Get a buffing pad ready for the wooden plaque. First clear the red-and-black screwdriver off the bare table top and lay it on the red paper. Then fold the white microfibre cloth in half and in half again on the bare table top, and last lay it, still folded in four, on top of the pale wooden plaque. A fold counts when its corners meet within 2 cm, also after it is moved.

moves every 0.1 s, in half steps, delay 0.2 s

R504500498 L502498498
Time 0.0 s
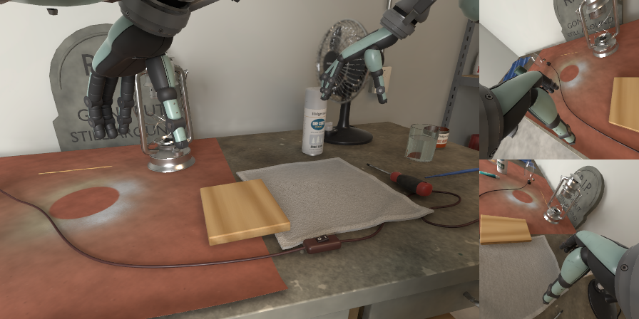C522 R559525400500600499415500553096t515488623i521606624m504606625r487607622e656485350 L468524335500600500585500447096t515512623i521394624m504394625r487393622e465485243

hold
Ri501500500r500489501
Ri502500500m501500500r500458494
Rm502500500r502437467
Rm502500500r503451448
Ri501500500r502480459
Rr501497481
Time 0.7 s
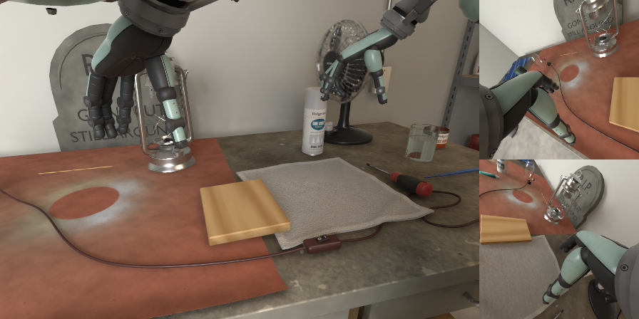C522 R559525400500600499415500553096t515488623i523605624m505606625r489548601e655485350 L468524335500600500585500447096t515512623i521394624m504394625r487393622e465485243

Rr500499493
Ri500498501r500501495
R518506496500490500500t500504501i500493501m500496500
R539520493500478500500t500507501i500490501m500493500
R553528492500468500500t500509501i500489500m500490500
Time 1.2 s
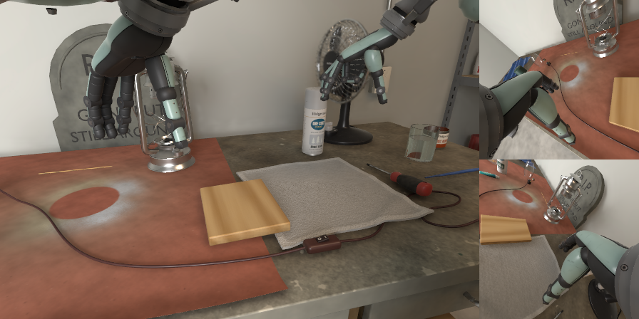C522 R559525400500600499415500553096t515488623i524604625m506606625r490540567e656486349 L468524335500600500585500447096t515512623i521394624m504394625r487393622e465485243

R557530489500466500500t500510500i500490500m500490500
R555530489500466500500t500510500i500490500m500489500
R555530489500464500500t500510500i500496500m500489500 L502500498
R555530491502464500500t500506500i500497500m500495500
R557530491502466498500t500501500i500501500m501500500
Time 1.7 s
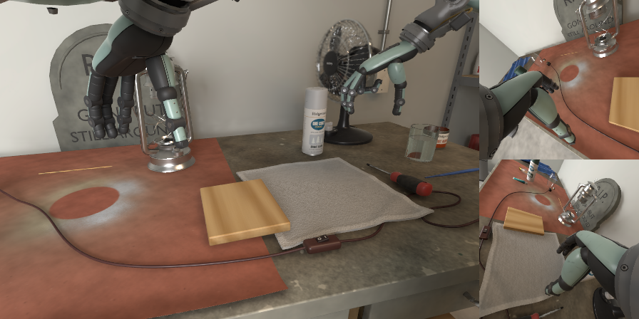C522 R572533398499600499403499526070t515503624i524586626m506590625r490541566e664493343 L468524335500600500585500447096t515512623i521394624m504394625r487393622e465485243

R553530490500466498500t500511500i500494500m500495500r500500499
R551530490500466500500t500502500i500499500m500498500r500499500
R547530492500466500500t500508500i500496500m500496500r500500499
R543530493500466498500t500497500i500502500m500501500r500500501
R539540493500470498500
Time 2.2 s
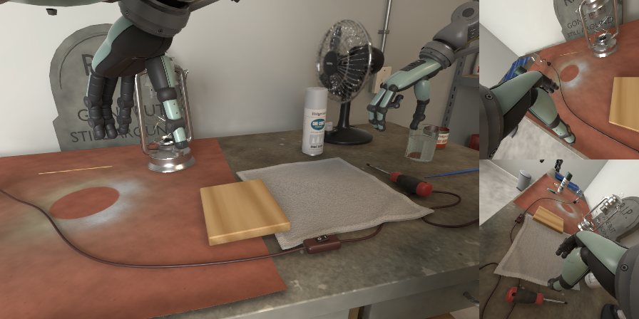C522 R586542396499600500400499494057t515512624i524583626m506584625r490540566e668498339 L468524335500600500585500447096t515512623i521394624m504394625r487393622e465486243

R539554493500478500500i500502500m500501500
R532570494500488500500
R518584496r500500499
R506566497
R502530500
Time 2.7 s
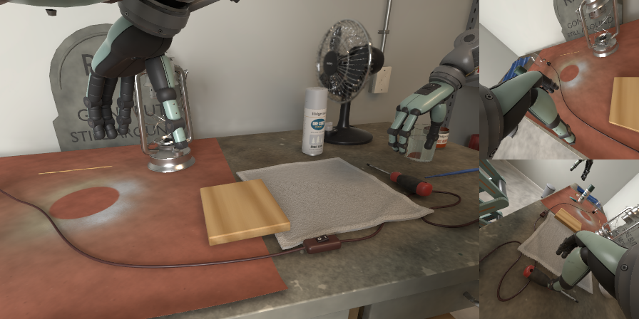C522 R595556394499600499403499474060t515510624i524584626m506584625r490540567e669502339 L468524335500600500585500447096t515512623i521394624m504394625r487393622e465485243

hold
hold
hold
hold
hold
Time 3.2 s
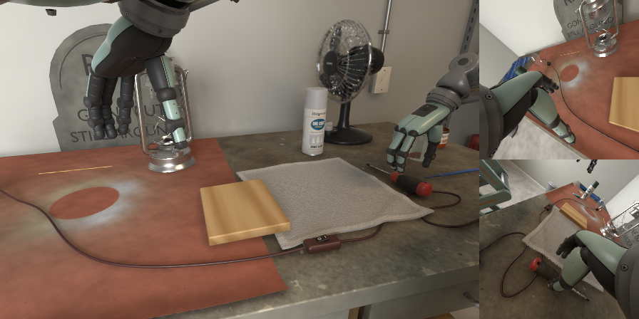C522 R595563394500600499403500474060t515510624i524584626m506584625r490540566e669503339 L468524335500600500585500447096t515512623i521394624m504394625r487393622e465485243

R504496498
hold
hold
hold
R502530500
R502558500
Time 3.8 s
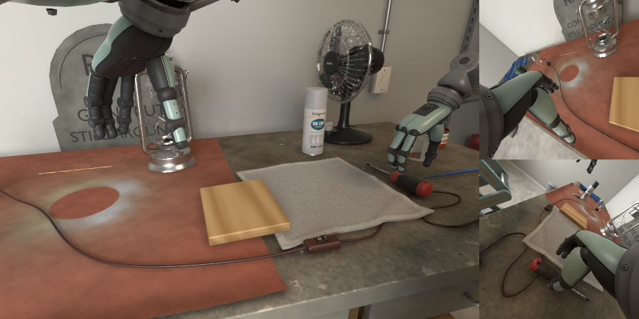C522 R595563394500600499403500474060t515510624i524584626m506584625r490540566e669503339 L468524335500600500585500447096t515512623i521394624m504394625r487393622e465485243

R504556500
R504540500
R502522498
hold
hold
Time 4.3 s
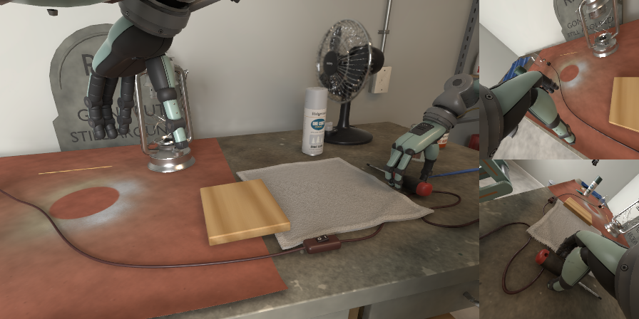C522 R595574394500600499403499474060t515510624i524584626m506584625r490540566e668505341 L468524335500600500585500447096t515512623i521394624m504394625r487393622e465485243

hold
Rt500504500i500497500m500496500
Rt500505500i500496500m500495500
Rt500505500i500496500m500495500
Rt500504500i500495500m500495500
Rt500504500i500495500m500495500
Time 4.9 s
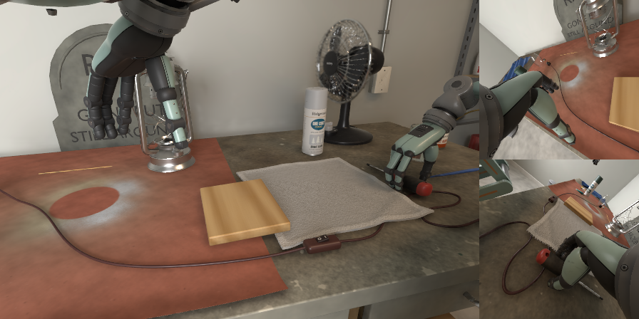C522 R595574394500600499403500474052t515514624i524581626m506580625r490540566e668505341 L468524335500600500585500447096t515512623i521394624m504394625r487393622e465485243

Rt500504500i500495500m500495500
Rt500504500i500494500m500495500
Rt500504500i500494500m500495500
Rt500504500i500494500m500495500
Rt500504500i500494500m500495500
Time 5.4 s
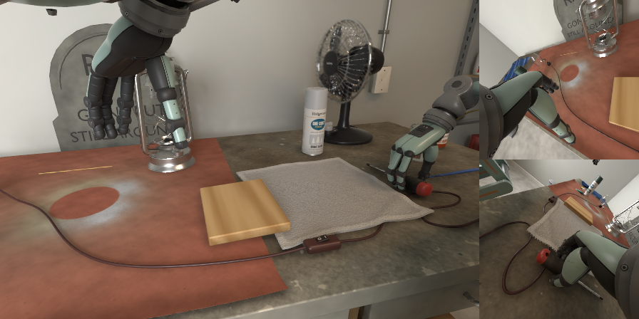C522 R595574394500600499403500474037t515520625i524572626m506572625r490540566e668504341 L468524335500600500585500447096t515512623i521394624m504394625r487393622e465485243

Rt499504500i500494500m500495500
Rt499505500i500494500m500495500
Rt499500500i500499500m500495500
Rt501508498i499495498m500497498
Rt502522494i498488496m500492496r500500498
Rt504535487i498483494m499486493r500500497
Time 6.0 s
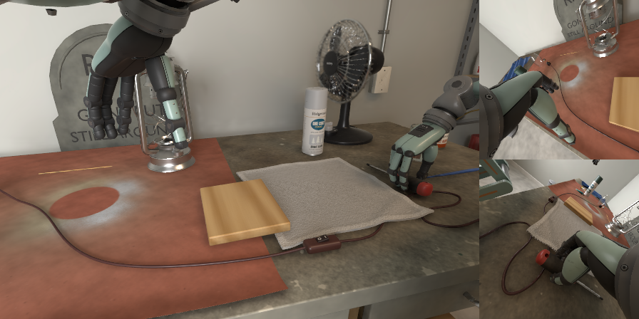C522 R595574394500600499403499474029t515522625i524566626m506565626r490540566e668504341 L468524335500600500585500447096t515512623i521394624m504394625r487393622e465485243

R502480498t504536486i498482494m499485493r500500497
R502444498i498481493m499484493r500500497
R494424497r500500497
R477426495r500500497
R457442491r500501497
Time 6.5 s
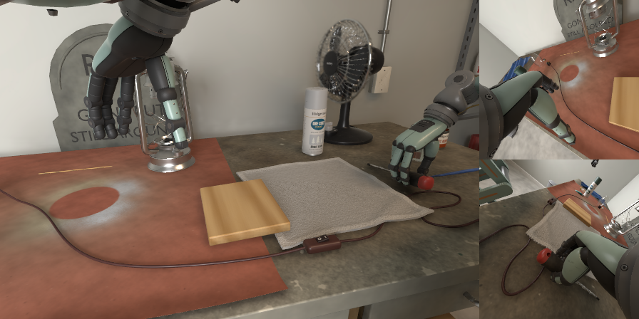C522 R595567394500600499403500474025t515525624i524565625m506565625r490540562e669503340 L468524335500600500585500447096t515512623i521394624m504394625r487393622e465485243

R434460486
R415472482r500501498
R405480477
R423486481r500501498
R465492490
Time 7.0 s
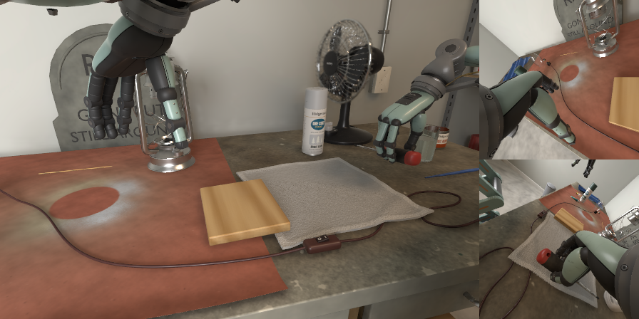C522 R578555391500600499403500474025t515525624i525565625m506565625r490542558e663502347 L468524335500600500585500447096t515512623i521394624m504394625r487393622e465485243

hold
R504498500
hold
R477500495
R436500486
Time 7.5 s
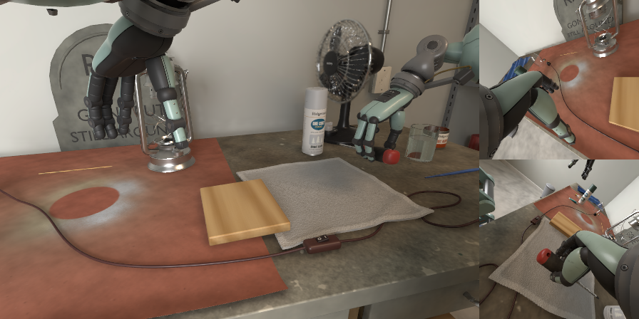C522 R571554389500600499403500474025t515525624i525565625m506565625r490542556e661502350 L468524335500600500585500447096t515512623i521394624m504394625r487393622e465485243

R407500479502500500500
R396500476
R398500476
R398500476
R398498476500502502500
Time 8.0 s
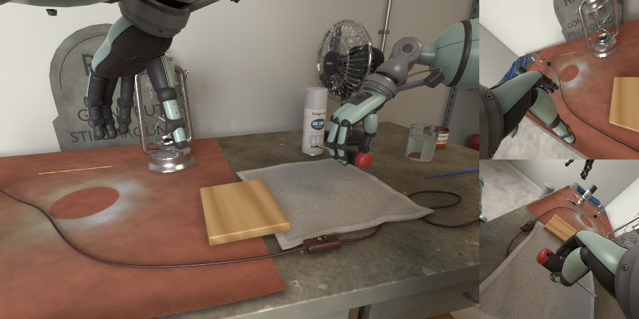C522 R550554385500600500403500474025t515525624i525565625m506565625r490542556e649507363 L468524335500600500585500447096t515512623i521394624m504394625r487393622e465485243

R396498476
R396500476
R399500478
R401500478
R400498476
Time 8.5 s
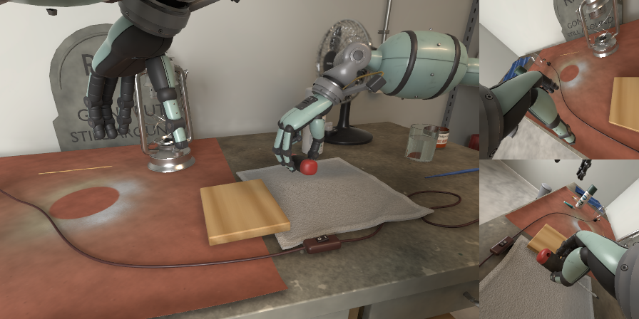C522 R522555378500600499403500475025t515525624i525565625m506565625r490542556e624519377 L468524335500600500585500447096t515512623i521394624m504394625r487393622e465485243

R396500476500502500500e372532521
R399500478e375518513
R398498476e378516505
R400498476
R398498476
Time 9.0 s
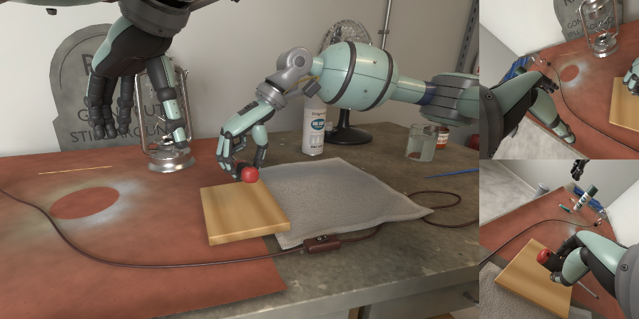C522 R494555373501600499403500476025t515525624i525565625m506565625r490542556e595525382 L468524335500600500585500447096t515512623i521394624m504394625r487393622e465486243

R398498476502502502500
R405502477
R415508480
R432522484
R448540488
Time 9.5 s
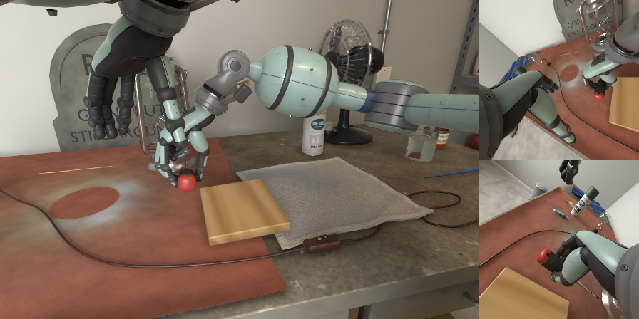C522 R466556367501600500403501477025t515525624i525565625m506565625r490542556e568527378 L468524335500600500585500447096t515512623i521394624m504394625r487393622e465486243

R469558492
R489570495
R500564498
R504546500
R504524500
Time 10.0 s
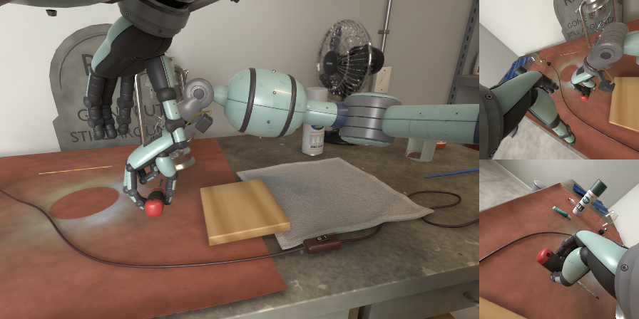C522 R456570364501600500403500477025t515525624i525565625m506565625r490542556e562534374 L468524335500600500585500447096t515512623i521394624m504394625r487393622e465486243

R504508498
hold
hold
hold
hold
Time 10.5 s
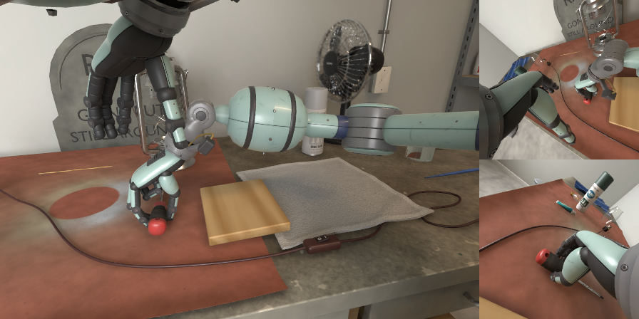C522 R456575364500600500403500477025t515525624i525565625m506565625r490542556e562535374 L468524335500600500585500447096t515512623i521394624m504394625r487393622e465486243

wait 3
Rt502518495i498490497m500492497
Rt500500499i500499500m500499500
Rt500499500i500501500m500501500
hold
Rt500501500i500501500m500501500
Rt500501500i500501500m500501500
Rt500497500i500505500m500505500
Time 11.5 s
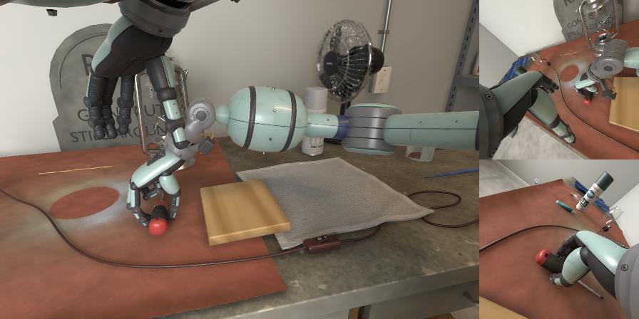C522 R456575364500600500403500477030t515522624i525567626m507567625r490542556e562535374 L468524335500600500585500447096t515512623i521394624m504394625r487393622e465486243

Rt500494500i500509500m500509500r500499505
Rt500492500i499510500m500511500
Ri499508500r500499505
Rr500499505
Rr500499505
Rt500501500
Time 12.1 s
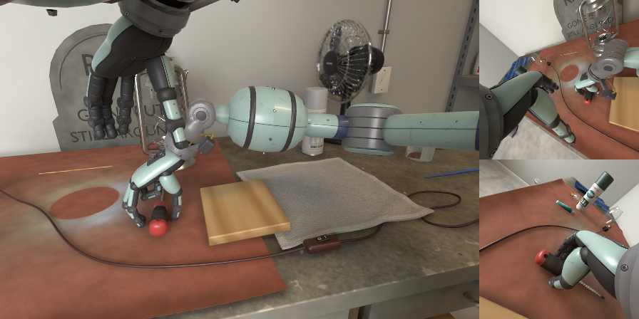C522 R456575364500600500403500477050t515514624i524579626m507579625r490541563e562535374 L468524335500600500585500447096t515512623i521394624m504394625r487393622e465486243

Rt500501500
R504480498e481488494
R504446498
R510426501
R524434501
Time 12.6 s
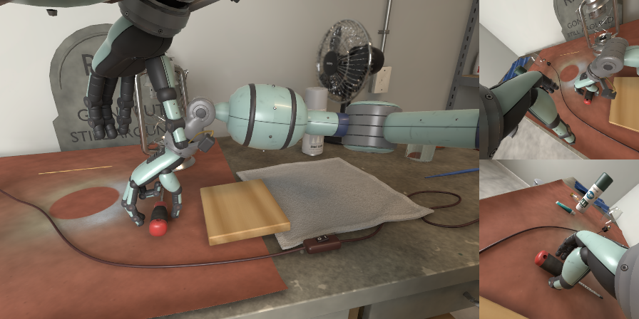C522 R456570365500600500403500477050t515515624i524580626m507579625r490540566e562532374 L468524335500600500585500447096t515512623i521394624m504394625r487393622e465485243

R547450508
R574474515
R593490521
R601498522
R605500522
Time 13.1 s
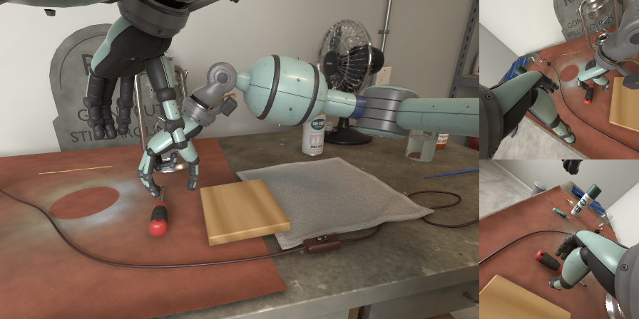C522 R471559368500600500403500477050t515515624i524580626m507579625r490540566e575529379 L468524335500600500585500447096t515512623i521394624m504394625r487393622e465485243

R603500522
R603500522
R603500522e585482500
R603500522e582482494
R603498522e579484489
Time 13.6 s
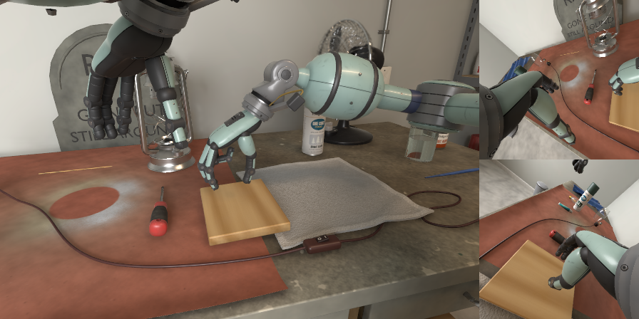C522 R498560374500600500403500477050t515515624i524580626m507579625r490540566e604526382 L468524335500600500585500447096t515512623i521394624m504394625r487393622e465485243

R601502522e577478485
R595506521
R579514519
R558528511
R533542506
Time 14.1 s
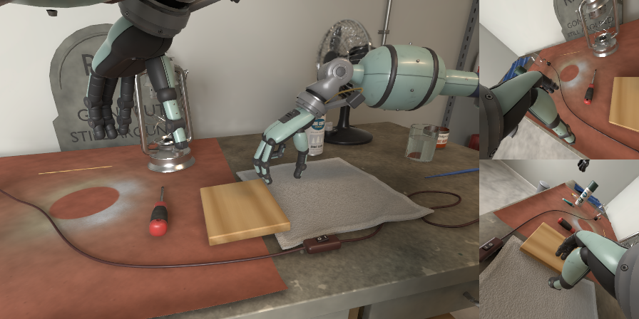C522 R523561380499600500403500477050t515515624i524580626m507579625r490540566e629518375 L468524335500600500585500447096t515512623i521394624m504394625r487393622e465486243

R514554502
R504546500
R502522498
R502504498
hold
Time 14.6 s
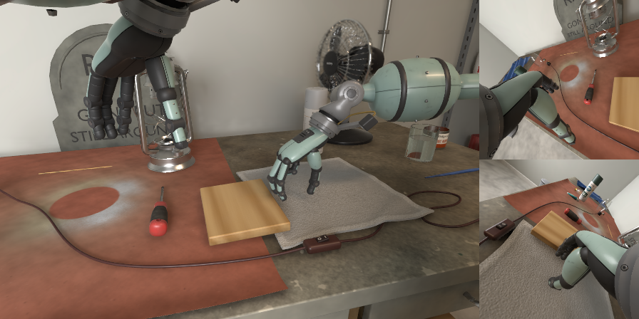C522 R527572381500600500403500477050t515515624i524580626m507579625r490540566e633517374 L468524335500600500585500447096t515512623i521394624m504394625r487393622e465486243

hold
R490498497
R477498493
R469500492
R469500492
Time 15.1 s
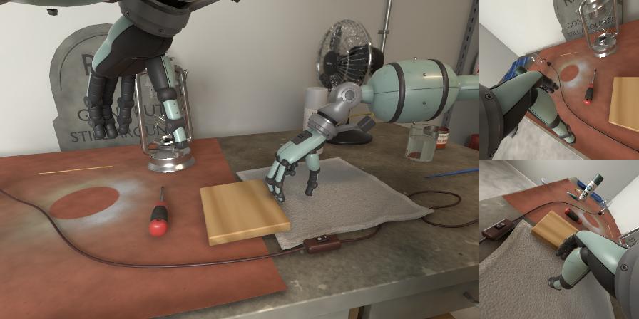C522 R525572380500600500403500477049t515515624i524580626m507578625r490540566e630519375 L468524335500600500585500447096t515512623i521394624m504394625r487393622e465486243

R471500491m500502501
R471500491
R471500491m499503501
R473498491
R483498494m500501500
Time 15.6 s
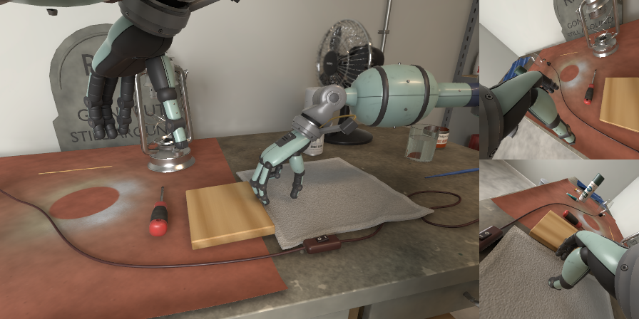C522 R516573378500600500403500477050t515515624i524580626m506579626r490540566e623523378 L468524335500600500585500447096t515512623i521394624m504394625r487393622e465486243

hold
hold
hold
hold
R516468502t500502500i500498500m500499500
R531438508t500505500i500495500m500495500
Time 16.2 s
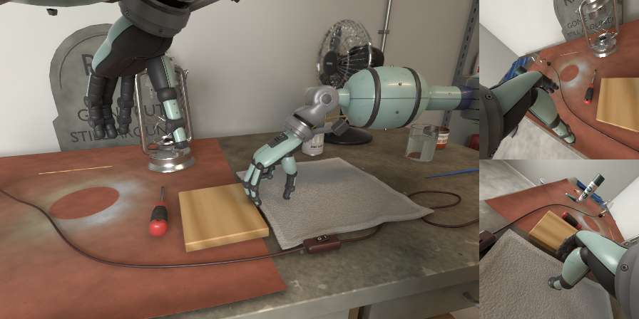C522 R514572378500600500403500477050t515515624i524580626m506579625r490540566e620524378 L468524335500600500585500447096t515512623i521394624m504394625r487393622e465486243

R541438525i500495500
R549456540t500504500i500494500m500495500
R560480561500498500500t500504500i500495500m500495500
R565496575
R568504579498498502500t500503499i500497499
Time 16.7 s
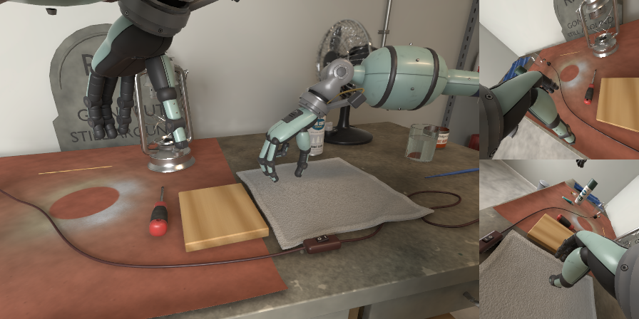C522 R525561387500600500403500476037t515520624i524572626m506572625r490540566e629518375 L468524335500600500585500447096t515512623i521394624m504394625r487393622e465486243

R568504580t501513497i499493498m500494498r500500498
R570504580500498500500t500501500i500501500m501500500r500500501
R570504580t500504500i500498500m500497499r500500499
R568506579500496500500t499495502i501503501m500503501r500500501
R568504580
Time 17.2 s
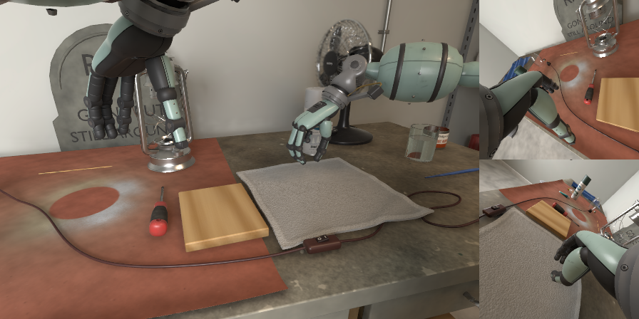C522 R542562409499600499403499475026t516527623i523568625m507568625r490540566e636514372 L468524335500600500585500447096t515512623i521394624m504394625r487393622e465486243

R568504579500498502500
R568504580t500498500i500501500
R568506579502498500500
R563506573502498500500
R541504543500498500500
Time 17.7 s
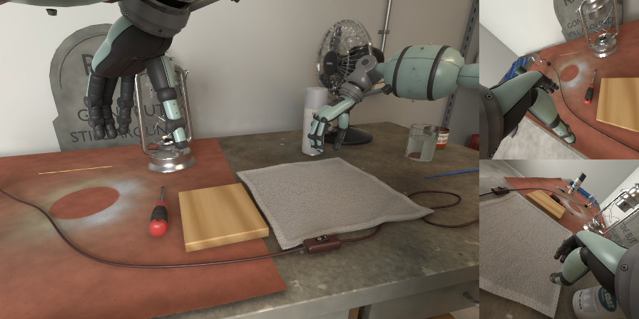C522 R560563431497600499404497473032t515523625i524570625m506570625r490540566e632517374 L468524335500600500585500447096t515512623i521394624m504394625r487393622e465486243

hold
R502498498
hold
hold
hold
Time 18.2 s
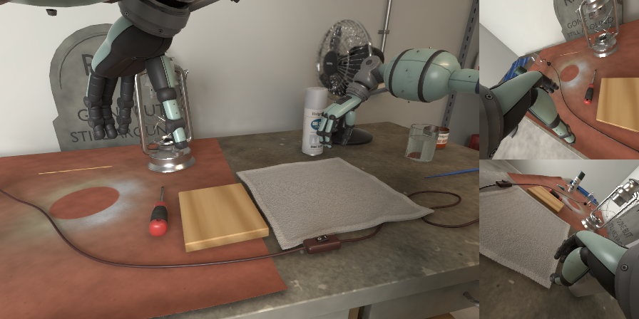C522 R565564437497600499404497472032t515523625i524570625m506570625r490540566e628519376 L468524335500600500585500447096t515512623i521394624m504394625r487393622e465486243

hold
hold
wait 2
R505536493
R507568491
R507564491
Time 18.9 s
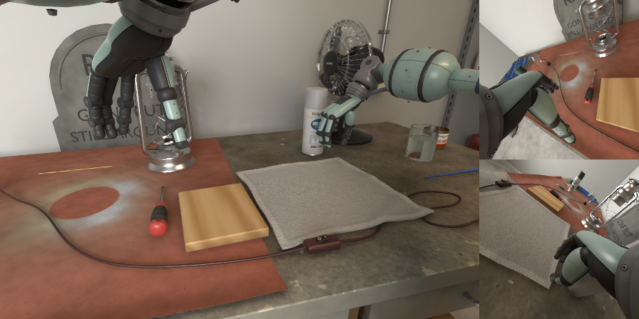C522 R565567437497600499404497472032t515523625i524570625m506570625r490540566e629519376 L468524335500600500585500447096t515512623i521394624m504394625r487393622e465486243

R505542495
R504518498
R502512496
hold
hold
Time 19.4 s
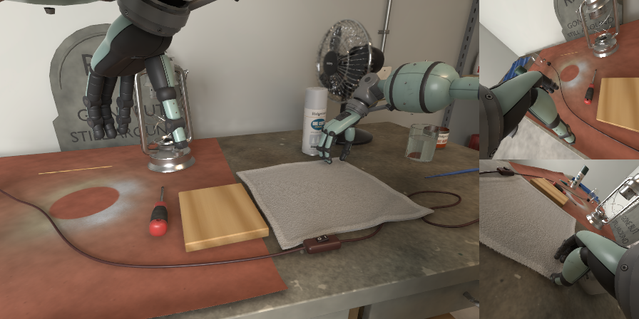C522 R565575436497600499404497472032t515523624i524570625m506570625r490540566e629520375 L468524335500600500585500447096t515512623i521394624m504394625r487393622e465486243

R502510496t500502500i500499500m500499500
R500508496t500505500i500495500m500495500
R498508496
R496508497i500495500m500495500
R495508495t500505500i500495500m500495500
R495508495t500505500i500495500m500495500
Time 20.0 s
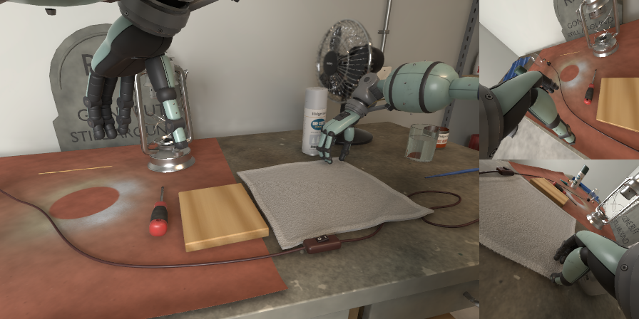C522 R565575436498600499404497472026t515525624i524566625m506566625r490540566e629520375 L468524335500600500585500447096t515512623i521394624m504394625r487393622e465486243

R498508496t500506500i500495500m500495500e475506511
R498508496t501506500i500495500m500495500e475506509
R496508497t501501500i500495500m500495500e475514507
R496508497i500495500m500495500
R496508497i500495500m500495500
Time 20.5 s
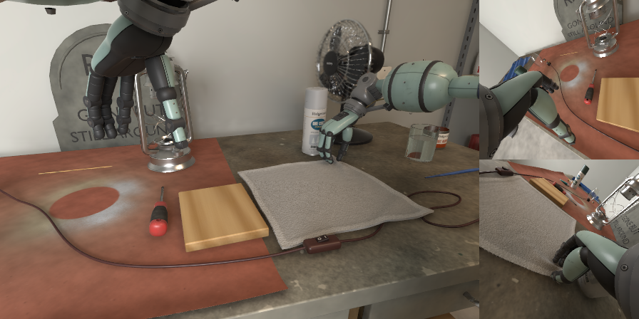C522 R564575436498600499404497472014t514529625i524558626m506558625r490540566e629520376 L468524335500600500585500447096t515512623i521394624m504394625r487393622e465485243

R498508496i500494500m500495500
R500508496i500494499m500495500
R498504496i499494499m500495500
R479476492m500495500
R456444487t501515497i498496499m499496498r500500499
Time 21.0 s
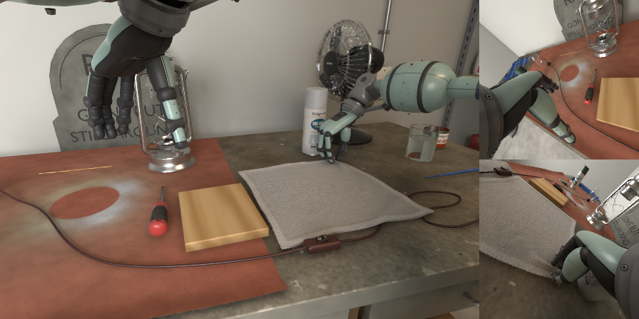C522 R563575435498600499404497472009t514526625i524550625m507551625r490540566e628520376 L468524335500600500585500447096t515512623i521394624m504394625r487393622e465485243

R440430483t502526492i497491496m499492494r500500497
R431432480t503532487i496488494m498488492
R427446479t503530488r500500497
R423458479t503531488i496489495r500500497
R419470477m498489494
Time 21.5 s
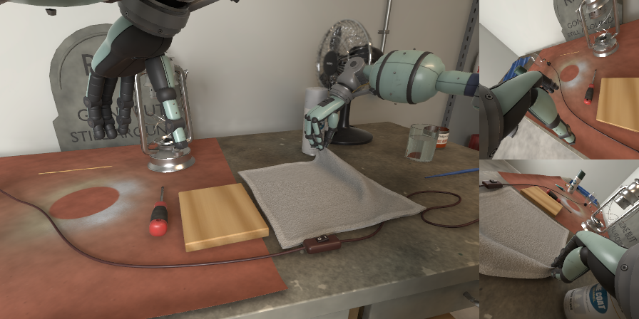C522 R548561432498600499404497472000t516531624i523545624m507546623r490540563e622520378 L468524335500600500585500447096t515512623i521394624m504394625r487393622e465485243

R415480476t503532487m498488494r500500497
R415498476i496488494
R415514478r500501497
R417530478e418516508
R421538479r500501498e418514506
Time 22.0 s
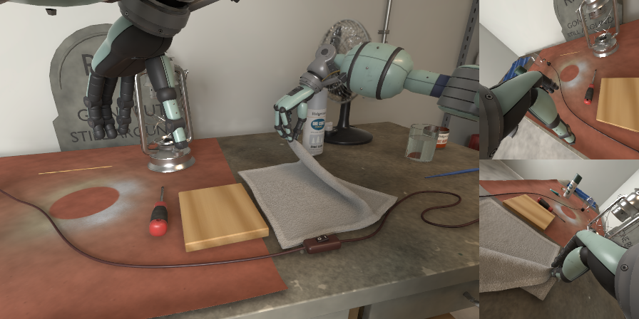C522 R525556426498600499404498472000t515533624i523547625m505546624r490540559e607523381 L468524335500600500585500447096t515512623i521394624m504394625r487393622e465485243

R433544482r500501499
R446550484r500501499
R464548488r500501499
R477538491r500501499
R489522493
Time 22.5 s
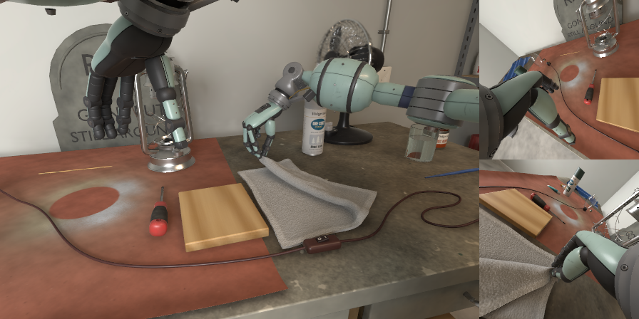C522 R506568422498600499404498471000t515533624i522547625m505546624r490542556e595527382 L468524335500600500585500447096t515512623i521394624m504394625r487393622e465485243

hold
hold
hold
hold
hold
Rt503527489i497489495m499491494r500500501
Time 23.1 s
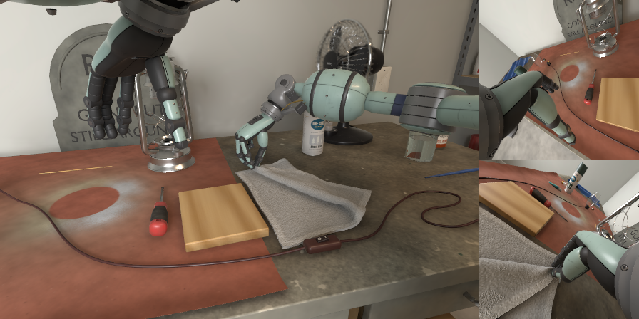C522 R504572421498600499404497471000t515533624i522547625m505546624r490543556e594528382 L468524335500600500585500447096t515512623i521394624m504394625r487393622e465485243

Rt501513496i501502500m501504499r500498504
Rt500497499i503517501m500519501r500498508
Rt499490500i503518500m500522501r500500507
Rt499487500i502521499m499520501r500499506
Rt499491501i501511500m500509501
Rt500497500m500502500
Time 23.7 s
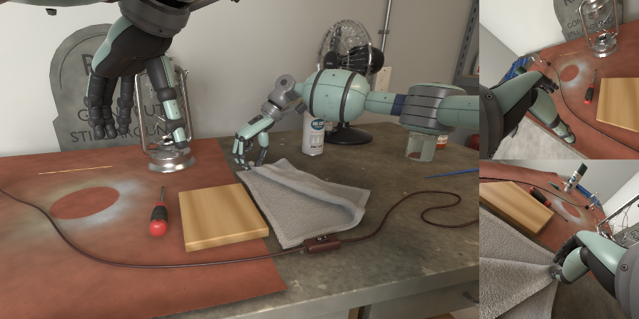C522 R504572421498600499404497472027t515526624i523566625m507569625r490541564e594528382 L468524335500600500585500447096t515512623i521394624m504394625r487393622e465485243

Ri500500501m500499500
R504478498t500501500
R502444498
R507424495
R515426488
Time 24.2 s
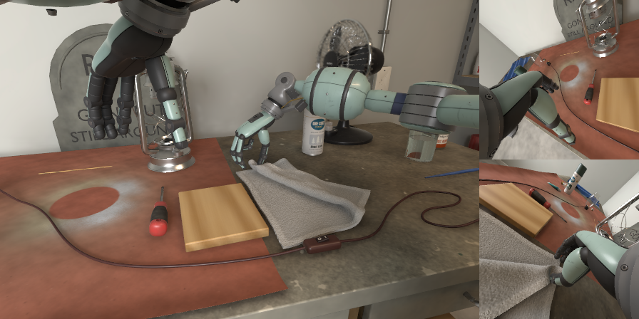C522 R504567422497600499404497472033t515523624i524571626m506571625r490540566e594527382 L468524335500600500585500447096t515512623i521394624m504394625r487393622e465485243

R536446480
R558472467
R581492456
R593502449
R596508446
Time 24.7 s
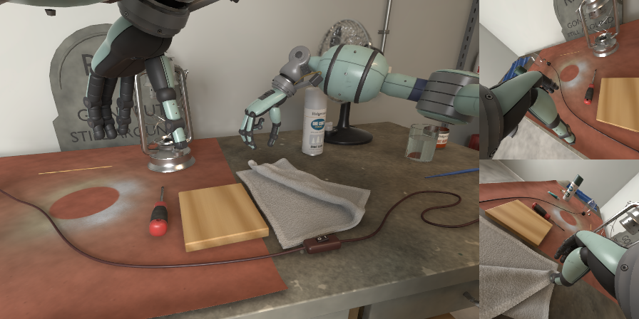C522 R515556415498600499404498472032t515523624i524571626m506571625r490540566e608523381 L468524335500600500585500447096t515512623i521394624m504394625r487393622e465485243

R596510446
R597510448
R595510448
R596510446e572462461
R598510446e567464454
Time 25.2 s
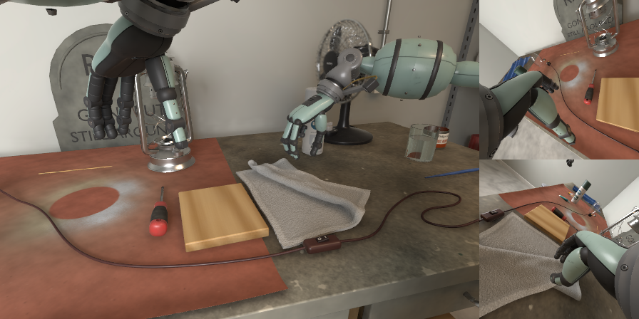C522 R540558401497600499404497472032t515523624i524571626m506571625r490540566e638513371 L468524335500600500585500447096t515512623i521394624m504394625r487393622e465485243

R597510448e561466450
R597512448
R576508459500500500500
R536502480
hold
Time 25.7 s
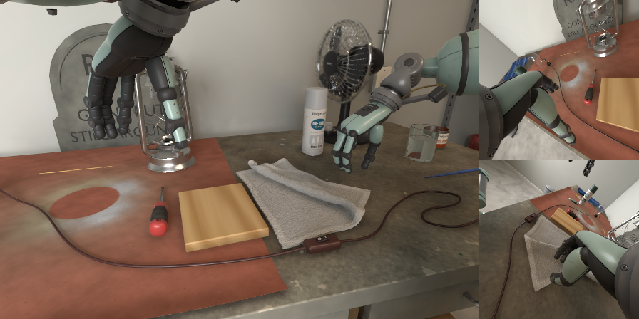C522 R564561388497600499404497472032t515523624i524571626m506571625r490540566e658501353 L468524335500600500585500447096t515512623i521394624m504394625r487393622e465485243

hold
R502500500
hold
hold
R504498500
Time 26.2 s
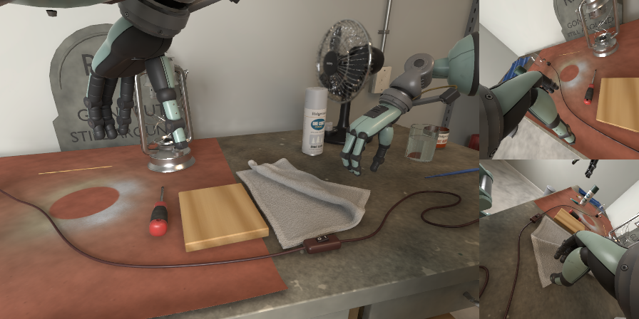C522 R565561388497600499404497472032t515523624i524571626m506571625r490540566e659501353 L468524335500600500585500447096t515512623i521394624m504394625r487393622e465485243

R504500502
R504500500
hold
hold
R500526502
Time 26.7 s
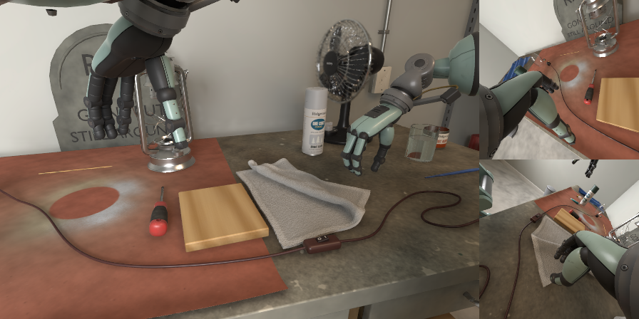C522 R566562388497600499404497472032t515523624i524571626m506571625r490540566e659501353 L468524335500600500585500447096t515512623i521394624m504394625r487393622e465485243

R498552504
R497560506
R499550506
R500538502
R504528498
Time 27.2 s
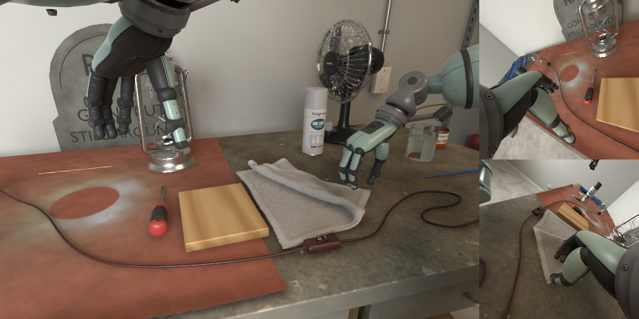C522 R565573389497600499404497472032t515523624i524571626m506571625r490540566e656502356 L468524335500600500585500447096t515512623i521394624m504394625r487393622e465485243

R504514498502502500500
hold
hold
R502508500i500497499m500499500
R500506498t501504500i500494500m500496500
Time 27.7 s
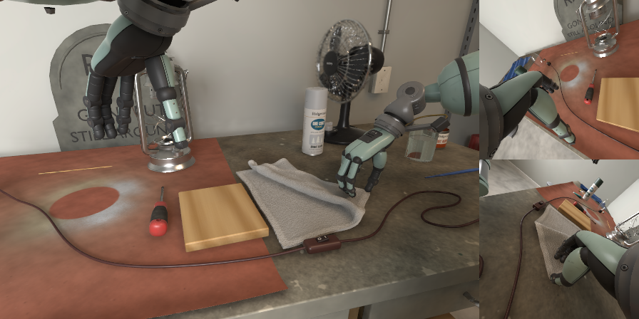C522 R565575389497600500404497473032t514523624i524571626m506570625r490540566e656503356 L468524335500600500585500447096t515512623i521394624m504394625r487393622e465485243

R498506498m500496500
R498506496i500495500m500496500
R498506496t500504500i500494500m500496500
R498506498t500504500i500494500m500496500
R498506498t500505500i500494500m500496500
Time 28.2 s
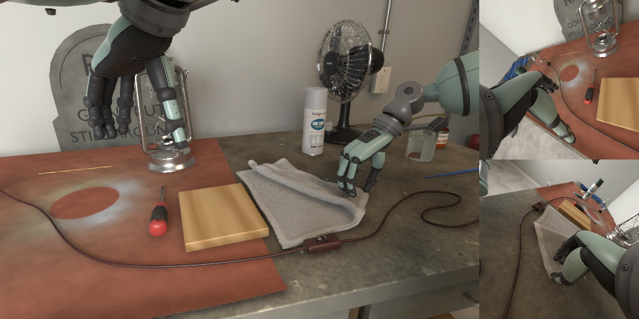C522 R563575389498600500404498473024t515525624i524564626m506565625r490540566e655503357 L468524335500600500585500447096t515512623i521394624m504394625r487393622e465485243

R498506498t500505500i499493499m500496500
R498506498t500505500i499493499m500496500
R498506498t500505500i500494500m500496501
R498506496t500506500i500495500m500496500
Rt500506500i500495500m500495500
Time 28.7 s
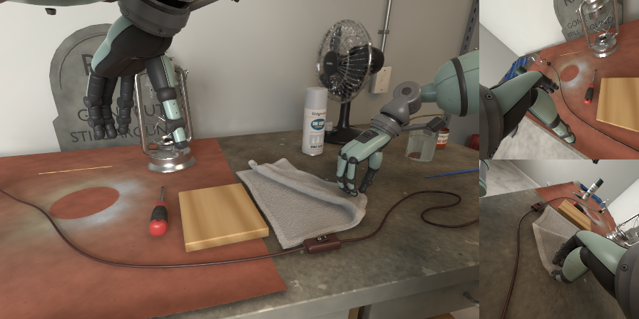C522 R562575388498600500404497473011t515531625i524555625m506558625r490540566e655503357 L468524335500600500585500447096t515512623i521394624m504394625r487393622e465485243

Rt501506500i500495499m500495500
R500502496498498500500t501507499i500495499m500496500
R486472486498492500500t501503499m500495500
R471438473500484500500m500495500
R459422463500478500500m500494499
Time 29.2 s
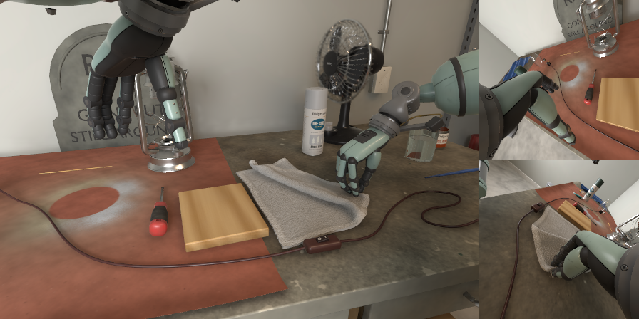C522 R560573387498600499404497470002t514534625i525549625m506552626r490540566e654503358 L468524335500600500585500447096t515512623i521394624m504394625r487393622e465486243

R452426453500474500500t501515496i498494498m499496497r500500499
R445438448500472500500t503526491i496490495m499492494r500500497
R441452447500468502500t504534486i494486494m498488492
R437466445498466502500r500500497
R435480441498464500500m497486492r500500497
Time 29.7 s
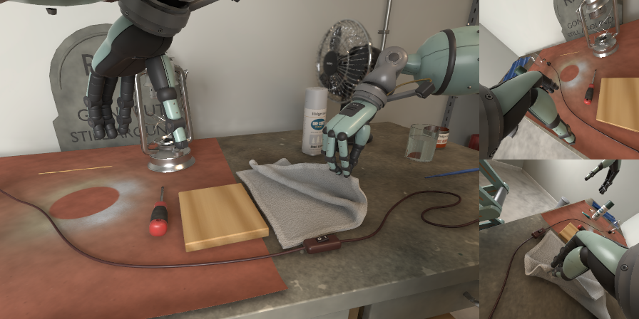C522 R547556375498600499415498448000t515535625i525547625m508551625r490540563e646508365 L468524335500600500585500447096t515512623i521394624m504394625r487393622e465485243

R437500441500464500500t504531486i496494497
R437520441500466500500r500500497
R439536443500468500500
R443546448498470500500r500501497
R452554455498474502500e410544523
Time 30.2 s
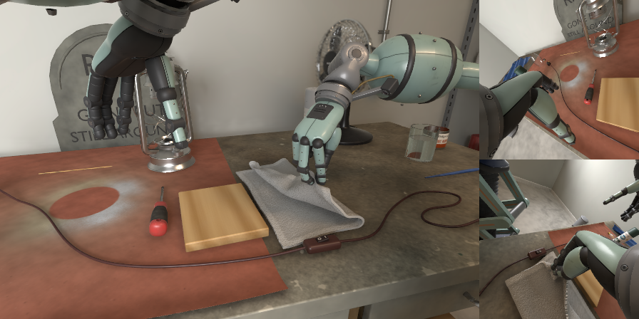C522 R529557360499600498436498424000t513537625i523541622m505551625r490540559e625519377 L468524335500600500585500447096t515512623i521394624m504394625r487393622e465485243

R461556464500478502500r500501498e423538515
R475548475502484502500r500501499e441534509
R486540484500492500500r500501499e456528505
R495524491500496500500r500501499
Rr500501499
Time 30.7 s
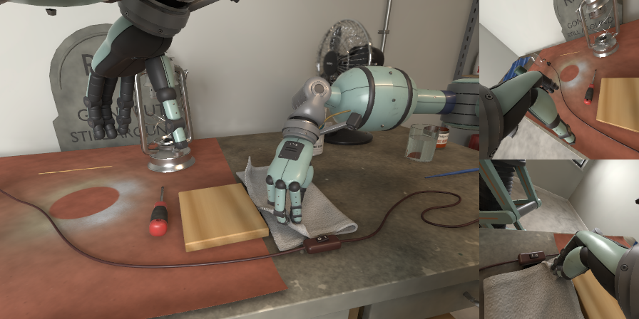C522 R519571351499600497450497413000t514537625i523541622m505551625r490542556e612527380 L468524335500600500585500447096t515512623i521394624m504394625r487393622e465485243

hold
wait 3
R500498500
hold
hold
hold
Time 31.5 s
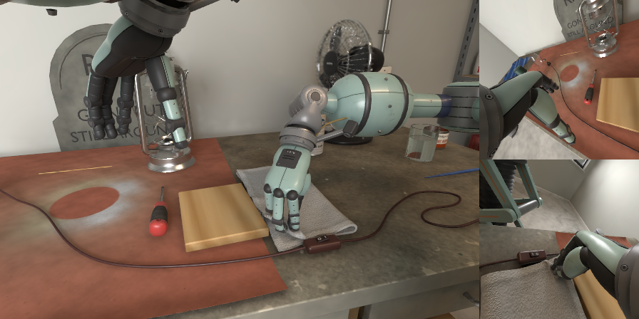C522 R519572351499600497451497413000t514537625i523541622m505551625r490543555e611528380 L468524335500600500585500447096t515512623i521394624m504394625r487393622e465486243

Rt504526489i497497498m500489494r500500501
Rt503507496i501511503m501504499r500498504
Rt502486500i503528504m501521501r500497507
Rt501477500i503531503m501526501r500499505
Rt500476501i500523499m500522500r500499506
Rt500488500i499513499m500510500
Rm500502500r500500503
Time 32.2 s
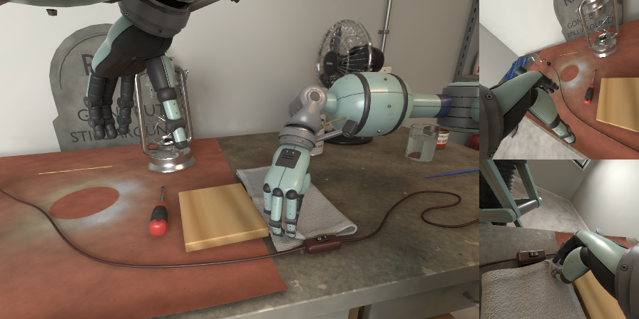C522 R519572351499600497451497413035t515522624i525570627m506574626r490541562e611528380 L468524335500600500585500447096t515512623i521394624m504394625r487393622e465486243

Ri500503500
hold
hold
R502478498
R502442498
R502422504500504500500
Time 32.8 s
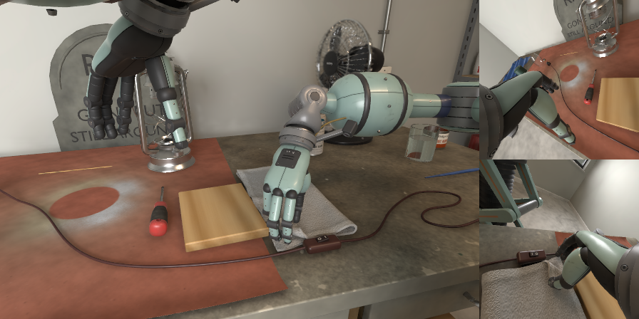C522 R519572351499600497451497413049t515515624i524578625m506579625r490540566e611527380 L468524335500600500585500447096t515512623i521394624m504394625r487393622e465486243

R504426514500508500500
R505446522500524500500
R505470524500548500500
R505484526500564500500
R507492527500568500500
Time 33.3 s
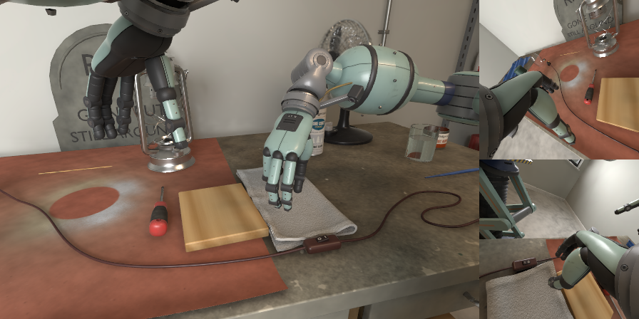C522 R519555354499600498440497420049t515515624i524578625m506579625r490540566e615522380 L468524335500600500585500447096t515512623i521394624m504394625r487393622e465486243

R506494532500570502500
R506498536500570502500
R506498536500568500500
R506498536500568500500
R506498536500570500500
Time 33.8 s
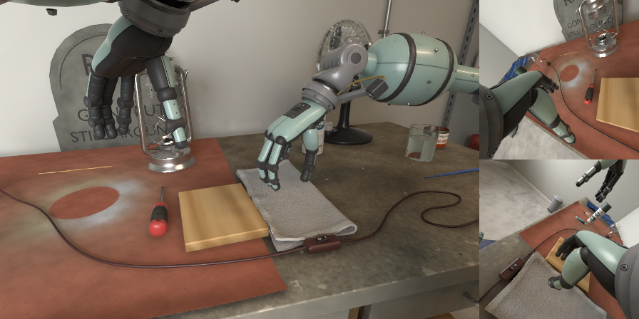C522 R520554363498600499404497472049t515515624i524578625m506579625r490540566e627518376 L468524335500600500585500447096t515512623i521394624m504394625r487393622e465486243

R506500536500570500500
R506498536500568500500
R506498536500570502500
R506498536502570502500
R506498536502570500500e446514521
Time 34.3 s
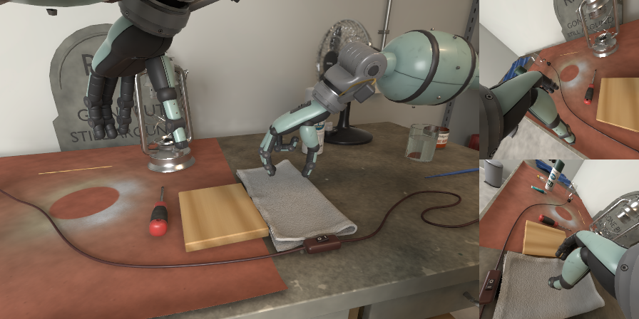C522 R521554373498600500406498535049t515515624i524578625m506579625r490540566e629517376 L468524335500600500585500447096t515512623i521394624m504394625r487393622e465486243

R506498534500570500500
R506498534500568500500
R506500536500570500500
R504498536500570500500
R505498526500554500500
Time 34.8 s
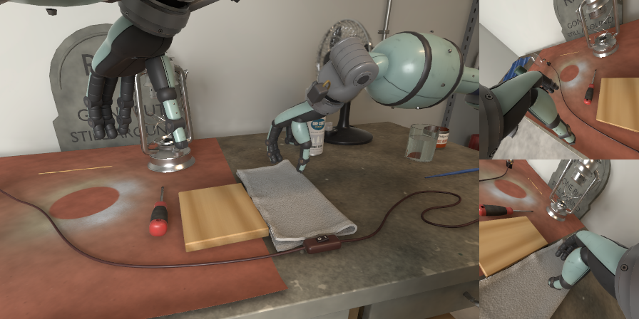C522 R522554383498600502446497584049t515515624i524578625m506579625r490540566e618520379 L468524335500600500585500447096t515512623i521394624m504394625r487393622e465485243

R503500512500526500500
hold
hold
hold
R502526496
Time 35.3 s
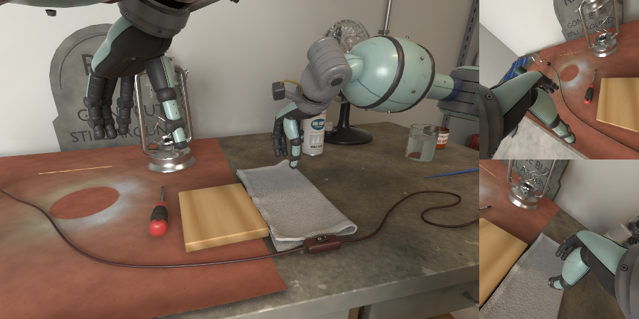C522 R523554388499600502475497597049t515515624i524578625m506579625r490540566e612522381 L468524335500600500585500447096t515512623i521394624m504394625r487393622e465485243

R502554496
R502566498
R502566498500502500500
R502562496
R502552496
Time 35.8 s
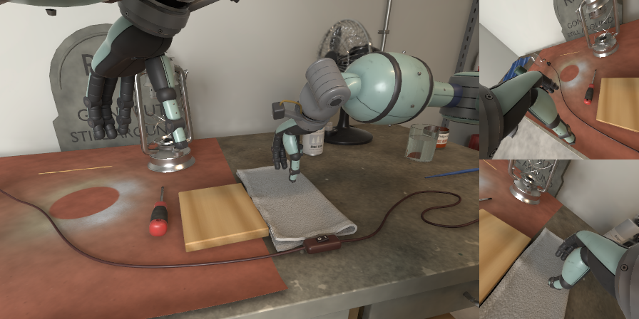C522 R523565388499600502475498597049t515515624i524578625m506579625r490540566e613525380 L468524335500600500585500447096t515512623i521394624m504394625r487393622e465485243

R502540498
R502528498e482510502
R504518498t500501500
hold
hold
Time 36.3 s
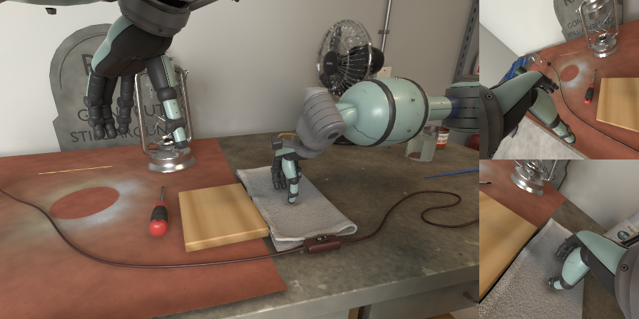C522 R522574387498600503476497597049t515515624i524578625m506578625r490540566e613527380 L468524335500600500585500447096t515512623i521394624m504394625r487393622e465486243

R504518500t501501501
Rt501502501i500499500m500499500
R504514500t501505500i500495500m500495500
R502512500
Rm500495500
Rt501500500i500496500m500495500
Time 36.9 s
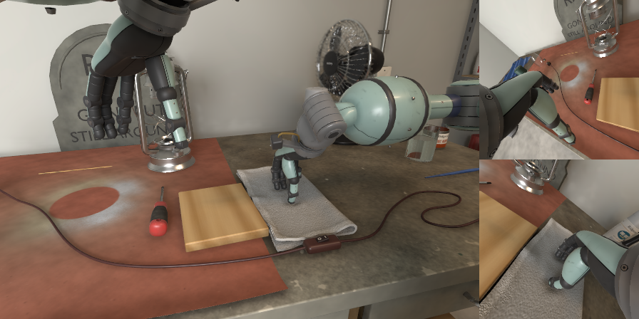C522 R522574387499600502476498597045t514515624i524575625m506575625r490540566e613527380 L468524335500600500585500447096t515512623i521394624m504394625r487393622e465486243

R504512502i500496500
Ri500496500m500496500
Ri500496500m500496500
R504512500i500496500m500496500
Ri500496500m500496500
Ri500496500m500496500
R502512500i500495500m500496500
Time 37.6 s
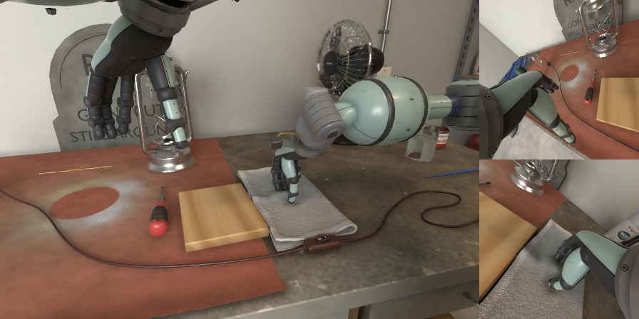C522 R522574388498600502476498597041t515513624i524569625m506568625r490540566e613527380 L468524335500600500585500447096t515512623i521394624m504394625r487393622e465486243

Ri500495500m500496500
Ri500495500m500496500
R504512500i500495500m500496500
Ri500495500m500496500
R504512500i500494500m500496501
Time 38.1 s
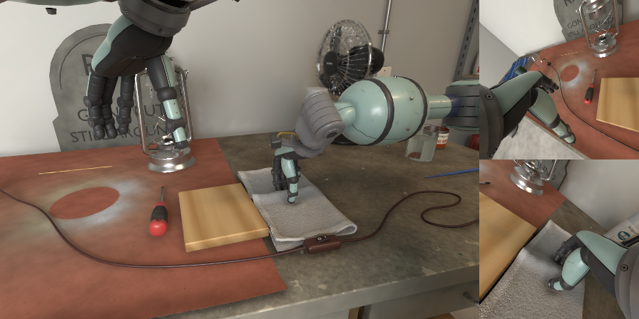C522 R522574388498600502476497597036t514512624i524563626m506563625r490540566e613527380 L468524335500600500585500447096t515512623i521394624m504394625r487393622e465486243

R502512500i500494500m500496501
Ri500494499m500495500
Ri500493500m500494500
R504512500i500494500m500495500
Ri500494499m500495500
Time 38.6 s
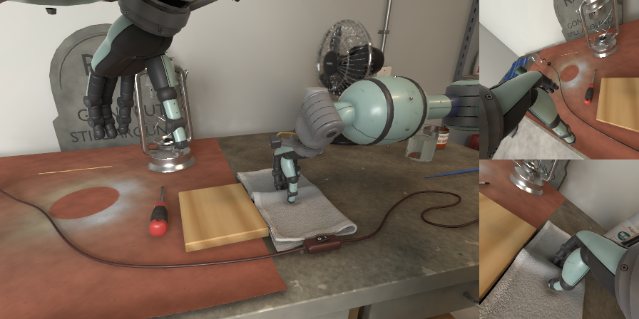C522 R522574388498600502476497597030t514511624i524555625m507556625r490540566e613527380 L468524335500600500585500447096t515512623i521394624m504394625r487393622e465486243

Ri500495499m500494500
Rm500495500
Rt501512500i499498499m499498499
Rt501523497i498494497m499494496r500500498
Rt502534493i496491495m499490494r500500497
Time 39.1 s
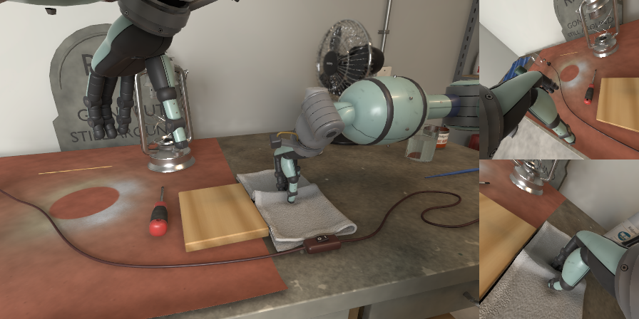C522 R522574388499600502476498597020t515511624i523545624m507548625r490540566e613527380 L468524335500600500585500447096t515512623i521394624m504394625r487393622e465486243

Rt503533491i497492496m499489494r500500497
R502508502t503530492i497495497m499491495r500500497
R502506502t503530492m500492496r500500497
Rt503531491i497493497m499492496r500500497
Rt503532491i497494497r500501497
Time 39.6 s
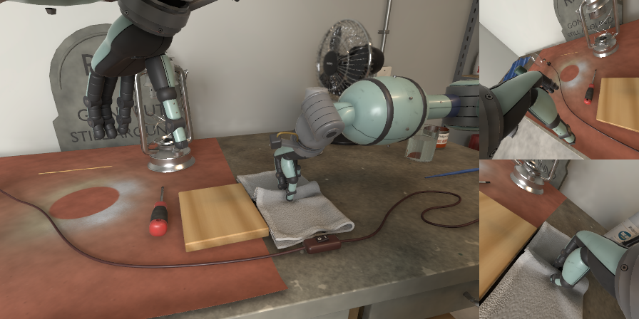C522 R522575388499600502476498597005t515522624i522541622m506542622r490540562e613527380 L468524335500600500585500447096t515512623i521394624m504394625r487393622e465486243

Rr500501497
R502508500502500500500t503532490
Ri497490495r500501498
hold
Rr500501499
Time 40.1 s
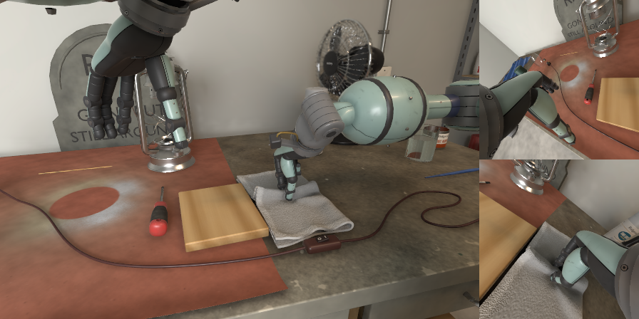C522 R522575388499600502476498597004t514524624i521543623m506543623r490542557e612527380 L468524335500600500585500447096t515512623i521394624m504394625r487393622e465486243

Ri496491496
R502506500
R502486500i496492496
R502458500i496493496
R502438500m498491494
R504432498i496492496
R504452498
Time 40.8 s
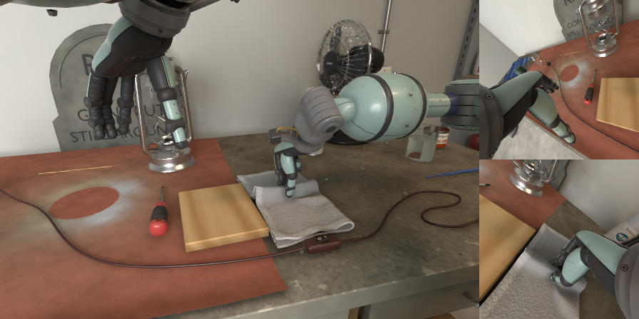C522 R522569389499600502476498597004t515524624i523542623m506543623r490543556e612525380 L468524335500600500585500447096t515512623i521394624m504394625r487393622e465486243

R502480500
hold
hold
hold
R502458498
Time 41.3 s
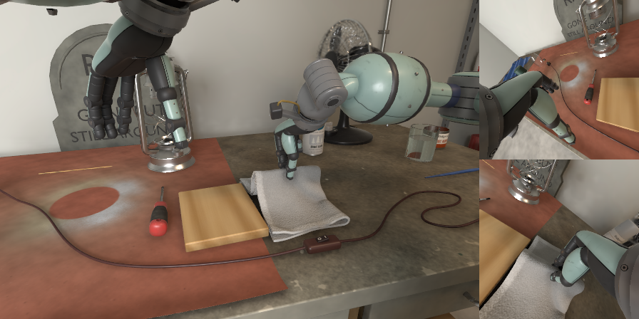C522 R522562389499600502476497597004t515524624i522543623m506543623r490543556e612524381 L468524335500600500585500447096t515512623i521394624m504394625r487393622e465486243

R502422498
R502406498
R502408498e461476507
R506410499
R512418501500498500500
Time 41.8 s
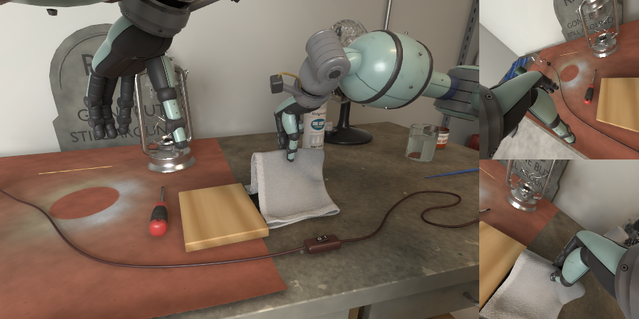C522 R522546388499600503476497597004t515524624i522543623m506543623r490543556e608519381 L468524335500600500585500447096t515512623i521394624m504394625r487393622e465485243

R525434505498484496500
R540452511495468493500
R561472519493454489500
R575490523492442487500
R583498524492434487500
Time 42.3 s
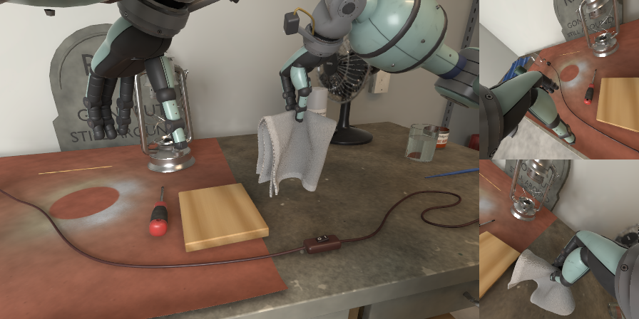C522 R528529390503600501460500592004t516524624i522543623m506543623r490543556e616514380 L468524335500600500585500447096t515512623i521394624m504394625r487393622e465485243

R583500524490432487500i496491495
R586502526490432485500
R584502526492434485500
R583504524492434485500t500531490
R585504524492432485500
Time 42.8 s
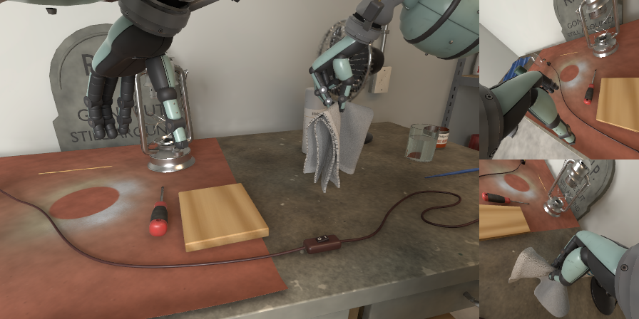C522 R550529397517599499416515553003t519525624i524543623m506542623r490543556e641510369 L468524335500600500585500447096t515512623i521394624m504394625r487393622e465485243

R587504524492432485500e498504502
R585502522492434485500t498530489i495490495e487510510
R585502522492432485500
R579502521492436485500
R550502512495460491500i497487494
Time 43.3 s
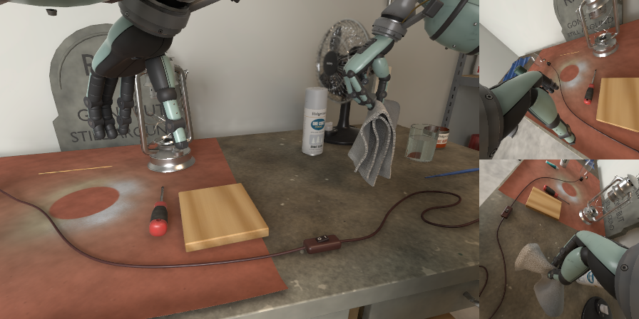C522 R573530404529596505404529494001t522527624i522546624m506541622r490543556e647510365 L468524335500600500585500447096t515512623i521394624m504394625r487393622e465486243

Rm499493496
hold
R502498498502500498500
hold
R502500500
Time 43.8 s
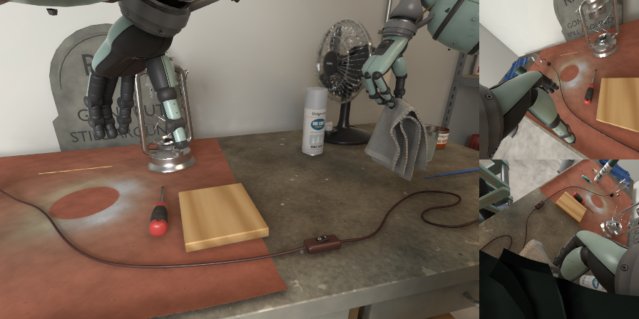C522 R582530407532594510410533471000t523528624i524545624m505540622r490543556e646510365 L468524335500600500585500447096t515512623i521394624m504394625r487393622e465486243

Ri495489494
hold
R502498498
hold
hold
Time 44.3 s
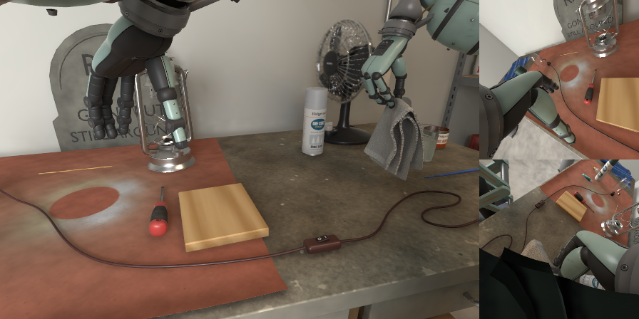C522 R582530407533594510411534471000t523528624i523545624m505540622r490543556e646510366 L468524335500600500585500447096t515512623i521394624m504394625r487393622e465486243

hold
hold
hold
hold
hold
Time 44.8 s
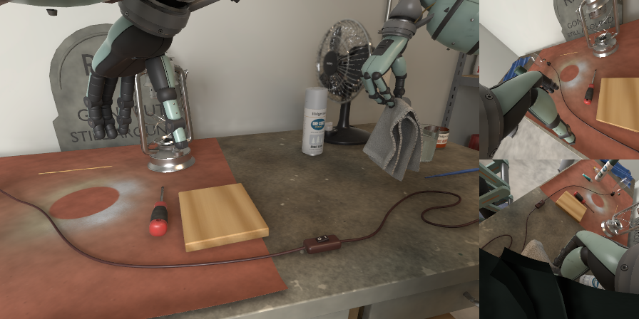C522 R582530407533594510411534471000t523528624i523545624m505540622r490543556e646510366 L468524335500600500585500447096t515512623i521394624m504394625r487393622e465486243

hold
hold
hold
hold
hold
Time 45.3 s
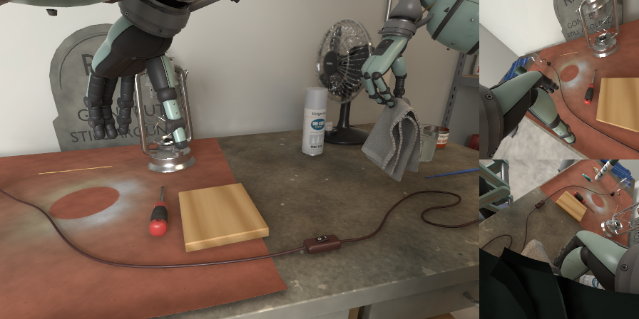C522 R582530407533594510411534471000t523528624i523545624m505540622r490543556e646510366 L468524335500600500585500447096t515512623i521394624m504394625r487393622e465486243

R481524492503500494500
R458548485505500487500
R443552479504500483500
R437542477504500485500
R433534476505500487500
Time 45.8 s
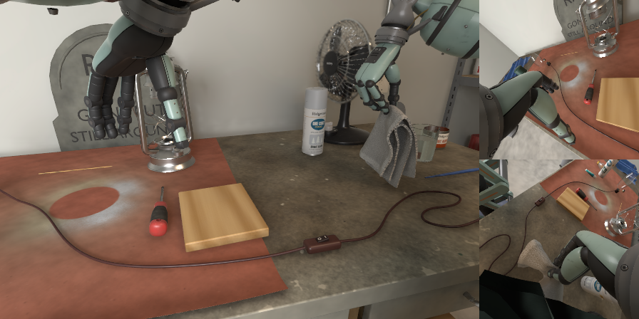C522 R576537405538592512413540472000t523528624i523545624m505540622r490543556e642511368 L468524335500600500585500447096t515512623i521394624m504394625r487393622e465486243

R433530476505500487500
R431530476505500487500
R430530474505498487500
R428530474505498489500e408520535
R433530476503500492500
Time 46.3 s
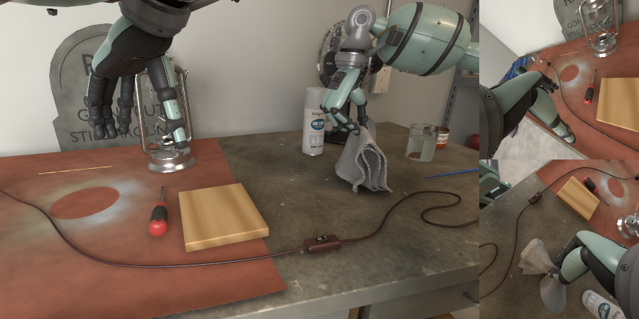C522 R558546400550585516419552474000t523527624i523545624m505539622r490543556e626516377 L468524335500600500585500447096t515512623i521394624m504394625r487393622e465486243

R435530478
R437536477500500498500
R439538477
R439542479
R441546479
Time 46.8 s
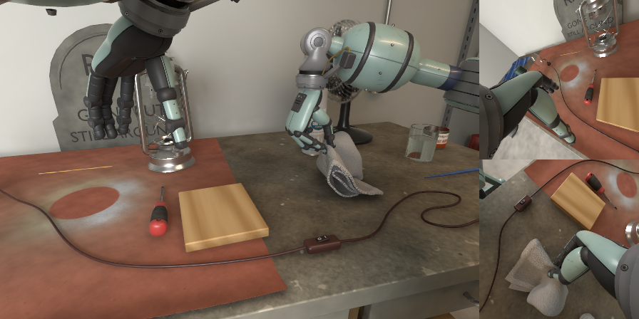C522 R539555394555582517422557474000t523527624i523544624m505539622r490543556e609520381 L468524335500600500585500447096t515512623i521394624m504394625r487393622e465485243

R445550478
R448550482
R452548484
R470530487
hold
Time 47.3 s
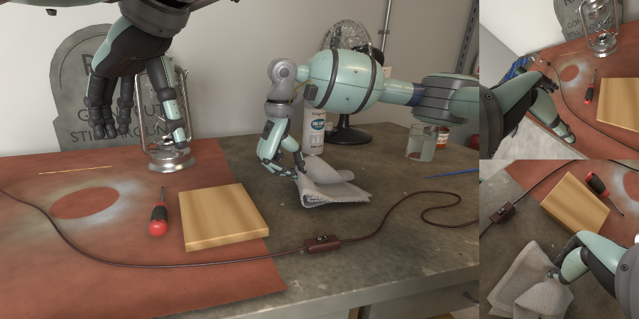C522 R523568389555582517422557474000t523527624i523544624m505539622r490543556e596526382 L468524335500600500585500447096t515512623i521394624m504394625r487393622e465485243

hold
hold
hold
Rt496528490m499496496
Rt495517495i500502500m501508501r500499502
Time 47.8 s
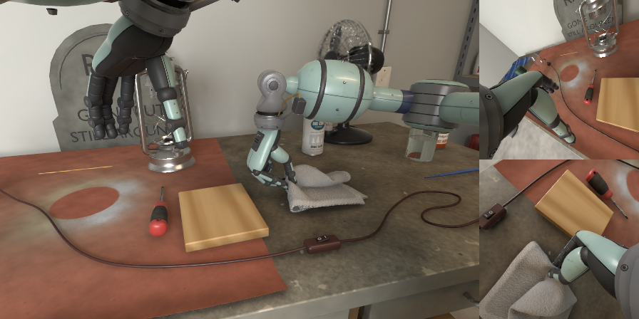C522 R521571388554582517422557474000t523527624i523544624m505539622r490543556e595527382 L468524335500600500585500447096t515512623i521394624m504394625r487393622e465485243

Rt493494500i504525504m502532506r500498506
Rt492478501i503538503m501541505r500498508
Rt495471501i500538499m499539501r500498507
Rt498482500i498522498r500500504
Rt500494499m500509499r500500502
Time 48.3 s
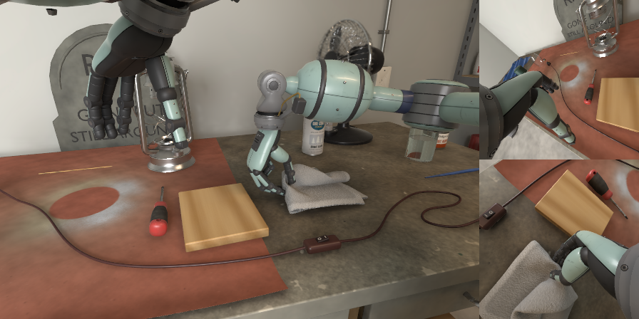C522 R521571388554582517422557474045t516515625i526575628m507575627r490540563e595527382 L468524335500600500585500447096t515512623i521394624m504394625r487393622e465485243

Ri499507499
Ri499507499m501502500
hold
R500500498i500507499m500503500
R487482495i500507499
R477462491500502500500
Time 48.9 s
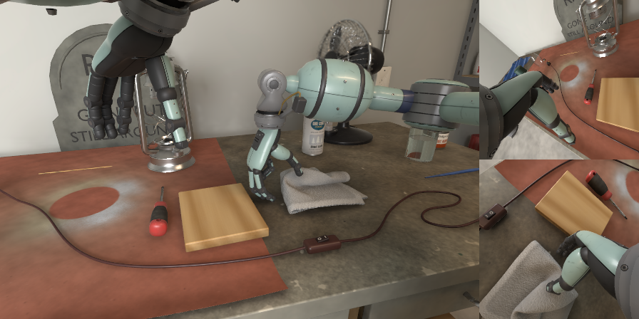C522 R521570387554582517422557474068t515505624i523587625m507589625r490540566e595527382 L468524335500600500585500447096t515512623i521394624m504394625r487393622e465485243

R479450490499506506500i500500501m500499500
R489448495498512516500i501497501
R502450500497518523500i501496501
R509454505495520527500
R515464510495522525500i500499500
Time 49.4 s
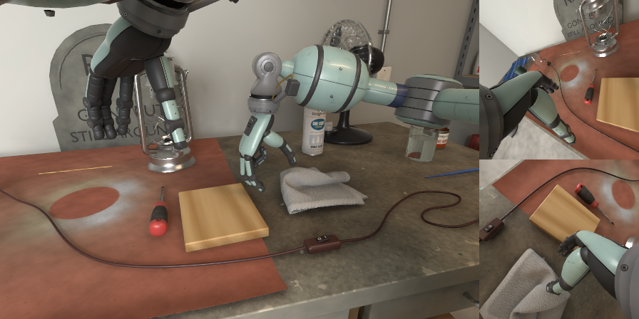C522 R516560386549586513416551479071t515504624i524591625m506590625r490540566e594524382 L468524335500600500585500447096t515512623i521394624m504394625r487393622e465485243

R520472514497524525500
R524480517501528522500
R528486519502528520500
R531490521504528520500
R533492524505528522500
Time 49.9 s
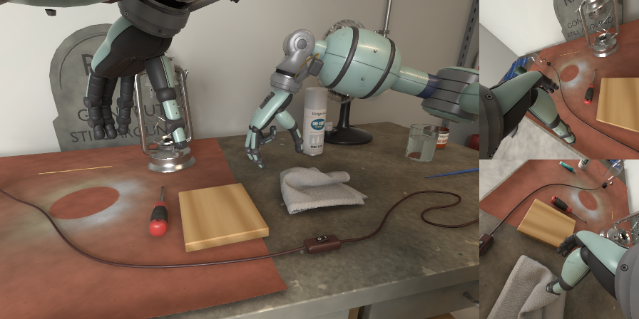C522 R520553389530595502405530498070t515504624i524589625m506590625r490540566e610521381 L468524335500600500585500447096t515512623i521394624m504394625r487393622e465485243

R533494524504528520500
R535494524502530520500
R535494524502530520500
R535494524504528520500
R533494524504528520500
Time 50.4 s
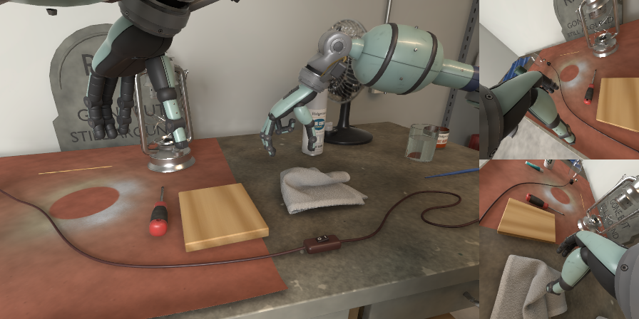C522 R527551396512599499404512525070t515504624i524589625m506590625r490540566e628517376 L468524335500600500585500447096t515512623i521394624m504394625r487393622e465485243

R531494522502526520500
R522496514501516512500
hold
hold
R502500498500500500500
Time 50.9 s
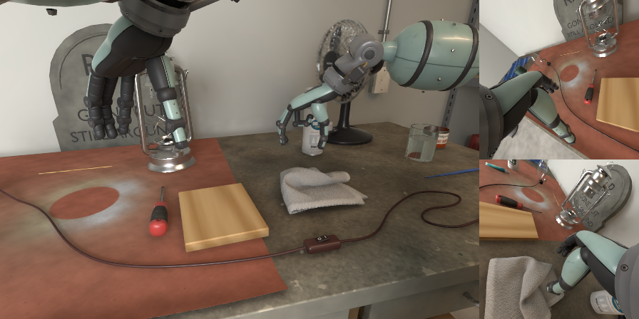C522 R534550401498600501410497544070t515504624i524589625m506590625r490540566e639512370 L468524335500600500585500447096t515512623i521394624m504394625r487393622e465485243

hold
R502500498t500503500i500498500m500498500
R499508494498506496500t500506500i500495500m500495500
R497516490493514491500t500509500i500492500m500492500
R495520489490516487500t500511500i500490500m500490500
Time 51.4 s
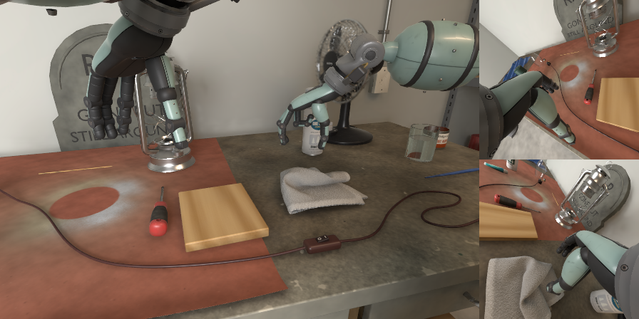C522 R533550401498600501411498545068t515506624i524588625m506588625r490540566e638512371 L468524335500600500585500447096t515512623i521394624m504394625r487393622e465485243

R496520486490516487500t500511500i500490500m500489500
R496520486492516487500t500505500m500493500
R496520486492516487500t500505499m500497499r500500499
R496518486492516487500t500498500m500499500r500501500
R496520486490516487500t500501500i500497500m500497500r500501500
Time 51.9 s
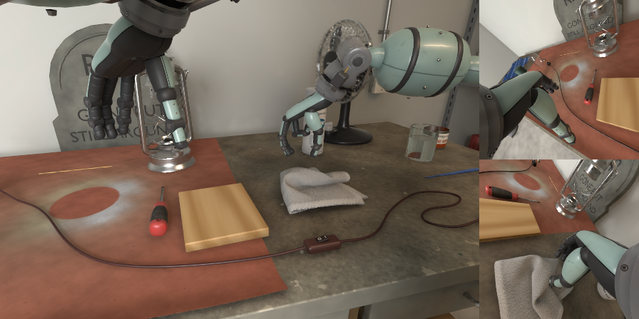C522 R532556398509599492419512557041t515519624i524575625m506575625r490540566e631516375 L468524335500600500585500447096t515512623i521394624m504394625r487393622e465485243

R497520488491516489500t500503500m500498500r500500501
R497518488493514489500t501515497i499492498m500494498r500500498
R499510492495508493500t500501500i500499500m500499500r500499500
Rt500502500i500498500m500498500
Rt499494502i500503501m500502501r500500501
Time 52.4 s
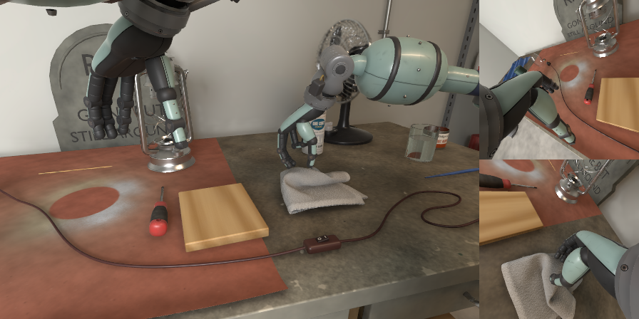C522 R531561394518597482430526566026t516528623i523569624m506570624r490541565e624520378 L468524335500600500585500447096t515512623i521394624m504394625r487393622e465485243

hold
R502504498
R502528500
R502550500
R504550500
R504536498
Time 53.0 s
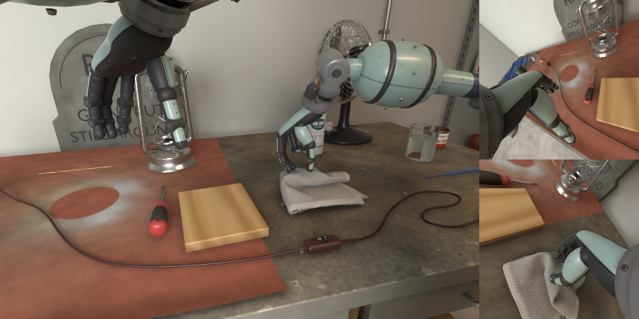C522 R531566394519597482430526566034t515522625i523571625m506571625r490540566e624521377 L468524335500600500585500447096t515512623i521394624m504394625r487393622e465485243

R504516498
hold
Rm500501501
hold
Rt500504500i500499500m500500501
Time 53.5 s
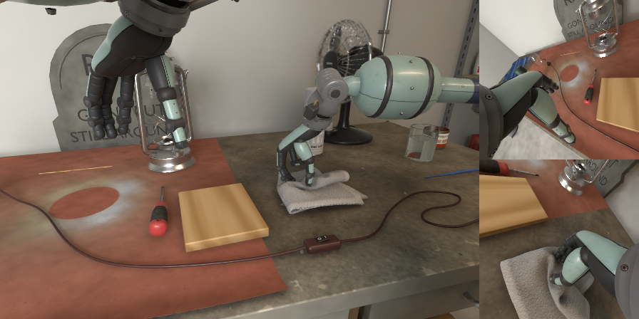C522 R531571394518597482430526566034t515522625i523571625m506571625r490540566e625521377 L468524335500600500585500447096t515512623i521394624m504394625r487393622e465485243

Rt500506500i500495500m500496501
Rt500506500
R502504500t501507500i500495500m500495500
Rt501507500i500495500m500495500
R504504498t501507499i500495500m500495500
Rt500508499i500495500m500495500e483506506
Rt500508499i500495500m500495500
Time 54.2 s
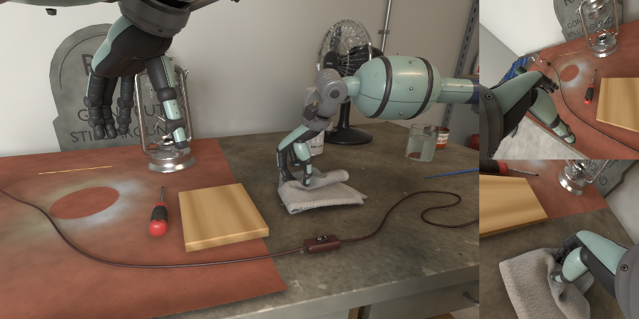C522 R531572394518597482430526566021t515528625i523564625m506564625r490540566e624522377 L468524335500600500585500447096t515512623i521394624m504394625r487393622e465485243

Rt501502499i500495500m500495500
Ri500494499m500494499
Ri500493499m500493499
Ri500494500
Ri500494500m500494500
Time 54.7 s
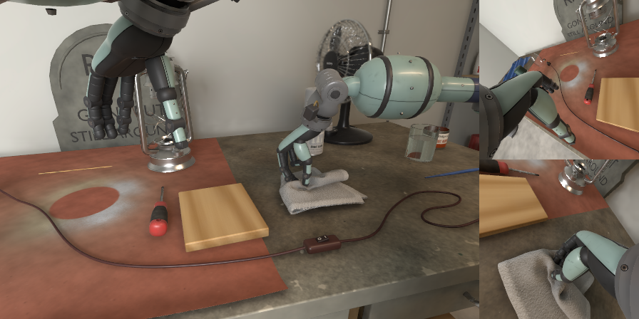C522 R531572394518597482430526566014t515529625i524557626m506558626r490540566e625521377 L468524335500600500585500447096t515512623i521394624m504394625r487393622e465485243

Rt500503499i500493499m500494499
Ri500492498m500493499
Ri499495499
Rt501515497i497494498m499494497r500500499
Rt503527492i496489495m498489493r500500497
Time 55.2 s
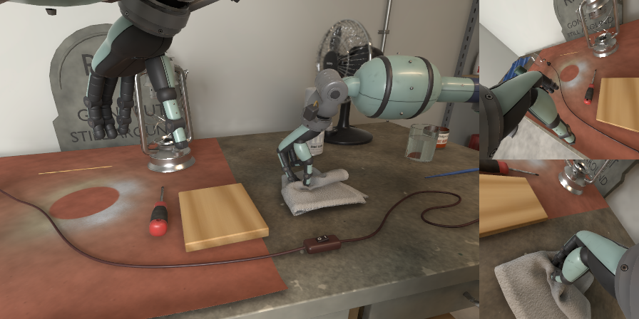C522 R531572394518597482430526566010t514526625i525550626m507552626r490540566e625521377 L468524335500600500585500447096t515512623i521394624m504394625r487393622e465485243

Rt504534488i495486493m498486491
Rm498486492r500500497
Rt505532488r500500497
Rm499486492r500500497
Rt505533487i494490495r500500497
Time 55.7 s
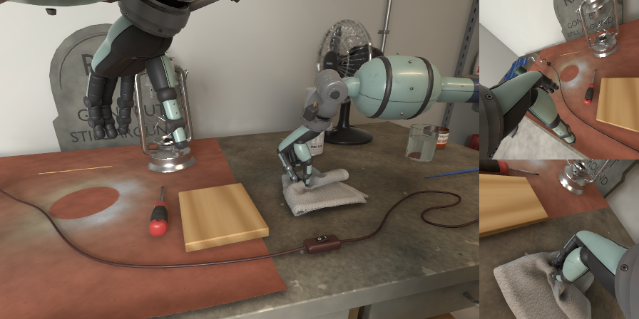C522 R531572394519597482430526566003t513529625i525545624m506549625r490540562e625521377 L468524335500600500585500447096t515512623i521394624m504394625r487393622e465485243

Rm498485492r500501497
Rr500501497
hold
Rt506534487r500501498
hold
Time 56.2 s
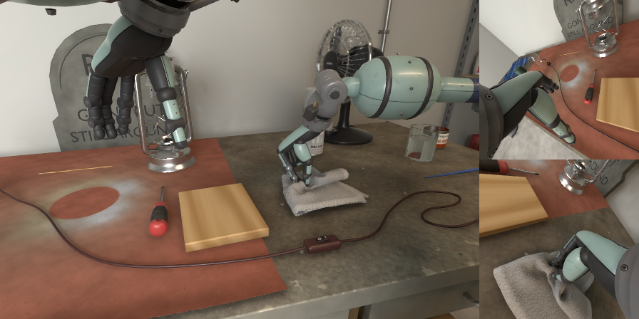C522 R531572394519597482430526566003t513529625i525545624m506549626r490541557e624521377 L468524335500600500585500447096t515512623i521394624m504394625r487393622e465485243

Rr500501499
Ri494489495m498485491
R502496500500498500500
R498482502502488502500
R495468507505478505500
R493460511505474507500i496486493
R493460509505474505500
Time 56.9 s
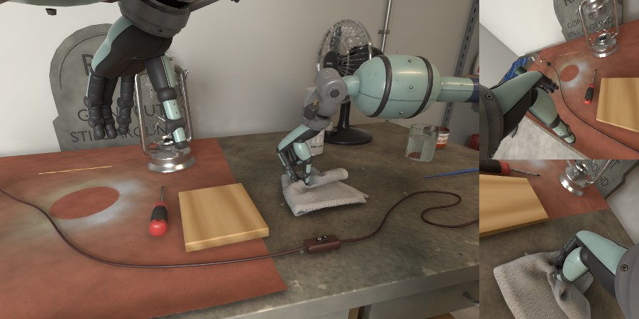C522 R530570395519597484426525562003t512530625i523547625m506549626r490543556e625520377 L468524335500600500585500447096t515512623i521394624m504394625r487393622e465485243

R497474504502482504500
R500490500t505533487
hold
hold
hold
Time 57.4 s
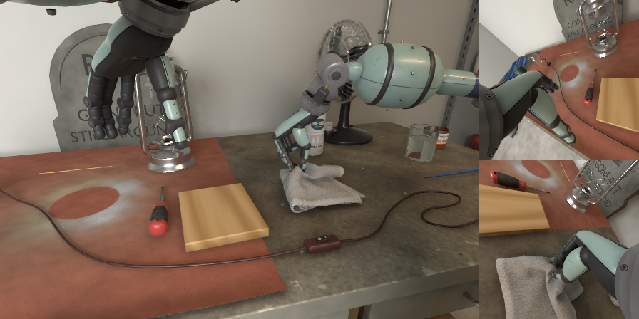C522 R529564397517598489416521551003t513531625i523549625m506549626r490543556e625520377 L468524335500600500585500447096t515512623i521394624m504394625r487393622e465485243

R495494507500486500500
R486492514500470500500
R482492516500462500500
R482494514500462500500
R481494512500462500500
R481496508500462500500
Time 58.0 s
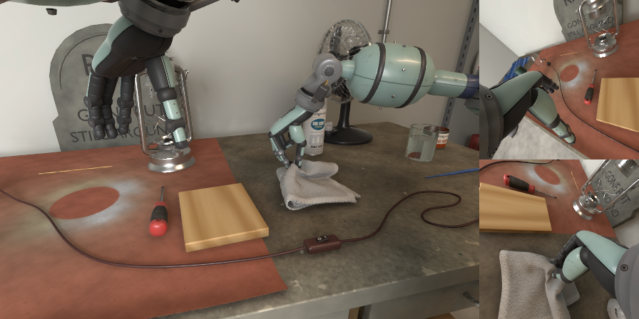C522 R525562400520598493408521532003t514531625i523549625m506549626r490543556e620521379 L468524335500600500585500447096t515512623i521394624m504394625r487393622e465485243

R479498507500462502500
R479502507500462502500
R480504504500462500500
R480506502500462500500e439512509
R480510500500464500500
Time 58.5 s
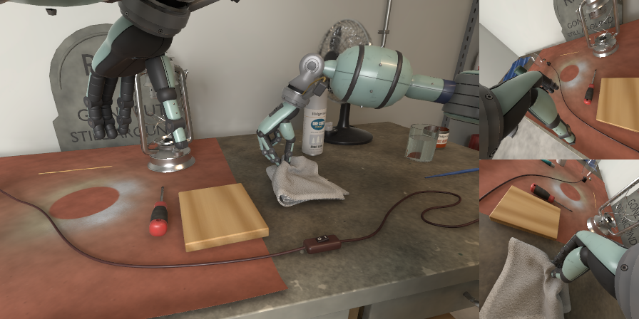C522 R519562403520598500402520498003t516531625i523550626m506549626r490543556e611525381 L468524335500600500585500447096t515512623i521394624m504394625r487393622e465485243

R482514498502468500500
R481522494502470500500
R485526494500474500500
R493518495500484500500
hold
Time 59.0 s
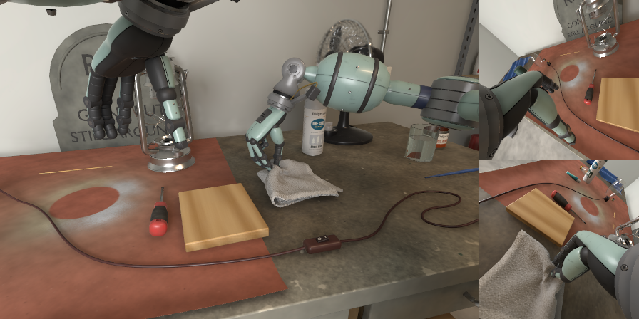C522 R514567403520598507408521468003t517531625i523550626m506548625r490543556e602527381 L468524335500600500585500447096t515512623i521394624m504394625r487393622e465485243

hold
hold
hold
Rt501531488i496485493m498487492
Rt499518494i499496498m500499497r500499503
Rt498498499i502517502m500518500r500498507
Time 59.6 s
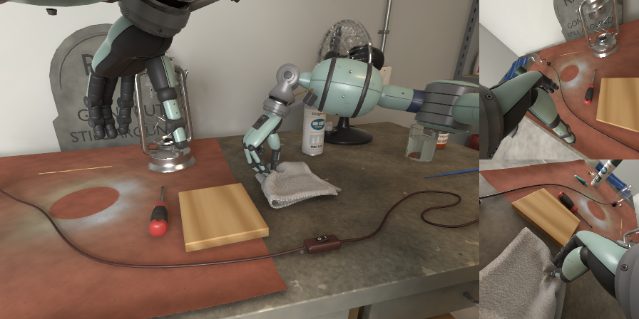C522 R513569403520598508409521464003t517531625i523550626m506548625r490543556e602528381 L468524335500600500585500447096t515512623i521394624m504394625r487393622e465485243

Rt498486500i502524500m500524500r500499507
Rt498482500i500523499m499526500r500499506
Ri499513498m499514500r500499504
Rt500495500i500504499m500505500
Rr500500501
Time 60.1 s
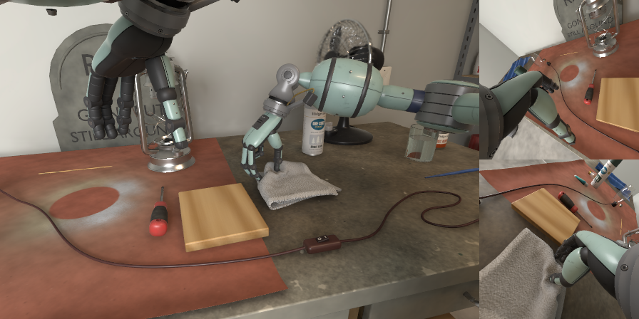C522 R513569403520598508409521464045t515517624i524577626m506577625r490540565e602528381 L468524335500600500585500447096t515512623i521394624m504394625r487393622e465485243

Rt500501500
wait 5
R502494498
R500476498
R498460498
R498454496
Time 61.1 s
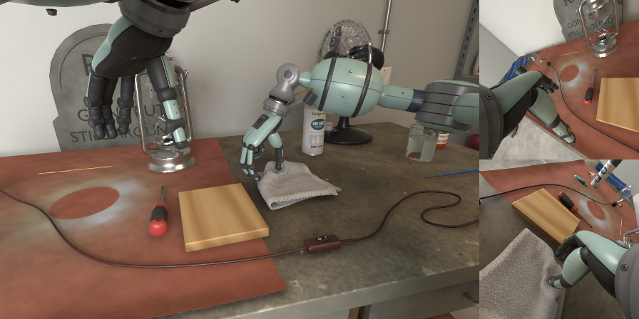C522 R513567403520598508409521464046t515517624i524577625m507577625r490540566e601527382 L468524335500600500585500447096t515512623i521394624m504394625r487393622e465485243

R501460488
R505466477500498498500
R510474465502496496500
R513480454503496494500
R513484454503496494500
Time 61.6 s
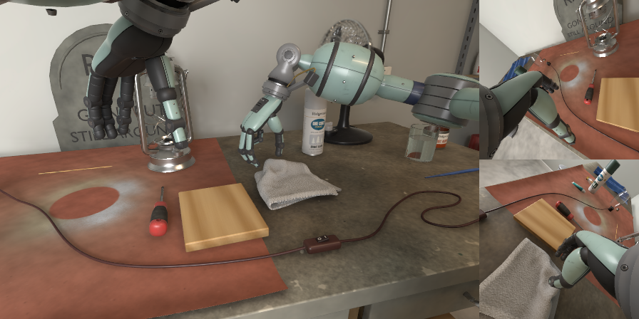C522 R513557398521597508410523463046t515517624i524577625m507577625r490540566e601524382 L468524335500600500585500447096t515512623i521394624m504394625r487393622e465485243

R509492473
hold
R504500498
hold
hold
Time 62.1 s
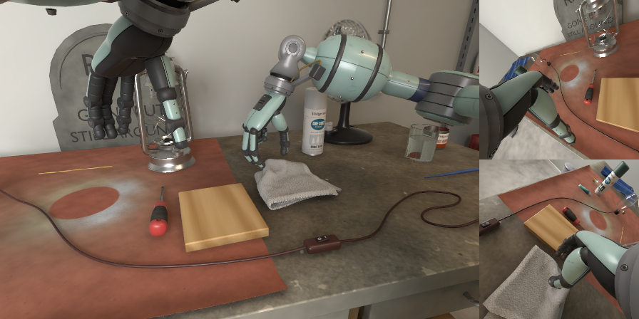C522 R515555393524597510411526462046t515517624i524577625m507577625r490540566e602524382 L468524335500600500585500447096t515512623i521394624m504394625r487393622e465485243

R496530498500502500500
R488562499500504500500
R486576498500504500500
R490570497500504500500
R496554497
R500536498e484514498
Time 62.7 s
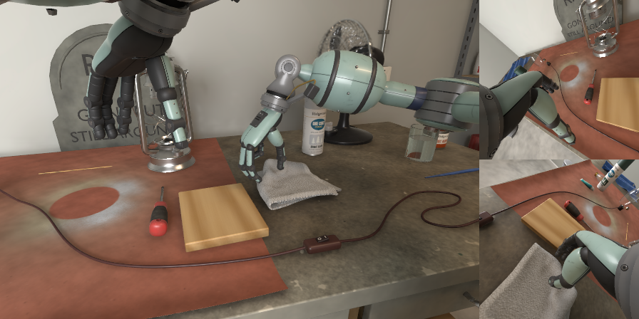C522 R512568392524597509411526464046t515517624i524577625m507577625r490540566e601529381 L468524335500600500585500447096t515512623i521394624m504394625r487393622e465485243

R502516500e482504500
R504508500
hold
hold
hold
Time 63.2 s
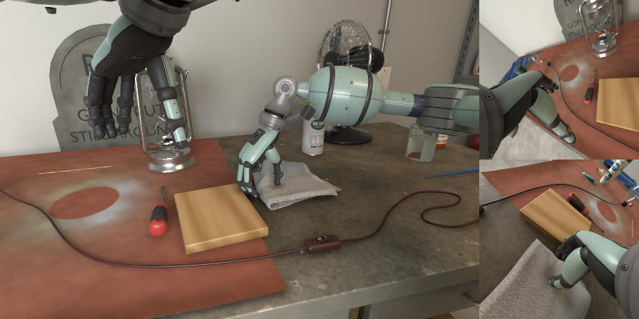C522 R511574392523597509410525464045t515516624i524576625m507576625r490540566e602529381 L468524335500600500585500447096t515512623i521394624m504394625r487393622e465485243

hold
Rm499502500
Rt500503500i500498500m500497500
R506504501t500505500i500496500m500495500
R508502501
Rt500505500i500496500m500495500
R508500501t500505500i500497501m500495500
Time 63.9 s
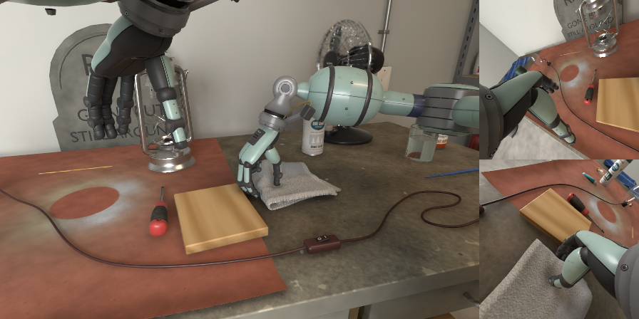C522 R512574392524597509410525464038t515519624i524573625m506572625r490540566e602529381 L468524335500600500585500447096t515512623i521394624m504394625r487393622e465485243

Rt500505500i500497501m500495500
R506500501t500505500i500496500m500495500
Rt500506500i500494500m500495500
R506500499t500506500i500494500m500495500
R506500499t500507500i500495500m500495500
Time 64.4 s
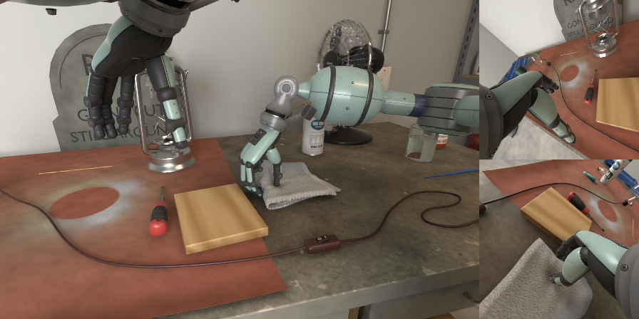C522 R512574393524597509410526464027t515524625i524567625m506565625r490540566e602529381 L468524335500600500585500447096t515512623i521394624m504394625r487393622e465485243

R506500499t500508499i500494500m500495500
R506500499t500508499i500494500m500495500
Rt500504499i500493500m500494500
R504500500i500492499m500494499
R504500500i499492499m500493499
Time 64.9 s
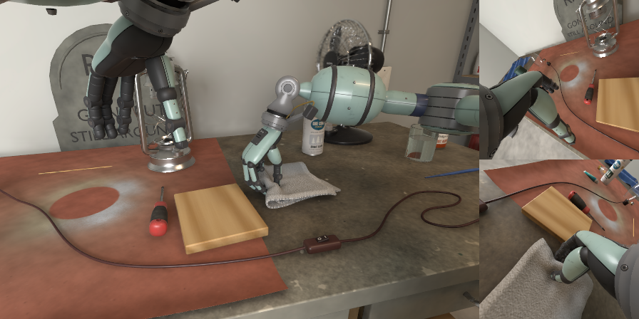C522 R513574393524597509410526465017t515528625i524559626m506559626r490540566e603529381 L468524335500600500585500447096t515512623i521394624m504394625r487393622e465485243

R506500499i499492499m500493499
R506500499i499492499m500493499
Ri499492498m499493499
Rt501509498i498494498m499495498
Rt502522495i497491497m499491495r500500498
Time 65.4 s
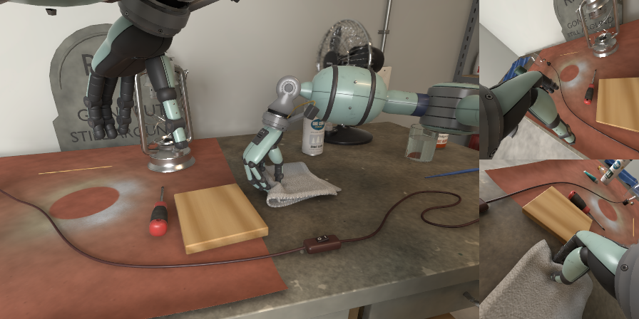C522 R514574393524597509410526464012t515525625i525551626m507552627r490540566e604529381 L468524335500600500585500447096t515512623i521394624m504394625r487393622e465485243

Rt503532490i496487495m499487492r500500497
Rt504535487i496485493m498485491r500500497
Rt504534487i495485493r500500497
Rr500500497
R502492500i497483492r500500497
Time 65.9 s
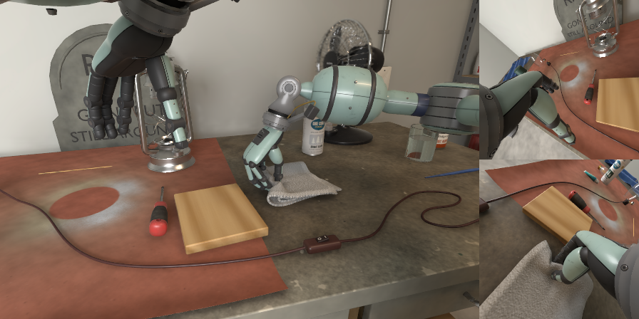C522 R514574393525596509410526464008t514528625i521551626m507551626r490540562e604529381 L468524335500600500585500447096t515512623i521394624m504394625r487393622e465485243

R506470501t504534487i494485493m497484491r500500497
R510450501m497483491r500501497
R510438501
R510446501i496483492r500501498
R506468501i496483492r500501499
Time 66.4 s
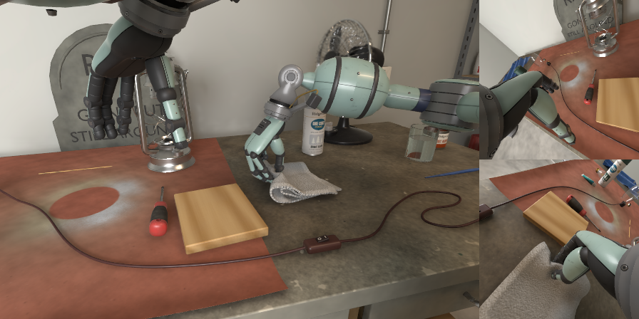C522 R515565394524597509410526464007t514529625i522550626m507551626r490541558e604526381 L468524335500600500585500447096t515512623i521394624m504394625r487393622e465485243

Rt505534487r500501499
Rr500501499
R502498498i494484493
hold
Rt504535487m497483490
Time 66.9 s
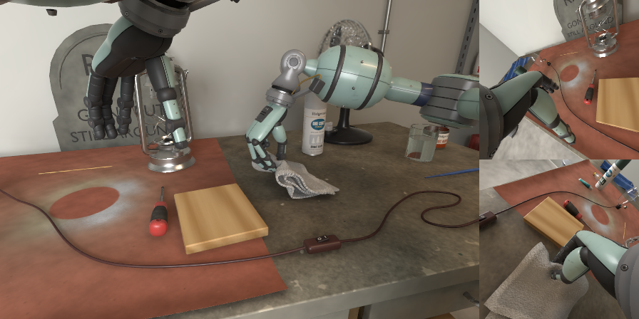C522 R516562394524597509410526464007t514528625i525549625m507551627r490543556e604525382 L468524335500600500585500447096t515512623i521394624m504394625r487393622e465485243

hold
hold
R514468502
R527438505t504536486
R535424506
R535428504
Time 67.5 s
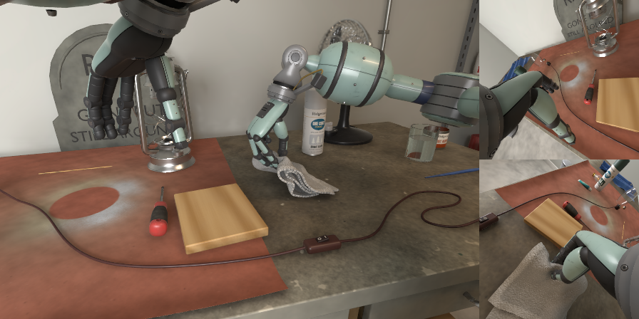C522 R518555395524597509410526465006t514528625i525548625m507551627r490543556e605523382 L468524335500600500585500447096t515512623i521394624m504394625r487393622e465485243

R539432509
R544440513
R552446516
R558454517
R565460518
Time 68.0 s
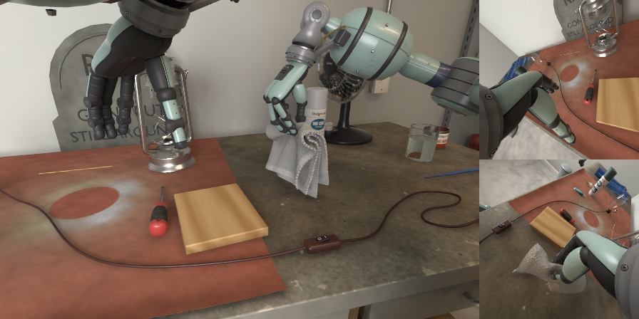C522 R529538398524597509410526465006t514528625i525548625m507551627r490543556e610518381 L468524335500600500585500447096t515512623i521394624m504394625r487393622e465485243

R567468520
R567476522500500498500
R569484524502498496500
R571494524502498496500
R573500523502498496500
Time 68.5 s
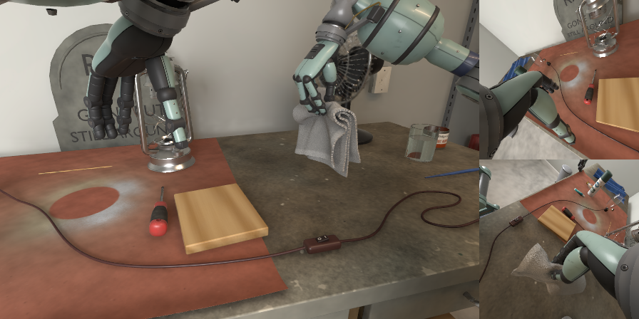C522 R546531404526596510411527464006t514528625i525548625m507551627r490543556e621515379 L468524335500600500585500447096t515512623i521394624m504394625r487393622e465485243

R575502523503498494500
R573502523503496494500
R573502523503496494500
R573502523501498494500m497483490
R561502519
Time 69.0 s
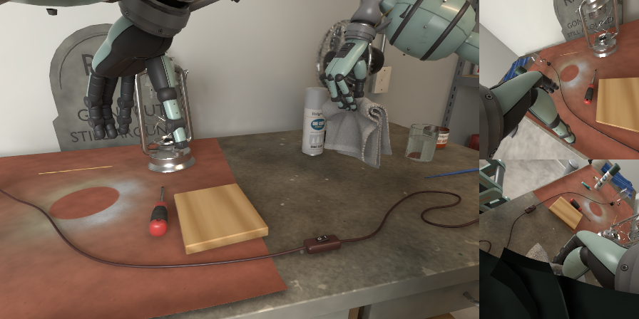C522 R566531411530595513413532463006t514528625i525548625m507550626r490543556e632513374 L468524335500600500585500447096t515512623i521394624m504394625r487393622e465485243

R544504515
R536506512
R532504512
R521502506
hold
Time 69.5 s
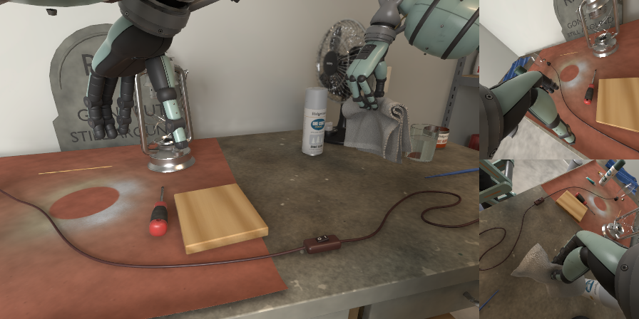C522 R578532416531594513414534463006t514528625i525548625m507550626r490543556e638511371 L468524335500600500585500447096t515512623i521394624m504394625r487393622e465485243

R504500498
hold
hold
hold
hold
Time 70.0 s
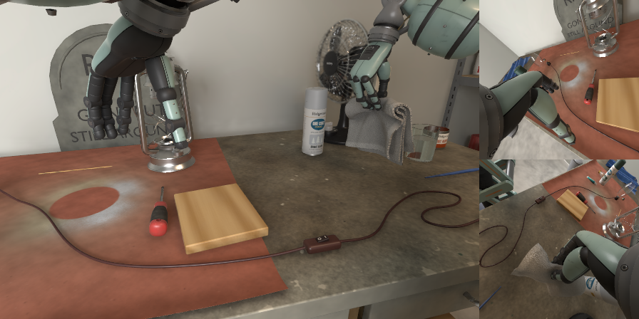C522 R579533416531594513414534463006t514528625i525548625m507550626r490543556e639511370 L468524335500600500585500447096t515512623i521394624m504394625r487393622e465485243

hold
hold
hold
hold
hold
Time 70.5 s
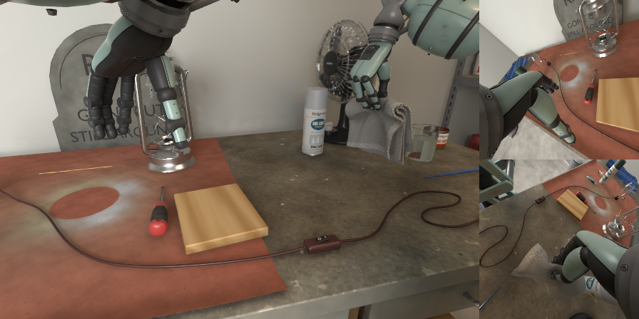C522 R579533416531594513414534463006t514528625i525548625m507550626r490543556e639511370 L468524335500600500585500447096t515512623i521394624m504394625r487393622e465485243

hold
hold
hold
hold
hold
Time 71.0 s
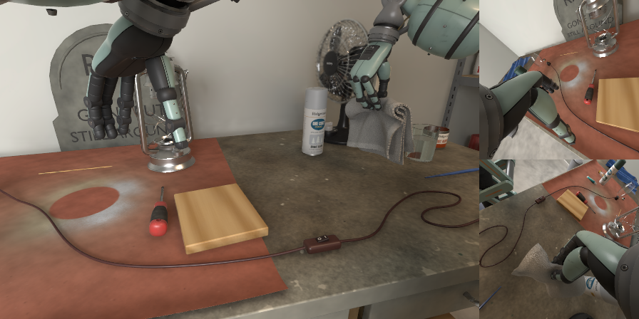C522 R579533416531594513414534463006t514528625i525548625m507550626r490543556e639511370 L468524335500600500585500447096t515512623i521394624m504394625r487393622e465485243

hold
hold
hold
hold
hold
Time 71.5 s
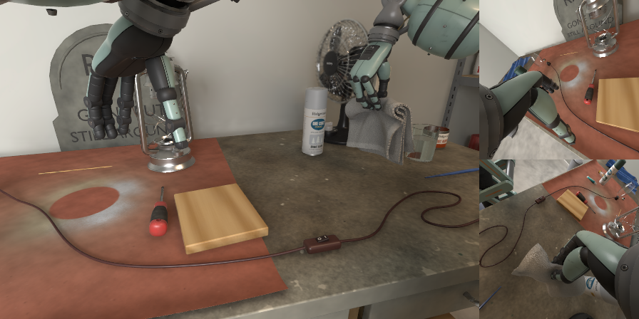C522 R579533416531594513414534463006t514528625i525548625m507550626r490543556e639511370 L468524335500600500585500447096t515512623i521394624m504394625r487393622e465485243

hold
hold
hold
hold
hold
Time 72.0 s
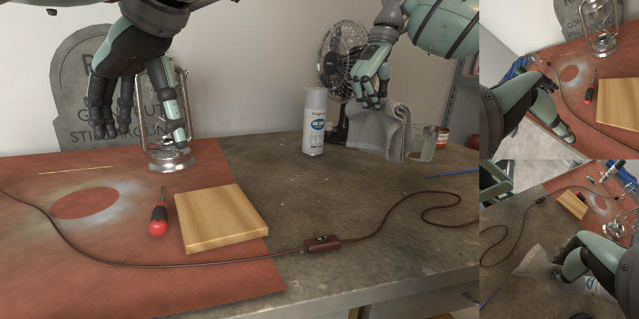C522 R579533416531594513414534463006t514528625i525548625m507550626r490543556e639511370 L468524335500600500585500447096t515512623i521394624m504394625r487393622e465485243

hold
hold
hold
hold
hold
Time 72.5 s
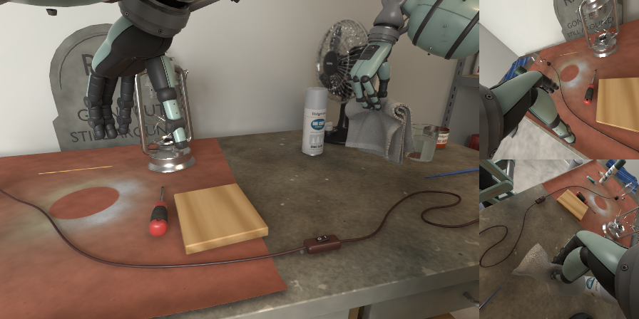C522 R579533416531594513414534463006t514528625i525548625m507550626r490543556e639511370 L468524335500600500585500447096t515512623i521394624m504394625r487393622e465485243

hold
hold
hold
hold
hold
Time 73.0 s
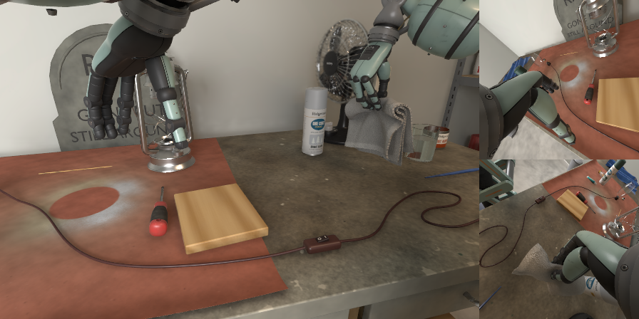C522 R579533416531594513414534463006t514528625i525548625m507550626r490543556e639511370 L468524335500600500585500447096t515512623i521394624m504394625r487393622e465485243

R489526493503500494500
R474550487507500487500
R463556480508498481500
R457548479510498479500
R449540476512500478500i494487494
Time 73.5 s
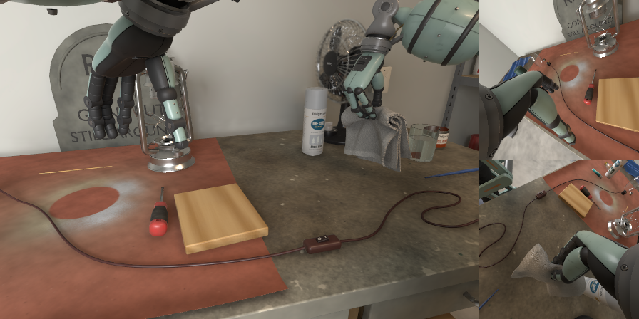C522 R574541414539591516417542464006t514527625i525547625m507550626r490543556e637512371 L468524335500600500585500447096t515512623i521394624m504394625r487393622e465485243

R444534472511500476500
R440530471511500476500e414528537
R438528471511500476500e406524535
R440524471509500477500
R440524471510500479500
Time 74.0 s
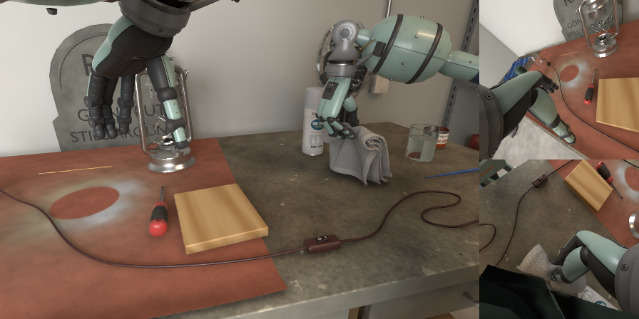C522 R559550408557578525428562469006t514527626i524547625m507549626r490543556e623517378 L468524335500600500585500447096t515512623i521394624m504394625r487393622e465485243

R440524471508500481500
R440526471506500485500i495487494e409510515
R442526473e421494511
R445524474502500498500e430496506
R447526474e430514502
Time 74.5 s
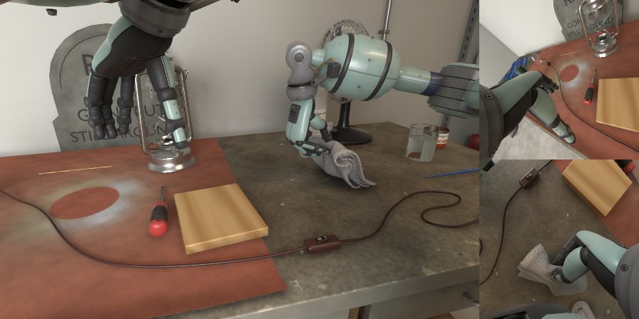C522 R543557401568567529438574473006t514527626i524546624m507548625r490543556e604519382 L468524335500600500585500447096t515512623i521394624m504394625r487393622e465486243

R447530474e430520500
R449536474e429522498
R447534474e429520496
R447532476
R453532477
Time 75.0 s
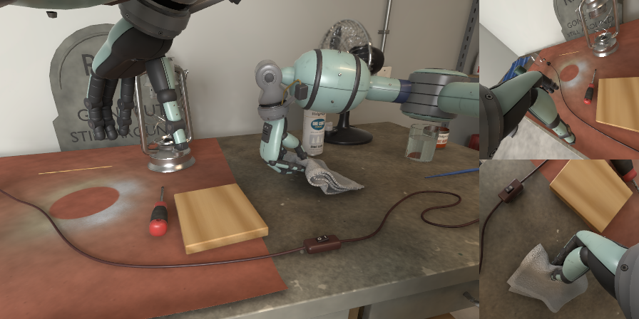C522 R528565394569567529439574473006t514527626i524546624m507548625r490543556e591522382 L468524335500600500585500447096t515512623i521394624m504394625r487393622e465485243

R472520485
hold
hold
R504496498
hold
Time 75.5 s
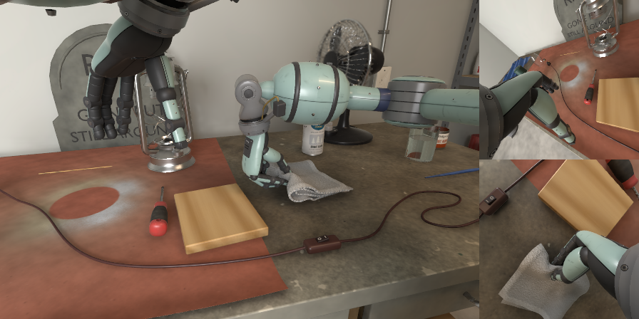C522 R521570392568567529439574473006t514527626i524546624m507548625r490543556e584525382 L468524335500600500585500447096t515512623i521394624m504394625r487393622e465485243

R502498498
hold
Rt504534488i496491496m498488494r500500501
Rt503518494i500507501m500503498r500499504
Rt502500498i502520502m500520500r500499505
Rt501492499i501520500m500524500r500497507
Rt500487500i499521498m499521499r500498507
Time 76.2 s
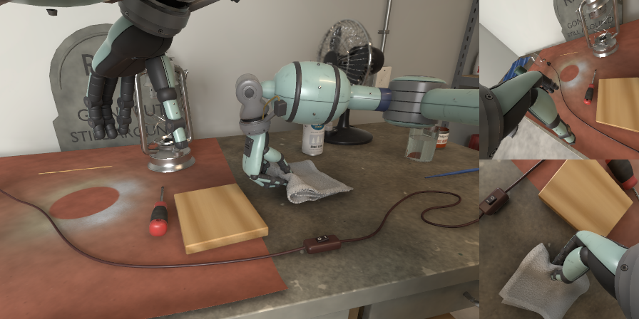C522 R521570391568567529439574473009t514529625i523553626m507553626r490542558e584525382 L468524335500600500585500447096t515512623i521394624m504394625r487393622e465486243

Rt500491500i499513498m499510499
Rt500497500i500505500m499502500r500501502
hold
R495490495t500501500i500498500
R483476490m500499500
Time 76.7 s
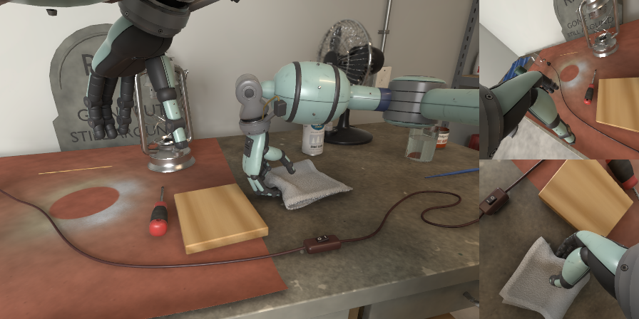C522 R521570391568567529439574473043t515518624i524576625m506576625r490540566e584525382 L468524335500600500585500447096t515512623i521394624m504394625r487393622e465486243

R476466487498500504500i500499500e459480495
R480464488495500513500e480474498
R491464493492500521500
R500470498489500525500
R504470502487500530500
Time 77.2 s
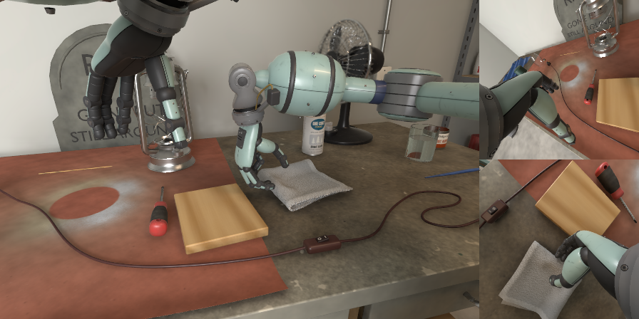C522 R516563389564571528434570472040t515519624i524574625m506575625r490540566e583520382 L468524335500600500585500447096t515512623i521394624m504394625r487393622e465486243

R506474503486500532500
R509476509486500532500
R514478518486500532500
R520482532486500532500
R528490547488500532500
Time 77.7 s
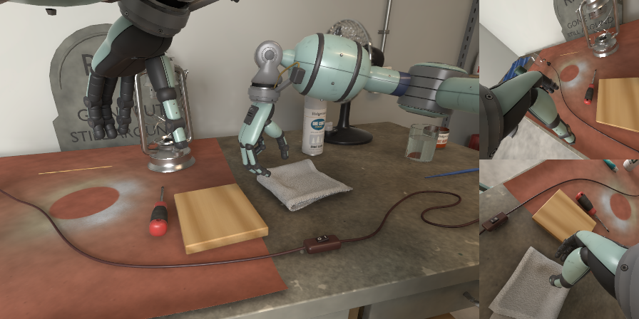C522 R516557391542589518418545464040t515519624i524574625m506575625r490540566e597520382 L468524335500600500585500447096t515512623i521394624m504394625r487393622e465485243

R531494559488502532500
R534496562486500532500
R534498562488500532500
R536498564488500532500
R528498547491500523500
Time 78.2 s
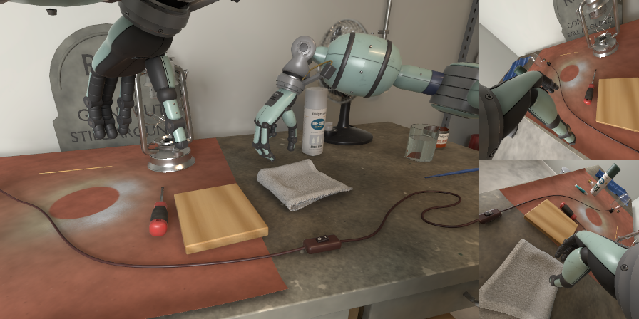C522 R522555404514599506409515460040t515519624i524574625m506575625r490540566e612520381 L468524335500600500585500447096t515512623i521394624m504394625r487393622e465485243

R515500522495500511500
hold
R500498496500500500500
R502498496
R497510492t500503500i500497500m500497500
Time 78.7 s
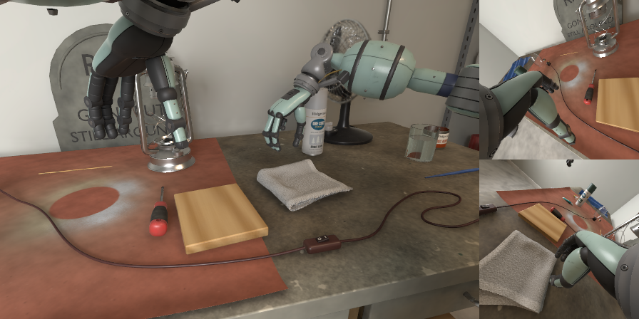C522 R526555413500600500408500460040t515519624i524574625m506575625r490540566e615521380 L468524335500600500585500447096t515512623i521394624m504394625r487393622e465485243

R488530485498496502500t500504500i500495500m500495500
R480544480498494504500t500504500
R478550481498494504500t500503500i500499500m500499500
R484546484500494502500t501512498i499495499m500495498r500500498
R493536489t500501500i500499500m500499500r500499500
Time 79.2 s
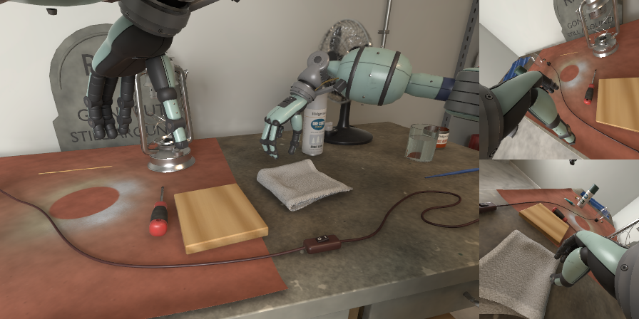C522 R522562410498600499409498458032t515523624i524570625m506570625r490540566e614524380 L468524335500600500585500447096t515512623i521394624m504394625r487393622e465485243

R497528494t500505499i500496499m500496499r500500499
R502526496t499495501i500502501m500502501r500500501
R504520498
hold
R502500500
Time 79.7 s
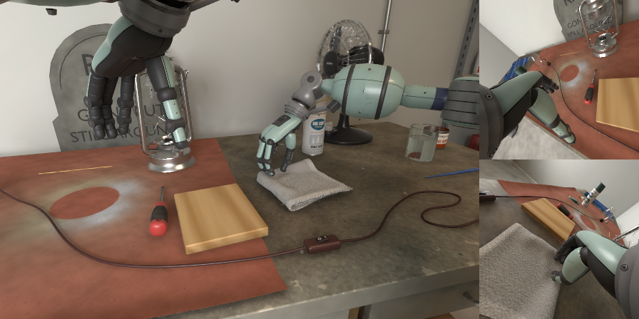C522 R520572408498600499410498456025t515527624i523568625m506568625r490540565e613526380 L468524335500600500585500447096t515512623i521394624m504394625r487393622e465485243

Rt500497501i501502500
Rt500497501
Rt500502501i500496500m500498501
Rt500505500i500495500m500496500
Rt500506500i500495500m500495500
Rt500506500i500494500m500495500
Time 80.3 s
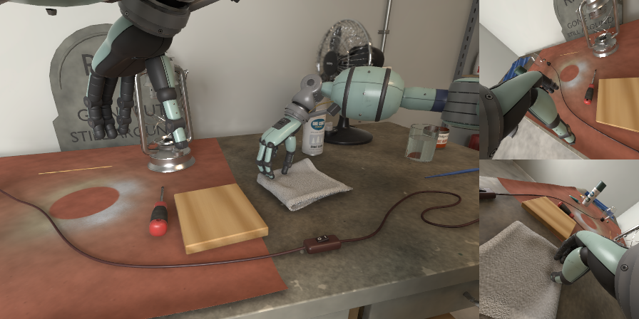C522 R520572408498600499410498456024t515527625i524566626m506567625r490540566e613526380 L468524335500600500585500447096t515512623i521394624m504394625r487393622e465485243

Rt500506500i500494500m500495500
Rt500506500i500494500m500495500
Rt500507500i500493500m500495500
Rt500507499i500493499m500495500
Rt500508499i500492499m500494500
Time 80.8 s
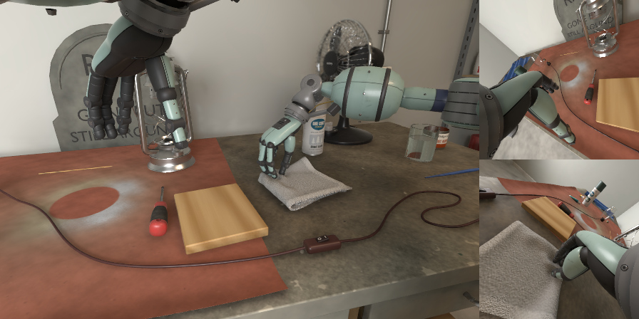C522 R520572408498600499410498456009t515534625i524558626m506559626r490540566e613526380 L468524335500600500585500447096t515512623i521394624m504394625r487393622e465485243

Rt500508499i499493499m500494499
Rt500508499i499493499m500494499
Rt500503499i499493498m500494499
Ri499497499m500494499
Rm500493499
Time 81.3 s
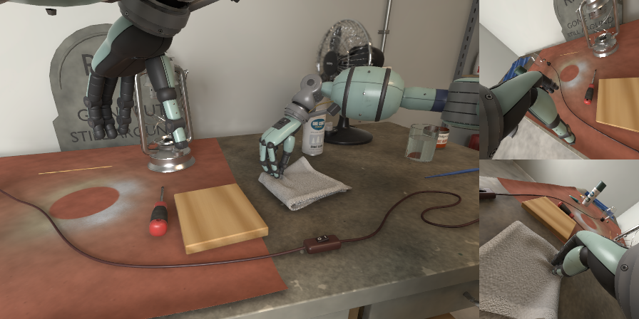C522 R520572408498600499410498456001t515537626i525552626m506554626r490540566e613526380 L468524335500600500585500447096t515512623i521394624m504394625r487393622e465485243

Rt500512496i498495498m500496497
Rt502523492i497489496m499492494r500500498
Rt503532487i495485494m498487492r500500497
Rt503534485i495483493m498485492r500500497
Rt504533485r500500497
Rr500500497
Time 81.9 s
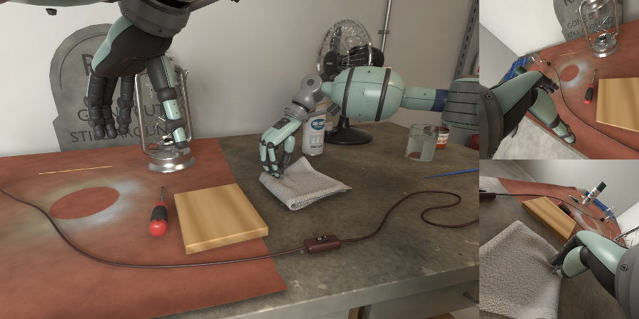C522 R520572408498600499410498456000t514538625i522552626m507552626r490540564e613526380 L468524335500600500585500447096t515512623i521394624m504394625r487393622e465485243

Rr500500497
Rr500500497
Rr500501497
hold
Rr500501498
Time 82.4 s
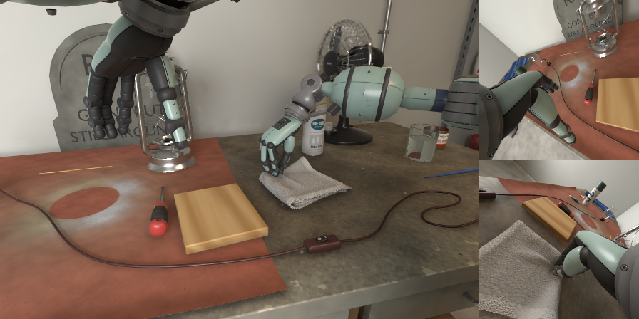C522 R520572408498600499410498456000t514538625i517552626m506552626r490540559e613526380 L468524335500600500585500447096t515512623i521394624m504394625r487393622e465485243

Rr500501499
Ri502483493
Rr500501499
R500494500
R496482500t501534485
R491476505
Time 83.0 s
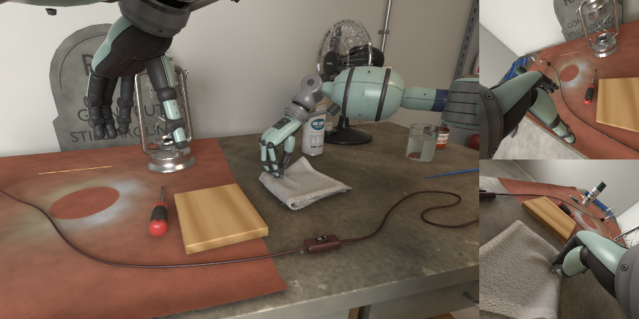C522 R520572408498600499410498456000t518538626i527550626m506548624r490543556e613526380 L468524335500600500585500447096t515512623i521394624m504394625r487393622e465485243

R487478512
R487486512
hold
Rm499489493
hold
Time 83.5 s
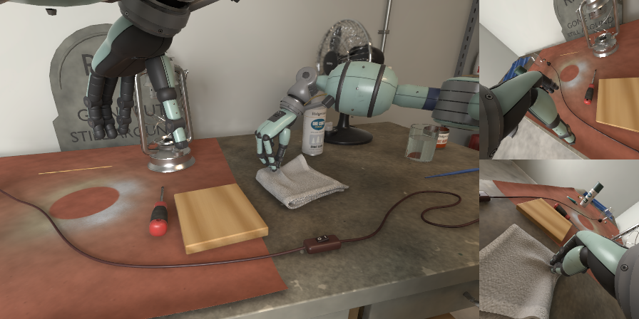C522 R517567411498600499410498456000t519539626i528551626m506548624r490543556e608526381 L468524335500600500585500447096t515512623i521394624m504394625r487393622e465485243

hold
Rm500490494
Rt499530487i492487495m500493496r500500501
Rt497512494i495498498m501505499r500499504
Rt497492499i498513500m502519502r500499505
Rt497483499i500518500m502523502r500497507
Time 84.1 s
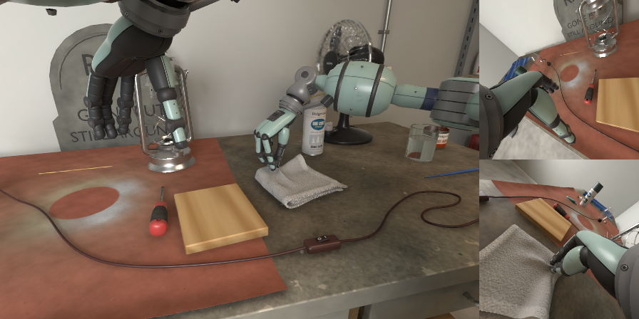C522 R517567411498600499410498456000t518539626i525552626m505547623r490543556e609526381 L468524335500600500585500447096t515512623i521394624m504394625r487393622e465485243

Rt497481500i499518499m501520502r500498507
Rt499489500i499509499m500508501
Rt500497500i499502499m500501500
Ri500499500
R504486498
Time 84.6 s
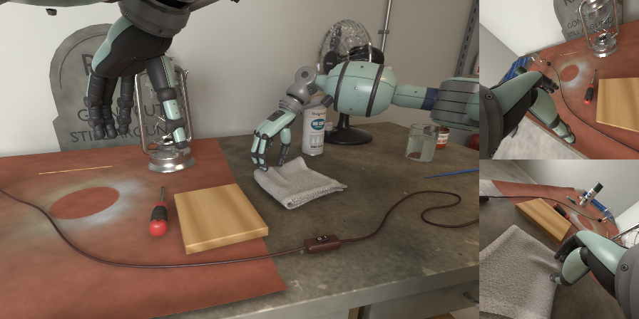C522 R517567411498600499410498456034t515522624i524572625m506572626r490540566e609526381 L468524335500600500585500447096t515512623i521394624m504394625r487393622e465485243

R503464496
R512456480500498500500
R525468459
R537486441500496500500
R540496433
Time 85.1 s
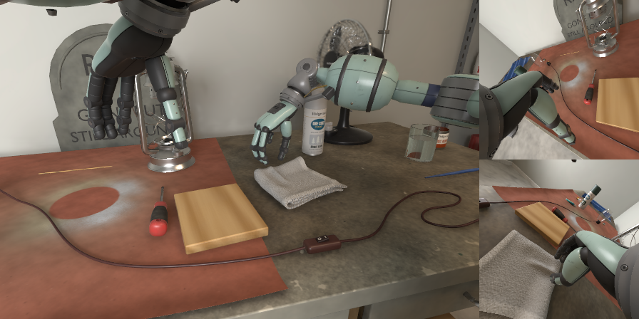C522 R518561408498600499411498455033t515523624i524571625m507571625r490540566e612524380 L468524335500600500585500447096t515512623i521394624m504394625r487393622e465485243

R542498429498494502500
R542498429498494502500
R534498446500496500500
R519498472
hold
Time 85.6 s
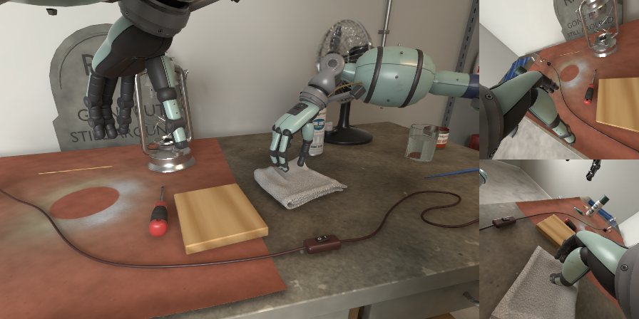C522 R529560390497600499413497451033t515523624i524571625m507571625r490540566e628518376 L468524335500600500585500447096t515512623i521394624m504394625r487393622e465485243

hold
hold
R502524504
R501546506
R501550506
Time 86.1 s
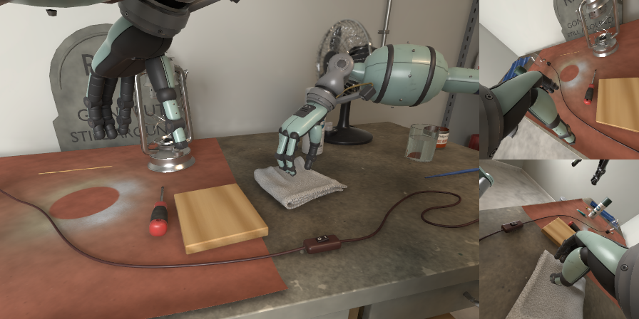C522 R530561388498600499413497451033t515523624i524571625m507571625r490540566e629518376 L468524335500600500585500447096t515512623i521394624m504394625r487393622e465485243

R500540504
R502532500
R504522498
R504512498
hold
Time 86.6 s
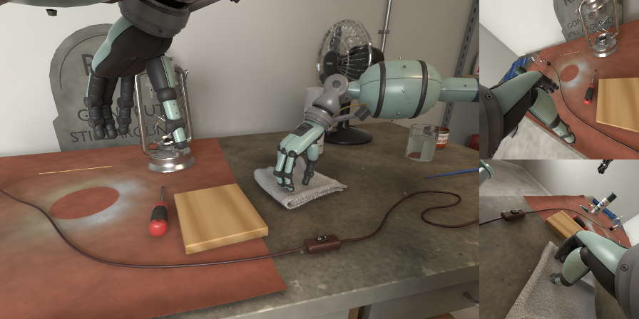C522 R529572390498600498413497451033t515523624i524571625m507571625r490540566e628520376 L468524335500600500585500447096t515512623i521394624m504394625r487393622e465485243

hold
hold
R498504498
R494504497500502500500t500501500
R491504495500504500500
R491504495500504500500
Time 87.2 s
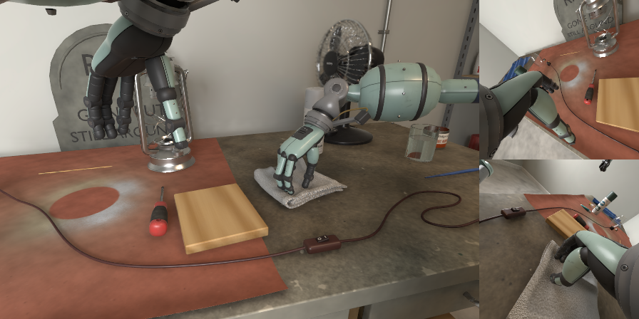C522 R529573389498600499413497451032t515523624i524570625m507570625r490540566e628521376 L468524335500600500585500447096t515512623i521394624m504394625r487393622e465485243

Rm499501501
Rm499502501
hold
Rm500502501
Rt501502500i501502501
R500500498m500502501
R500498498m500503501
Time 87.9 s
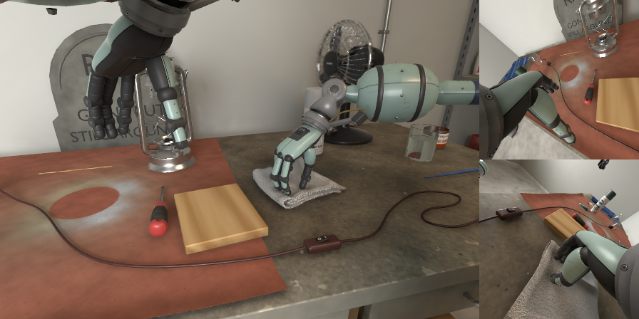C522 R527573389498600499412497453032t515523624i523569625m506569625r490540566e627521376 L468524335500600500585500447096t515512623i521394624m504394625r487393622e465485243

R496498498
R492500499i500502500
R490500499
R492500499e471514510
R496500498t499501499e473508509
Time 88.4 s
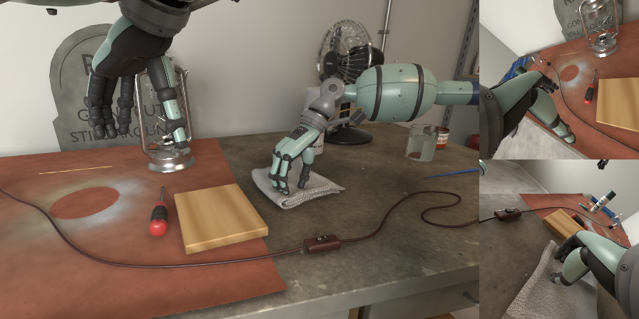C522 R526572389498600499412497453032t516524625i524571626m506571626r490540566e626522377 L468524335500600500585500447096t515512623i521394624m504394625r487393622e465485243

hold
Rm501501500
Rt499500500
R504502500i500500499
R512500501i500500499
R520500502t499499500i500499500
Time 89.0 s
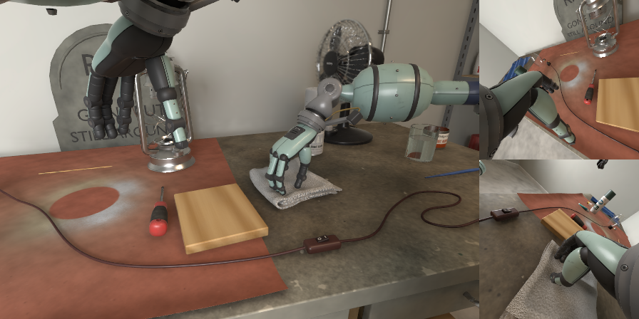C522 R525572389498600499412497453032t515524624i524571626m507571625r490540566e625521377 L468524335500600500585500447096t515512623i521394624m504394625r487393622e465485243

R527500503t500499501i500501501m500499500
R529500503t501505499i499498500m499496499r500501499
R527500503t501511498i499494499m499493498r500500497
R525502503t501510498m499493498
R518504502t501504499i500497499m500497499r500500497
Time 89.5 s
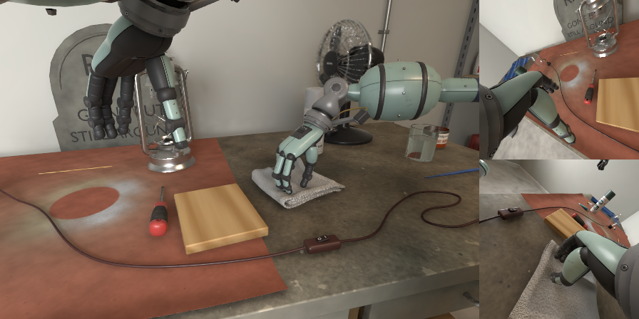C522 R530572390498600499412497453028t515528623i523571625m506570625r490540565e630519375 L468524335500600500585500447096t515512623i521394624m504394625r487393622e465485243

R510506501t500499500i500499500m500499500r500500497
Rt500497501r500500497
Ri500500501m500500501r500501498
Rt500497501
Rr500501501
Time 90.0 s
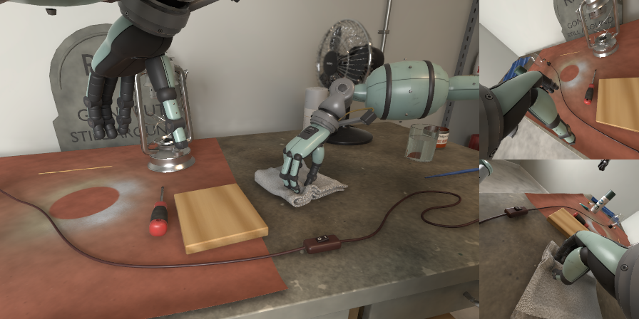C522 R532573390497600499412497453020t515532623i523568625m506566624r490541560e631518375 L468524335500600500585500447096t515512623i521394624m504394625r487393622e465485243

Rt500500501i500499500m500498500r500500502
Rt501509498i500494498m500494498r500500501
R502504498t502519494i499489497m500490496r500500499
Rt503524491i499487496m500488495r500500497
hold
Ri499490497m499491497r500501497
Rt502518492m499490497
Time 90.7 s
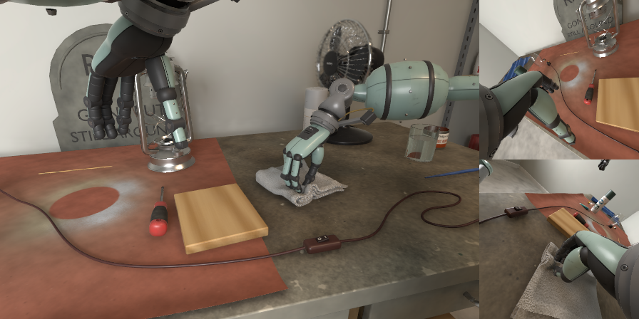C522 R532573390498600499412497453007t516539622i523562624m507560623r490541559e631518375 L468524335500600500585500447096t515512623i521394624m504394625r487393622e465485243

Rt502519492i499490497r500501498
R502502498i499489497m500490497r500501499
R500504498t502520491m500489496
Rt502521491i498489497
Rm499489496
R502502498i498489496
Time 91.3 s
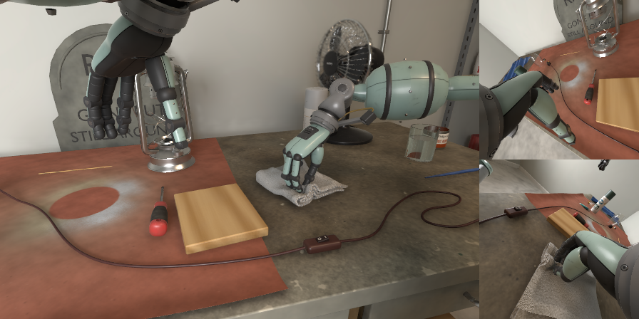C522 R532573390497600499412497453006t516539622i523560624m507559624r490543556e631518375 L468524335500600500585500447096t515512623i521394624m504394625r487393622e465485243

R500504498t502522490i498488496m499488495
R500504498t502523490
hold
R502502498
R502496498
R502486498t502524490i498488496m499488495
R502480498
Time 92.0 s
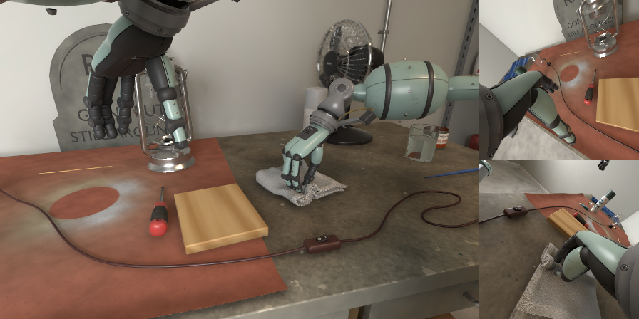C522 R532573390498600499412497453005t516538623i523559625m507558624r490543556e631518375 L468524335500600500585500447096t515512623i521394624m504394625r487393622e465485243

R502480498
R502486498t502525489i499487495m499487494
hold
R502496500
hold
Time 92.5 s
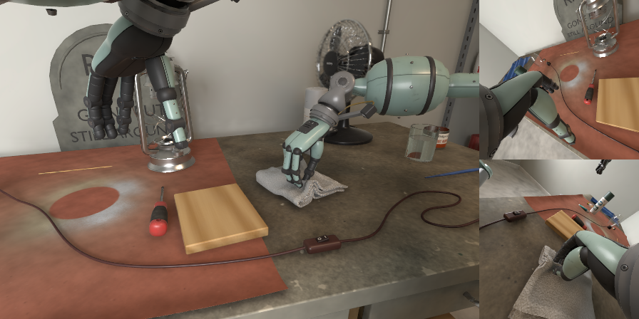C522 R532569390498600499412497453005t516539623i524559625m507558625r490543556e631518375 L468524335500600500585500447096t515512623i521394624m504394625r487393622e465485243

Ri497487495
R502498498
R500490498
R498482498m498487494
R496480498
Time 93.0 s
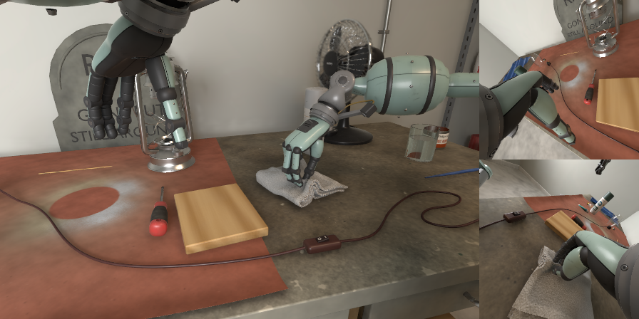C522 R532568390498600499412497453004t516538623i523558625m507557625r490543556e631518375 L468524335500600500585500447096t515512623i521394624m504394625r487393622e465485243

R492484497
R487488495
R486492498
R490494499
hold
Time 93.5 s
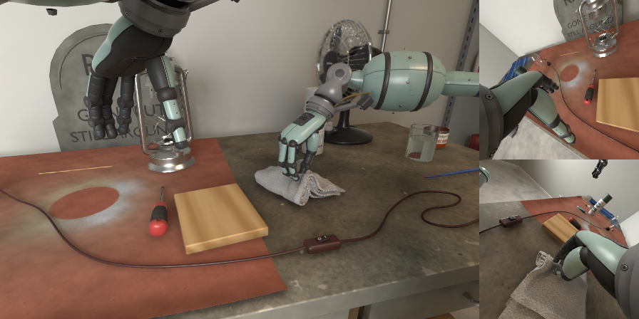C522 R529565390498600499412498453004t516538623i523558625m506557625r490543556e628519376 L468524335500600500585500447096t515512623i521394624m504394625r487393622e465485243

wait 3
Rt502520492i499490497m500490496r500500499
Rt501516494i499492497m500492496
Rt501514495i499493498m500493497
Rt500512496i499494498
Rt500511497i499495498m500494498
Rt500510497m500495498
Rt500509497i499496499
hold
R502498498t500508497m499496498
R489500493r500500501
R474500487t500508498
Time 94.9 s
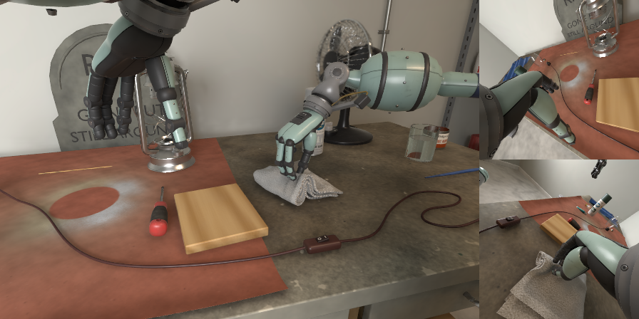C522 R528564390498600499412497453006t516537624i523558625m507557625r490543555e628519376 L468524335500600500585500447096t515512623i521394624m504394625r487393622e465485243

R468502484i500497499
R470502483
R483500490
hold
hold
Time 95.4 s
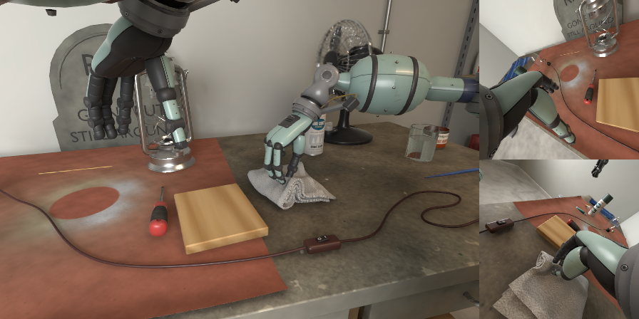C522 R521565386498600499412498453006t516537625i524558625m506557625r490543556e622522378 L468524335500600500585500447096t515512623i521394624m504394625r487393622e465485243

Rr500500501
R502496498
R504486500
R508474501
R510468501
R508470499
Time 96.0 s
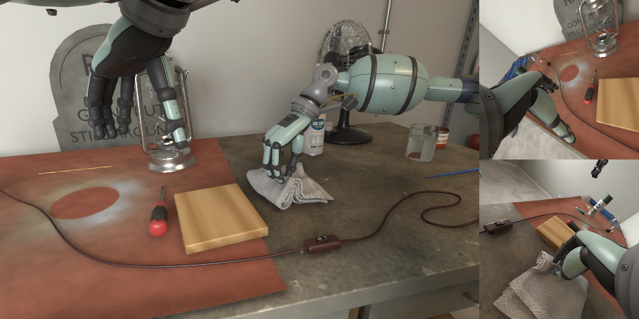C522 R521563387498600499412497453006t516537625i524558625m506557625r490543557e622521378 L468524335500600500585500447096t515512623i521394624m504394625r487393622e465485243

R506480499
hold
hold
hold
hold
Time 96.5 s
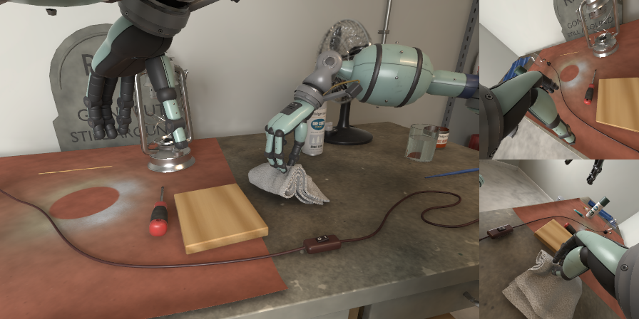C522 R522558387498600499412498453006t516537625i524558625m506557625r490543557e623521378 L468524335500600500585500447096t515512623i521394624m504394625r487393622e465485243

R502470498t500513496i499494498m500493498
R502440498t501520492i498491496m500490495
R504426500t501522491i498490496m499489495
R504426500i498490496r500500499
R504428498
R506434499
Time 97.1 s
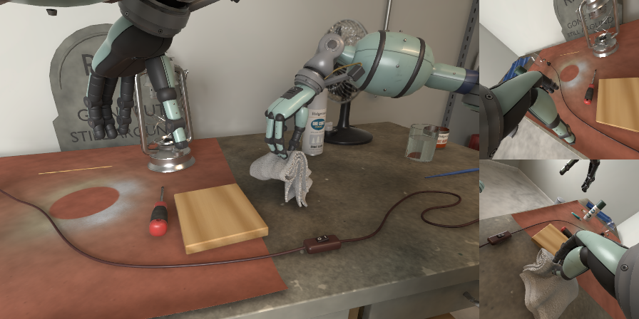C522 R522547387498600499412498453004t516538624i524557625m506556625r490543557e620519379 L468524335500600500585500447096t515512623i521394624m504394625r487393622e465485243

R515446504502500496500
R523456505503500492500e467490510
R527472507510500481500
R531482510515500472500
R533492510516500468500
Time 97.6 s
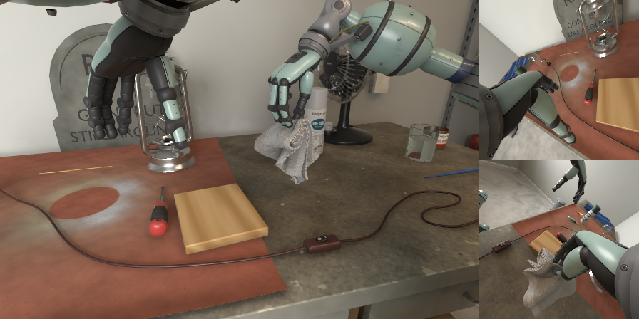C522 R525532388502600501412503453004t516538624i523557625m505556625r490543556e616516380 L468524335500600500585500447096t515512623i521394624m504394625r487393622e465485243

R538496512516500468500t502522491
R542500515517500470500
R544502515519500470500
R544502515518500468500
R544502515516500468500
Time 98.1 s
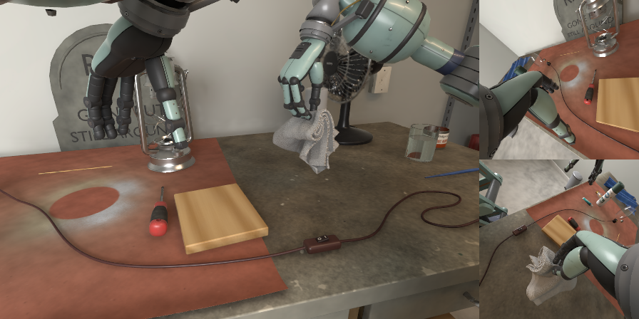C522 R536531393530594516417534456003t516537624i523556625m505555625r490543556e611514381 L468524335500600500585500447096t515512623i521394624m504394625r487393622e465485243

R542502513515498470500e474486503
R540502511515498470500e486468500
R540502513517500470500e490458499
R540502513517500472500e492454497
R540504513515500472500e493450495
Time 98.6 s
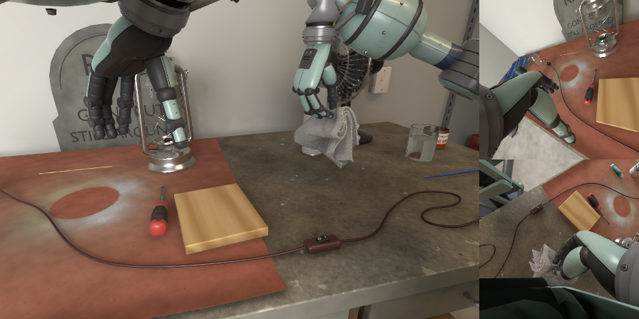C522 R548531398556578529432563463003t516538624i523556624m505555625r490543556e612508381 L468524335500600500585500447096t515512623i521394624m504394625r487393622e465486243

R544506513515500470500e491458495
R544504515517500470500e485456496
R544504515517500470500e485452494
R544504515517498470500e483452492
R546504517516500468500e479456492
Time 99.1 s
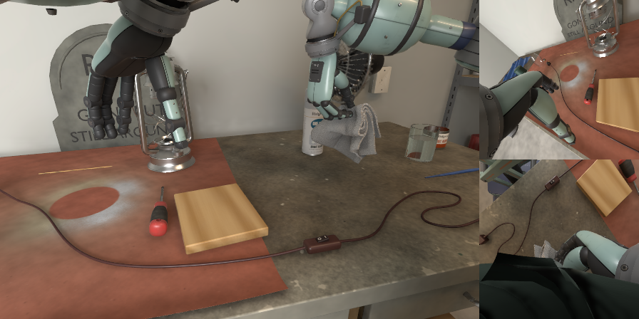C522 R560532403574555539452584474002t515538624i523555624m505555625r490543556e615497378 L468524335500600500585500447096t515512623i521394624m504394625r487393622e465485243

R538504512513500474500e475468497
Re480476498
hold
R504498498
hold
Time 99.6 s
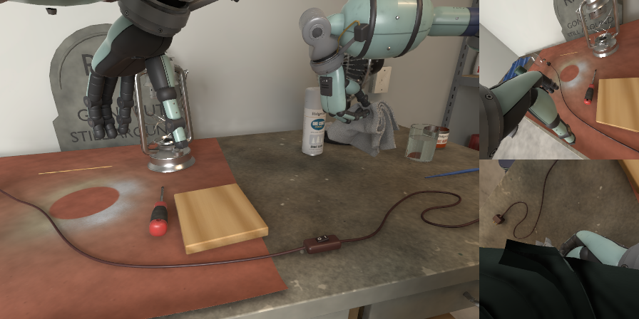C522 R568532406583535545470594483002t515539624i523555624m505555625r490543556e615491377 L468524335500600500585500447096t515512623i521394624m504394625r487393622e465485243

hold
hold
hold
hold
hold
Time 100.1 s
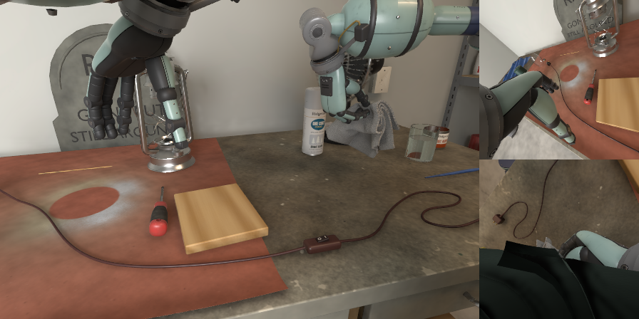C522 R568532406583535545470594483001t515539624i523555624m505555625r490543556e616492377 L468524335500600500585500447096t515512623i521394624m504394625r487393622e465485243

hold
hold
hold
hold
hold
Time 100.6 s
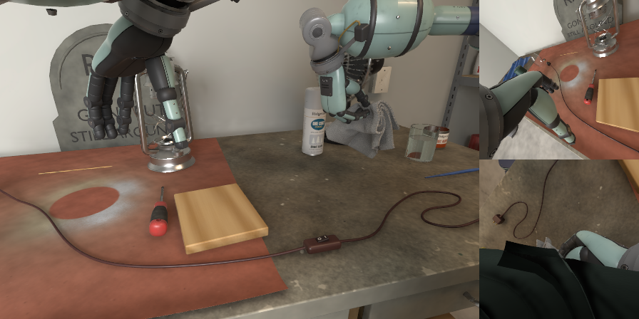C522 R568532406583535545470594483001t515539624i523555624m505555625r490543556e616492377 L468524335500600500585500447096t515512623i521394624m504394625r487393622e465485243

hold
hold
hold
hold
hold
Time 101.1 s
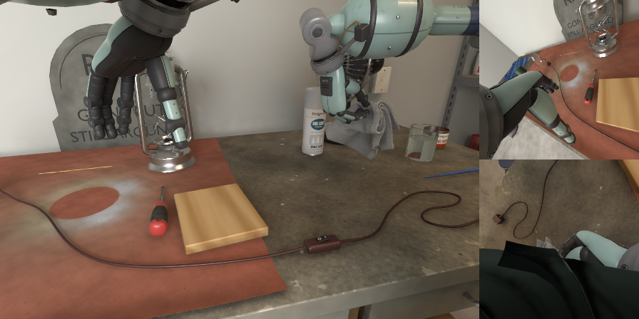C522 R568532406583535545470594483001t515539624i523555624m505555625r490543556e616492377 L468524335500600500585500447096t515512623i521394624m504394625r487393622e465485243

hold
hold
hold
hold
hold
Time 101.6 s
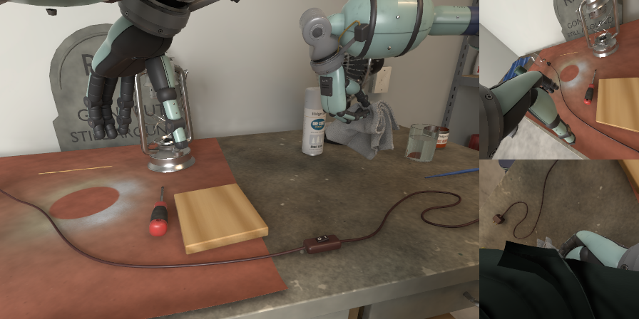C522 R568532406583535545470594483001t515539624i523555624m505555625r490543556e616492377 L468524335500600500585500447096t515512623i521394624m504394625r487393622e465485243

hold
hold
hold
hold
hold
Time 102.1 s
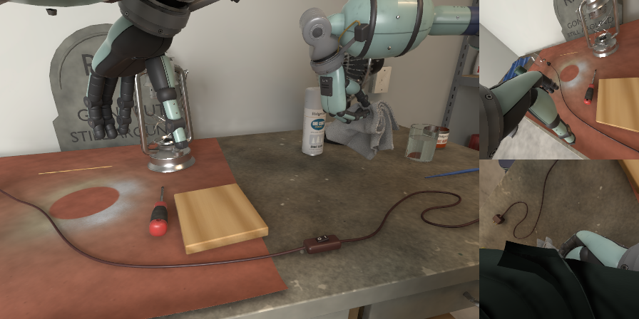C522 R568532406583535545470594483001t515539624i523555624m505555625r490543556e616492377 L468524335500600500585500447096t515512623i521394624m504394625r487393622e465485243

hold
hold
R493524493
R480550486
R472556481
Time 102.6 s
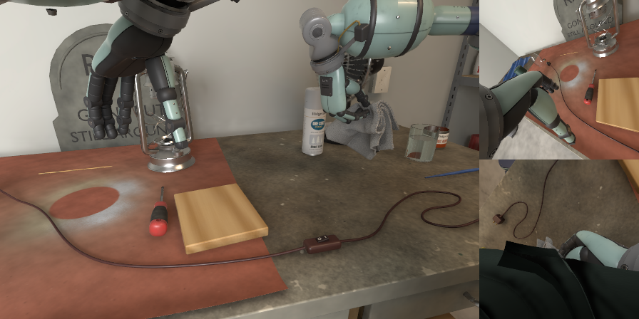C522 R567534406582535545470594483001t515539624i523555624m505555625r490543556e615492377 L468524335500600500585500447096t515512623i521394624m504394625r487393622e465485243

R465548478502500500500
R458542473
R454538471
R452534469
R450530470e415488500
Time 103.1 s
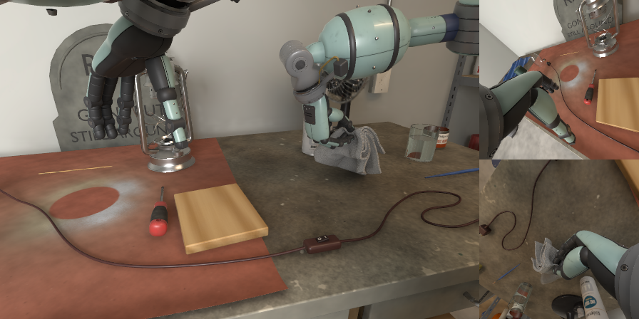C522 R556547400583534545470594484001t515539624i523555624m505555625r490543556e603491379 L468524335500600500585500447096t515512623i521394624m504394625r487393622e465485243

R448528470e413488496
R452524471
R472514481
hold
hold
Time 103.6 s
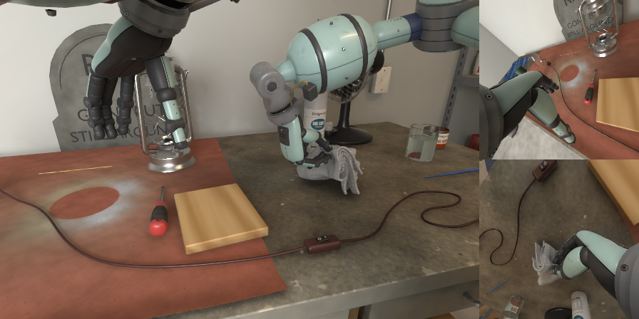C522 R544555393583534545470594484001t515539624i523555624m505555625r490543556e589489378 L468524335500600500585500447096t515512623i521394624m504394625r487393622e465485243

hold
hold
R502498498
hold
R504498498
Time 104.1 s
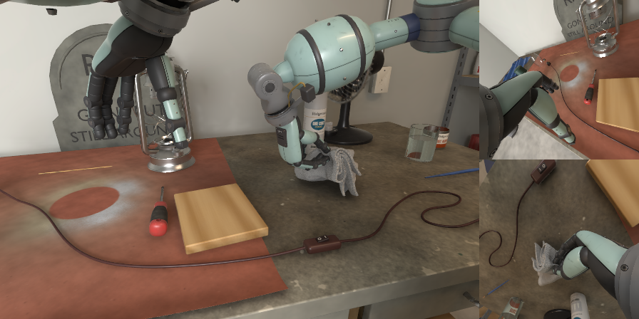C522 R544555393583534545470594484001t515539624i523555624m505555625r490543556e589489378 L468524335500600500585500447096t515512623i521394624m504394625r487393622e465485243

hold
hold
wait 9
R489508491
R474520483
R465524478
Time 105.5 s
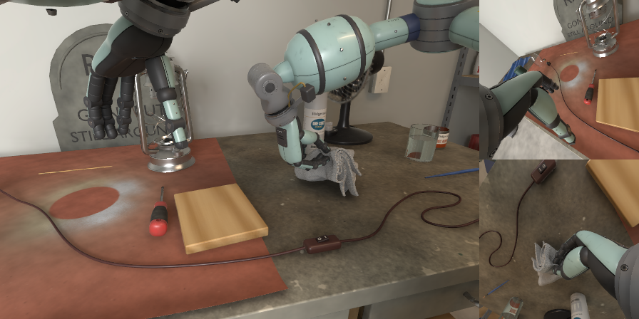C522 R543555392583534545470594484001t515539624i523555624m505555625r490543556e588489378 L468524335500600500585500447096t515512623i521394624m504394625r487393622e465485243

R465522478
R467520480
R467518480
R467516478
R469514479
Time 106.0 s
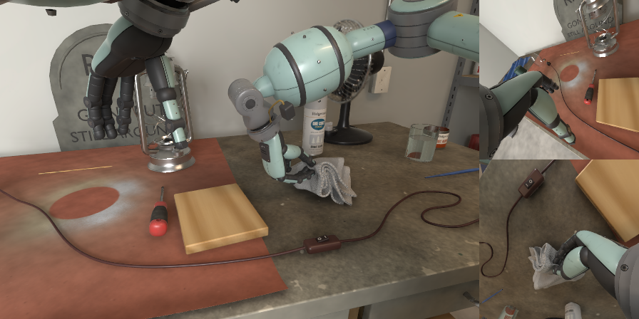C522 R533561387583534545470594484001t515539624i523555624m505555625r490543556e576491377 L468524335500600500585500447096t515512623i521394624m504394625r487393622e465485243

R482508488
hold
hold
hold
hold
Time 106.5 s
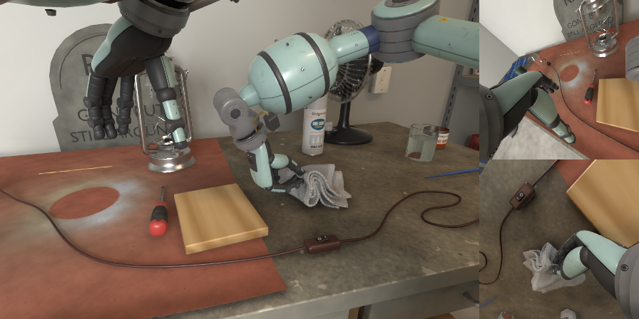C522 R529564385583534545470594484001t515539624i523555624m505555625r490543556e571492376 L468524335500600500585500447096t515512623i521394624m504394625r487393622e465485243

hold
R504494500487500524500e525500507
R506488501473500547500e579516523
R512486503469500558500e606540528
R515490504469502560500e607544519
R513490505469502558500
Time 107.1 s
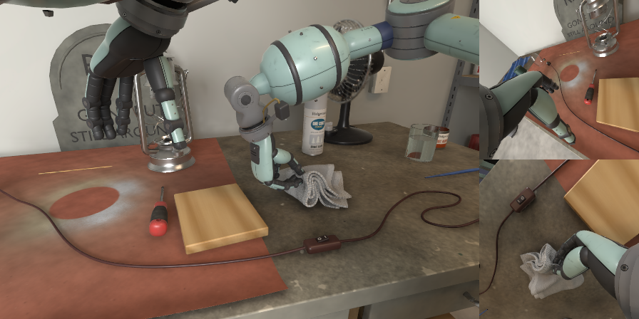C522 R528563385572557539450582472001t516539624i523556625m505555625r490543556e588495380 L468524335500600500585500447096t515512623i521394624m504394625r487393622e465485243

R511490505469500558500
R513494505469500558500
R513496505469500558500
R512502503470500554500
R508508503473500547500
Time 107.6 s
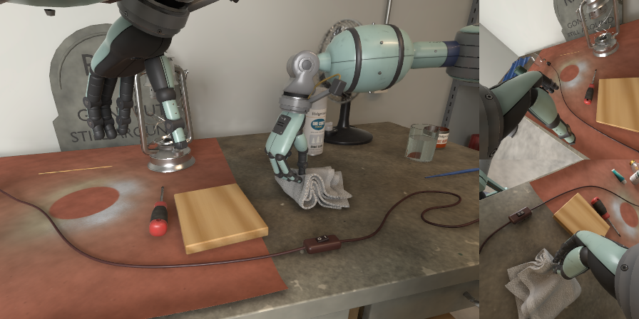C522 R529563385530594516417534455000t516541623i523557625m505555625r490543556e619508379 L468524335500600500585500447096t515512623i521394624m504394625r487393622e465485243

R506518501478500539500
R504526500483500530500
R504520498490500517500t502517493
hold
hold
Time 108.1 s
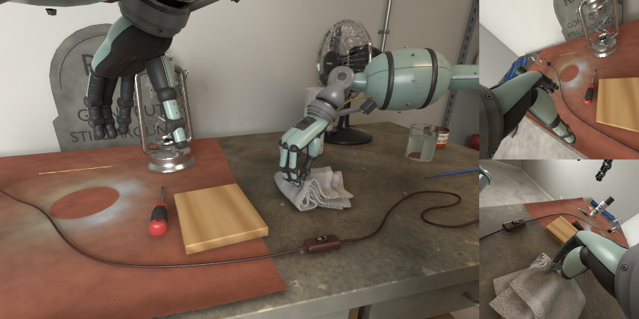C522 R529568385494600496412492452000t516542623i524557625m505556625r490543556e631515375 L468524335500600500585500447096t515512623i521394624m504394625r487393622e465485243

R502498498
hold
Rt501507497i499497499m501498497r500499502
Rt500489501i500510501m501511500r500498506
Rt499476502i500518501m501519500r500497507
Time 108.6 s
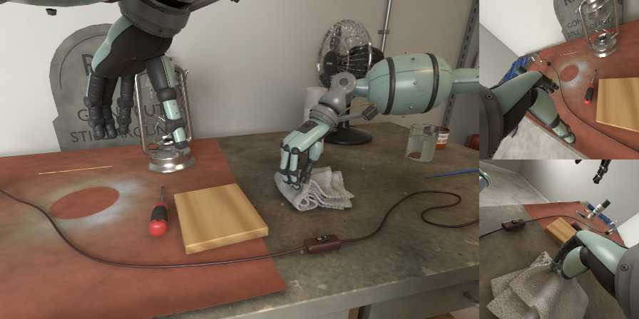C522 R529568385493600495413491452000t516542623i524557625m505556625r490543557e631515375 L468524335500600500585500447096t515512623i521394624m504394625r487393622e465485243

Rt499474502i500519500m500519501r500498507
Rt499484500i500511499m500511500r500500504
Ri500503500
Rt500499500
hold
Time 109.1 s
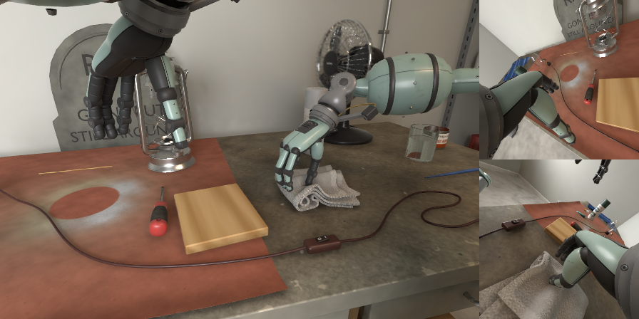C522 R529568385493600495413491452045t515517624i524577625m506577625r490540566e631515375 L468524335500600500585500447096t515512623i521394624m504394625r487393622e465485243

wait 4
R500500496
R497498494
R496480497
R496460498500502500500
R493456505502510496500
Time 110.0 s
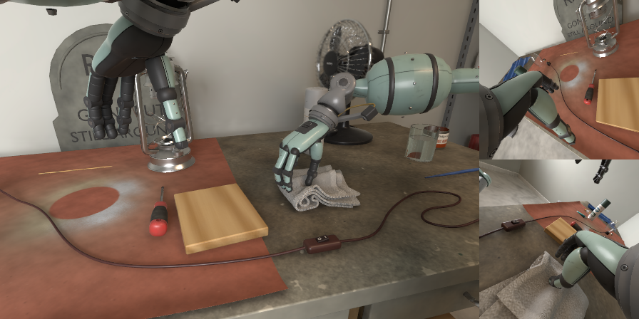C522 R528568385493600495413491452045t515517625i524577626m506577625r490540566e631514375 L468524335500600500585500447096t515512623i521394624m504394625r487393622e465485243

R487462512503516492500
R484474518504522485500
R483482522506526483500
R483484524506528481500e450472516
R483486524506530481500e444466517
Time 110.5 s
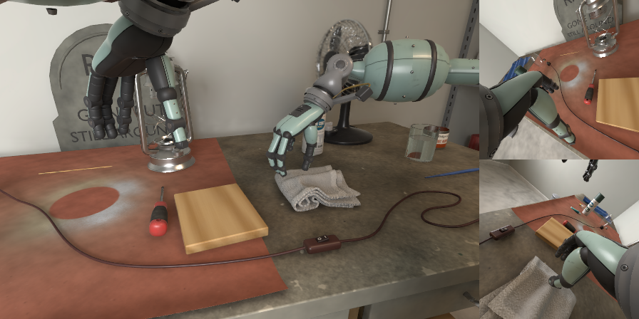C522 R525559388500600498407500464045t515517625i524577626m506577625r490540566e626512377 L468524335500600500585500447096t515512623i521394624m504394625r487393622e465485243

R481484526506530481500e438470518
R483486524506526483500e437472516
R490492513505516489500
hold
hold
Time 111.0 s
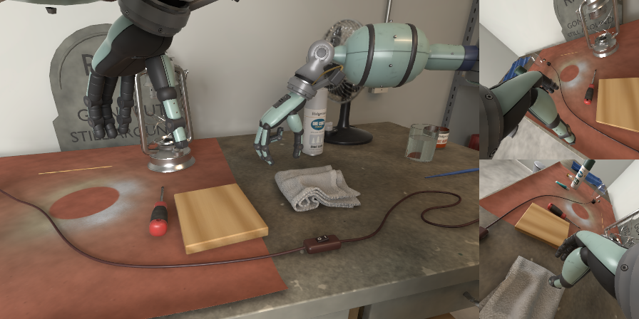C522 R521555395517599501402517489045t515517625i524577626m506577625r490540566e617506379 L468524335500600500585500447096t515512623i521394624m504394625r487393622e465485243

hold
hold
R511532493500502496500
R518564486501502490500
R520576485501502488500
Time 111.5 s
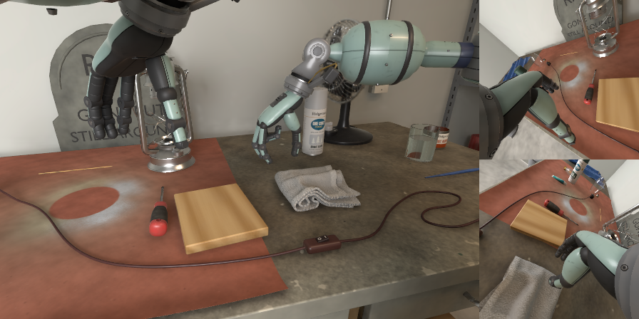C522 R520556395517598502402518491045t515517625i524577626m506577625r490540566e618506379 L468524335500600500585500447096t515512623i521394624m504394625r487393622e465485243

R518570486501502490500
R513554490
R505534495
R504516498500500500500
Ri500501500
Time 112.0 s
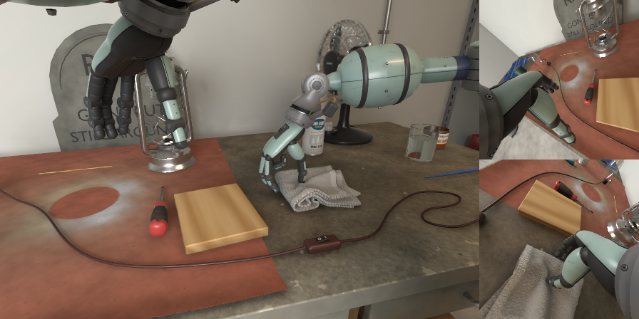C522 R525573393525597502404525493045t515517625i524577626m506577625r490540566e618510379 L468524335500600500585500447096t515512623i521394624m504394625r487393622e465485243

R506508499i501502500
hold
Ri501503500
Rt501503499i500499500m500498500
R506504497t501506499i500496500m500495500
R508502497t500505500
R508500499i500496500m500495500
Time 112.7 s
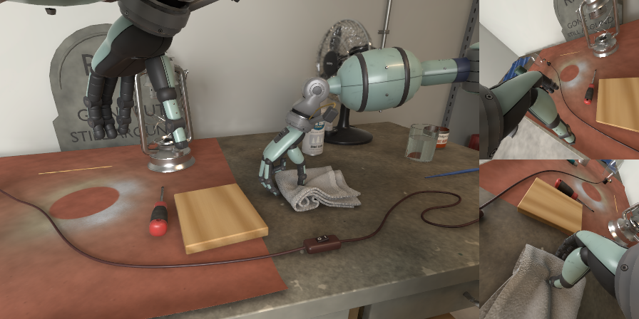C522 R524574392524597502403525493043t515517624i524575625m506576625r490540566e618510379 L468524335500600500585500447096t515512623i521394624m504394625r487393622e465485243

R508500499t500504500i500496500m500495500
Rt500504500m500495500
R506500499t500504500i500497500m500495500
Rt500504500i500496500m500495500
R506498499t500505500m500495500
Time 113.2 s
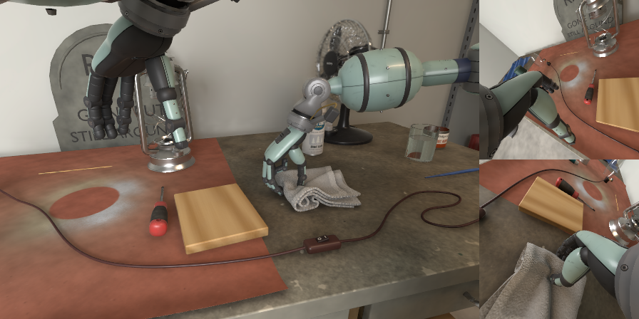C522 R525574392526597502404526493031t515522624i524569625m506568625r490540566e618510379 L468524335500600500585500447096t515512623i521394624m504394625r487393622e465485243

Rt500505500i500496500m500495500
R506500497t500506500i500496500m500495500
R506500497t500506500i500496500m500495500
R506500499t500507499i500496500m500495500
Rt501508499i500496500m500495500
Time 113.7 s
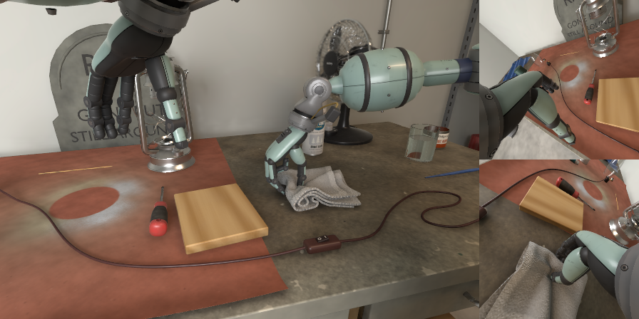C522 R526574392526597502404526493021t514526625i524563625m506560625r490540566e619510379 L468524335500600500585500447096t515512623i521394624m504394625r487393622e465485243

R506500499t501503499i500495500m500494499
Ri500495500m500493499
R506502497i500494500m500493499
R506502497i500494500m500493499
R506492499t500503500i500493500m499497499
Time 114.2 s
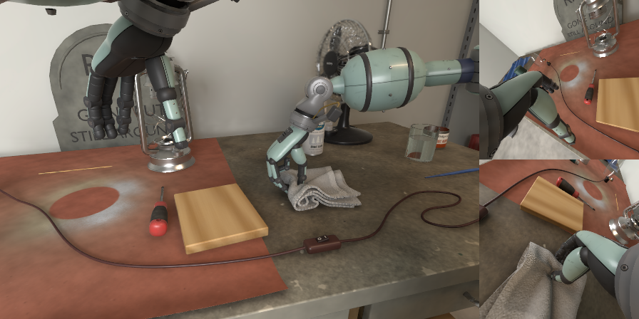C522 R527574393526597502404526492015t515527625i524558626m507555626r490540566e619510379 L468524335500600500585500447096t515512623i521394624m504394625r487393622e465485243

R506462499i499492499
R504430500t500505499i499493498m499496498e484476502
R504414498t501517496i498492497m499490496r500500499
R504410498t503527491i497489495m499486493r500500497
R504412498t504533488i495486494m499484491
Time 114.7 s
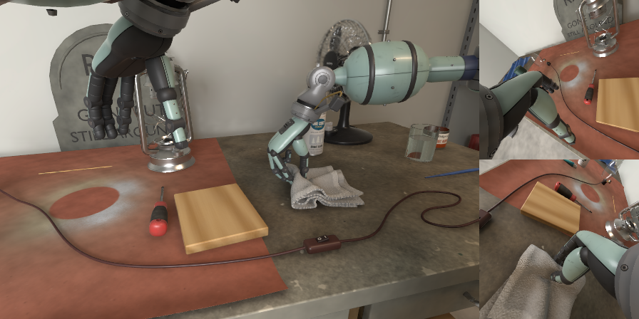C522 R527564393525597502404525493011t514526625i524551626m506553626r490540566e621508378 L468524335500600500585500447096t515512623i521394624m504394625r487393622e465486243

R506414499r500500497
R508418501i497485493r500500497
R512424501t506532488i501484493m499484491
R525436503500496500500r500500497
R539450509500494500500
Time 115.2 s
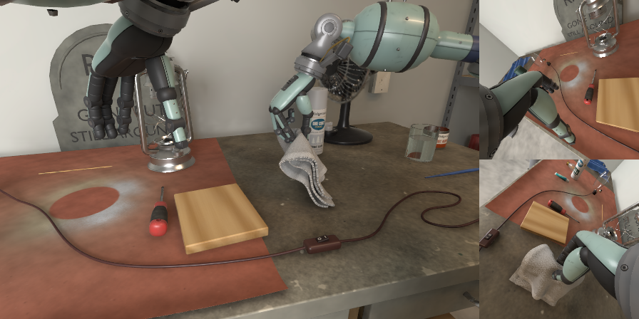C522 R529542393525597502404525493007t513529624i519550625m505551626r490540561e620504378 L468524335500600500585500447096t515512623i521394624m504394625r487393622e465486243

R558468515500488500500t504532488m498483491r500501497
R573482519500484500500
R585496524500482498500t504533487i496484493
R590502526500482498500m498483490r500501499
R592504525500482500500
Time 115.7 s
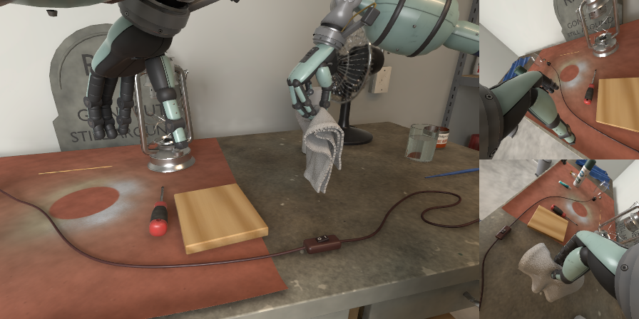C522 R542532397525597505405525483006t515529625i523550626m506550627r490541557e629508375 L468524335500600500585500447096t515512623i521394624m504394625r487393622e465486243

R592502525500482500500t503534487r499501499
R591504523500482498500
R583504522500484498500
R550502512500490500500t503535487
hold
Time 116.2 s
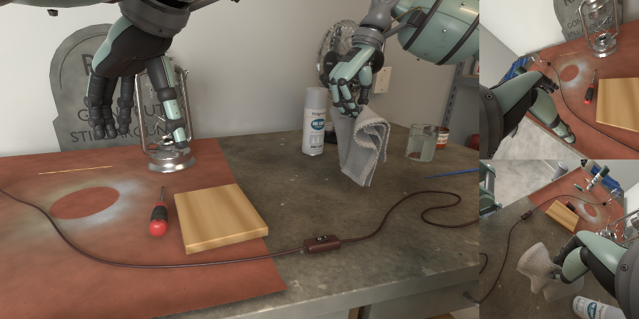C522 R566534405524597509409526467005t516528625i524548625m506550626r489543556e640516370 L468524335500600500585500447096t515512623i521394624m504394625r487393622e465486243

hold
R500498498500500498500
hold
hold
hold
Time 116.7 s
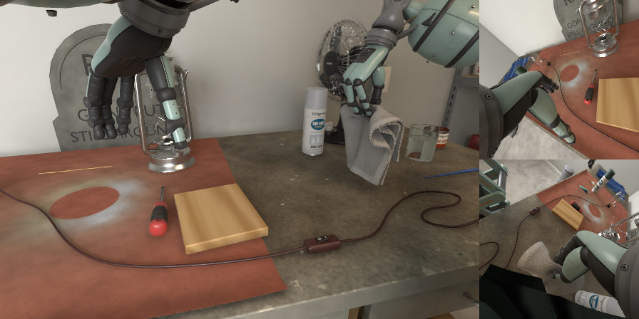C522 R570534406524597509410526465005t516529625i524548625m506550627r489543556e640516370 L468524335500600500585500447096t515512623i521394624m504394625r487393622e465486243

hold
hold
hold
hold
hold
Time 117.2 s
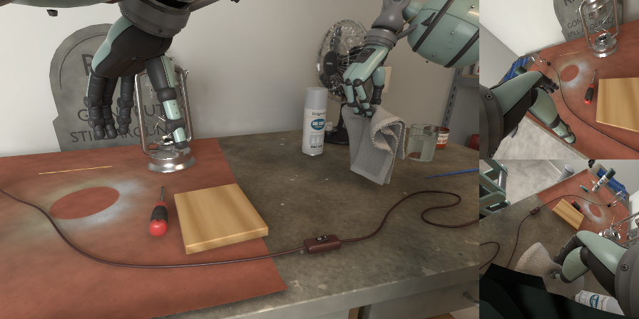C522 R570534406524597509410526465005t516529625i524548625m506550627r489543556e640516370 L468524335500600500585500447096t515512623i521394624m504394625r487393622e465486243

hold
hold
hold
hold
hold
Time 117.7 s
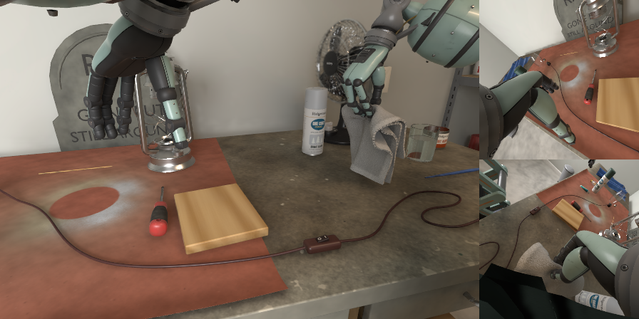C522 R570534406524597509410526465005t516529625i524548625m506550627r489543556e640516370 L468524335500600500585500447096t515512623i521394624m504394625r487393622e465486243

hold
hold
hold
hold
hold
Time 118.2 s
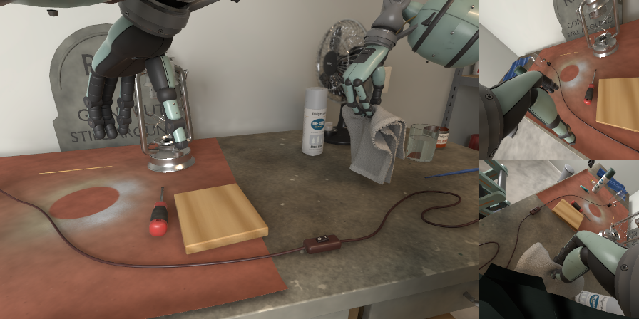C522 R570534406524597509410526465005t516529625i524548625m506550627r489543556e640516370 L468524335500600500585500447096t515512623i521394624m504394625r487393622e465486243

hold
hold
hold
hold
hold
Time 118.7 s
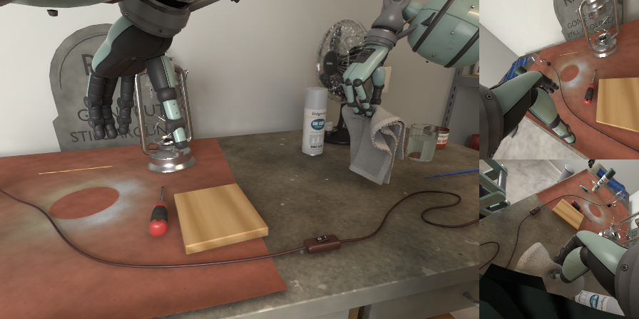C522 R570534406524597509410526465005t516529625i524548625m506550627r489543556e640516370 L468524335500600500585500447096t515512623i521394624m504394625r487393622e465486243

hold
hold
hold
hold
hold
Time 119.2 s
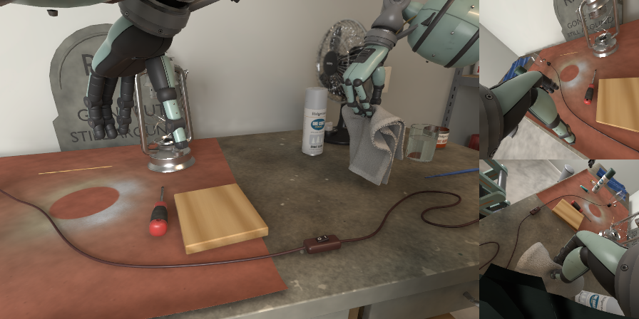C522 R570534406524597509410526465005t516529625i524548625m506550627r489543556e640516370 L468524335500600500585500447096t515512623i521394624m504394625r487393622e465486243

hold
hold
hold
hold
hold
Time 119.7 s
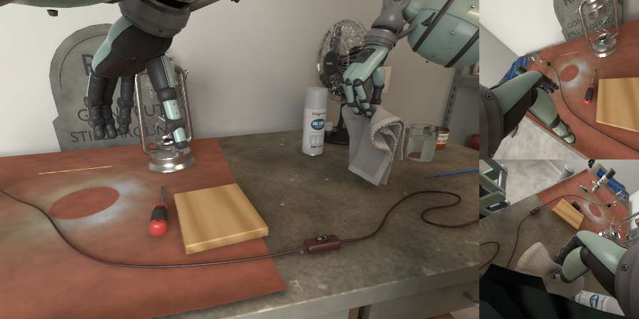C522 R570534406524597509410526465005t516529625i524548625m506550627r489543556e640516370 L468524335500600500585500447096t515512623i521394624m504394625r487393622e465486243

hold
hold
hold
hold
hold
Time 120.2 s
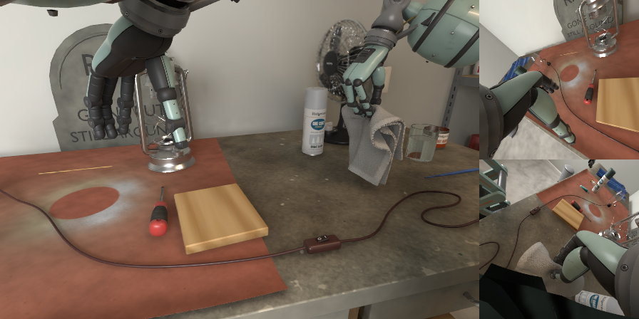C522 R570534406524597509410526465005t516529625i524548625m506550627r489543556e640516370 L468524335500600500585500447096t515512623i521394624m504394625r487393622e465486243

hold
hold
hold
hold
hold
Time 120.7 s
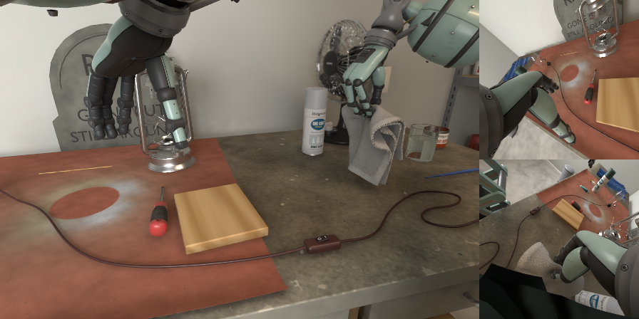C522 R570534406524597509410526465005t516529625i524548625m506550627r489543556e640516370 L468524335500600500585500447096t515512623i521394624m504394625r487393622e465486243

hold
hold
hold
hold
hold
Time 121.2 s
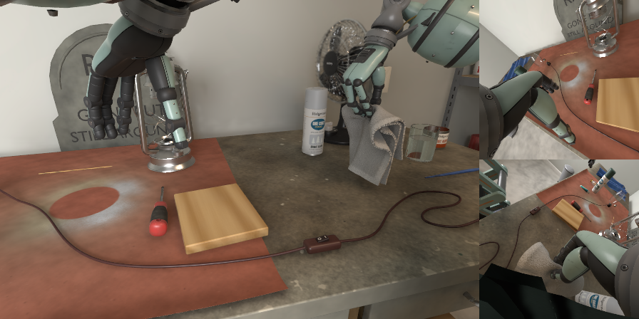C522 R570534406524597509410526465005t516529625i524548625m506550627r489543556e640516370 L468524335500600500585500447096t515512623i521394624m504394625r487393622e465486243

hold
hold
hold
hold
hold
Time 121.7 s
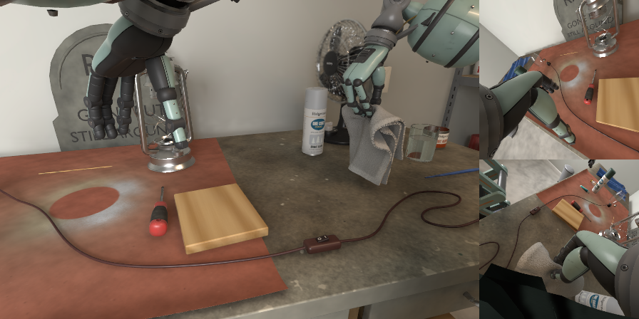C522 R570534406524597509410526465005t516529625i524548625m506550627r489543556e640516370 L468524335500600500585500447096t515512623i521394624m504394625r487393622e465486243

R498500496
R478514488499500506500
R459530481497498510500
R451538478495500511500
R449540478497500508500
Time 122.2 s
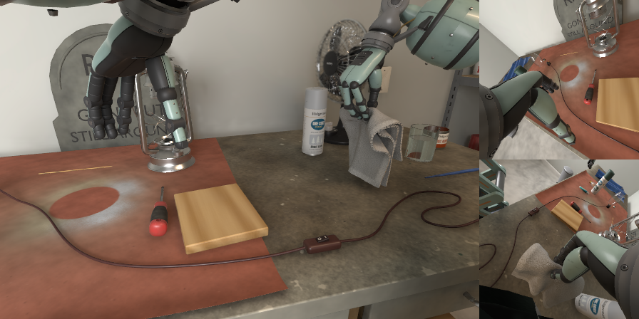C522 R565537404521597508409522464005t516529625i524549625m506550627r489543556e640517370 L468524335500600500585500447096t515512623i521394624m504394625r487393622e465486243

R449538478499500506500
R447538476498500504500
R447536476
R445536476
R445536476e452472522
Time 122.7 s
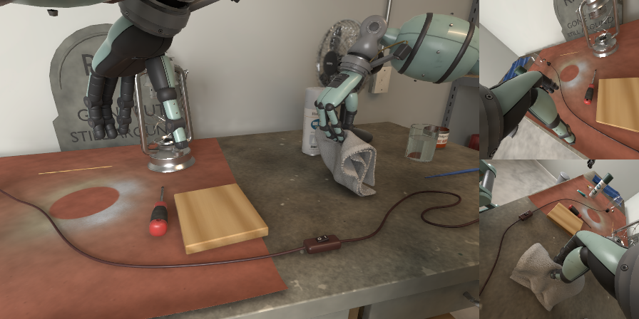C522 R550548398517598506408518464005t516529625i524549625m506550627r489543556e637515372 L468524335500600500585500447096t515512623i521394624m504394625r487393622e465486243

R447536476502500500500e448470522
R447536476503500496500e437468526
R447540476505500489500e427464527
R447542476506500485500e413464529
R447544476508500481500
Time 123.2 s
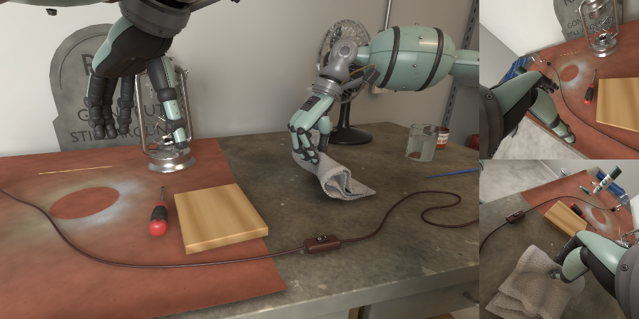C522 R536559392521597508409523465005t516529625i524549625m506550627r489543556e626509376 L468524335500600500585500447096t515512623i521394624m504394625r487393622e465486243

R449546476509500477500
R453542479509498477500t503535486
R472526487506500485500
R491508493
hold
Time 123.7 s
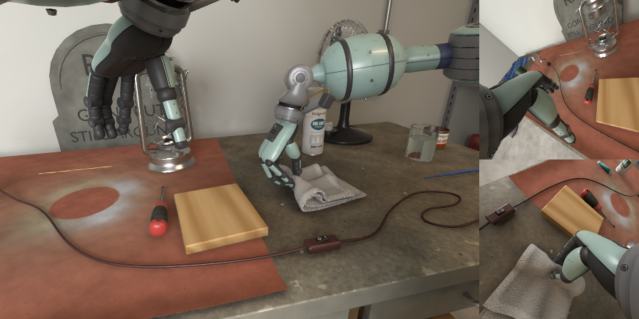C522 R523570388539591515416542467005t516528625i524548625m506549626r489543556e606503381 L468524335500600500585500447096t515512623i521394624m504394625r487393622e465485243

hold
hold
hold
Rt502532488i496489495m499487492r500500501
Rt501517495i500504501m500502497r501499504
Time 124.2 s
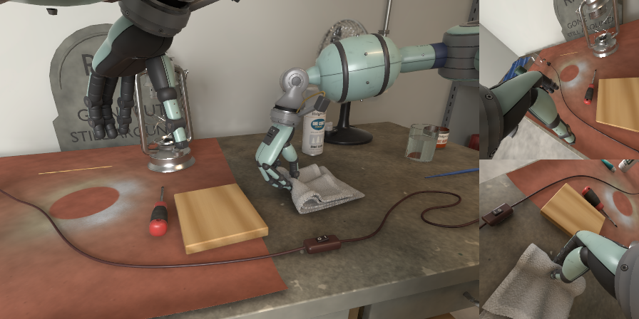C522 R523570388539591515415542467005t516528625i524548625m506549626r489543556e606503381 L468524335500600500585500447096t515512623i521394624m504394625r487393622e465485243

Rt500500498i500518501m501517499r500500507
Rt499492499i498522500m501521499r500498508
Rt499489499i498521498m500519499r500498506
Rt499492500i498511499m500510500
Rt500498500i500503500m500502500
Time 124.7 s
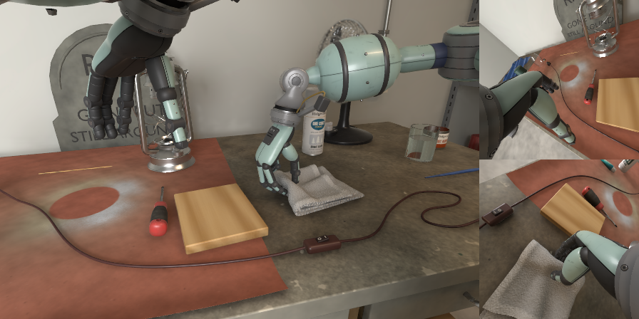C522 R523570388539591515415542467032t515523624i524570625m506571625r490540565e606503381 L468524335500600500585500447096t515512623i521394624m504394625r487393622e465485243

Ri500498500
hold
Ri500499500
R498492496
R487480491
R481468490498500502500
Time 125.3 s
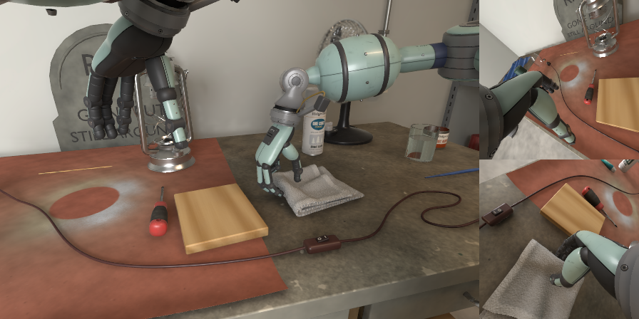C522 R523570388539591515415542467037t515521624i524572625m506573625r490540566e606503381 L468524335500600500585500447096t515512623i521394624m504394625r487393622e465485243

R485462492497500508500
R500460496494500517500
R518460502491500525500
R541466509489500527500
R566480512491502525500
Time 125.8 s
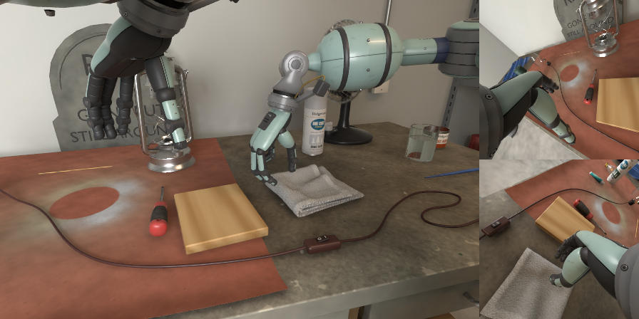C522 R520561386528595511411531465036t515521624i524572625m506573625r490540566e610503380 L468524335500600500585500447096t515512623i521394624m504394625r487393622e465485243

R582494514491502523500
R590500515491502523500
R597502517491504523500
R599502516491504523500
R576502511492502519500
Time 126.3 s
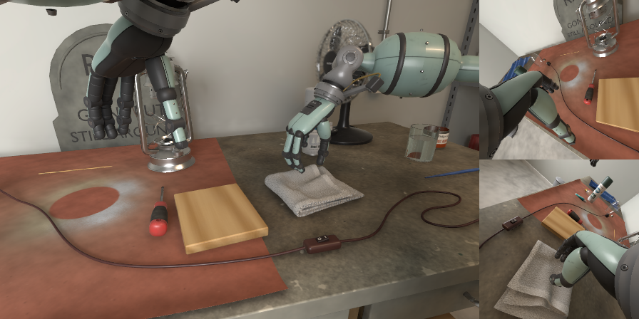C522 R541559390506600502406506466036t515521624i524572625m506573625r490540566e638516371 L468524335500600500585500447096t515512623i521394624m504394625r487393622e465485243

R537500504
hold
hold
hold
R505522475498498504500e494508503
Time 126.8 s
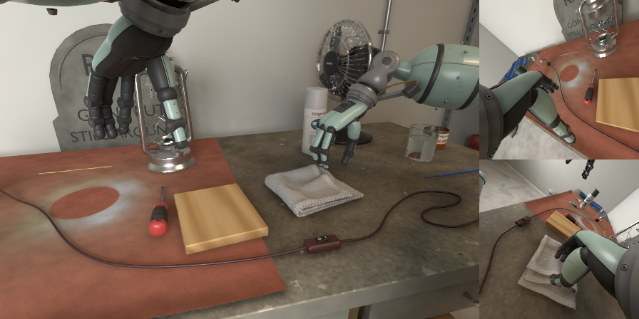C522 R550559392497600499406497467036t515521624i524572625m506573625r490540566e647522365 L468524335500600500585500447096t515512623i521394624m504394625r487393622e465485243

R508544453497498508500
R508548453497498508500
R506542465499498506500
R502534482
R503526492
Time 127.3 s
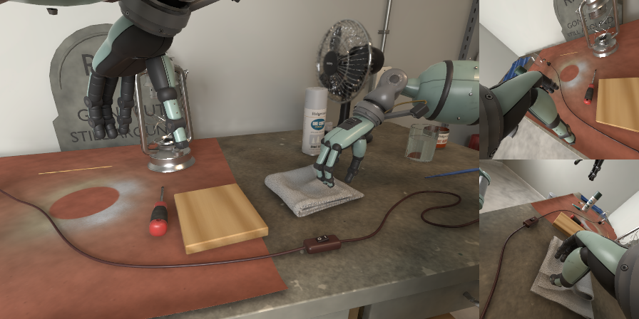C522 R551568383492600497407492465036t515521624i524572625m506573625r490540566e651527361 L468524335500600500585500447096t515512623i521394624m504394625r487393622e465485243

R504514498
Rt500503500i500499500m500499500
Rt501508499i500496499m500496499r500501498
Rt501513498i499494499m500494499r500500497
Rt501509498r500500497
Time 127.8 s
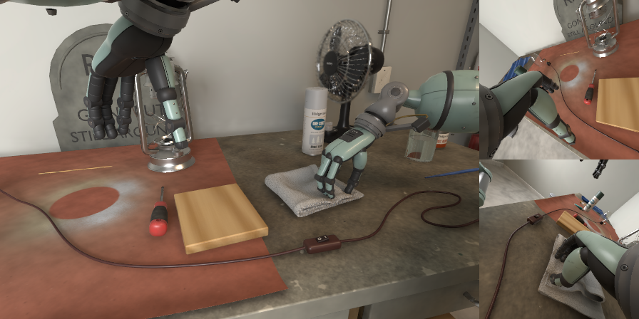C522 R551572383492600497407491465032t515524624i524571625m506572625r490540565e652527360 L468524335500600500585500447096t515512623i521394624m504394625r487393622e465485243

Rt500503500i500497500r500500497
Rr500500497
Rt500497501i500500501m500500501
Rt500494501i500503501m500503501r500500501
Rt499489501i500507500m500507501r500500504
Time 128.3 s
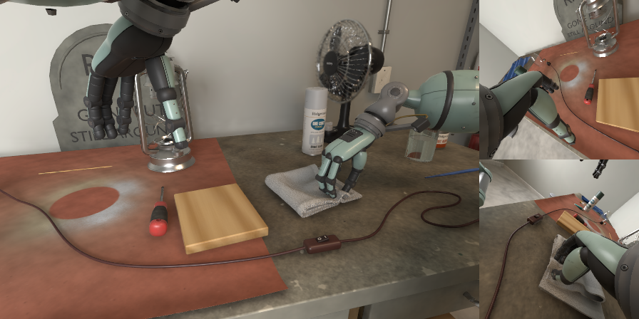C522 R551572383492600497407491465021t516531623i523567625m506567624r490540560e652527360 L468524335500600500585500447096t515512623i521394624m504394625r487393622e465485243

Rt499487501i501509500m500509501r500500505
Rt500489500i501508500m500508500
R502500498t500491500i500506500m500506500
Rt500493500i500504500m500504500
Ri500503500m500503500
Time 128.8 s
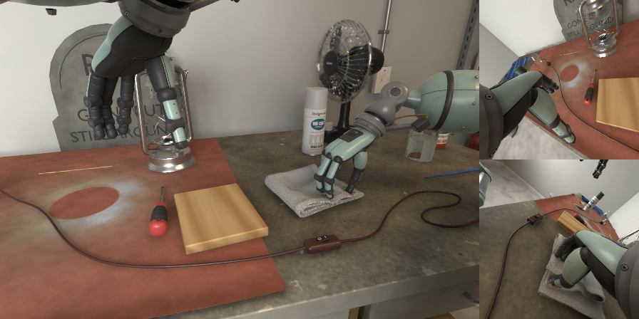C522 R551572383492600497407491465045t515517624i524577625m506577625r490540566e652527360 L468524335500600500585500447096t515512623i521394624m504394625r487393622e465485243

R502494500
R502478500m500502501
R499464508t500507500i500497500m500497500
R493454527500500496500t501517498i499492499m500492498r500500497
R489450546501500494500t502526495i499488499m500488497
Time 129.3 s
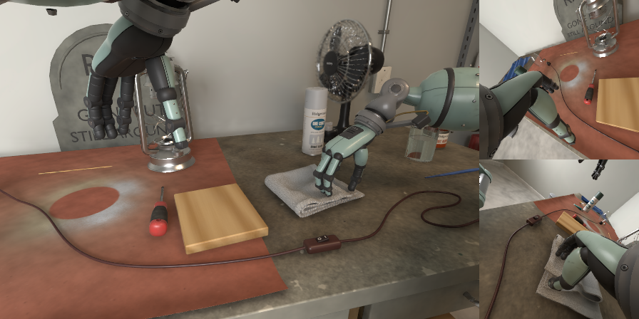C522 R551568384492600497407491465050t515515624i524579625m506579625r490540566e652526360 L468524335500600500585500447096t515512623i521394624m504394625r487393622e465485243

R486450554503500494500t500495501i500502501m500501501r500500501
R488458548503500494500
R495474527
Rm500502500
hold
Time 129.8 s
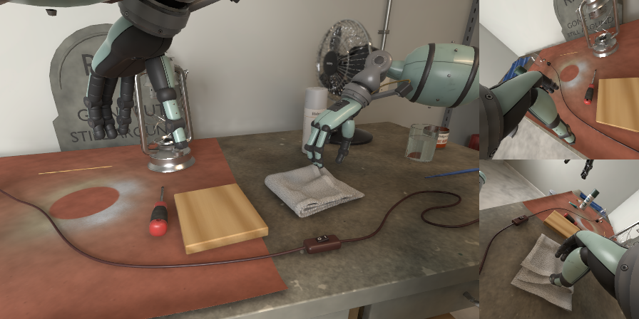C522 R547558395497600499406497465044t515518625i523577626m506576626r490540566e643520367 L468524335500600500585500447096t515512623i521394624m504394625r487393622e465485243

R502500498500500500500
R502502500498498502500t500504500i500497500m500497500
R500514502493492513500t500506500i500494500m500495500
R500526502490486521500m500495500
R502530504489484524500t500507499i500496499m500497499
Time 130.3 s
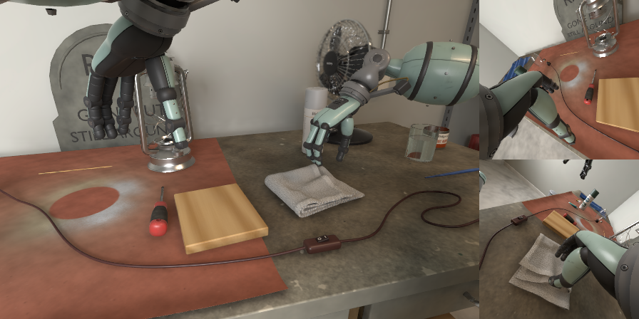C522 R547559395494600497408493463040t515520625i524574626m506574625r490540566e644520367 L468524335500600500585500447096t515512623i521394624m504394625r487393622e465485243

R502528504491486523500t500501500i500499500m500499500
R500524502494490517500
R500522500497494510500
R498518498t500499500
R498518496
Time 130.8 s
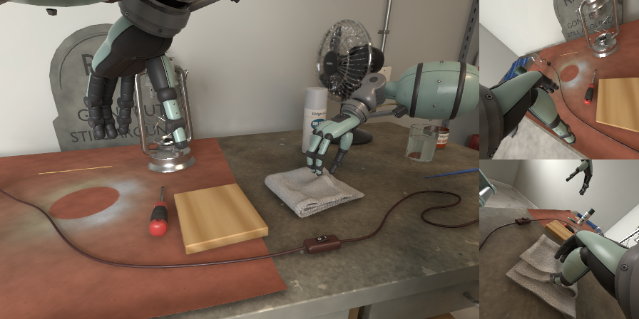C522 R546567396478597488415475454034t515523625i524571626m506572625r490540566e643521367 L468524335500600500585500447096t515512623i521394624m504394625r487393622e465485243

R497516494
R499514494
R500508496
R502500498498500500500
hold
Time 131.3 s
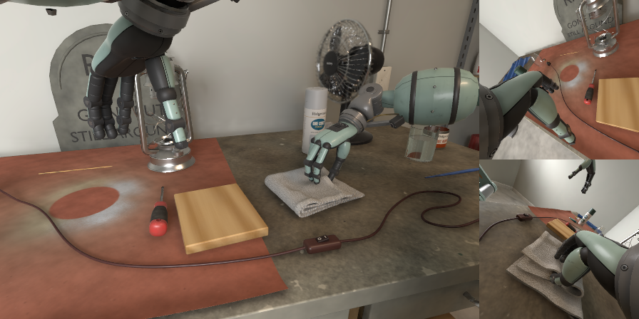C522 R545571396477597488415474454034t515522625i524571626m506572625r490540566e643520368 L468524335500600500585500447096t515512623i521394624m504394625r487393622e465485243

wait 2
R504498498t500501500i500498500
R504500500t500505500i500494500m500496500
R506500499i500493500m500495500
Rt500505500i500493500m500495500
R506498499t500505500i500493500m500495500
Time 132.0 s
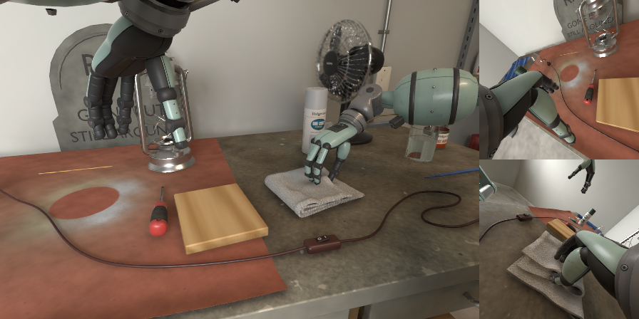C522 R545571396477597487415474454028t515525625i524568626m506569625r490540566e643520368 L468524335500600500585500447096t515512623i521394624m504394625r487393622e465485243

Rt500505500i500493500m500495500
R506498499t500505500i500493499m500495500
Rt500505500i500493499m500495500
R506500499t500505500i500494500m500495500
Rt500506500i500495500m500495500
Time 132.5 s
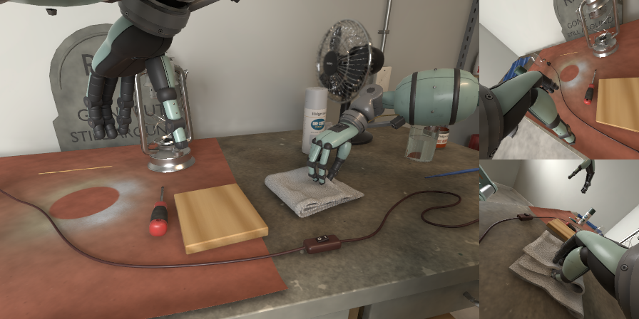C522 R546571397477597487415474454012t515532625i524557626m506561625r490540566e643521368 L468524335500600500585500447096t515512623i521394624m504394625r487393622e465485243

R506500499t500506500i500494499m500495500
Rt500506500i500494499m500495500
R504498500t500507500m500494500
Rt500509499m500494500
R502492498t500504498m500493499
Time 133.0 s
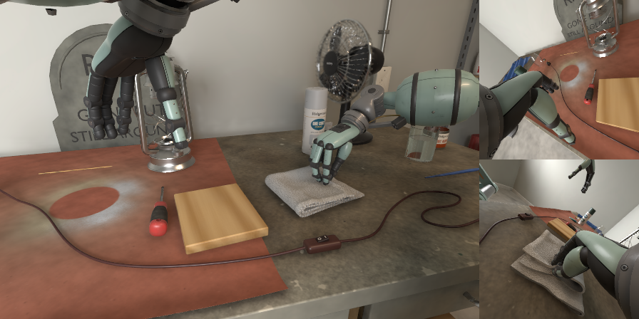C522 R547571397477597487415474454000t515537626i525551626m507554626r490540566e643521367 L468524335500600500585500447096t515512623i521394624m504394625r487393622e465485243

R502488498t500510497i498495498m499495497
R502490498t501517495i497492497m499493496r500500498
Rt502525492i496490496m499491495r500500497
Rt503525491m499490494
Rr500500497
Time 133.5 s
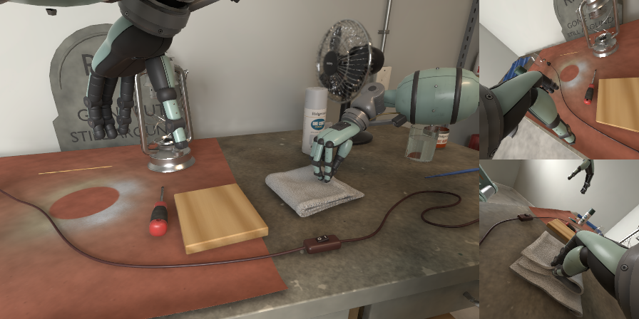C522 R547570397477597487415474454000t514537626i525548625m507552626r490540565e643521367 L468524335500600500585500447096t515512623i521394624m504394625r487393622e465485243

R504496498r500500497
R508494501
R513494505r500501497
R515492506
R517492506r500501497
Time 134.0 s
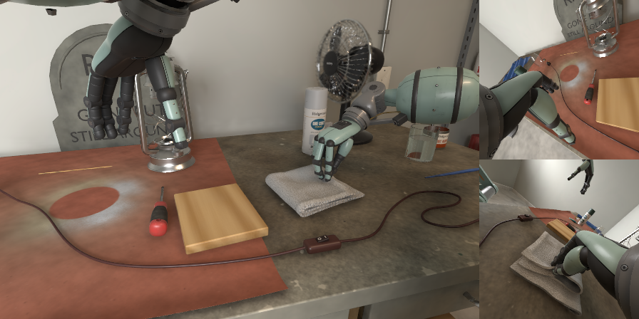C522 R548569398477597487415474454000t515538626i524549625m507552626r490541560e644521367 L468524335500600500585500447096t515512623i521394624m504394625r487393622e465485243

R517492506
R515492506r500501498
hold
Rr500501499
hold
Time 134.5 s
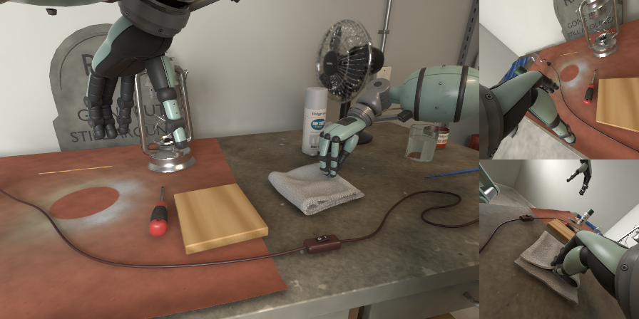C522 R551568400477597487415474454000t515538626i524549625m507552626r490542556e645521366 L468524335500600500585500447096t515512623i521394624m504394625r487393622e465485243

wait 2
R506504499t502521492i497492497m499492495r500500501
R508508499t501507496i499503500m499502497r500499504
R510506501t501492499i501515501m499512499r500497507e483500510
R510500503t501487499i500518501m499515500r500499506
R513496505t501485500i500520500m500514501r500499506
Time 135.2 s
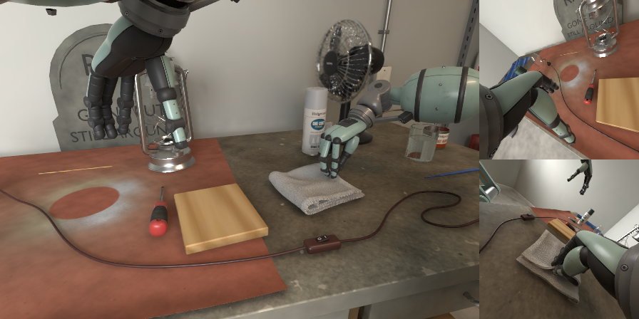C522 R552569400477597487415474454002t514538624i524553627m506556624r490541560e645522366 L468524335500600500585500447096t515512623i521394624m504394625r487393622e465485243

R515498504t500492500i499509499m500506500
R512496503t500498500i500502499
R512492503i500498499
R511480505
R505472509
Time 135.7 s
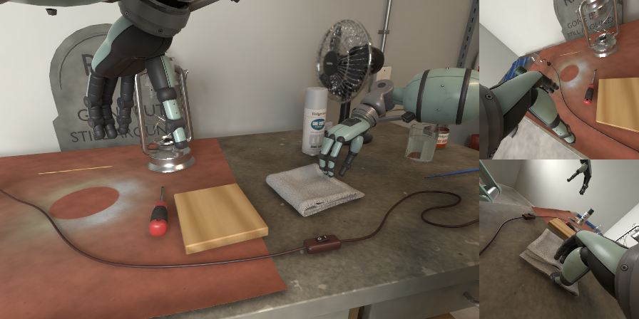C522 R555569402477597487415474454029t515525625i524569625m506569625r490540566e646523365 L468524335500600500585500447096t515512623i521394624m504394625r487393622e465485243

R488476518500506500500
R471486528500514500500
R460494533500516500500
R460496533500516500500
R476496519
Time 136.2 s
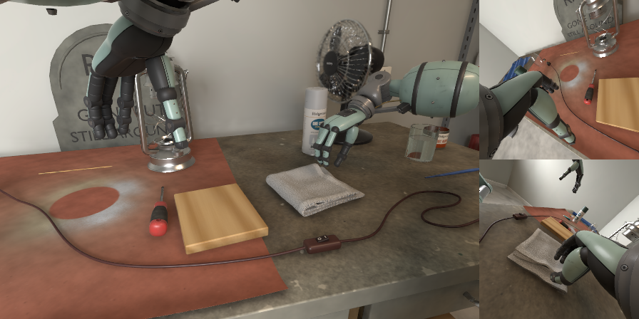C522 R550564408477597489412474461028t515525625i524568625m506569625r490540566e642520369 L468524335500600500585500447096t515512623i521394624m504394625r487393622e465485243

hold
R502498498
hold
R503498494502500500500t500502500i500499500m500499500
R511502471503494496500i499500500m500500501
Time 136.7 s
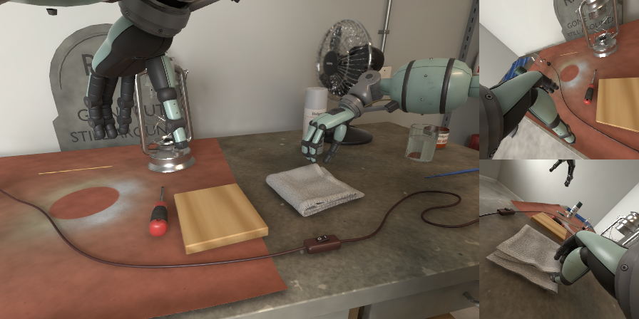C522 R547564411476597490410474465028t515525625i524568625m506569625r490540566e639519370 L468524335500600500585500447096t515512623i521394624m504394625r487393622e465485243

R520504445505488489500t500506499i500498500m500498500
R524506435507486487500t500502500i500499500m500499500
R525508437505486487500t500501500m500498500
R517512456503490492500t500507498i500497499m500496498r500500499
R509516475502494496500t500499500i500499500m500499500r500500501
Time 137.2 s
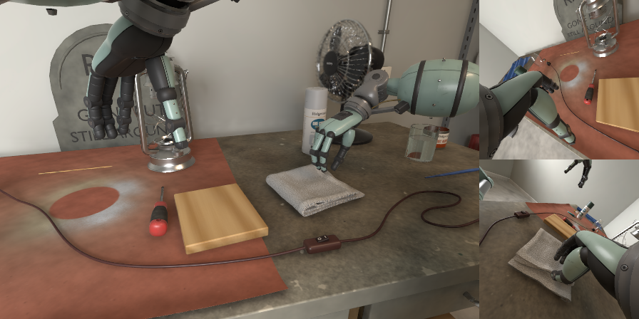C522 R551566399485599493412484455023t515529624i524567625m506567625r490540566e645522366 L468524335500600500585500447096t515512623i521394624m504394625r487393622e465485243

R505518489t500501500m500499500r500500501
R503518496t501506498i500497499m500497499r500500498
R504520498t501514496i499493499m500493498
R502518498t500496501i500500501m500501501r500500501
R502510498r500500502
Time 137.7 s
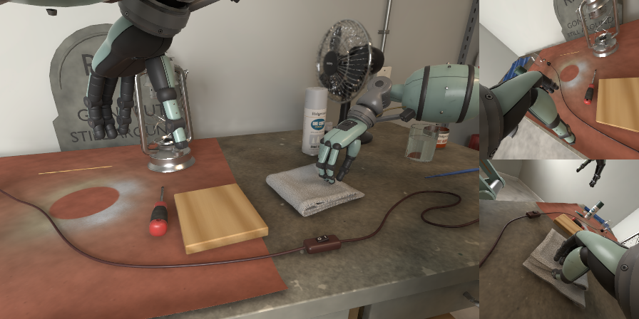C522 R553571395487599493413486453009t516538622i523562624m506562624r490540564e646522365 L468524335500600500585500447096t515512623i521394624m504394625r487393622e465485243

Rt499490503
Ri501503500m500503501
Rm500503501
R502500498t500498500
Rt500503500i500500501m500500501
R500500496t500506499i500496500m500496500
R498500496t500506500i500495500m500495500
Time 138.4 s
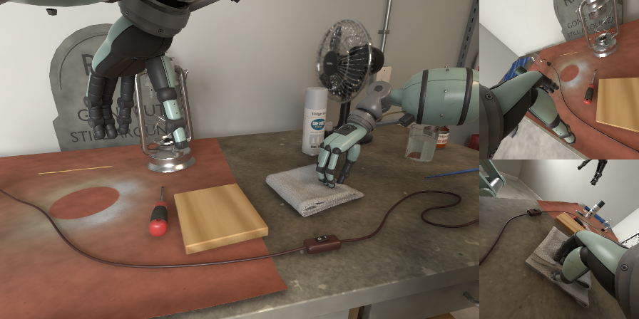C522 R553573395487599493413485453020t515530625i524564625m506564625r490540566e646522365 L468524335500600500585500447096t515512623i521394624m504394625r487393622e465485243

R498500496t500505500i500495500m500495500
R498500496t500504500i500495500m500495500
R498500496t500505500i500495500m500495500
R498500496t500506500i500494500m500494500
Rt500506500i500494500m500494500
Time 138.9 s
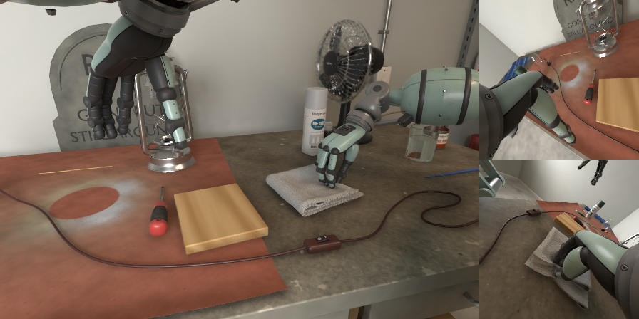C522 R551573395487599493413485453006t515536625i524557626m506558626r490540566e646522366 L468524335500600500585500447096t515512623i521394624m504394625r487393622e465485243

R500502496t500507499i500493499m500493499
Rt500505499i499492498m500492498
R502502498i499494498m500496498
R504498498t501513496i498494498m499493497r500500499
R504494498500500498500t501521492i497490496m498490494r500500497
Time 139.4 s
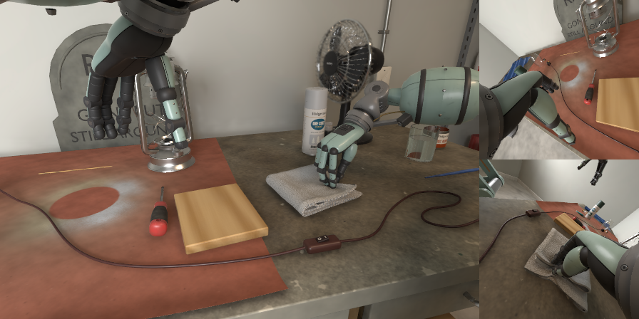C522 R551572394487599493413485453001t515537626i525552626m507554627r490540566e646522366 L468524335500600500585500447096t515512623i521394624m504394625r487393622e465485243

R502490498t502527489i496487495m498487493
R502486498r500500497
Ri495488495r500500497
hold
Rr500500497
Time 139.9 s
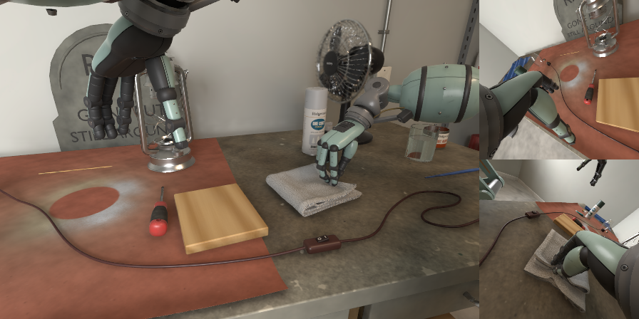C522 R551570394488599493413486453000t514539625i525551626m505553626r490540562e646522366 L468524335500600500585500447096t515512623i521394624m504394625r487393622e465485243

hold
R502498500r500501497
R508496503
R515496506r500501498
R519496508r500501498
R517496508r500501499e485500510
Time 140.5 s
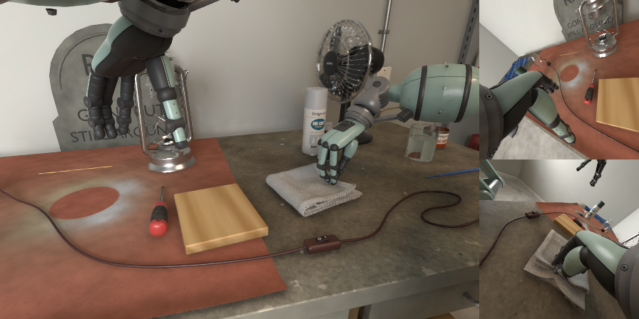C522 R552570395488599493413486453000t513540625i524551626m505553626r490541557e646522366 L468524335500600500585500447096t515512623i521394624m504394625r487393622e465485243

R513496505r500502499
hold
hold
hold
hold
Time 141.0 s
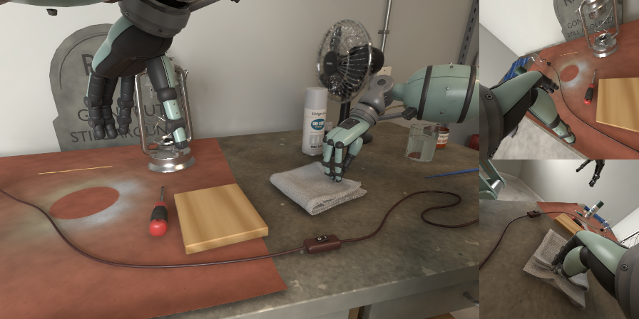C522 R554570397488599493413486453000t513540625i524551626m505553626r490544555e647523365 L468524335500600500585500447096t515512623i521394624m504394625r487393622e465485243

R500482498
R498464496
R498456496
R500458496
R504466500
R508476501
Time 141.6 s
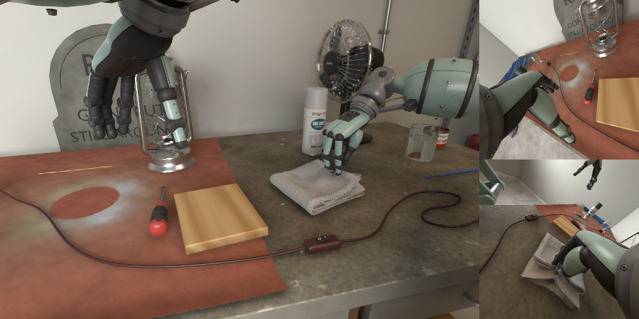C522 R554563397488599493413486453000t513540625i524551626m505553626r490544555e646523365 L468524335500600500585500447096t515512623i521394624m504394625r487393622e465485243

R512484503
R515490504
R512494503
hold
hold
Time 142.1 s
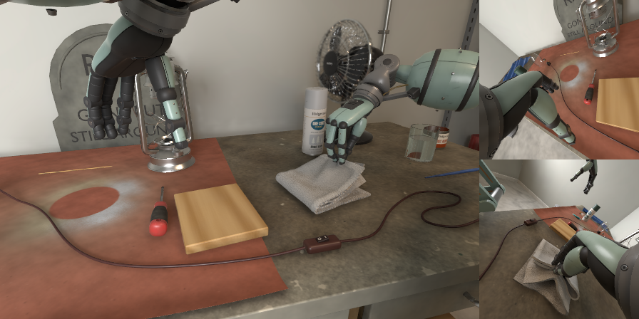C522 R556558398488599493413486453000t513540625i524551626m505553626r490544555e647523365 L468524335500600500585500447096t515512623i521394624m504394625r487393622e465485243

hold
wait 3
R508510497497500508500
R514524496492500515500
R518530496490500519500
R516528496490500519500
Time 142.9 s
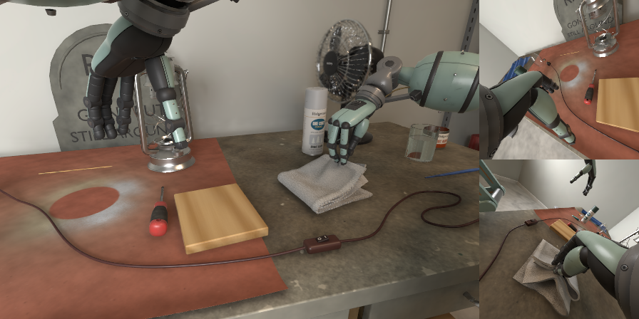C522 R557561397483598490414480454000t513540625i524552626m505553626r490544555e649524363 L468524335500600500585500447096t515512623i521394624m504394625r487393622e465485243

R512526497488500520500
R508524499488500522500e489510507
R506522501489500524500e487508510
R504518502488500522500
R504512500493500513500
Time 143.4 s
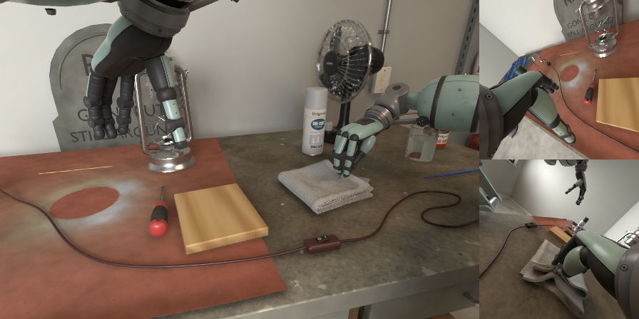C522 R559568397464591481420459456000t513540625i524552626m505553626r490544555e651529360 L468524335500600500585500447096t515512623i521394624m504394625r487393622e465485243

hold
hold
hold
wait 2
R501498494
hold
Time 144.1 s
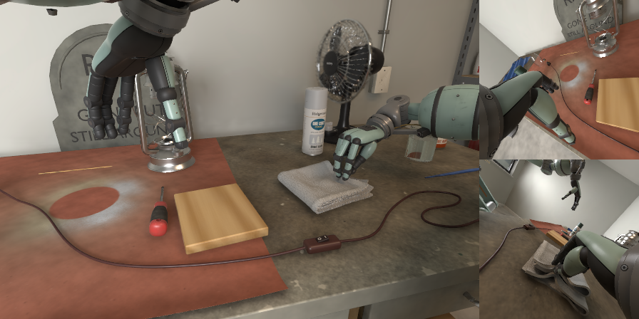C522 R559569397459589478422453458000t513540625i524552626m505553626r490544555e651529360 L468524335500600500585500447096t515512623i521394624m504394625r487393622e465486243

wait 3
R500496496t504521491i498490495m500489494r500499501
R497496494t503510496i499497498m501497497r500498504
R495496495t502497499i500506499m501505499r500499507
R497496494t501492500i499509500m500508500r500498509
R497494494t500491500i499508500m500508500
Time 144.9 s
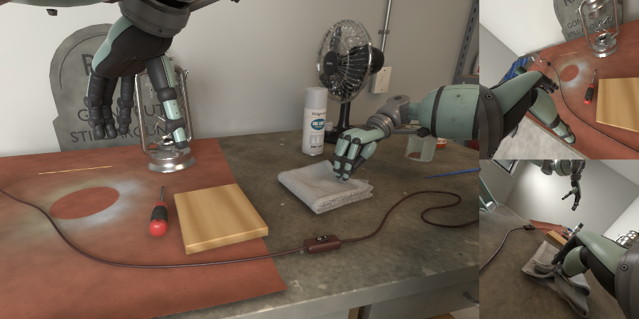C522 R558569397459589478422454458000t514540624i524553626m506554626r490542558e651529360 L468524335500600500585500447096t515512623i521394624m504394625r487393622e465486243

Rt500493500m500505500
Rt500498500i500501500m500501500
hold
Rm500499500
Rt500501500
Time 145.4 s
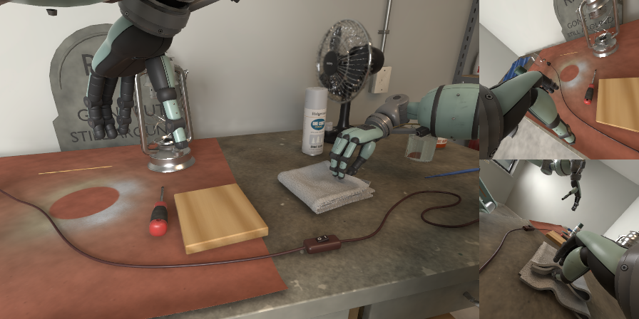C522 R557569396459589478422454458016t515531624i523562625m506562625r490540566e651529360 L468524335500600500585500447096t515512623i521394624m504394625r487393622e465486243

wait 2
Rt500503500i500496500m500496500
R504498500t500505500i500495500m500495500
R506498501i500494500m500494500
R508498499t500505500i500494500m500494500
R506496497t500505500i500494500m500494500
R504496498i500493499m500494499
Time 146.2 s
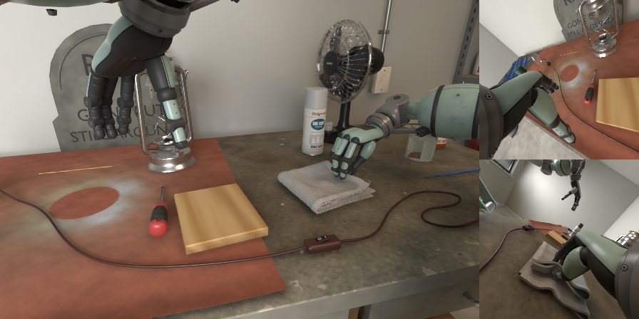C522 R558569397459589478422453458005t515536625i524556626m507556626r490540566e651529360 L468524335500600500585500447096t515512623i521394624m504394625r487393622e465486243

R504498498t500507499i500493498m500493499
R502496498t501509498i499495499m499495498
R502484498t502518494i497492497m499492495r500500498
R502472498t503526490i496488495m498488493r500500497
R500466496t503527489i496488495m498487493r500500497
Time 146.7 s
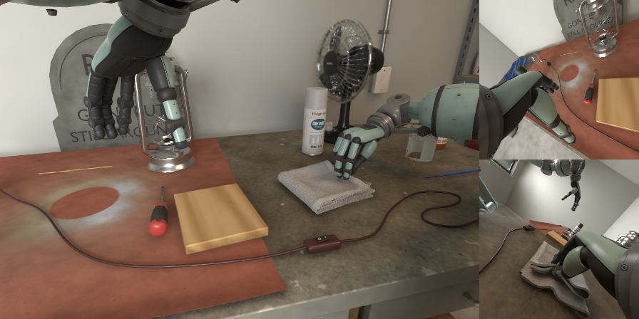C522 R558568397459589478422454458001t514536626i525551626m507552627r490540566e651529360 L468524335500600500585500447096t515512623i521394624m504394625r487393622e465486243

R500466496r500500497
R504472500r500500497
R508480503498500500500r500500497
R511488505r500501497
R513492505r500501497
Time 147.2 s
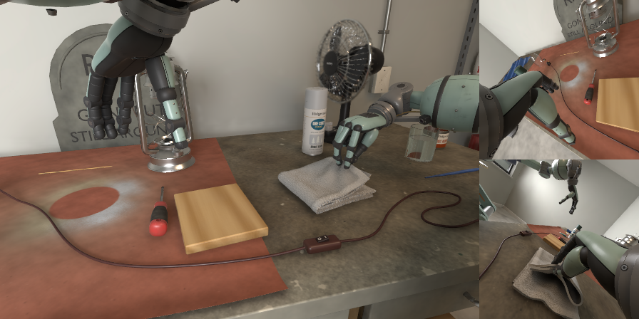C522 R558561397459589478422454458000t514538625i524550626m501550626r490541561e652529360 L468524335500600500585500447096t515512623i521394624m504394625r487393622e465486243

Rr500501497
Rr500501498
hold
Rr500501499
hold
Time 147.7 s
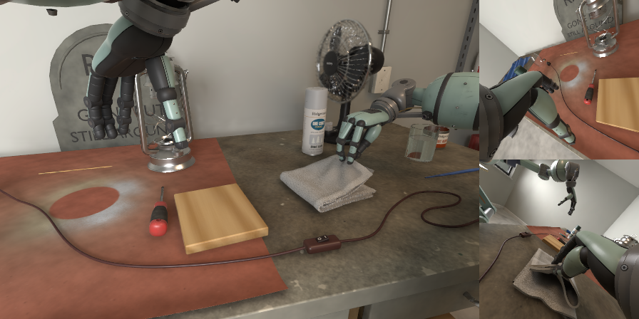C522 R560560398459588477422453458000t514538625i524550626m501550626r490543556e652529360 L468524335500600500585500447096t515512623i521394624m504394625r487393622e465486243

hold
hold
R502498500
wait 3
R506512497
R510528497
R512534497
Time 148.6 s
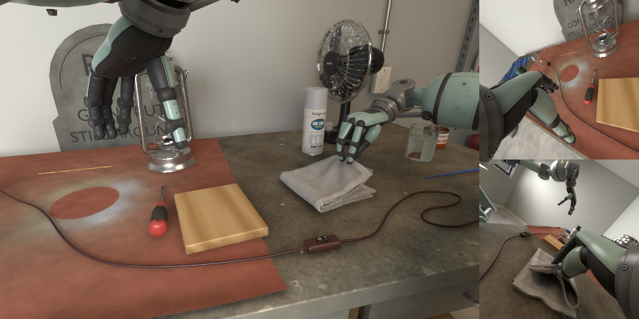C522 R560561398459588477422453458000t514538625i524550626m501550626r490543556e652529360 L468524335500600500585500447096t515512623i521394624m504394625r487393622e465486243

R510530497
R506526499
R504524500
R504516498
hold
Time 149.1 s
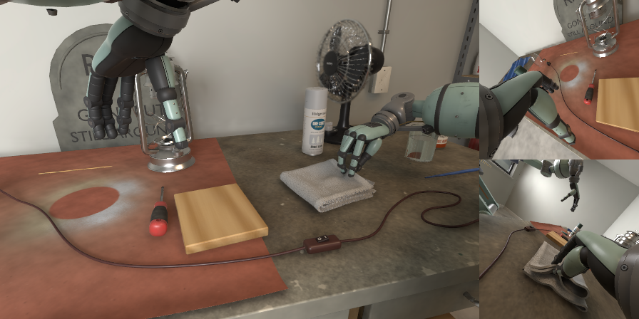C522 R562569398459588477422453458000t514538625i524550626m501550626r490543556e652529360 L468524335500600500585500447096t515512623i521394624m504394625r487393622e465486243

R502498498
hold
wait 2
Rt503522491i497491496m504491495r500500501
Rt502508496i499502499m504501498r500499504
Rt501492499i500515501m503514500r500497507
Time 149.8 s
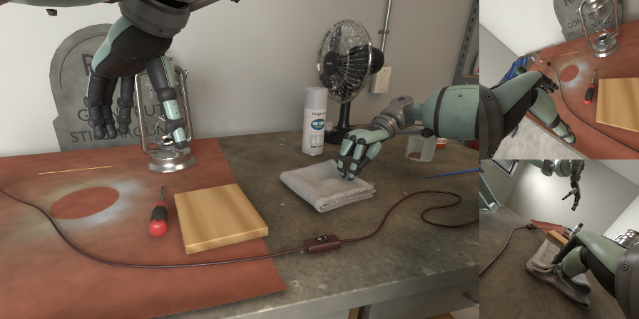C522 R562570398459588477422453458000t514538625i524551626m503550626r490543556e652529360 L468524335500600500585500447096t515512623i521394624m504394625r487393622e465486243

Rt500486500i500517500m501518500r500499506
Rt499484500i500515499m501517500r500499506
Rt500491500i500507499m500508500
Rt500497500i500502500m500501500
Ri500499500
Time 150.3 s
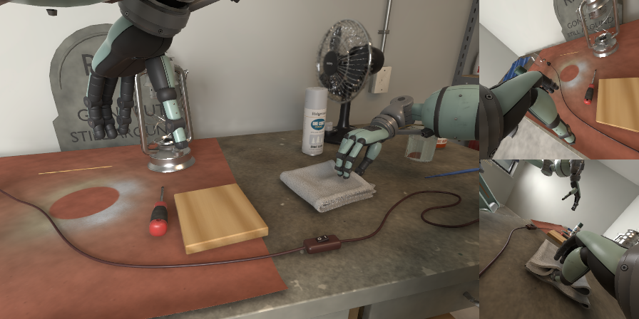C522 R562570398459588477422453458032t515524624i523570625m506571625r490540565e652529360 L468524335500600500585500447096t515512623i521394624m504394625r487393622e465486243

R504498498t500501500
R504498500
R506498501
R508498501
R510496501
R512496503
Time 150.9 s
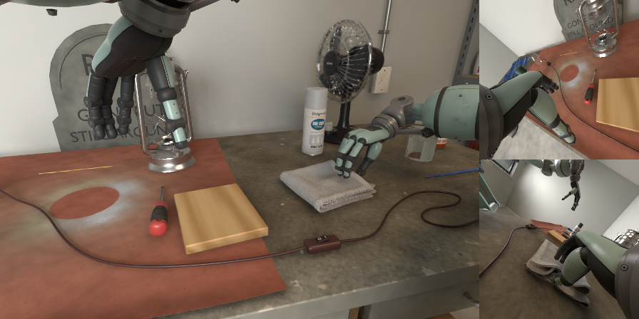C522 R563570399459588477422453458030t515524624i523569625m506569625r490540566e652529360 L468524335500600500585500447096t515512623i521394624m504394625r487393622e465486243

R515496504
R517496504e486496514
R517494506e486496514
R517492506e486494514
R513476505502500498500
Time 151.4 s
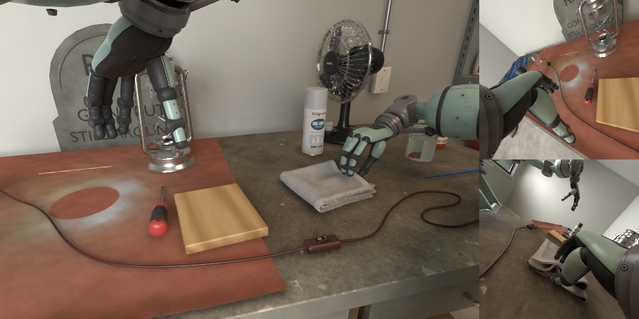C522 R566569400459588477422453458030t515524624i523569625m506569625r490540566e653530359 L468524335500600500585500447096t515512623i521394624m504394625r487393622e465486243

R510454501505500491500
R506454499507500489500
R504474498
R502492498
hold
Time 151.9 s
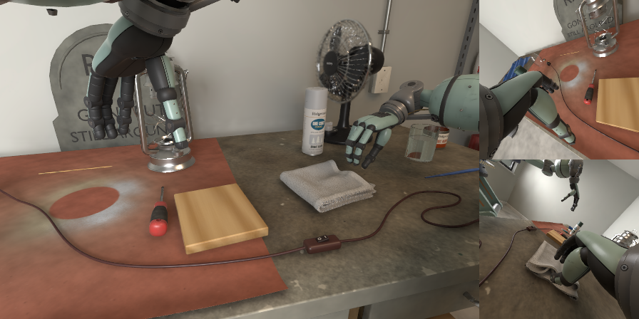C522 R568562402464591481420459457030t515524624i523569625m506569625r490540566e653529358 L468524335500600500585500447096t515512623i521394624m504394625r487393622e465485243

hold
R476498487
R453500477
R449504476
R459506477
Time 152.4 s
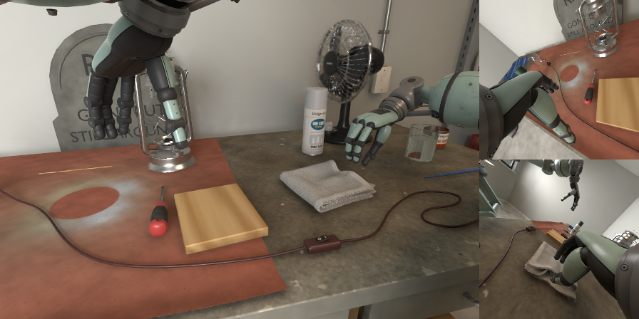C522 R565562400464591481420459457030t515524624i523569625m506569625r490540566e652528359 L468524335500600500585500447096t515512623i521394624m504394625r487393622e465485243

R478512483500500500500
R495516491
R503518494
R505518493
R507518493
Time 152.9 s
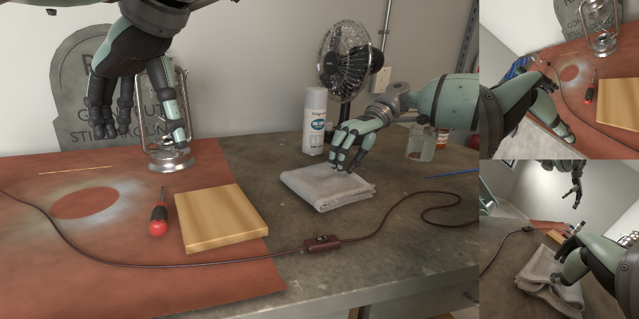C522 R558565396464591481420459457030t515524624i523569625m506569625r490540566e651528360 L468524335500600500585500447096t515512623i521394624m504394625r487393622e465485243

R505518493
R503512496
hold
hold
hold
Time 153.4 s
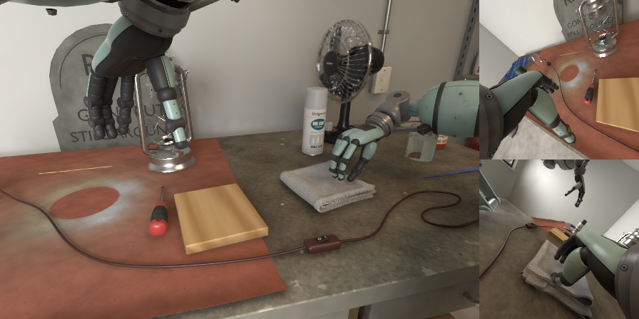C522 R558570395464591481420459457029t515525624i523569625m506569625r490540566e652528360 L468524335500600500585500447096t515512623i521394624m504394625r487393622e465485243

R510480497495500509500t501494501i500504500m500504500
R520464496490500517500t501492501i500505500m500505500e494512503
R536470494492500515500t501492500e503516494
R547488490t500497500
R553504486498500502500t500501500
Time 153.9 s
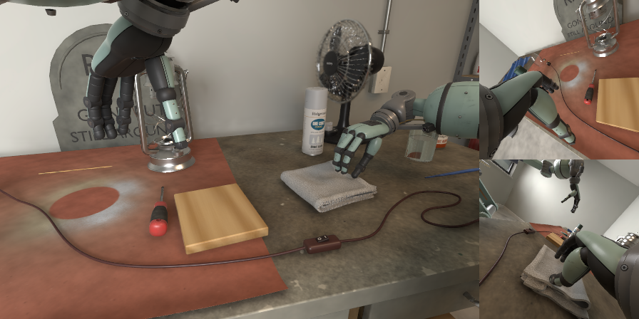C522 R562565395457587477423451459041t515518625i524574625m506574625r490540566e654531357 L468524335500600500585500447096t515512623i521394624m504394625r487393622e465485243

R549512486
R531524490
R511532495
R501530494
R497520490
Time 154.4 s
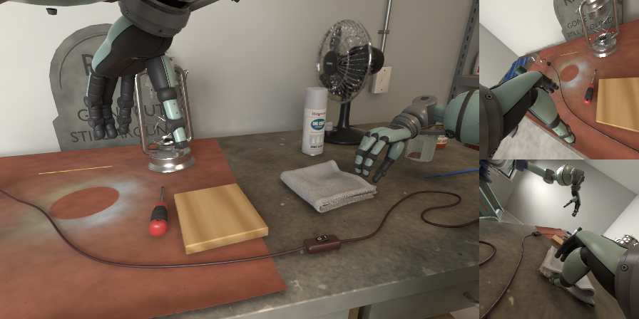C522 R571569393456587476424450459040t516519625i524574625m506574625r490540566e659534351 L468524335500600500585500447096t515512623i521394624m504394625r487393622e465485243

R495506489
R492498487
R492494485t500499500
R494490485
R498488484
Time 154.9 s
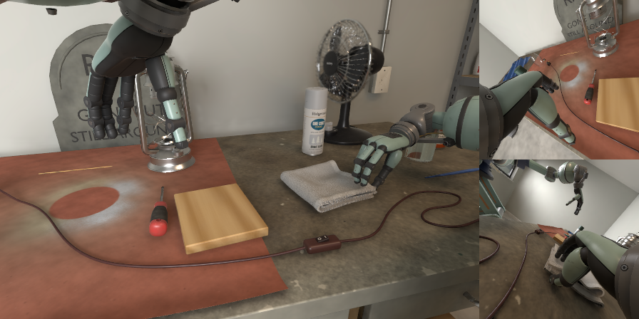C522 R569572390456587476424450459040t515520625i524574625m506574625r490540566e659535351 L468524335500600500585500447096t515512623i521394624m504394625r487393622e465485243

R498490486
R499494490
hold
hold
R512496499
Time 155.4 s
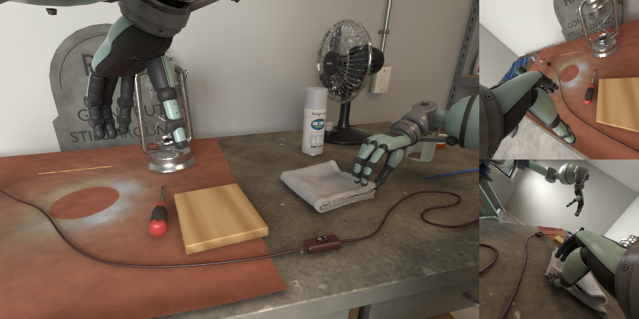C522 R568570387456587476424450459040t515519625i524574625m506574625r490540566e660535349 L468524335500600500585500447096t515512623i521394624m504394625r487393622e465485243

R520492500
R510482513503500494500
R491470527507500487500
R480464537510498485500
R478464535508498485500
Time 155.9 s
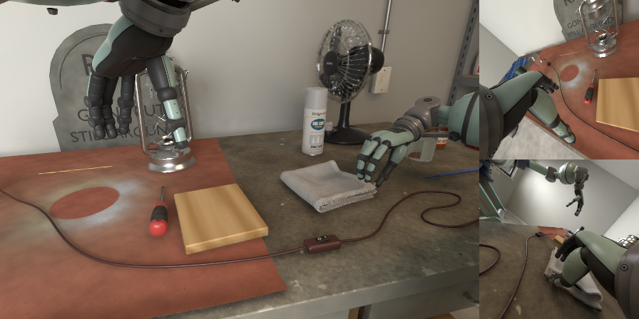C522 R570567391460589478421455458040t515519625i524574625m506574625r490540566e659533351 L468524335500600500585500447096t515512623i521394624m504394625r487393622e465485243

R486476522505500489500
hold
hold
hold
R473498495507504487500t500499500i500502500m500502500
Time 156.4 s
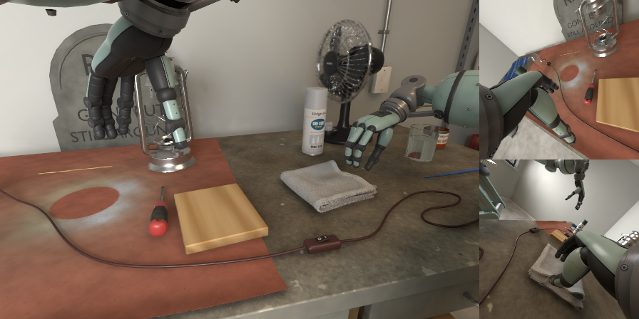C522 R567562396467593482418463456040t515519625i524574625m506574625r490540566e655529356 L468524335500600500585500447096t515512623i521394624m504394625r487393622e465485243

R442500491513506474500t500498500i500503500m500503500
R428500486515506470500t500498500i500502500m500502500
R430500488515506470500
R432500490514508468500
R430500490514508468500
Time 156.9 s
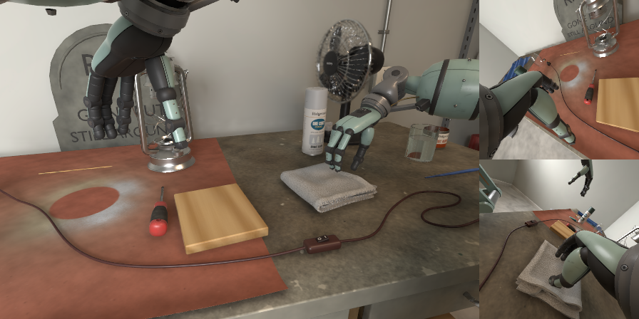C522 R554563395487599492411485457044t515517625i524577625m506577625r490540566e649522363 L468524335500600500585500447096t515512623i521394624m504394625r487393622e465485243

R430502488515508470500
R432502488515508470500
R432502488514506468500
R436502489513506472500e390450541
R461500491508504483500e422462525
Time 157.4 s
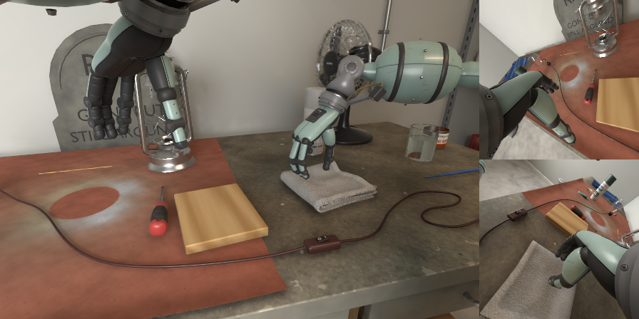C522 R536564393517598505409517464045t515517625i524577625m506577625r490540566e629513376 L468524335500600500585500447096t515512623i521394624m504394625r487393622e465485243

Re455484513
hold
R506498499
R504504500
R506528499
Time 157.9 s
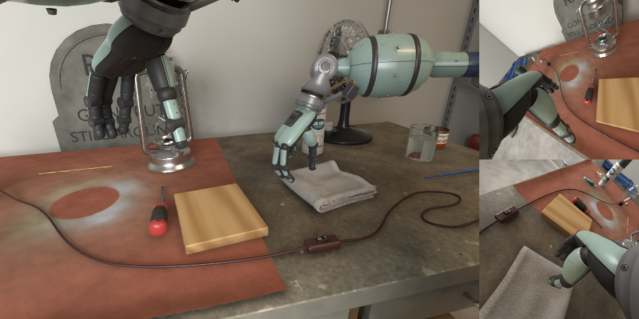C522 R531564392524597508410526466045t515517625i524577625m506577625r490540566e622509378 L468524335500600500585500447096t515512623i521394624m504394625r487393622e465485243

R512550499502498500500
R512552499
R506534499
R502516498
hold
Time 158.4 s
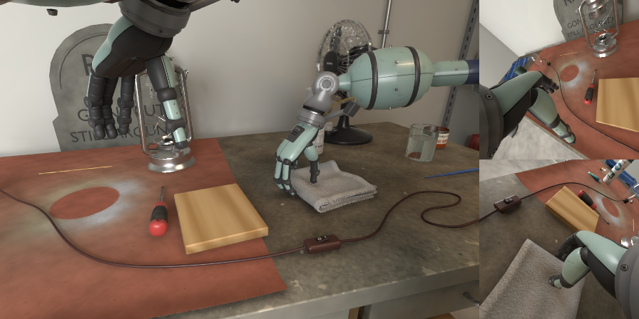C522 R532574392524597509410526465044t515517625i524576625m506576625r490540566e623511378 L468524335500600500585500447096t515512623i521394624m504394625r487393622e465485243

Ri500503501
hold
Rt500503500i500501501m500499501
R506504501500500498500t500506499i500497500m500496500
Rt500506500i500496500m500495500
R508502501t500505500i500495500m500495500
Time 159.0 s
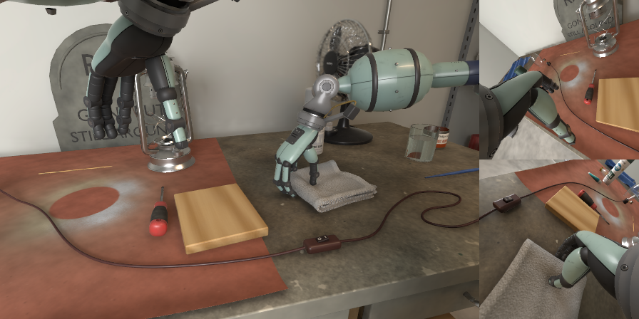C522 R532574392523597509410525465041t515518625i523574625m506574625r490540566e623511378 L468524335500600500585500447096t515512623i521394624m504394625r487393622e465485243

Rt500504500i500496500m500495500
R506500499t500505500i500496500m500495500
R506500499t500505500i500496500m500495500
R506500499t500505500i500496500m500495500
Rt500506500i500496500m500495500
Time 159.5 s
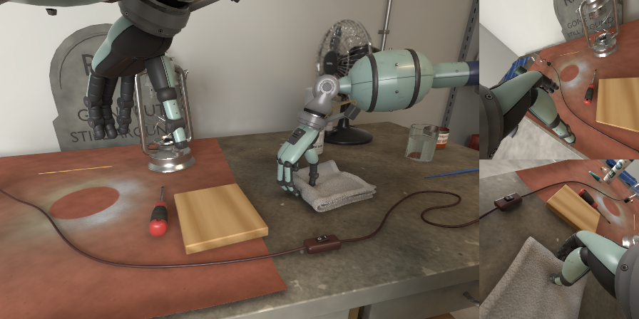C522 R533574392524597509410526465028t515524625i523567625m506566625r490540566e623512378 L468524335500600500585500447096t515512623i521394624m504394625r487393622e465485243

R504500500t500506500i500496500m500495500
R506500499t500507499i500496500m500495500
Rt500508499i500495500m500494500
R504500500t500508499i500495500m500494499
R504500500t501503499i500494500m500494499
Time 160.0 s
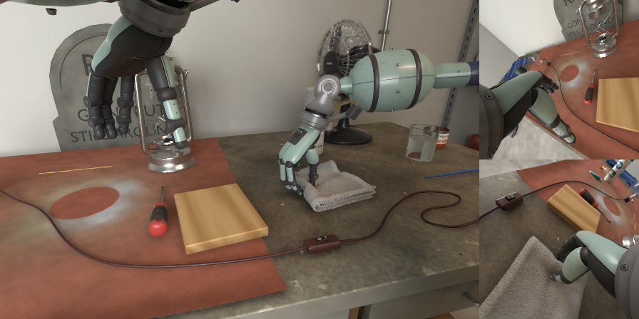C522 R534574392524597509410526465018t514528625i524561626m506559626r490540566e624512378 L468524335500600500585500447096t515512623i521394624m504394625r487393622e465485243

R506500501i500494499m500494499
Ri500493499m500494499
R506500499i500494499m500493499
R506500499i499494500
R506496499i499494499m499493499
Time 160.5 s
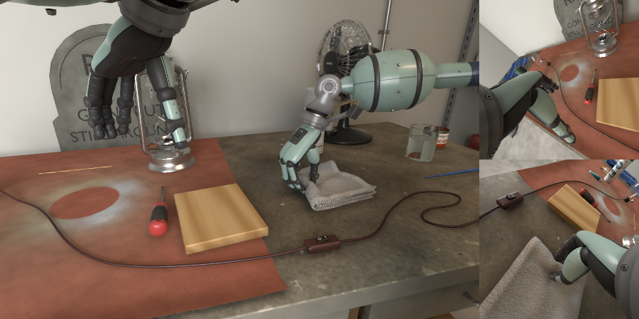C522 R534574393524597509410526465013t514526625i524555626m507554626r490540566e624512377 L468524335500600500585500447096t515512623i521394624m504394625r487393622e465485243

R508474501i499493499
R510448503t501515496i498493497m499493496r500500499
R514436502t503527492i497489495m499489493r500500497
R518436502t504535488i496486494m498485491
R529440507t504533488r500500497
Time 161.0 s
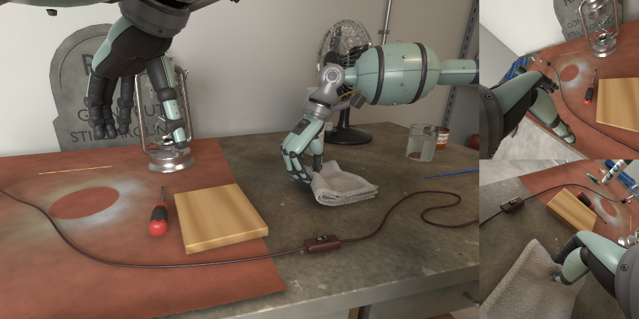C522 R536565394524597509410526465009t514527625i524550625m507550626r490540564e626511377 L468524335500600500585500447096t515512623i521394624m504394625r487393622e465485243

R538442512t504533488r500500497
R548444516500502500500t504534487i492487494m496483490
R556448517r500501497
R560450517t504535487
R561450519498502500500r500501497
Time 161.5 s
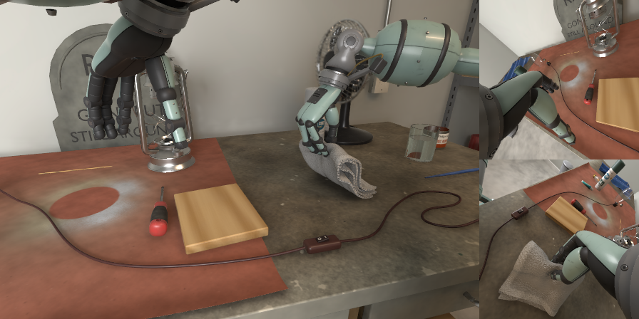C522 R547551397524597509409526466007t514528625i527548625m508551626r490541560e633513374 L468524335500600500585500447096t515512623i521394624m504394625r487393622e465485243

R559450519
R559450519i492486494r500501498
R558450517
R556454515500502498500i492485493m496482490r500501499
R535470510
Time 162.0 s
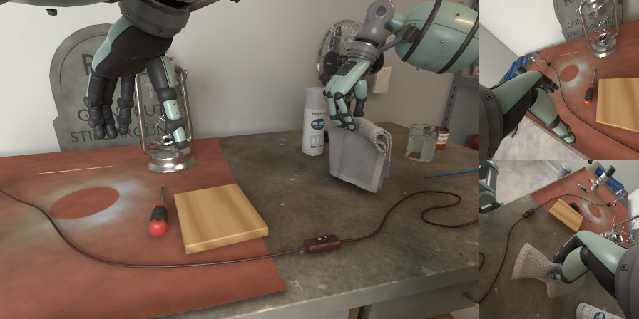C522 R563538403524597508409525467006t514528625i525549625m508551627r490542556e639515371 L468524335500600500585500447096t515512623i521394624m504394625r487393622e465485243

hold
hold
hold
hold
hold
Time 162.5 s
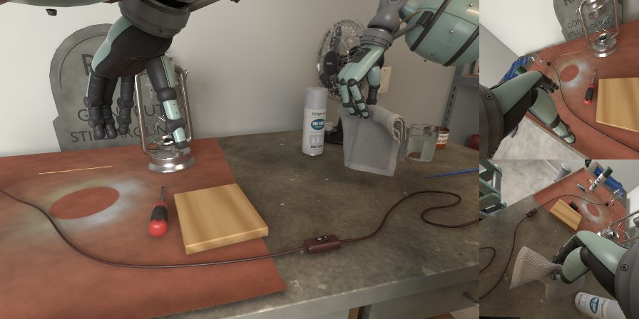C522 R567534404525597508409526468006t514528625i527548625m507550627r490543556e640515370 L468524335500600500585500447096t515512623i521394624m504394625r487393622e465485243

hold
hold
hold
hold
hold
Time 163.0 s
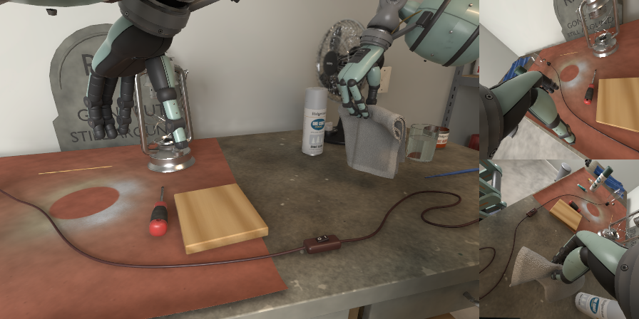C522 R567534404525597508409526468006t514528625i527548625m507550627r490543556e640515370 L468524335500600500585500447096t515512623i521394624m504394625r487393622e465485243

hold
hold
hold
hold
hold
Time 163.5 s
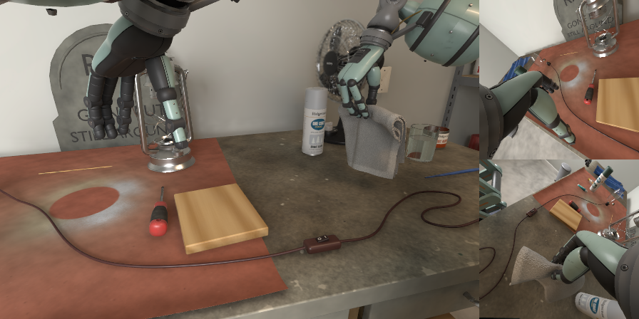C522 R567534404525597508409526468006t514528625i527548625m507550627r490543556e640515370 L468524335500600500585500447096t515512623i521394624m504394625r487393622e465485243

hold
hold
hold
hold
hold
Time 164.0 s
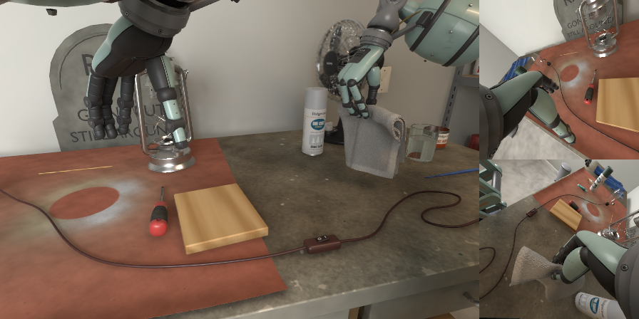C522 R567534404525597508409526468006t514528625i527548625m507550627r490543556e640515370 L468524335500600500585500447096t515512623i521394624m504394625r487393622e465485243

hold
hold
hold
hold
hold
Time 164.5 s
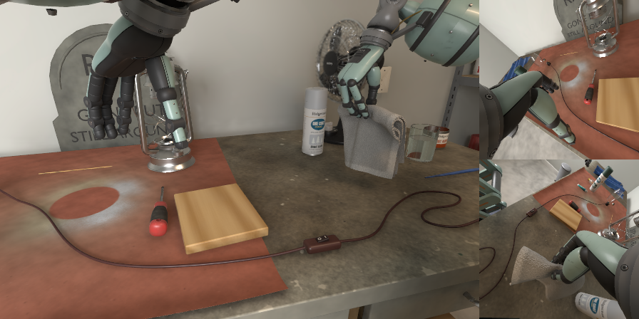C522 R567534404525597508409526468006t514528625i527548625m507550627r490543556e640515370 L468524335500600500585500447096t515512623i521394624m504394625r487393622e465485243

R533502508498500504500
R561506519499500506500
R565512520499500508500e511520493 Le499512506
R544516513499500506500
R502524500
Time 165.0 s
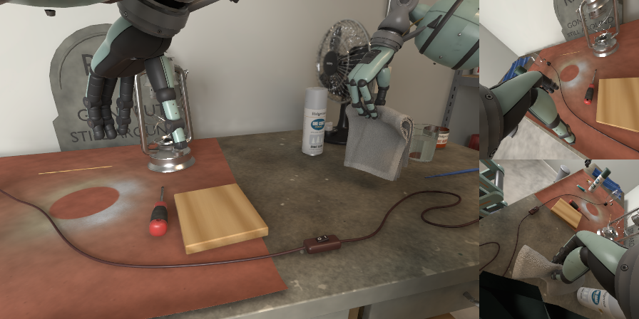C522 R576536408521598507408522468006t514528625i527548625m507551627r490543556e644519367 L468524335500600500585500447096t515512623i521394624m504394625r487393622e465486243

R466532486
R445532476
R439528475
R434528474
R434526474
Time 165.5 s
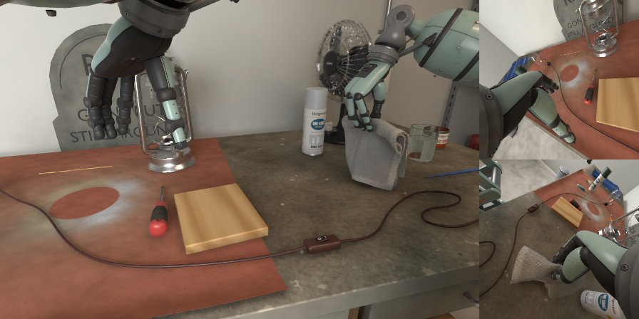C522 R567544405520598507408521468006t514528625i527548625m507551627r490543556e643519368 L468524335500600500585500447096t515512623i521394624m504394625r487393622e465486243

R434528474
R435528476
R439530477
R439532475
R441538475
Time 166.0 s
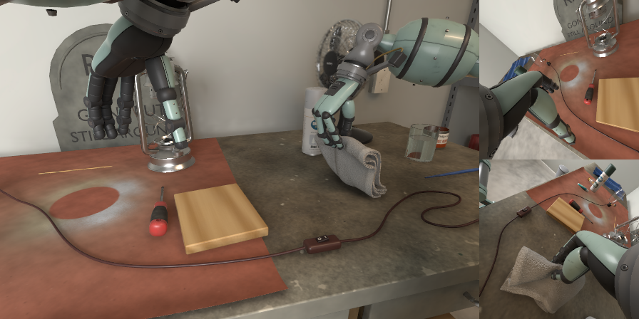C522 R549552398520598507408521468006t514528625i527548625m507551627r490543556e636514372 L468524335500600500585500447096t515512623i521394624m504394625r487393622e465486243

R443540479
R445544480
R447548478
R449548478e434482522
R453546481e436480520
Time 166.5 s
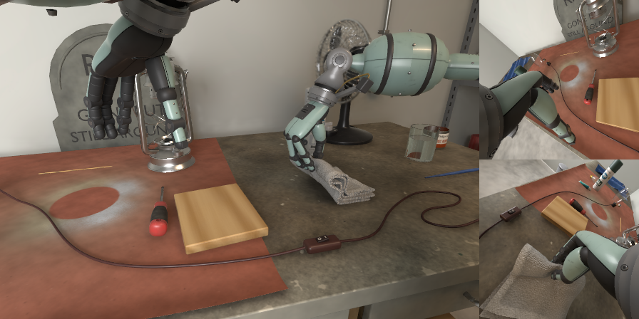C522 R533564393520598507408521468006t514528625i527548625m507551627r490543556e626511377 L468524335500600500585500447096t515512623i521394624m504394625r487393622e465486243

R473528489
R493508495
hold
hold
hold
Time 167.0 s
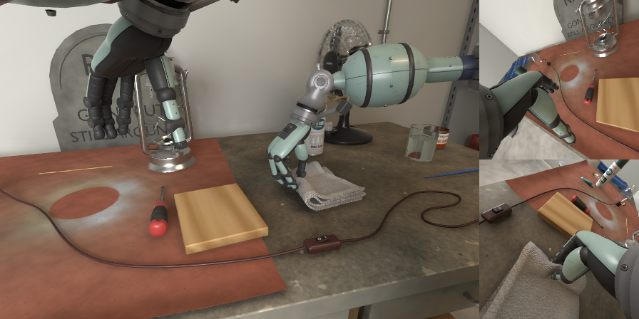C522 R527571390520598507408521468006t514528625i527548625m507551627r490543556e620509379 L468524335500600500585500447096t515512623i521394624m504394625r487393622e465486243

hold
R516464502
R531430508
R540414511
R542418511
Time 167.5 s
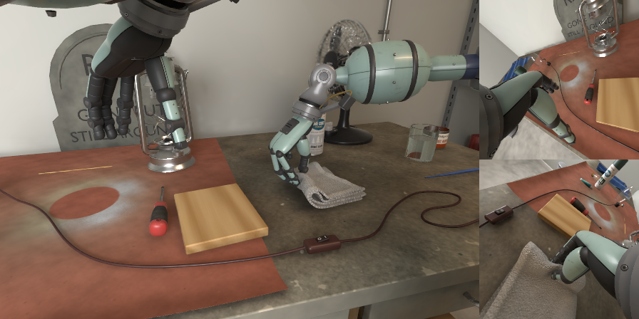C522 R530563391520598507408521468006t514528625i527548625m507551627r490543556e623509378 L468524335500600500585500447096t515512623i521394624m504394625r487393622e465486243

R546424513501498494500
R552432516503498488500
R559438519506500483500
R565444518508500479500
R569448520507500477500
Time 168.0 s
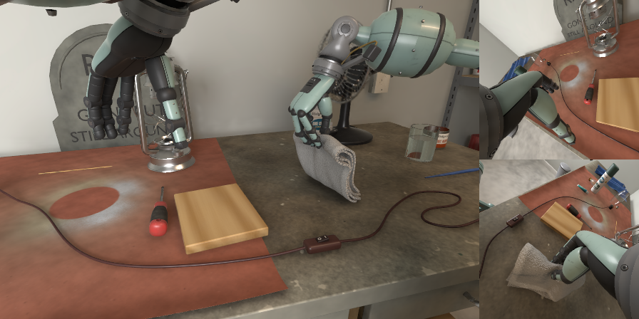C522 R543544396526596510409528468006t514528625i527548625m507550627r490543556e628509376 L468524335500600500585500447096t515512623i521394624m504394625r487393622e465486243

R569454522506500479500t505536486
R571466522504500485500
R573478523503500490500
R576490525
R576498525
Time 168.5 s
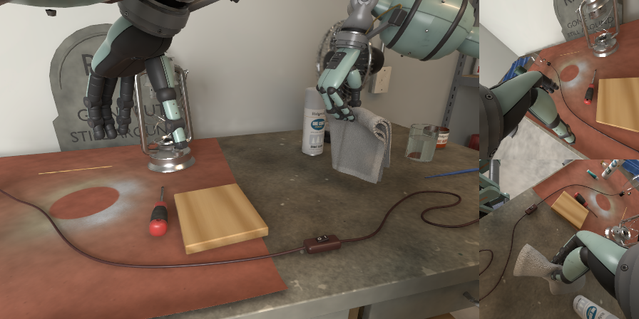C522 R562534402540590514415543470006t514527625i526547625m507549626r490543556e632510374 L468524335500600500585500447096t515512623i521394624m504394625r487393622e465486243

R577502523
R573504521
R544512513502500498500
R512520503502500496500
R477528491503500494500
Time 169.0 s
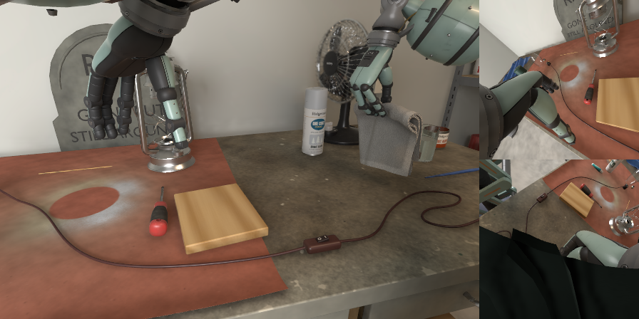C522 R579535409541590514415543470006t514527625i526547625m507549626r490543556e641516370 L468524335500600500585500447096t515512623i521394624m504394625r487393622e465486243

R449534480503500492500
R437534475503500492500
R434532474503500492500
R434528474503500494500
R434528474e441462525 Le499512506
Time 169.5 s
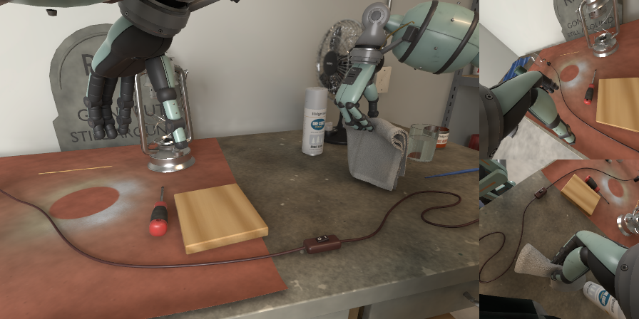C522 R567544405547587516418550471006t514527625i526547625m507549626r490543556e635513373 L468524335500600500585500447096t515512623i521394624m504394625r487393622e465486243

R435526476
R437524475
R438532473
R439534477
R439538477
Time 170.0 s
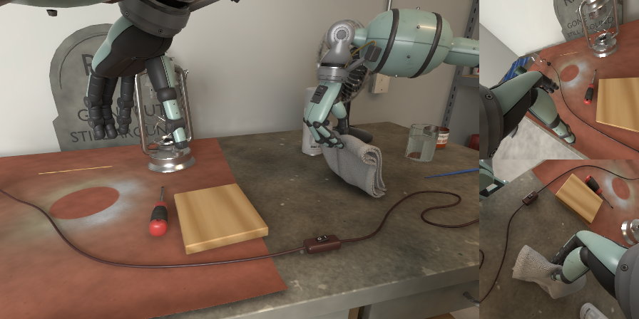C522 R549552398549586517419552472006t514527625i526547625m507549626r490543556e624507377 L468524335500600500585500447096t515512623i521394624m504394625r487393622e465486243

R443540477
R447544478
R449546480
R449550480e423490511
R453548481
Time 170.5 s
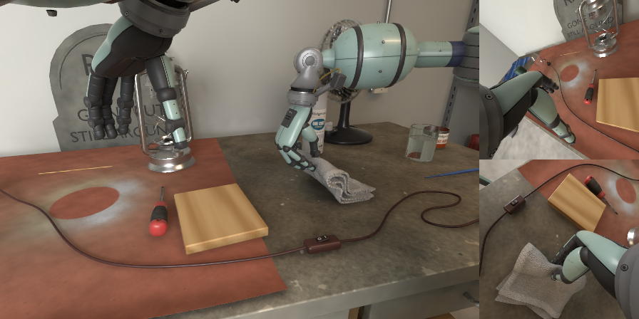C522 R533564393549586517419551471006t514527625i526547625m507549626r490543556e611504380 L468524335500600500585500447096t515512623i521394624m504394625r487393622e465486243

R473526489
R491508495
hold
hold
hold
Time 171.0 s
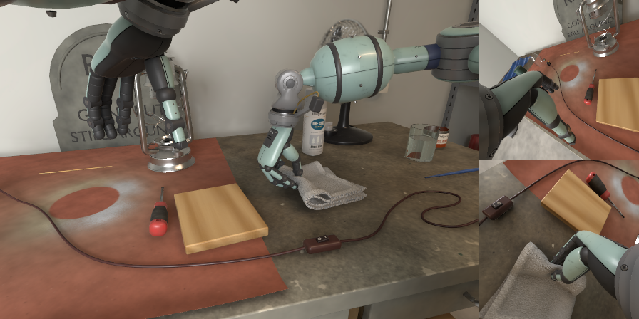C522 R526571390548586517419551472006t514527625i526547625m507549626r490543556e604503381 L468524335500600500585500447096t515512623i521394624m504394625r487393622e465486243

hold
Rt504533488i494490495m498488492r500500501
Rt503518494i497502499m499502497r500499504
Rt502501498i498518501m500517499r500500506
Rt502493500i500521501m500521500r500498508
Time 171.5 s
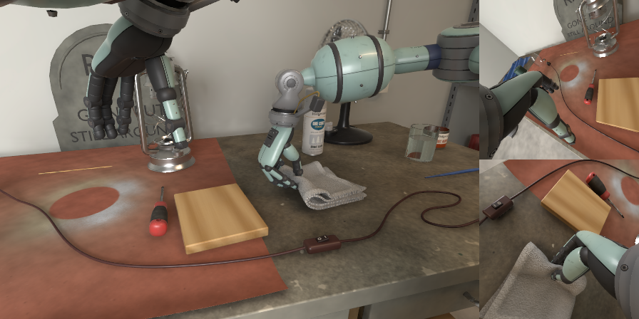C522 R526571390548586517419551471007t513528625i525550625m506551626r490542557e604503381 L468524335500600500585500447096t515512623i521394624m504394625r487393622e465486243

Rt501490500i498520499m500519500r500498506
Rm500510500
Rt500498500i499503500m500502500
Rm500498500
R495488495
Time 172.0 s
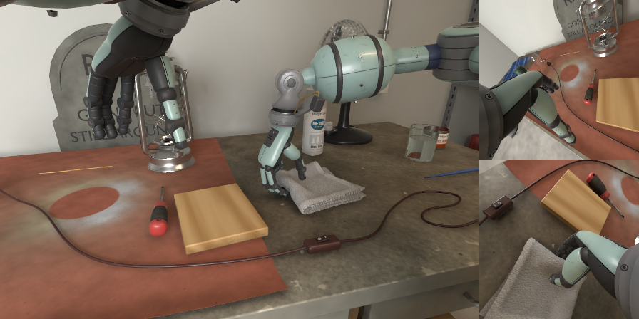C522 R526571390548586517419551471039t515520624i523574625m506574625r490540566e604503381 L468524335500600500585500447096t515512623i521394624m504394625r487393622e465486243

R481468490
R477452491498500504500
R487448491495500513500
R506454501493500523500
R524464513489500529500
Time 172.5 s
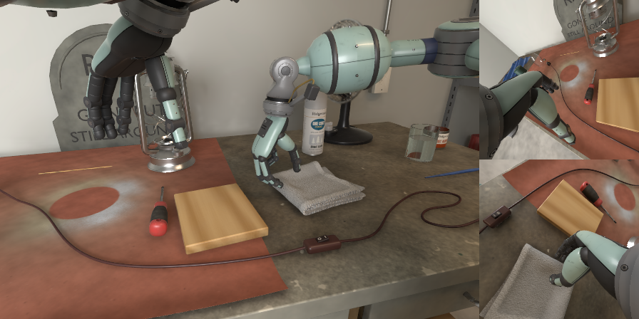C522 R522562389545588516417547471037t515521624i524573626m506572625r490540566e603501381 L468524335500600500585500447096t515512623i521394624m504394625r487393622e465486243

R535476522488500534500
R540488529488498534500
R547498537488498534500
R551502542488498534500
R552504544488498534500
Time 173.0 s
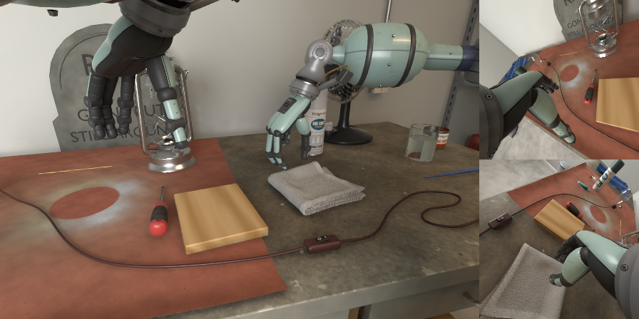C522 R529557395516598506407517466037t515521624i524573626m506572625r490540566e623509378 L468524335500600500585500447096t515512623i521394624m504394625r487393622e465486243

R552506546488500534500
R554506544488500532500
R554506544488498534500
R552506544488498534500
R551508542488498534500
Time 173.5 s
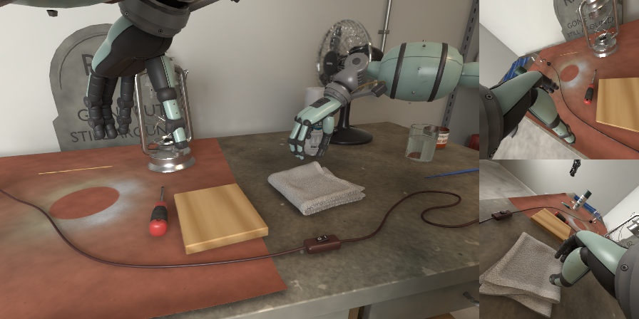C522 R542559407485599494408484465037t515521624i524573626m506572625r490540566e637516371 L468524335500600500585500447096t515512623i521394624m504394625r487393622e465486243

R540506533491498525500
R520502516495498513500
hold
hold
hold
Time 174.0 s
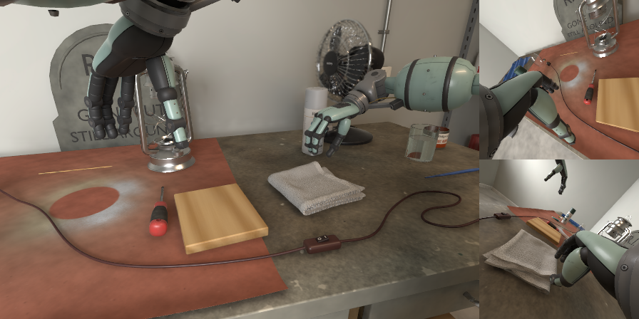C522 R549560414468594487413465466037t515521624i524573626m506572625r490540566e640517370 L468524335500600500585500447096t515512623i521394624m504394625r487393622e465486243

hold
R490522499
R478544503
R480546500
R488532499
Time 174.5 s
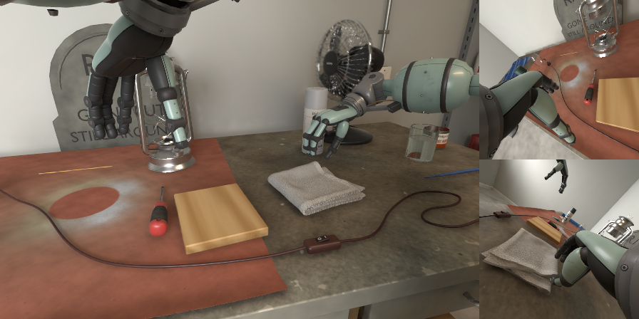C522 R546565414468594487413465465037t515521624i524573626m506572625r490540566e637517372 L468524335500600500585500447096t515512623i521394624m504394625r487393622e465486243

R496514497
hold
hold
hold
Rt500502500i500497500m500498500
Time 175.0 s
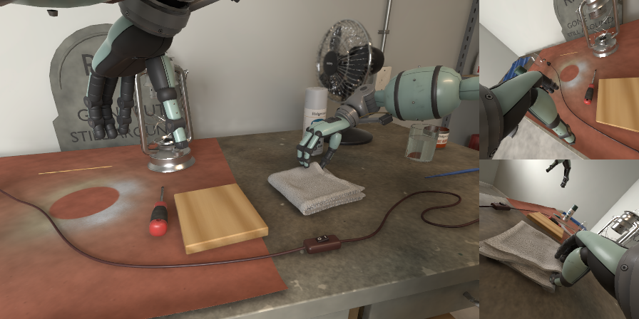C522 R544570414468594487413466466036t515521624i524573626m506572625r490540566e635517372 L468524335500600500585500447096t515512623i521394624m504394625r487393622e465486243

R502500498t500505500i500494500m500495500
Rt500505500i500494500
Rt500505500i500494500m500495500
Rt500505500i500494500m500495500
Rt500505500i500494500m500495500
Rt500505500i500494500m500495500
Rt500504500i500494500m500495500
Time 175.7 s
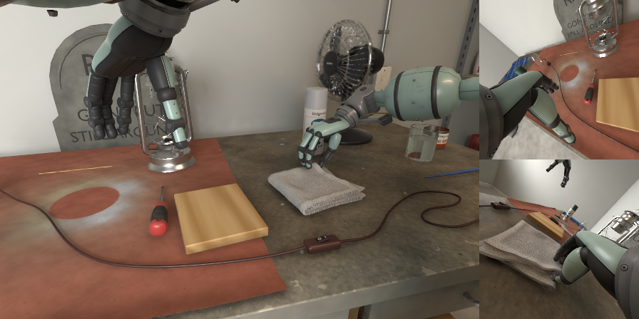C522 R544570414468594487413466466020t515529625i524563626m506564625r490540566e635517372 L468524335500600500585500447096t515512623i521394624m504394625r487393622e465486243

Rt500505500i500493500m500495500
Rt500505500i500493500m500495500
Rt500505500i500493499m500495500
Rt500505500i500492498m500495500
Rt500506500m500495500
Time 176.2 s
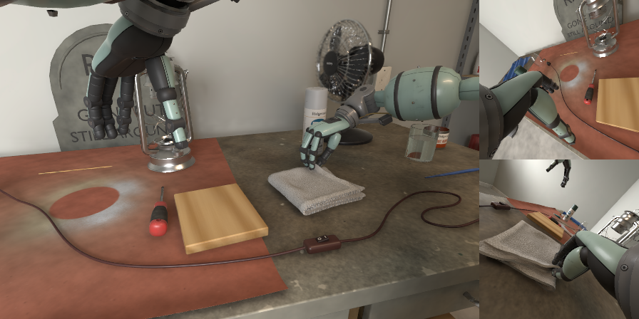C522 R544570414468594487413466466004t515536625i524553626m506557626r490540566e635517372 L468524335500600500585500447096t515512623i521394624m504394625r487393622e465486243

Rt500507500m500494500
Rt500508499m500494500
Rt500509497i498495498m500497498
Rt501518494i496491497m499493496r500500498
Rt502526490i495488495m499489493r500500497
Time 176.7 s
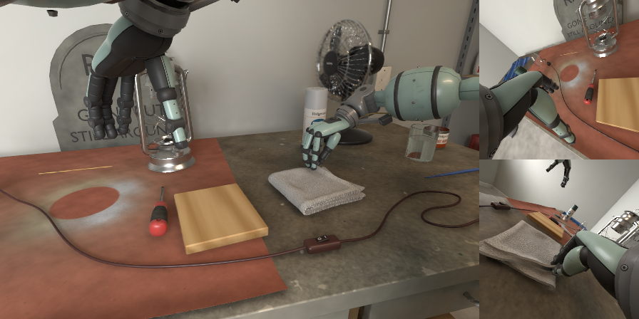C522 R544570414468594487413466466000t515537626i525550626m507552626r490540566e635517372 L468524335500600500585500447096t515512623i521394624m504394625r487393622e465486243

Rt503528489i495487495m499488493r500500497
Rr500500497
R502500498r500500497
hold
R502500498r500501497
R502500498
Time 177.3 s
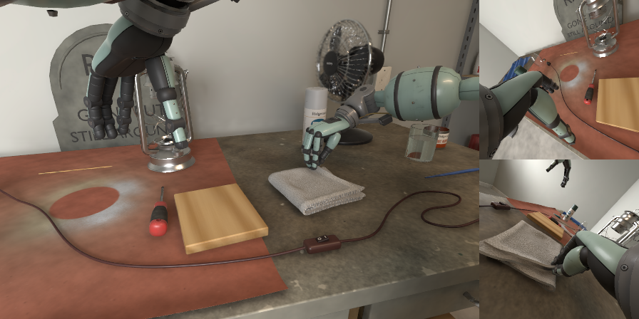C522 R544570414468594487413466466000t515538626i524549625m509551626r490540560e635517373 L468524335500600500585500447096t515512623i521394624m504394625r487393622e465486243

Rr500501497
R502500498r500501498
hold
R502500498r500501499
R502500496r500501499
hold
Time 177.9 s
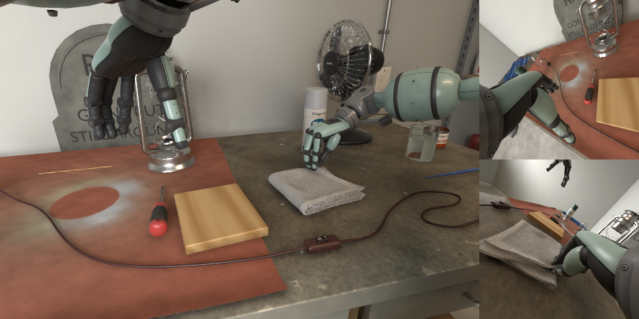C522 R544571414468594487413466466000t515538626i524549625m509551626r490542556e635517373 L468524335500600500585500447096t515512623i521394624m504394625r487393622e465486243

R504500498
hold
R502496498
R498478496
R491458493
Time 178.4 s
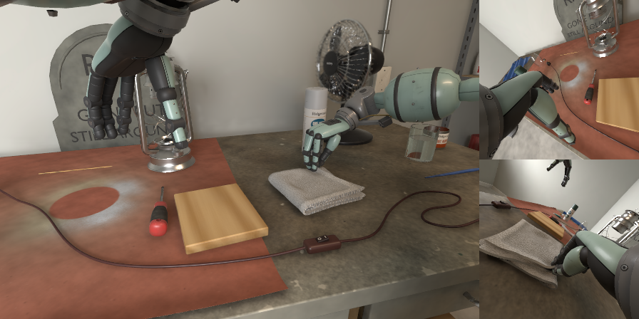C522 R544571414468594487413466466000t515538626i524549625m509551626r490543556e635517373 L468524335500600500585500447096t515512623i521394624m504394625r487393622e465486243

R491448491
R493446493502500498500
R495446493505500489500
R499448492508500479500
R505458493508500479500
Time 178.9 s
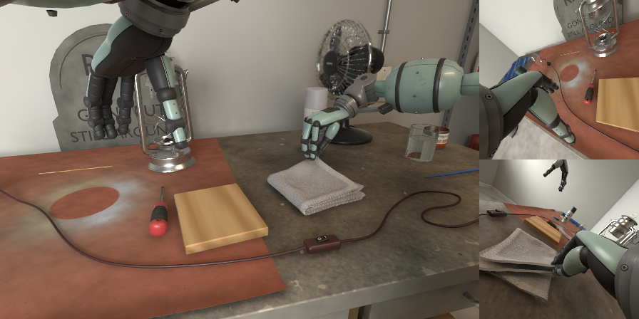C522 R542560413470595488412467465000t515538626i524549625m509551626r490543556e636516372 L468524335500600500585500447096t515512623i521394624m504394625r487393622e465486243

R514472496506500483500
R522492501503500490500
R527504505
R521506504
hold
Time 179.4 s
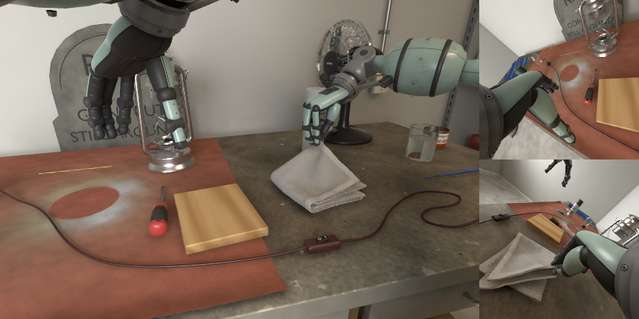C522 R545553413484599493408483464000t515538626i524549625m509551626r490543556e636515372 L468524335500600500585500447096t515512623i521394624m504394625r487393622e465486243

hold
hold
hold
hold
R504516500
R508536501
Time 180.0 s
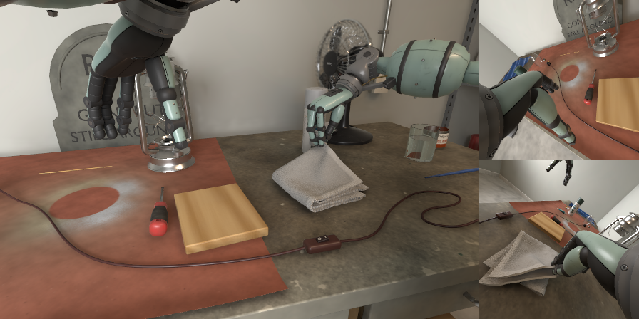C522 R547554413484598493408483464000t515538626i524549625m509551626r490543556e637515372 L468524335500600500585500447096t515512623i521394624m504394625r487393622e465486243

R512542503498500504500
R511538505499500508500
R510534503497500512500
R510530501494500515500
R510528503494500517500
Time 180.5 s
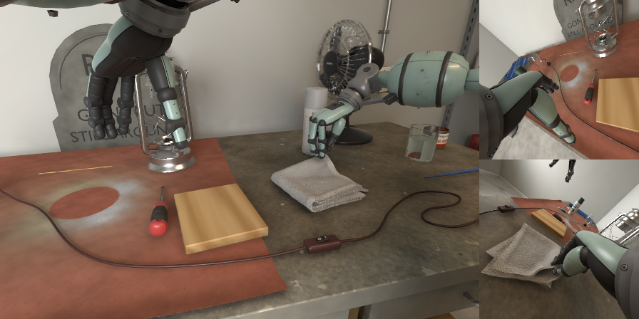C522 R549564414479597492410477464000t515538626i524549625m509551626r490543556e638517371 L468524335500600500585500447096t515512623i521394624m504394625r487393622e465486243

R510526503494502517500
R508516501495502511500
R504504500498500504500
hold
hold
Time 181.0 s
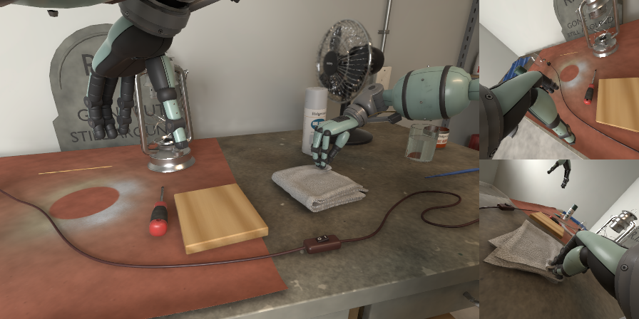C522 R550570415468594487413466466000t515538626i524549625m509551626r490543556e638517371 L468524335500600500585500447096t515512623i521394624m504394625r487393622e465486243

R500496500t502527489
R500494502t502516493i498497498m497497496r500499502
R503494506t500495498i501514501m499512499r500499505
R505496507t500481499i500524501m499523500r500498509
R507496505t501477500i500525500m500524501r500498508
R510496503t500483500i499517499m499514500r500499505
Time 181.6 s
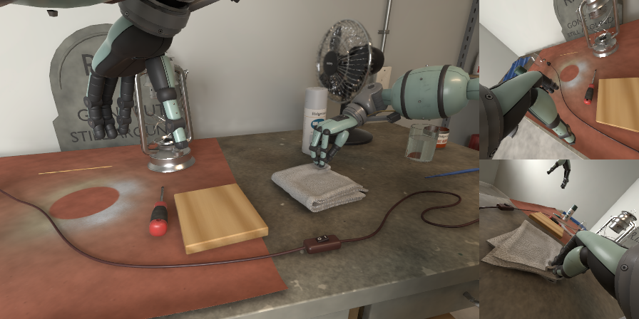C522 R550569417468594487412466466004t515537624i524555626m507558625r490542559e637517371 L468524335500600500585500447096t515512623i521394624m504394625r487393622e465486243

R515496504t500494500i500507499
R519496506i500501499
R521494506
R522490501
R523478489
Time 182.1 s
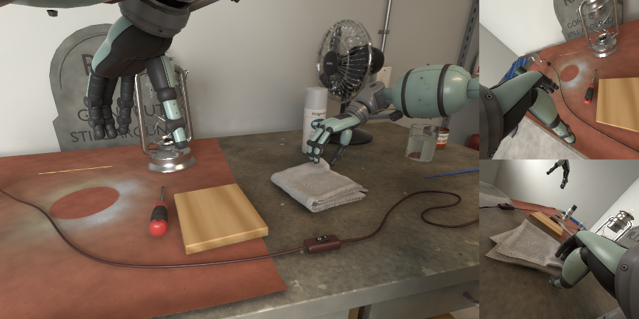C522 R553568418468594487413466466045t515517625i524576625m506577625r490540566e638517371 L468524335500600500585500447096t515512623i521394624m504394625r487393622e465486243

R525468471
R527472456500496500500
R528484450500492498500
R530496446502490498500
R531502442502488498500e520508483
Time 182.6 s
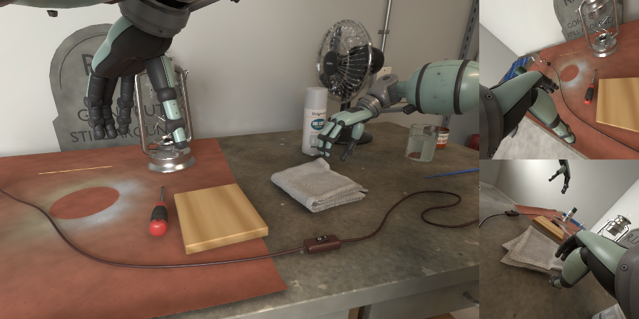C522 R559563412469594487413466464044t515517625i524576625m506577625r490540566e647518365 L468524335500600500585500447096t515512623i521394624m504394625r487393622e465486243

R533506440500488496500e518512484
R531504442500488496500
R518500466
R507500487
hold
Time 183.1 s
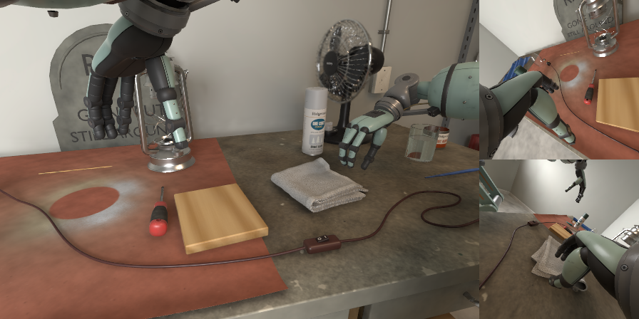C522 R567564398473595485416469455044t515517625i524576625m506577625r490540566e655521358 L468524335500600500585500447096t515512623i521394624m504394625r487393622e465486243

hold
R494510501493492513500
R486522502487488524500
R484526504485488524500
R486526504488490520500
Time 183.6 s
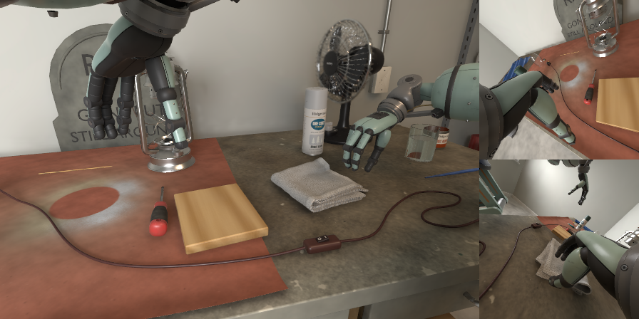C522 R566565397468593481420463453044t515517625i524576625m506577625r490540566e653521360 L468524335500600500585500447096t515512623i521394624m504394625r487393622e465486243

R494524501493494513500
R500522498
R504514498
hold
hold
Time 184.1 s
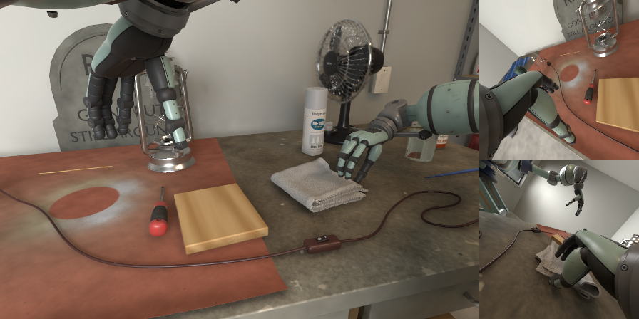C522 R563572398458586472428450452043t515518624i524576625m506577625r490540566e649521364 L468524335500600500585500447096t515512623i521394624m504394625r487393622e465486243

hold
R500504496t500503500i500497500m500497500
R497506494t500504500i500496500m500495500
Rt500504500i500496500
R498504496t500503500i500496500m500495500
R498504496t500502500i500496500m500495500
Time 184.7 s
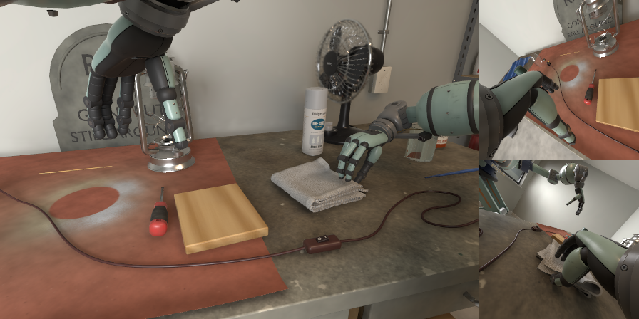C522 R563573398459587472428450452034t515524624i524573625m506573625r490540566e648521364 L468524335500600500585500447096t515512623i521394624m504394625r487393622e465486243

R500504496t500502500i500496500m500495500
R500504496t500502500i500496500m500495500
Ri500496500m500495500
R497500494t500501501i500496500m500495500
R497498494t500501501i500496500m500495500
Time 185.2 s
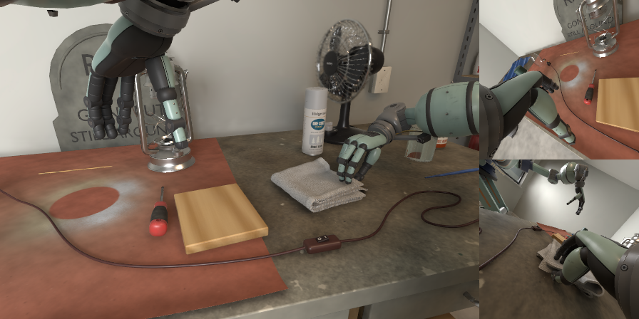C522 R562573397458587472428450452022t515530623i524567625m506566625r490540566e648521364 L468524335500600500585500447096t515512623i521394624m504394625r487393622e465486243

R497498494t500502501i500496500m500495500
R495496495t500503500i500496500m500495500
R495494495t499505500i500496500m500495500
R497494494t499505500i500496500m500495500
R497496494t500505500i500496500m500494500
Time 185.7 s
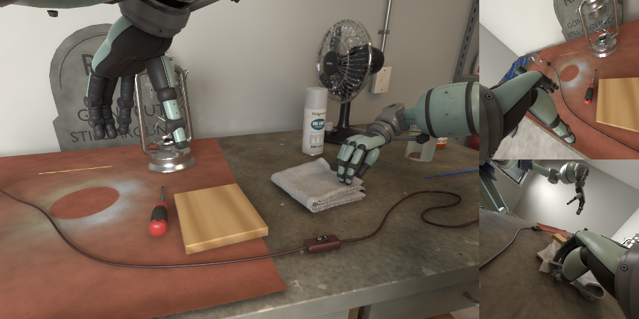C522 R561573396459587472428450452012t515532624i524560625m506559626r490540566e648521364 L468524335500600500585500447096t515512623i521394624m504394625r487393622e465486243

Rt500506499i500496500m500494499
Rt500507499i500495500m500493499
R500494498t500506499i500495500m500493499
R497480494t500503499i500494500m500498499
R495466489t500503499i499493499
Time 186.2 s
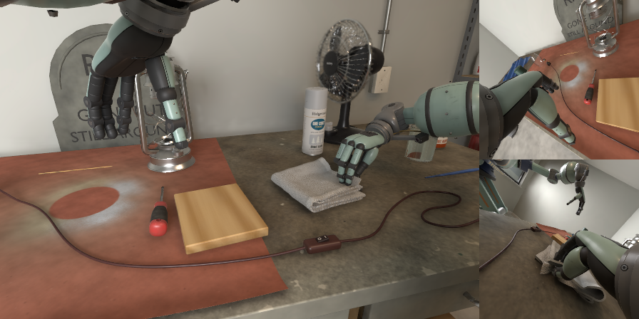C522 R560572396459587472428450452005t515535625i524555626m507554627r490540566e648521364 L468524335500600500585500447096t515512623i521394624m504394625r487393622e465486243

R492458487t500506499i499495499m500496498
R493460489t501514496i498495498m499492497r500500499
R495474493t502523492i497492496m499488494r500500497
Rt503528490i496488495m498486493
Rt503527490r500500497
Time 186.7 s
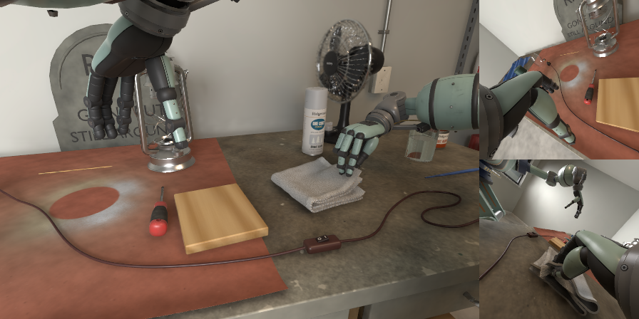C522 R558564394459587472428450452003t515534626i524552626m507552627r490540565e650521363 L468524335500600500585500447096t515512623i521394624m504394625r487393622e465486243

Rr500500497
hold
R500494496r500500497
R490478485507504489500
R481462474515510476500r500501497
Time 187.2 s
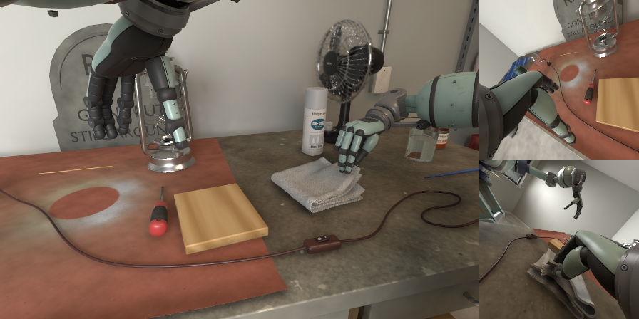C522 R558564394459587472428450452002t515535626i523553626m509552627r490540561e650521363 L468524335500600500585500447096t515512623i521394624m504394625r487393622e465486243

R478452466519512470500
R478454468517512472500r500501498
R485470480510508483500t502528489i497487495r500501499
Rr500501499
Rr500501499
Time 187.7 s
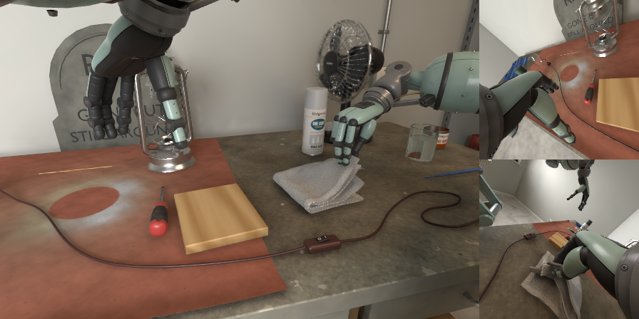C522 R553554388477596487415473454002t515535626i523552626m509551626r490542557e652519361 L468524335500600500585500447096t515512623i521394624m504394625r487393622e465486243

Rm496487493r500501499
hold
hold
R513516510493494511500
R525534523486490522500
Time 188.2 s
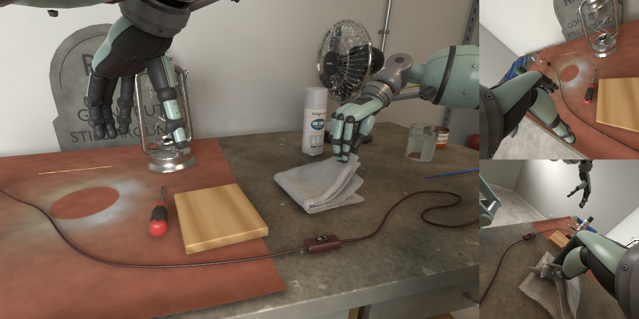C522 R553554387477597487415474454002t515534626i523551626m509551626r490543555e652519361 L468524335500600500585500447096t515512623i521394624m504394625r487393622e465486243

R530544529485488526500
R525544527487490524500
R519536520492494515500m496486493
R516530512
R513528509
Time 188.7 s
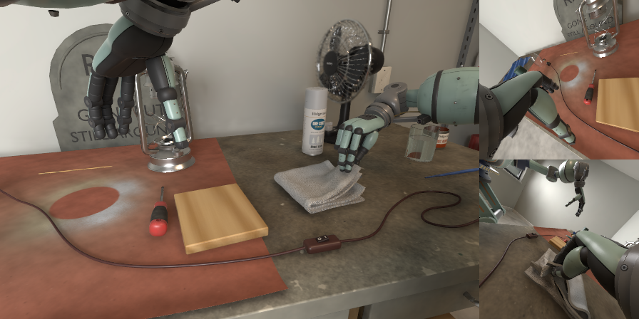C522 R558564394461588474426453452002t515535626i523552626m509551627r490543555e650520362 L468524335500600500585500447096t515512623i521394624m504394625r487393622e465486243

R511526507
R506516503
hold
hold
hold
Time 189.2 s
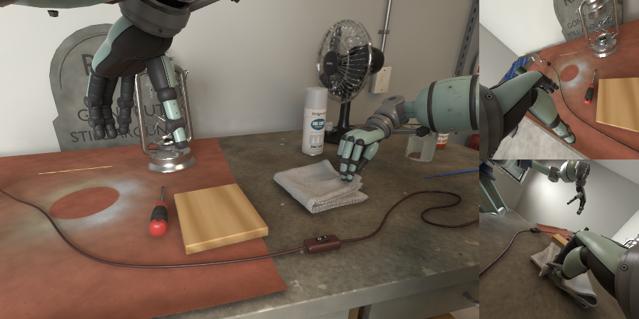C522 R560570395461588474426453451002t515535626i523552626m509551627r490543555e649520363 L468524335500600500585500447096t515512623i521394624m504394625r487393622e465486243

R502496498t502526490i498489495m497488493r500500501
Rt501515495i500497498m497497496r500498505
R500496496t500502498i500506499m498506498r500499505
R497496494t499497499i500510500m498509499r500498507
R498496496t500495499i500508499m498509499r500499507
Rm499506500r500499505
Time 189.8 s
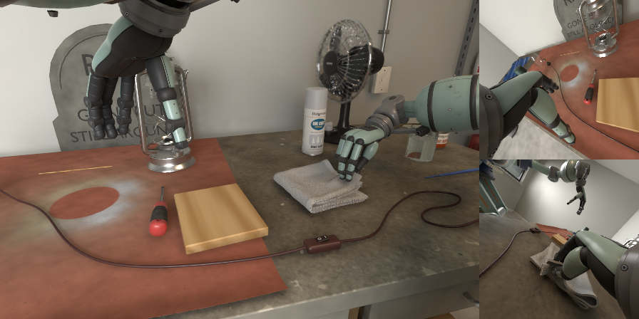C522 R559569395461588474426453451008t515535624i524558626m507557625r490541561e649520363 L468524335500600500585500447096t515512623i521394624m504394625r487393622e465486243

Rt500498500i500501500m500502500
R502498498
Ri500499500m500499500
Rt500501500
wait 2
R504500500t500503500i500497500m500497500
R506500501t500504500i500495500m500495500
R506500501t500504500i500495500m500495500
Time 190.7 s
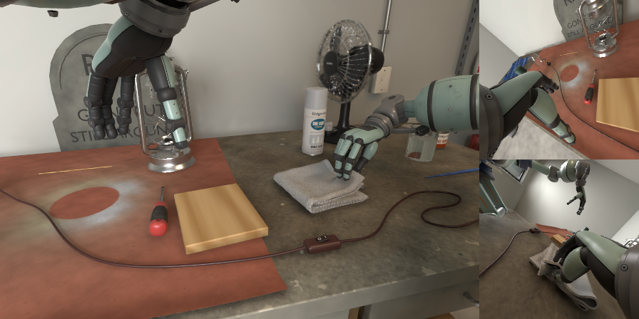C522 R559569395461588474426453451014t515532624i524561625m506561625r490540566e649520363 L468524335500600500585500447096t515512623i521394624m504394625r487393622e465486243

R506500501t500504500i500495500m500495500
Rt500504500i500495500m500495500
R504500500t500505500i500494500m500495500
Rt500506499i499493499m500494499
R502496498t500508499i499493498m500493499
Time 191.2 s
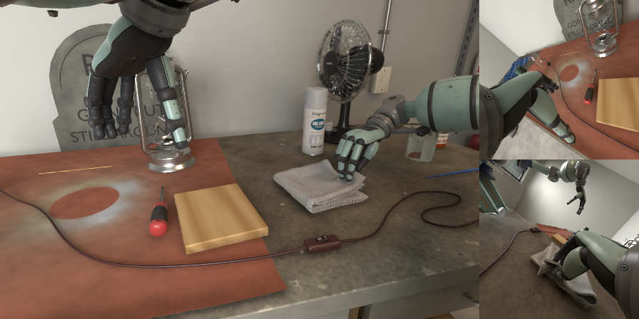C522 R560570396461588474426453451004t515536625i525555626m506555626r490540566e649520363 L468524335500600500585500447096t515512623i521394624m504394625r487393622e465486243

R497484492t500503499i499493498m500492499
R492470487t500509497i498495498m499495497
R490464485t501519494i497491497m499492495r500500498
R490464487t502528490i496489496m498489493r500500497e487502510
R493478491t503529489i496487495m499487493r500500497e483506512
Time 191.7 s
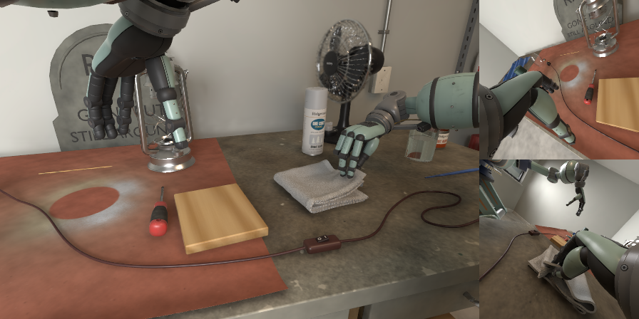C522 R559565394461588474426453451002t515535626i524551626m507552626r490540566e650520362 L468524335500600500585500447096t515512623i521394624m504394625r487393622e465486243

Rr500500497e484498514
R502498498500500502500r500500497
Rr500500497
Rr500500497
Rr500501497
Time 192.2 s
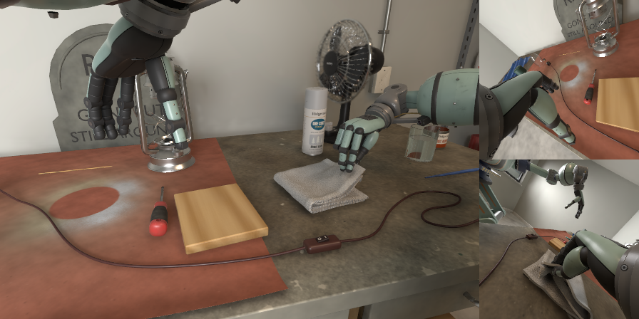C522 R558562393461588474426453451001t515535626i524550626m509552626r490540561e651520362 L468524335500600500585500447096t515512623i521394624m504394625r487393622e465486243

R500494496500500498500r500501497
R480478484507506487500
R460460471513514476500r500501498
R450452466517516472500
R445452464517516472500r500502499
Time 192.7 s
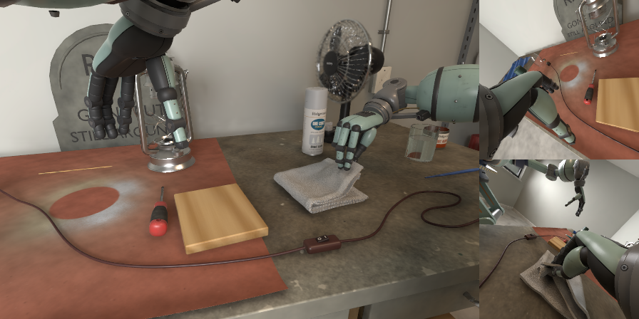C522 R553558390468593480420462453001t515535626i524550626m509552626r490542556e651520362 L468524335500600500585500447096t515512623i521394624m504394625r487393622e465486243

R439458465515516472500
R435466465513514474500
R427472464511510475500
R425480465511510475500
R428492468508506479500
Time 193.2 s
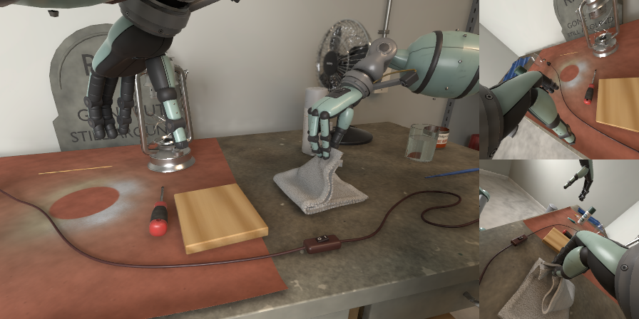C522 R537549382492600496409491460001t515534626i524549625m509551626r490544555e641515369 L468524335500600500585500447096t515512623i521394624m504394625r487393622e465486243

R432504470506504485500e402478542
R436514473505502487500t503530489e406478535
R443516477505500489500e413482529
R466512484e438486518
Re467494508
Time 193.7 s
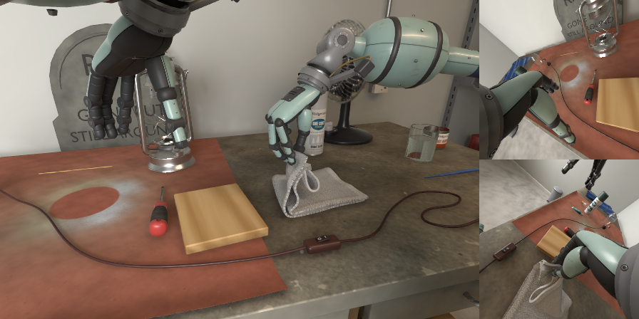C522 R519550374507600502407508463000t514534626i524549625m509551626r490544555e620510379 L468524335500600500585500447096t515512623i521394624m504394625r487393622e465486243

hold
hold
hold
hold
hold
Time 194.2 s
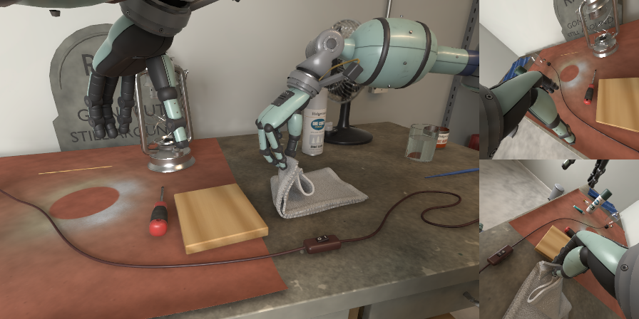C522 R518551374508600503407508463000t514534626i524549625m509551626r490544555e619510379 L468524335500600500585500447096t515512623i521394624m504394625r487393622e465486243

hold
R502498498
hold
Ri496489495
hold
hold
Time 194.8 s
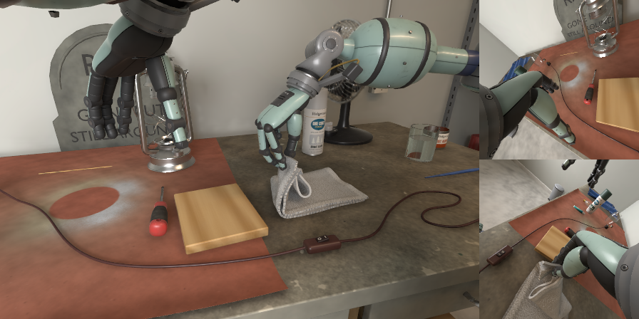C522 R518551374508600503407508463000t514534626i524549625m509551626r490544555e619510379 L468524335500600500585500447096t515512623i521394624m504394625r487393622e465486243

hold
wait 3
R519484510
R537470520
R547468525500500502500
R549478522499500506500
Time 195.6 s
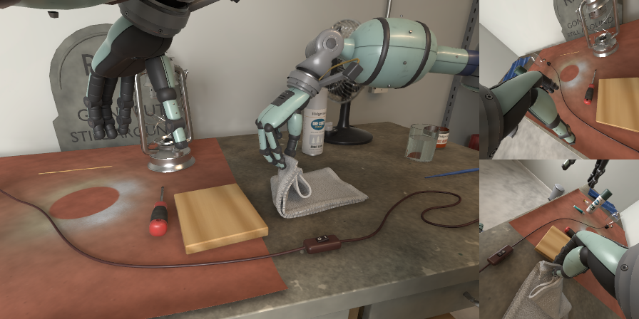C522 R520549375508600503407508463001t514535626i522550625m508551626r490544555e622510378 L468524335500600500585500447096t515512623i521394624m504394625r487393622e465486243

R553490524493498513500
R557500523490496521500
R561506523491496525500
R557506519491496523500
R536504512494498515500
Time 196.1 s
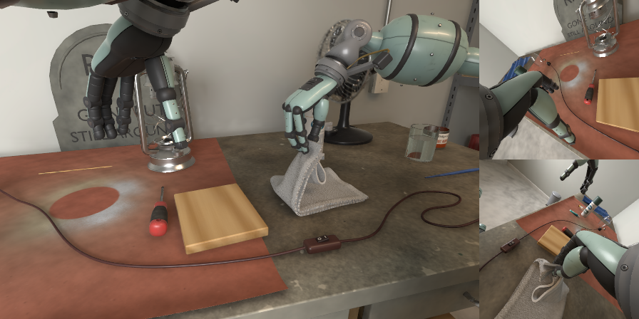C522 R533546382496600498408495462001t514535626i522550626m509551626r490544555e638515371 L468524335500600500585500447096t515512623i521394624m504394625r487393622e465486243

hold
hold
hold
hold
hold
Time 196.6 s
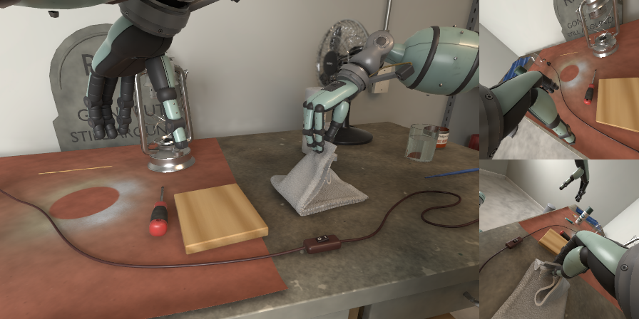C522 R538547384487599494409486461001t514535626i522550626m509551626r490544555e642517368 L468524335500600500585500447096t515512623i521394624m504394625r487393622e465486243

hold
hold
hold
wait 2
R529514505497500508500
R554530510494500515500
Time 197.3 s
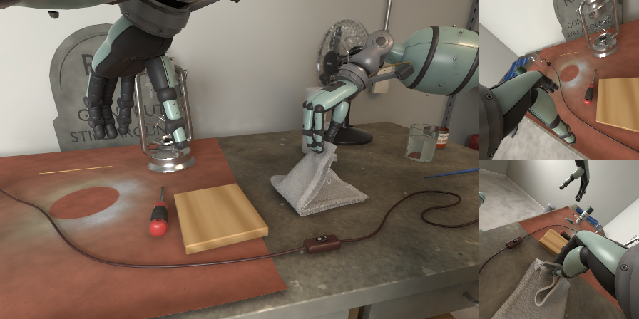C522 R539547384487599494409486461001t514535626i522550626m509551626r490544555e642517368 L468524335500600500585500447096t515512623i521394624m504394625r487393622e465486243

R562538511492500515500
R553538508495500513500
R543542503
R536544498498500502500
R532540498497500506500
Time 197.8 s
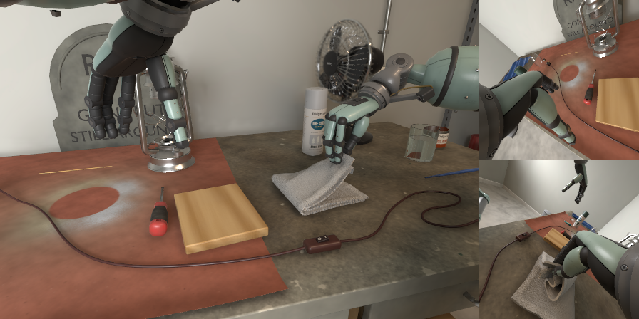C522 R551557386476597490411474462001t514535626i522550626m509552626r490544555e654521359 L468524335500600500585500447096t515512623i521394624m504394625r487393622e465486243

R528538501494502515500
R524538501490504521500
R520534502491506523500
R512518503496504515500
R506506501499502506500m496487493
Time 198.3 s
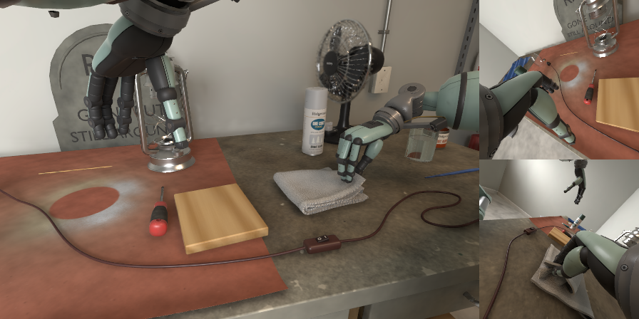C522 R557567386463592485415460466001t514535626i522551626m509552626r490544555e659524353 L468524335500600500585500447096t515512623i521394624m504394625r487393622e465486243

hold
R502498498
hold
hold
R479472492503500490500
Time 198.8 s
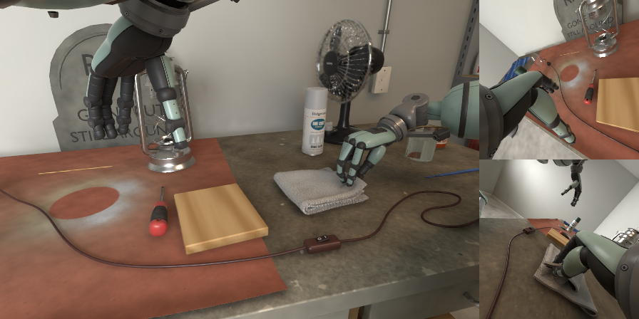C522 R558568387460591485416457467000t514536626i522551626m502550626r490544555e660524353 L468524335500600500585500447096t515512623i521394624m504394625r487393622e465486243

R456446487508500479500
R444438483509498475500
R441446481509500477500
R435458478510500481500
R430468474508500481500
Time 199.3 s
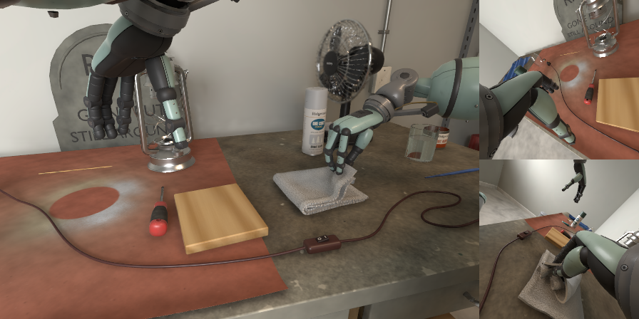C522 R547557384476597490410474465000t514536626i522551626m502550625r490544555e653519360 L468524335500600500585500447096t515512623i521394624m504394625r487393622e465486243

R428474474506500481500
R435476478506500483500
R479484492505500491500
R525490509
R554500518497502510500
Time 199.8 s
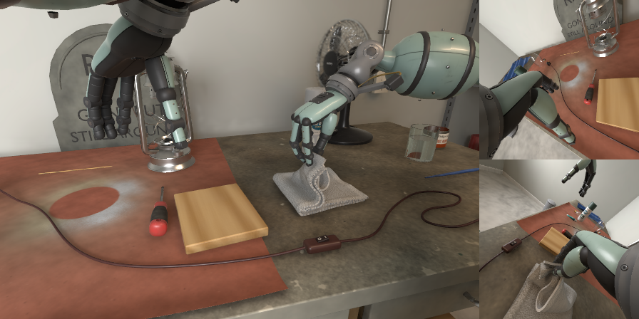C522 R532551379492600496408491463000t514536626i522551626m502549625r490544555e638516371 L468524335500600500585500447096t515512623i521394624m504394625r487393622e465486243

R563514519492500519500
R560526517492500521500
R554532516492500519500
R546536511
R539540505498500504500
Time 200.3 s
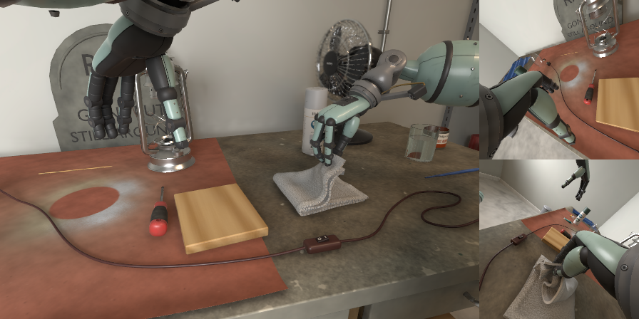C522 R546555384477597491410476464000t514536626i522551626m502550625r490544555e652518361 L468524335500600500585500447096t515512623i521394624m504394625r487393622e465486243

R533538504497500506500
R529536503494500515500e502514496
R527534503492500521500
R521530504493500523500
R514520500494500515500
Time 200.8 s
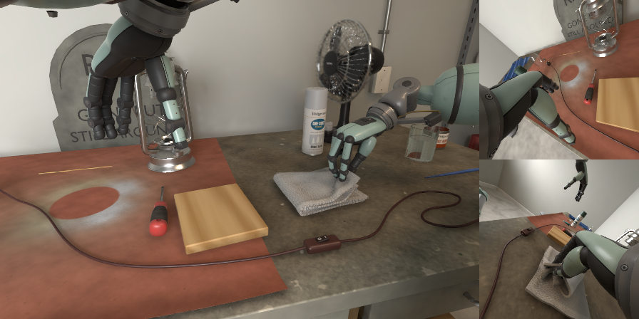C522 R554565385467593487413464466000t514536626i522551626m502550625r490544555e658521355 L468524335500600500585500447096t515512623i521394624m504394625r487393622e465486243

Ri498486494
hold
hold
hold
Ri495487495
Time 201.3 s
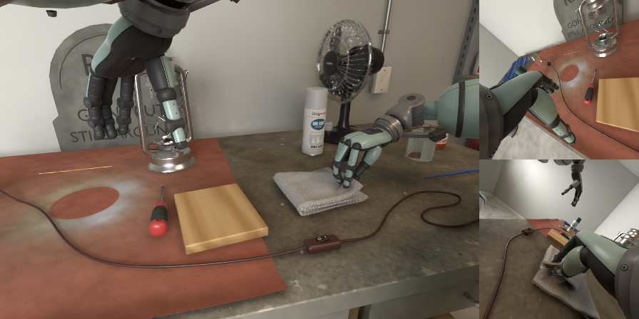C522 R555568385461591484416458467000t516537626i525551626m502548625r490544555e659523354 L468524335500600500585500447096t515512623i521394624m504394625r487393622e465486243

Rt501516493i497496498m503500498r500499502
Rt499496498i499512501m503514501r500499505
Rt499482499i499523500m502526501r500497507
Rt499477500i499524500m502526501r500499506
Rt500483500i499517498r500499505
Rt500494500i500506499m501506500r500499504
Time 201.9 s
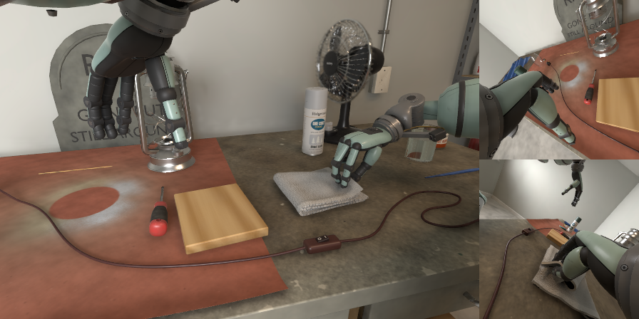C522 R555568385461591484416458467025t515527625i524567627m505567625r490541562e659523354 L468524335500600500585500447096t515512623i521394624m504394625r487393622e465486243

Rt500499500m500501500r500499502
Rm500499500
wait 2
R504498500
R508498501
R512498503
R517496504
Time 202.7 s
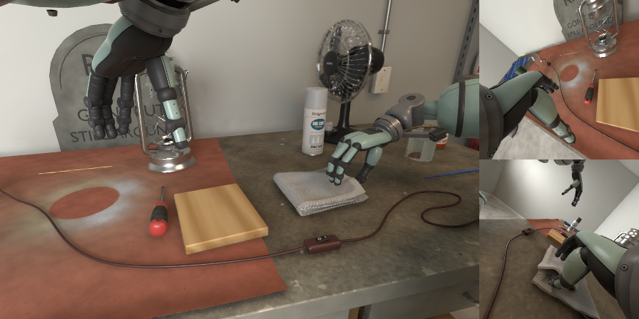C522 R555568385461591484416458467046t515517625i524577626m507577625r490540566e659523354 L468524335500600500585500447096t515512623i521394624m504394625r487393622e465486243

R519494506
R523492507
R523486507
R517476506502500498500
R504462500506504485500
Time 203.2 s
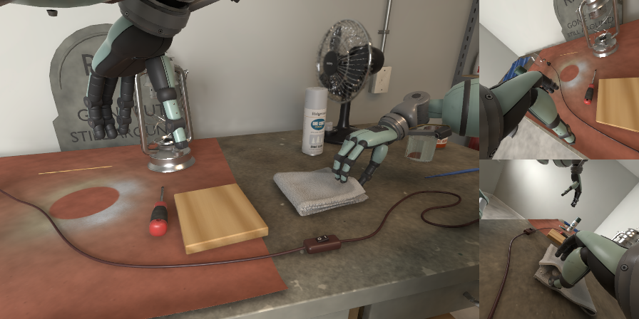C522 R560567387461591484416458467045t515517625i524577626m507577625r490540566e661523352 L468524335500600500585500447096t515512623i521394624m504394625r487393622e465486243

R487454493509506473500
R463464494510506467500
R441482497512506464500
R425498499512506464500
R417508500510506465500
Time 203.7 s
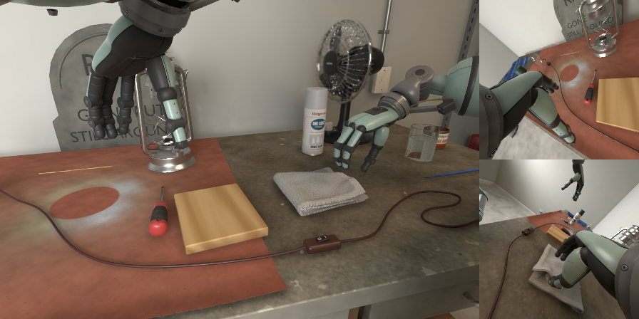C522 R556558387480598492408478468045t515517625i524577626m507577625r490540566e655517358 L468524335500600500585500447096t515512623i521394624m504394625r487393622e465486243

R413512498510506465500
R413512498512508466500
R413512498512508466500
R419512500510506469500
R451508498508504479500
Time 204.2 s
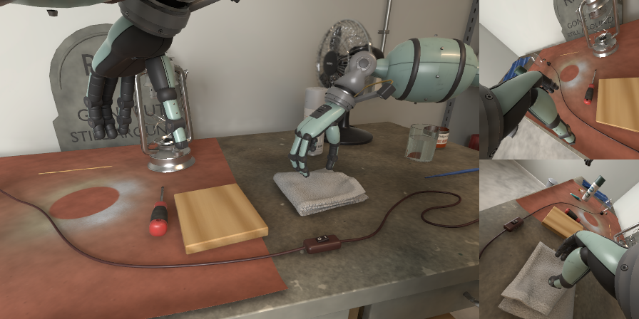C522 R534561388513599503405513473045t515517625i524577626m507577625r490540566e628514376 L468524335500600500585500447096t515512623i521394624m504394625r487393622e465486243

R484502498
hold
hold
hold
hold
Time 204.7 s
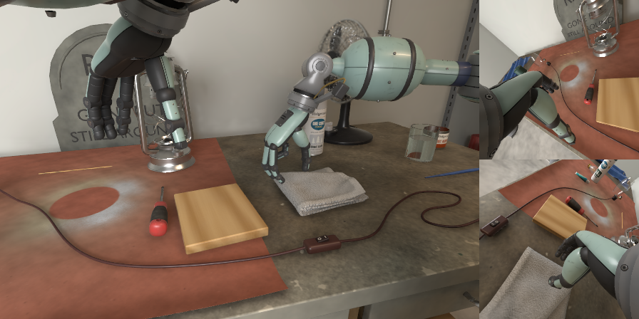C522 R526563388525597506406526476045t515517625i524577626m507577625r490540566e618514379 L468524335500600500585500447096t515512623i521394624m504394625r487393622e465486243

hold
R504500500
hold
hold
hold
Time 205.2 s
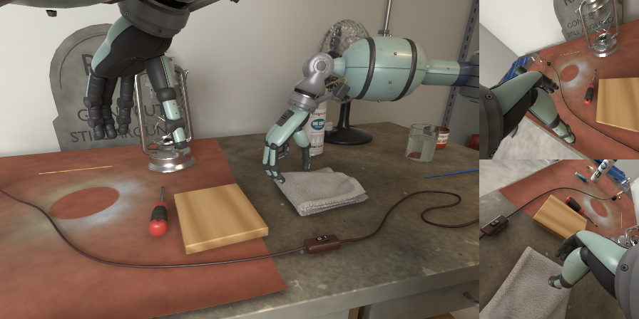C522 R526563388525597506406526476045t515517625i524577626m507577625r490540566e619514379 L468524335500600500585500447096t515512623i521394624m504394625r487393622e465486243

R502532498500498500500
R504560498500496500500
R504560500
R504538500
R502518498
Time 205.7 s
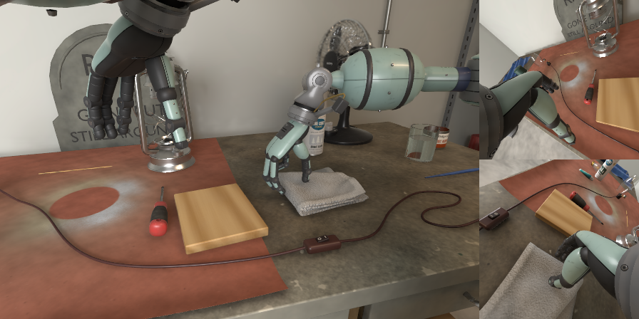C522 R526573388525597507407526475045t515517625i524577626m507577625r490540566e619516379 L468524335500600500585500447096t515512623i521394624m504394625r487393622e465486243

hold
hold
hold
R506506499t500504500i500498500m500497500
R508504499t500505500i500496500m500495500
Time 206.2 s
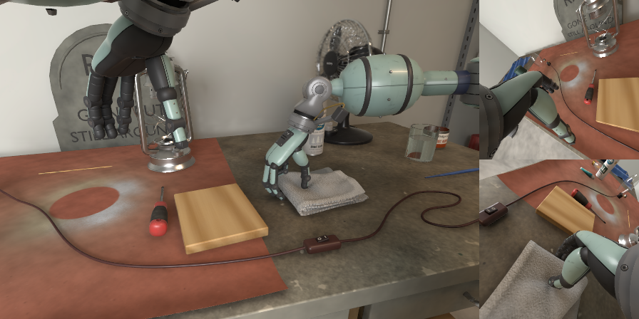C522 R526574388524597507407525475045t515516625i524575625m507576625r490540566e619516379 L468524335500600500585500447096t515512623i521394624m504394625r487393622e465486243

Rt500505500
R508502501t500506499i500496500m500495500
R508502499i500496500m500495500
R506502499t500505500m500495500
R506500499t500504500i500497500m500495500
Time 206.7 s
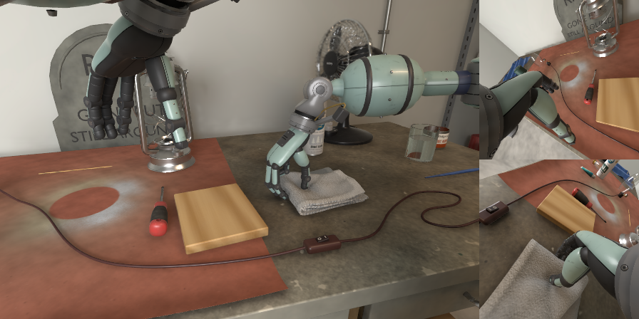C522 R527574389525597507407526475033t515521624i524569625m507569625r490540566e619516379 L468524335500600500585500447096t515512623i521394624m504394625r487393622e465486243

Rt500505500i500497500m500495500
R504500500t500505500i500497501m500495500
R504500500t500506500i500497501m500495500
R506500499t500506500i500495500m500495500
Rt500507500i500494500m500494500
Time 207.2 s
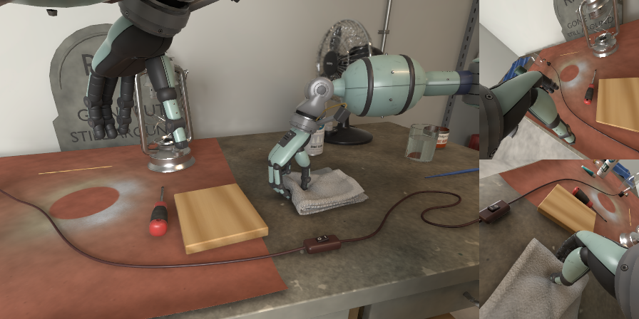C522 R528574389525597507407526475024t515524625i524565626m507562626r490540566e620516379 L468524335500600500585500447096t515512623i521394624m504394625r487393622e465486243

R504500500t500508500i500494500m500494500
R506500499t500506499i500494499m500494499
Rt500504498i500493499m500493499
R506502499t500503499i500494500
Ri500494500m499493499
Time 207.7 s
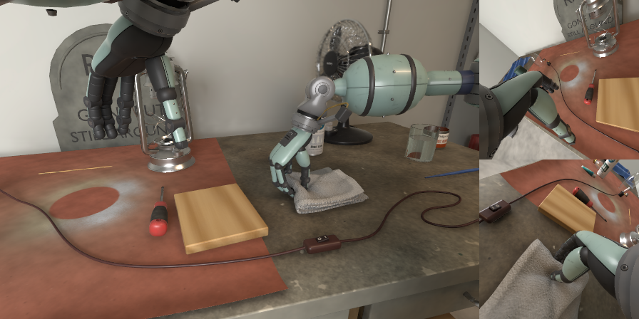C522 R528574389525597507407526475014t515527625i524557626m507555626r490540566e621516379 L468524335500600500585500447096t515512623i521394624m504394625r487393622e465486243

R504496500i499493499m499493499
R506474499i499493498
R506450499t501514497m499495497e483486506 Le501510506
R506434499t503525493i497491496m499491494r500500497
R506430499t504535488i496487494m498486491
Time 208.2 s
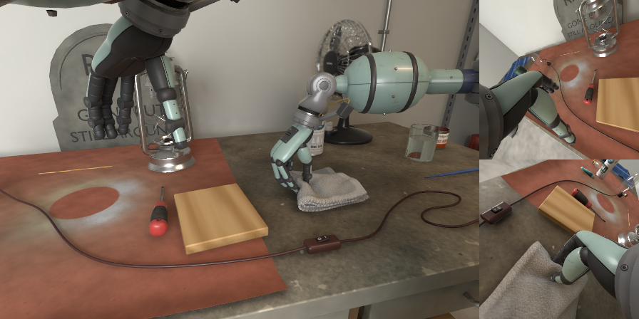C522 R529569389525597507407526475011t514524626i524550625m506550626r490540566e621515378 L468524335500600500585500447096t515512623i521394624m504394625r487393622e465486243

R510434501t504535487i496486494m498485491r500500497
R517434504498498500500r500500497
R527434505498498502500t504534487
R535434508498498504500t504535487m497484491r500500497
R543434509498498504500t504536487m497483491r500501497
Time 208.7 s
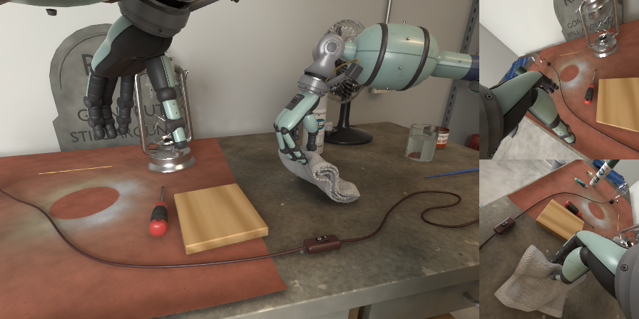C522 R532551390524597507407525474007t514527625i527548625m507551626r490540561e623512378 L468524335500600500585500447096t515512623i521394624m504394625r487393622e465486243

R548434510498498504500i493488495
R548442512498496504500t504536486i493487494r500501498
R552450512t504537486r500501498
R558462515500498502500i495484493
R565472518r500501499
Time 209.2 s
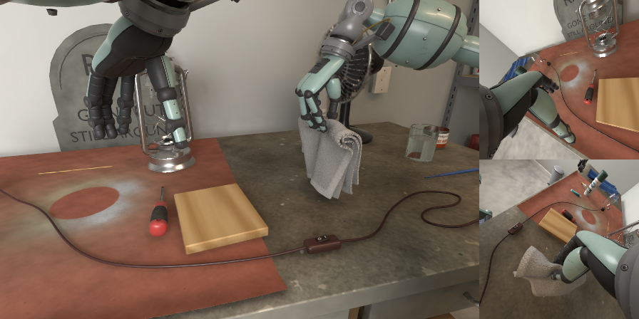C522 R544536393520598506407521471007t513528625i518550625m507550627r490542557e631511375 L468524335500600500585500447096t515512623i521394624m504394625r487393622e465486243

R569488520r500501499
R573496521
R573502521
R575504521
R577504523
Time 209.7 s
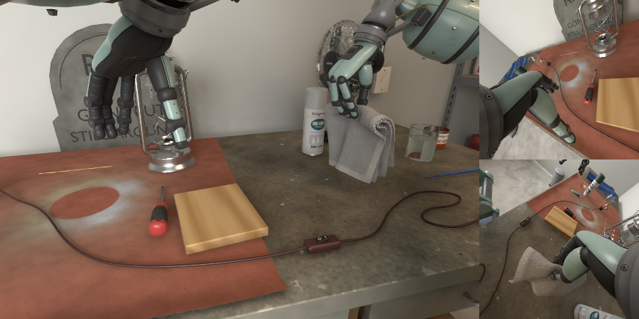C522 R562533399519598506407520471007t514528626i525548625m507550627r490543556e641514369 L468524335500600500585500447096t515512623i521394624m504394625r487393622e465486243

R577504523
R575504523e511508495
R569504520e505510495
R544500513
R519498504
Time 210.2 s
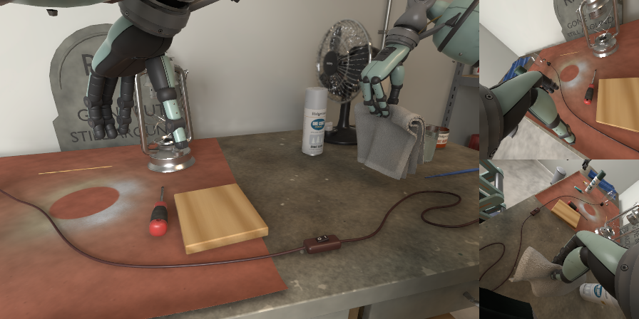C522 R582534406519598506407520471007t514528626i525548625m507550627r490543556e650517363 L468524335500600500585500447096t515512623i521394624m504394625r487393622e465486243

R502498498
hold
hold
hold
hold
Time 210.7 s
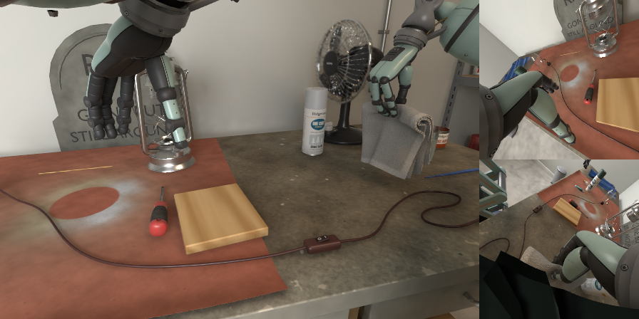C522 R584534406520598506407521471007t514528626i525548625m507550627r490543556e651517362 L468524335500600500585500447096t515512623i521394624m504394625r487393622e465486243

hold
hold
hold
hold
hold
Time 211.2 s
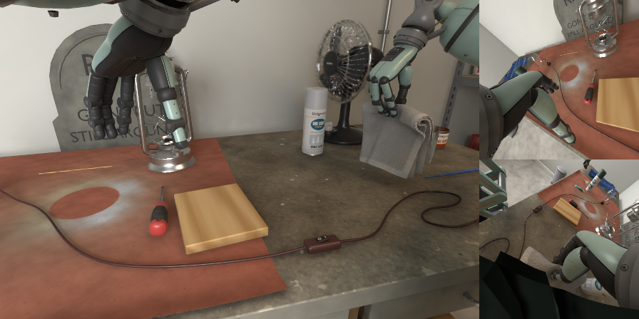C522 R584534406520598506407521471007t514528626i525548625m507550627r490543556e650517362 L468524335500600500585500447096t515512623i521394624m504394625r487393622e465486243

hold
hold
hold
hold
hold
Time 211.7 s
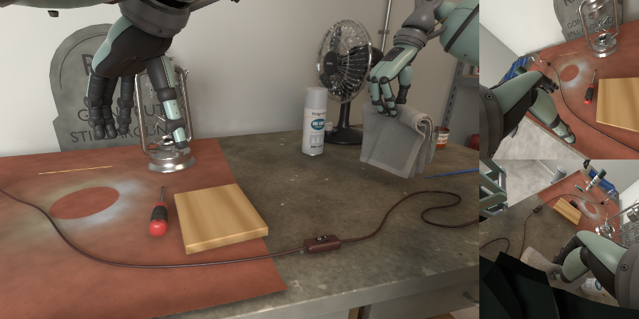C522 R584534406520598506407521471007t514528626i525548625m507550627r490543556e650517362 L468524335500600500585500447096t515512623i521394624m504394625r487393622e465486243

hold
hold
hold
hold
hold
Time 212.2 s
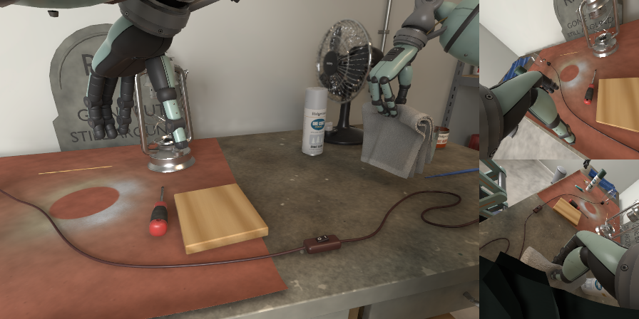C522 R584534406520598506407521471007t514528626i525548625m507550627r490543556e650517362 L468524335500600500585500447096t515512623i521394624m504394625r487393622e465486243

hold
hold
hold
hold
hold
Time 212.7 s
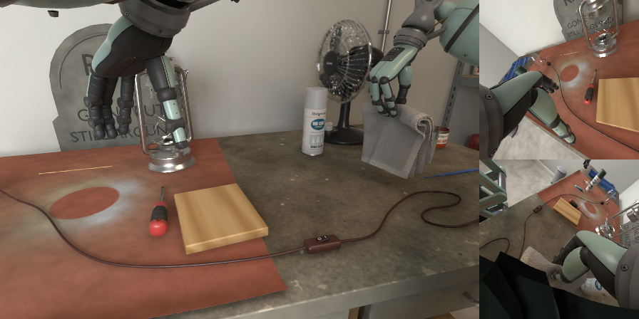C522 R584534406520598506407521471007t514528626i525548625m507550627r490543556e650517362 L468524335500600500585500447096t515512623i521394624m504394625r487393622e465486243

hold
hold
hold
hold
hold
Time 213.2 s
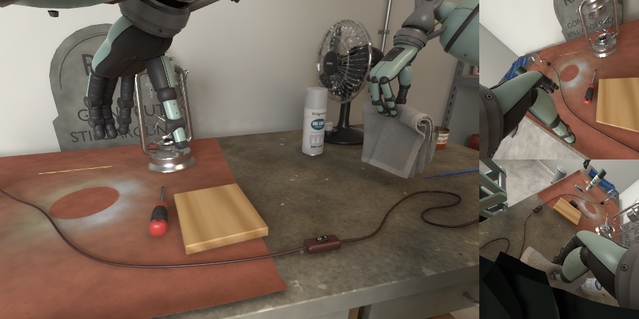C522 R584534406520598506407521471007t514528626i525548625m507550627r490543556e650517362 L468524335500600500585500447096t515512623i521394624m504394625r487393622e465486243

hold
hold
hold
hold
hold
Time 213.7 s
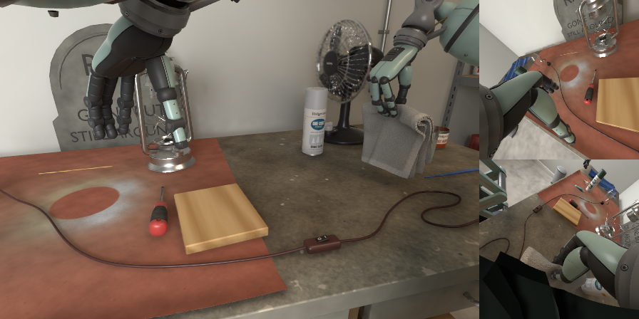C522 R584534406520598506407521471007t514528626i525548625m507550627r490543556e650517362 L468524335500600500585500447096t515512623i521394624m504394625r487393622e465486243

hold
hold
R479488490497500508500
R447478478496500515500
R400474452
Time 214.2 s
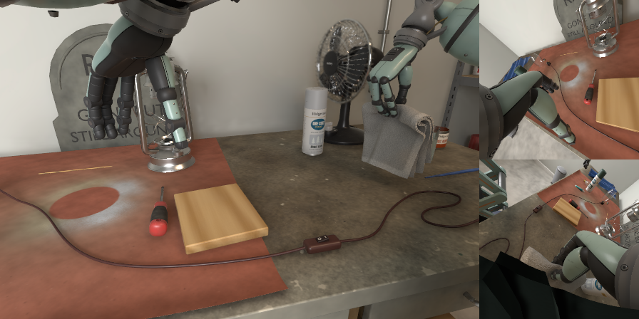C522 R582534406518598505406518471007t514528626i525548625m507551627r490543556e650517363 L468524335500600500585500447096t515512623i521394624m504394625r487393622e465486243

R386474439498500504500
R486470504
R589470568
R532494518
R430516440
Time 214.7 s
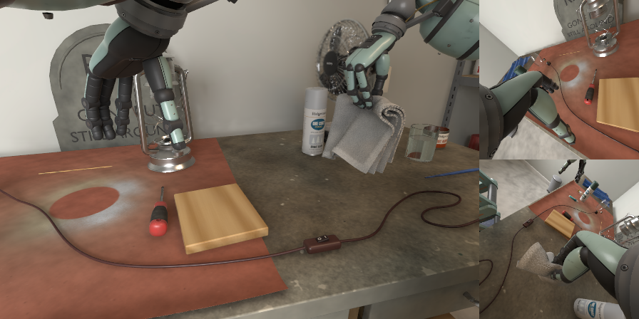C522 R573526405513599504405514471007t514528626i525548625m507551627r490543556e645515367 L467524335500600500585500447096t515512623i521394624m504394625r487393622e465486243

R478502481
R575482557
R530496519
R428520438
R444518450
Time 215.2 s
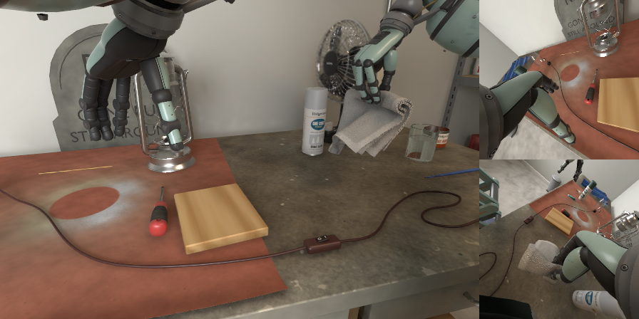C522 R573527404513599504405513471006t514528626i525548625m507551627r490543556e645514366 L468524335500600500585500447096t515512623i521394624m504394625r487393622e465486243

R520504512
R542504533
R518510514
R498506498
hold
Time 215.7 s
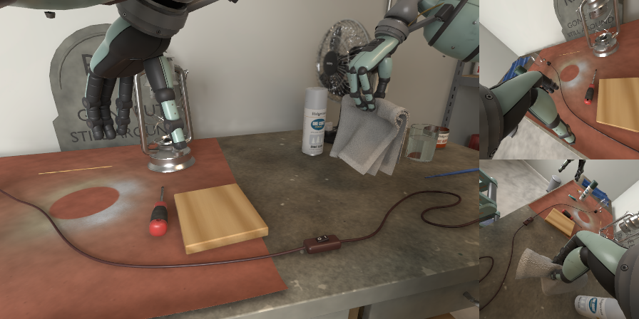C522 R569531402513599504405513471007t514528626i525548625m507551627r490543556e646514366 L469524336500600500585500447096t515512623i521394624m504394625r487393622e465486243

hold
hold
hold
hold
R502496498
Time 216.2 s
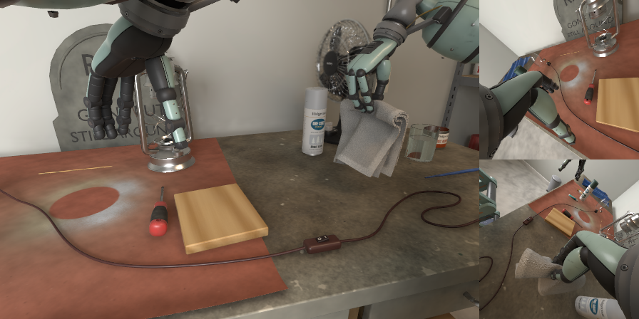C522 R568531402513599504405514471007t514528626i525548625m507551627r490543556e645514366 L468524335500600500585500447096t515512623i521394624m504394625r487393622e465486243

R502496498
hold
hold
hold
hold
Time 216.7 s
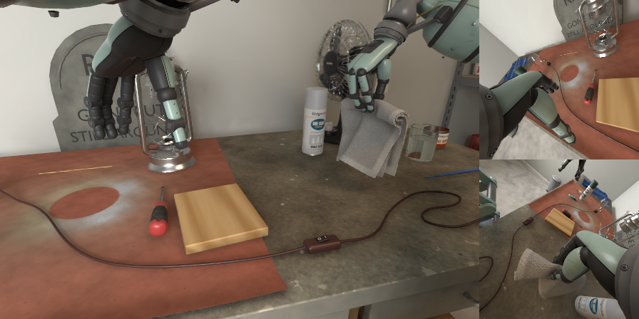C522 R568530401513599504405514471007t514528626i525548625m507551627r490543556e645514366 L468524335500600500585500447096t515512623i521394624m504394625r487393622e465486243

hold
hold
hold
hold
hold
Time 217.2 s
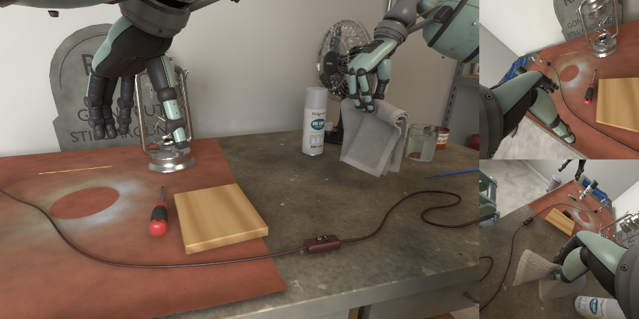C522 R568530401513599504405514471007t514528626i525548625m507551627r490543556e645514366 L468524335500600500585500447096t515512623i521394624m504394625r487393622e465486243

hold
hold
hold
hold
hold
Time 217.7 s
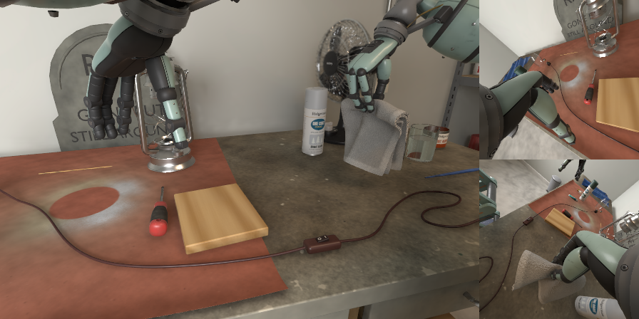C522 R568530401513599504405514471007t514528626i525548625m507551627r490543556e645514366 L468524335500600500585500447096t515512623i521394624m504394625r487393622e465486243

hold
hold
hold
hold
hold
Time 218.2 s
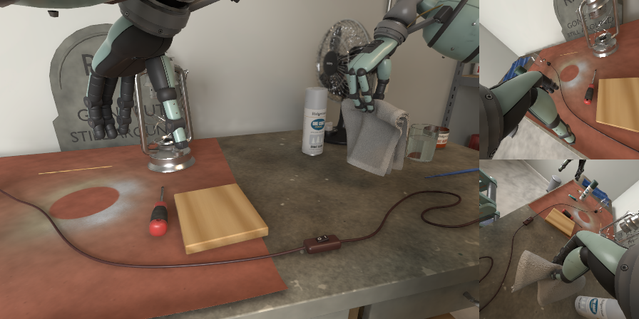C522 R568530401513599504405514471007t514528626i525548625m507551627r490543556e645514366 L468524335500600500585500447096t515512623i521394624m504394625r487393622e465486243

hold
hold
hold
hold
hold
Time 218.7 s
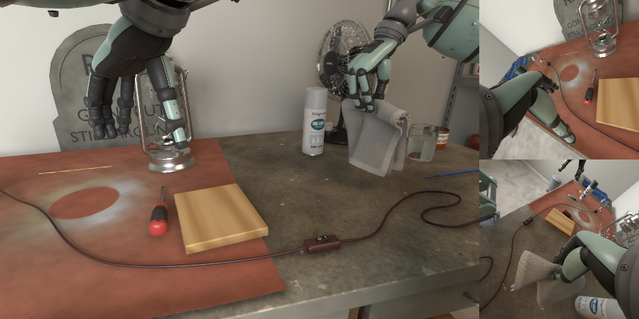C522 R568530401513599504405514471007t514528626i525548625m507551627r490543556e645514366 L468524335500600500585500447096t515512623i521394624m504394625r487393622e465486243

hold
hold
hold
hold
hold
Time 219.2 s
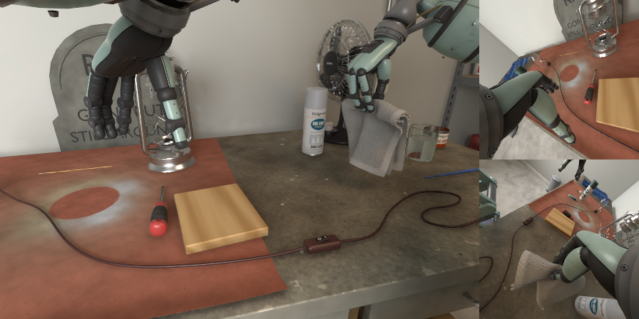C522 R568530401513599504405514471007t514528626i525548625m507551627r490543556e645514366 L468524335500600500585500447096t515512623i521394624m504394625r487393622e465486243

hold
hold
hold
hold
hold
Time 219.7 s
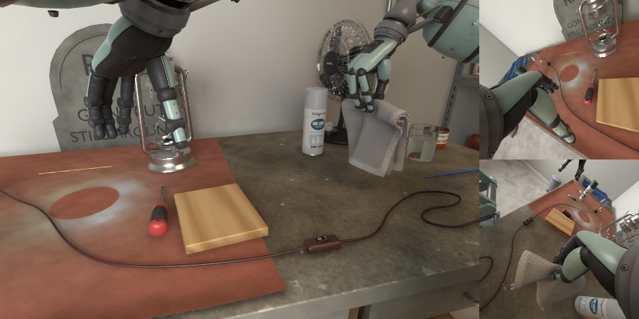C522 R568530401513599504405514471007t514528626i525548625m507551627r490543556e645514366 L468524335500600500585500447096t515512623i521394624m504394625r487393622e465486243

hold
hold
hold
hold
hold
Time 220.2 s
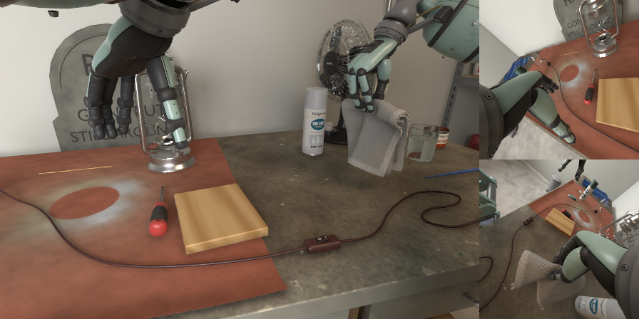C522 R568530401513599504405514471007t514528626i525548625m507551627r490543556e645514366 L468524335500600500585500447096t515512623i521394624m504394625r487393622e465486243

hold
hold
hold
hold
hold
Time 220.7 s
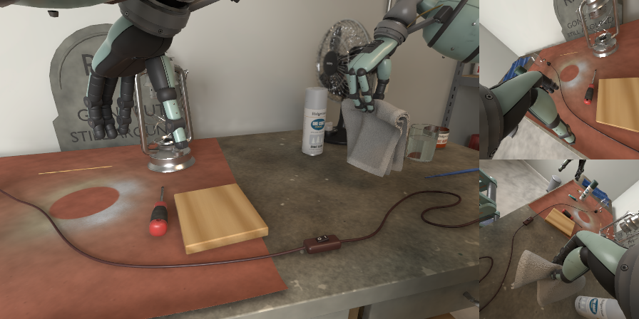C522 R568530401513599504405514471007t514528626i525548625m507551627r490543556e645514366 L468524335500600500585500447096t515512623i521394624m504394625r487393622e465486243

hold
hold
hold
hold
hold
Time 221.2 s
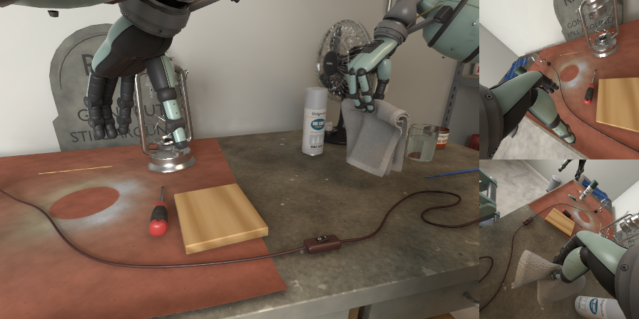C522 R568530401513599504405514471007t514528626i525548625m507551627r490543556e645514366 L468524335500600500585500447096t515512623i521394624m504394625r487393622e465486243

hold
hold
R531508506
R556520515
R554528514
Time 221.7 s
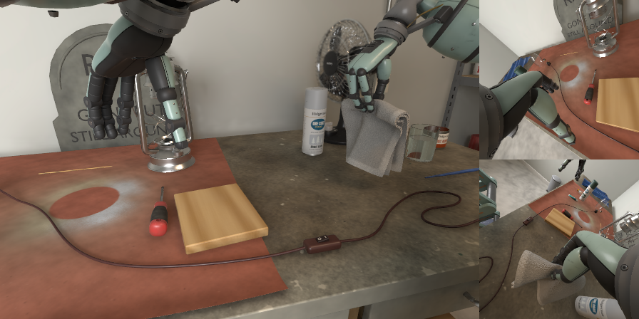C522 R570531402513599504405514471007t514528626i525548625m507551627r490543556e647514365 L468524335500600500585500447096t515512623i521394624m504394625r487393622e465486243

R533532508
R496538497
R462540486
R443536481
R439530479
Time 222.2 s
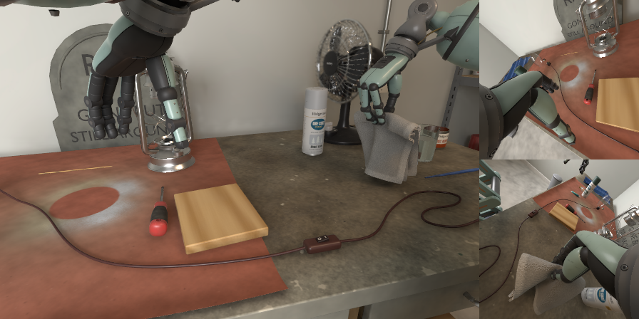C522 R574541403513599504405514471007t514528626i525548625m507551627r490543556e651515362 L468524335500600500585500447096t515512623i521394624m504394625r487393622e465486243

R437528477
R437526479
R435528478
R437528477
R437530479
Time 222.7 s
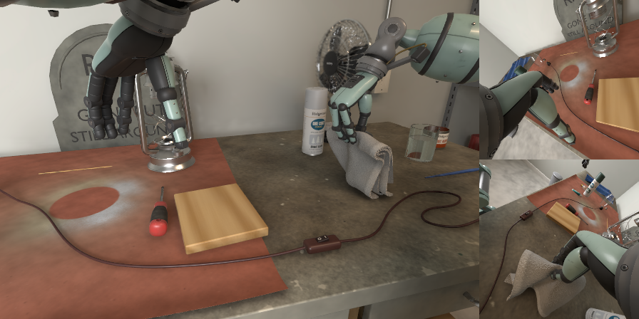C522 R556549398513599504405514471007t514528626i525548625m507551627r490543556e644515367 L468524335500600500585500447096t515512623i521394624m504394625r487393622e465486243

R439532479
R441538479
R443542481
R446542482
R447546480
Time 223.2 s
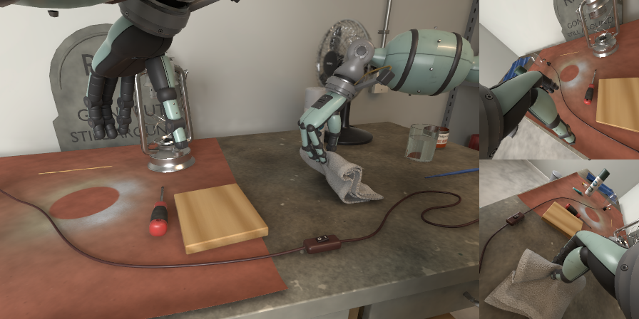C522 R540559392513599504405514471007t514528626i525548625m507551627r490543556e634515373 L468524335500600500585500447096t515512623i521394624m504394625r487393622e465486243

R449548482
R454546485
R473528489
hold
hold
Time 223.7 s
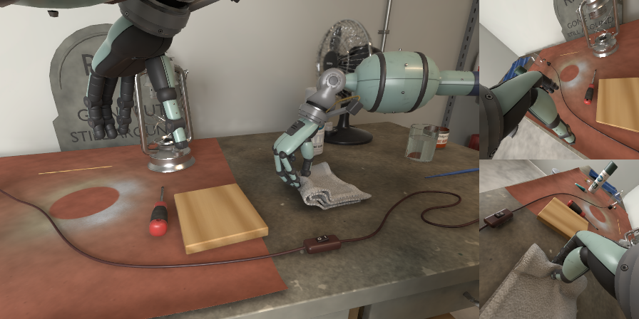C522 R527571388513599504405514471007t514528626i525548625m507551627r490543556e625518377 L468524335500600500585500447096t515512623i521394624m504394625r487393622e465486243

hold
R502498500
hold
hold
hold
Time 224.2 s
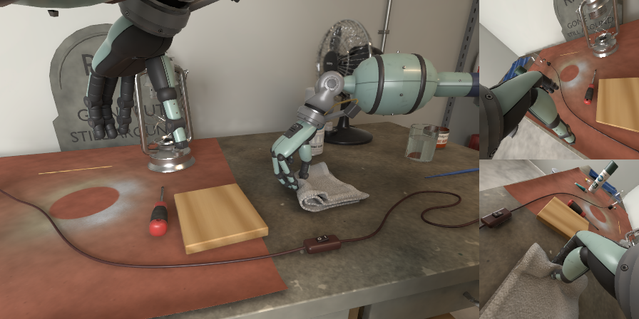C522 R527570388513599504405513471007t514528626i525548625m507551627r490543556e625518377 L468524335500600500585500447096t515512623i521394624m504394625r487393622e465486243

Rt503529489i496492496m498489492r500500502
Rt501511496i500508500m500506497r500499505
Rt501494499i500522501m500520499r500497509
Rt501489500i500522500m501521499
Rt501487500i498519498m500518499r500499505
Rt500493500i499508499m500507499
Rt500499500i500501500m500501500
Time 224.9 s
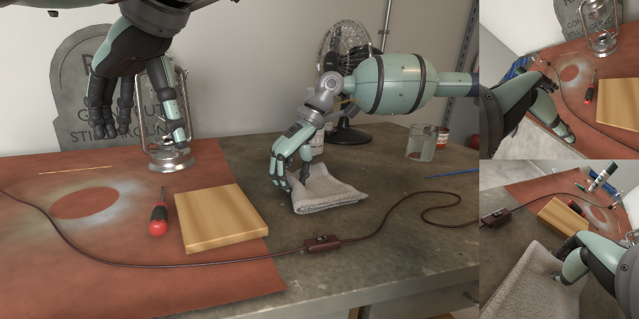C522 R527570388513599504405513470034t515522625i524571626m507572626r490540565e625518377 L468524335500600500585500447096t515512623i521394624m504394625r487393622e465486243

R502498498m500498500
R489482495
R477462491m500499500
R481446490e457490515
R498438496
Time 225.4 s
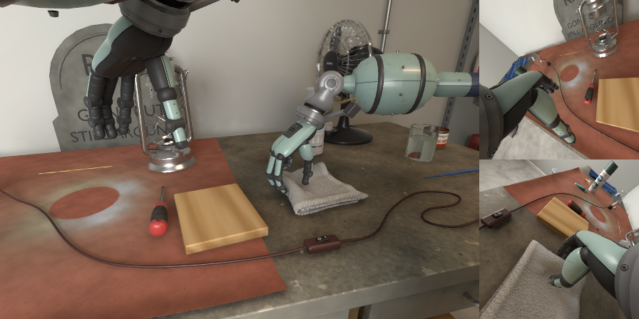C522 R525568388513599504405513470041t515519625i524575625m506575625r490540566e622518378 L468524335500600500585500447096t515512623i521394624m504394625r487393622e465486243

R526452501497498508500
R553478504492496521500
R571498508489496529500
R578508509488494532500
R579512507488494532500e566502464
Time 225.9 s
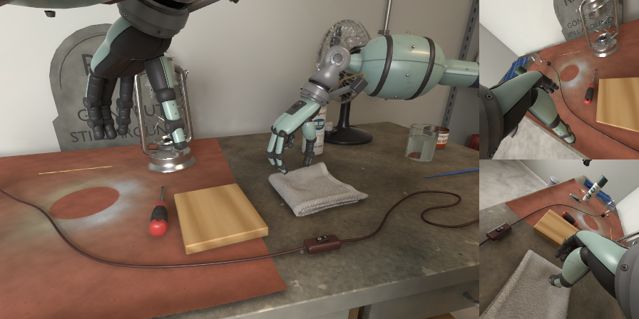C522 R530558388503600500405503468040t515519625i524575625m506574625r490540566e634515373 L468524335500600500585500447096t515512623i521394624m504394625r487393622e465486243

R577512507488494532500e556504465
R579514507488494532500e548506466
R582514508488494534500e541506469
R580514509488494534500
R575514507490494531500
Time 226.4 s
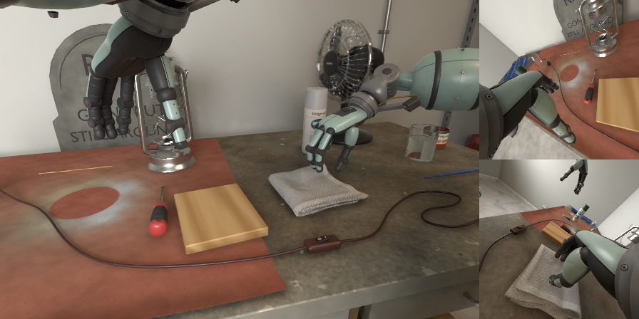C522 R550561390474596488411471465040t515519625i524575625m506574625r490540566e654515359 L468524335500600500585500447096t515512623i521394624m504394625r487393622e465486243

R551510504492496521500
R522504501497498508500
hold
hold
hold
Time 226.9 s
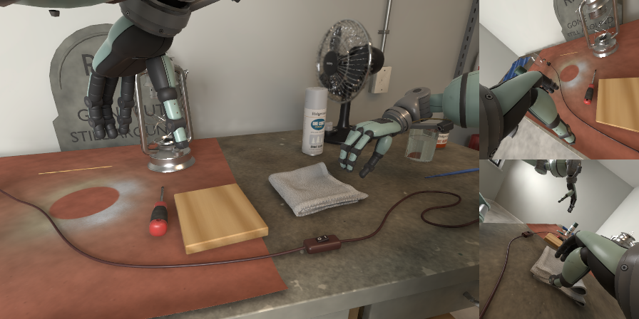C522 R562563391456588481419452465040t515519625i524575625m506574625r490540566e659517354 L468524335500600500585500447096t515512623i521394624m504394625r487393622e465486243

R502498498
hold
R502500498
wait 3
R483492508499526488500t500497500i500503500m500503500
R466486516499552476500t500496500i500504500m500504500
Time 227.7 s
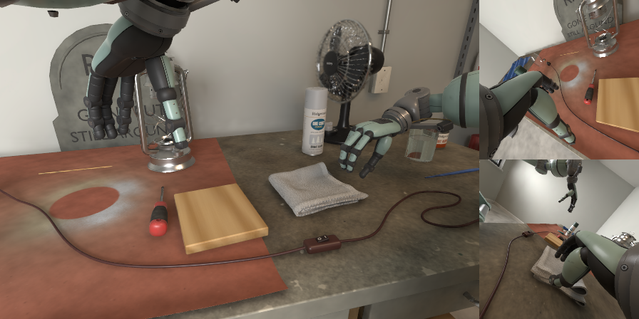C522 R562564391457588481419453465040t515519625i524575625m506574625r490540566e659517354 L468524335500600500585500447096t515512623i521394624m504394625r487393622e465486243

R464482516501558476500
R468482516501554478500
R470484516502550480500
R471488513502544484500
R473490513500540486500
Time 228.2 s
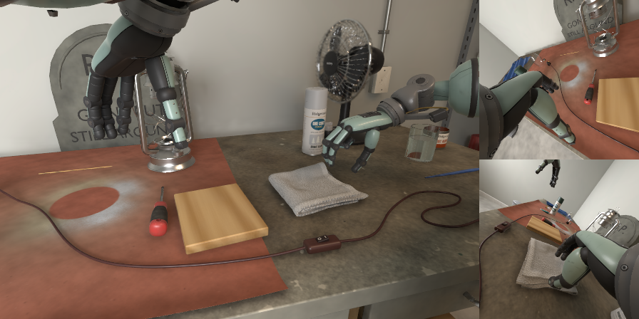C522 R554561396471596497404471504048t515516624i524578625m507578625r490540566e660507353 L468524335500600500585500447096t515512623i521394624m504394625r487393622e465486243

R475490511498538484500
R475494513496540484500
R476498515494540485500
R474498515492544485500
R470500520486552482500
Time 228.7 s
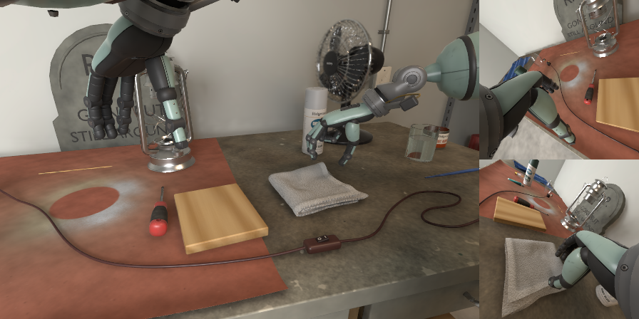C522 R547559399486599503409486539048t515516624i524578625m507578625r490540566e652499358 L468524335500600500585500447096t515512623i521394624m504394625r487393622e465486243

R467504524480560480500
R467510524478564481500
R467512524478564481500
R466512522478564481500
R468512520478558481500
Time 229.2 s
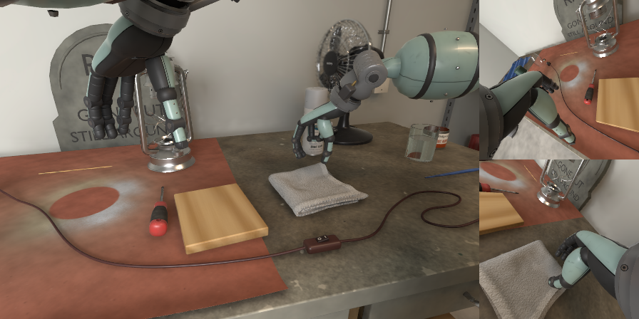C522 R538561405502599489439510579048t515516624i524578625m507578625r490540566e634516373 L468524335500600500585500447096t515512623i521394624m504394625r487393622e465486243

R481508510486536486500
R494502501
R504498498500502500500
hold
R504504498
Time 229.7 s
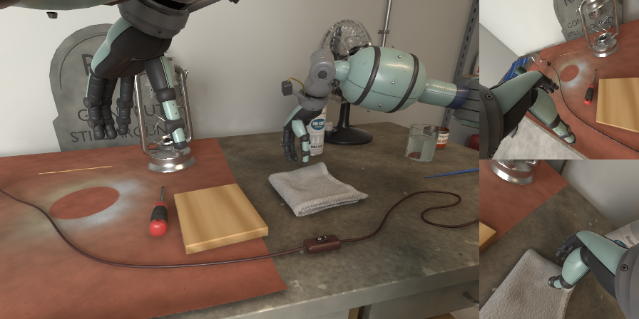C522 R533563408508597475471526592048t515516624i524578625m507578625r490540566e619526379 L468524335500600500585500447096t515512623i521394624m504394625r487393622e465486243

R503534496500498500500
R507560491502496500500
R507558491
R505538495
R502516500
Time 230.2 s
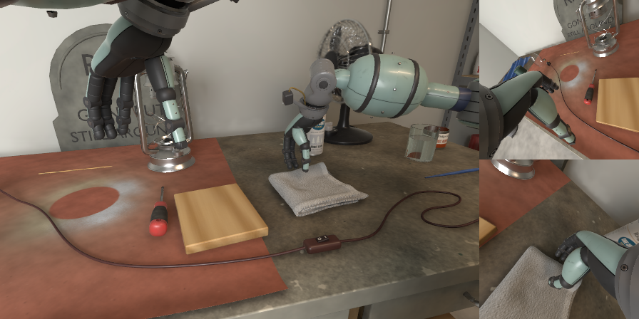C522 R534571407508597476470526592048t515516624i524578625m507578625r490540566e621527378 L468524335500600500585500447096t515512623i521394624m504394625r487393622e465486243

R504508498
R504508498
hold
Rt500503500i500499500m500499500
R503506496t500506500i500496500m500495500
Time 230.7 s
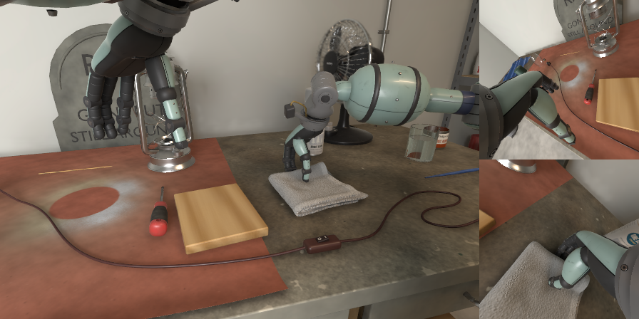C522 R533574407507597477469524592047t515515625i524577625m506578625r490540566e622527378 L468524335500600500585500447096t515512623i521394624m504394625r487393622e465486243

R505504495t500506500
Rt500506499i500496500m500495500
R505502495i500496500m500496500
R503502494t500504500i500496500m500496500
Rt500503500i500496500m500495500
R503500496t500504500i500496500m500496500
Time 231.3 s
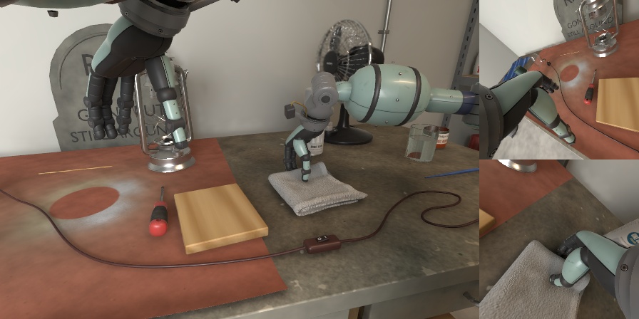C522 R534574406508597476469525592035t515521624i524571625m506571625r490540566e622527377 L468524335500600500585500447096t515512623i521394624m504394625r487393622e465486243

Rt500504500m500495500
R503500496t500504500i500496500m500495500
R503500496t500505500i500496500m500495500
R503500496t500505500i500496500m500495500
R503500496t500505500i500496500m500495500
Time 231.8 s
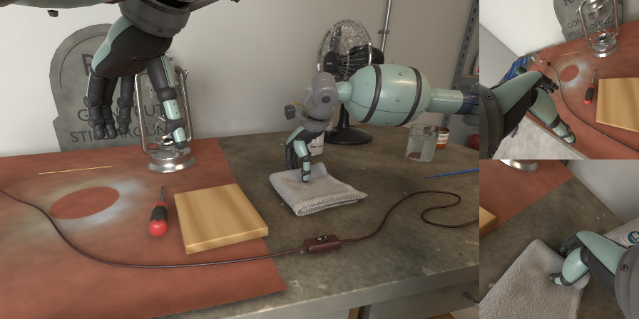C522 R534574405508597476469525592025t515525624i524566625m506564625r490540566e622527377 L468524335500600500585500447096t515512623i521394624m504394625r487393622e465486243

Rt500506500i500496500m500495500
R504500498t500507500i500496500m500494500
R505500495t500508499i500495500m500494499
Rt500503499i500495500m500494499
R503502496i500494500m500494500
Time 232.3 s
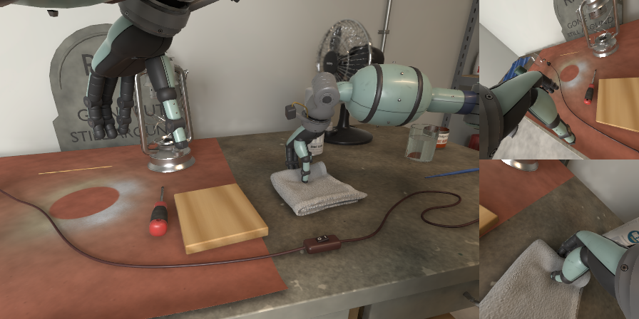C522 R534574405508597476469525592016t515528625i524561626m507558626r490540566e623527377 L468524335500600500585500447096t515512623i521394624m504394625r487393622e465486243

Ri500493500m499494500
Ri499493499m499493499
R504496498i499492499m500492499
R503474496i499493498
R503448496t500508499i499496499m500497498e473498509
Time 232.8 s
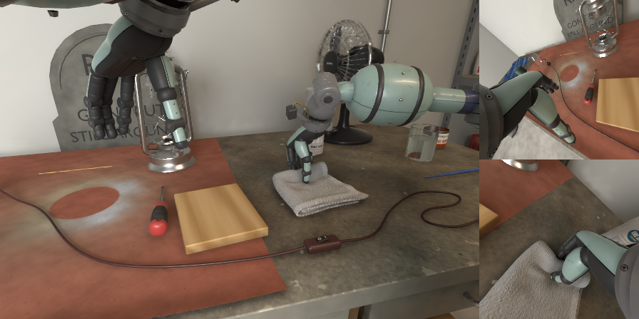C522 R534574404508597476470525592013t515525625i524554626m506552627r490540566e623527377 L468524335500600500585500447096t515512623i521394624m504394625r487393622e465486243

R503434496t501520495i498493497m498492495r500500499
R503432494t502530490i496489495m498488492r500500497
R505434491t503536487i496485494m498484491
R507434489500498500500i496485493r500500497
R510430481500492500500i495486494r500500497
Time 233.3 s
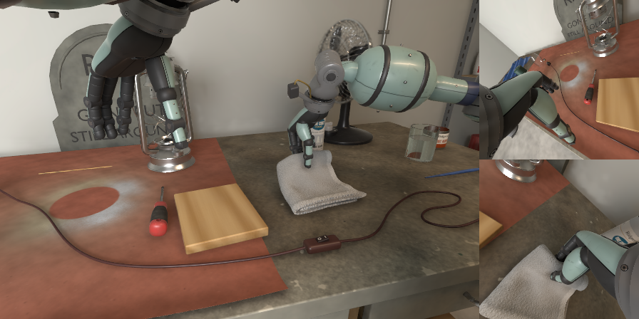C522 R535560403508597476469525592008t514527625i523551625m503549626r490540564e622524378 L468524335500600500585500447096t515512623i521394624m504394625r487393622e465486243

R511428475502488502500t504536487m499484491
R513426470504486502500i495485494r500500497
R515428470504484502500i497483492
R514428468502484502500t503535486i499482492r500501497
R515434470502486502500
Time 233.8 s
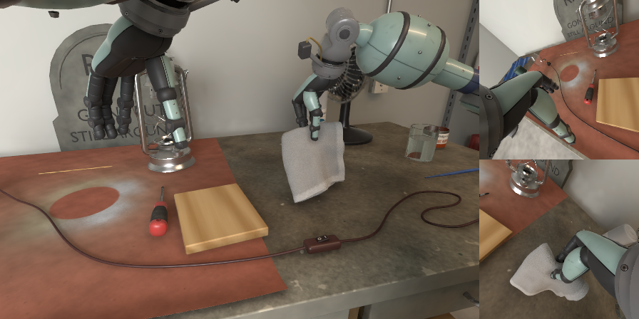C522 R537541398509597479461523589006t515528625i520551626m507549626r490540560e621520378 L468524335500600500585500447096t515512623i521394624m504394625r487393622e465486243

R510458481502492502500r500501498
R505484493r500501499
Rr500501499
Rr500501499
Rr500501499
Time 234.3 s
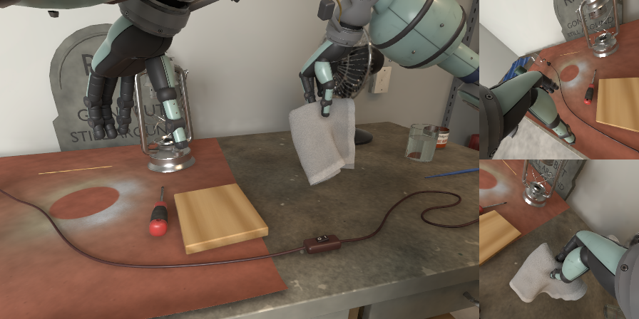C522 R539530393510598482454520586006t516529625i522551626m507549627r490542557e620519379 L468524335500600500585500447096t515512623i521394624m504394625r487393622e465486243

hold
hold
hold
hold
hold
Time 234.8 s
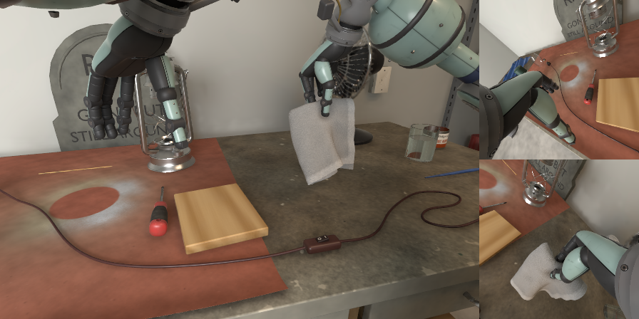C522 R539530393510598482454521586006t516529625i522551626m507549627r490543556e620519379 L468524335500600500585500447096t515512623i521394624m504394625r487393622e465486243

hold
hold
hold
hold
hold
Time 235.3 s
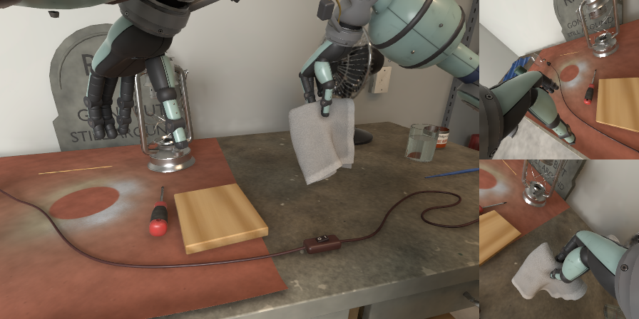C522 R539530393510598482454521586006t516529625i522551626m507549627r490543556e620519379 L468524335500600500585500447096t515512623i521394624m504394625r487393622e465486243

hold
hold
hold
R514498500500484502500
R527498503500468502500
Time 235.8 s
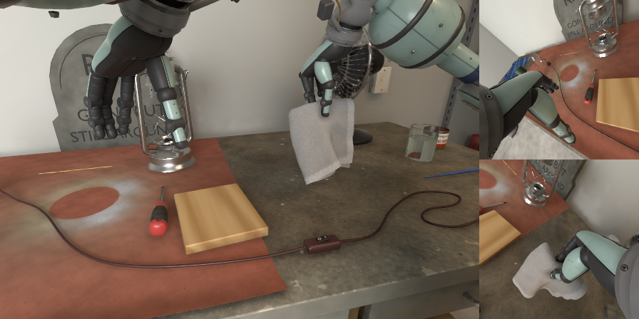C522 R539530393510598482454521586006t516529625i522551626m507549627r490543556e620519379 L468524335500600500585500447096t515512623i521394624m504394625r487393622e465486243

R534498502502462502500
R534498502502464502500
R532498502500464502500
R531498502500464502500
R533498504500462502500
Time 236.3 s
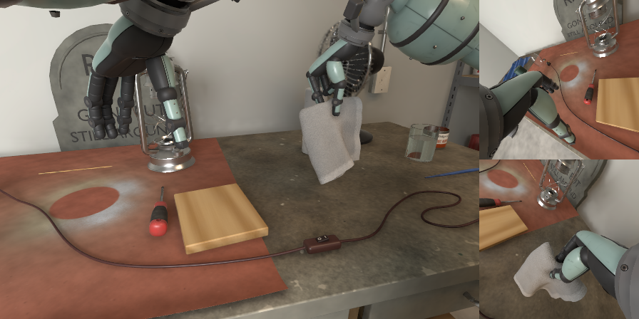C522 R546530394513598486431519570006t518529625i522551626m507549627r490543556e633514374 L468524335500600500585500447096t515512623i521394624m504394625r487393622e465486243

R535500504500462502500t500535486
R533500504502464502500
R532500502502464502500
R535502504500462502500
R541502505500462502500
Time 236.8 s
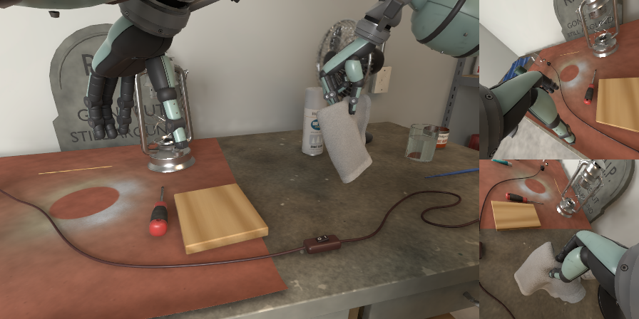C522 R554530396516598492411518543005t520529625i522551626m507548626r490543556e644508367 L468524335500600500585500447096t515512623i521394624m504394625r487393622e465486243

R547504506500464502500
R552504510500464502500
R554504512500462502500
R556506511500462502500
R554508512500462502500t497534486
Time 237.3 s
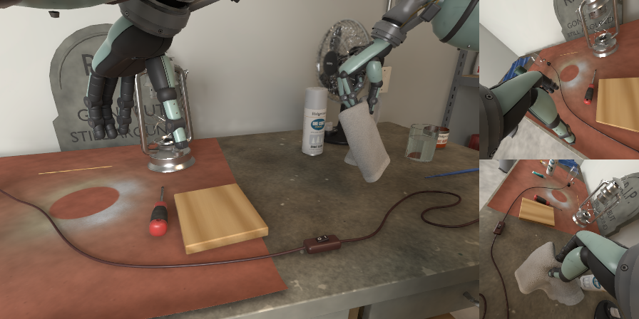C522 R565532398516599497402516510005t522530625i522552626m507547626r490543556e652504360 L468524335500600500585500447096t515512623i521394624m504394625r487393622e465486243

R554508512500462502500
R554506512500462502500
R550506510500466502500
R533504506500478500500
hold
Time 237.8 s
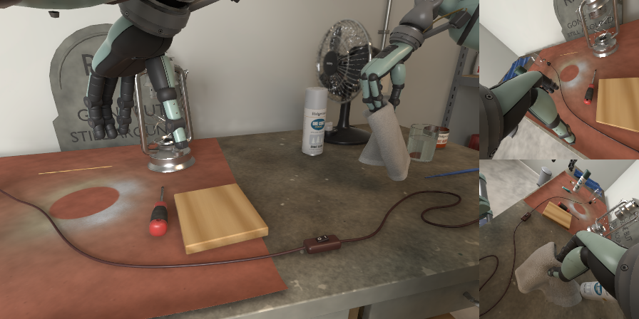C522 R578534402513599502404513476004t524531625i522552626m507547626r490543556e656504356 L468524335500600500585500447096t515512623i521394624m504394625r487393622e465486243

hold
hold
hold
hold
hold
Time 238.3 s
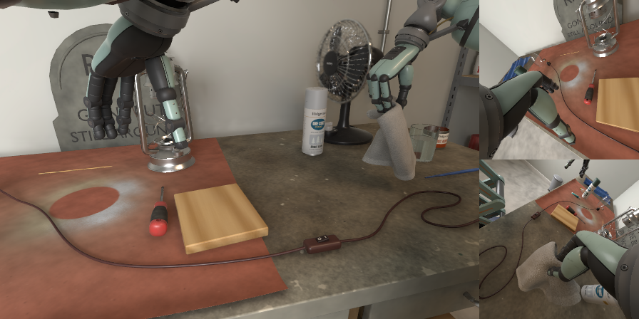C522 R581534403513599503405514470003t524531625i522552626m507546626r490543556e655504356 L468524335500600500585500447096t515512623i521394624m504394625r487393622e465486243

hold
hold
hold
hold
R481520490
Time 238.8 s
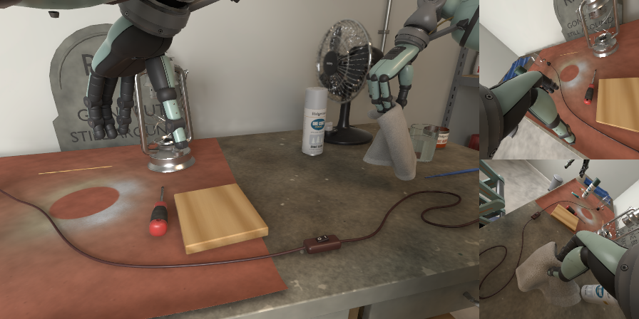C522 R581534403513599503405514471003t524531625i522552626m507546626r490543556e655504356 L468524335500600500585500447096t515512623i521394624m504394625r487393622e465486243

R456542483
R443546481
R439538479
R435532478
R433528478
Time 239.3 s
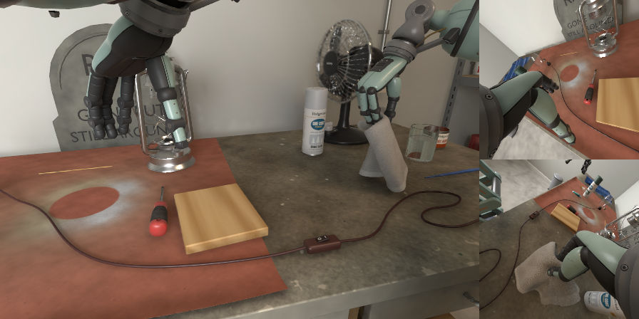C522 R571542400514599503405514471003t524531625i522552626m507546626r490543556e652505360 L468524335500600500585500447096t515512623i521394624m504394625r487393622e465486243

R433528478502498502500
R435530478
R437532477
R437534477
R437538477
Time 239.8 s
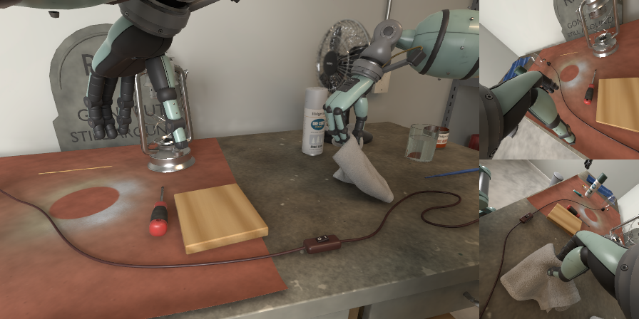C522 R553550394514599504406514470003t524531625i522552626m507546626r490543556e642511368 L468524335500600500585500447096t515512623i521394624m504394625r487393622e465486243

R439542479
R443546481
R447548480
R449552482
R452548484e436534524
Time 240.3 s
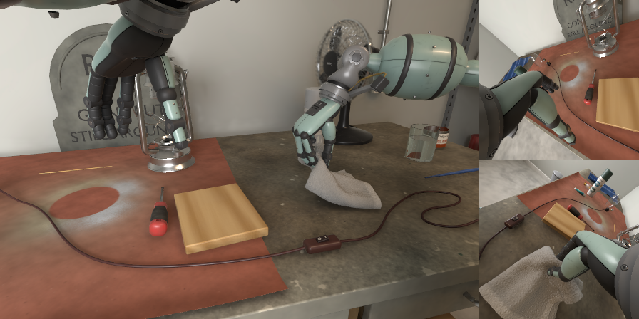C522 R536562389513599504406514470003t524531625i522552626m507546626r490543556e631519375 L468524335500600500585500447096t515512623i521394624m504394625r487393622e465486243

R471530489e454524516
hold
R504500498
hold
hold
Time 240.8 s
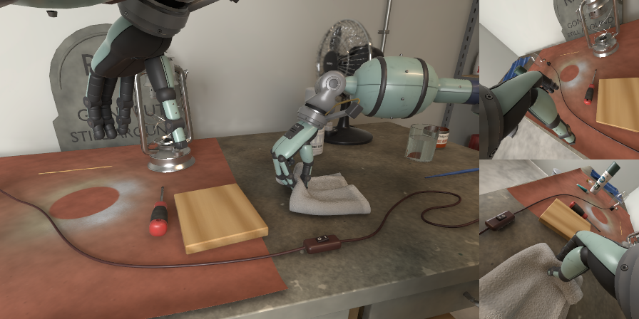C522 R527570386513599504406514470003t524531625i522552626m507546626r490543556e625522377 L468524335500600500585500447096t515512623i521394624m504394625r487393622e465486243

hold
hold
Rt494526490i499488495m498494494r500500502
Rt492508497i502507501m500511499r500499505
Rt491492499i502519500m500523500r500497509
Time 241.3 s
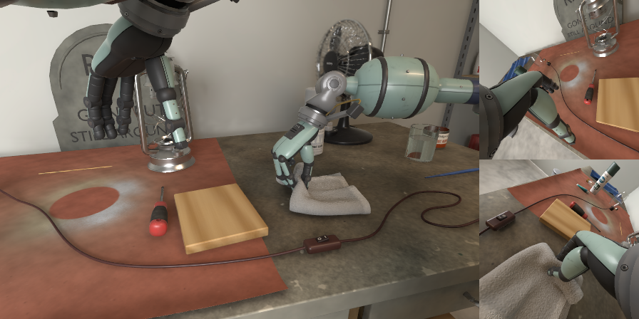C522 R528570386513599504406514470004t524531625i522552626m506547625r490543556e625522377 L468524335500600500585500447096t515512623i521394624m504394625r487393622e465486243

Rt491487500i500520499m501525501
Rt494485500i499517497m501520500r500499505
Rt498493500i500507499m500508500
Rt500498500i500501500m500501500
Rt501501500m500498500
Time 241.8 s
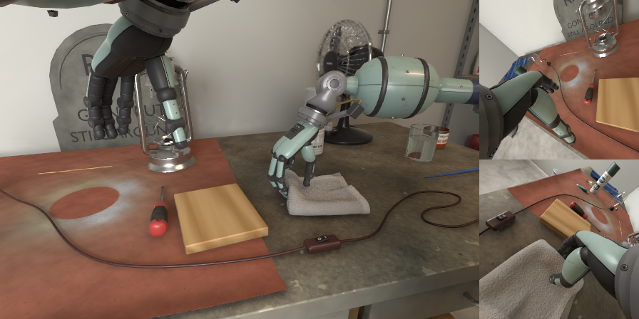C522 R528570386513599504406514470043t514518624i523576625m507577625r490540566e625522377 L468524335500600500585500447096t515512623i521394624m504394625r487393622e465486243

hold
hold
R494484497
R485466494
R485450494500502500500
R491440495
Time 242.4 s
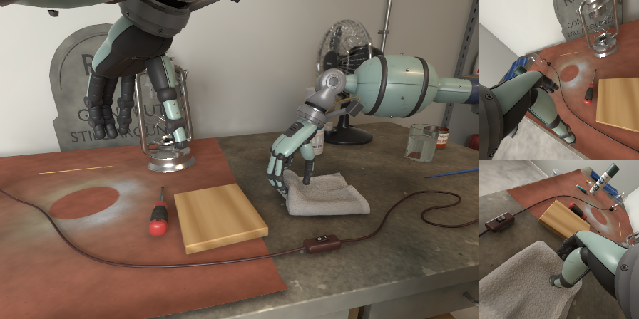C522 R526567385513599504406514470041t515519624i524575626m506575625r490540566e623522378 L468524335500600500585500447096t515512623i521394624m504394625r487393622e465486243

R511446505499500506500
R530460519497500512500
R550480534494502521500
R564500545491504527500
R568512550490504531500
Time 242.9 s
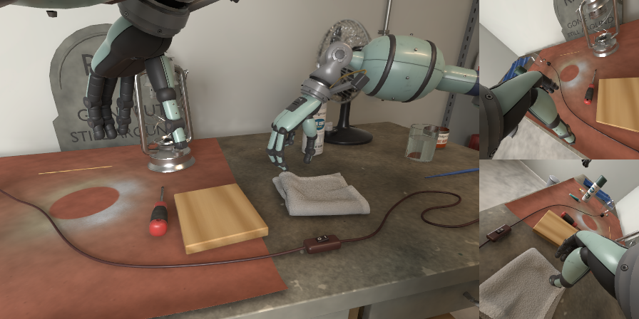C522 R529556389505600502405505471041t515519624i524575626m506575625r490540566e629518375 L468524335500600500585500447096t515512623i521394624m504394625r487393622e465486243

R571514552492504533500
R570516550492504533500
R570516550492504531500
R568516550492504531500
R568516548492504531500
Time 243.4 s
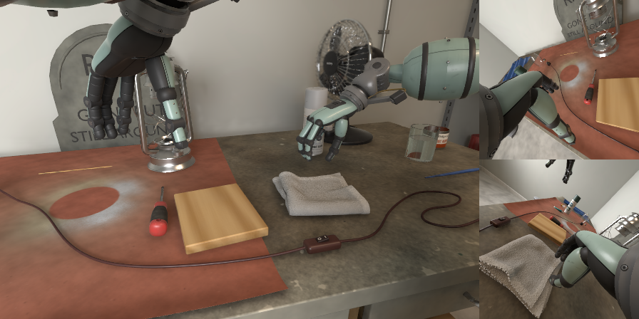C522 R546560403475597493406475476041t515519624i524575626m506575625r490540566e646507365 L468524335500600500585500447096t515512623i521394624m504394625r487393622e465486243

R546510533495502523500
hold
R502500498
hold
R503498496
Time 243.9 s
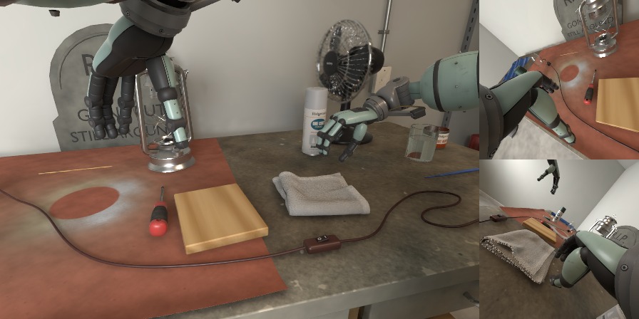C522 R555562410460591490411459479041t515519624i524575626m506575625r490540566e649507363 L468524335500600500585500447096t515512623i521394624m504394625r487393622e465486243

R506500469500504500500e509506493
R510502434500510502500e533504472
R512502412500512502500e545506458
R513502408500512502500e543512457
R510506416500512502500e536516461
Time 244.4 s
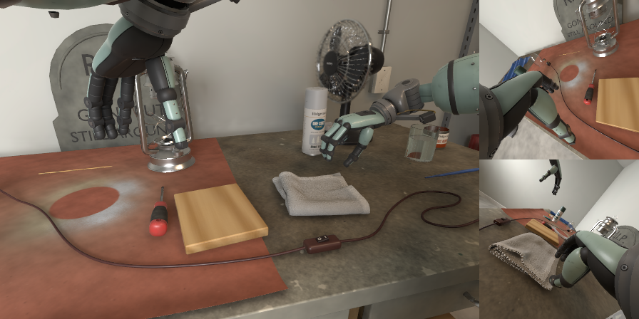C522 R556562398459591493410459484041t515519624i524575626m506575625r490540566e657507355 L468524335500600500585500447096t515512623i521394624m504394625r487393622e465486243

R509512424498510502500e530520466
R504520445498506502500e511522489
R498528466e497522508
R492524483e485518524
R487518491e479510531
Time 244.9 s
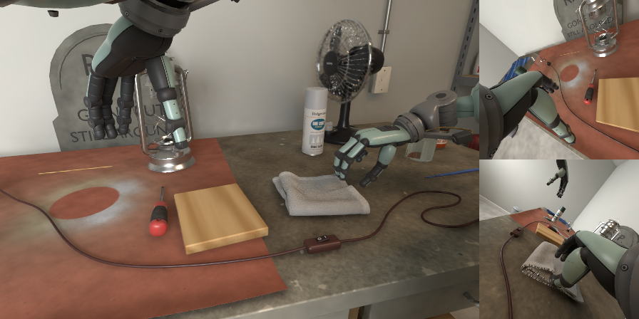C522 R557566382457590496410457491041t515519624i524575626m506575625r490540566e667511344 L468524335500600500585500447096t515512623i521394624m504394625r487393622e465486243

R483510494
R481502494
R484498498
R484498502
R489500509
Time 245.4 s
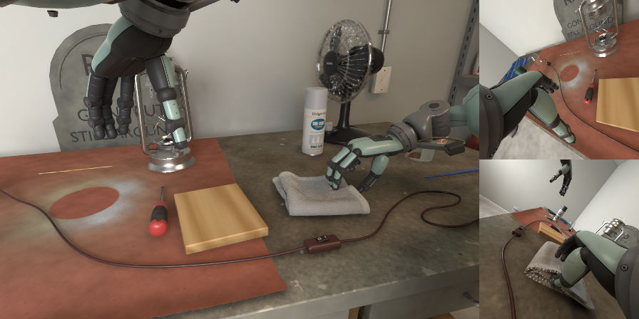C522 R552569380458590495410457491041t515519624i524575626m506575625r490540566e664513347 L468524335500600500585500447096t515512623i521394624m504394625r487393622e465486243

R496500515
R500498520
R501498522
R501500522
R500500520
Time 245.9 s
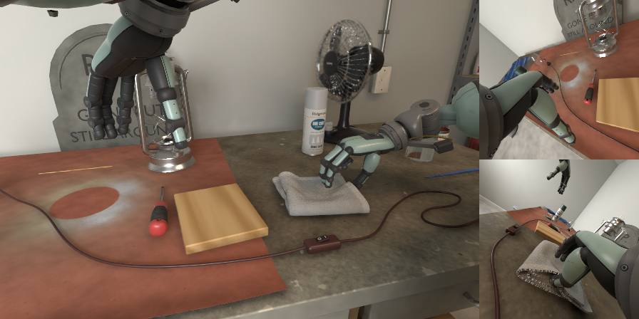C522 R550569384458590495410457491041t515519624i524575626m506575625r490540566e662513351 L468524335500600500585500447096t515512623i521394624m504394625r487393622e465486243

R502498520
R503498522
R503500522
R502500520
R502500520
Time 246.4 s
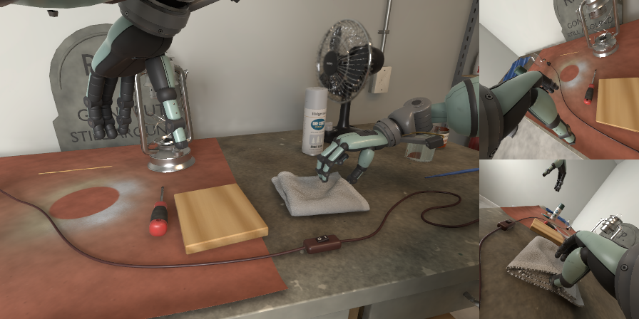C522 R550569390458590495410457491041t515519624i524575626m506575625r490540566e660514353 L468524335500600500585500447096t515512623i521394624m504394625r487393622e465486243

R502500520
R503500522
R503498522
R501498512
hold
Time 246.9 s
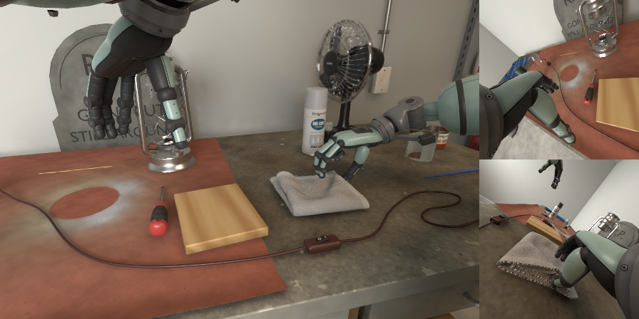C522 R550569396458590495410457491041t515519624i524575626m506575625r490540566e658515356 L468524335500600500585500447096t515512623i521394624m504394625r487393622e465486243

R502498500
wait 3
R516498500
R531498502
R539494507
R540492513
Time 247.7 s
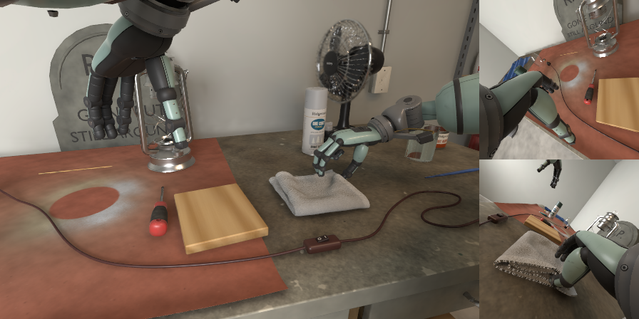C522 R552569397458590495410457491041t515519624i524575626m506575625r490540566e659515354 L468524335500600500585500447096t515512623i521394624m504394625r487393622e465486243

R540488527
R533488540
R518490552
R503492556
R498496536
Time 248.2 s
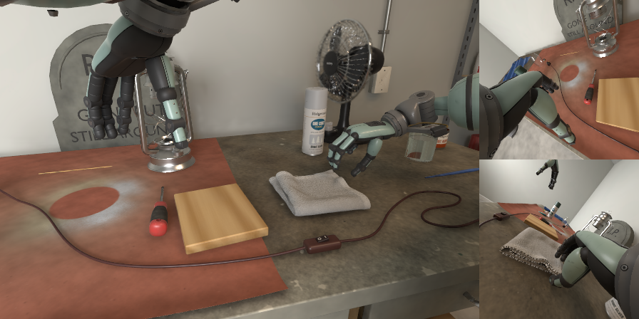C522 R561567405458590495410457491041t515519624i524575626m506575625r490540566e659516354 L468524335500600500585500447096t515512623i521394624m504394625r487393622e465486243

hold
hold
hold
R499504472499496506500
R494510446498490514500e502522498 Le501510506
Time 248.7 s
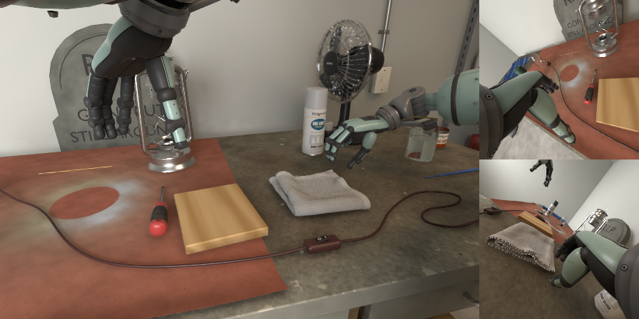C522 R561566411458590495410457491041t515519624i524575626m506575625r490540566e656516357 L468524335500600500585500447096t515512623i521394624m504394625r487393622e465486243

R490514437498486516500e502538496
R489512441498486516500e496542500
R483510458e491528507
R479510474e484518516
R478506485e479510523
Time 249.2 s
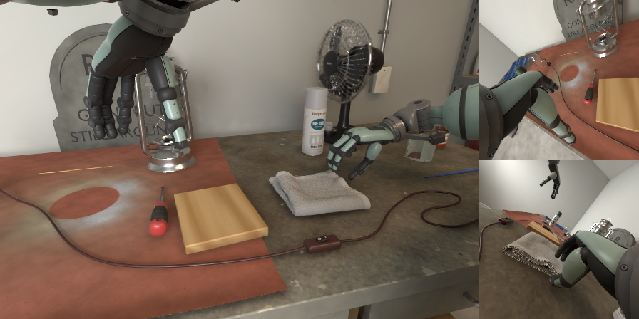C522 R558569398448585490417447484041t515519624i524575626m506575625r490540566e660524352 L468524335500600500585500447096t515512623i521394624m504394625r487393622e465486243

R479498490e479506523
R479494492
R481490494
R484486498
R484486504
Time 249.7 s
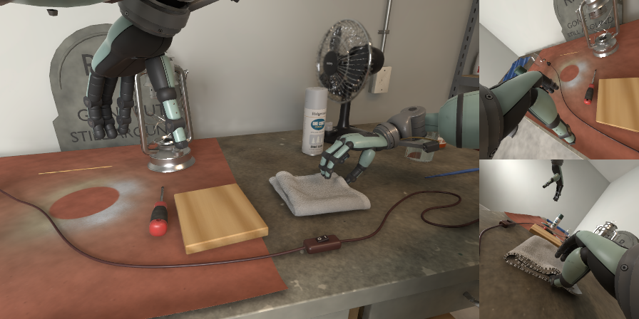C522 R552570395448585489417447484041t515519624i524575626m506575625r490540566e658526354 L468524335500600500585500447096t515512623i521394624m504394625r487393622e465486243

R489488511
R492490517
R494492521
R497492523
R500494514
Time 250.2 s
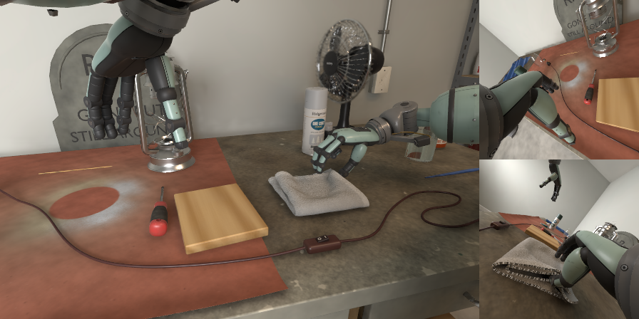C522 R548567398448585489417447484041t515519624i524575626m506575625r490540566e655525357 L468524335500600500585500447096t515512623i521394624m504394625r487393622e465486243

hold
hold
hold
R504502500t500503500i500496500m500496500
R506504501t500504500i500495500m500495500
R506502501t500504500i500495500m500495500
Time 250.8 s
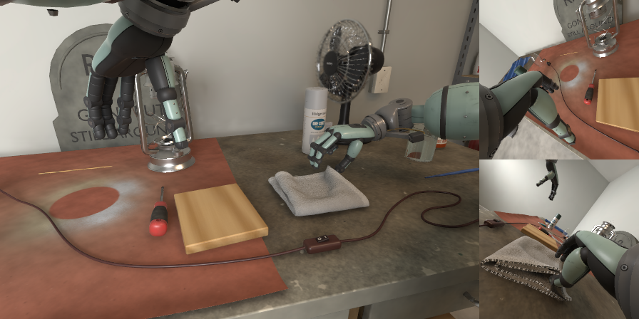C522 R548567400448585489417447484039t515520624i524574626m506574625r490540566e654525358 L468524335500600500585500447096t515512623i521394624m504394625r487393622e465486243

R506500499t500504500i500495500m500495500
R506502499t500504500i500495500m500495500
R506502499t500504500i500494500m500495500
R506502499t499504500i500494500m500494500
R506502499t499504500i500494500m500495500
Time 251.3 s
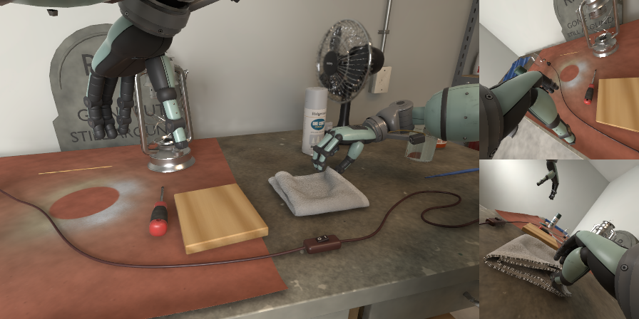C522 R549568401448585489417447484024t516526624i524565626m506565626r490540566e654525358 L468524335500600500585500447096t515512623i521394624m504394625r487393622e465486243

R506502499t500504500i500494500m500494500
R506502499t500505500i500494500m500494500
R508502499t500505500i500494500m500494500
R508502499t500505500i500494500m500494500
R506502499t500505500i500493500m500494500
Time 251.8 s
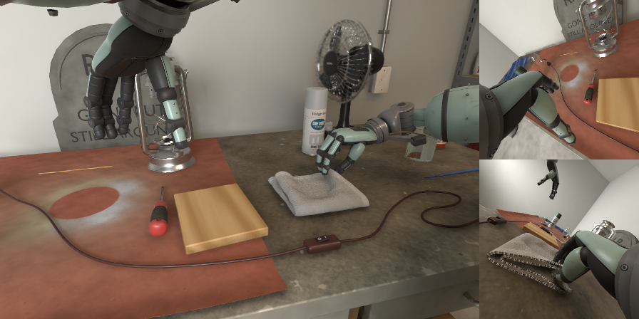C522 R550569401448585489417447484008t515533624i524556626m506556626r490540566e655525358 L468524335500600500585500447096t515512623i521394624m504394625r487393622e465486243

R506502499t500506500i500493499m500494500
R504500500t500507499i499494498m500493499
Rt500506498m499496498
Rt500512497i498494498m499494497r500500499
Rt501516495i497492497m499492495r500500497
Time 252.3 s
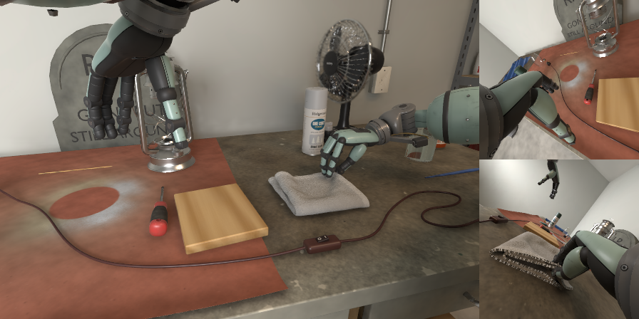C522 R551570402448585489417447484003t515533625i525551626m507551627r490540566e655526358 L468524335500600500585500447096t515512623i521394624m504394625r487393622e465486243

Rt501517495i497491497
Rr500500497
Rt506516495
Rr500500498
Rt506516495
Rt506516495
hold
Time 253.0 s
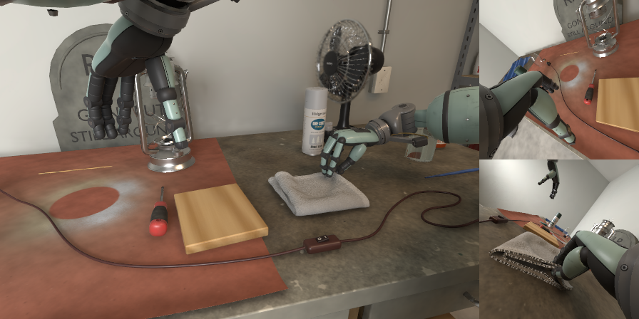C522 R551570402448585489417447484001t516534625i524549625m507551626r490540561e655526358 L468524335500600500585500447096t515512623i521394624m504394625r487393622e465486243

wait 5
Rt512515495
hold
hold
Rt506516495
Rt513515495
hold
hold
hold
hold
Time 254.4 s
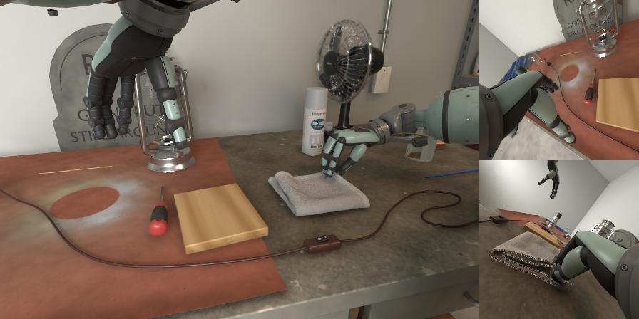C522 R551570402448585489417447484000t522533626i525550626m506546624r490540561e655526358 L468524335500600500585500447096t515512623i521394624m504394625r487393622e465486243

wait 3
R500496504
R501496510
R499494512
R499494510
R501496506
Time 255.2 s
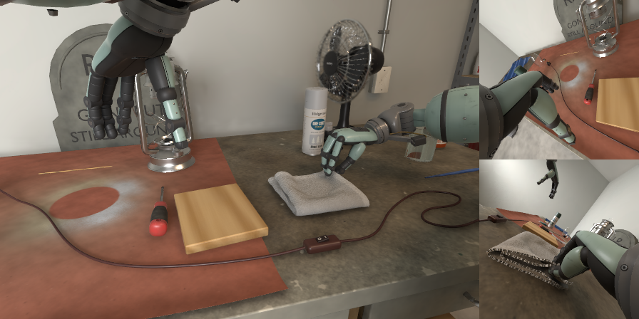C522 R551569403448585489417447484000t524534626i525550626m506545623r490540561e654525359 L468524335500600500585500447096t515512623i521394624m504394625r487393622e465486243

hold
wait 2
R508502499
R512508499
R510506499
hold
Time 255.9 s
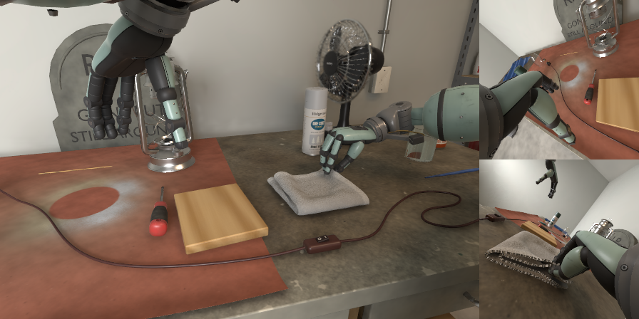C522 R551570405448585489417447484000t524534626i525550626m506545623r490540561e654525359 L468524335500600500585500447096t515512623i521394624m504394625r487393622e465486243

hold
hold
Rt496511498i498499499m500508502r500500505
Rt489506498i499508499m500514502
Rt488502498i499513498m499518502r500500504
Rt490497497i499517496m499514500
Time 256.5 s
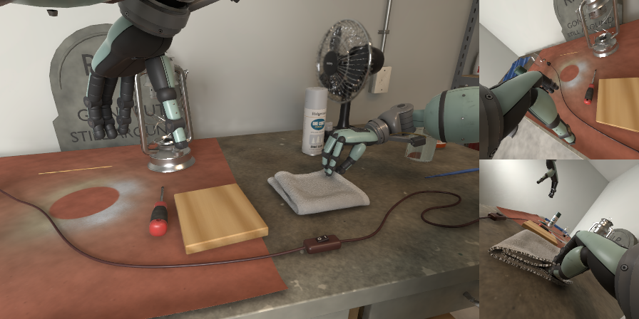C522 R552570405448585489417447484001t522534626i524552626m506549624r490540564e654525359 L468524335500600500585500447096t515512623i521394624m504394625r487393622e465486243

Rt494490498i498520497m500509500
Rt501488500i500510501m501507500
Rt504487501i501505502m501508500
Ri501500502m500507500
hold
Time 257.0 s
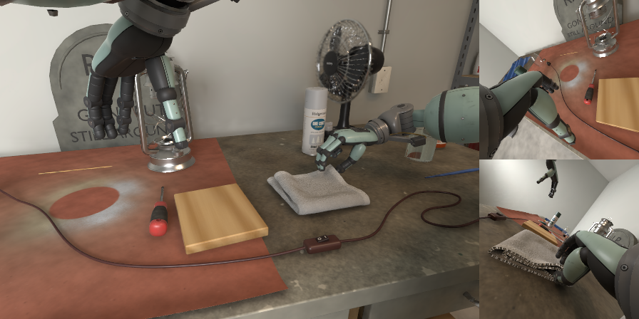C522 R552570405448585489417447484030t511526623i523575624m506569625r490540566e654525359 L468524335500600500585500447096t515512623i521394624m504394625r487393622e465486243

hold
hold
R508496499
R512492501
R514490502
R516490502
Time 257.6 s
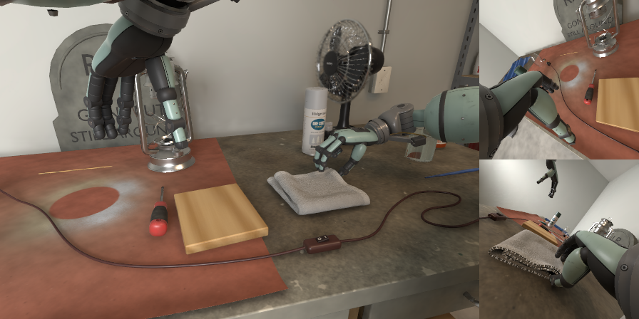C522 R553570405448585489417447484040t514520624i523574625m506575625r490540566e654525358 L468524335500600500585500447096t515512623i521394624m504394625r487393622e465486243

R521490504
R523488507
R525486511
R526486515500498500500
R517494528
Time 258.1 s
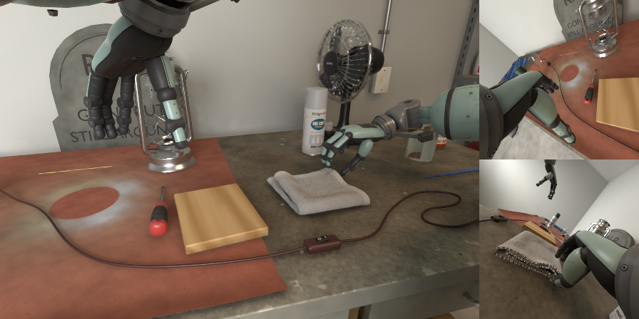C522 R557567407448585489417447484040t514520624i523574625m506575625r490540566e656526357 L468524335500600500585500447096t515512623i521394624m504394625r487393622e465486243

R505498540
R500500530
hold
hold
hold
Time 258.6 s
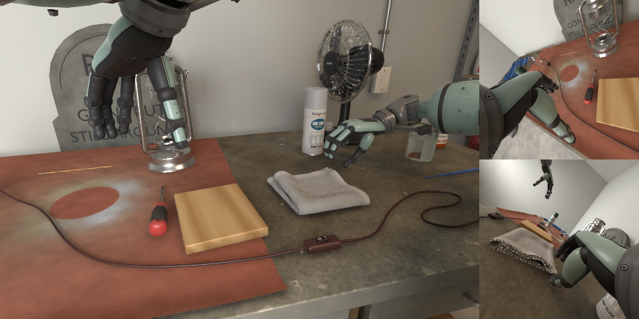C522 R560567414448585489417447483040t514520624i523574625m506575625r490540566e652525360 L468524335500600500585500447096t515512623i521394624m504394625r487393622e465486243

R478470485504498485500t501498500i500501500m500501500
R454444471507494471500t501497500i500502500m500502500
R441446461508494465500m500502500
R438464455508494465500
R438484451508494467500
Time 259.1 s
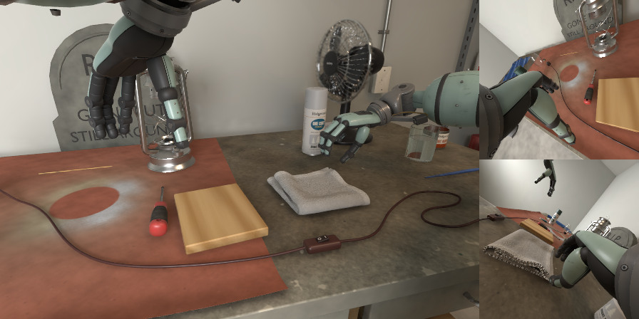C522 R554560410461591491411460479043t515518624i523576625m506576625r490540566e650521363 L468524335500600500585500447096t515512623i521394624m504394625r487393622e465486243

R438496451510494467500
R435500447510494465500
R433500448510496465500
R436508453510496465500
R439518459510496465500e393474545
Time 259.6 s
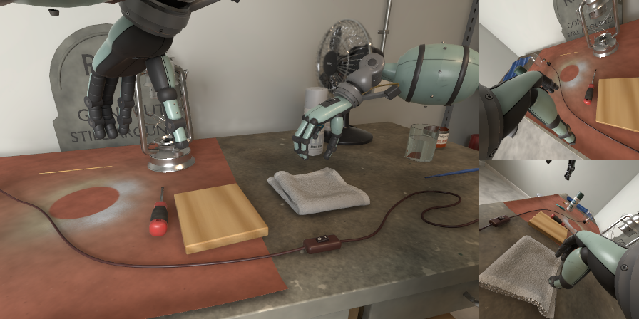C522 R538558397493600498404493472045t515517624i523576625m506577625r490540566e637516372 L468524335500600500585500447096t515512623i521394624m504394625r487393622e465486243

R440532469510498467500e384472542
R443538479510500469500
R466528488506500479500
R491510493
hold
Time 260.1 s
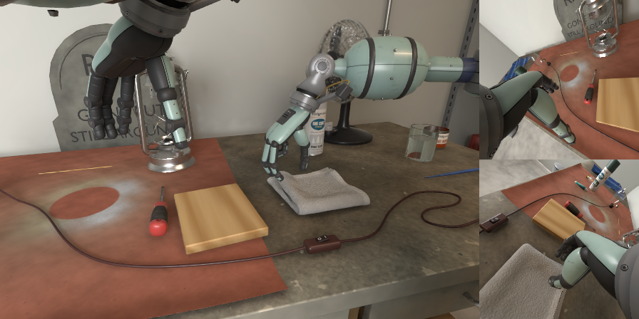C522 R523565390524597507408525471045t515517624i523576625m506577625r490540566e615511380 L468524335500600500585500447096t515512623i521394624m504394625r487393622e465486243

hold
R506522501
R508546503500496500500
R508548503
R506532501
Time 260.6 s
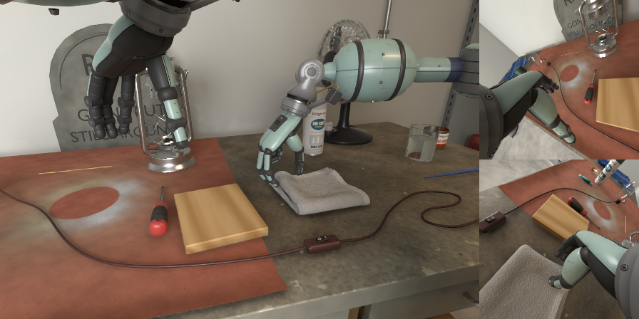C522 R523569390525597507408526471045t515517624i523576625m506577625r490540566e615512380 L468524335500600500585500447096t515512623i521394624m504394625r487393622e465486243

R504514500
hold
R504508500i501502501
Rt499500501
Rt500502501i500500501m500499501
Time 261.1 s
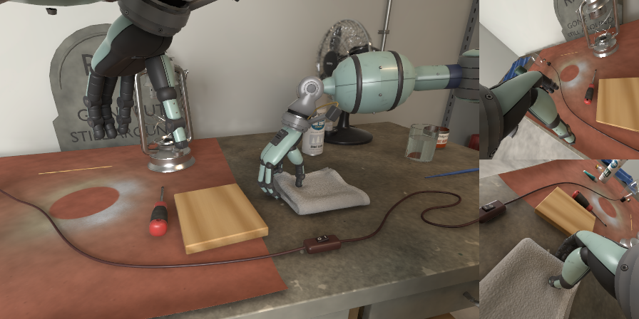C522 R523574390524597508408525469044t515517624i523575625m506576625r490540566e615513380 L468524335500600500585500447096t515512623i521394624m504394625r487393622e465486243

R508506499t500505500i500497500m500496500
R508504501t500506499i500496500m500495500
R508504501t500506500i500496500m500495500
R508502501t500505500i500496500m500495500
Rt500505500i500496500m500495500
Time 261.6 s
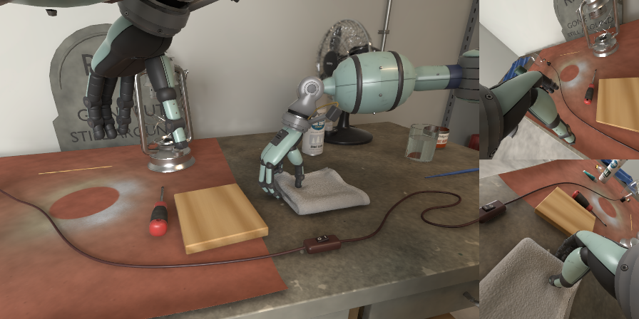C522 R524574390524597508408525469037t515520624i523571625m506572625r490540566e615513380 L468524335500600500585500447096t515512623i521394624m504394625r487393622e465486243

R506502499t500506500i500496500m500495500
R506500499i500496500m500495500
R506500499t500506499i500496500m500495500
R506500499t500507499i500496500m500495500
R506500499i500496500m500495500
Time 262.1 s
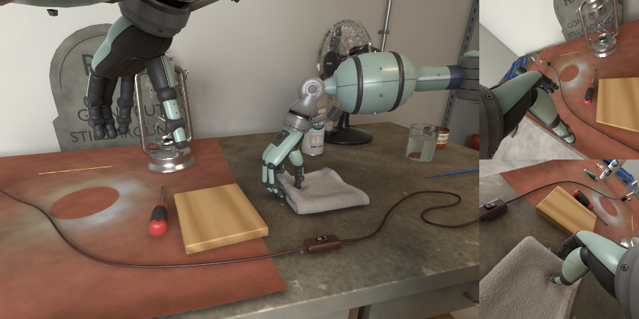C522 R525574390525597508408526469026t515524625i523566625m506564625r490540566e616513380 L468524335500600500585500447096t515512623i521394624m504394625r487393622e465486243

Rt500506500i500496500m500495500
R504500500t500506500i500495500m500494500
R506500499t500502499i500495500m500494499
Rt500501499i500495500m500494499
R506500499i500494500m500494499
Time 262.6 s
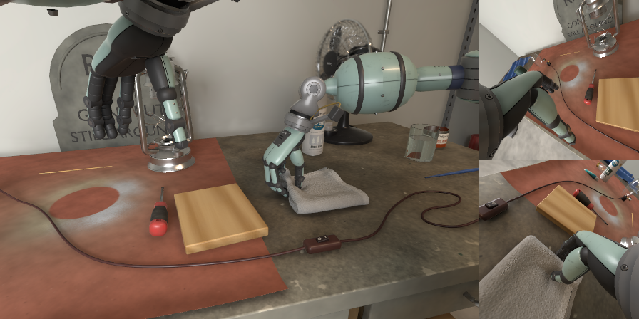C522 R525574391525597508408526469016t515527625i524560626m506557626r490540566e617514380 L468524335500600500585500447096t515512623i521394624m504394625r487393622e465486243

R506500501i500494500m500494500
Ri500493500m500494500
R506496499i500493499m500493499
R508474499t500505499m500497498
R512450501t501517496i498493497m499492495r500500499
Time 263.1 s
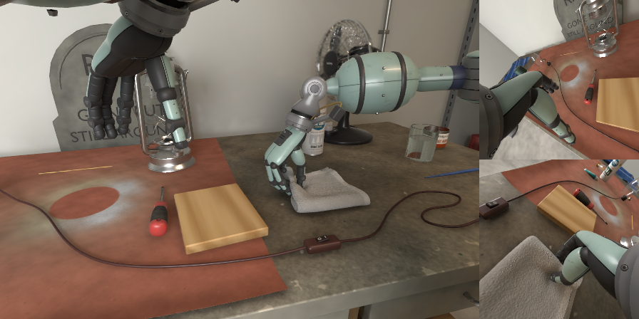C522 R526574391525597508408526469013t515524625i524553626m507552627r490540566e617514380 L468524335500600500585500447096t515512623i521394624m504394625r487393622e465486243

R516436502t502528492i496489495m498488493r500500497
R520432502t503534488i495486493m498485491
R527428503r500500497
R533424506t504532488r500500497
R537422508m499485491
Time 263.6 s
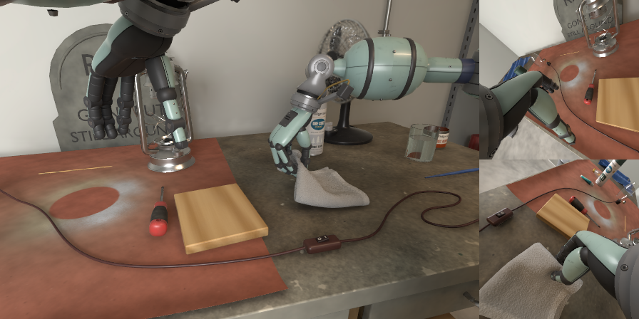C522 R529560392524597508408526469007t514528625i522550625m506550626r490540563e621512378 L468524335500600500585500447096t515512623i521394624m504394625r487393622e465486243

R539424507t504532488i498485493m499484491r500500497
R543428507
R550438510498500500500r500501497
R558450515498500502500i501485494
R569460518499502506500r500501498
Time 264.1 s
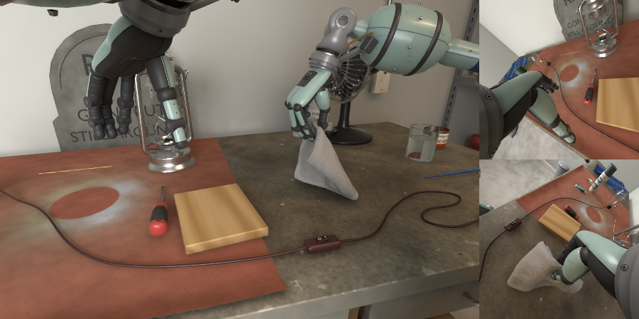C522 R540541394524597508408526469007t514528625i517550625m506549626r490540559e627510376 L468524335500600500585500447096t515512623i521394624m504394625r487393622e465486243

R577468519499502506500t504533488m498484491r500501499
R581472521497502506500t503534487r500501499
R581474523497502506500t503535487r500501499
R575478521497502506500r500501499
R546486511498500504500
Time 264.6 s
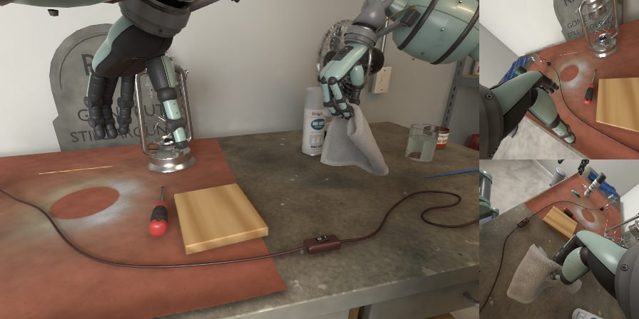C522 R559531400519598506407520470006t515527625i526547625m507549626r490542556e639515371 L468524335500600500585500447096t515512623i521394624m504394625r487393622e465486243

hold
R502498500
hold
hold
hold
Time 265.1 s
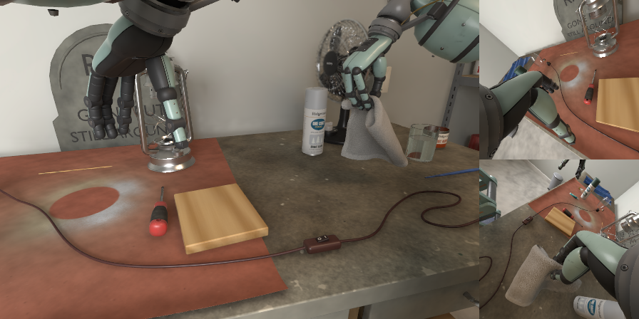C522 R566529402516599505406517470006t515528625i526547625m507550627r490543556e641516369 L468524335500600500585500447096t515512623i521394624m504394625r487393622e465486243

hold
hold
hold
R502498498i493487494
hold
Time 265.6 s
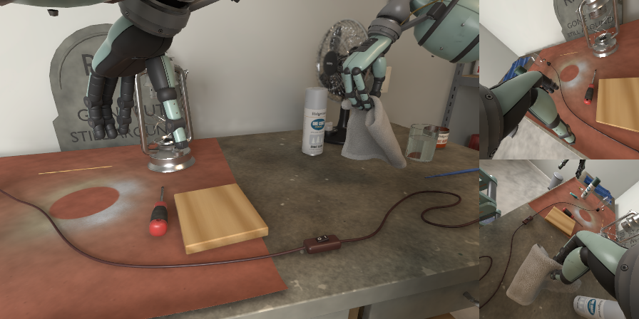C522 R566529402516599505406517470006t515528625i526547625m507550627r490543556e641516369 L468524335500600500585500447096t515512623i521394624m504394625r487393622e465486243

hold
Ri495485493
hold
hold
R502498498
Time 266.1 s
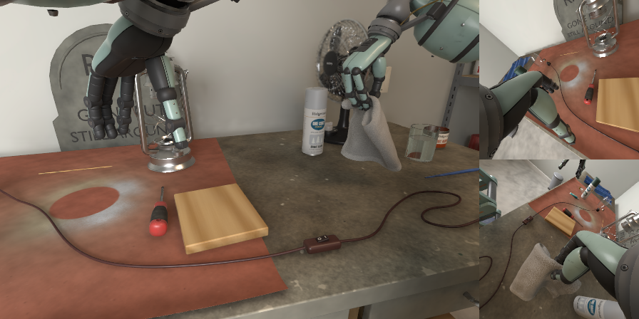C522 R566529402516599505406517470006t515528625i524548625m507549626r490543556e641516369 L468524335500600500585500447096t515512623i521394624m504394625r487393622e465486243

hold
hold
hold
hold
hold
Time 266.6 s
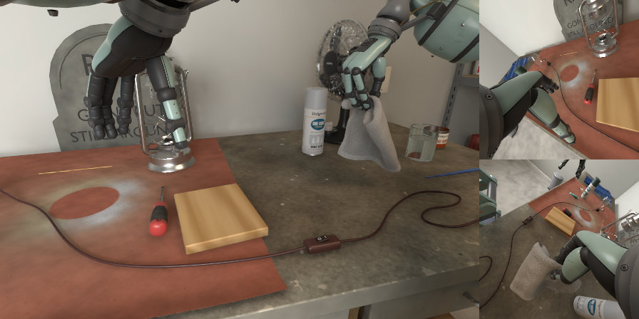C522 R566529402516599505406517470006t515528625i524548625m507549626r490543556e641516369 L468524335500600500585500447096t515512623i521394624m504394625r487393622e465486243

hold
hold
hold
hold
hold
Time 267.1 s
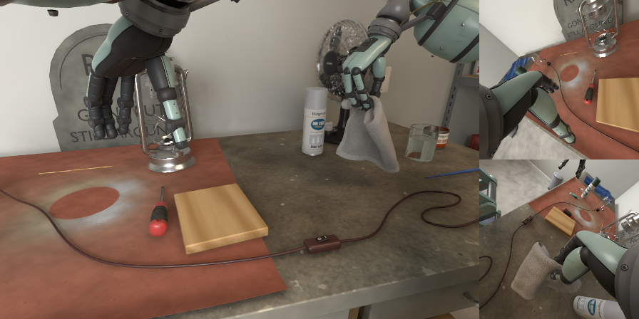C522 R566529402516599505406517470006t515528625i524548625m507549626r490543556e641516369 L468524335500600500585500447096t515512623i521394624m504394625r487393622e465486243

hold
hold
hold
hold
hold
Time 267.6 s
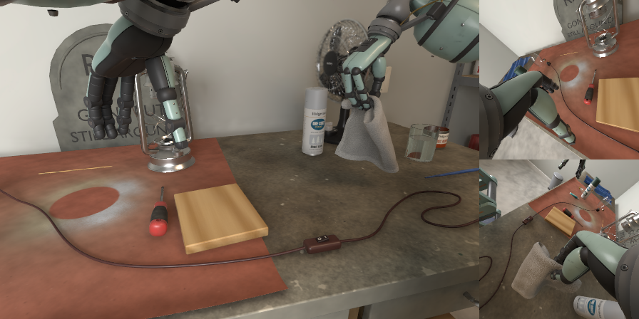C522 R566529402516599505406517470006t515528625i524548625m507549627r490543556e641516369 L468524335500600500585500447096t515512623i521394624m504394625r487393622e465486243

hold
hold
hold
hold
hold
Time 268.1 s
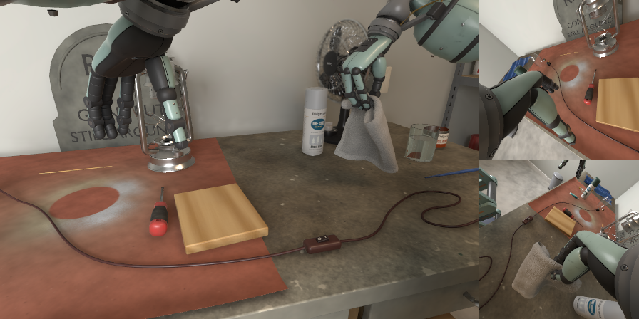C522 R566529402516599505406517470006t515528625i524548625m507549627r490543556e641516369 L468524335500600500585500447096t515512623i521394624m504394625r487393622e465486243

hold
hold
hold
hold
hold
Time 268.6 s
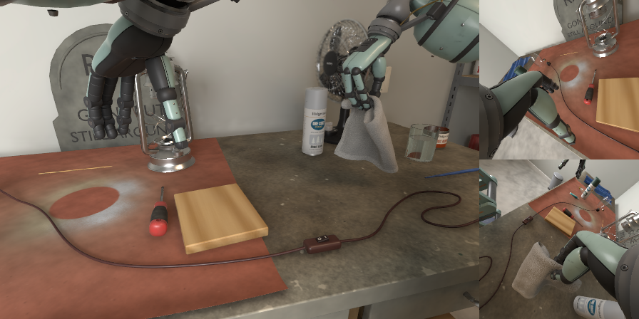C522 R566529402516599505406517470006t515528625i524548625m507549626r490543556e641516369 L468524335500600500585500447096t515512623i521394624m504394625r487393622e465486243

hold
hold
hold
hold
hold
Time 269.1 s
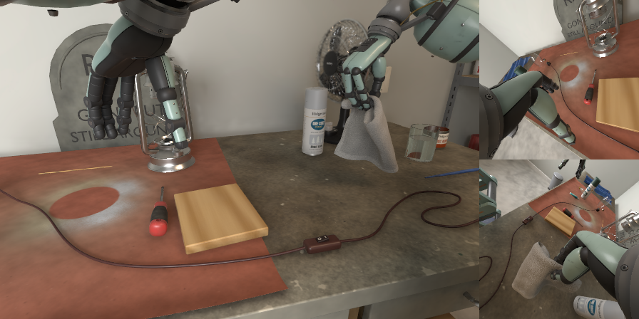C522 R566529402516599505406517470006t515528625i524548625m507549627r490543556e641516369 L468524335500600500585500447096t515512623i521394624m504394625r487393622e465486243

hold
hold
hold
hold
hold
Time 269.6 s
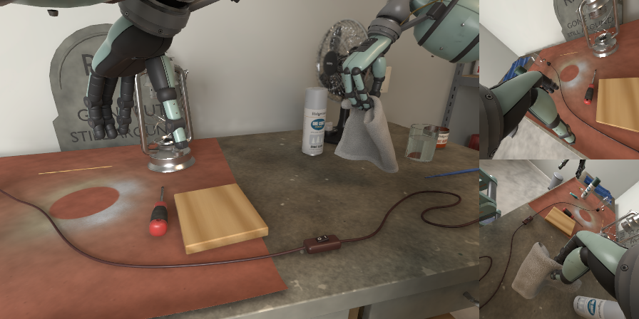C522 R566529402516599505406517470006t515528625i524548625m507549627r490543556e641516369 L468524335500600500585500447096t515512623i521394624m504394625r487393622e465486243

hold
R519504510
R537510522
R546514529
R544514527
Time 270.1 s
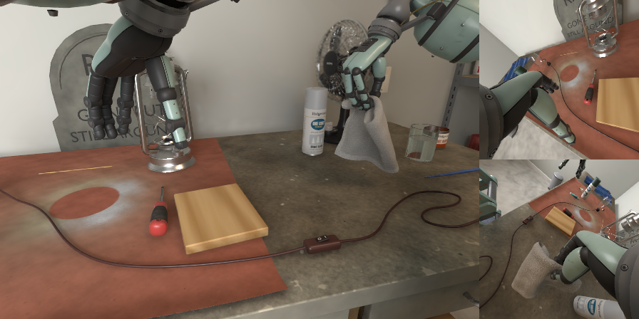C522 R569530404516599505406517470006t515528625i524548625m507549626r490543556e643517368 L468524335500600500585500447096t515512623i521394624m504394625r487393622e465486243

R533518522
R518522514502500498500e487502510 Le498510504
R497530504501500494500
R475534495503500492500
R460538487503500492500
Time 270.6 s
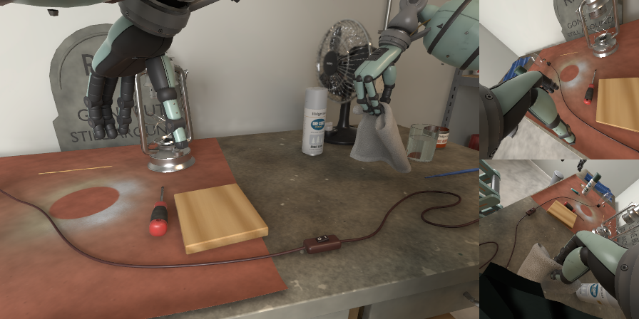C522 R576536410517598505406518471006t515528625i524548625m507549626r490543556e644519367 L468524335500600500585500447096t515512623i521394624m504394625r487393622e465486243

R454532483503500492500
R449526482503500492500
R447522480503500494500
R445522480503500494500
R445522480503500492500
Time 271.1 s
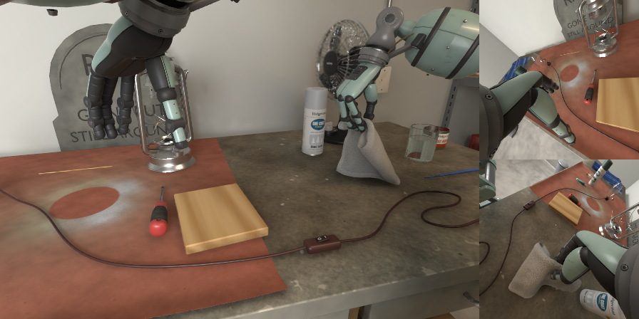C522 R565545407525596507408526471006t515527625i524547625m507549626r490543556e640516370 L468524335500600500585500447096t515512623i521394624m504394625r487393622e465486243

R445522480503500492500
R445524480503500492500
R447524480501500494500t504536487
R448526482501500494500
R451528482503500496500
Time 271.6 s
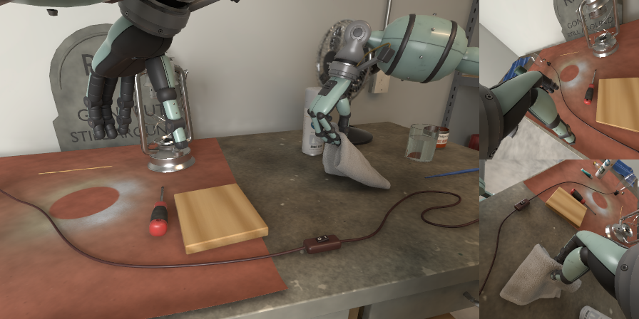C522 R550551402533594510410534472006t515527625i524547625m507549626r490543556e629513375 L468524335500600500585500447096t515512623i521394624m504394625r487393622e465486243

R452530484502500498500e440484519
R454534483
R456534485
R460538485
R460538485
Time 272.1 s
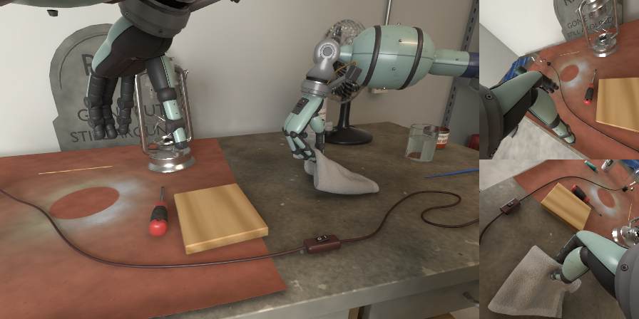C522 R536560398536593511411537472006t515527626i524547625m507549626r490543556e619510379 L468524335500600500585500447096t515512623i521394624m504394625r487393622e465486243

R460540485
R462538484
R477522491
hold
R504498498
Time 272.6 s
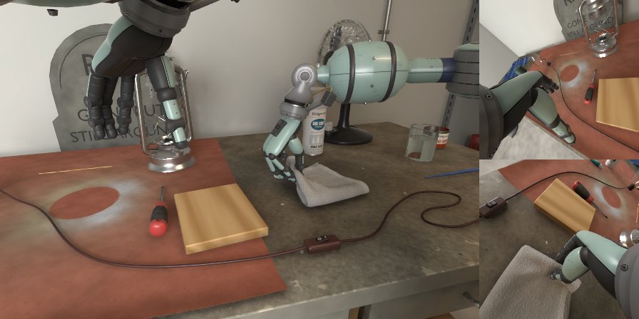C522 R525571394536593510411537472006t515527626i524547625m507549626r490543556e610511381 L468524335500600500585500447096t515512623i521394624m504394625r487393622e465486243

hold
hold
hold
Rt503530489i497492496m498490493r500500501
Rt501513496i500508501m500506498r500499505
Rt500496499i501523502m500521499r500497507
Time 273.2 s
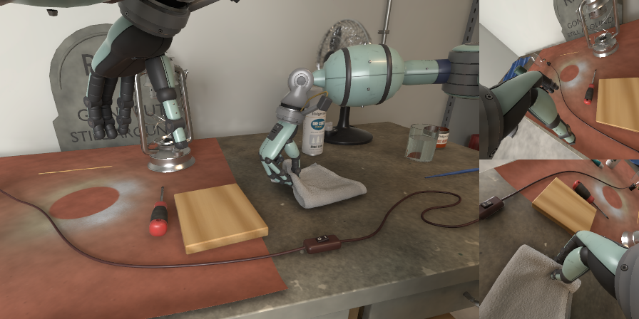C522 R525571394535593511411537472006t515528625i525548625m506549626r490543556e611511381 L468524335500600500585500447096t515512623i521394624m504394625r487393622e465486243

Rt500490499i499523500m501523499r500499505
Rt500487500i498520498m500520499r500499506
Rt500493500i498508499m500508500
Rt500498500i500502500m500501500
hold
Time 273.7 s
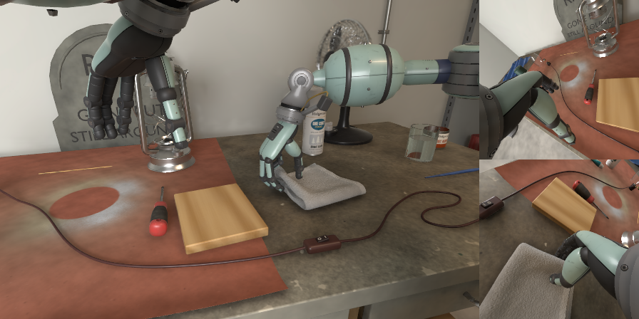C522 R525571394535593511411537472043t515519624i523576625m506577625r490540565e611511381 L468524335500600500585500447096t515512623i521394624m504394625r487393622e465486243

R494486497m500498500
R481466492i500499500
R481448492499500506500
R489438493496500515500
R513440507493502525500
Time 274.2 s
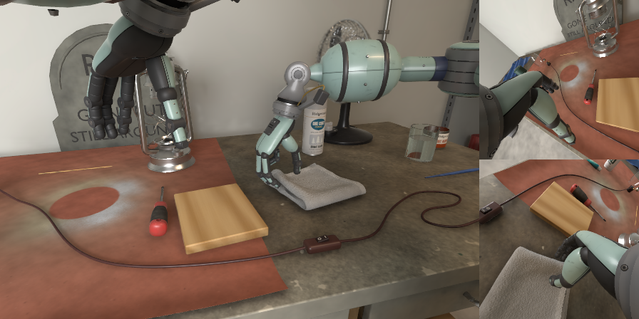C522 R522565393534594510411535472041t515519624i524574625m506574625r490540566e609510381 L468524335500600500585500447096t515512623i521394624m504394625r487393622e465486243

R535450526492504531500
R558466543492506533500
R571480554492506533500
R578488559490508533500
R580490561490510533500
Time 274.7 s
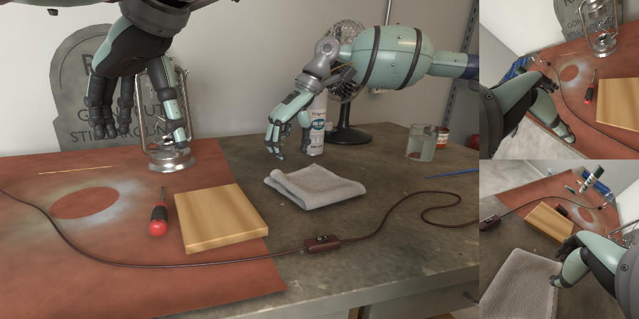C522 R531554401507600503404508474041t515519624i524574625m506574625r490540566e626513377 L468524335500600500585500447096t515512623i521394624m504394625r487393622e465486243

R578498559492510533500
R573508556494508533500
R567518554494508533500
R561528551494506533500
R558534547496506533500
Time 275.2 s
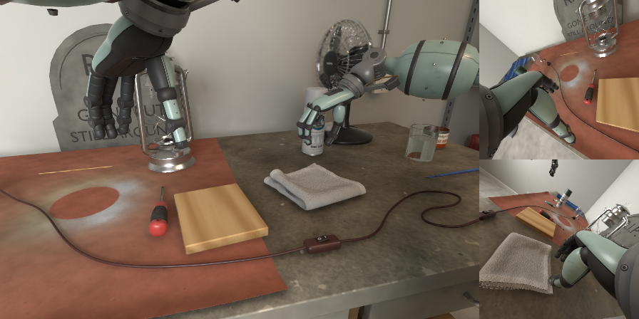C522 R549555417476597495405476482041t515519624i524574625m506574625r490540566e643518368 L468524335500600500585500447096t515512623i521394624m504394625r487393622e465486243

R556538548496508533500
R540526533497506523500
R518510514
hold
hold
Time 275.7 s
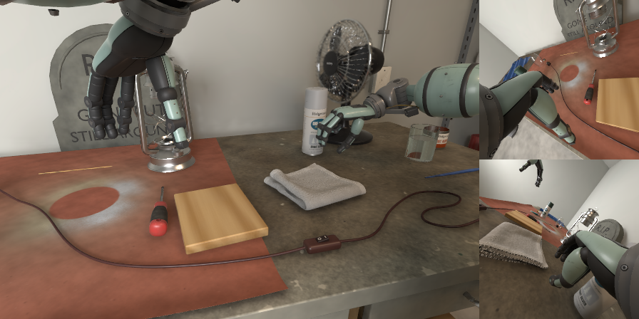C522 R559562427455589493412454488040t515519624i524574625m506574625r490540566e645519366 L468524335500600500585500447096t515512623i521394624m504394625r487393622e465486243

hold
hold
R477484473503492488500t500502500i500497500m500498500
R454472449505482475500t500501500i500499500m500500501
R441468441507478471500t500508499i500496499m500497499r500500499
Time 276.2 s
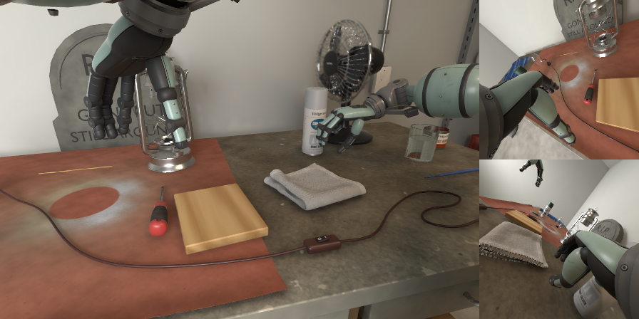C522 R557561425458591493411457486039t515519624i524573625m506574625r490540566e645519367 L468524335500600500585500447096t515512623i521394624m504394625r487393622e465486243

R441472445507478471500t500501500i500498500m500499500r500499500
R435480445509478471500i499500500r500500501
R429490448511480471500t501509498i499495499m500495499r500500499
R421500449511482471500t500500501i500499500m500499500r500501500
R418506453513482470500t500504500i500498500m500498500
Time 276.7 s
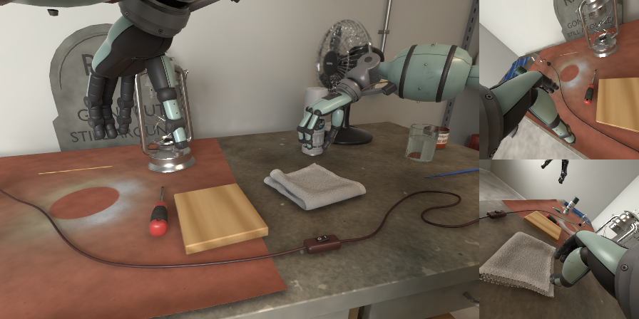C522 R541556411486599495407485465031t515524624i523570625m506571625r490540566e635516373 L468524335500600500585500447096t515512623i521394624m504394625r487393622e465486243

R418512455513482470500t499496501i501502501m500501501
R425516461511486475500e391480531
R440526469510492479500
R457530479508496485500t500499500
R478522488505500491500
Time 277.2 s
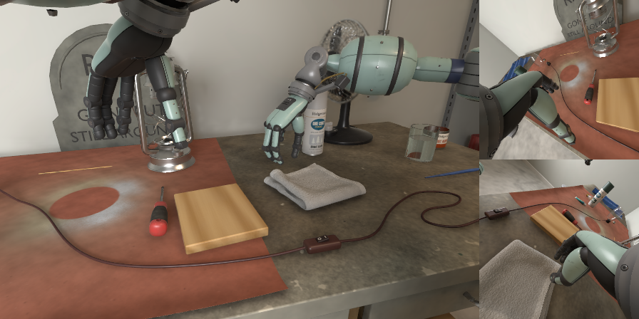C522 R521560400512599506413513453032t515523624i524570626m506570625r490541566e613512381 L468524335500600500585500447096t515512623i521394624m504394625r487393622e465486243

hold
hold
R504498498
R502500498
R502512498
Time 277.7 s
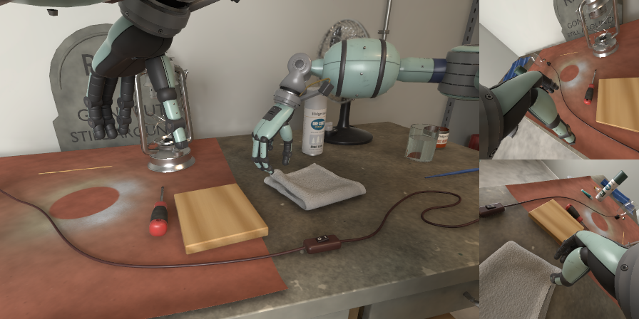C522 R519563399516598508413517453032t515523624i524570626m506570625r490541566e609512381 L468524335500600500585500447096t515512623i521394624m504394625r487393622e465486243

R504526498
R504532498
R504530498
R502518496
hold
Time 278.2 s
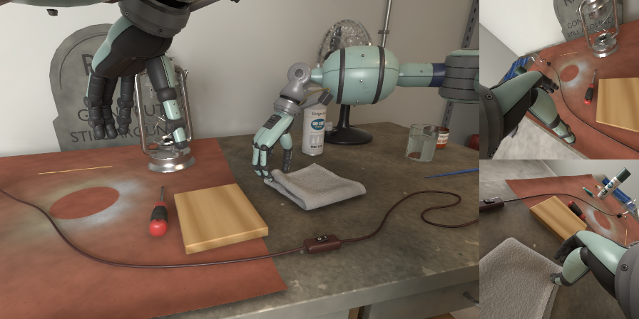C522 R519569399516598508413517453032t515523624i524570626m506570625r490541566e610514381 L468524335500600500585500447096t515512623i521394624m504394625r487393622e465486243

R502498498
hold
Rt500502500i500497500m500498500
R504498500t500505500i500494500m500495500
R506498499i500494500m500495500
R506498499t500504500i500494500m500495500
R506498499t500504500i500494500m500495500
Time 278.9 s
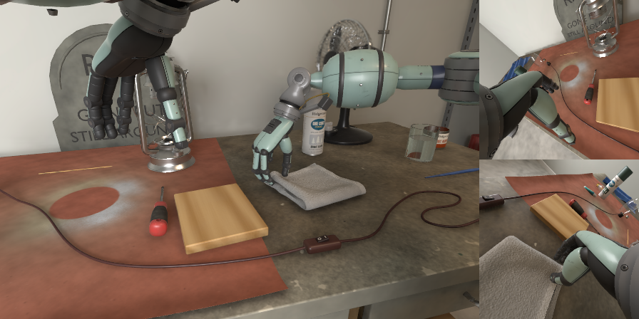C522 R519570399515599508413517453025t515526624i524566626m506567626r490541566e610514381 L468524335500600500585500447096t515512623i521394624m504394625r487393622e465486243

R506496501t500504500i500494500m500494500
R506496501t500504500i500494500m500494500
Rt500504500i500493500m500494500
R506498499t500504500i500493500m500494500
R506498499t500505500i499493499m500494500
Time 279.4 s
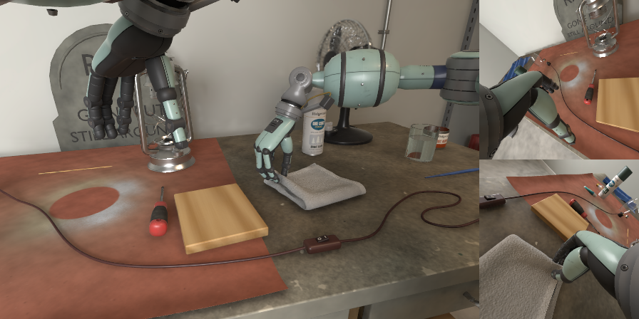C522 R520570400515599508413517453010t515532624i524557626m506558626r490541566e610514381 L468524335500600500585500447096t515512623i521394624m504394625r487393622e465486243

R506498499t500505500i499493498m500494499
R506496499t500506499m500494499
R506494501t500505499i499497499
R504486500t501514496i498493498m499493497r500500499
R502478498t502525490i496488495m498489493r500500497
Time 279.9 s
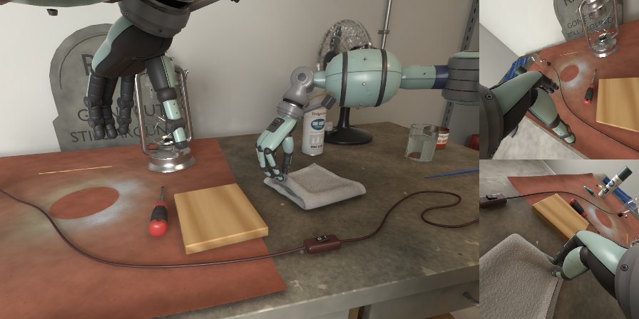C522 R521570400515599508413517453002t515534625i525550626m507552626r490541566e611514381 L468524335500600500585500447096t515512623i521394624m504394625r487393622e465486243

R500474496t503533486i495484493m498485491
R500474496r500500497
R500484498r500500497
R502494498t505532486i498485493r500500497
R502498498r500500497
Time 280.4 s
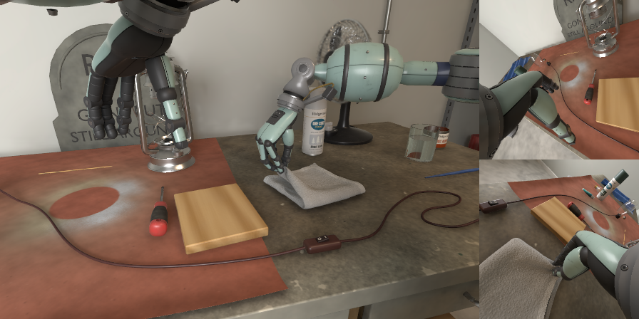C522 R521564400515599508413517453000t513535625i520549625m505550625r490541562e611513381 L468524335500600500585500447096t515512623i521394624m504394625r487393622e465486243

Rr500501497
hold
R502500498r500501498
R498506496r500501498
R493512493
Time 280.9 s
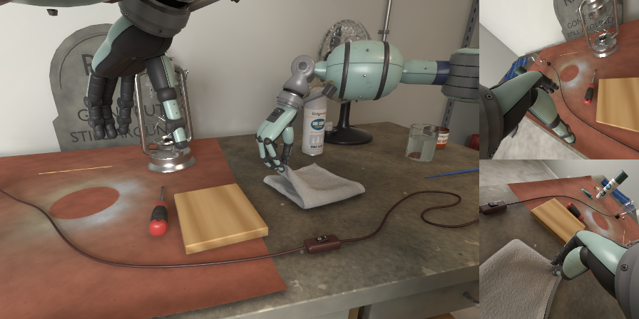C522 R520564400515598508413517453000t514536625i525549625m506550626r490542558e611513381 L468524335500600500585500447096t515512623i521394624m504394625r487393622e465486243

R491514493r500501499
R493516493
R495518495
R497516494
R500510496
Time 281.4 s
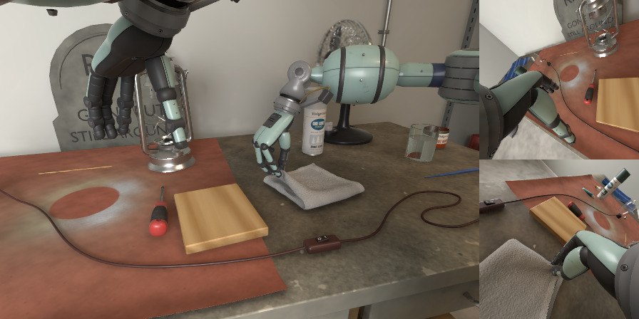C522 R518568399515598508413517453000t514536625i525549625m506550626r490543556e609514381 L468524335500600500585500447096t515512623i521394624m504394625r487393622e465486243

hold
hold
hold
Rt504528488i496489495m499489493
Rt502511495i499503499m500503497r500498504
Rt501491499i500520502m502518500r500497507
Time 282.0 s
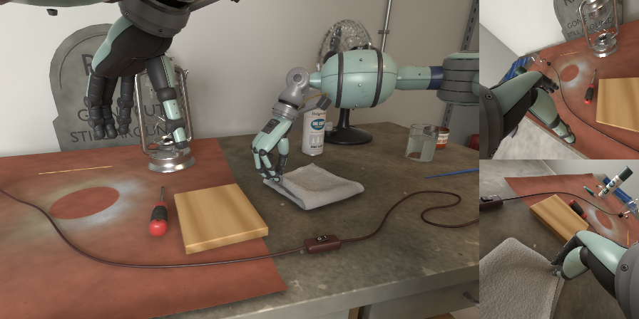C522 R518570398515598508413517453000t514536625i525549625m505550626r490543556e609514381 L468524335500600500585500447096t515512623i521394624m504394625r487393622e465486243

Rt500483500i499523500m502523501r500499506
Rt500480501i499521499m502520501r500499506
Rt500489501i499510499m501509500
Rt500497500i499503500m501502500
Rm500499500
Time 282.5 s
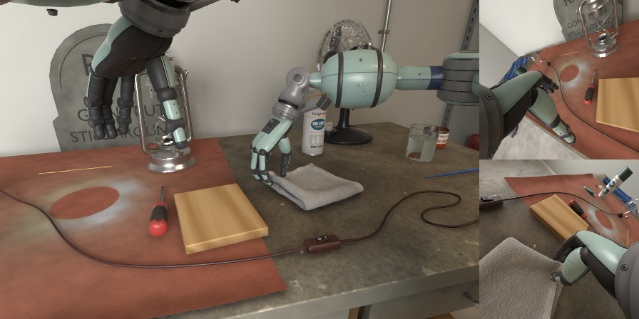C522 R518570398515599508413517453039t515520624i524574625m506575625r490540565e609514381 L468524335500600500585500447096t515512623i521394624m504394625r487393622e465486243

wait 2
R500496496
R495494495
R493490495e466492504
R493488495
R495484495
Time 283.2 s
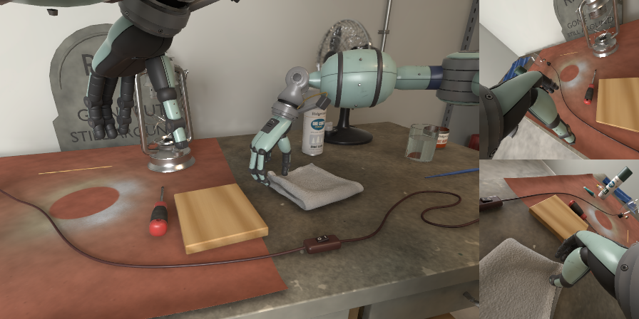C522 R517569398515599508413517453040t515519624i524575625m506575625r490540566e608514382 L468524335500600500585500447096t515512623i521394624m504394625r487393622e465486243

R497476494
R504466500497502506500
R513460505492508517500
R517468506492510517500
R510484501
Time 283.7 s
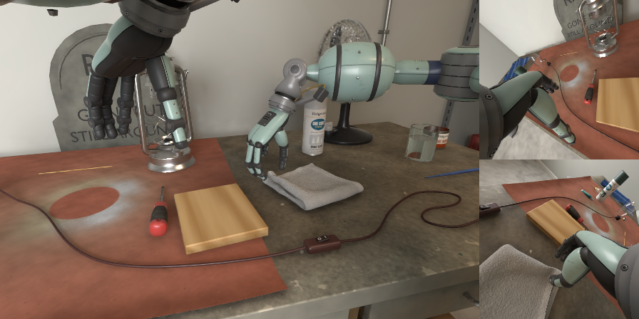C522 R516563397512599506412514454040t515519624i524575625m506575625r490540566e611512381 L468524335500600500585500447096t515512623i521394624m504394625r487393622e465486243

R504496498
R500498498500500500500
hold
hold
R532488516495508513500
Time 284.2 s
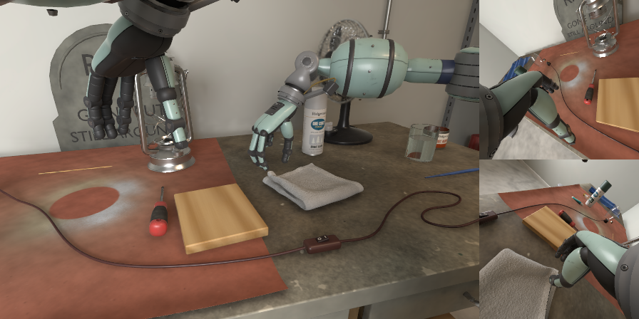C522 R517560398507600503410507457040t515519624i524575625m506575625r490540566e613513381 L468524335500600500585500447096t515512623i521394624m504394625r487393622e465486243

R561478535491514525500
R574474546489518529500
R574478548489518529500
R572486550489516529500
R570496550491514529500
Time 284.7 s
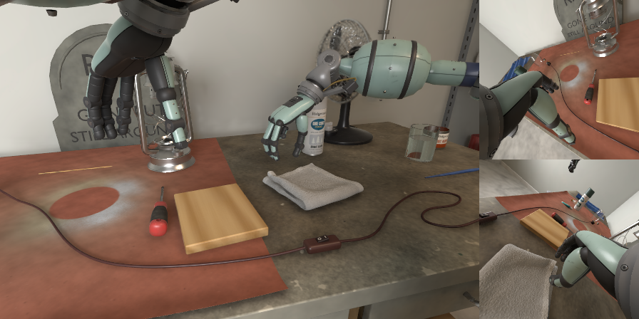C522 R528556405489599497406489467040t515519624i524575625m506575625r490540566e629515376 L468524335500600500585500447096t515512623i521394624m504394625r487393622e465486243

R575504551491514529500
R575510551491514529500
R566518548493512527500
R555524542497510525500
R535520526498506514500
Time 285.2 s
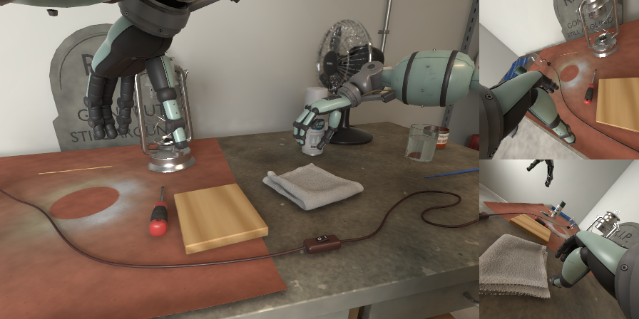C522 R546557419462592492410461481040t515519624i524575625m506575625r490540566e641517369 L468524335500600500585500447096t515512623i521394624m504394625r487393622e465486243

R518512512499502506500
R507508505500500504500
R506508503500502502500
R508508503498502502500
R508508503
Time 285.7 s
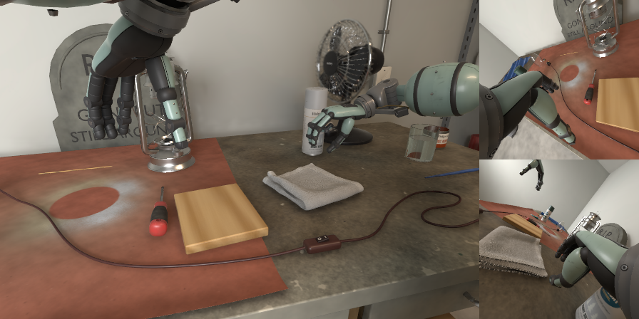C522 R552561425452587492414452486040t515519624i524575625m506575625r490540566e642517369 L468524335500600500585500447096t515512623i521394624m504394625r487393622e465486243

R508508503500500504500
R509508505500502504500
R511508505
R508506503500500504500
R504506500
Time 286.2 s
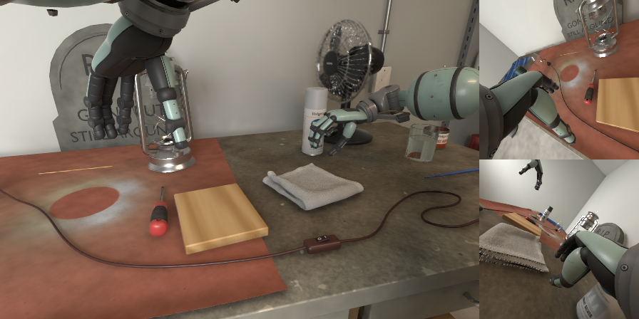C522 R554564427450586492415449487040t515519624i524575625m506575625r490540566e642518369 L468524335500600500585500447096t515512623i521394624m504394625r487393622e465486243

R502500500
hold
hold
R488496481501492488500i500499500m500499500
R476494469505484475500t500504500i500496500m500496500
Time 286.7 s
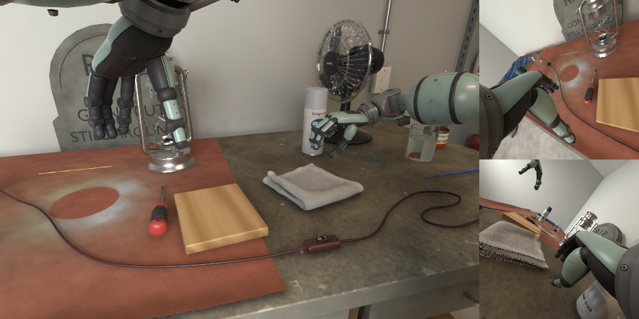C522 R554565428449586492415448487040t515519624i524575625m506575625r490540566e642521369 L468524335500600500585500447096t515512623i521394624m504394625r487393622e465486243

R467494464507482471500t500507499m500497499
R470494465507482471500t500501500i500499500m500499500
R472498465507482473500t500501500i500499500m500499500
R472502467509482473500t501509498i500494499m500495499r500500499
R470510471511482471500t500500501i500499500m500499500r500500501
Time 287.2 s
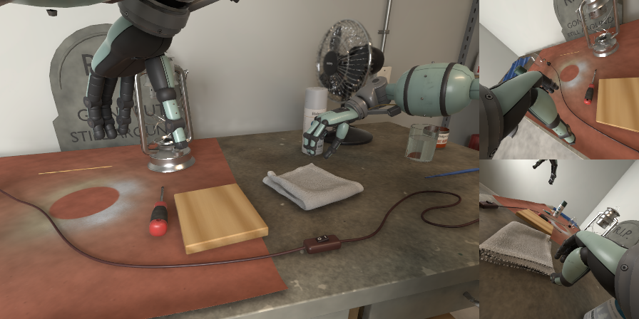C522 R548564420470595491409469472033t515523624i524571625m506572625r490540566e637518372 L468524335500600500585500447096t515512623i521394624m504394625r487393622e465486243

R471516475509482473500e437472530 Le499512506
R480520484506490483500t499495501
R493516493503496494500
R503512494r500500499
hold
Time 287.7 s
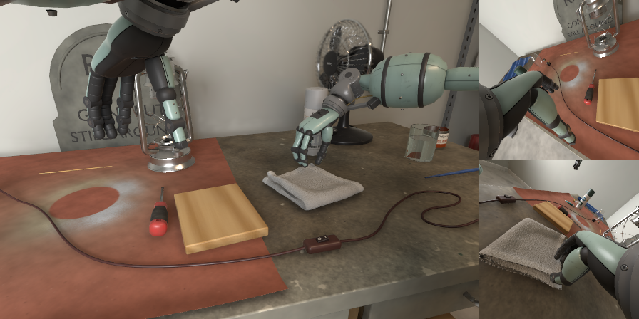C522 R542569415492600496409491459032t515523625i524570625m506570625r490540567e629515375 L468524335500600500585500447096t515512623i521394624m504394625r487393622e465486243

hold
hold
R502502498
R502504498
R502506498
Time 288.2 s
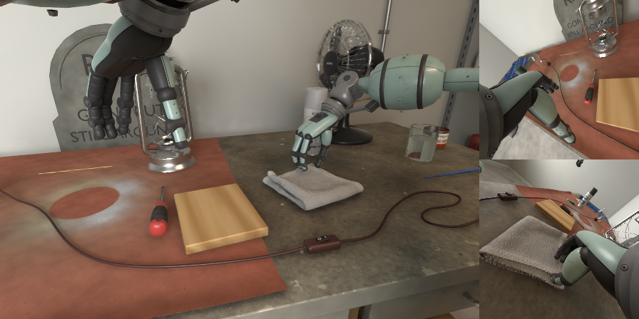C522 R542570415492600496409491459032t515523624i524570625m506570625r490540566e630515375 L468524335500600500585500447096t515512623i521394624m504394625r487393622e465486243

R502506498
hold
R502500498
hold
hold
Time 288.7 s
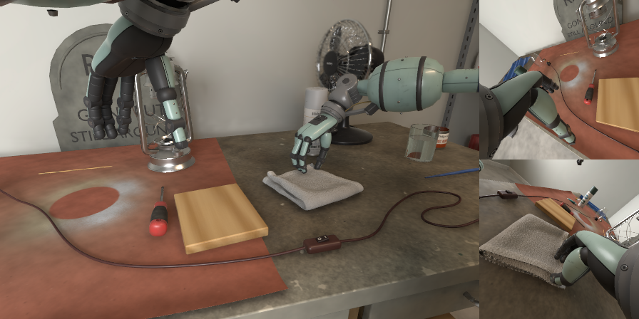C522 R542572415492600496409491459032t515523624i524570625m506570625r490540566e629515376 L468524335500600500585500447096t515512623i521394624m504394625r487393622e465486243

R502500496502500498500
R502502496503500494500
R502502496
hold
hold
R502498496t500502500i500498500m500499500
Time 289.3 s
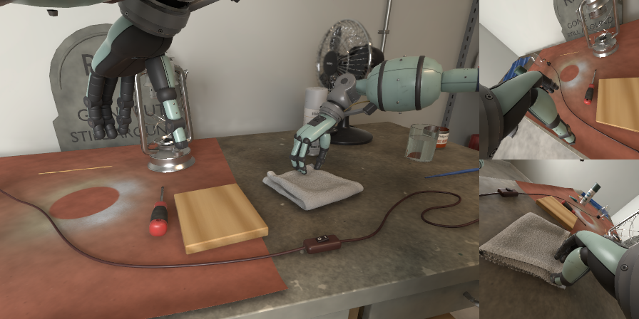C522 R542572414495600497409494458032t515523624i524570625m506570625r490540566e629515376 L468524335500600500585500447096t515512623i521394624m504394625r487393622e465486243

R497498494t500505500i500496500m500496500
Rt501507499m500498500
R498500496t501513497i500494499m500495499r500500497
Rt501517495i499492498m500492498
Rt501514496i499492498r500500497
Rt501507498i499495499r500500497
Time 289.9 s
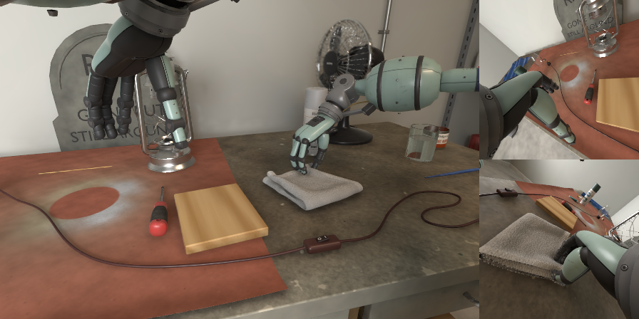C522 R541572414495600497409494458013t516536622i523563625m506564624r490540563e628515376 L468524335500600500585500447096t515512623i521394624m504394625r487393622e465486243

Rt500501501i500498500m500498500
Rt500498501i500499500m500499500r500500497
R502498498503500494500t500497501
R502496498505500489500t500498501r500501499
R500496496506500485500t500498501m500500501r500502500
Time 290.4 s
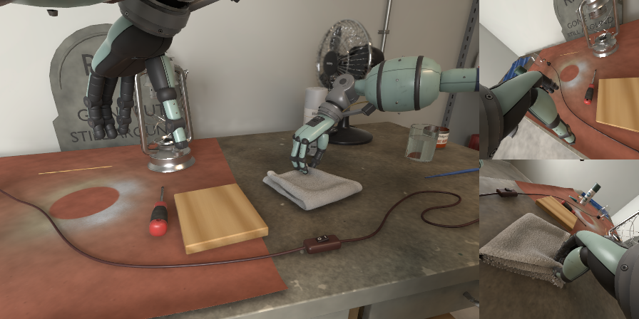C522 R541572414496600498409496459010t516536623i523561625m506562624r490540559e628514376 L468524335500600500585500447096t515512623i521394624m504394625r487393622e465486243

R500496496506500485500t500498501i500500501r500501501
R502498498r500500502
Rr500499503
hold
Rr500500502
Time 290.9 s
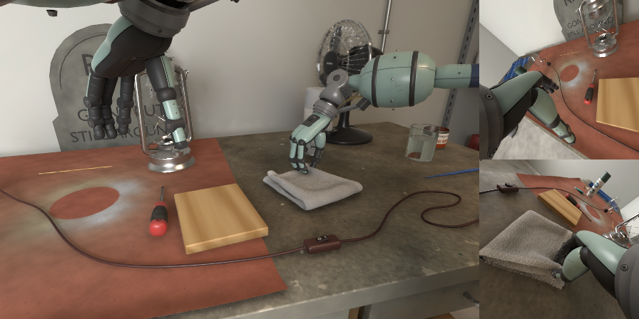C522 R541572414505600502409506459013t515533624i523561626m506562625r490541561e626513377 L468524335500600500585500447096t515512623i521394624m504394625r487393622e465486243

hold
Rt500498500i501502500m500502500r500500502
R506500499498500502500t500493500i501507500m500506500r500499502
R508500499498500504500t500490500i500509500m500509500r500499503
R508500499498500504500i500509500m500508500r500500502
R508498499498500504500i500507500m500506501
R508498499498500504500i500505500m500505501
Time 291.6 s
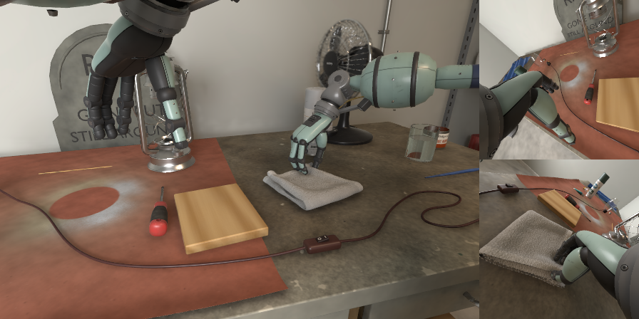C522 R542572414503600501409503459027t515526624i523568625m506568625r490540566e627514376 L468524335500600500585500447096t515512623i521394624m504394625r487393622e465486243

R506500499498500504500i500504500
R506500499
hold
Rt500504500i500499500m500498500
Rt501510499i500495500m500495499r500500497
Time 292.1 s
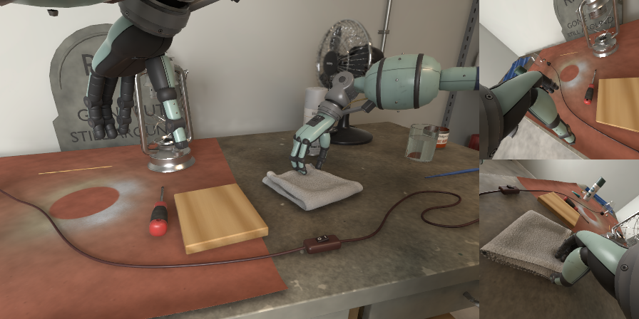C522 R543572415500600500409500459036t515523624i523574625m506574625r490540566e628514376 L468524335500600500585500447096t515512623i521394624m504394625r487393622e465486243

Rt501516497i500492499m500492498
Rm500493498r500500497
Rt500505499r500500497
Rt499498500m500498500r500500497
Rt499496501m500500501r500500497
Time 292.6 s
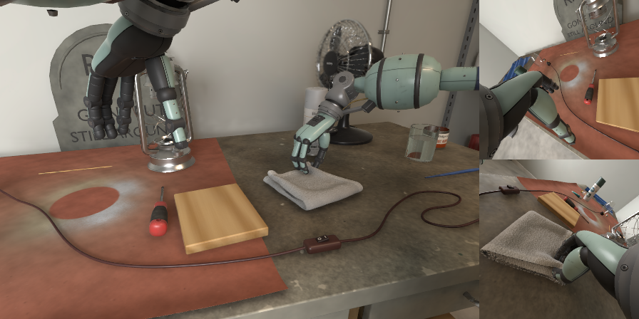C522 R543572415500600500409500458014t516538622i523567624m506566623r490540563e628514376 L468524335500600500585500447096t515512623i521394624m504394625r487393622e465486243

Rt499495501i500500501r500501497
Ri500501501r500501499
Rt500497501
Rr500500502
R504496500t500505500i500498500m500498500
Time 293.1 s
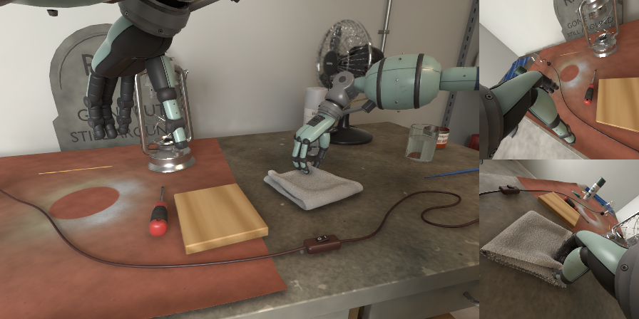C522 R543572415500600500409500458019t515532623i523566625m506566624r490541559e628514376 L468524335500600500585500447096t515512623i521394624m504394625r487393622e465486243

R504492500t501513497i499494499m500494499
Rt502518494i499491497m499491497r500501498
R506494497t501515494i499491497m499492497
Rt501509496m500494498r500501497
hold
Rr500501498
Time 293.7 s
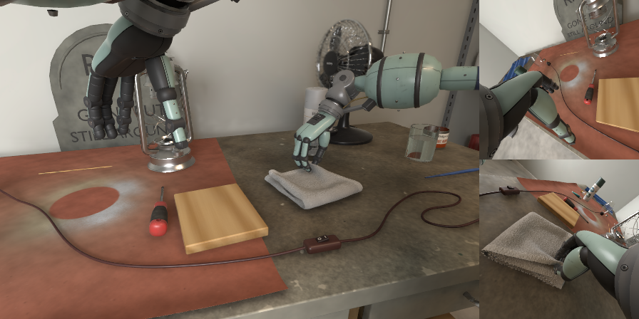C522 R543571415500600500409500459002t516543620i523561624m506560623r490542558e629514376 L468524335500600500585500447096t515512623i521394624m504394625r487393622e465486243

Rt501509497i499493499
Rm499494499
Rt501510496m499494498
Rt501511496i499492498m500493498
Rt501512495
Rm500493497
Rt501513495i500492497
Rm499493497
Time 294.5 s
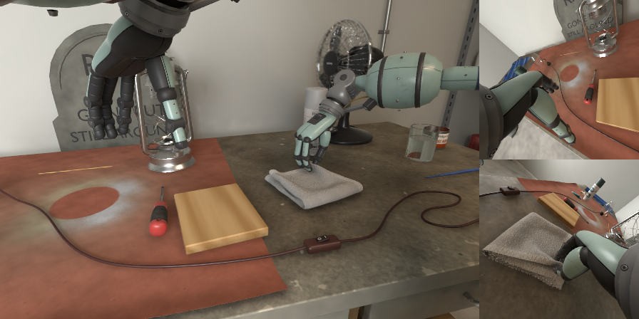C522 R543571415500600500409500459001t517543622i524559625m506558624r490543556e629514376 L468524335500600500585500447096t515512623i521394624m504394625r487393622e465486243

Ri499492497
Rm500492497
hold
R502494498t501513495i499491497
R502488498
R500484498t501514495
R500484496
R500488496
Ri498490497m499491496
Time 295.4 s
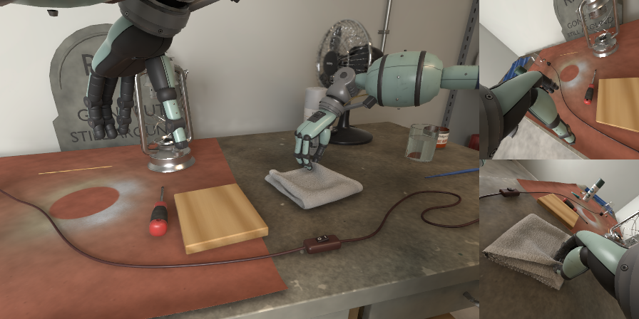C522 R543569415500600500409500458001t517543622i524559625m507558624r490543556e629514376 L468524335500600500585500447096t515512623i521394624m504394625r487393622e465486243

R502498498498500502500
Rt500514494
R504498498500500500500
Rt501515494
hold
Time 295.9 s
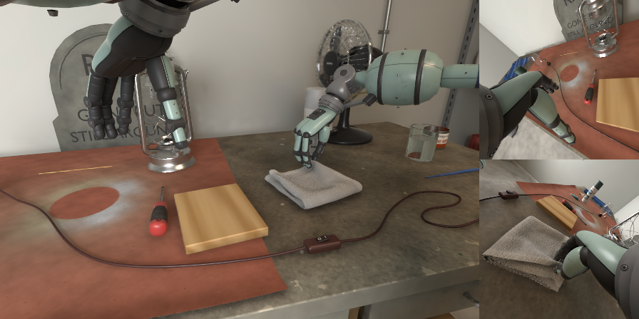C522 R543568415500600499409499458001t517543622i523559625m506558625r490543556e629514376 L468524335500600500585500447096t515512623i521394624m504394625r487393622e465486243

hold
Rt500511495i499491497m499492497r500499501
Rt499501499i500496499m500497499r500498504
Rt499492501i500500499m500502500r500498508
Rt498491502i500502500m500503501r500500507
Rt498491502m500503501r500499505
Rt499495501r500499503
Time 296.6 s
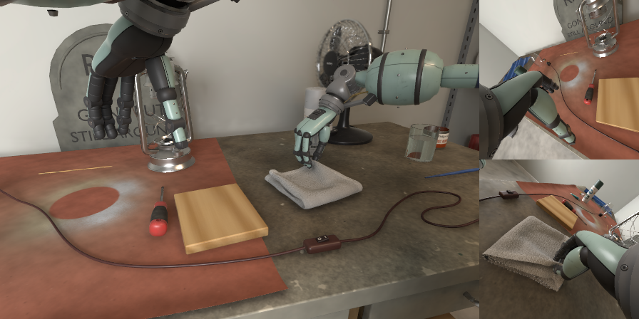C522 R543568415500600500409500458006t516538623i524559625m506559625r490541562e629514376 L468524335500600500585500447096t515512623i521394624m504394625r487393622e465486243

Rt500499500
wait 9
Rt500502500i500498500m500497500
R502496498t500505500i500495500m500494500
Rt500505500i500495500
Rt500505500i500495500m500494499
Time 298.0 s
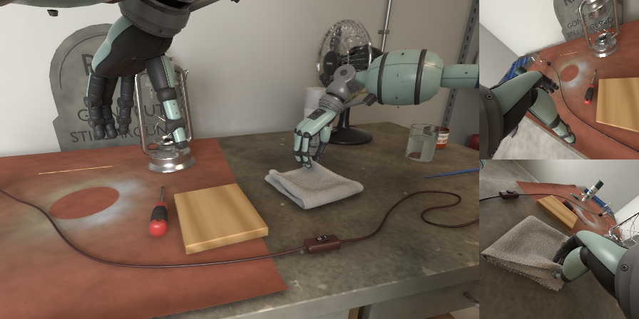C522 R543568415500600500409500458011t515533624i524560625m506559626r490540566e629514376 L468524335500600500585500447096t515512623i521394624m504394625r487393622e465486243

Rt500505500i500494500m500494499
Rt500506500i500494500m500494500
Rt500507499i500493499m500493499
Rt500505498m500494498
Rt501512497i498494498m499494497r500500499
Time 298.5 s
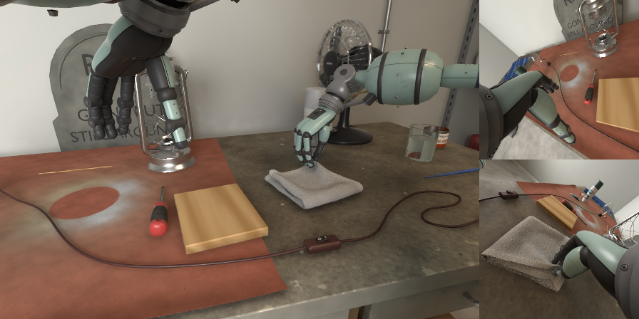C522 R543568415500600500409500458002t515536626i525553627m507554627r490540566e628514376 L468524335500600500585500447096t515512623i521394624m504394625r487393622e465486243

Rt501518494i497492497m499492495r500500497
Rt502522493i497491497m499490495
Rr500500497
Rr500500497
Rt501522493r500500497
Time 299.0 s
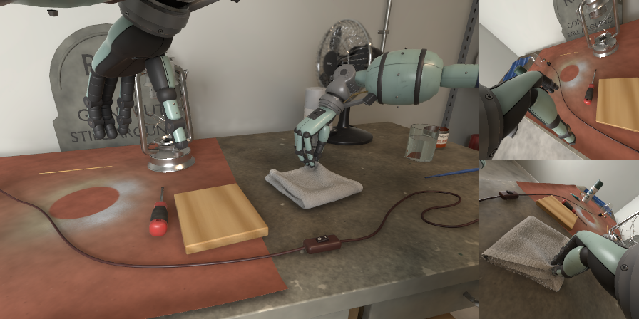C522 R543568415500600500409500458000t515537626i525550626m507553627r490540563e628514376 L468524335500600500585500447096t515512623i521394624m504394625r487393622e465486243

R502494498i497491497r500500497
R502490496r500500497
R500488496m498489494
R500488496r500501498
R500490496
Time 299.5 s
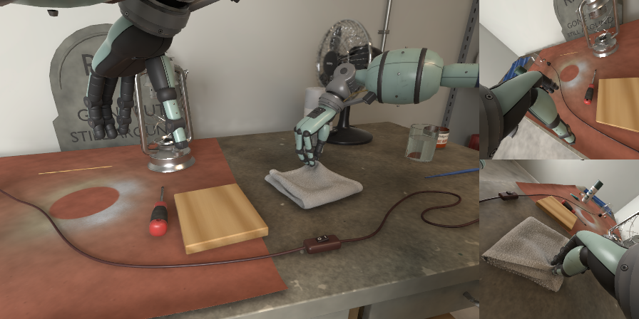C522 R543567415500600500409500459000t515537626i525551626m508553627r490540558e628514376 L468524335500600500585500447096t515512623i521394624m504394625r487393622e465486243

Rr500501499
Rr500501499
hold
Rr499501499
R504498498
R506498499
R508498499r500501500
R510498499
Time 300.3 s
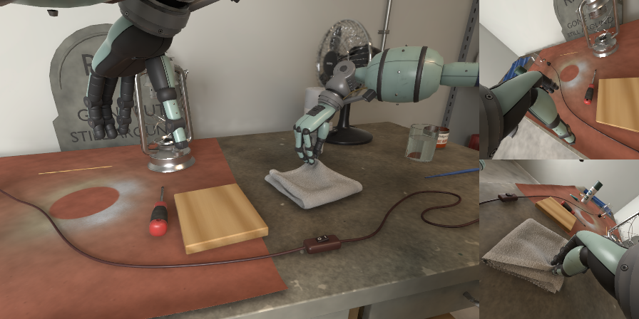C522 R542566414500600500409500458000t515537626i525551626m507553627r489543556e629514376 L468524335500600500585500447096t515512623i521394624m504394625r487393622e465486243

hold
hold
hold
Rt501520493i497492497m498491495
Rt501507497i499502500m499501497r500498503
Rt500491499i500516501m500515499r500499505
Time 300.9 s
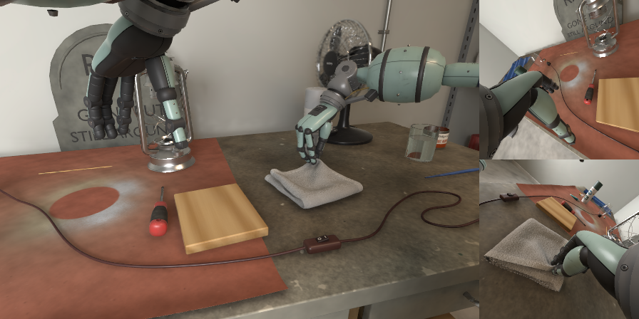C522 R543566415500600500409500458000t515537626i525551626m507553627r489544556e629514376 L468524335500600500585500447096t515512623i521394624m504394625r487393622e465486243

Rt500482499i500521500m500520499r500498508
Rt500480499i499521498m500518499
Rt500489499i498511498m500509499r500499504
Ri499503500m500502500r500499502
hold
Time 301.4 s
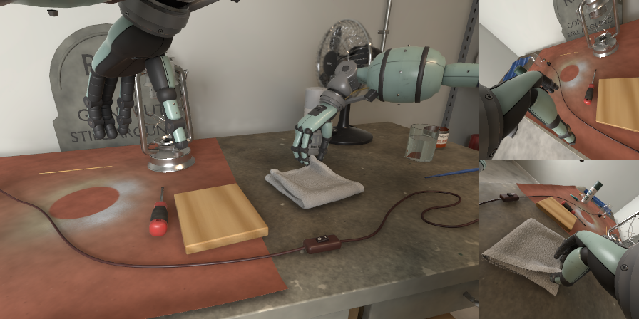C522 R543566415500600500409500458040t515519624i524575625m507575625r490541565e629514376 L468524335500600500585500447096t515512623i521394624m504394625r487393622e465486243

R504496498i500499500
R504494498
R506494497
R506494497
R506494499
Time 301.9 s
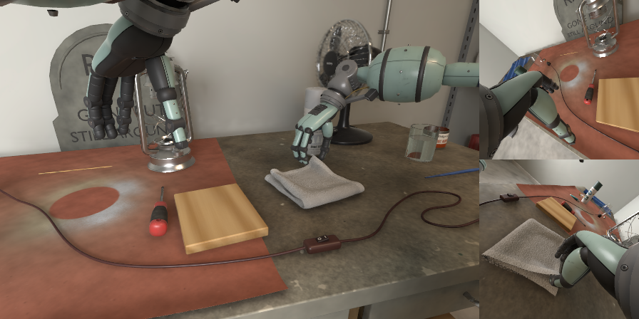C522 R544565415500600500409500458040t515519624i524574625m507574625r490540566e629514375 L468524335500600500585500447096t515512623i521394624m504394625r487393622e465486243

R506494499
R508492499
R510482501498504504500
R515474504497506508500
R519472508495510513500
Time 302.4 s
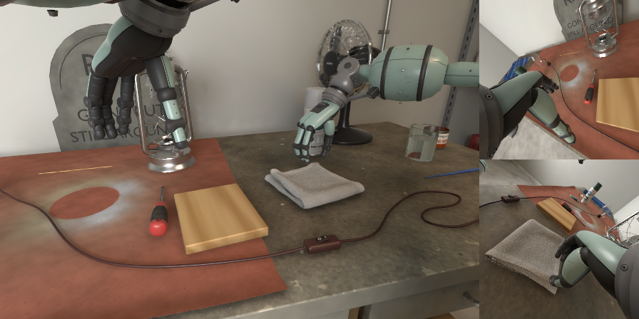C522 R545563415499600499409499459040t515519624i524574625m507574625r490540566e631514375 L468524335500600500585500447096t515512623i521394624m504394625r487393622e465486243

R520476514494512519500
R520484516491514525500
R520492518489516529500
R520500518491516529500
R522504519491514529500
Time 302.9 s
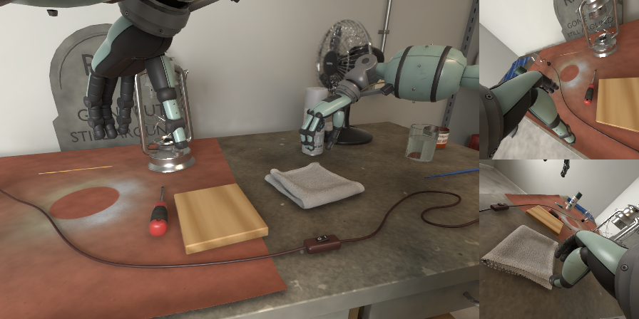C522 R549558419479598494407478471040t515519624i524574625m507574625r490540566e637518371 L468524335500600500585500447096t515512623i521394624m504394625r487393622e465486243

R525508521491514529500
R527518525493514529500
R534530528495512527500
R533532526497510523500
R520518514
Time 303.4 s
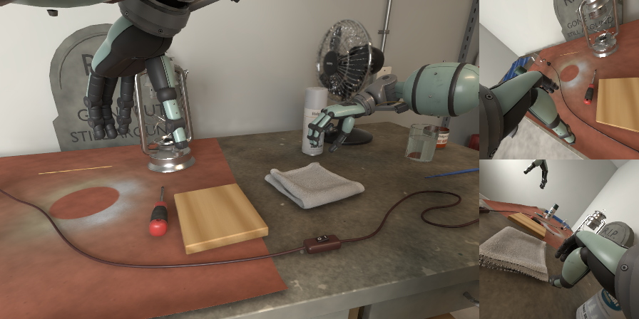C522 R554562426454588491413453485040t515519624i524574625m507574625r490540566e642521368 L468524335500600500585500447096t515512623i521394624m504394625r487393622e465486243

hold
R500496496500500500500
hold
hold
R480492482
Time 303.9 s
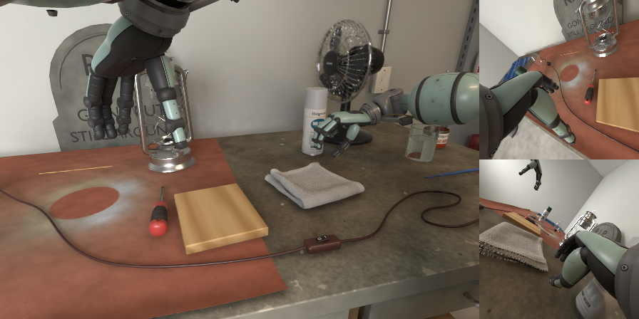C522 R556565428449586492415448487040t515519624i524574625m507574625r490540566e642521368 L468524335500600500585500447096t515512623i521394624m504394625r487393622e465486243

R456484469
R445484462
R445488464
R443496464
R446504466
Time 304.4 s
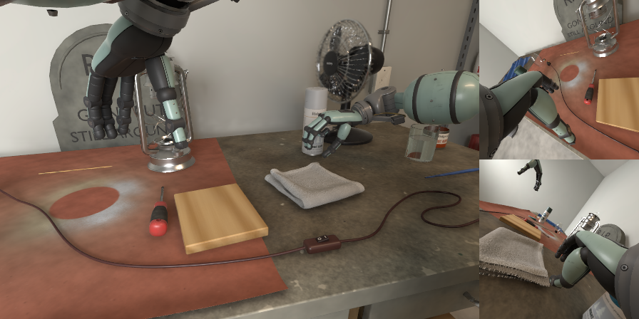C522 R545562422449586492415448487040t515519624i524574625m507574625r490540566e642521368 L468524335500600500585500447096t515512623i521394624m504394625r487393622e465486243

R450508468
R460510473
R478516483
R495518493
R508512499e479502513
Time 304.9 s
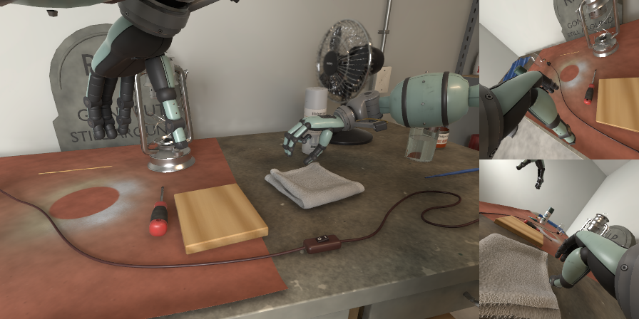C522 R533565415449586492415448487040t515519624i524574625m507574625r490540566e639520370 L468524335500600500585500447096t515512623i521394624m504394625r487393622e465486243

R514506498e481500508
R516502502e481498508
R515498506e479494511
R517498506e481496510
R517498504e481496510
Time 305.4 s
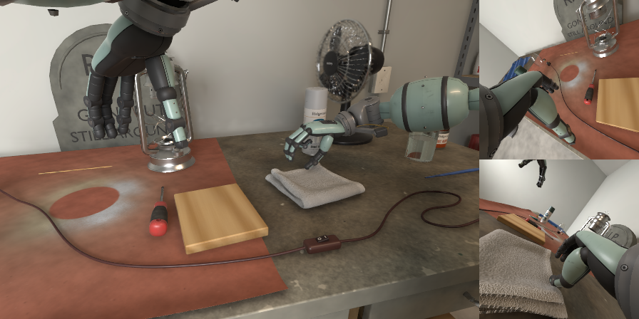C522 R536568416449585492415448487040t515519624i524574625m507574625r490540566e640521370 L468524335500600500585500447096t515512623i521394624m504394625r487393622e465486243

R517498506t500500501e481496510
R517498506e481496510
R517498504e481496510
R515498504e479494511
R515498504t500499500e479492513
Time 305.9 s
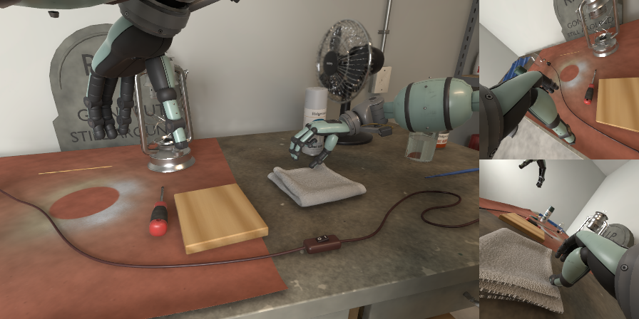C522 R540568418449586492415448487039t515520625i524574625m507574625r490540566e641522369 L468524335500600500585500447096t515512623i521394624m504394625r487393622e465486243

R517496504e483492508
R519492506
R521486508
R523484507
R527484511
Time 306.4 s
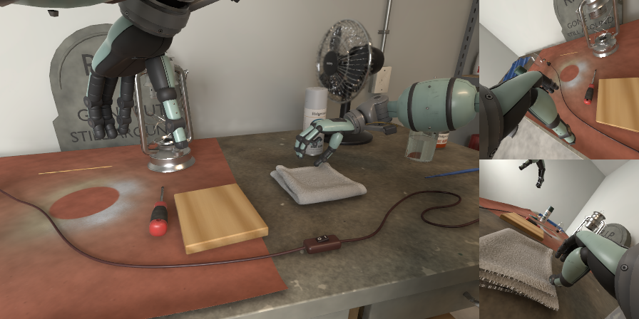C522 R544567420449586492415448487040t515520625i524574625m507574625r490540566e642523368 L468524335500600500585500447096t515512623i521394624m504394625r487393622e465486243

R534488516
R543492523
R545496525
R543496523
R526496513
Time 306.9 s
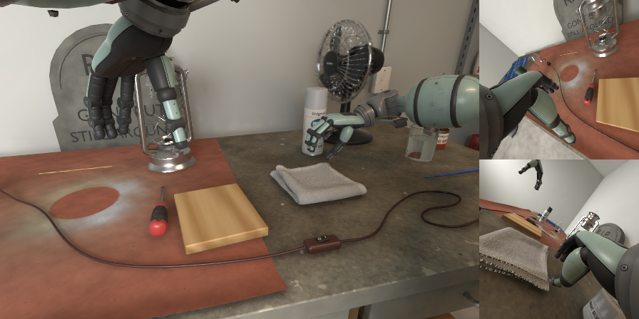C522 R553565426449586492415448487040t515519625i524574625m507574625r490540566e643523368 L468524335500600500585500447096t515512623i521394624m504394625r487393622e465486243

R510496503
hold
hold
R487492493502498486500
R475484489505496471500
R466480486506494465500
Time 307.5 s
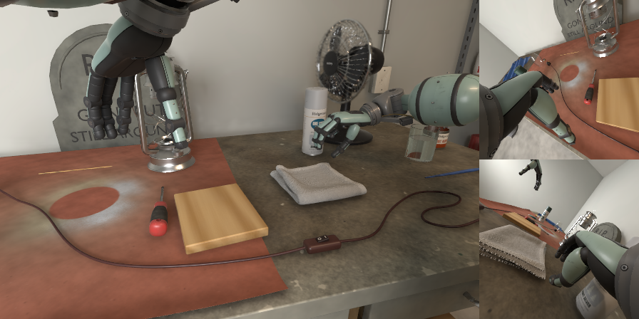C522 R556565428450586492415449487040t515519625i524574625m507574625r490540566e642522368 L468524335500600500585500447096t515512623i521394624m504394625r487393622e465486243

R468482486506494465500
R466486488506496465500
R468488488506496465500
R466490486508496465500
R466492488508496465500
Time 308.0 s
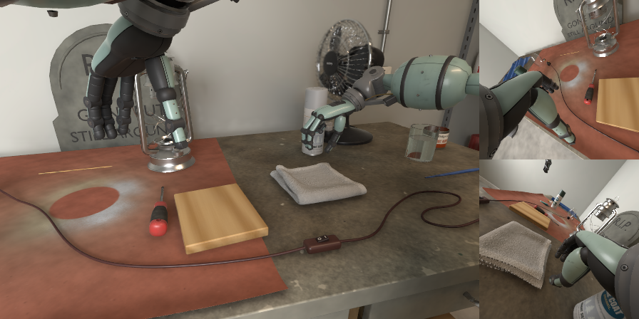C522 R548562426480598496404480481040t515519625i524574625m507574625r490540566e634517373 L468524335500600500585500447096t515512623i521394624m504394625r487393622e465486243

R466494488508498465500
R468496488508498465500e420454526
R466498486508496465500e412456525
R468498488508496469500e414462520
R481500490504498481500e435478514
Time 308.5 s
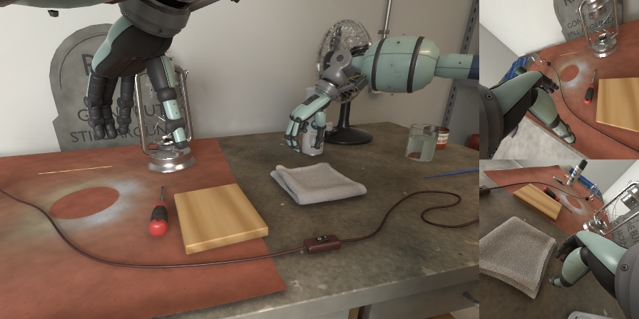C522 R540560423513599503403514478040t515519625i524574625m507574625r490540566e620508378 L468524335500600500585500447096t515512623i521394624m504394625r487393622e465486243

R498498496501500494500e459490509
Re474498505
hold
hold
R469498463498500504500
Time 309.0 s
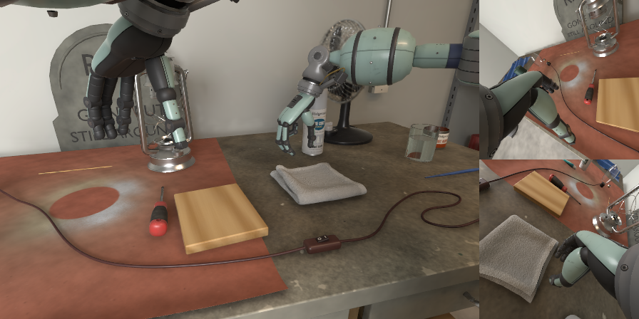C522 R537560422525597506406525477040t515519625i524574625m507574625r490540566e615506379 L468524335500600500585500447096t515512623i521394624m504394625r487393622e465486243

R437498431497500510500
R426498418497500512500
R426498420498500514500e459488507
R424496418496500515500e453486508
R426496418496500515500e447488508
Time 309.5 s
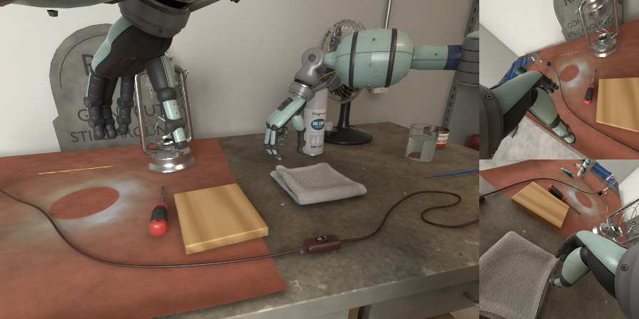C522 R524561409518598504404519477040t515519625i524574625m507574625r490540566e613505380 L468524335500600500585500447096t515512623i521394624m504394625r487393622e465486243

R426498418497500512500e444486507
R428500420497500512500e442484505
R426496418496500515500
R428498420496500515500
R431504426497500512500
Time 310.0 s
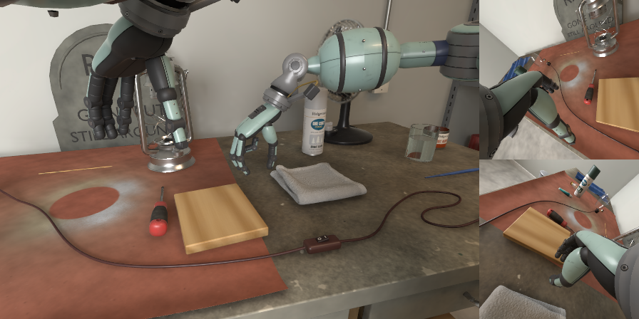C522 R503561387507600501403507477040t515519625i524574625m507574625r490540566e604502381 L468524335500600500585500447096t515512623i521394624m504394625r487393622e465486243

R438512435497500512500
R453530447e434500500
R467544464e439504499
R484542482e452510500
R497532492
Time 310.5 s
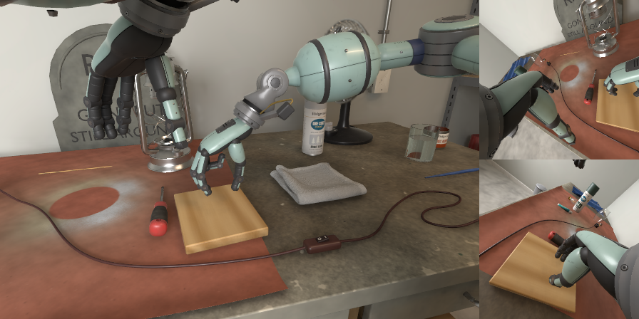C522 R486565370498600499403497477040t515519625i524574625m507574625r490540566e591500381 L468524335500600500585500447096t515512623i521394624m504394625r487393622e465486243

R504516498
hold
hold
R504506500t501500500
R506506499
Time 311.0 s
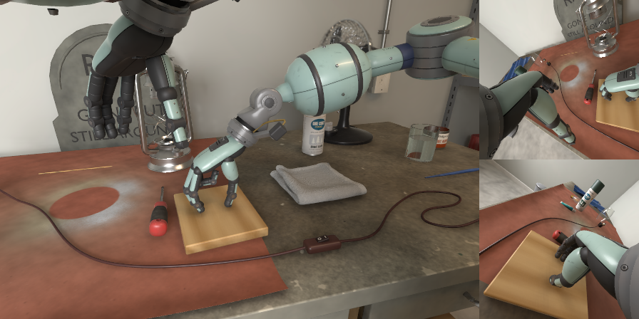C522 R484570369497600499403497477040t515520625i524574625m507574625r490540566e590501381 L468524335500600500585500447096t515512623i521394624m504394625r487393622e465486243

R512506503
R521506506
R525506509t500498500
R525506509t500495500
R525504509t499493501
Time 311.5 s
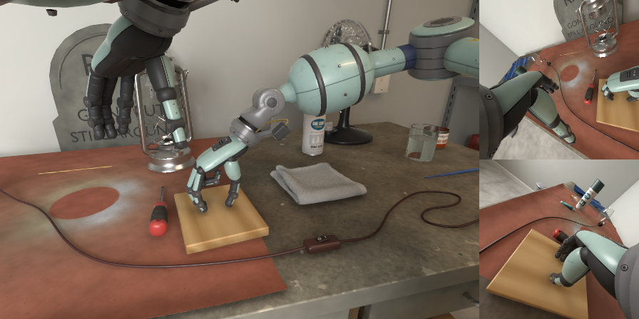C522 R487570370497600499403497477035t516524624i524574625m507574625r490540566e592502381 L468524335500600500585500447096t515512623i521394624m504394625r487393622e465486243

R525504509t499492501
R519504506t499492501
Rt498492501
Rt498492501
hold
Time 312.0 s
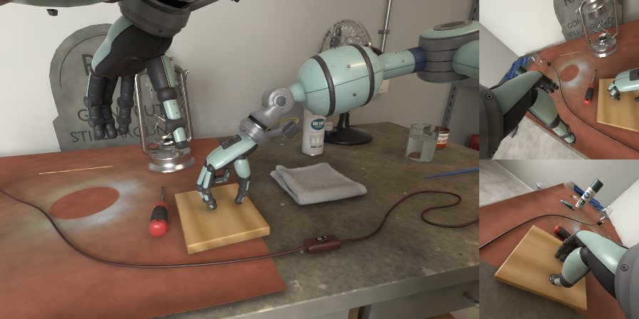C522 R490570372497600499403497477039t516520624i524574625m507574625r490540566e596503382 L468524335500600500585500447096t515512623i521394624m504394625r487393622e465486243

R506502501t499491501i500502500m500502500
R497484506t499488500i500506500m500506500
R483468512500500498500t499484500i500509500m500509500
R466472520502498496500t500490499i500510500m500510500
R452486524503498494500t501497500i500507500m500507500e419494494
R447496527503498492500t501502500i500504500e404496489
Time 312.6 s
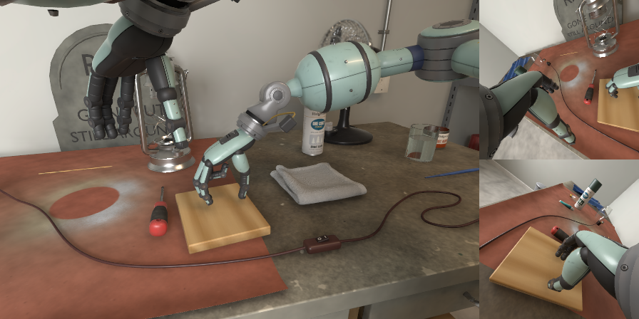C522 R487566374498600499403498476061t514506624i524582625m507582625r490540566e592502381 L468524335500600500585500447096t515512623i521394624m504394625r487393622e465486243

R445498529503496492500
R445500529503496492500
R449500526503498492500
R470498516
R492498503502500498500
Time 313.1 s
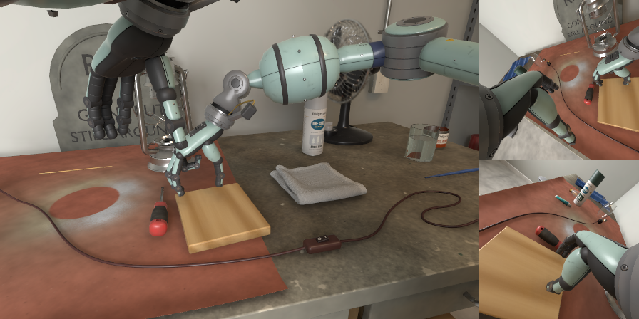C522 R472566382507600501404507474066t515506624i524587625m507587625r490540566e572502378 L468524335500600500585500447096t515512623i521394624m504394625r487393622e465486243

hold
hold
hold
hold
R496510500503496492500
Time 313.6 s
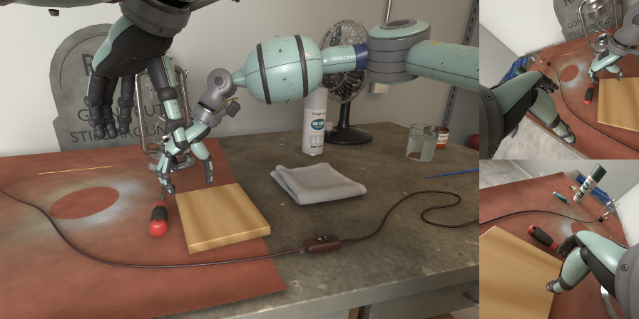C522 R470566383509600502404509473066t515506624i524587625m507587625r490540566e570502378 L468524335500600500585500447096t515512623i521394624m504394625r487393622e465486243

R492522503506492483500
R496526502505494487500
R506522501
R516512502
R525502503e492508499
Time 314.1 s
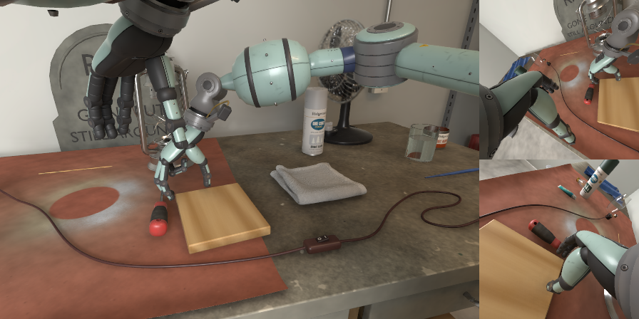C522 R468571384517598505406517470066t515506624i524587625m507587625r490540566e564504376 L468524335500600500585500447096t515512623i521394624m504394625r487393622e465486243

R527498503e492502499
R525496505e498508500
R525498505e496516502
R525500505e494512501
hold
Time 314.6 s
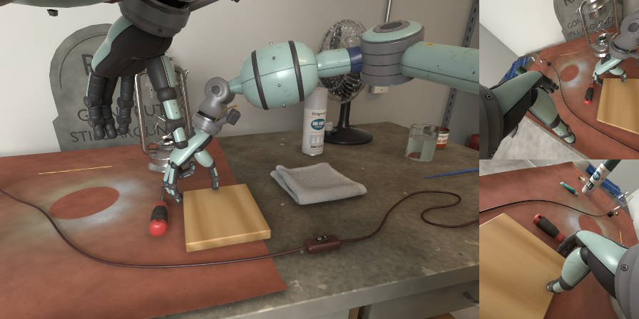C522 R474572386516599505406517470067t515506624i524588625m507587625r490540566e570503378 L468524335500600500585500447096t515512623i521394624m504394625r487393622e465486243

hold
R504496498i500499500
hold
R504494500t500502500i500499500m500498500
R502472498t500506500m500495500
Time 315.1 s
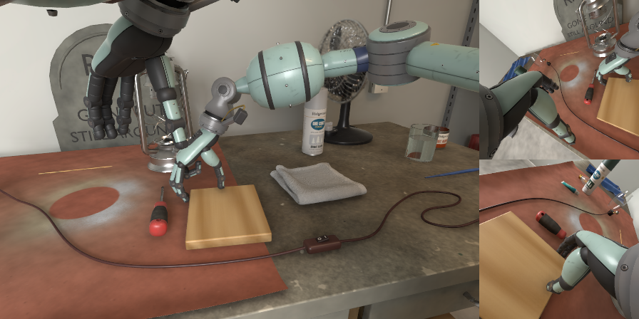C522 R476572387516599505406517470066t515506624i524588625m507587625r490540566e571502378 L468524335500600500585500447096t515512623i521394624m504394625r487393622e465486243

R502450498t500509500m500492500
R518448500500500498500t500505500m500495500
R543462503t500504500m500495500
R574478511502502496500t500503500m500496500
R597494517501502494500t500499500i500499500m500499500e558498509
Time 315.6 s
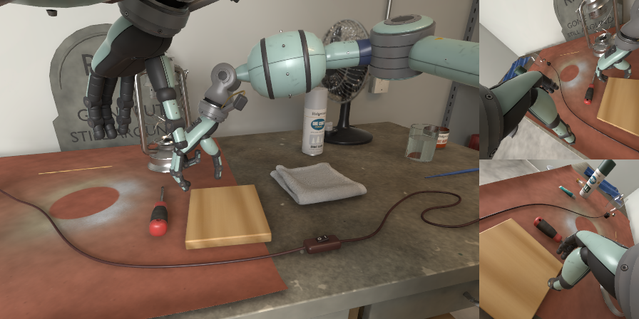C522 R478563387517598505406518470055t515514624i524587625m507580626r490540566e575499379 L468524335500600500585500447096t515512623i521394624m504394625r487393622e465486243

R605500518501502494500t500504500i500496500m500498499
R605500516501500494500t500501500i500498500m500499500
R607498515501500494500t500502500i500496500
R605500518501502494500i500495500
R597506517501502494500i500495500e554514498
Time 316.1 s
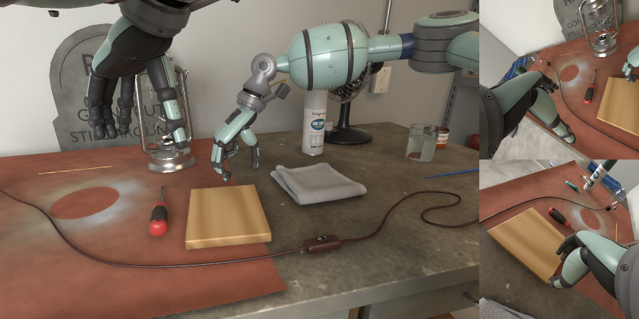C522 R503562392521598506407522472049t515517624i524584625m507576625r490540566e599500381 L468524335500600500585500447096t515512623i521394624m504394625r487393622e465486243

R584514512i500495500
R568520510t500504499i500499500m500498499
R554524510t500510499i500497500m500495499r500501498
R529516507t500499500i500499500m500501500r501500500
R512506501i500499500
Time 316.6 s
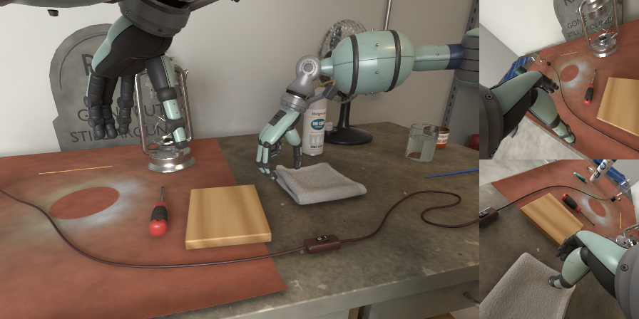C522 R525566396524597507407525473042t515519624i524578625m507575625r490540566e617507379 L468524335500600500585500447096t515512623i521394624m504394625r487393622e465486243

hold
Rr500500501
R502500498
R502518498
R500534498
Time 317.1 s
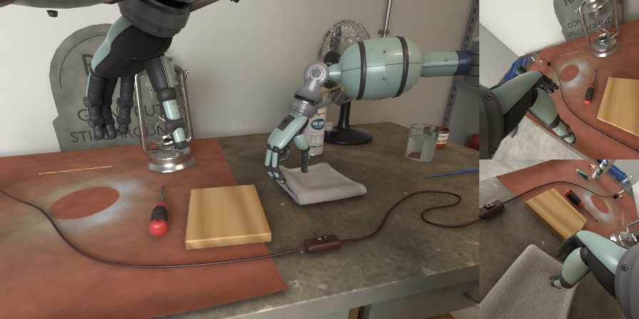C522 R528567397524597507407525473044t515517624i523577625m507576625r490540566e618507379 L468524335500600500585500447096t515512623i521394624m504394625r487393622e465486243

R500536498
R502526498
R504514498
hold
hold
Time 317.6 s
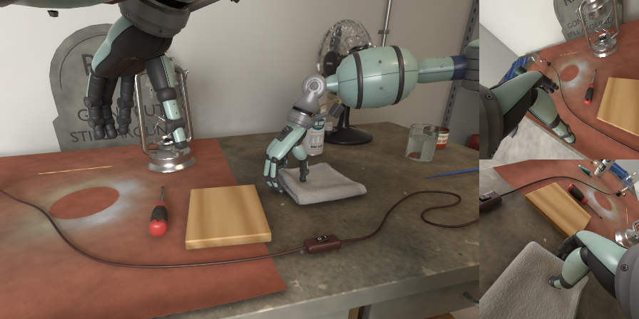C522 R527574396524597507407525473044t515516624i523575625m506576625r490540566e617509379 L468524335500600500585500447096t515512623i521394624m504394625r487393622e465486243

Rt500501500i501502501
Rt500502501i501500501m500499501
R508506499t500505500i500497500m500496500
R510504499t500506500i500496500m500495500
Rt500506499i500496500m500495500
R508504499t500506500i500497501m500495500
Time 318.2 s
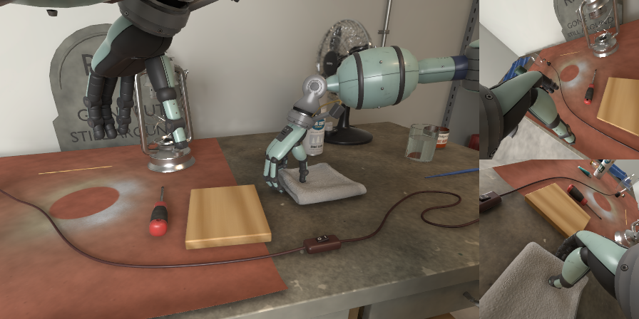C522 R527574396523597507407524473040t515518625i523573625m506573625r490540566e617509379 L468524335500600500585500447096t515512623i521394624m504394625r487393622e465486243

R508502499i500497501m500495500
R508502501t500505500i500496500m500495500
Rt500506500i500494500m500495500
R508502499t500506500i500494500m500495500
Rt500506500i500495500m500495500
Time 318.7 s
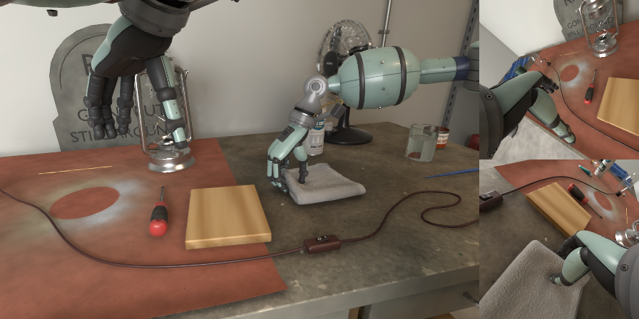C522 R528574397524597507407525473028t515524625i523567625m506565625r490540566e618509379 L468524335500600500585500447096t515512623i521394624m504394625r487393622e465486243

R506500499t500507499i500494500m500495500
R506502499t500508499i500494500m500495500
R506502499t500506500i500494500m500494500
R506500499t500503499i500493499m500494499
R506500499i500493499m500493499
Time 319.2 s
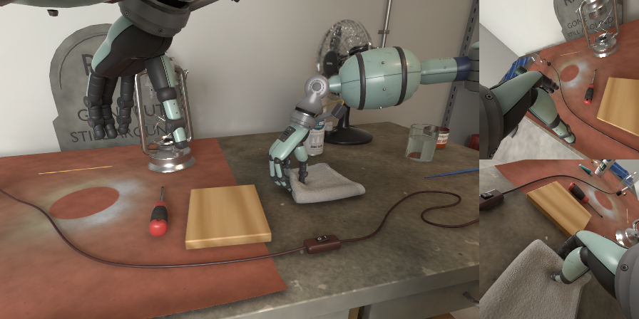C522 R529574397524597507407525473016t515528625i524559626m507559626r490540566e618509379 L468524335500600500585500447096t515512623i521394624m504394625r487393622e465486243

R508502499i500493499m500493499
Ri500494499m499494499
Ri499493499m499493499
R504498498t500506499i499497499m499497499
R499480494t501518496i498494497m499493496r500500498
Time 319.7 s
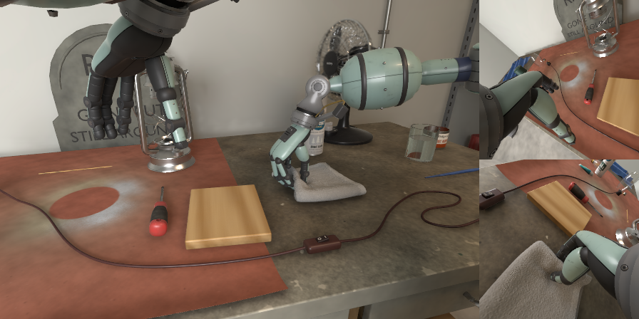C522 R529574397524597507407525473013t515525625i525552626m507553626r490540566e619509379 L468524335500600500585500447096t515512623i521394624m504394625r487393622e465486243

R491460491t502529491i496489495m499488493r500500497
R484454484502500498500t504535488i496486494m499485492
R479460474502500496500m498486492r500500497
R469474461501498492500i495486494m497485492r500500497
R462482452503498490500t503534487r500500497
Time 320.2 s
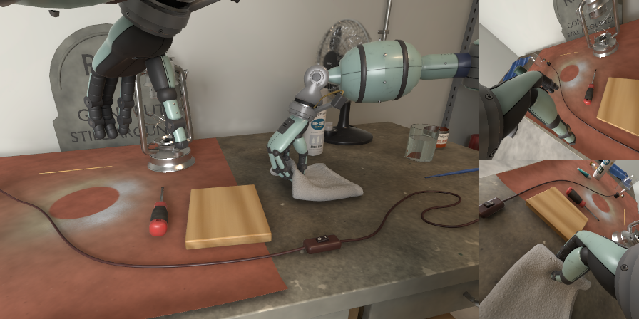C522 R527567395526596507407527473007t515528625i526549625m506551626r490540563e616507379 L468524335500600500585500447096t515512623i521394624m504394625r487393622e465486243

R460488448505498487500t503534487i495485494m497484492r500500497
R462490448505498487500i500483493m497485492
R458492449503500488500t503536486r500501497
R456492453503500490500m497484491
R453494459503502492500
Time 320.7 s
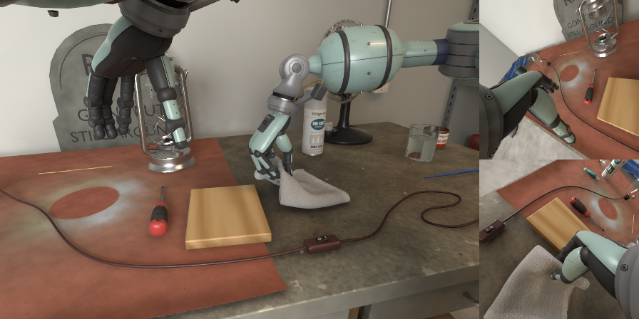C522 R516563383535593511411537472007t515527626i522548625m506549626r490540559e602500381 L468524335500600500585500447096t515512623i521394624m504394625r487393622e465486243

R448496468502506496500r499501499e415480494
R445498476500510498500i496485493e414482490
R442496483500512500500r500501499
R440498485500514500500t503538486r500501499
R438498485500514500500i495487494
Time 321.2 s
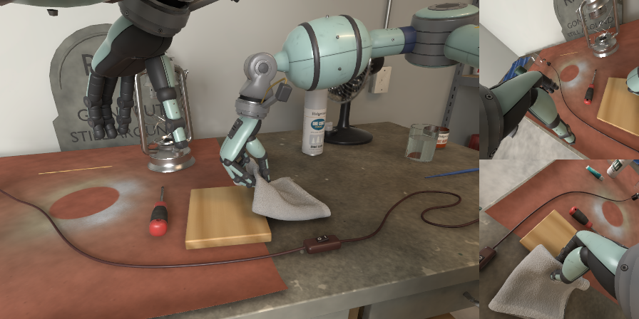C522 R502563374541591510412542478006t515526626i523547625m507548626r490542556e584495379 L468524335500600500585500447096t515512623i521394624m504394625r487393622e465486243

R438500485500512502500
R442502487500510502500
R448506488500508500500
R457510491502506500500
R461512493
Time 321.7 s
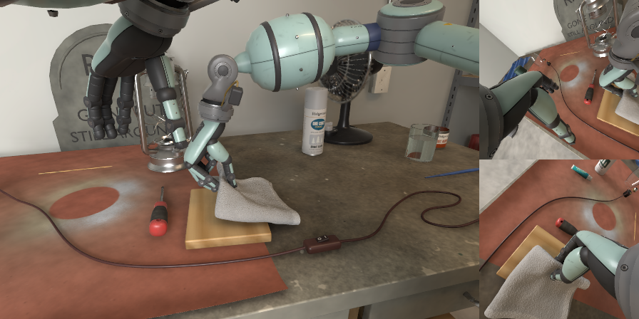C522 R485563370542591505410542488006t515526626i523547625m507548626r490543556e568494375 L468524335500600500585500447096t515512623i521394624m504394625r487393622e465486243

R469514494
R483510496500500502500
hold
hold
R504496498
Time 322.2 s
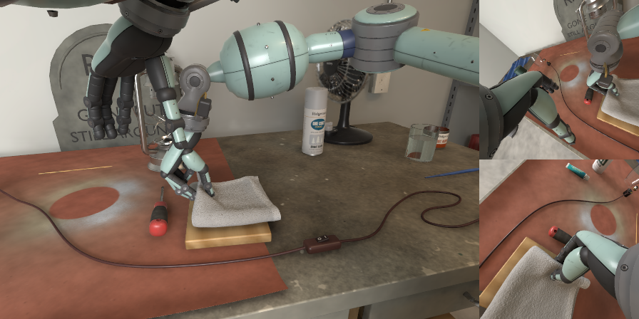C522 R477567369542591504410542490006t515527626i523547625m507548626r490543556e561496373 L468524335500600500585500447096t515512623i521394624m504394625r487393622e465486243

Re477504491
hold
hold
hold
hold
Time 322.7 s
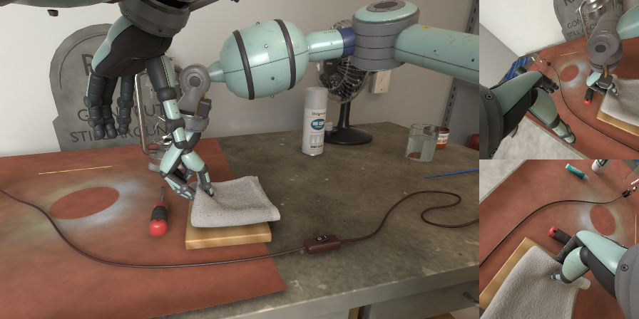C522 R477566369542591505410542490006t515527626i523547625m507548626r490543556e561495373 L468524335500600500585500447096t515512623i521394624m504394625r487393622e465486243

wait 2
R499498494
R497498490
R494498487
R494498487
R497498492
R500498496
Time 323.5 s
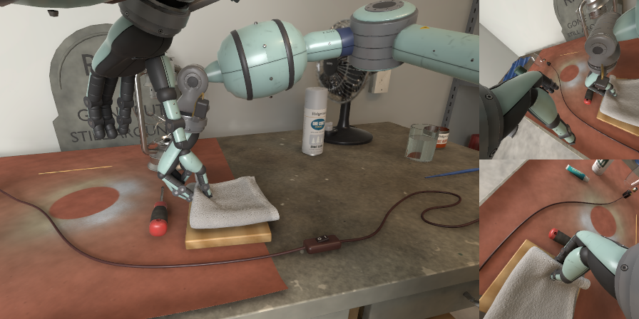C522 R475566367542591504410542490006t515527626i523547625m507549626r490543556e559495372 L468524335500600500585500447096t515512623i521394624m504394625r487393622e465486243

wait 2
Rm497485491
Rt503527491i499497498m499496495r500499502
Rt501505497i502516502m500516499r500499505
Rt500490498i501527501m499524499r500500507
Rt500484499i500526499m499527499r500500507
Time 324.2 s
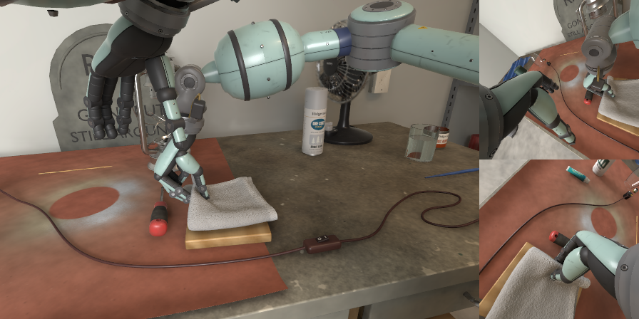C522 R475566367542591504410542490008t515527626i524549625m507551626r490542557e559495372 L468524335500600500585500447096t515512623i521394624m504394625r487393622e465486243

Rt500484500i498522497m499520499r500499505
Rt500494500i499509499m500508500r500498503
Ri499502500m500500501
R502494498
R490474497m500498500
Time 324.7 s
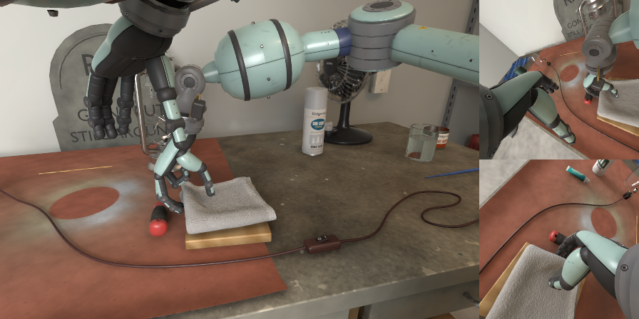C522 R475566367542591504410542490053t515513624i524581625m506582625r490540566e559495372 L468524335500600500585500447096t515512623i521394624m504394625r487393622e465486243

R479450494
R487432495
R504428502500500502500e488482487
R532440516497496510500e527488509
R558456533496492521500e566502530
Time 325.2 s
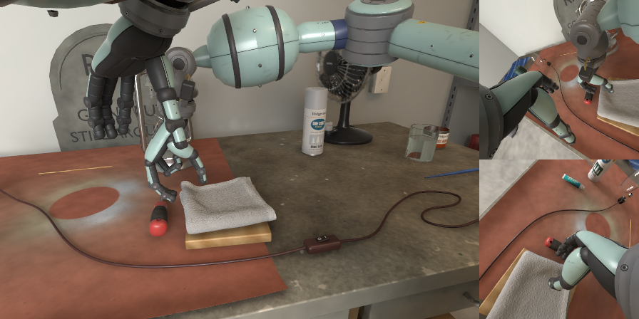C522 R471556366542591505410542490051t515514624i523580625m506579625r490540566e558491370 L468524335500600500585500447096t515512623i521394624m504394625r487393622e465486243

R574472546495490529500e594522541
R574480548496488531500e597530537
R550490528496492521500
hold
R502500498
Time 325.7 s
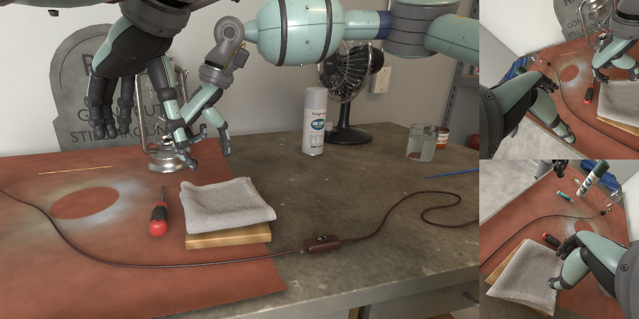C522 R486547376521598504404521481051t515514624i523580625m506579625r490540566e584493379 L468524335500600500585500447096t515512623i521394624m504394625r487393622e465486243

hold
hold
hold
R504498498
hold
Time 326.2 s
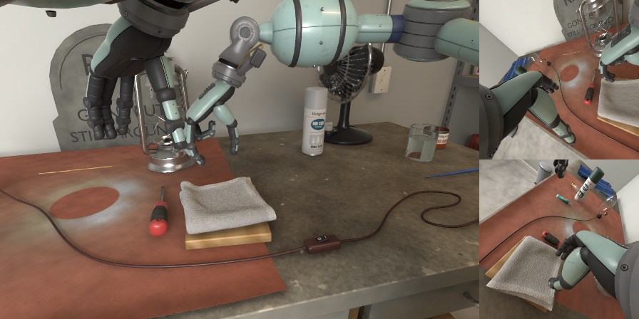C522 R486547377520598503404520481051t515514624i523580625m506579625r490540566e584493379 L468524335500600500585500447096t515512623i521394624m504394625r487393622e465486243

hold
hold
R535504524498500514500
R564508549495500529500
R578510563494500533500
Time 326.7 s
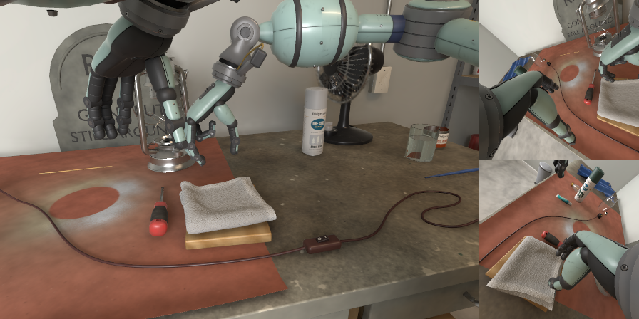C522 R487547377519598503404519480051t515514624i523580625m506579625r490540566e588495380 L468524335500600500585500447096t515512623i521394624m504394625r487393622e465486243

R578512563494500535500
R574512560492500535500
R571514558492500533500
R567522554492500533500
R558532547494500535500
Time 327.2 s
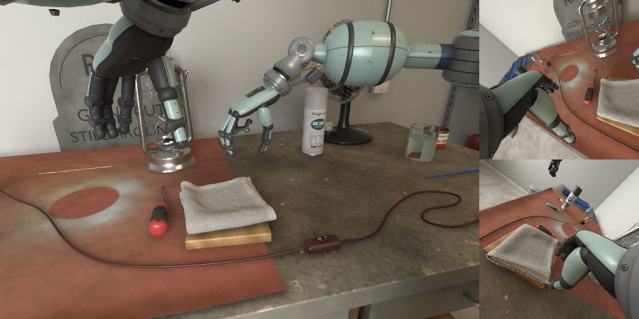C522 R505550393487599497403487480051t515514624i523580625m506579625r490540566e617510379 L468524335500600500585500447096t515512623i521394624m504394625r487393622e465486243

R547546539494500535500
R536550530494500531500
R522538517497500523500
R513520509499500512500
R506510501499500506500
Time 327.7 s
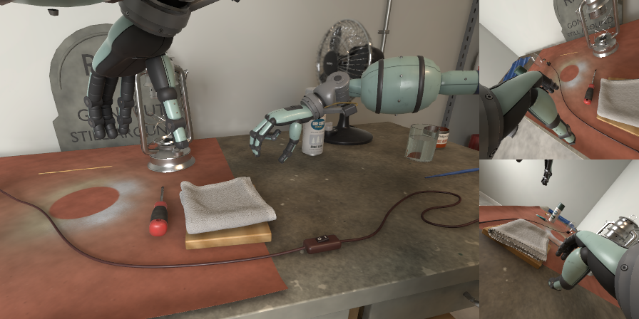C522 R516561404459591491411458482051t515514624i523580625m506579625r490540566e630517375 L468524335500600500585500447096t515512623i521394624m504394625r487393622e465486243

R506510501499500506500
R506510501499500506500
R506510503499500506500
R506510503499500506500
R504510502499500506500
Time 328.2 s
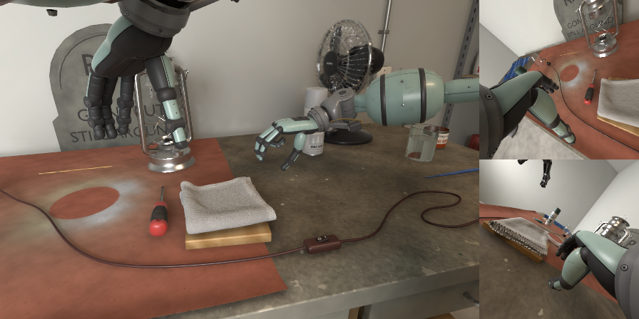C522 R517564406452587490414451483051t515514624i523580625m506579625r490540566e631518375 L468524335500600500585500447096t515512623i521394624m504394625r487393622e465486243

R504510502499500506500
R506510501501500506500e479520509 Le501510506
R508510503501500506500e482524504
Re482520504
R506502501
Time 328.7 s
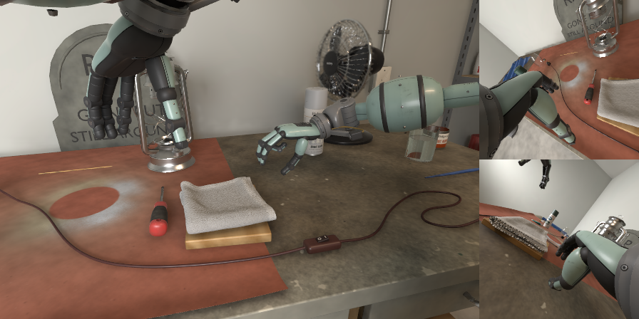C522 R518567407448585489417447483051t515514624i523580625m506579625r490540566e631520375 L468524335500600500585500447096t515512623i521394624m504394625r487393622e465486243

hold
R502500498
hold
hold
R502498498
R500498498
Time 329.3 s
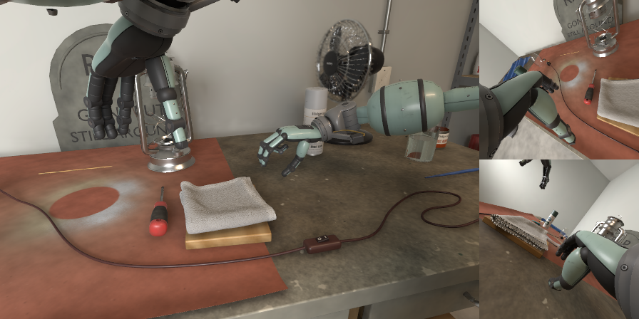C522 R518568407447584489418446483051t515514624i523580625m506579625r490540566e631520375 L468524335500600500585500447096t515512623i521394624m504394625r487393622e465486243

hold
hold
hold
R511458489501498490500
R518416482503496477500
R522398481507496473500
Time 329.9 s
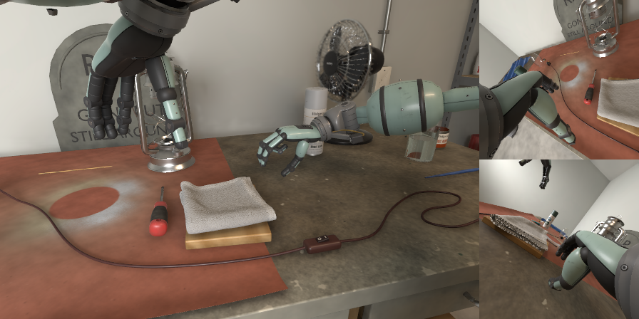C522 R519565406449585489416448483051t515514624i523580625m506579625r490540566e632520374 L468524335500600500585500447096t515512623i521394624m504394625r487393622e465486243

R522400481507498473500
R524400483505498473500
R522410483505498473500
R513442488
R505478495501500494500
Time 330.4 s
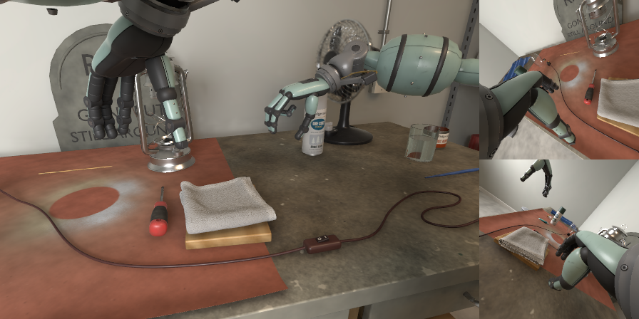C522 R525539402472596493407471478051t515514624i523580625m506579625r490540566e633515374 L468524335500600500585500447096t515512623i521394624m504394625r487393622e465486243

hold
hold
hold
hold
hold
R502498496
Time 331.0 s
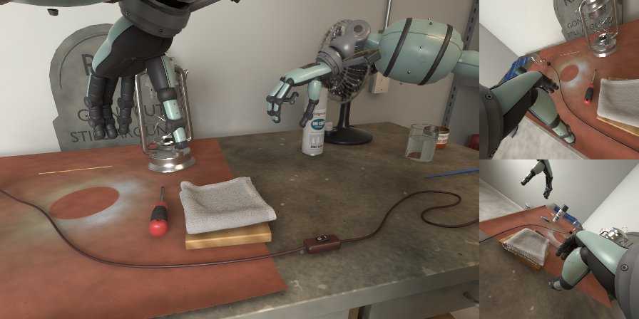C522 R526537402475597494406474477051t515514624i523580625m506579625r490540566e632515374 L468524335500600500585500447096t515512623i521394624m504394625r487393622e465486243

hold
R502498498
hold
hold
hold
hold
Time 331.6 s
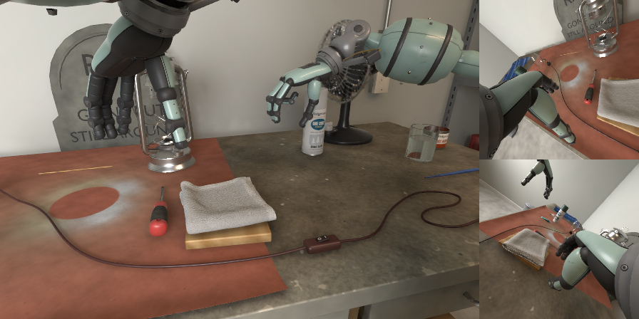C522 R526537401475597494406474477051t515514624i523580625m506579625r490540566e632515374 L468524335500600500585500447096t515512623i521394624m504394625r487393622e465486243

hold
hold
hold
hold
hold
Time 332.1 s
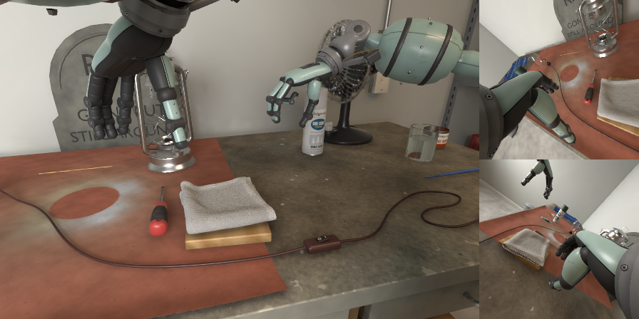C522 R526537401475597494406474477051t515514624i523580625m506579625r490540566e632515374 L468524335500600500585500447096t515512623i521394624m504394625r487393622e465486243

done
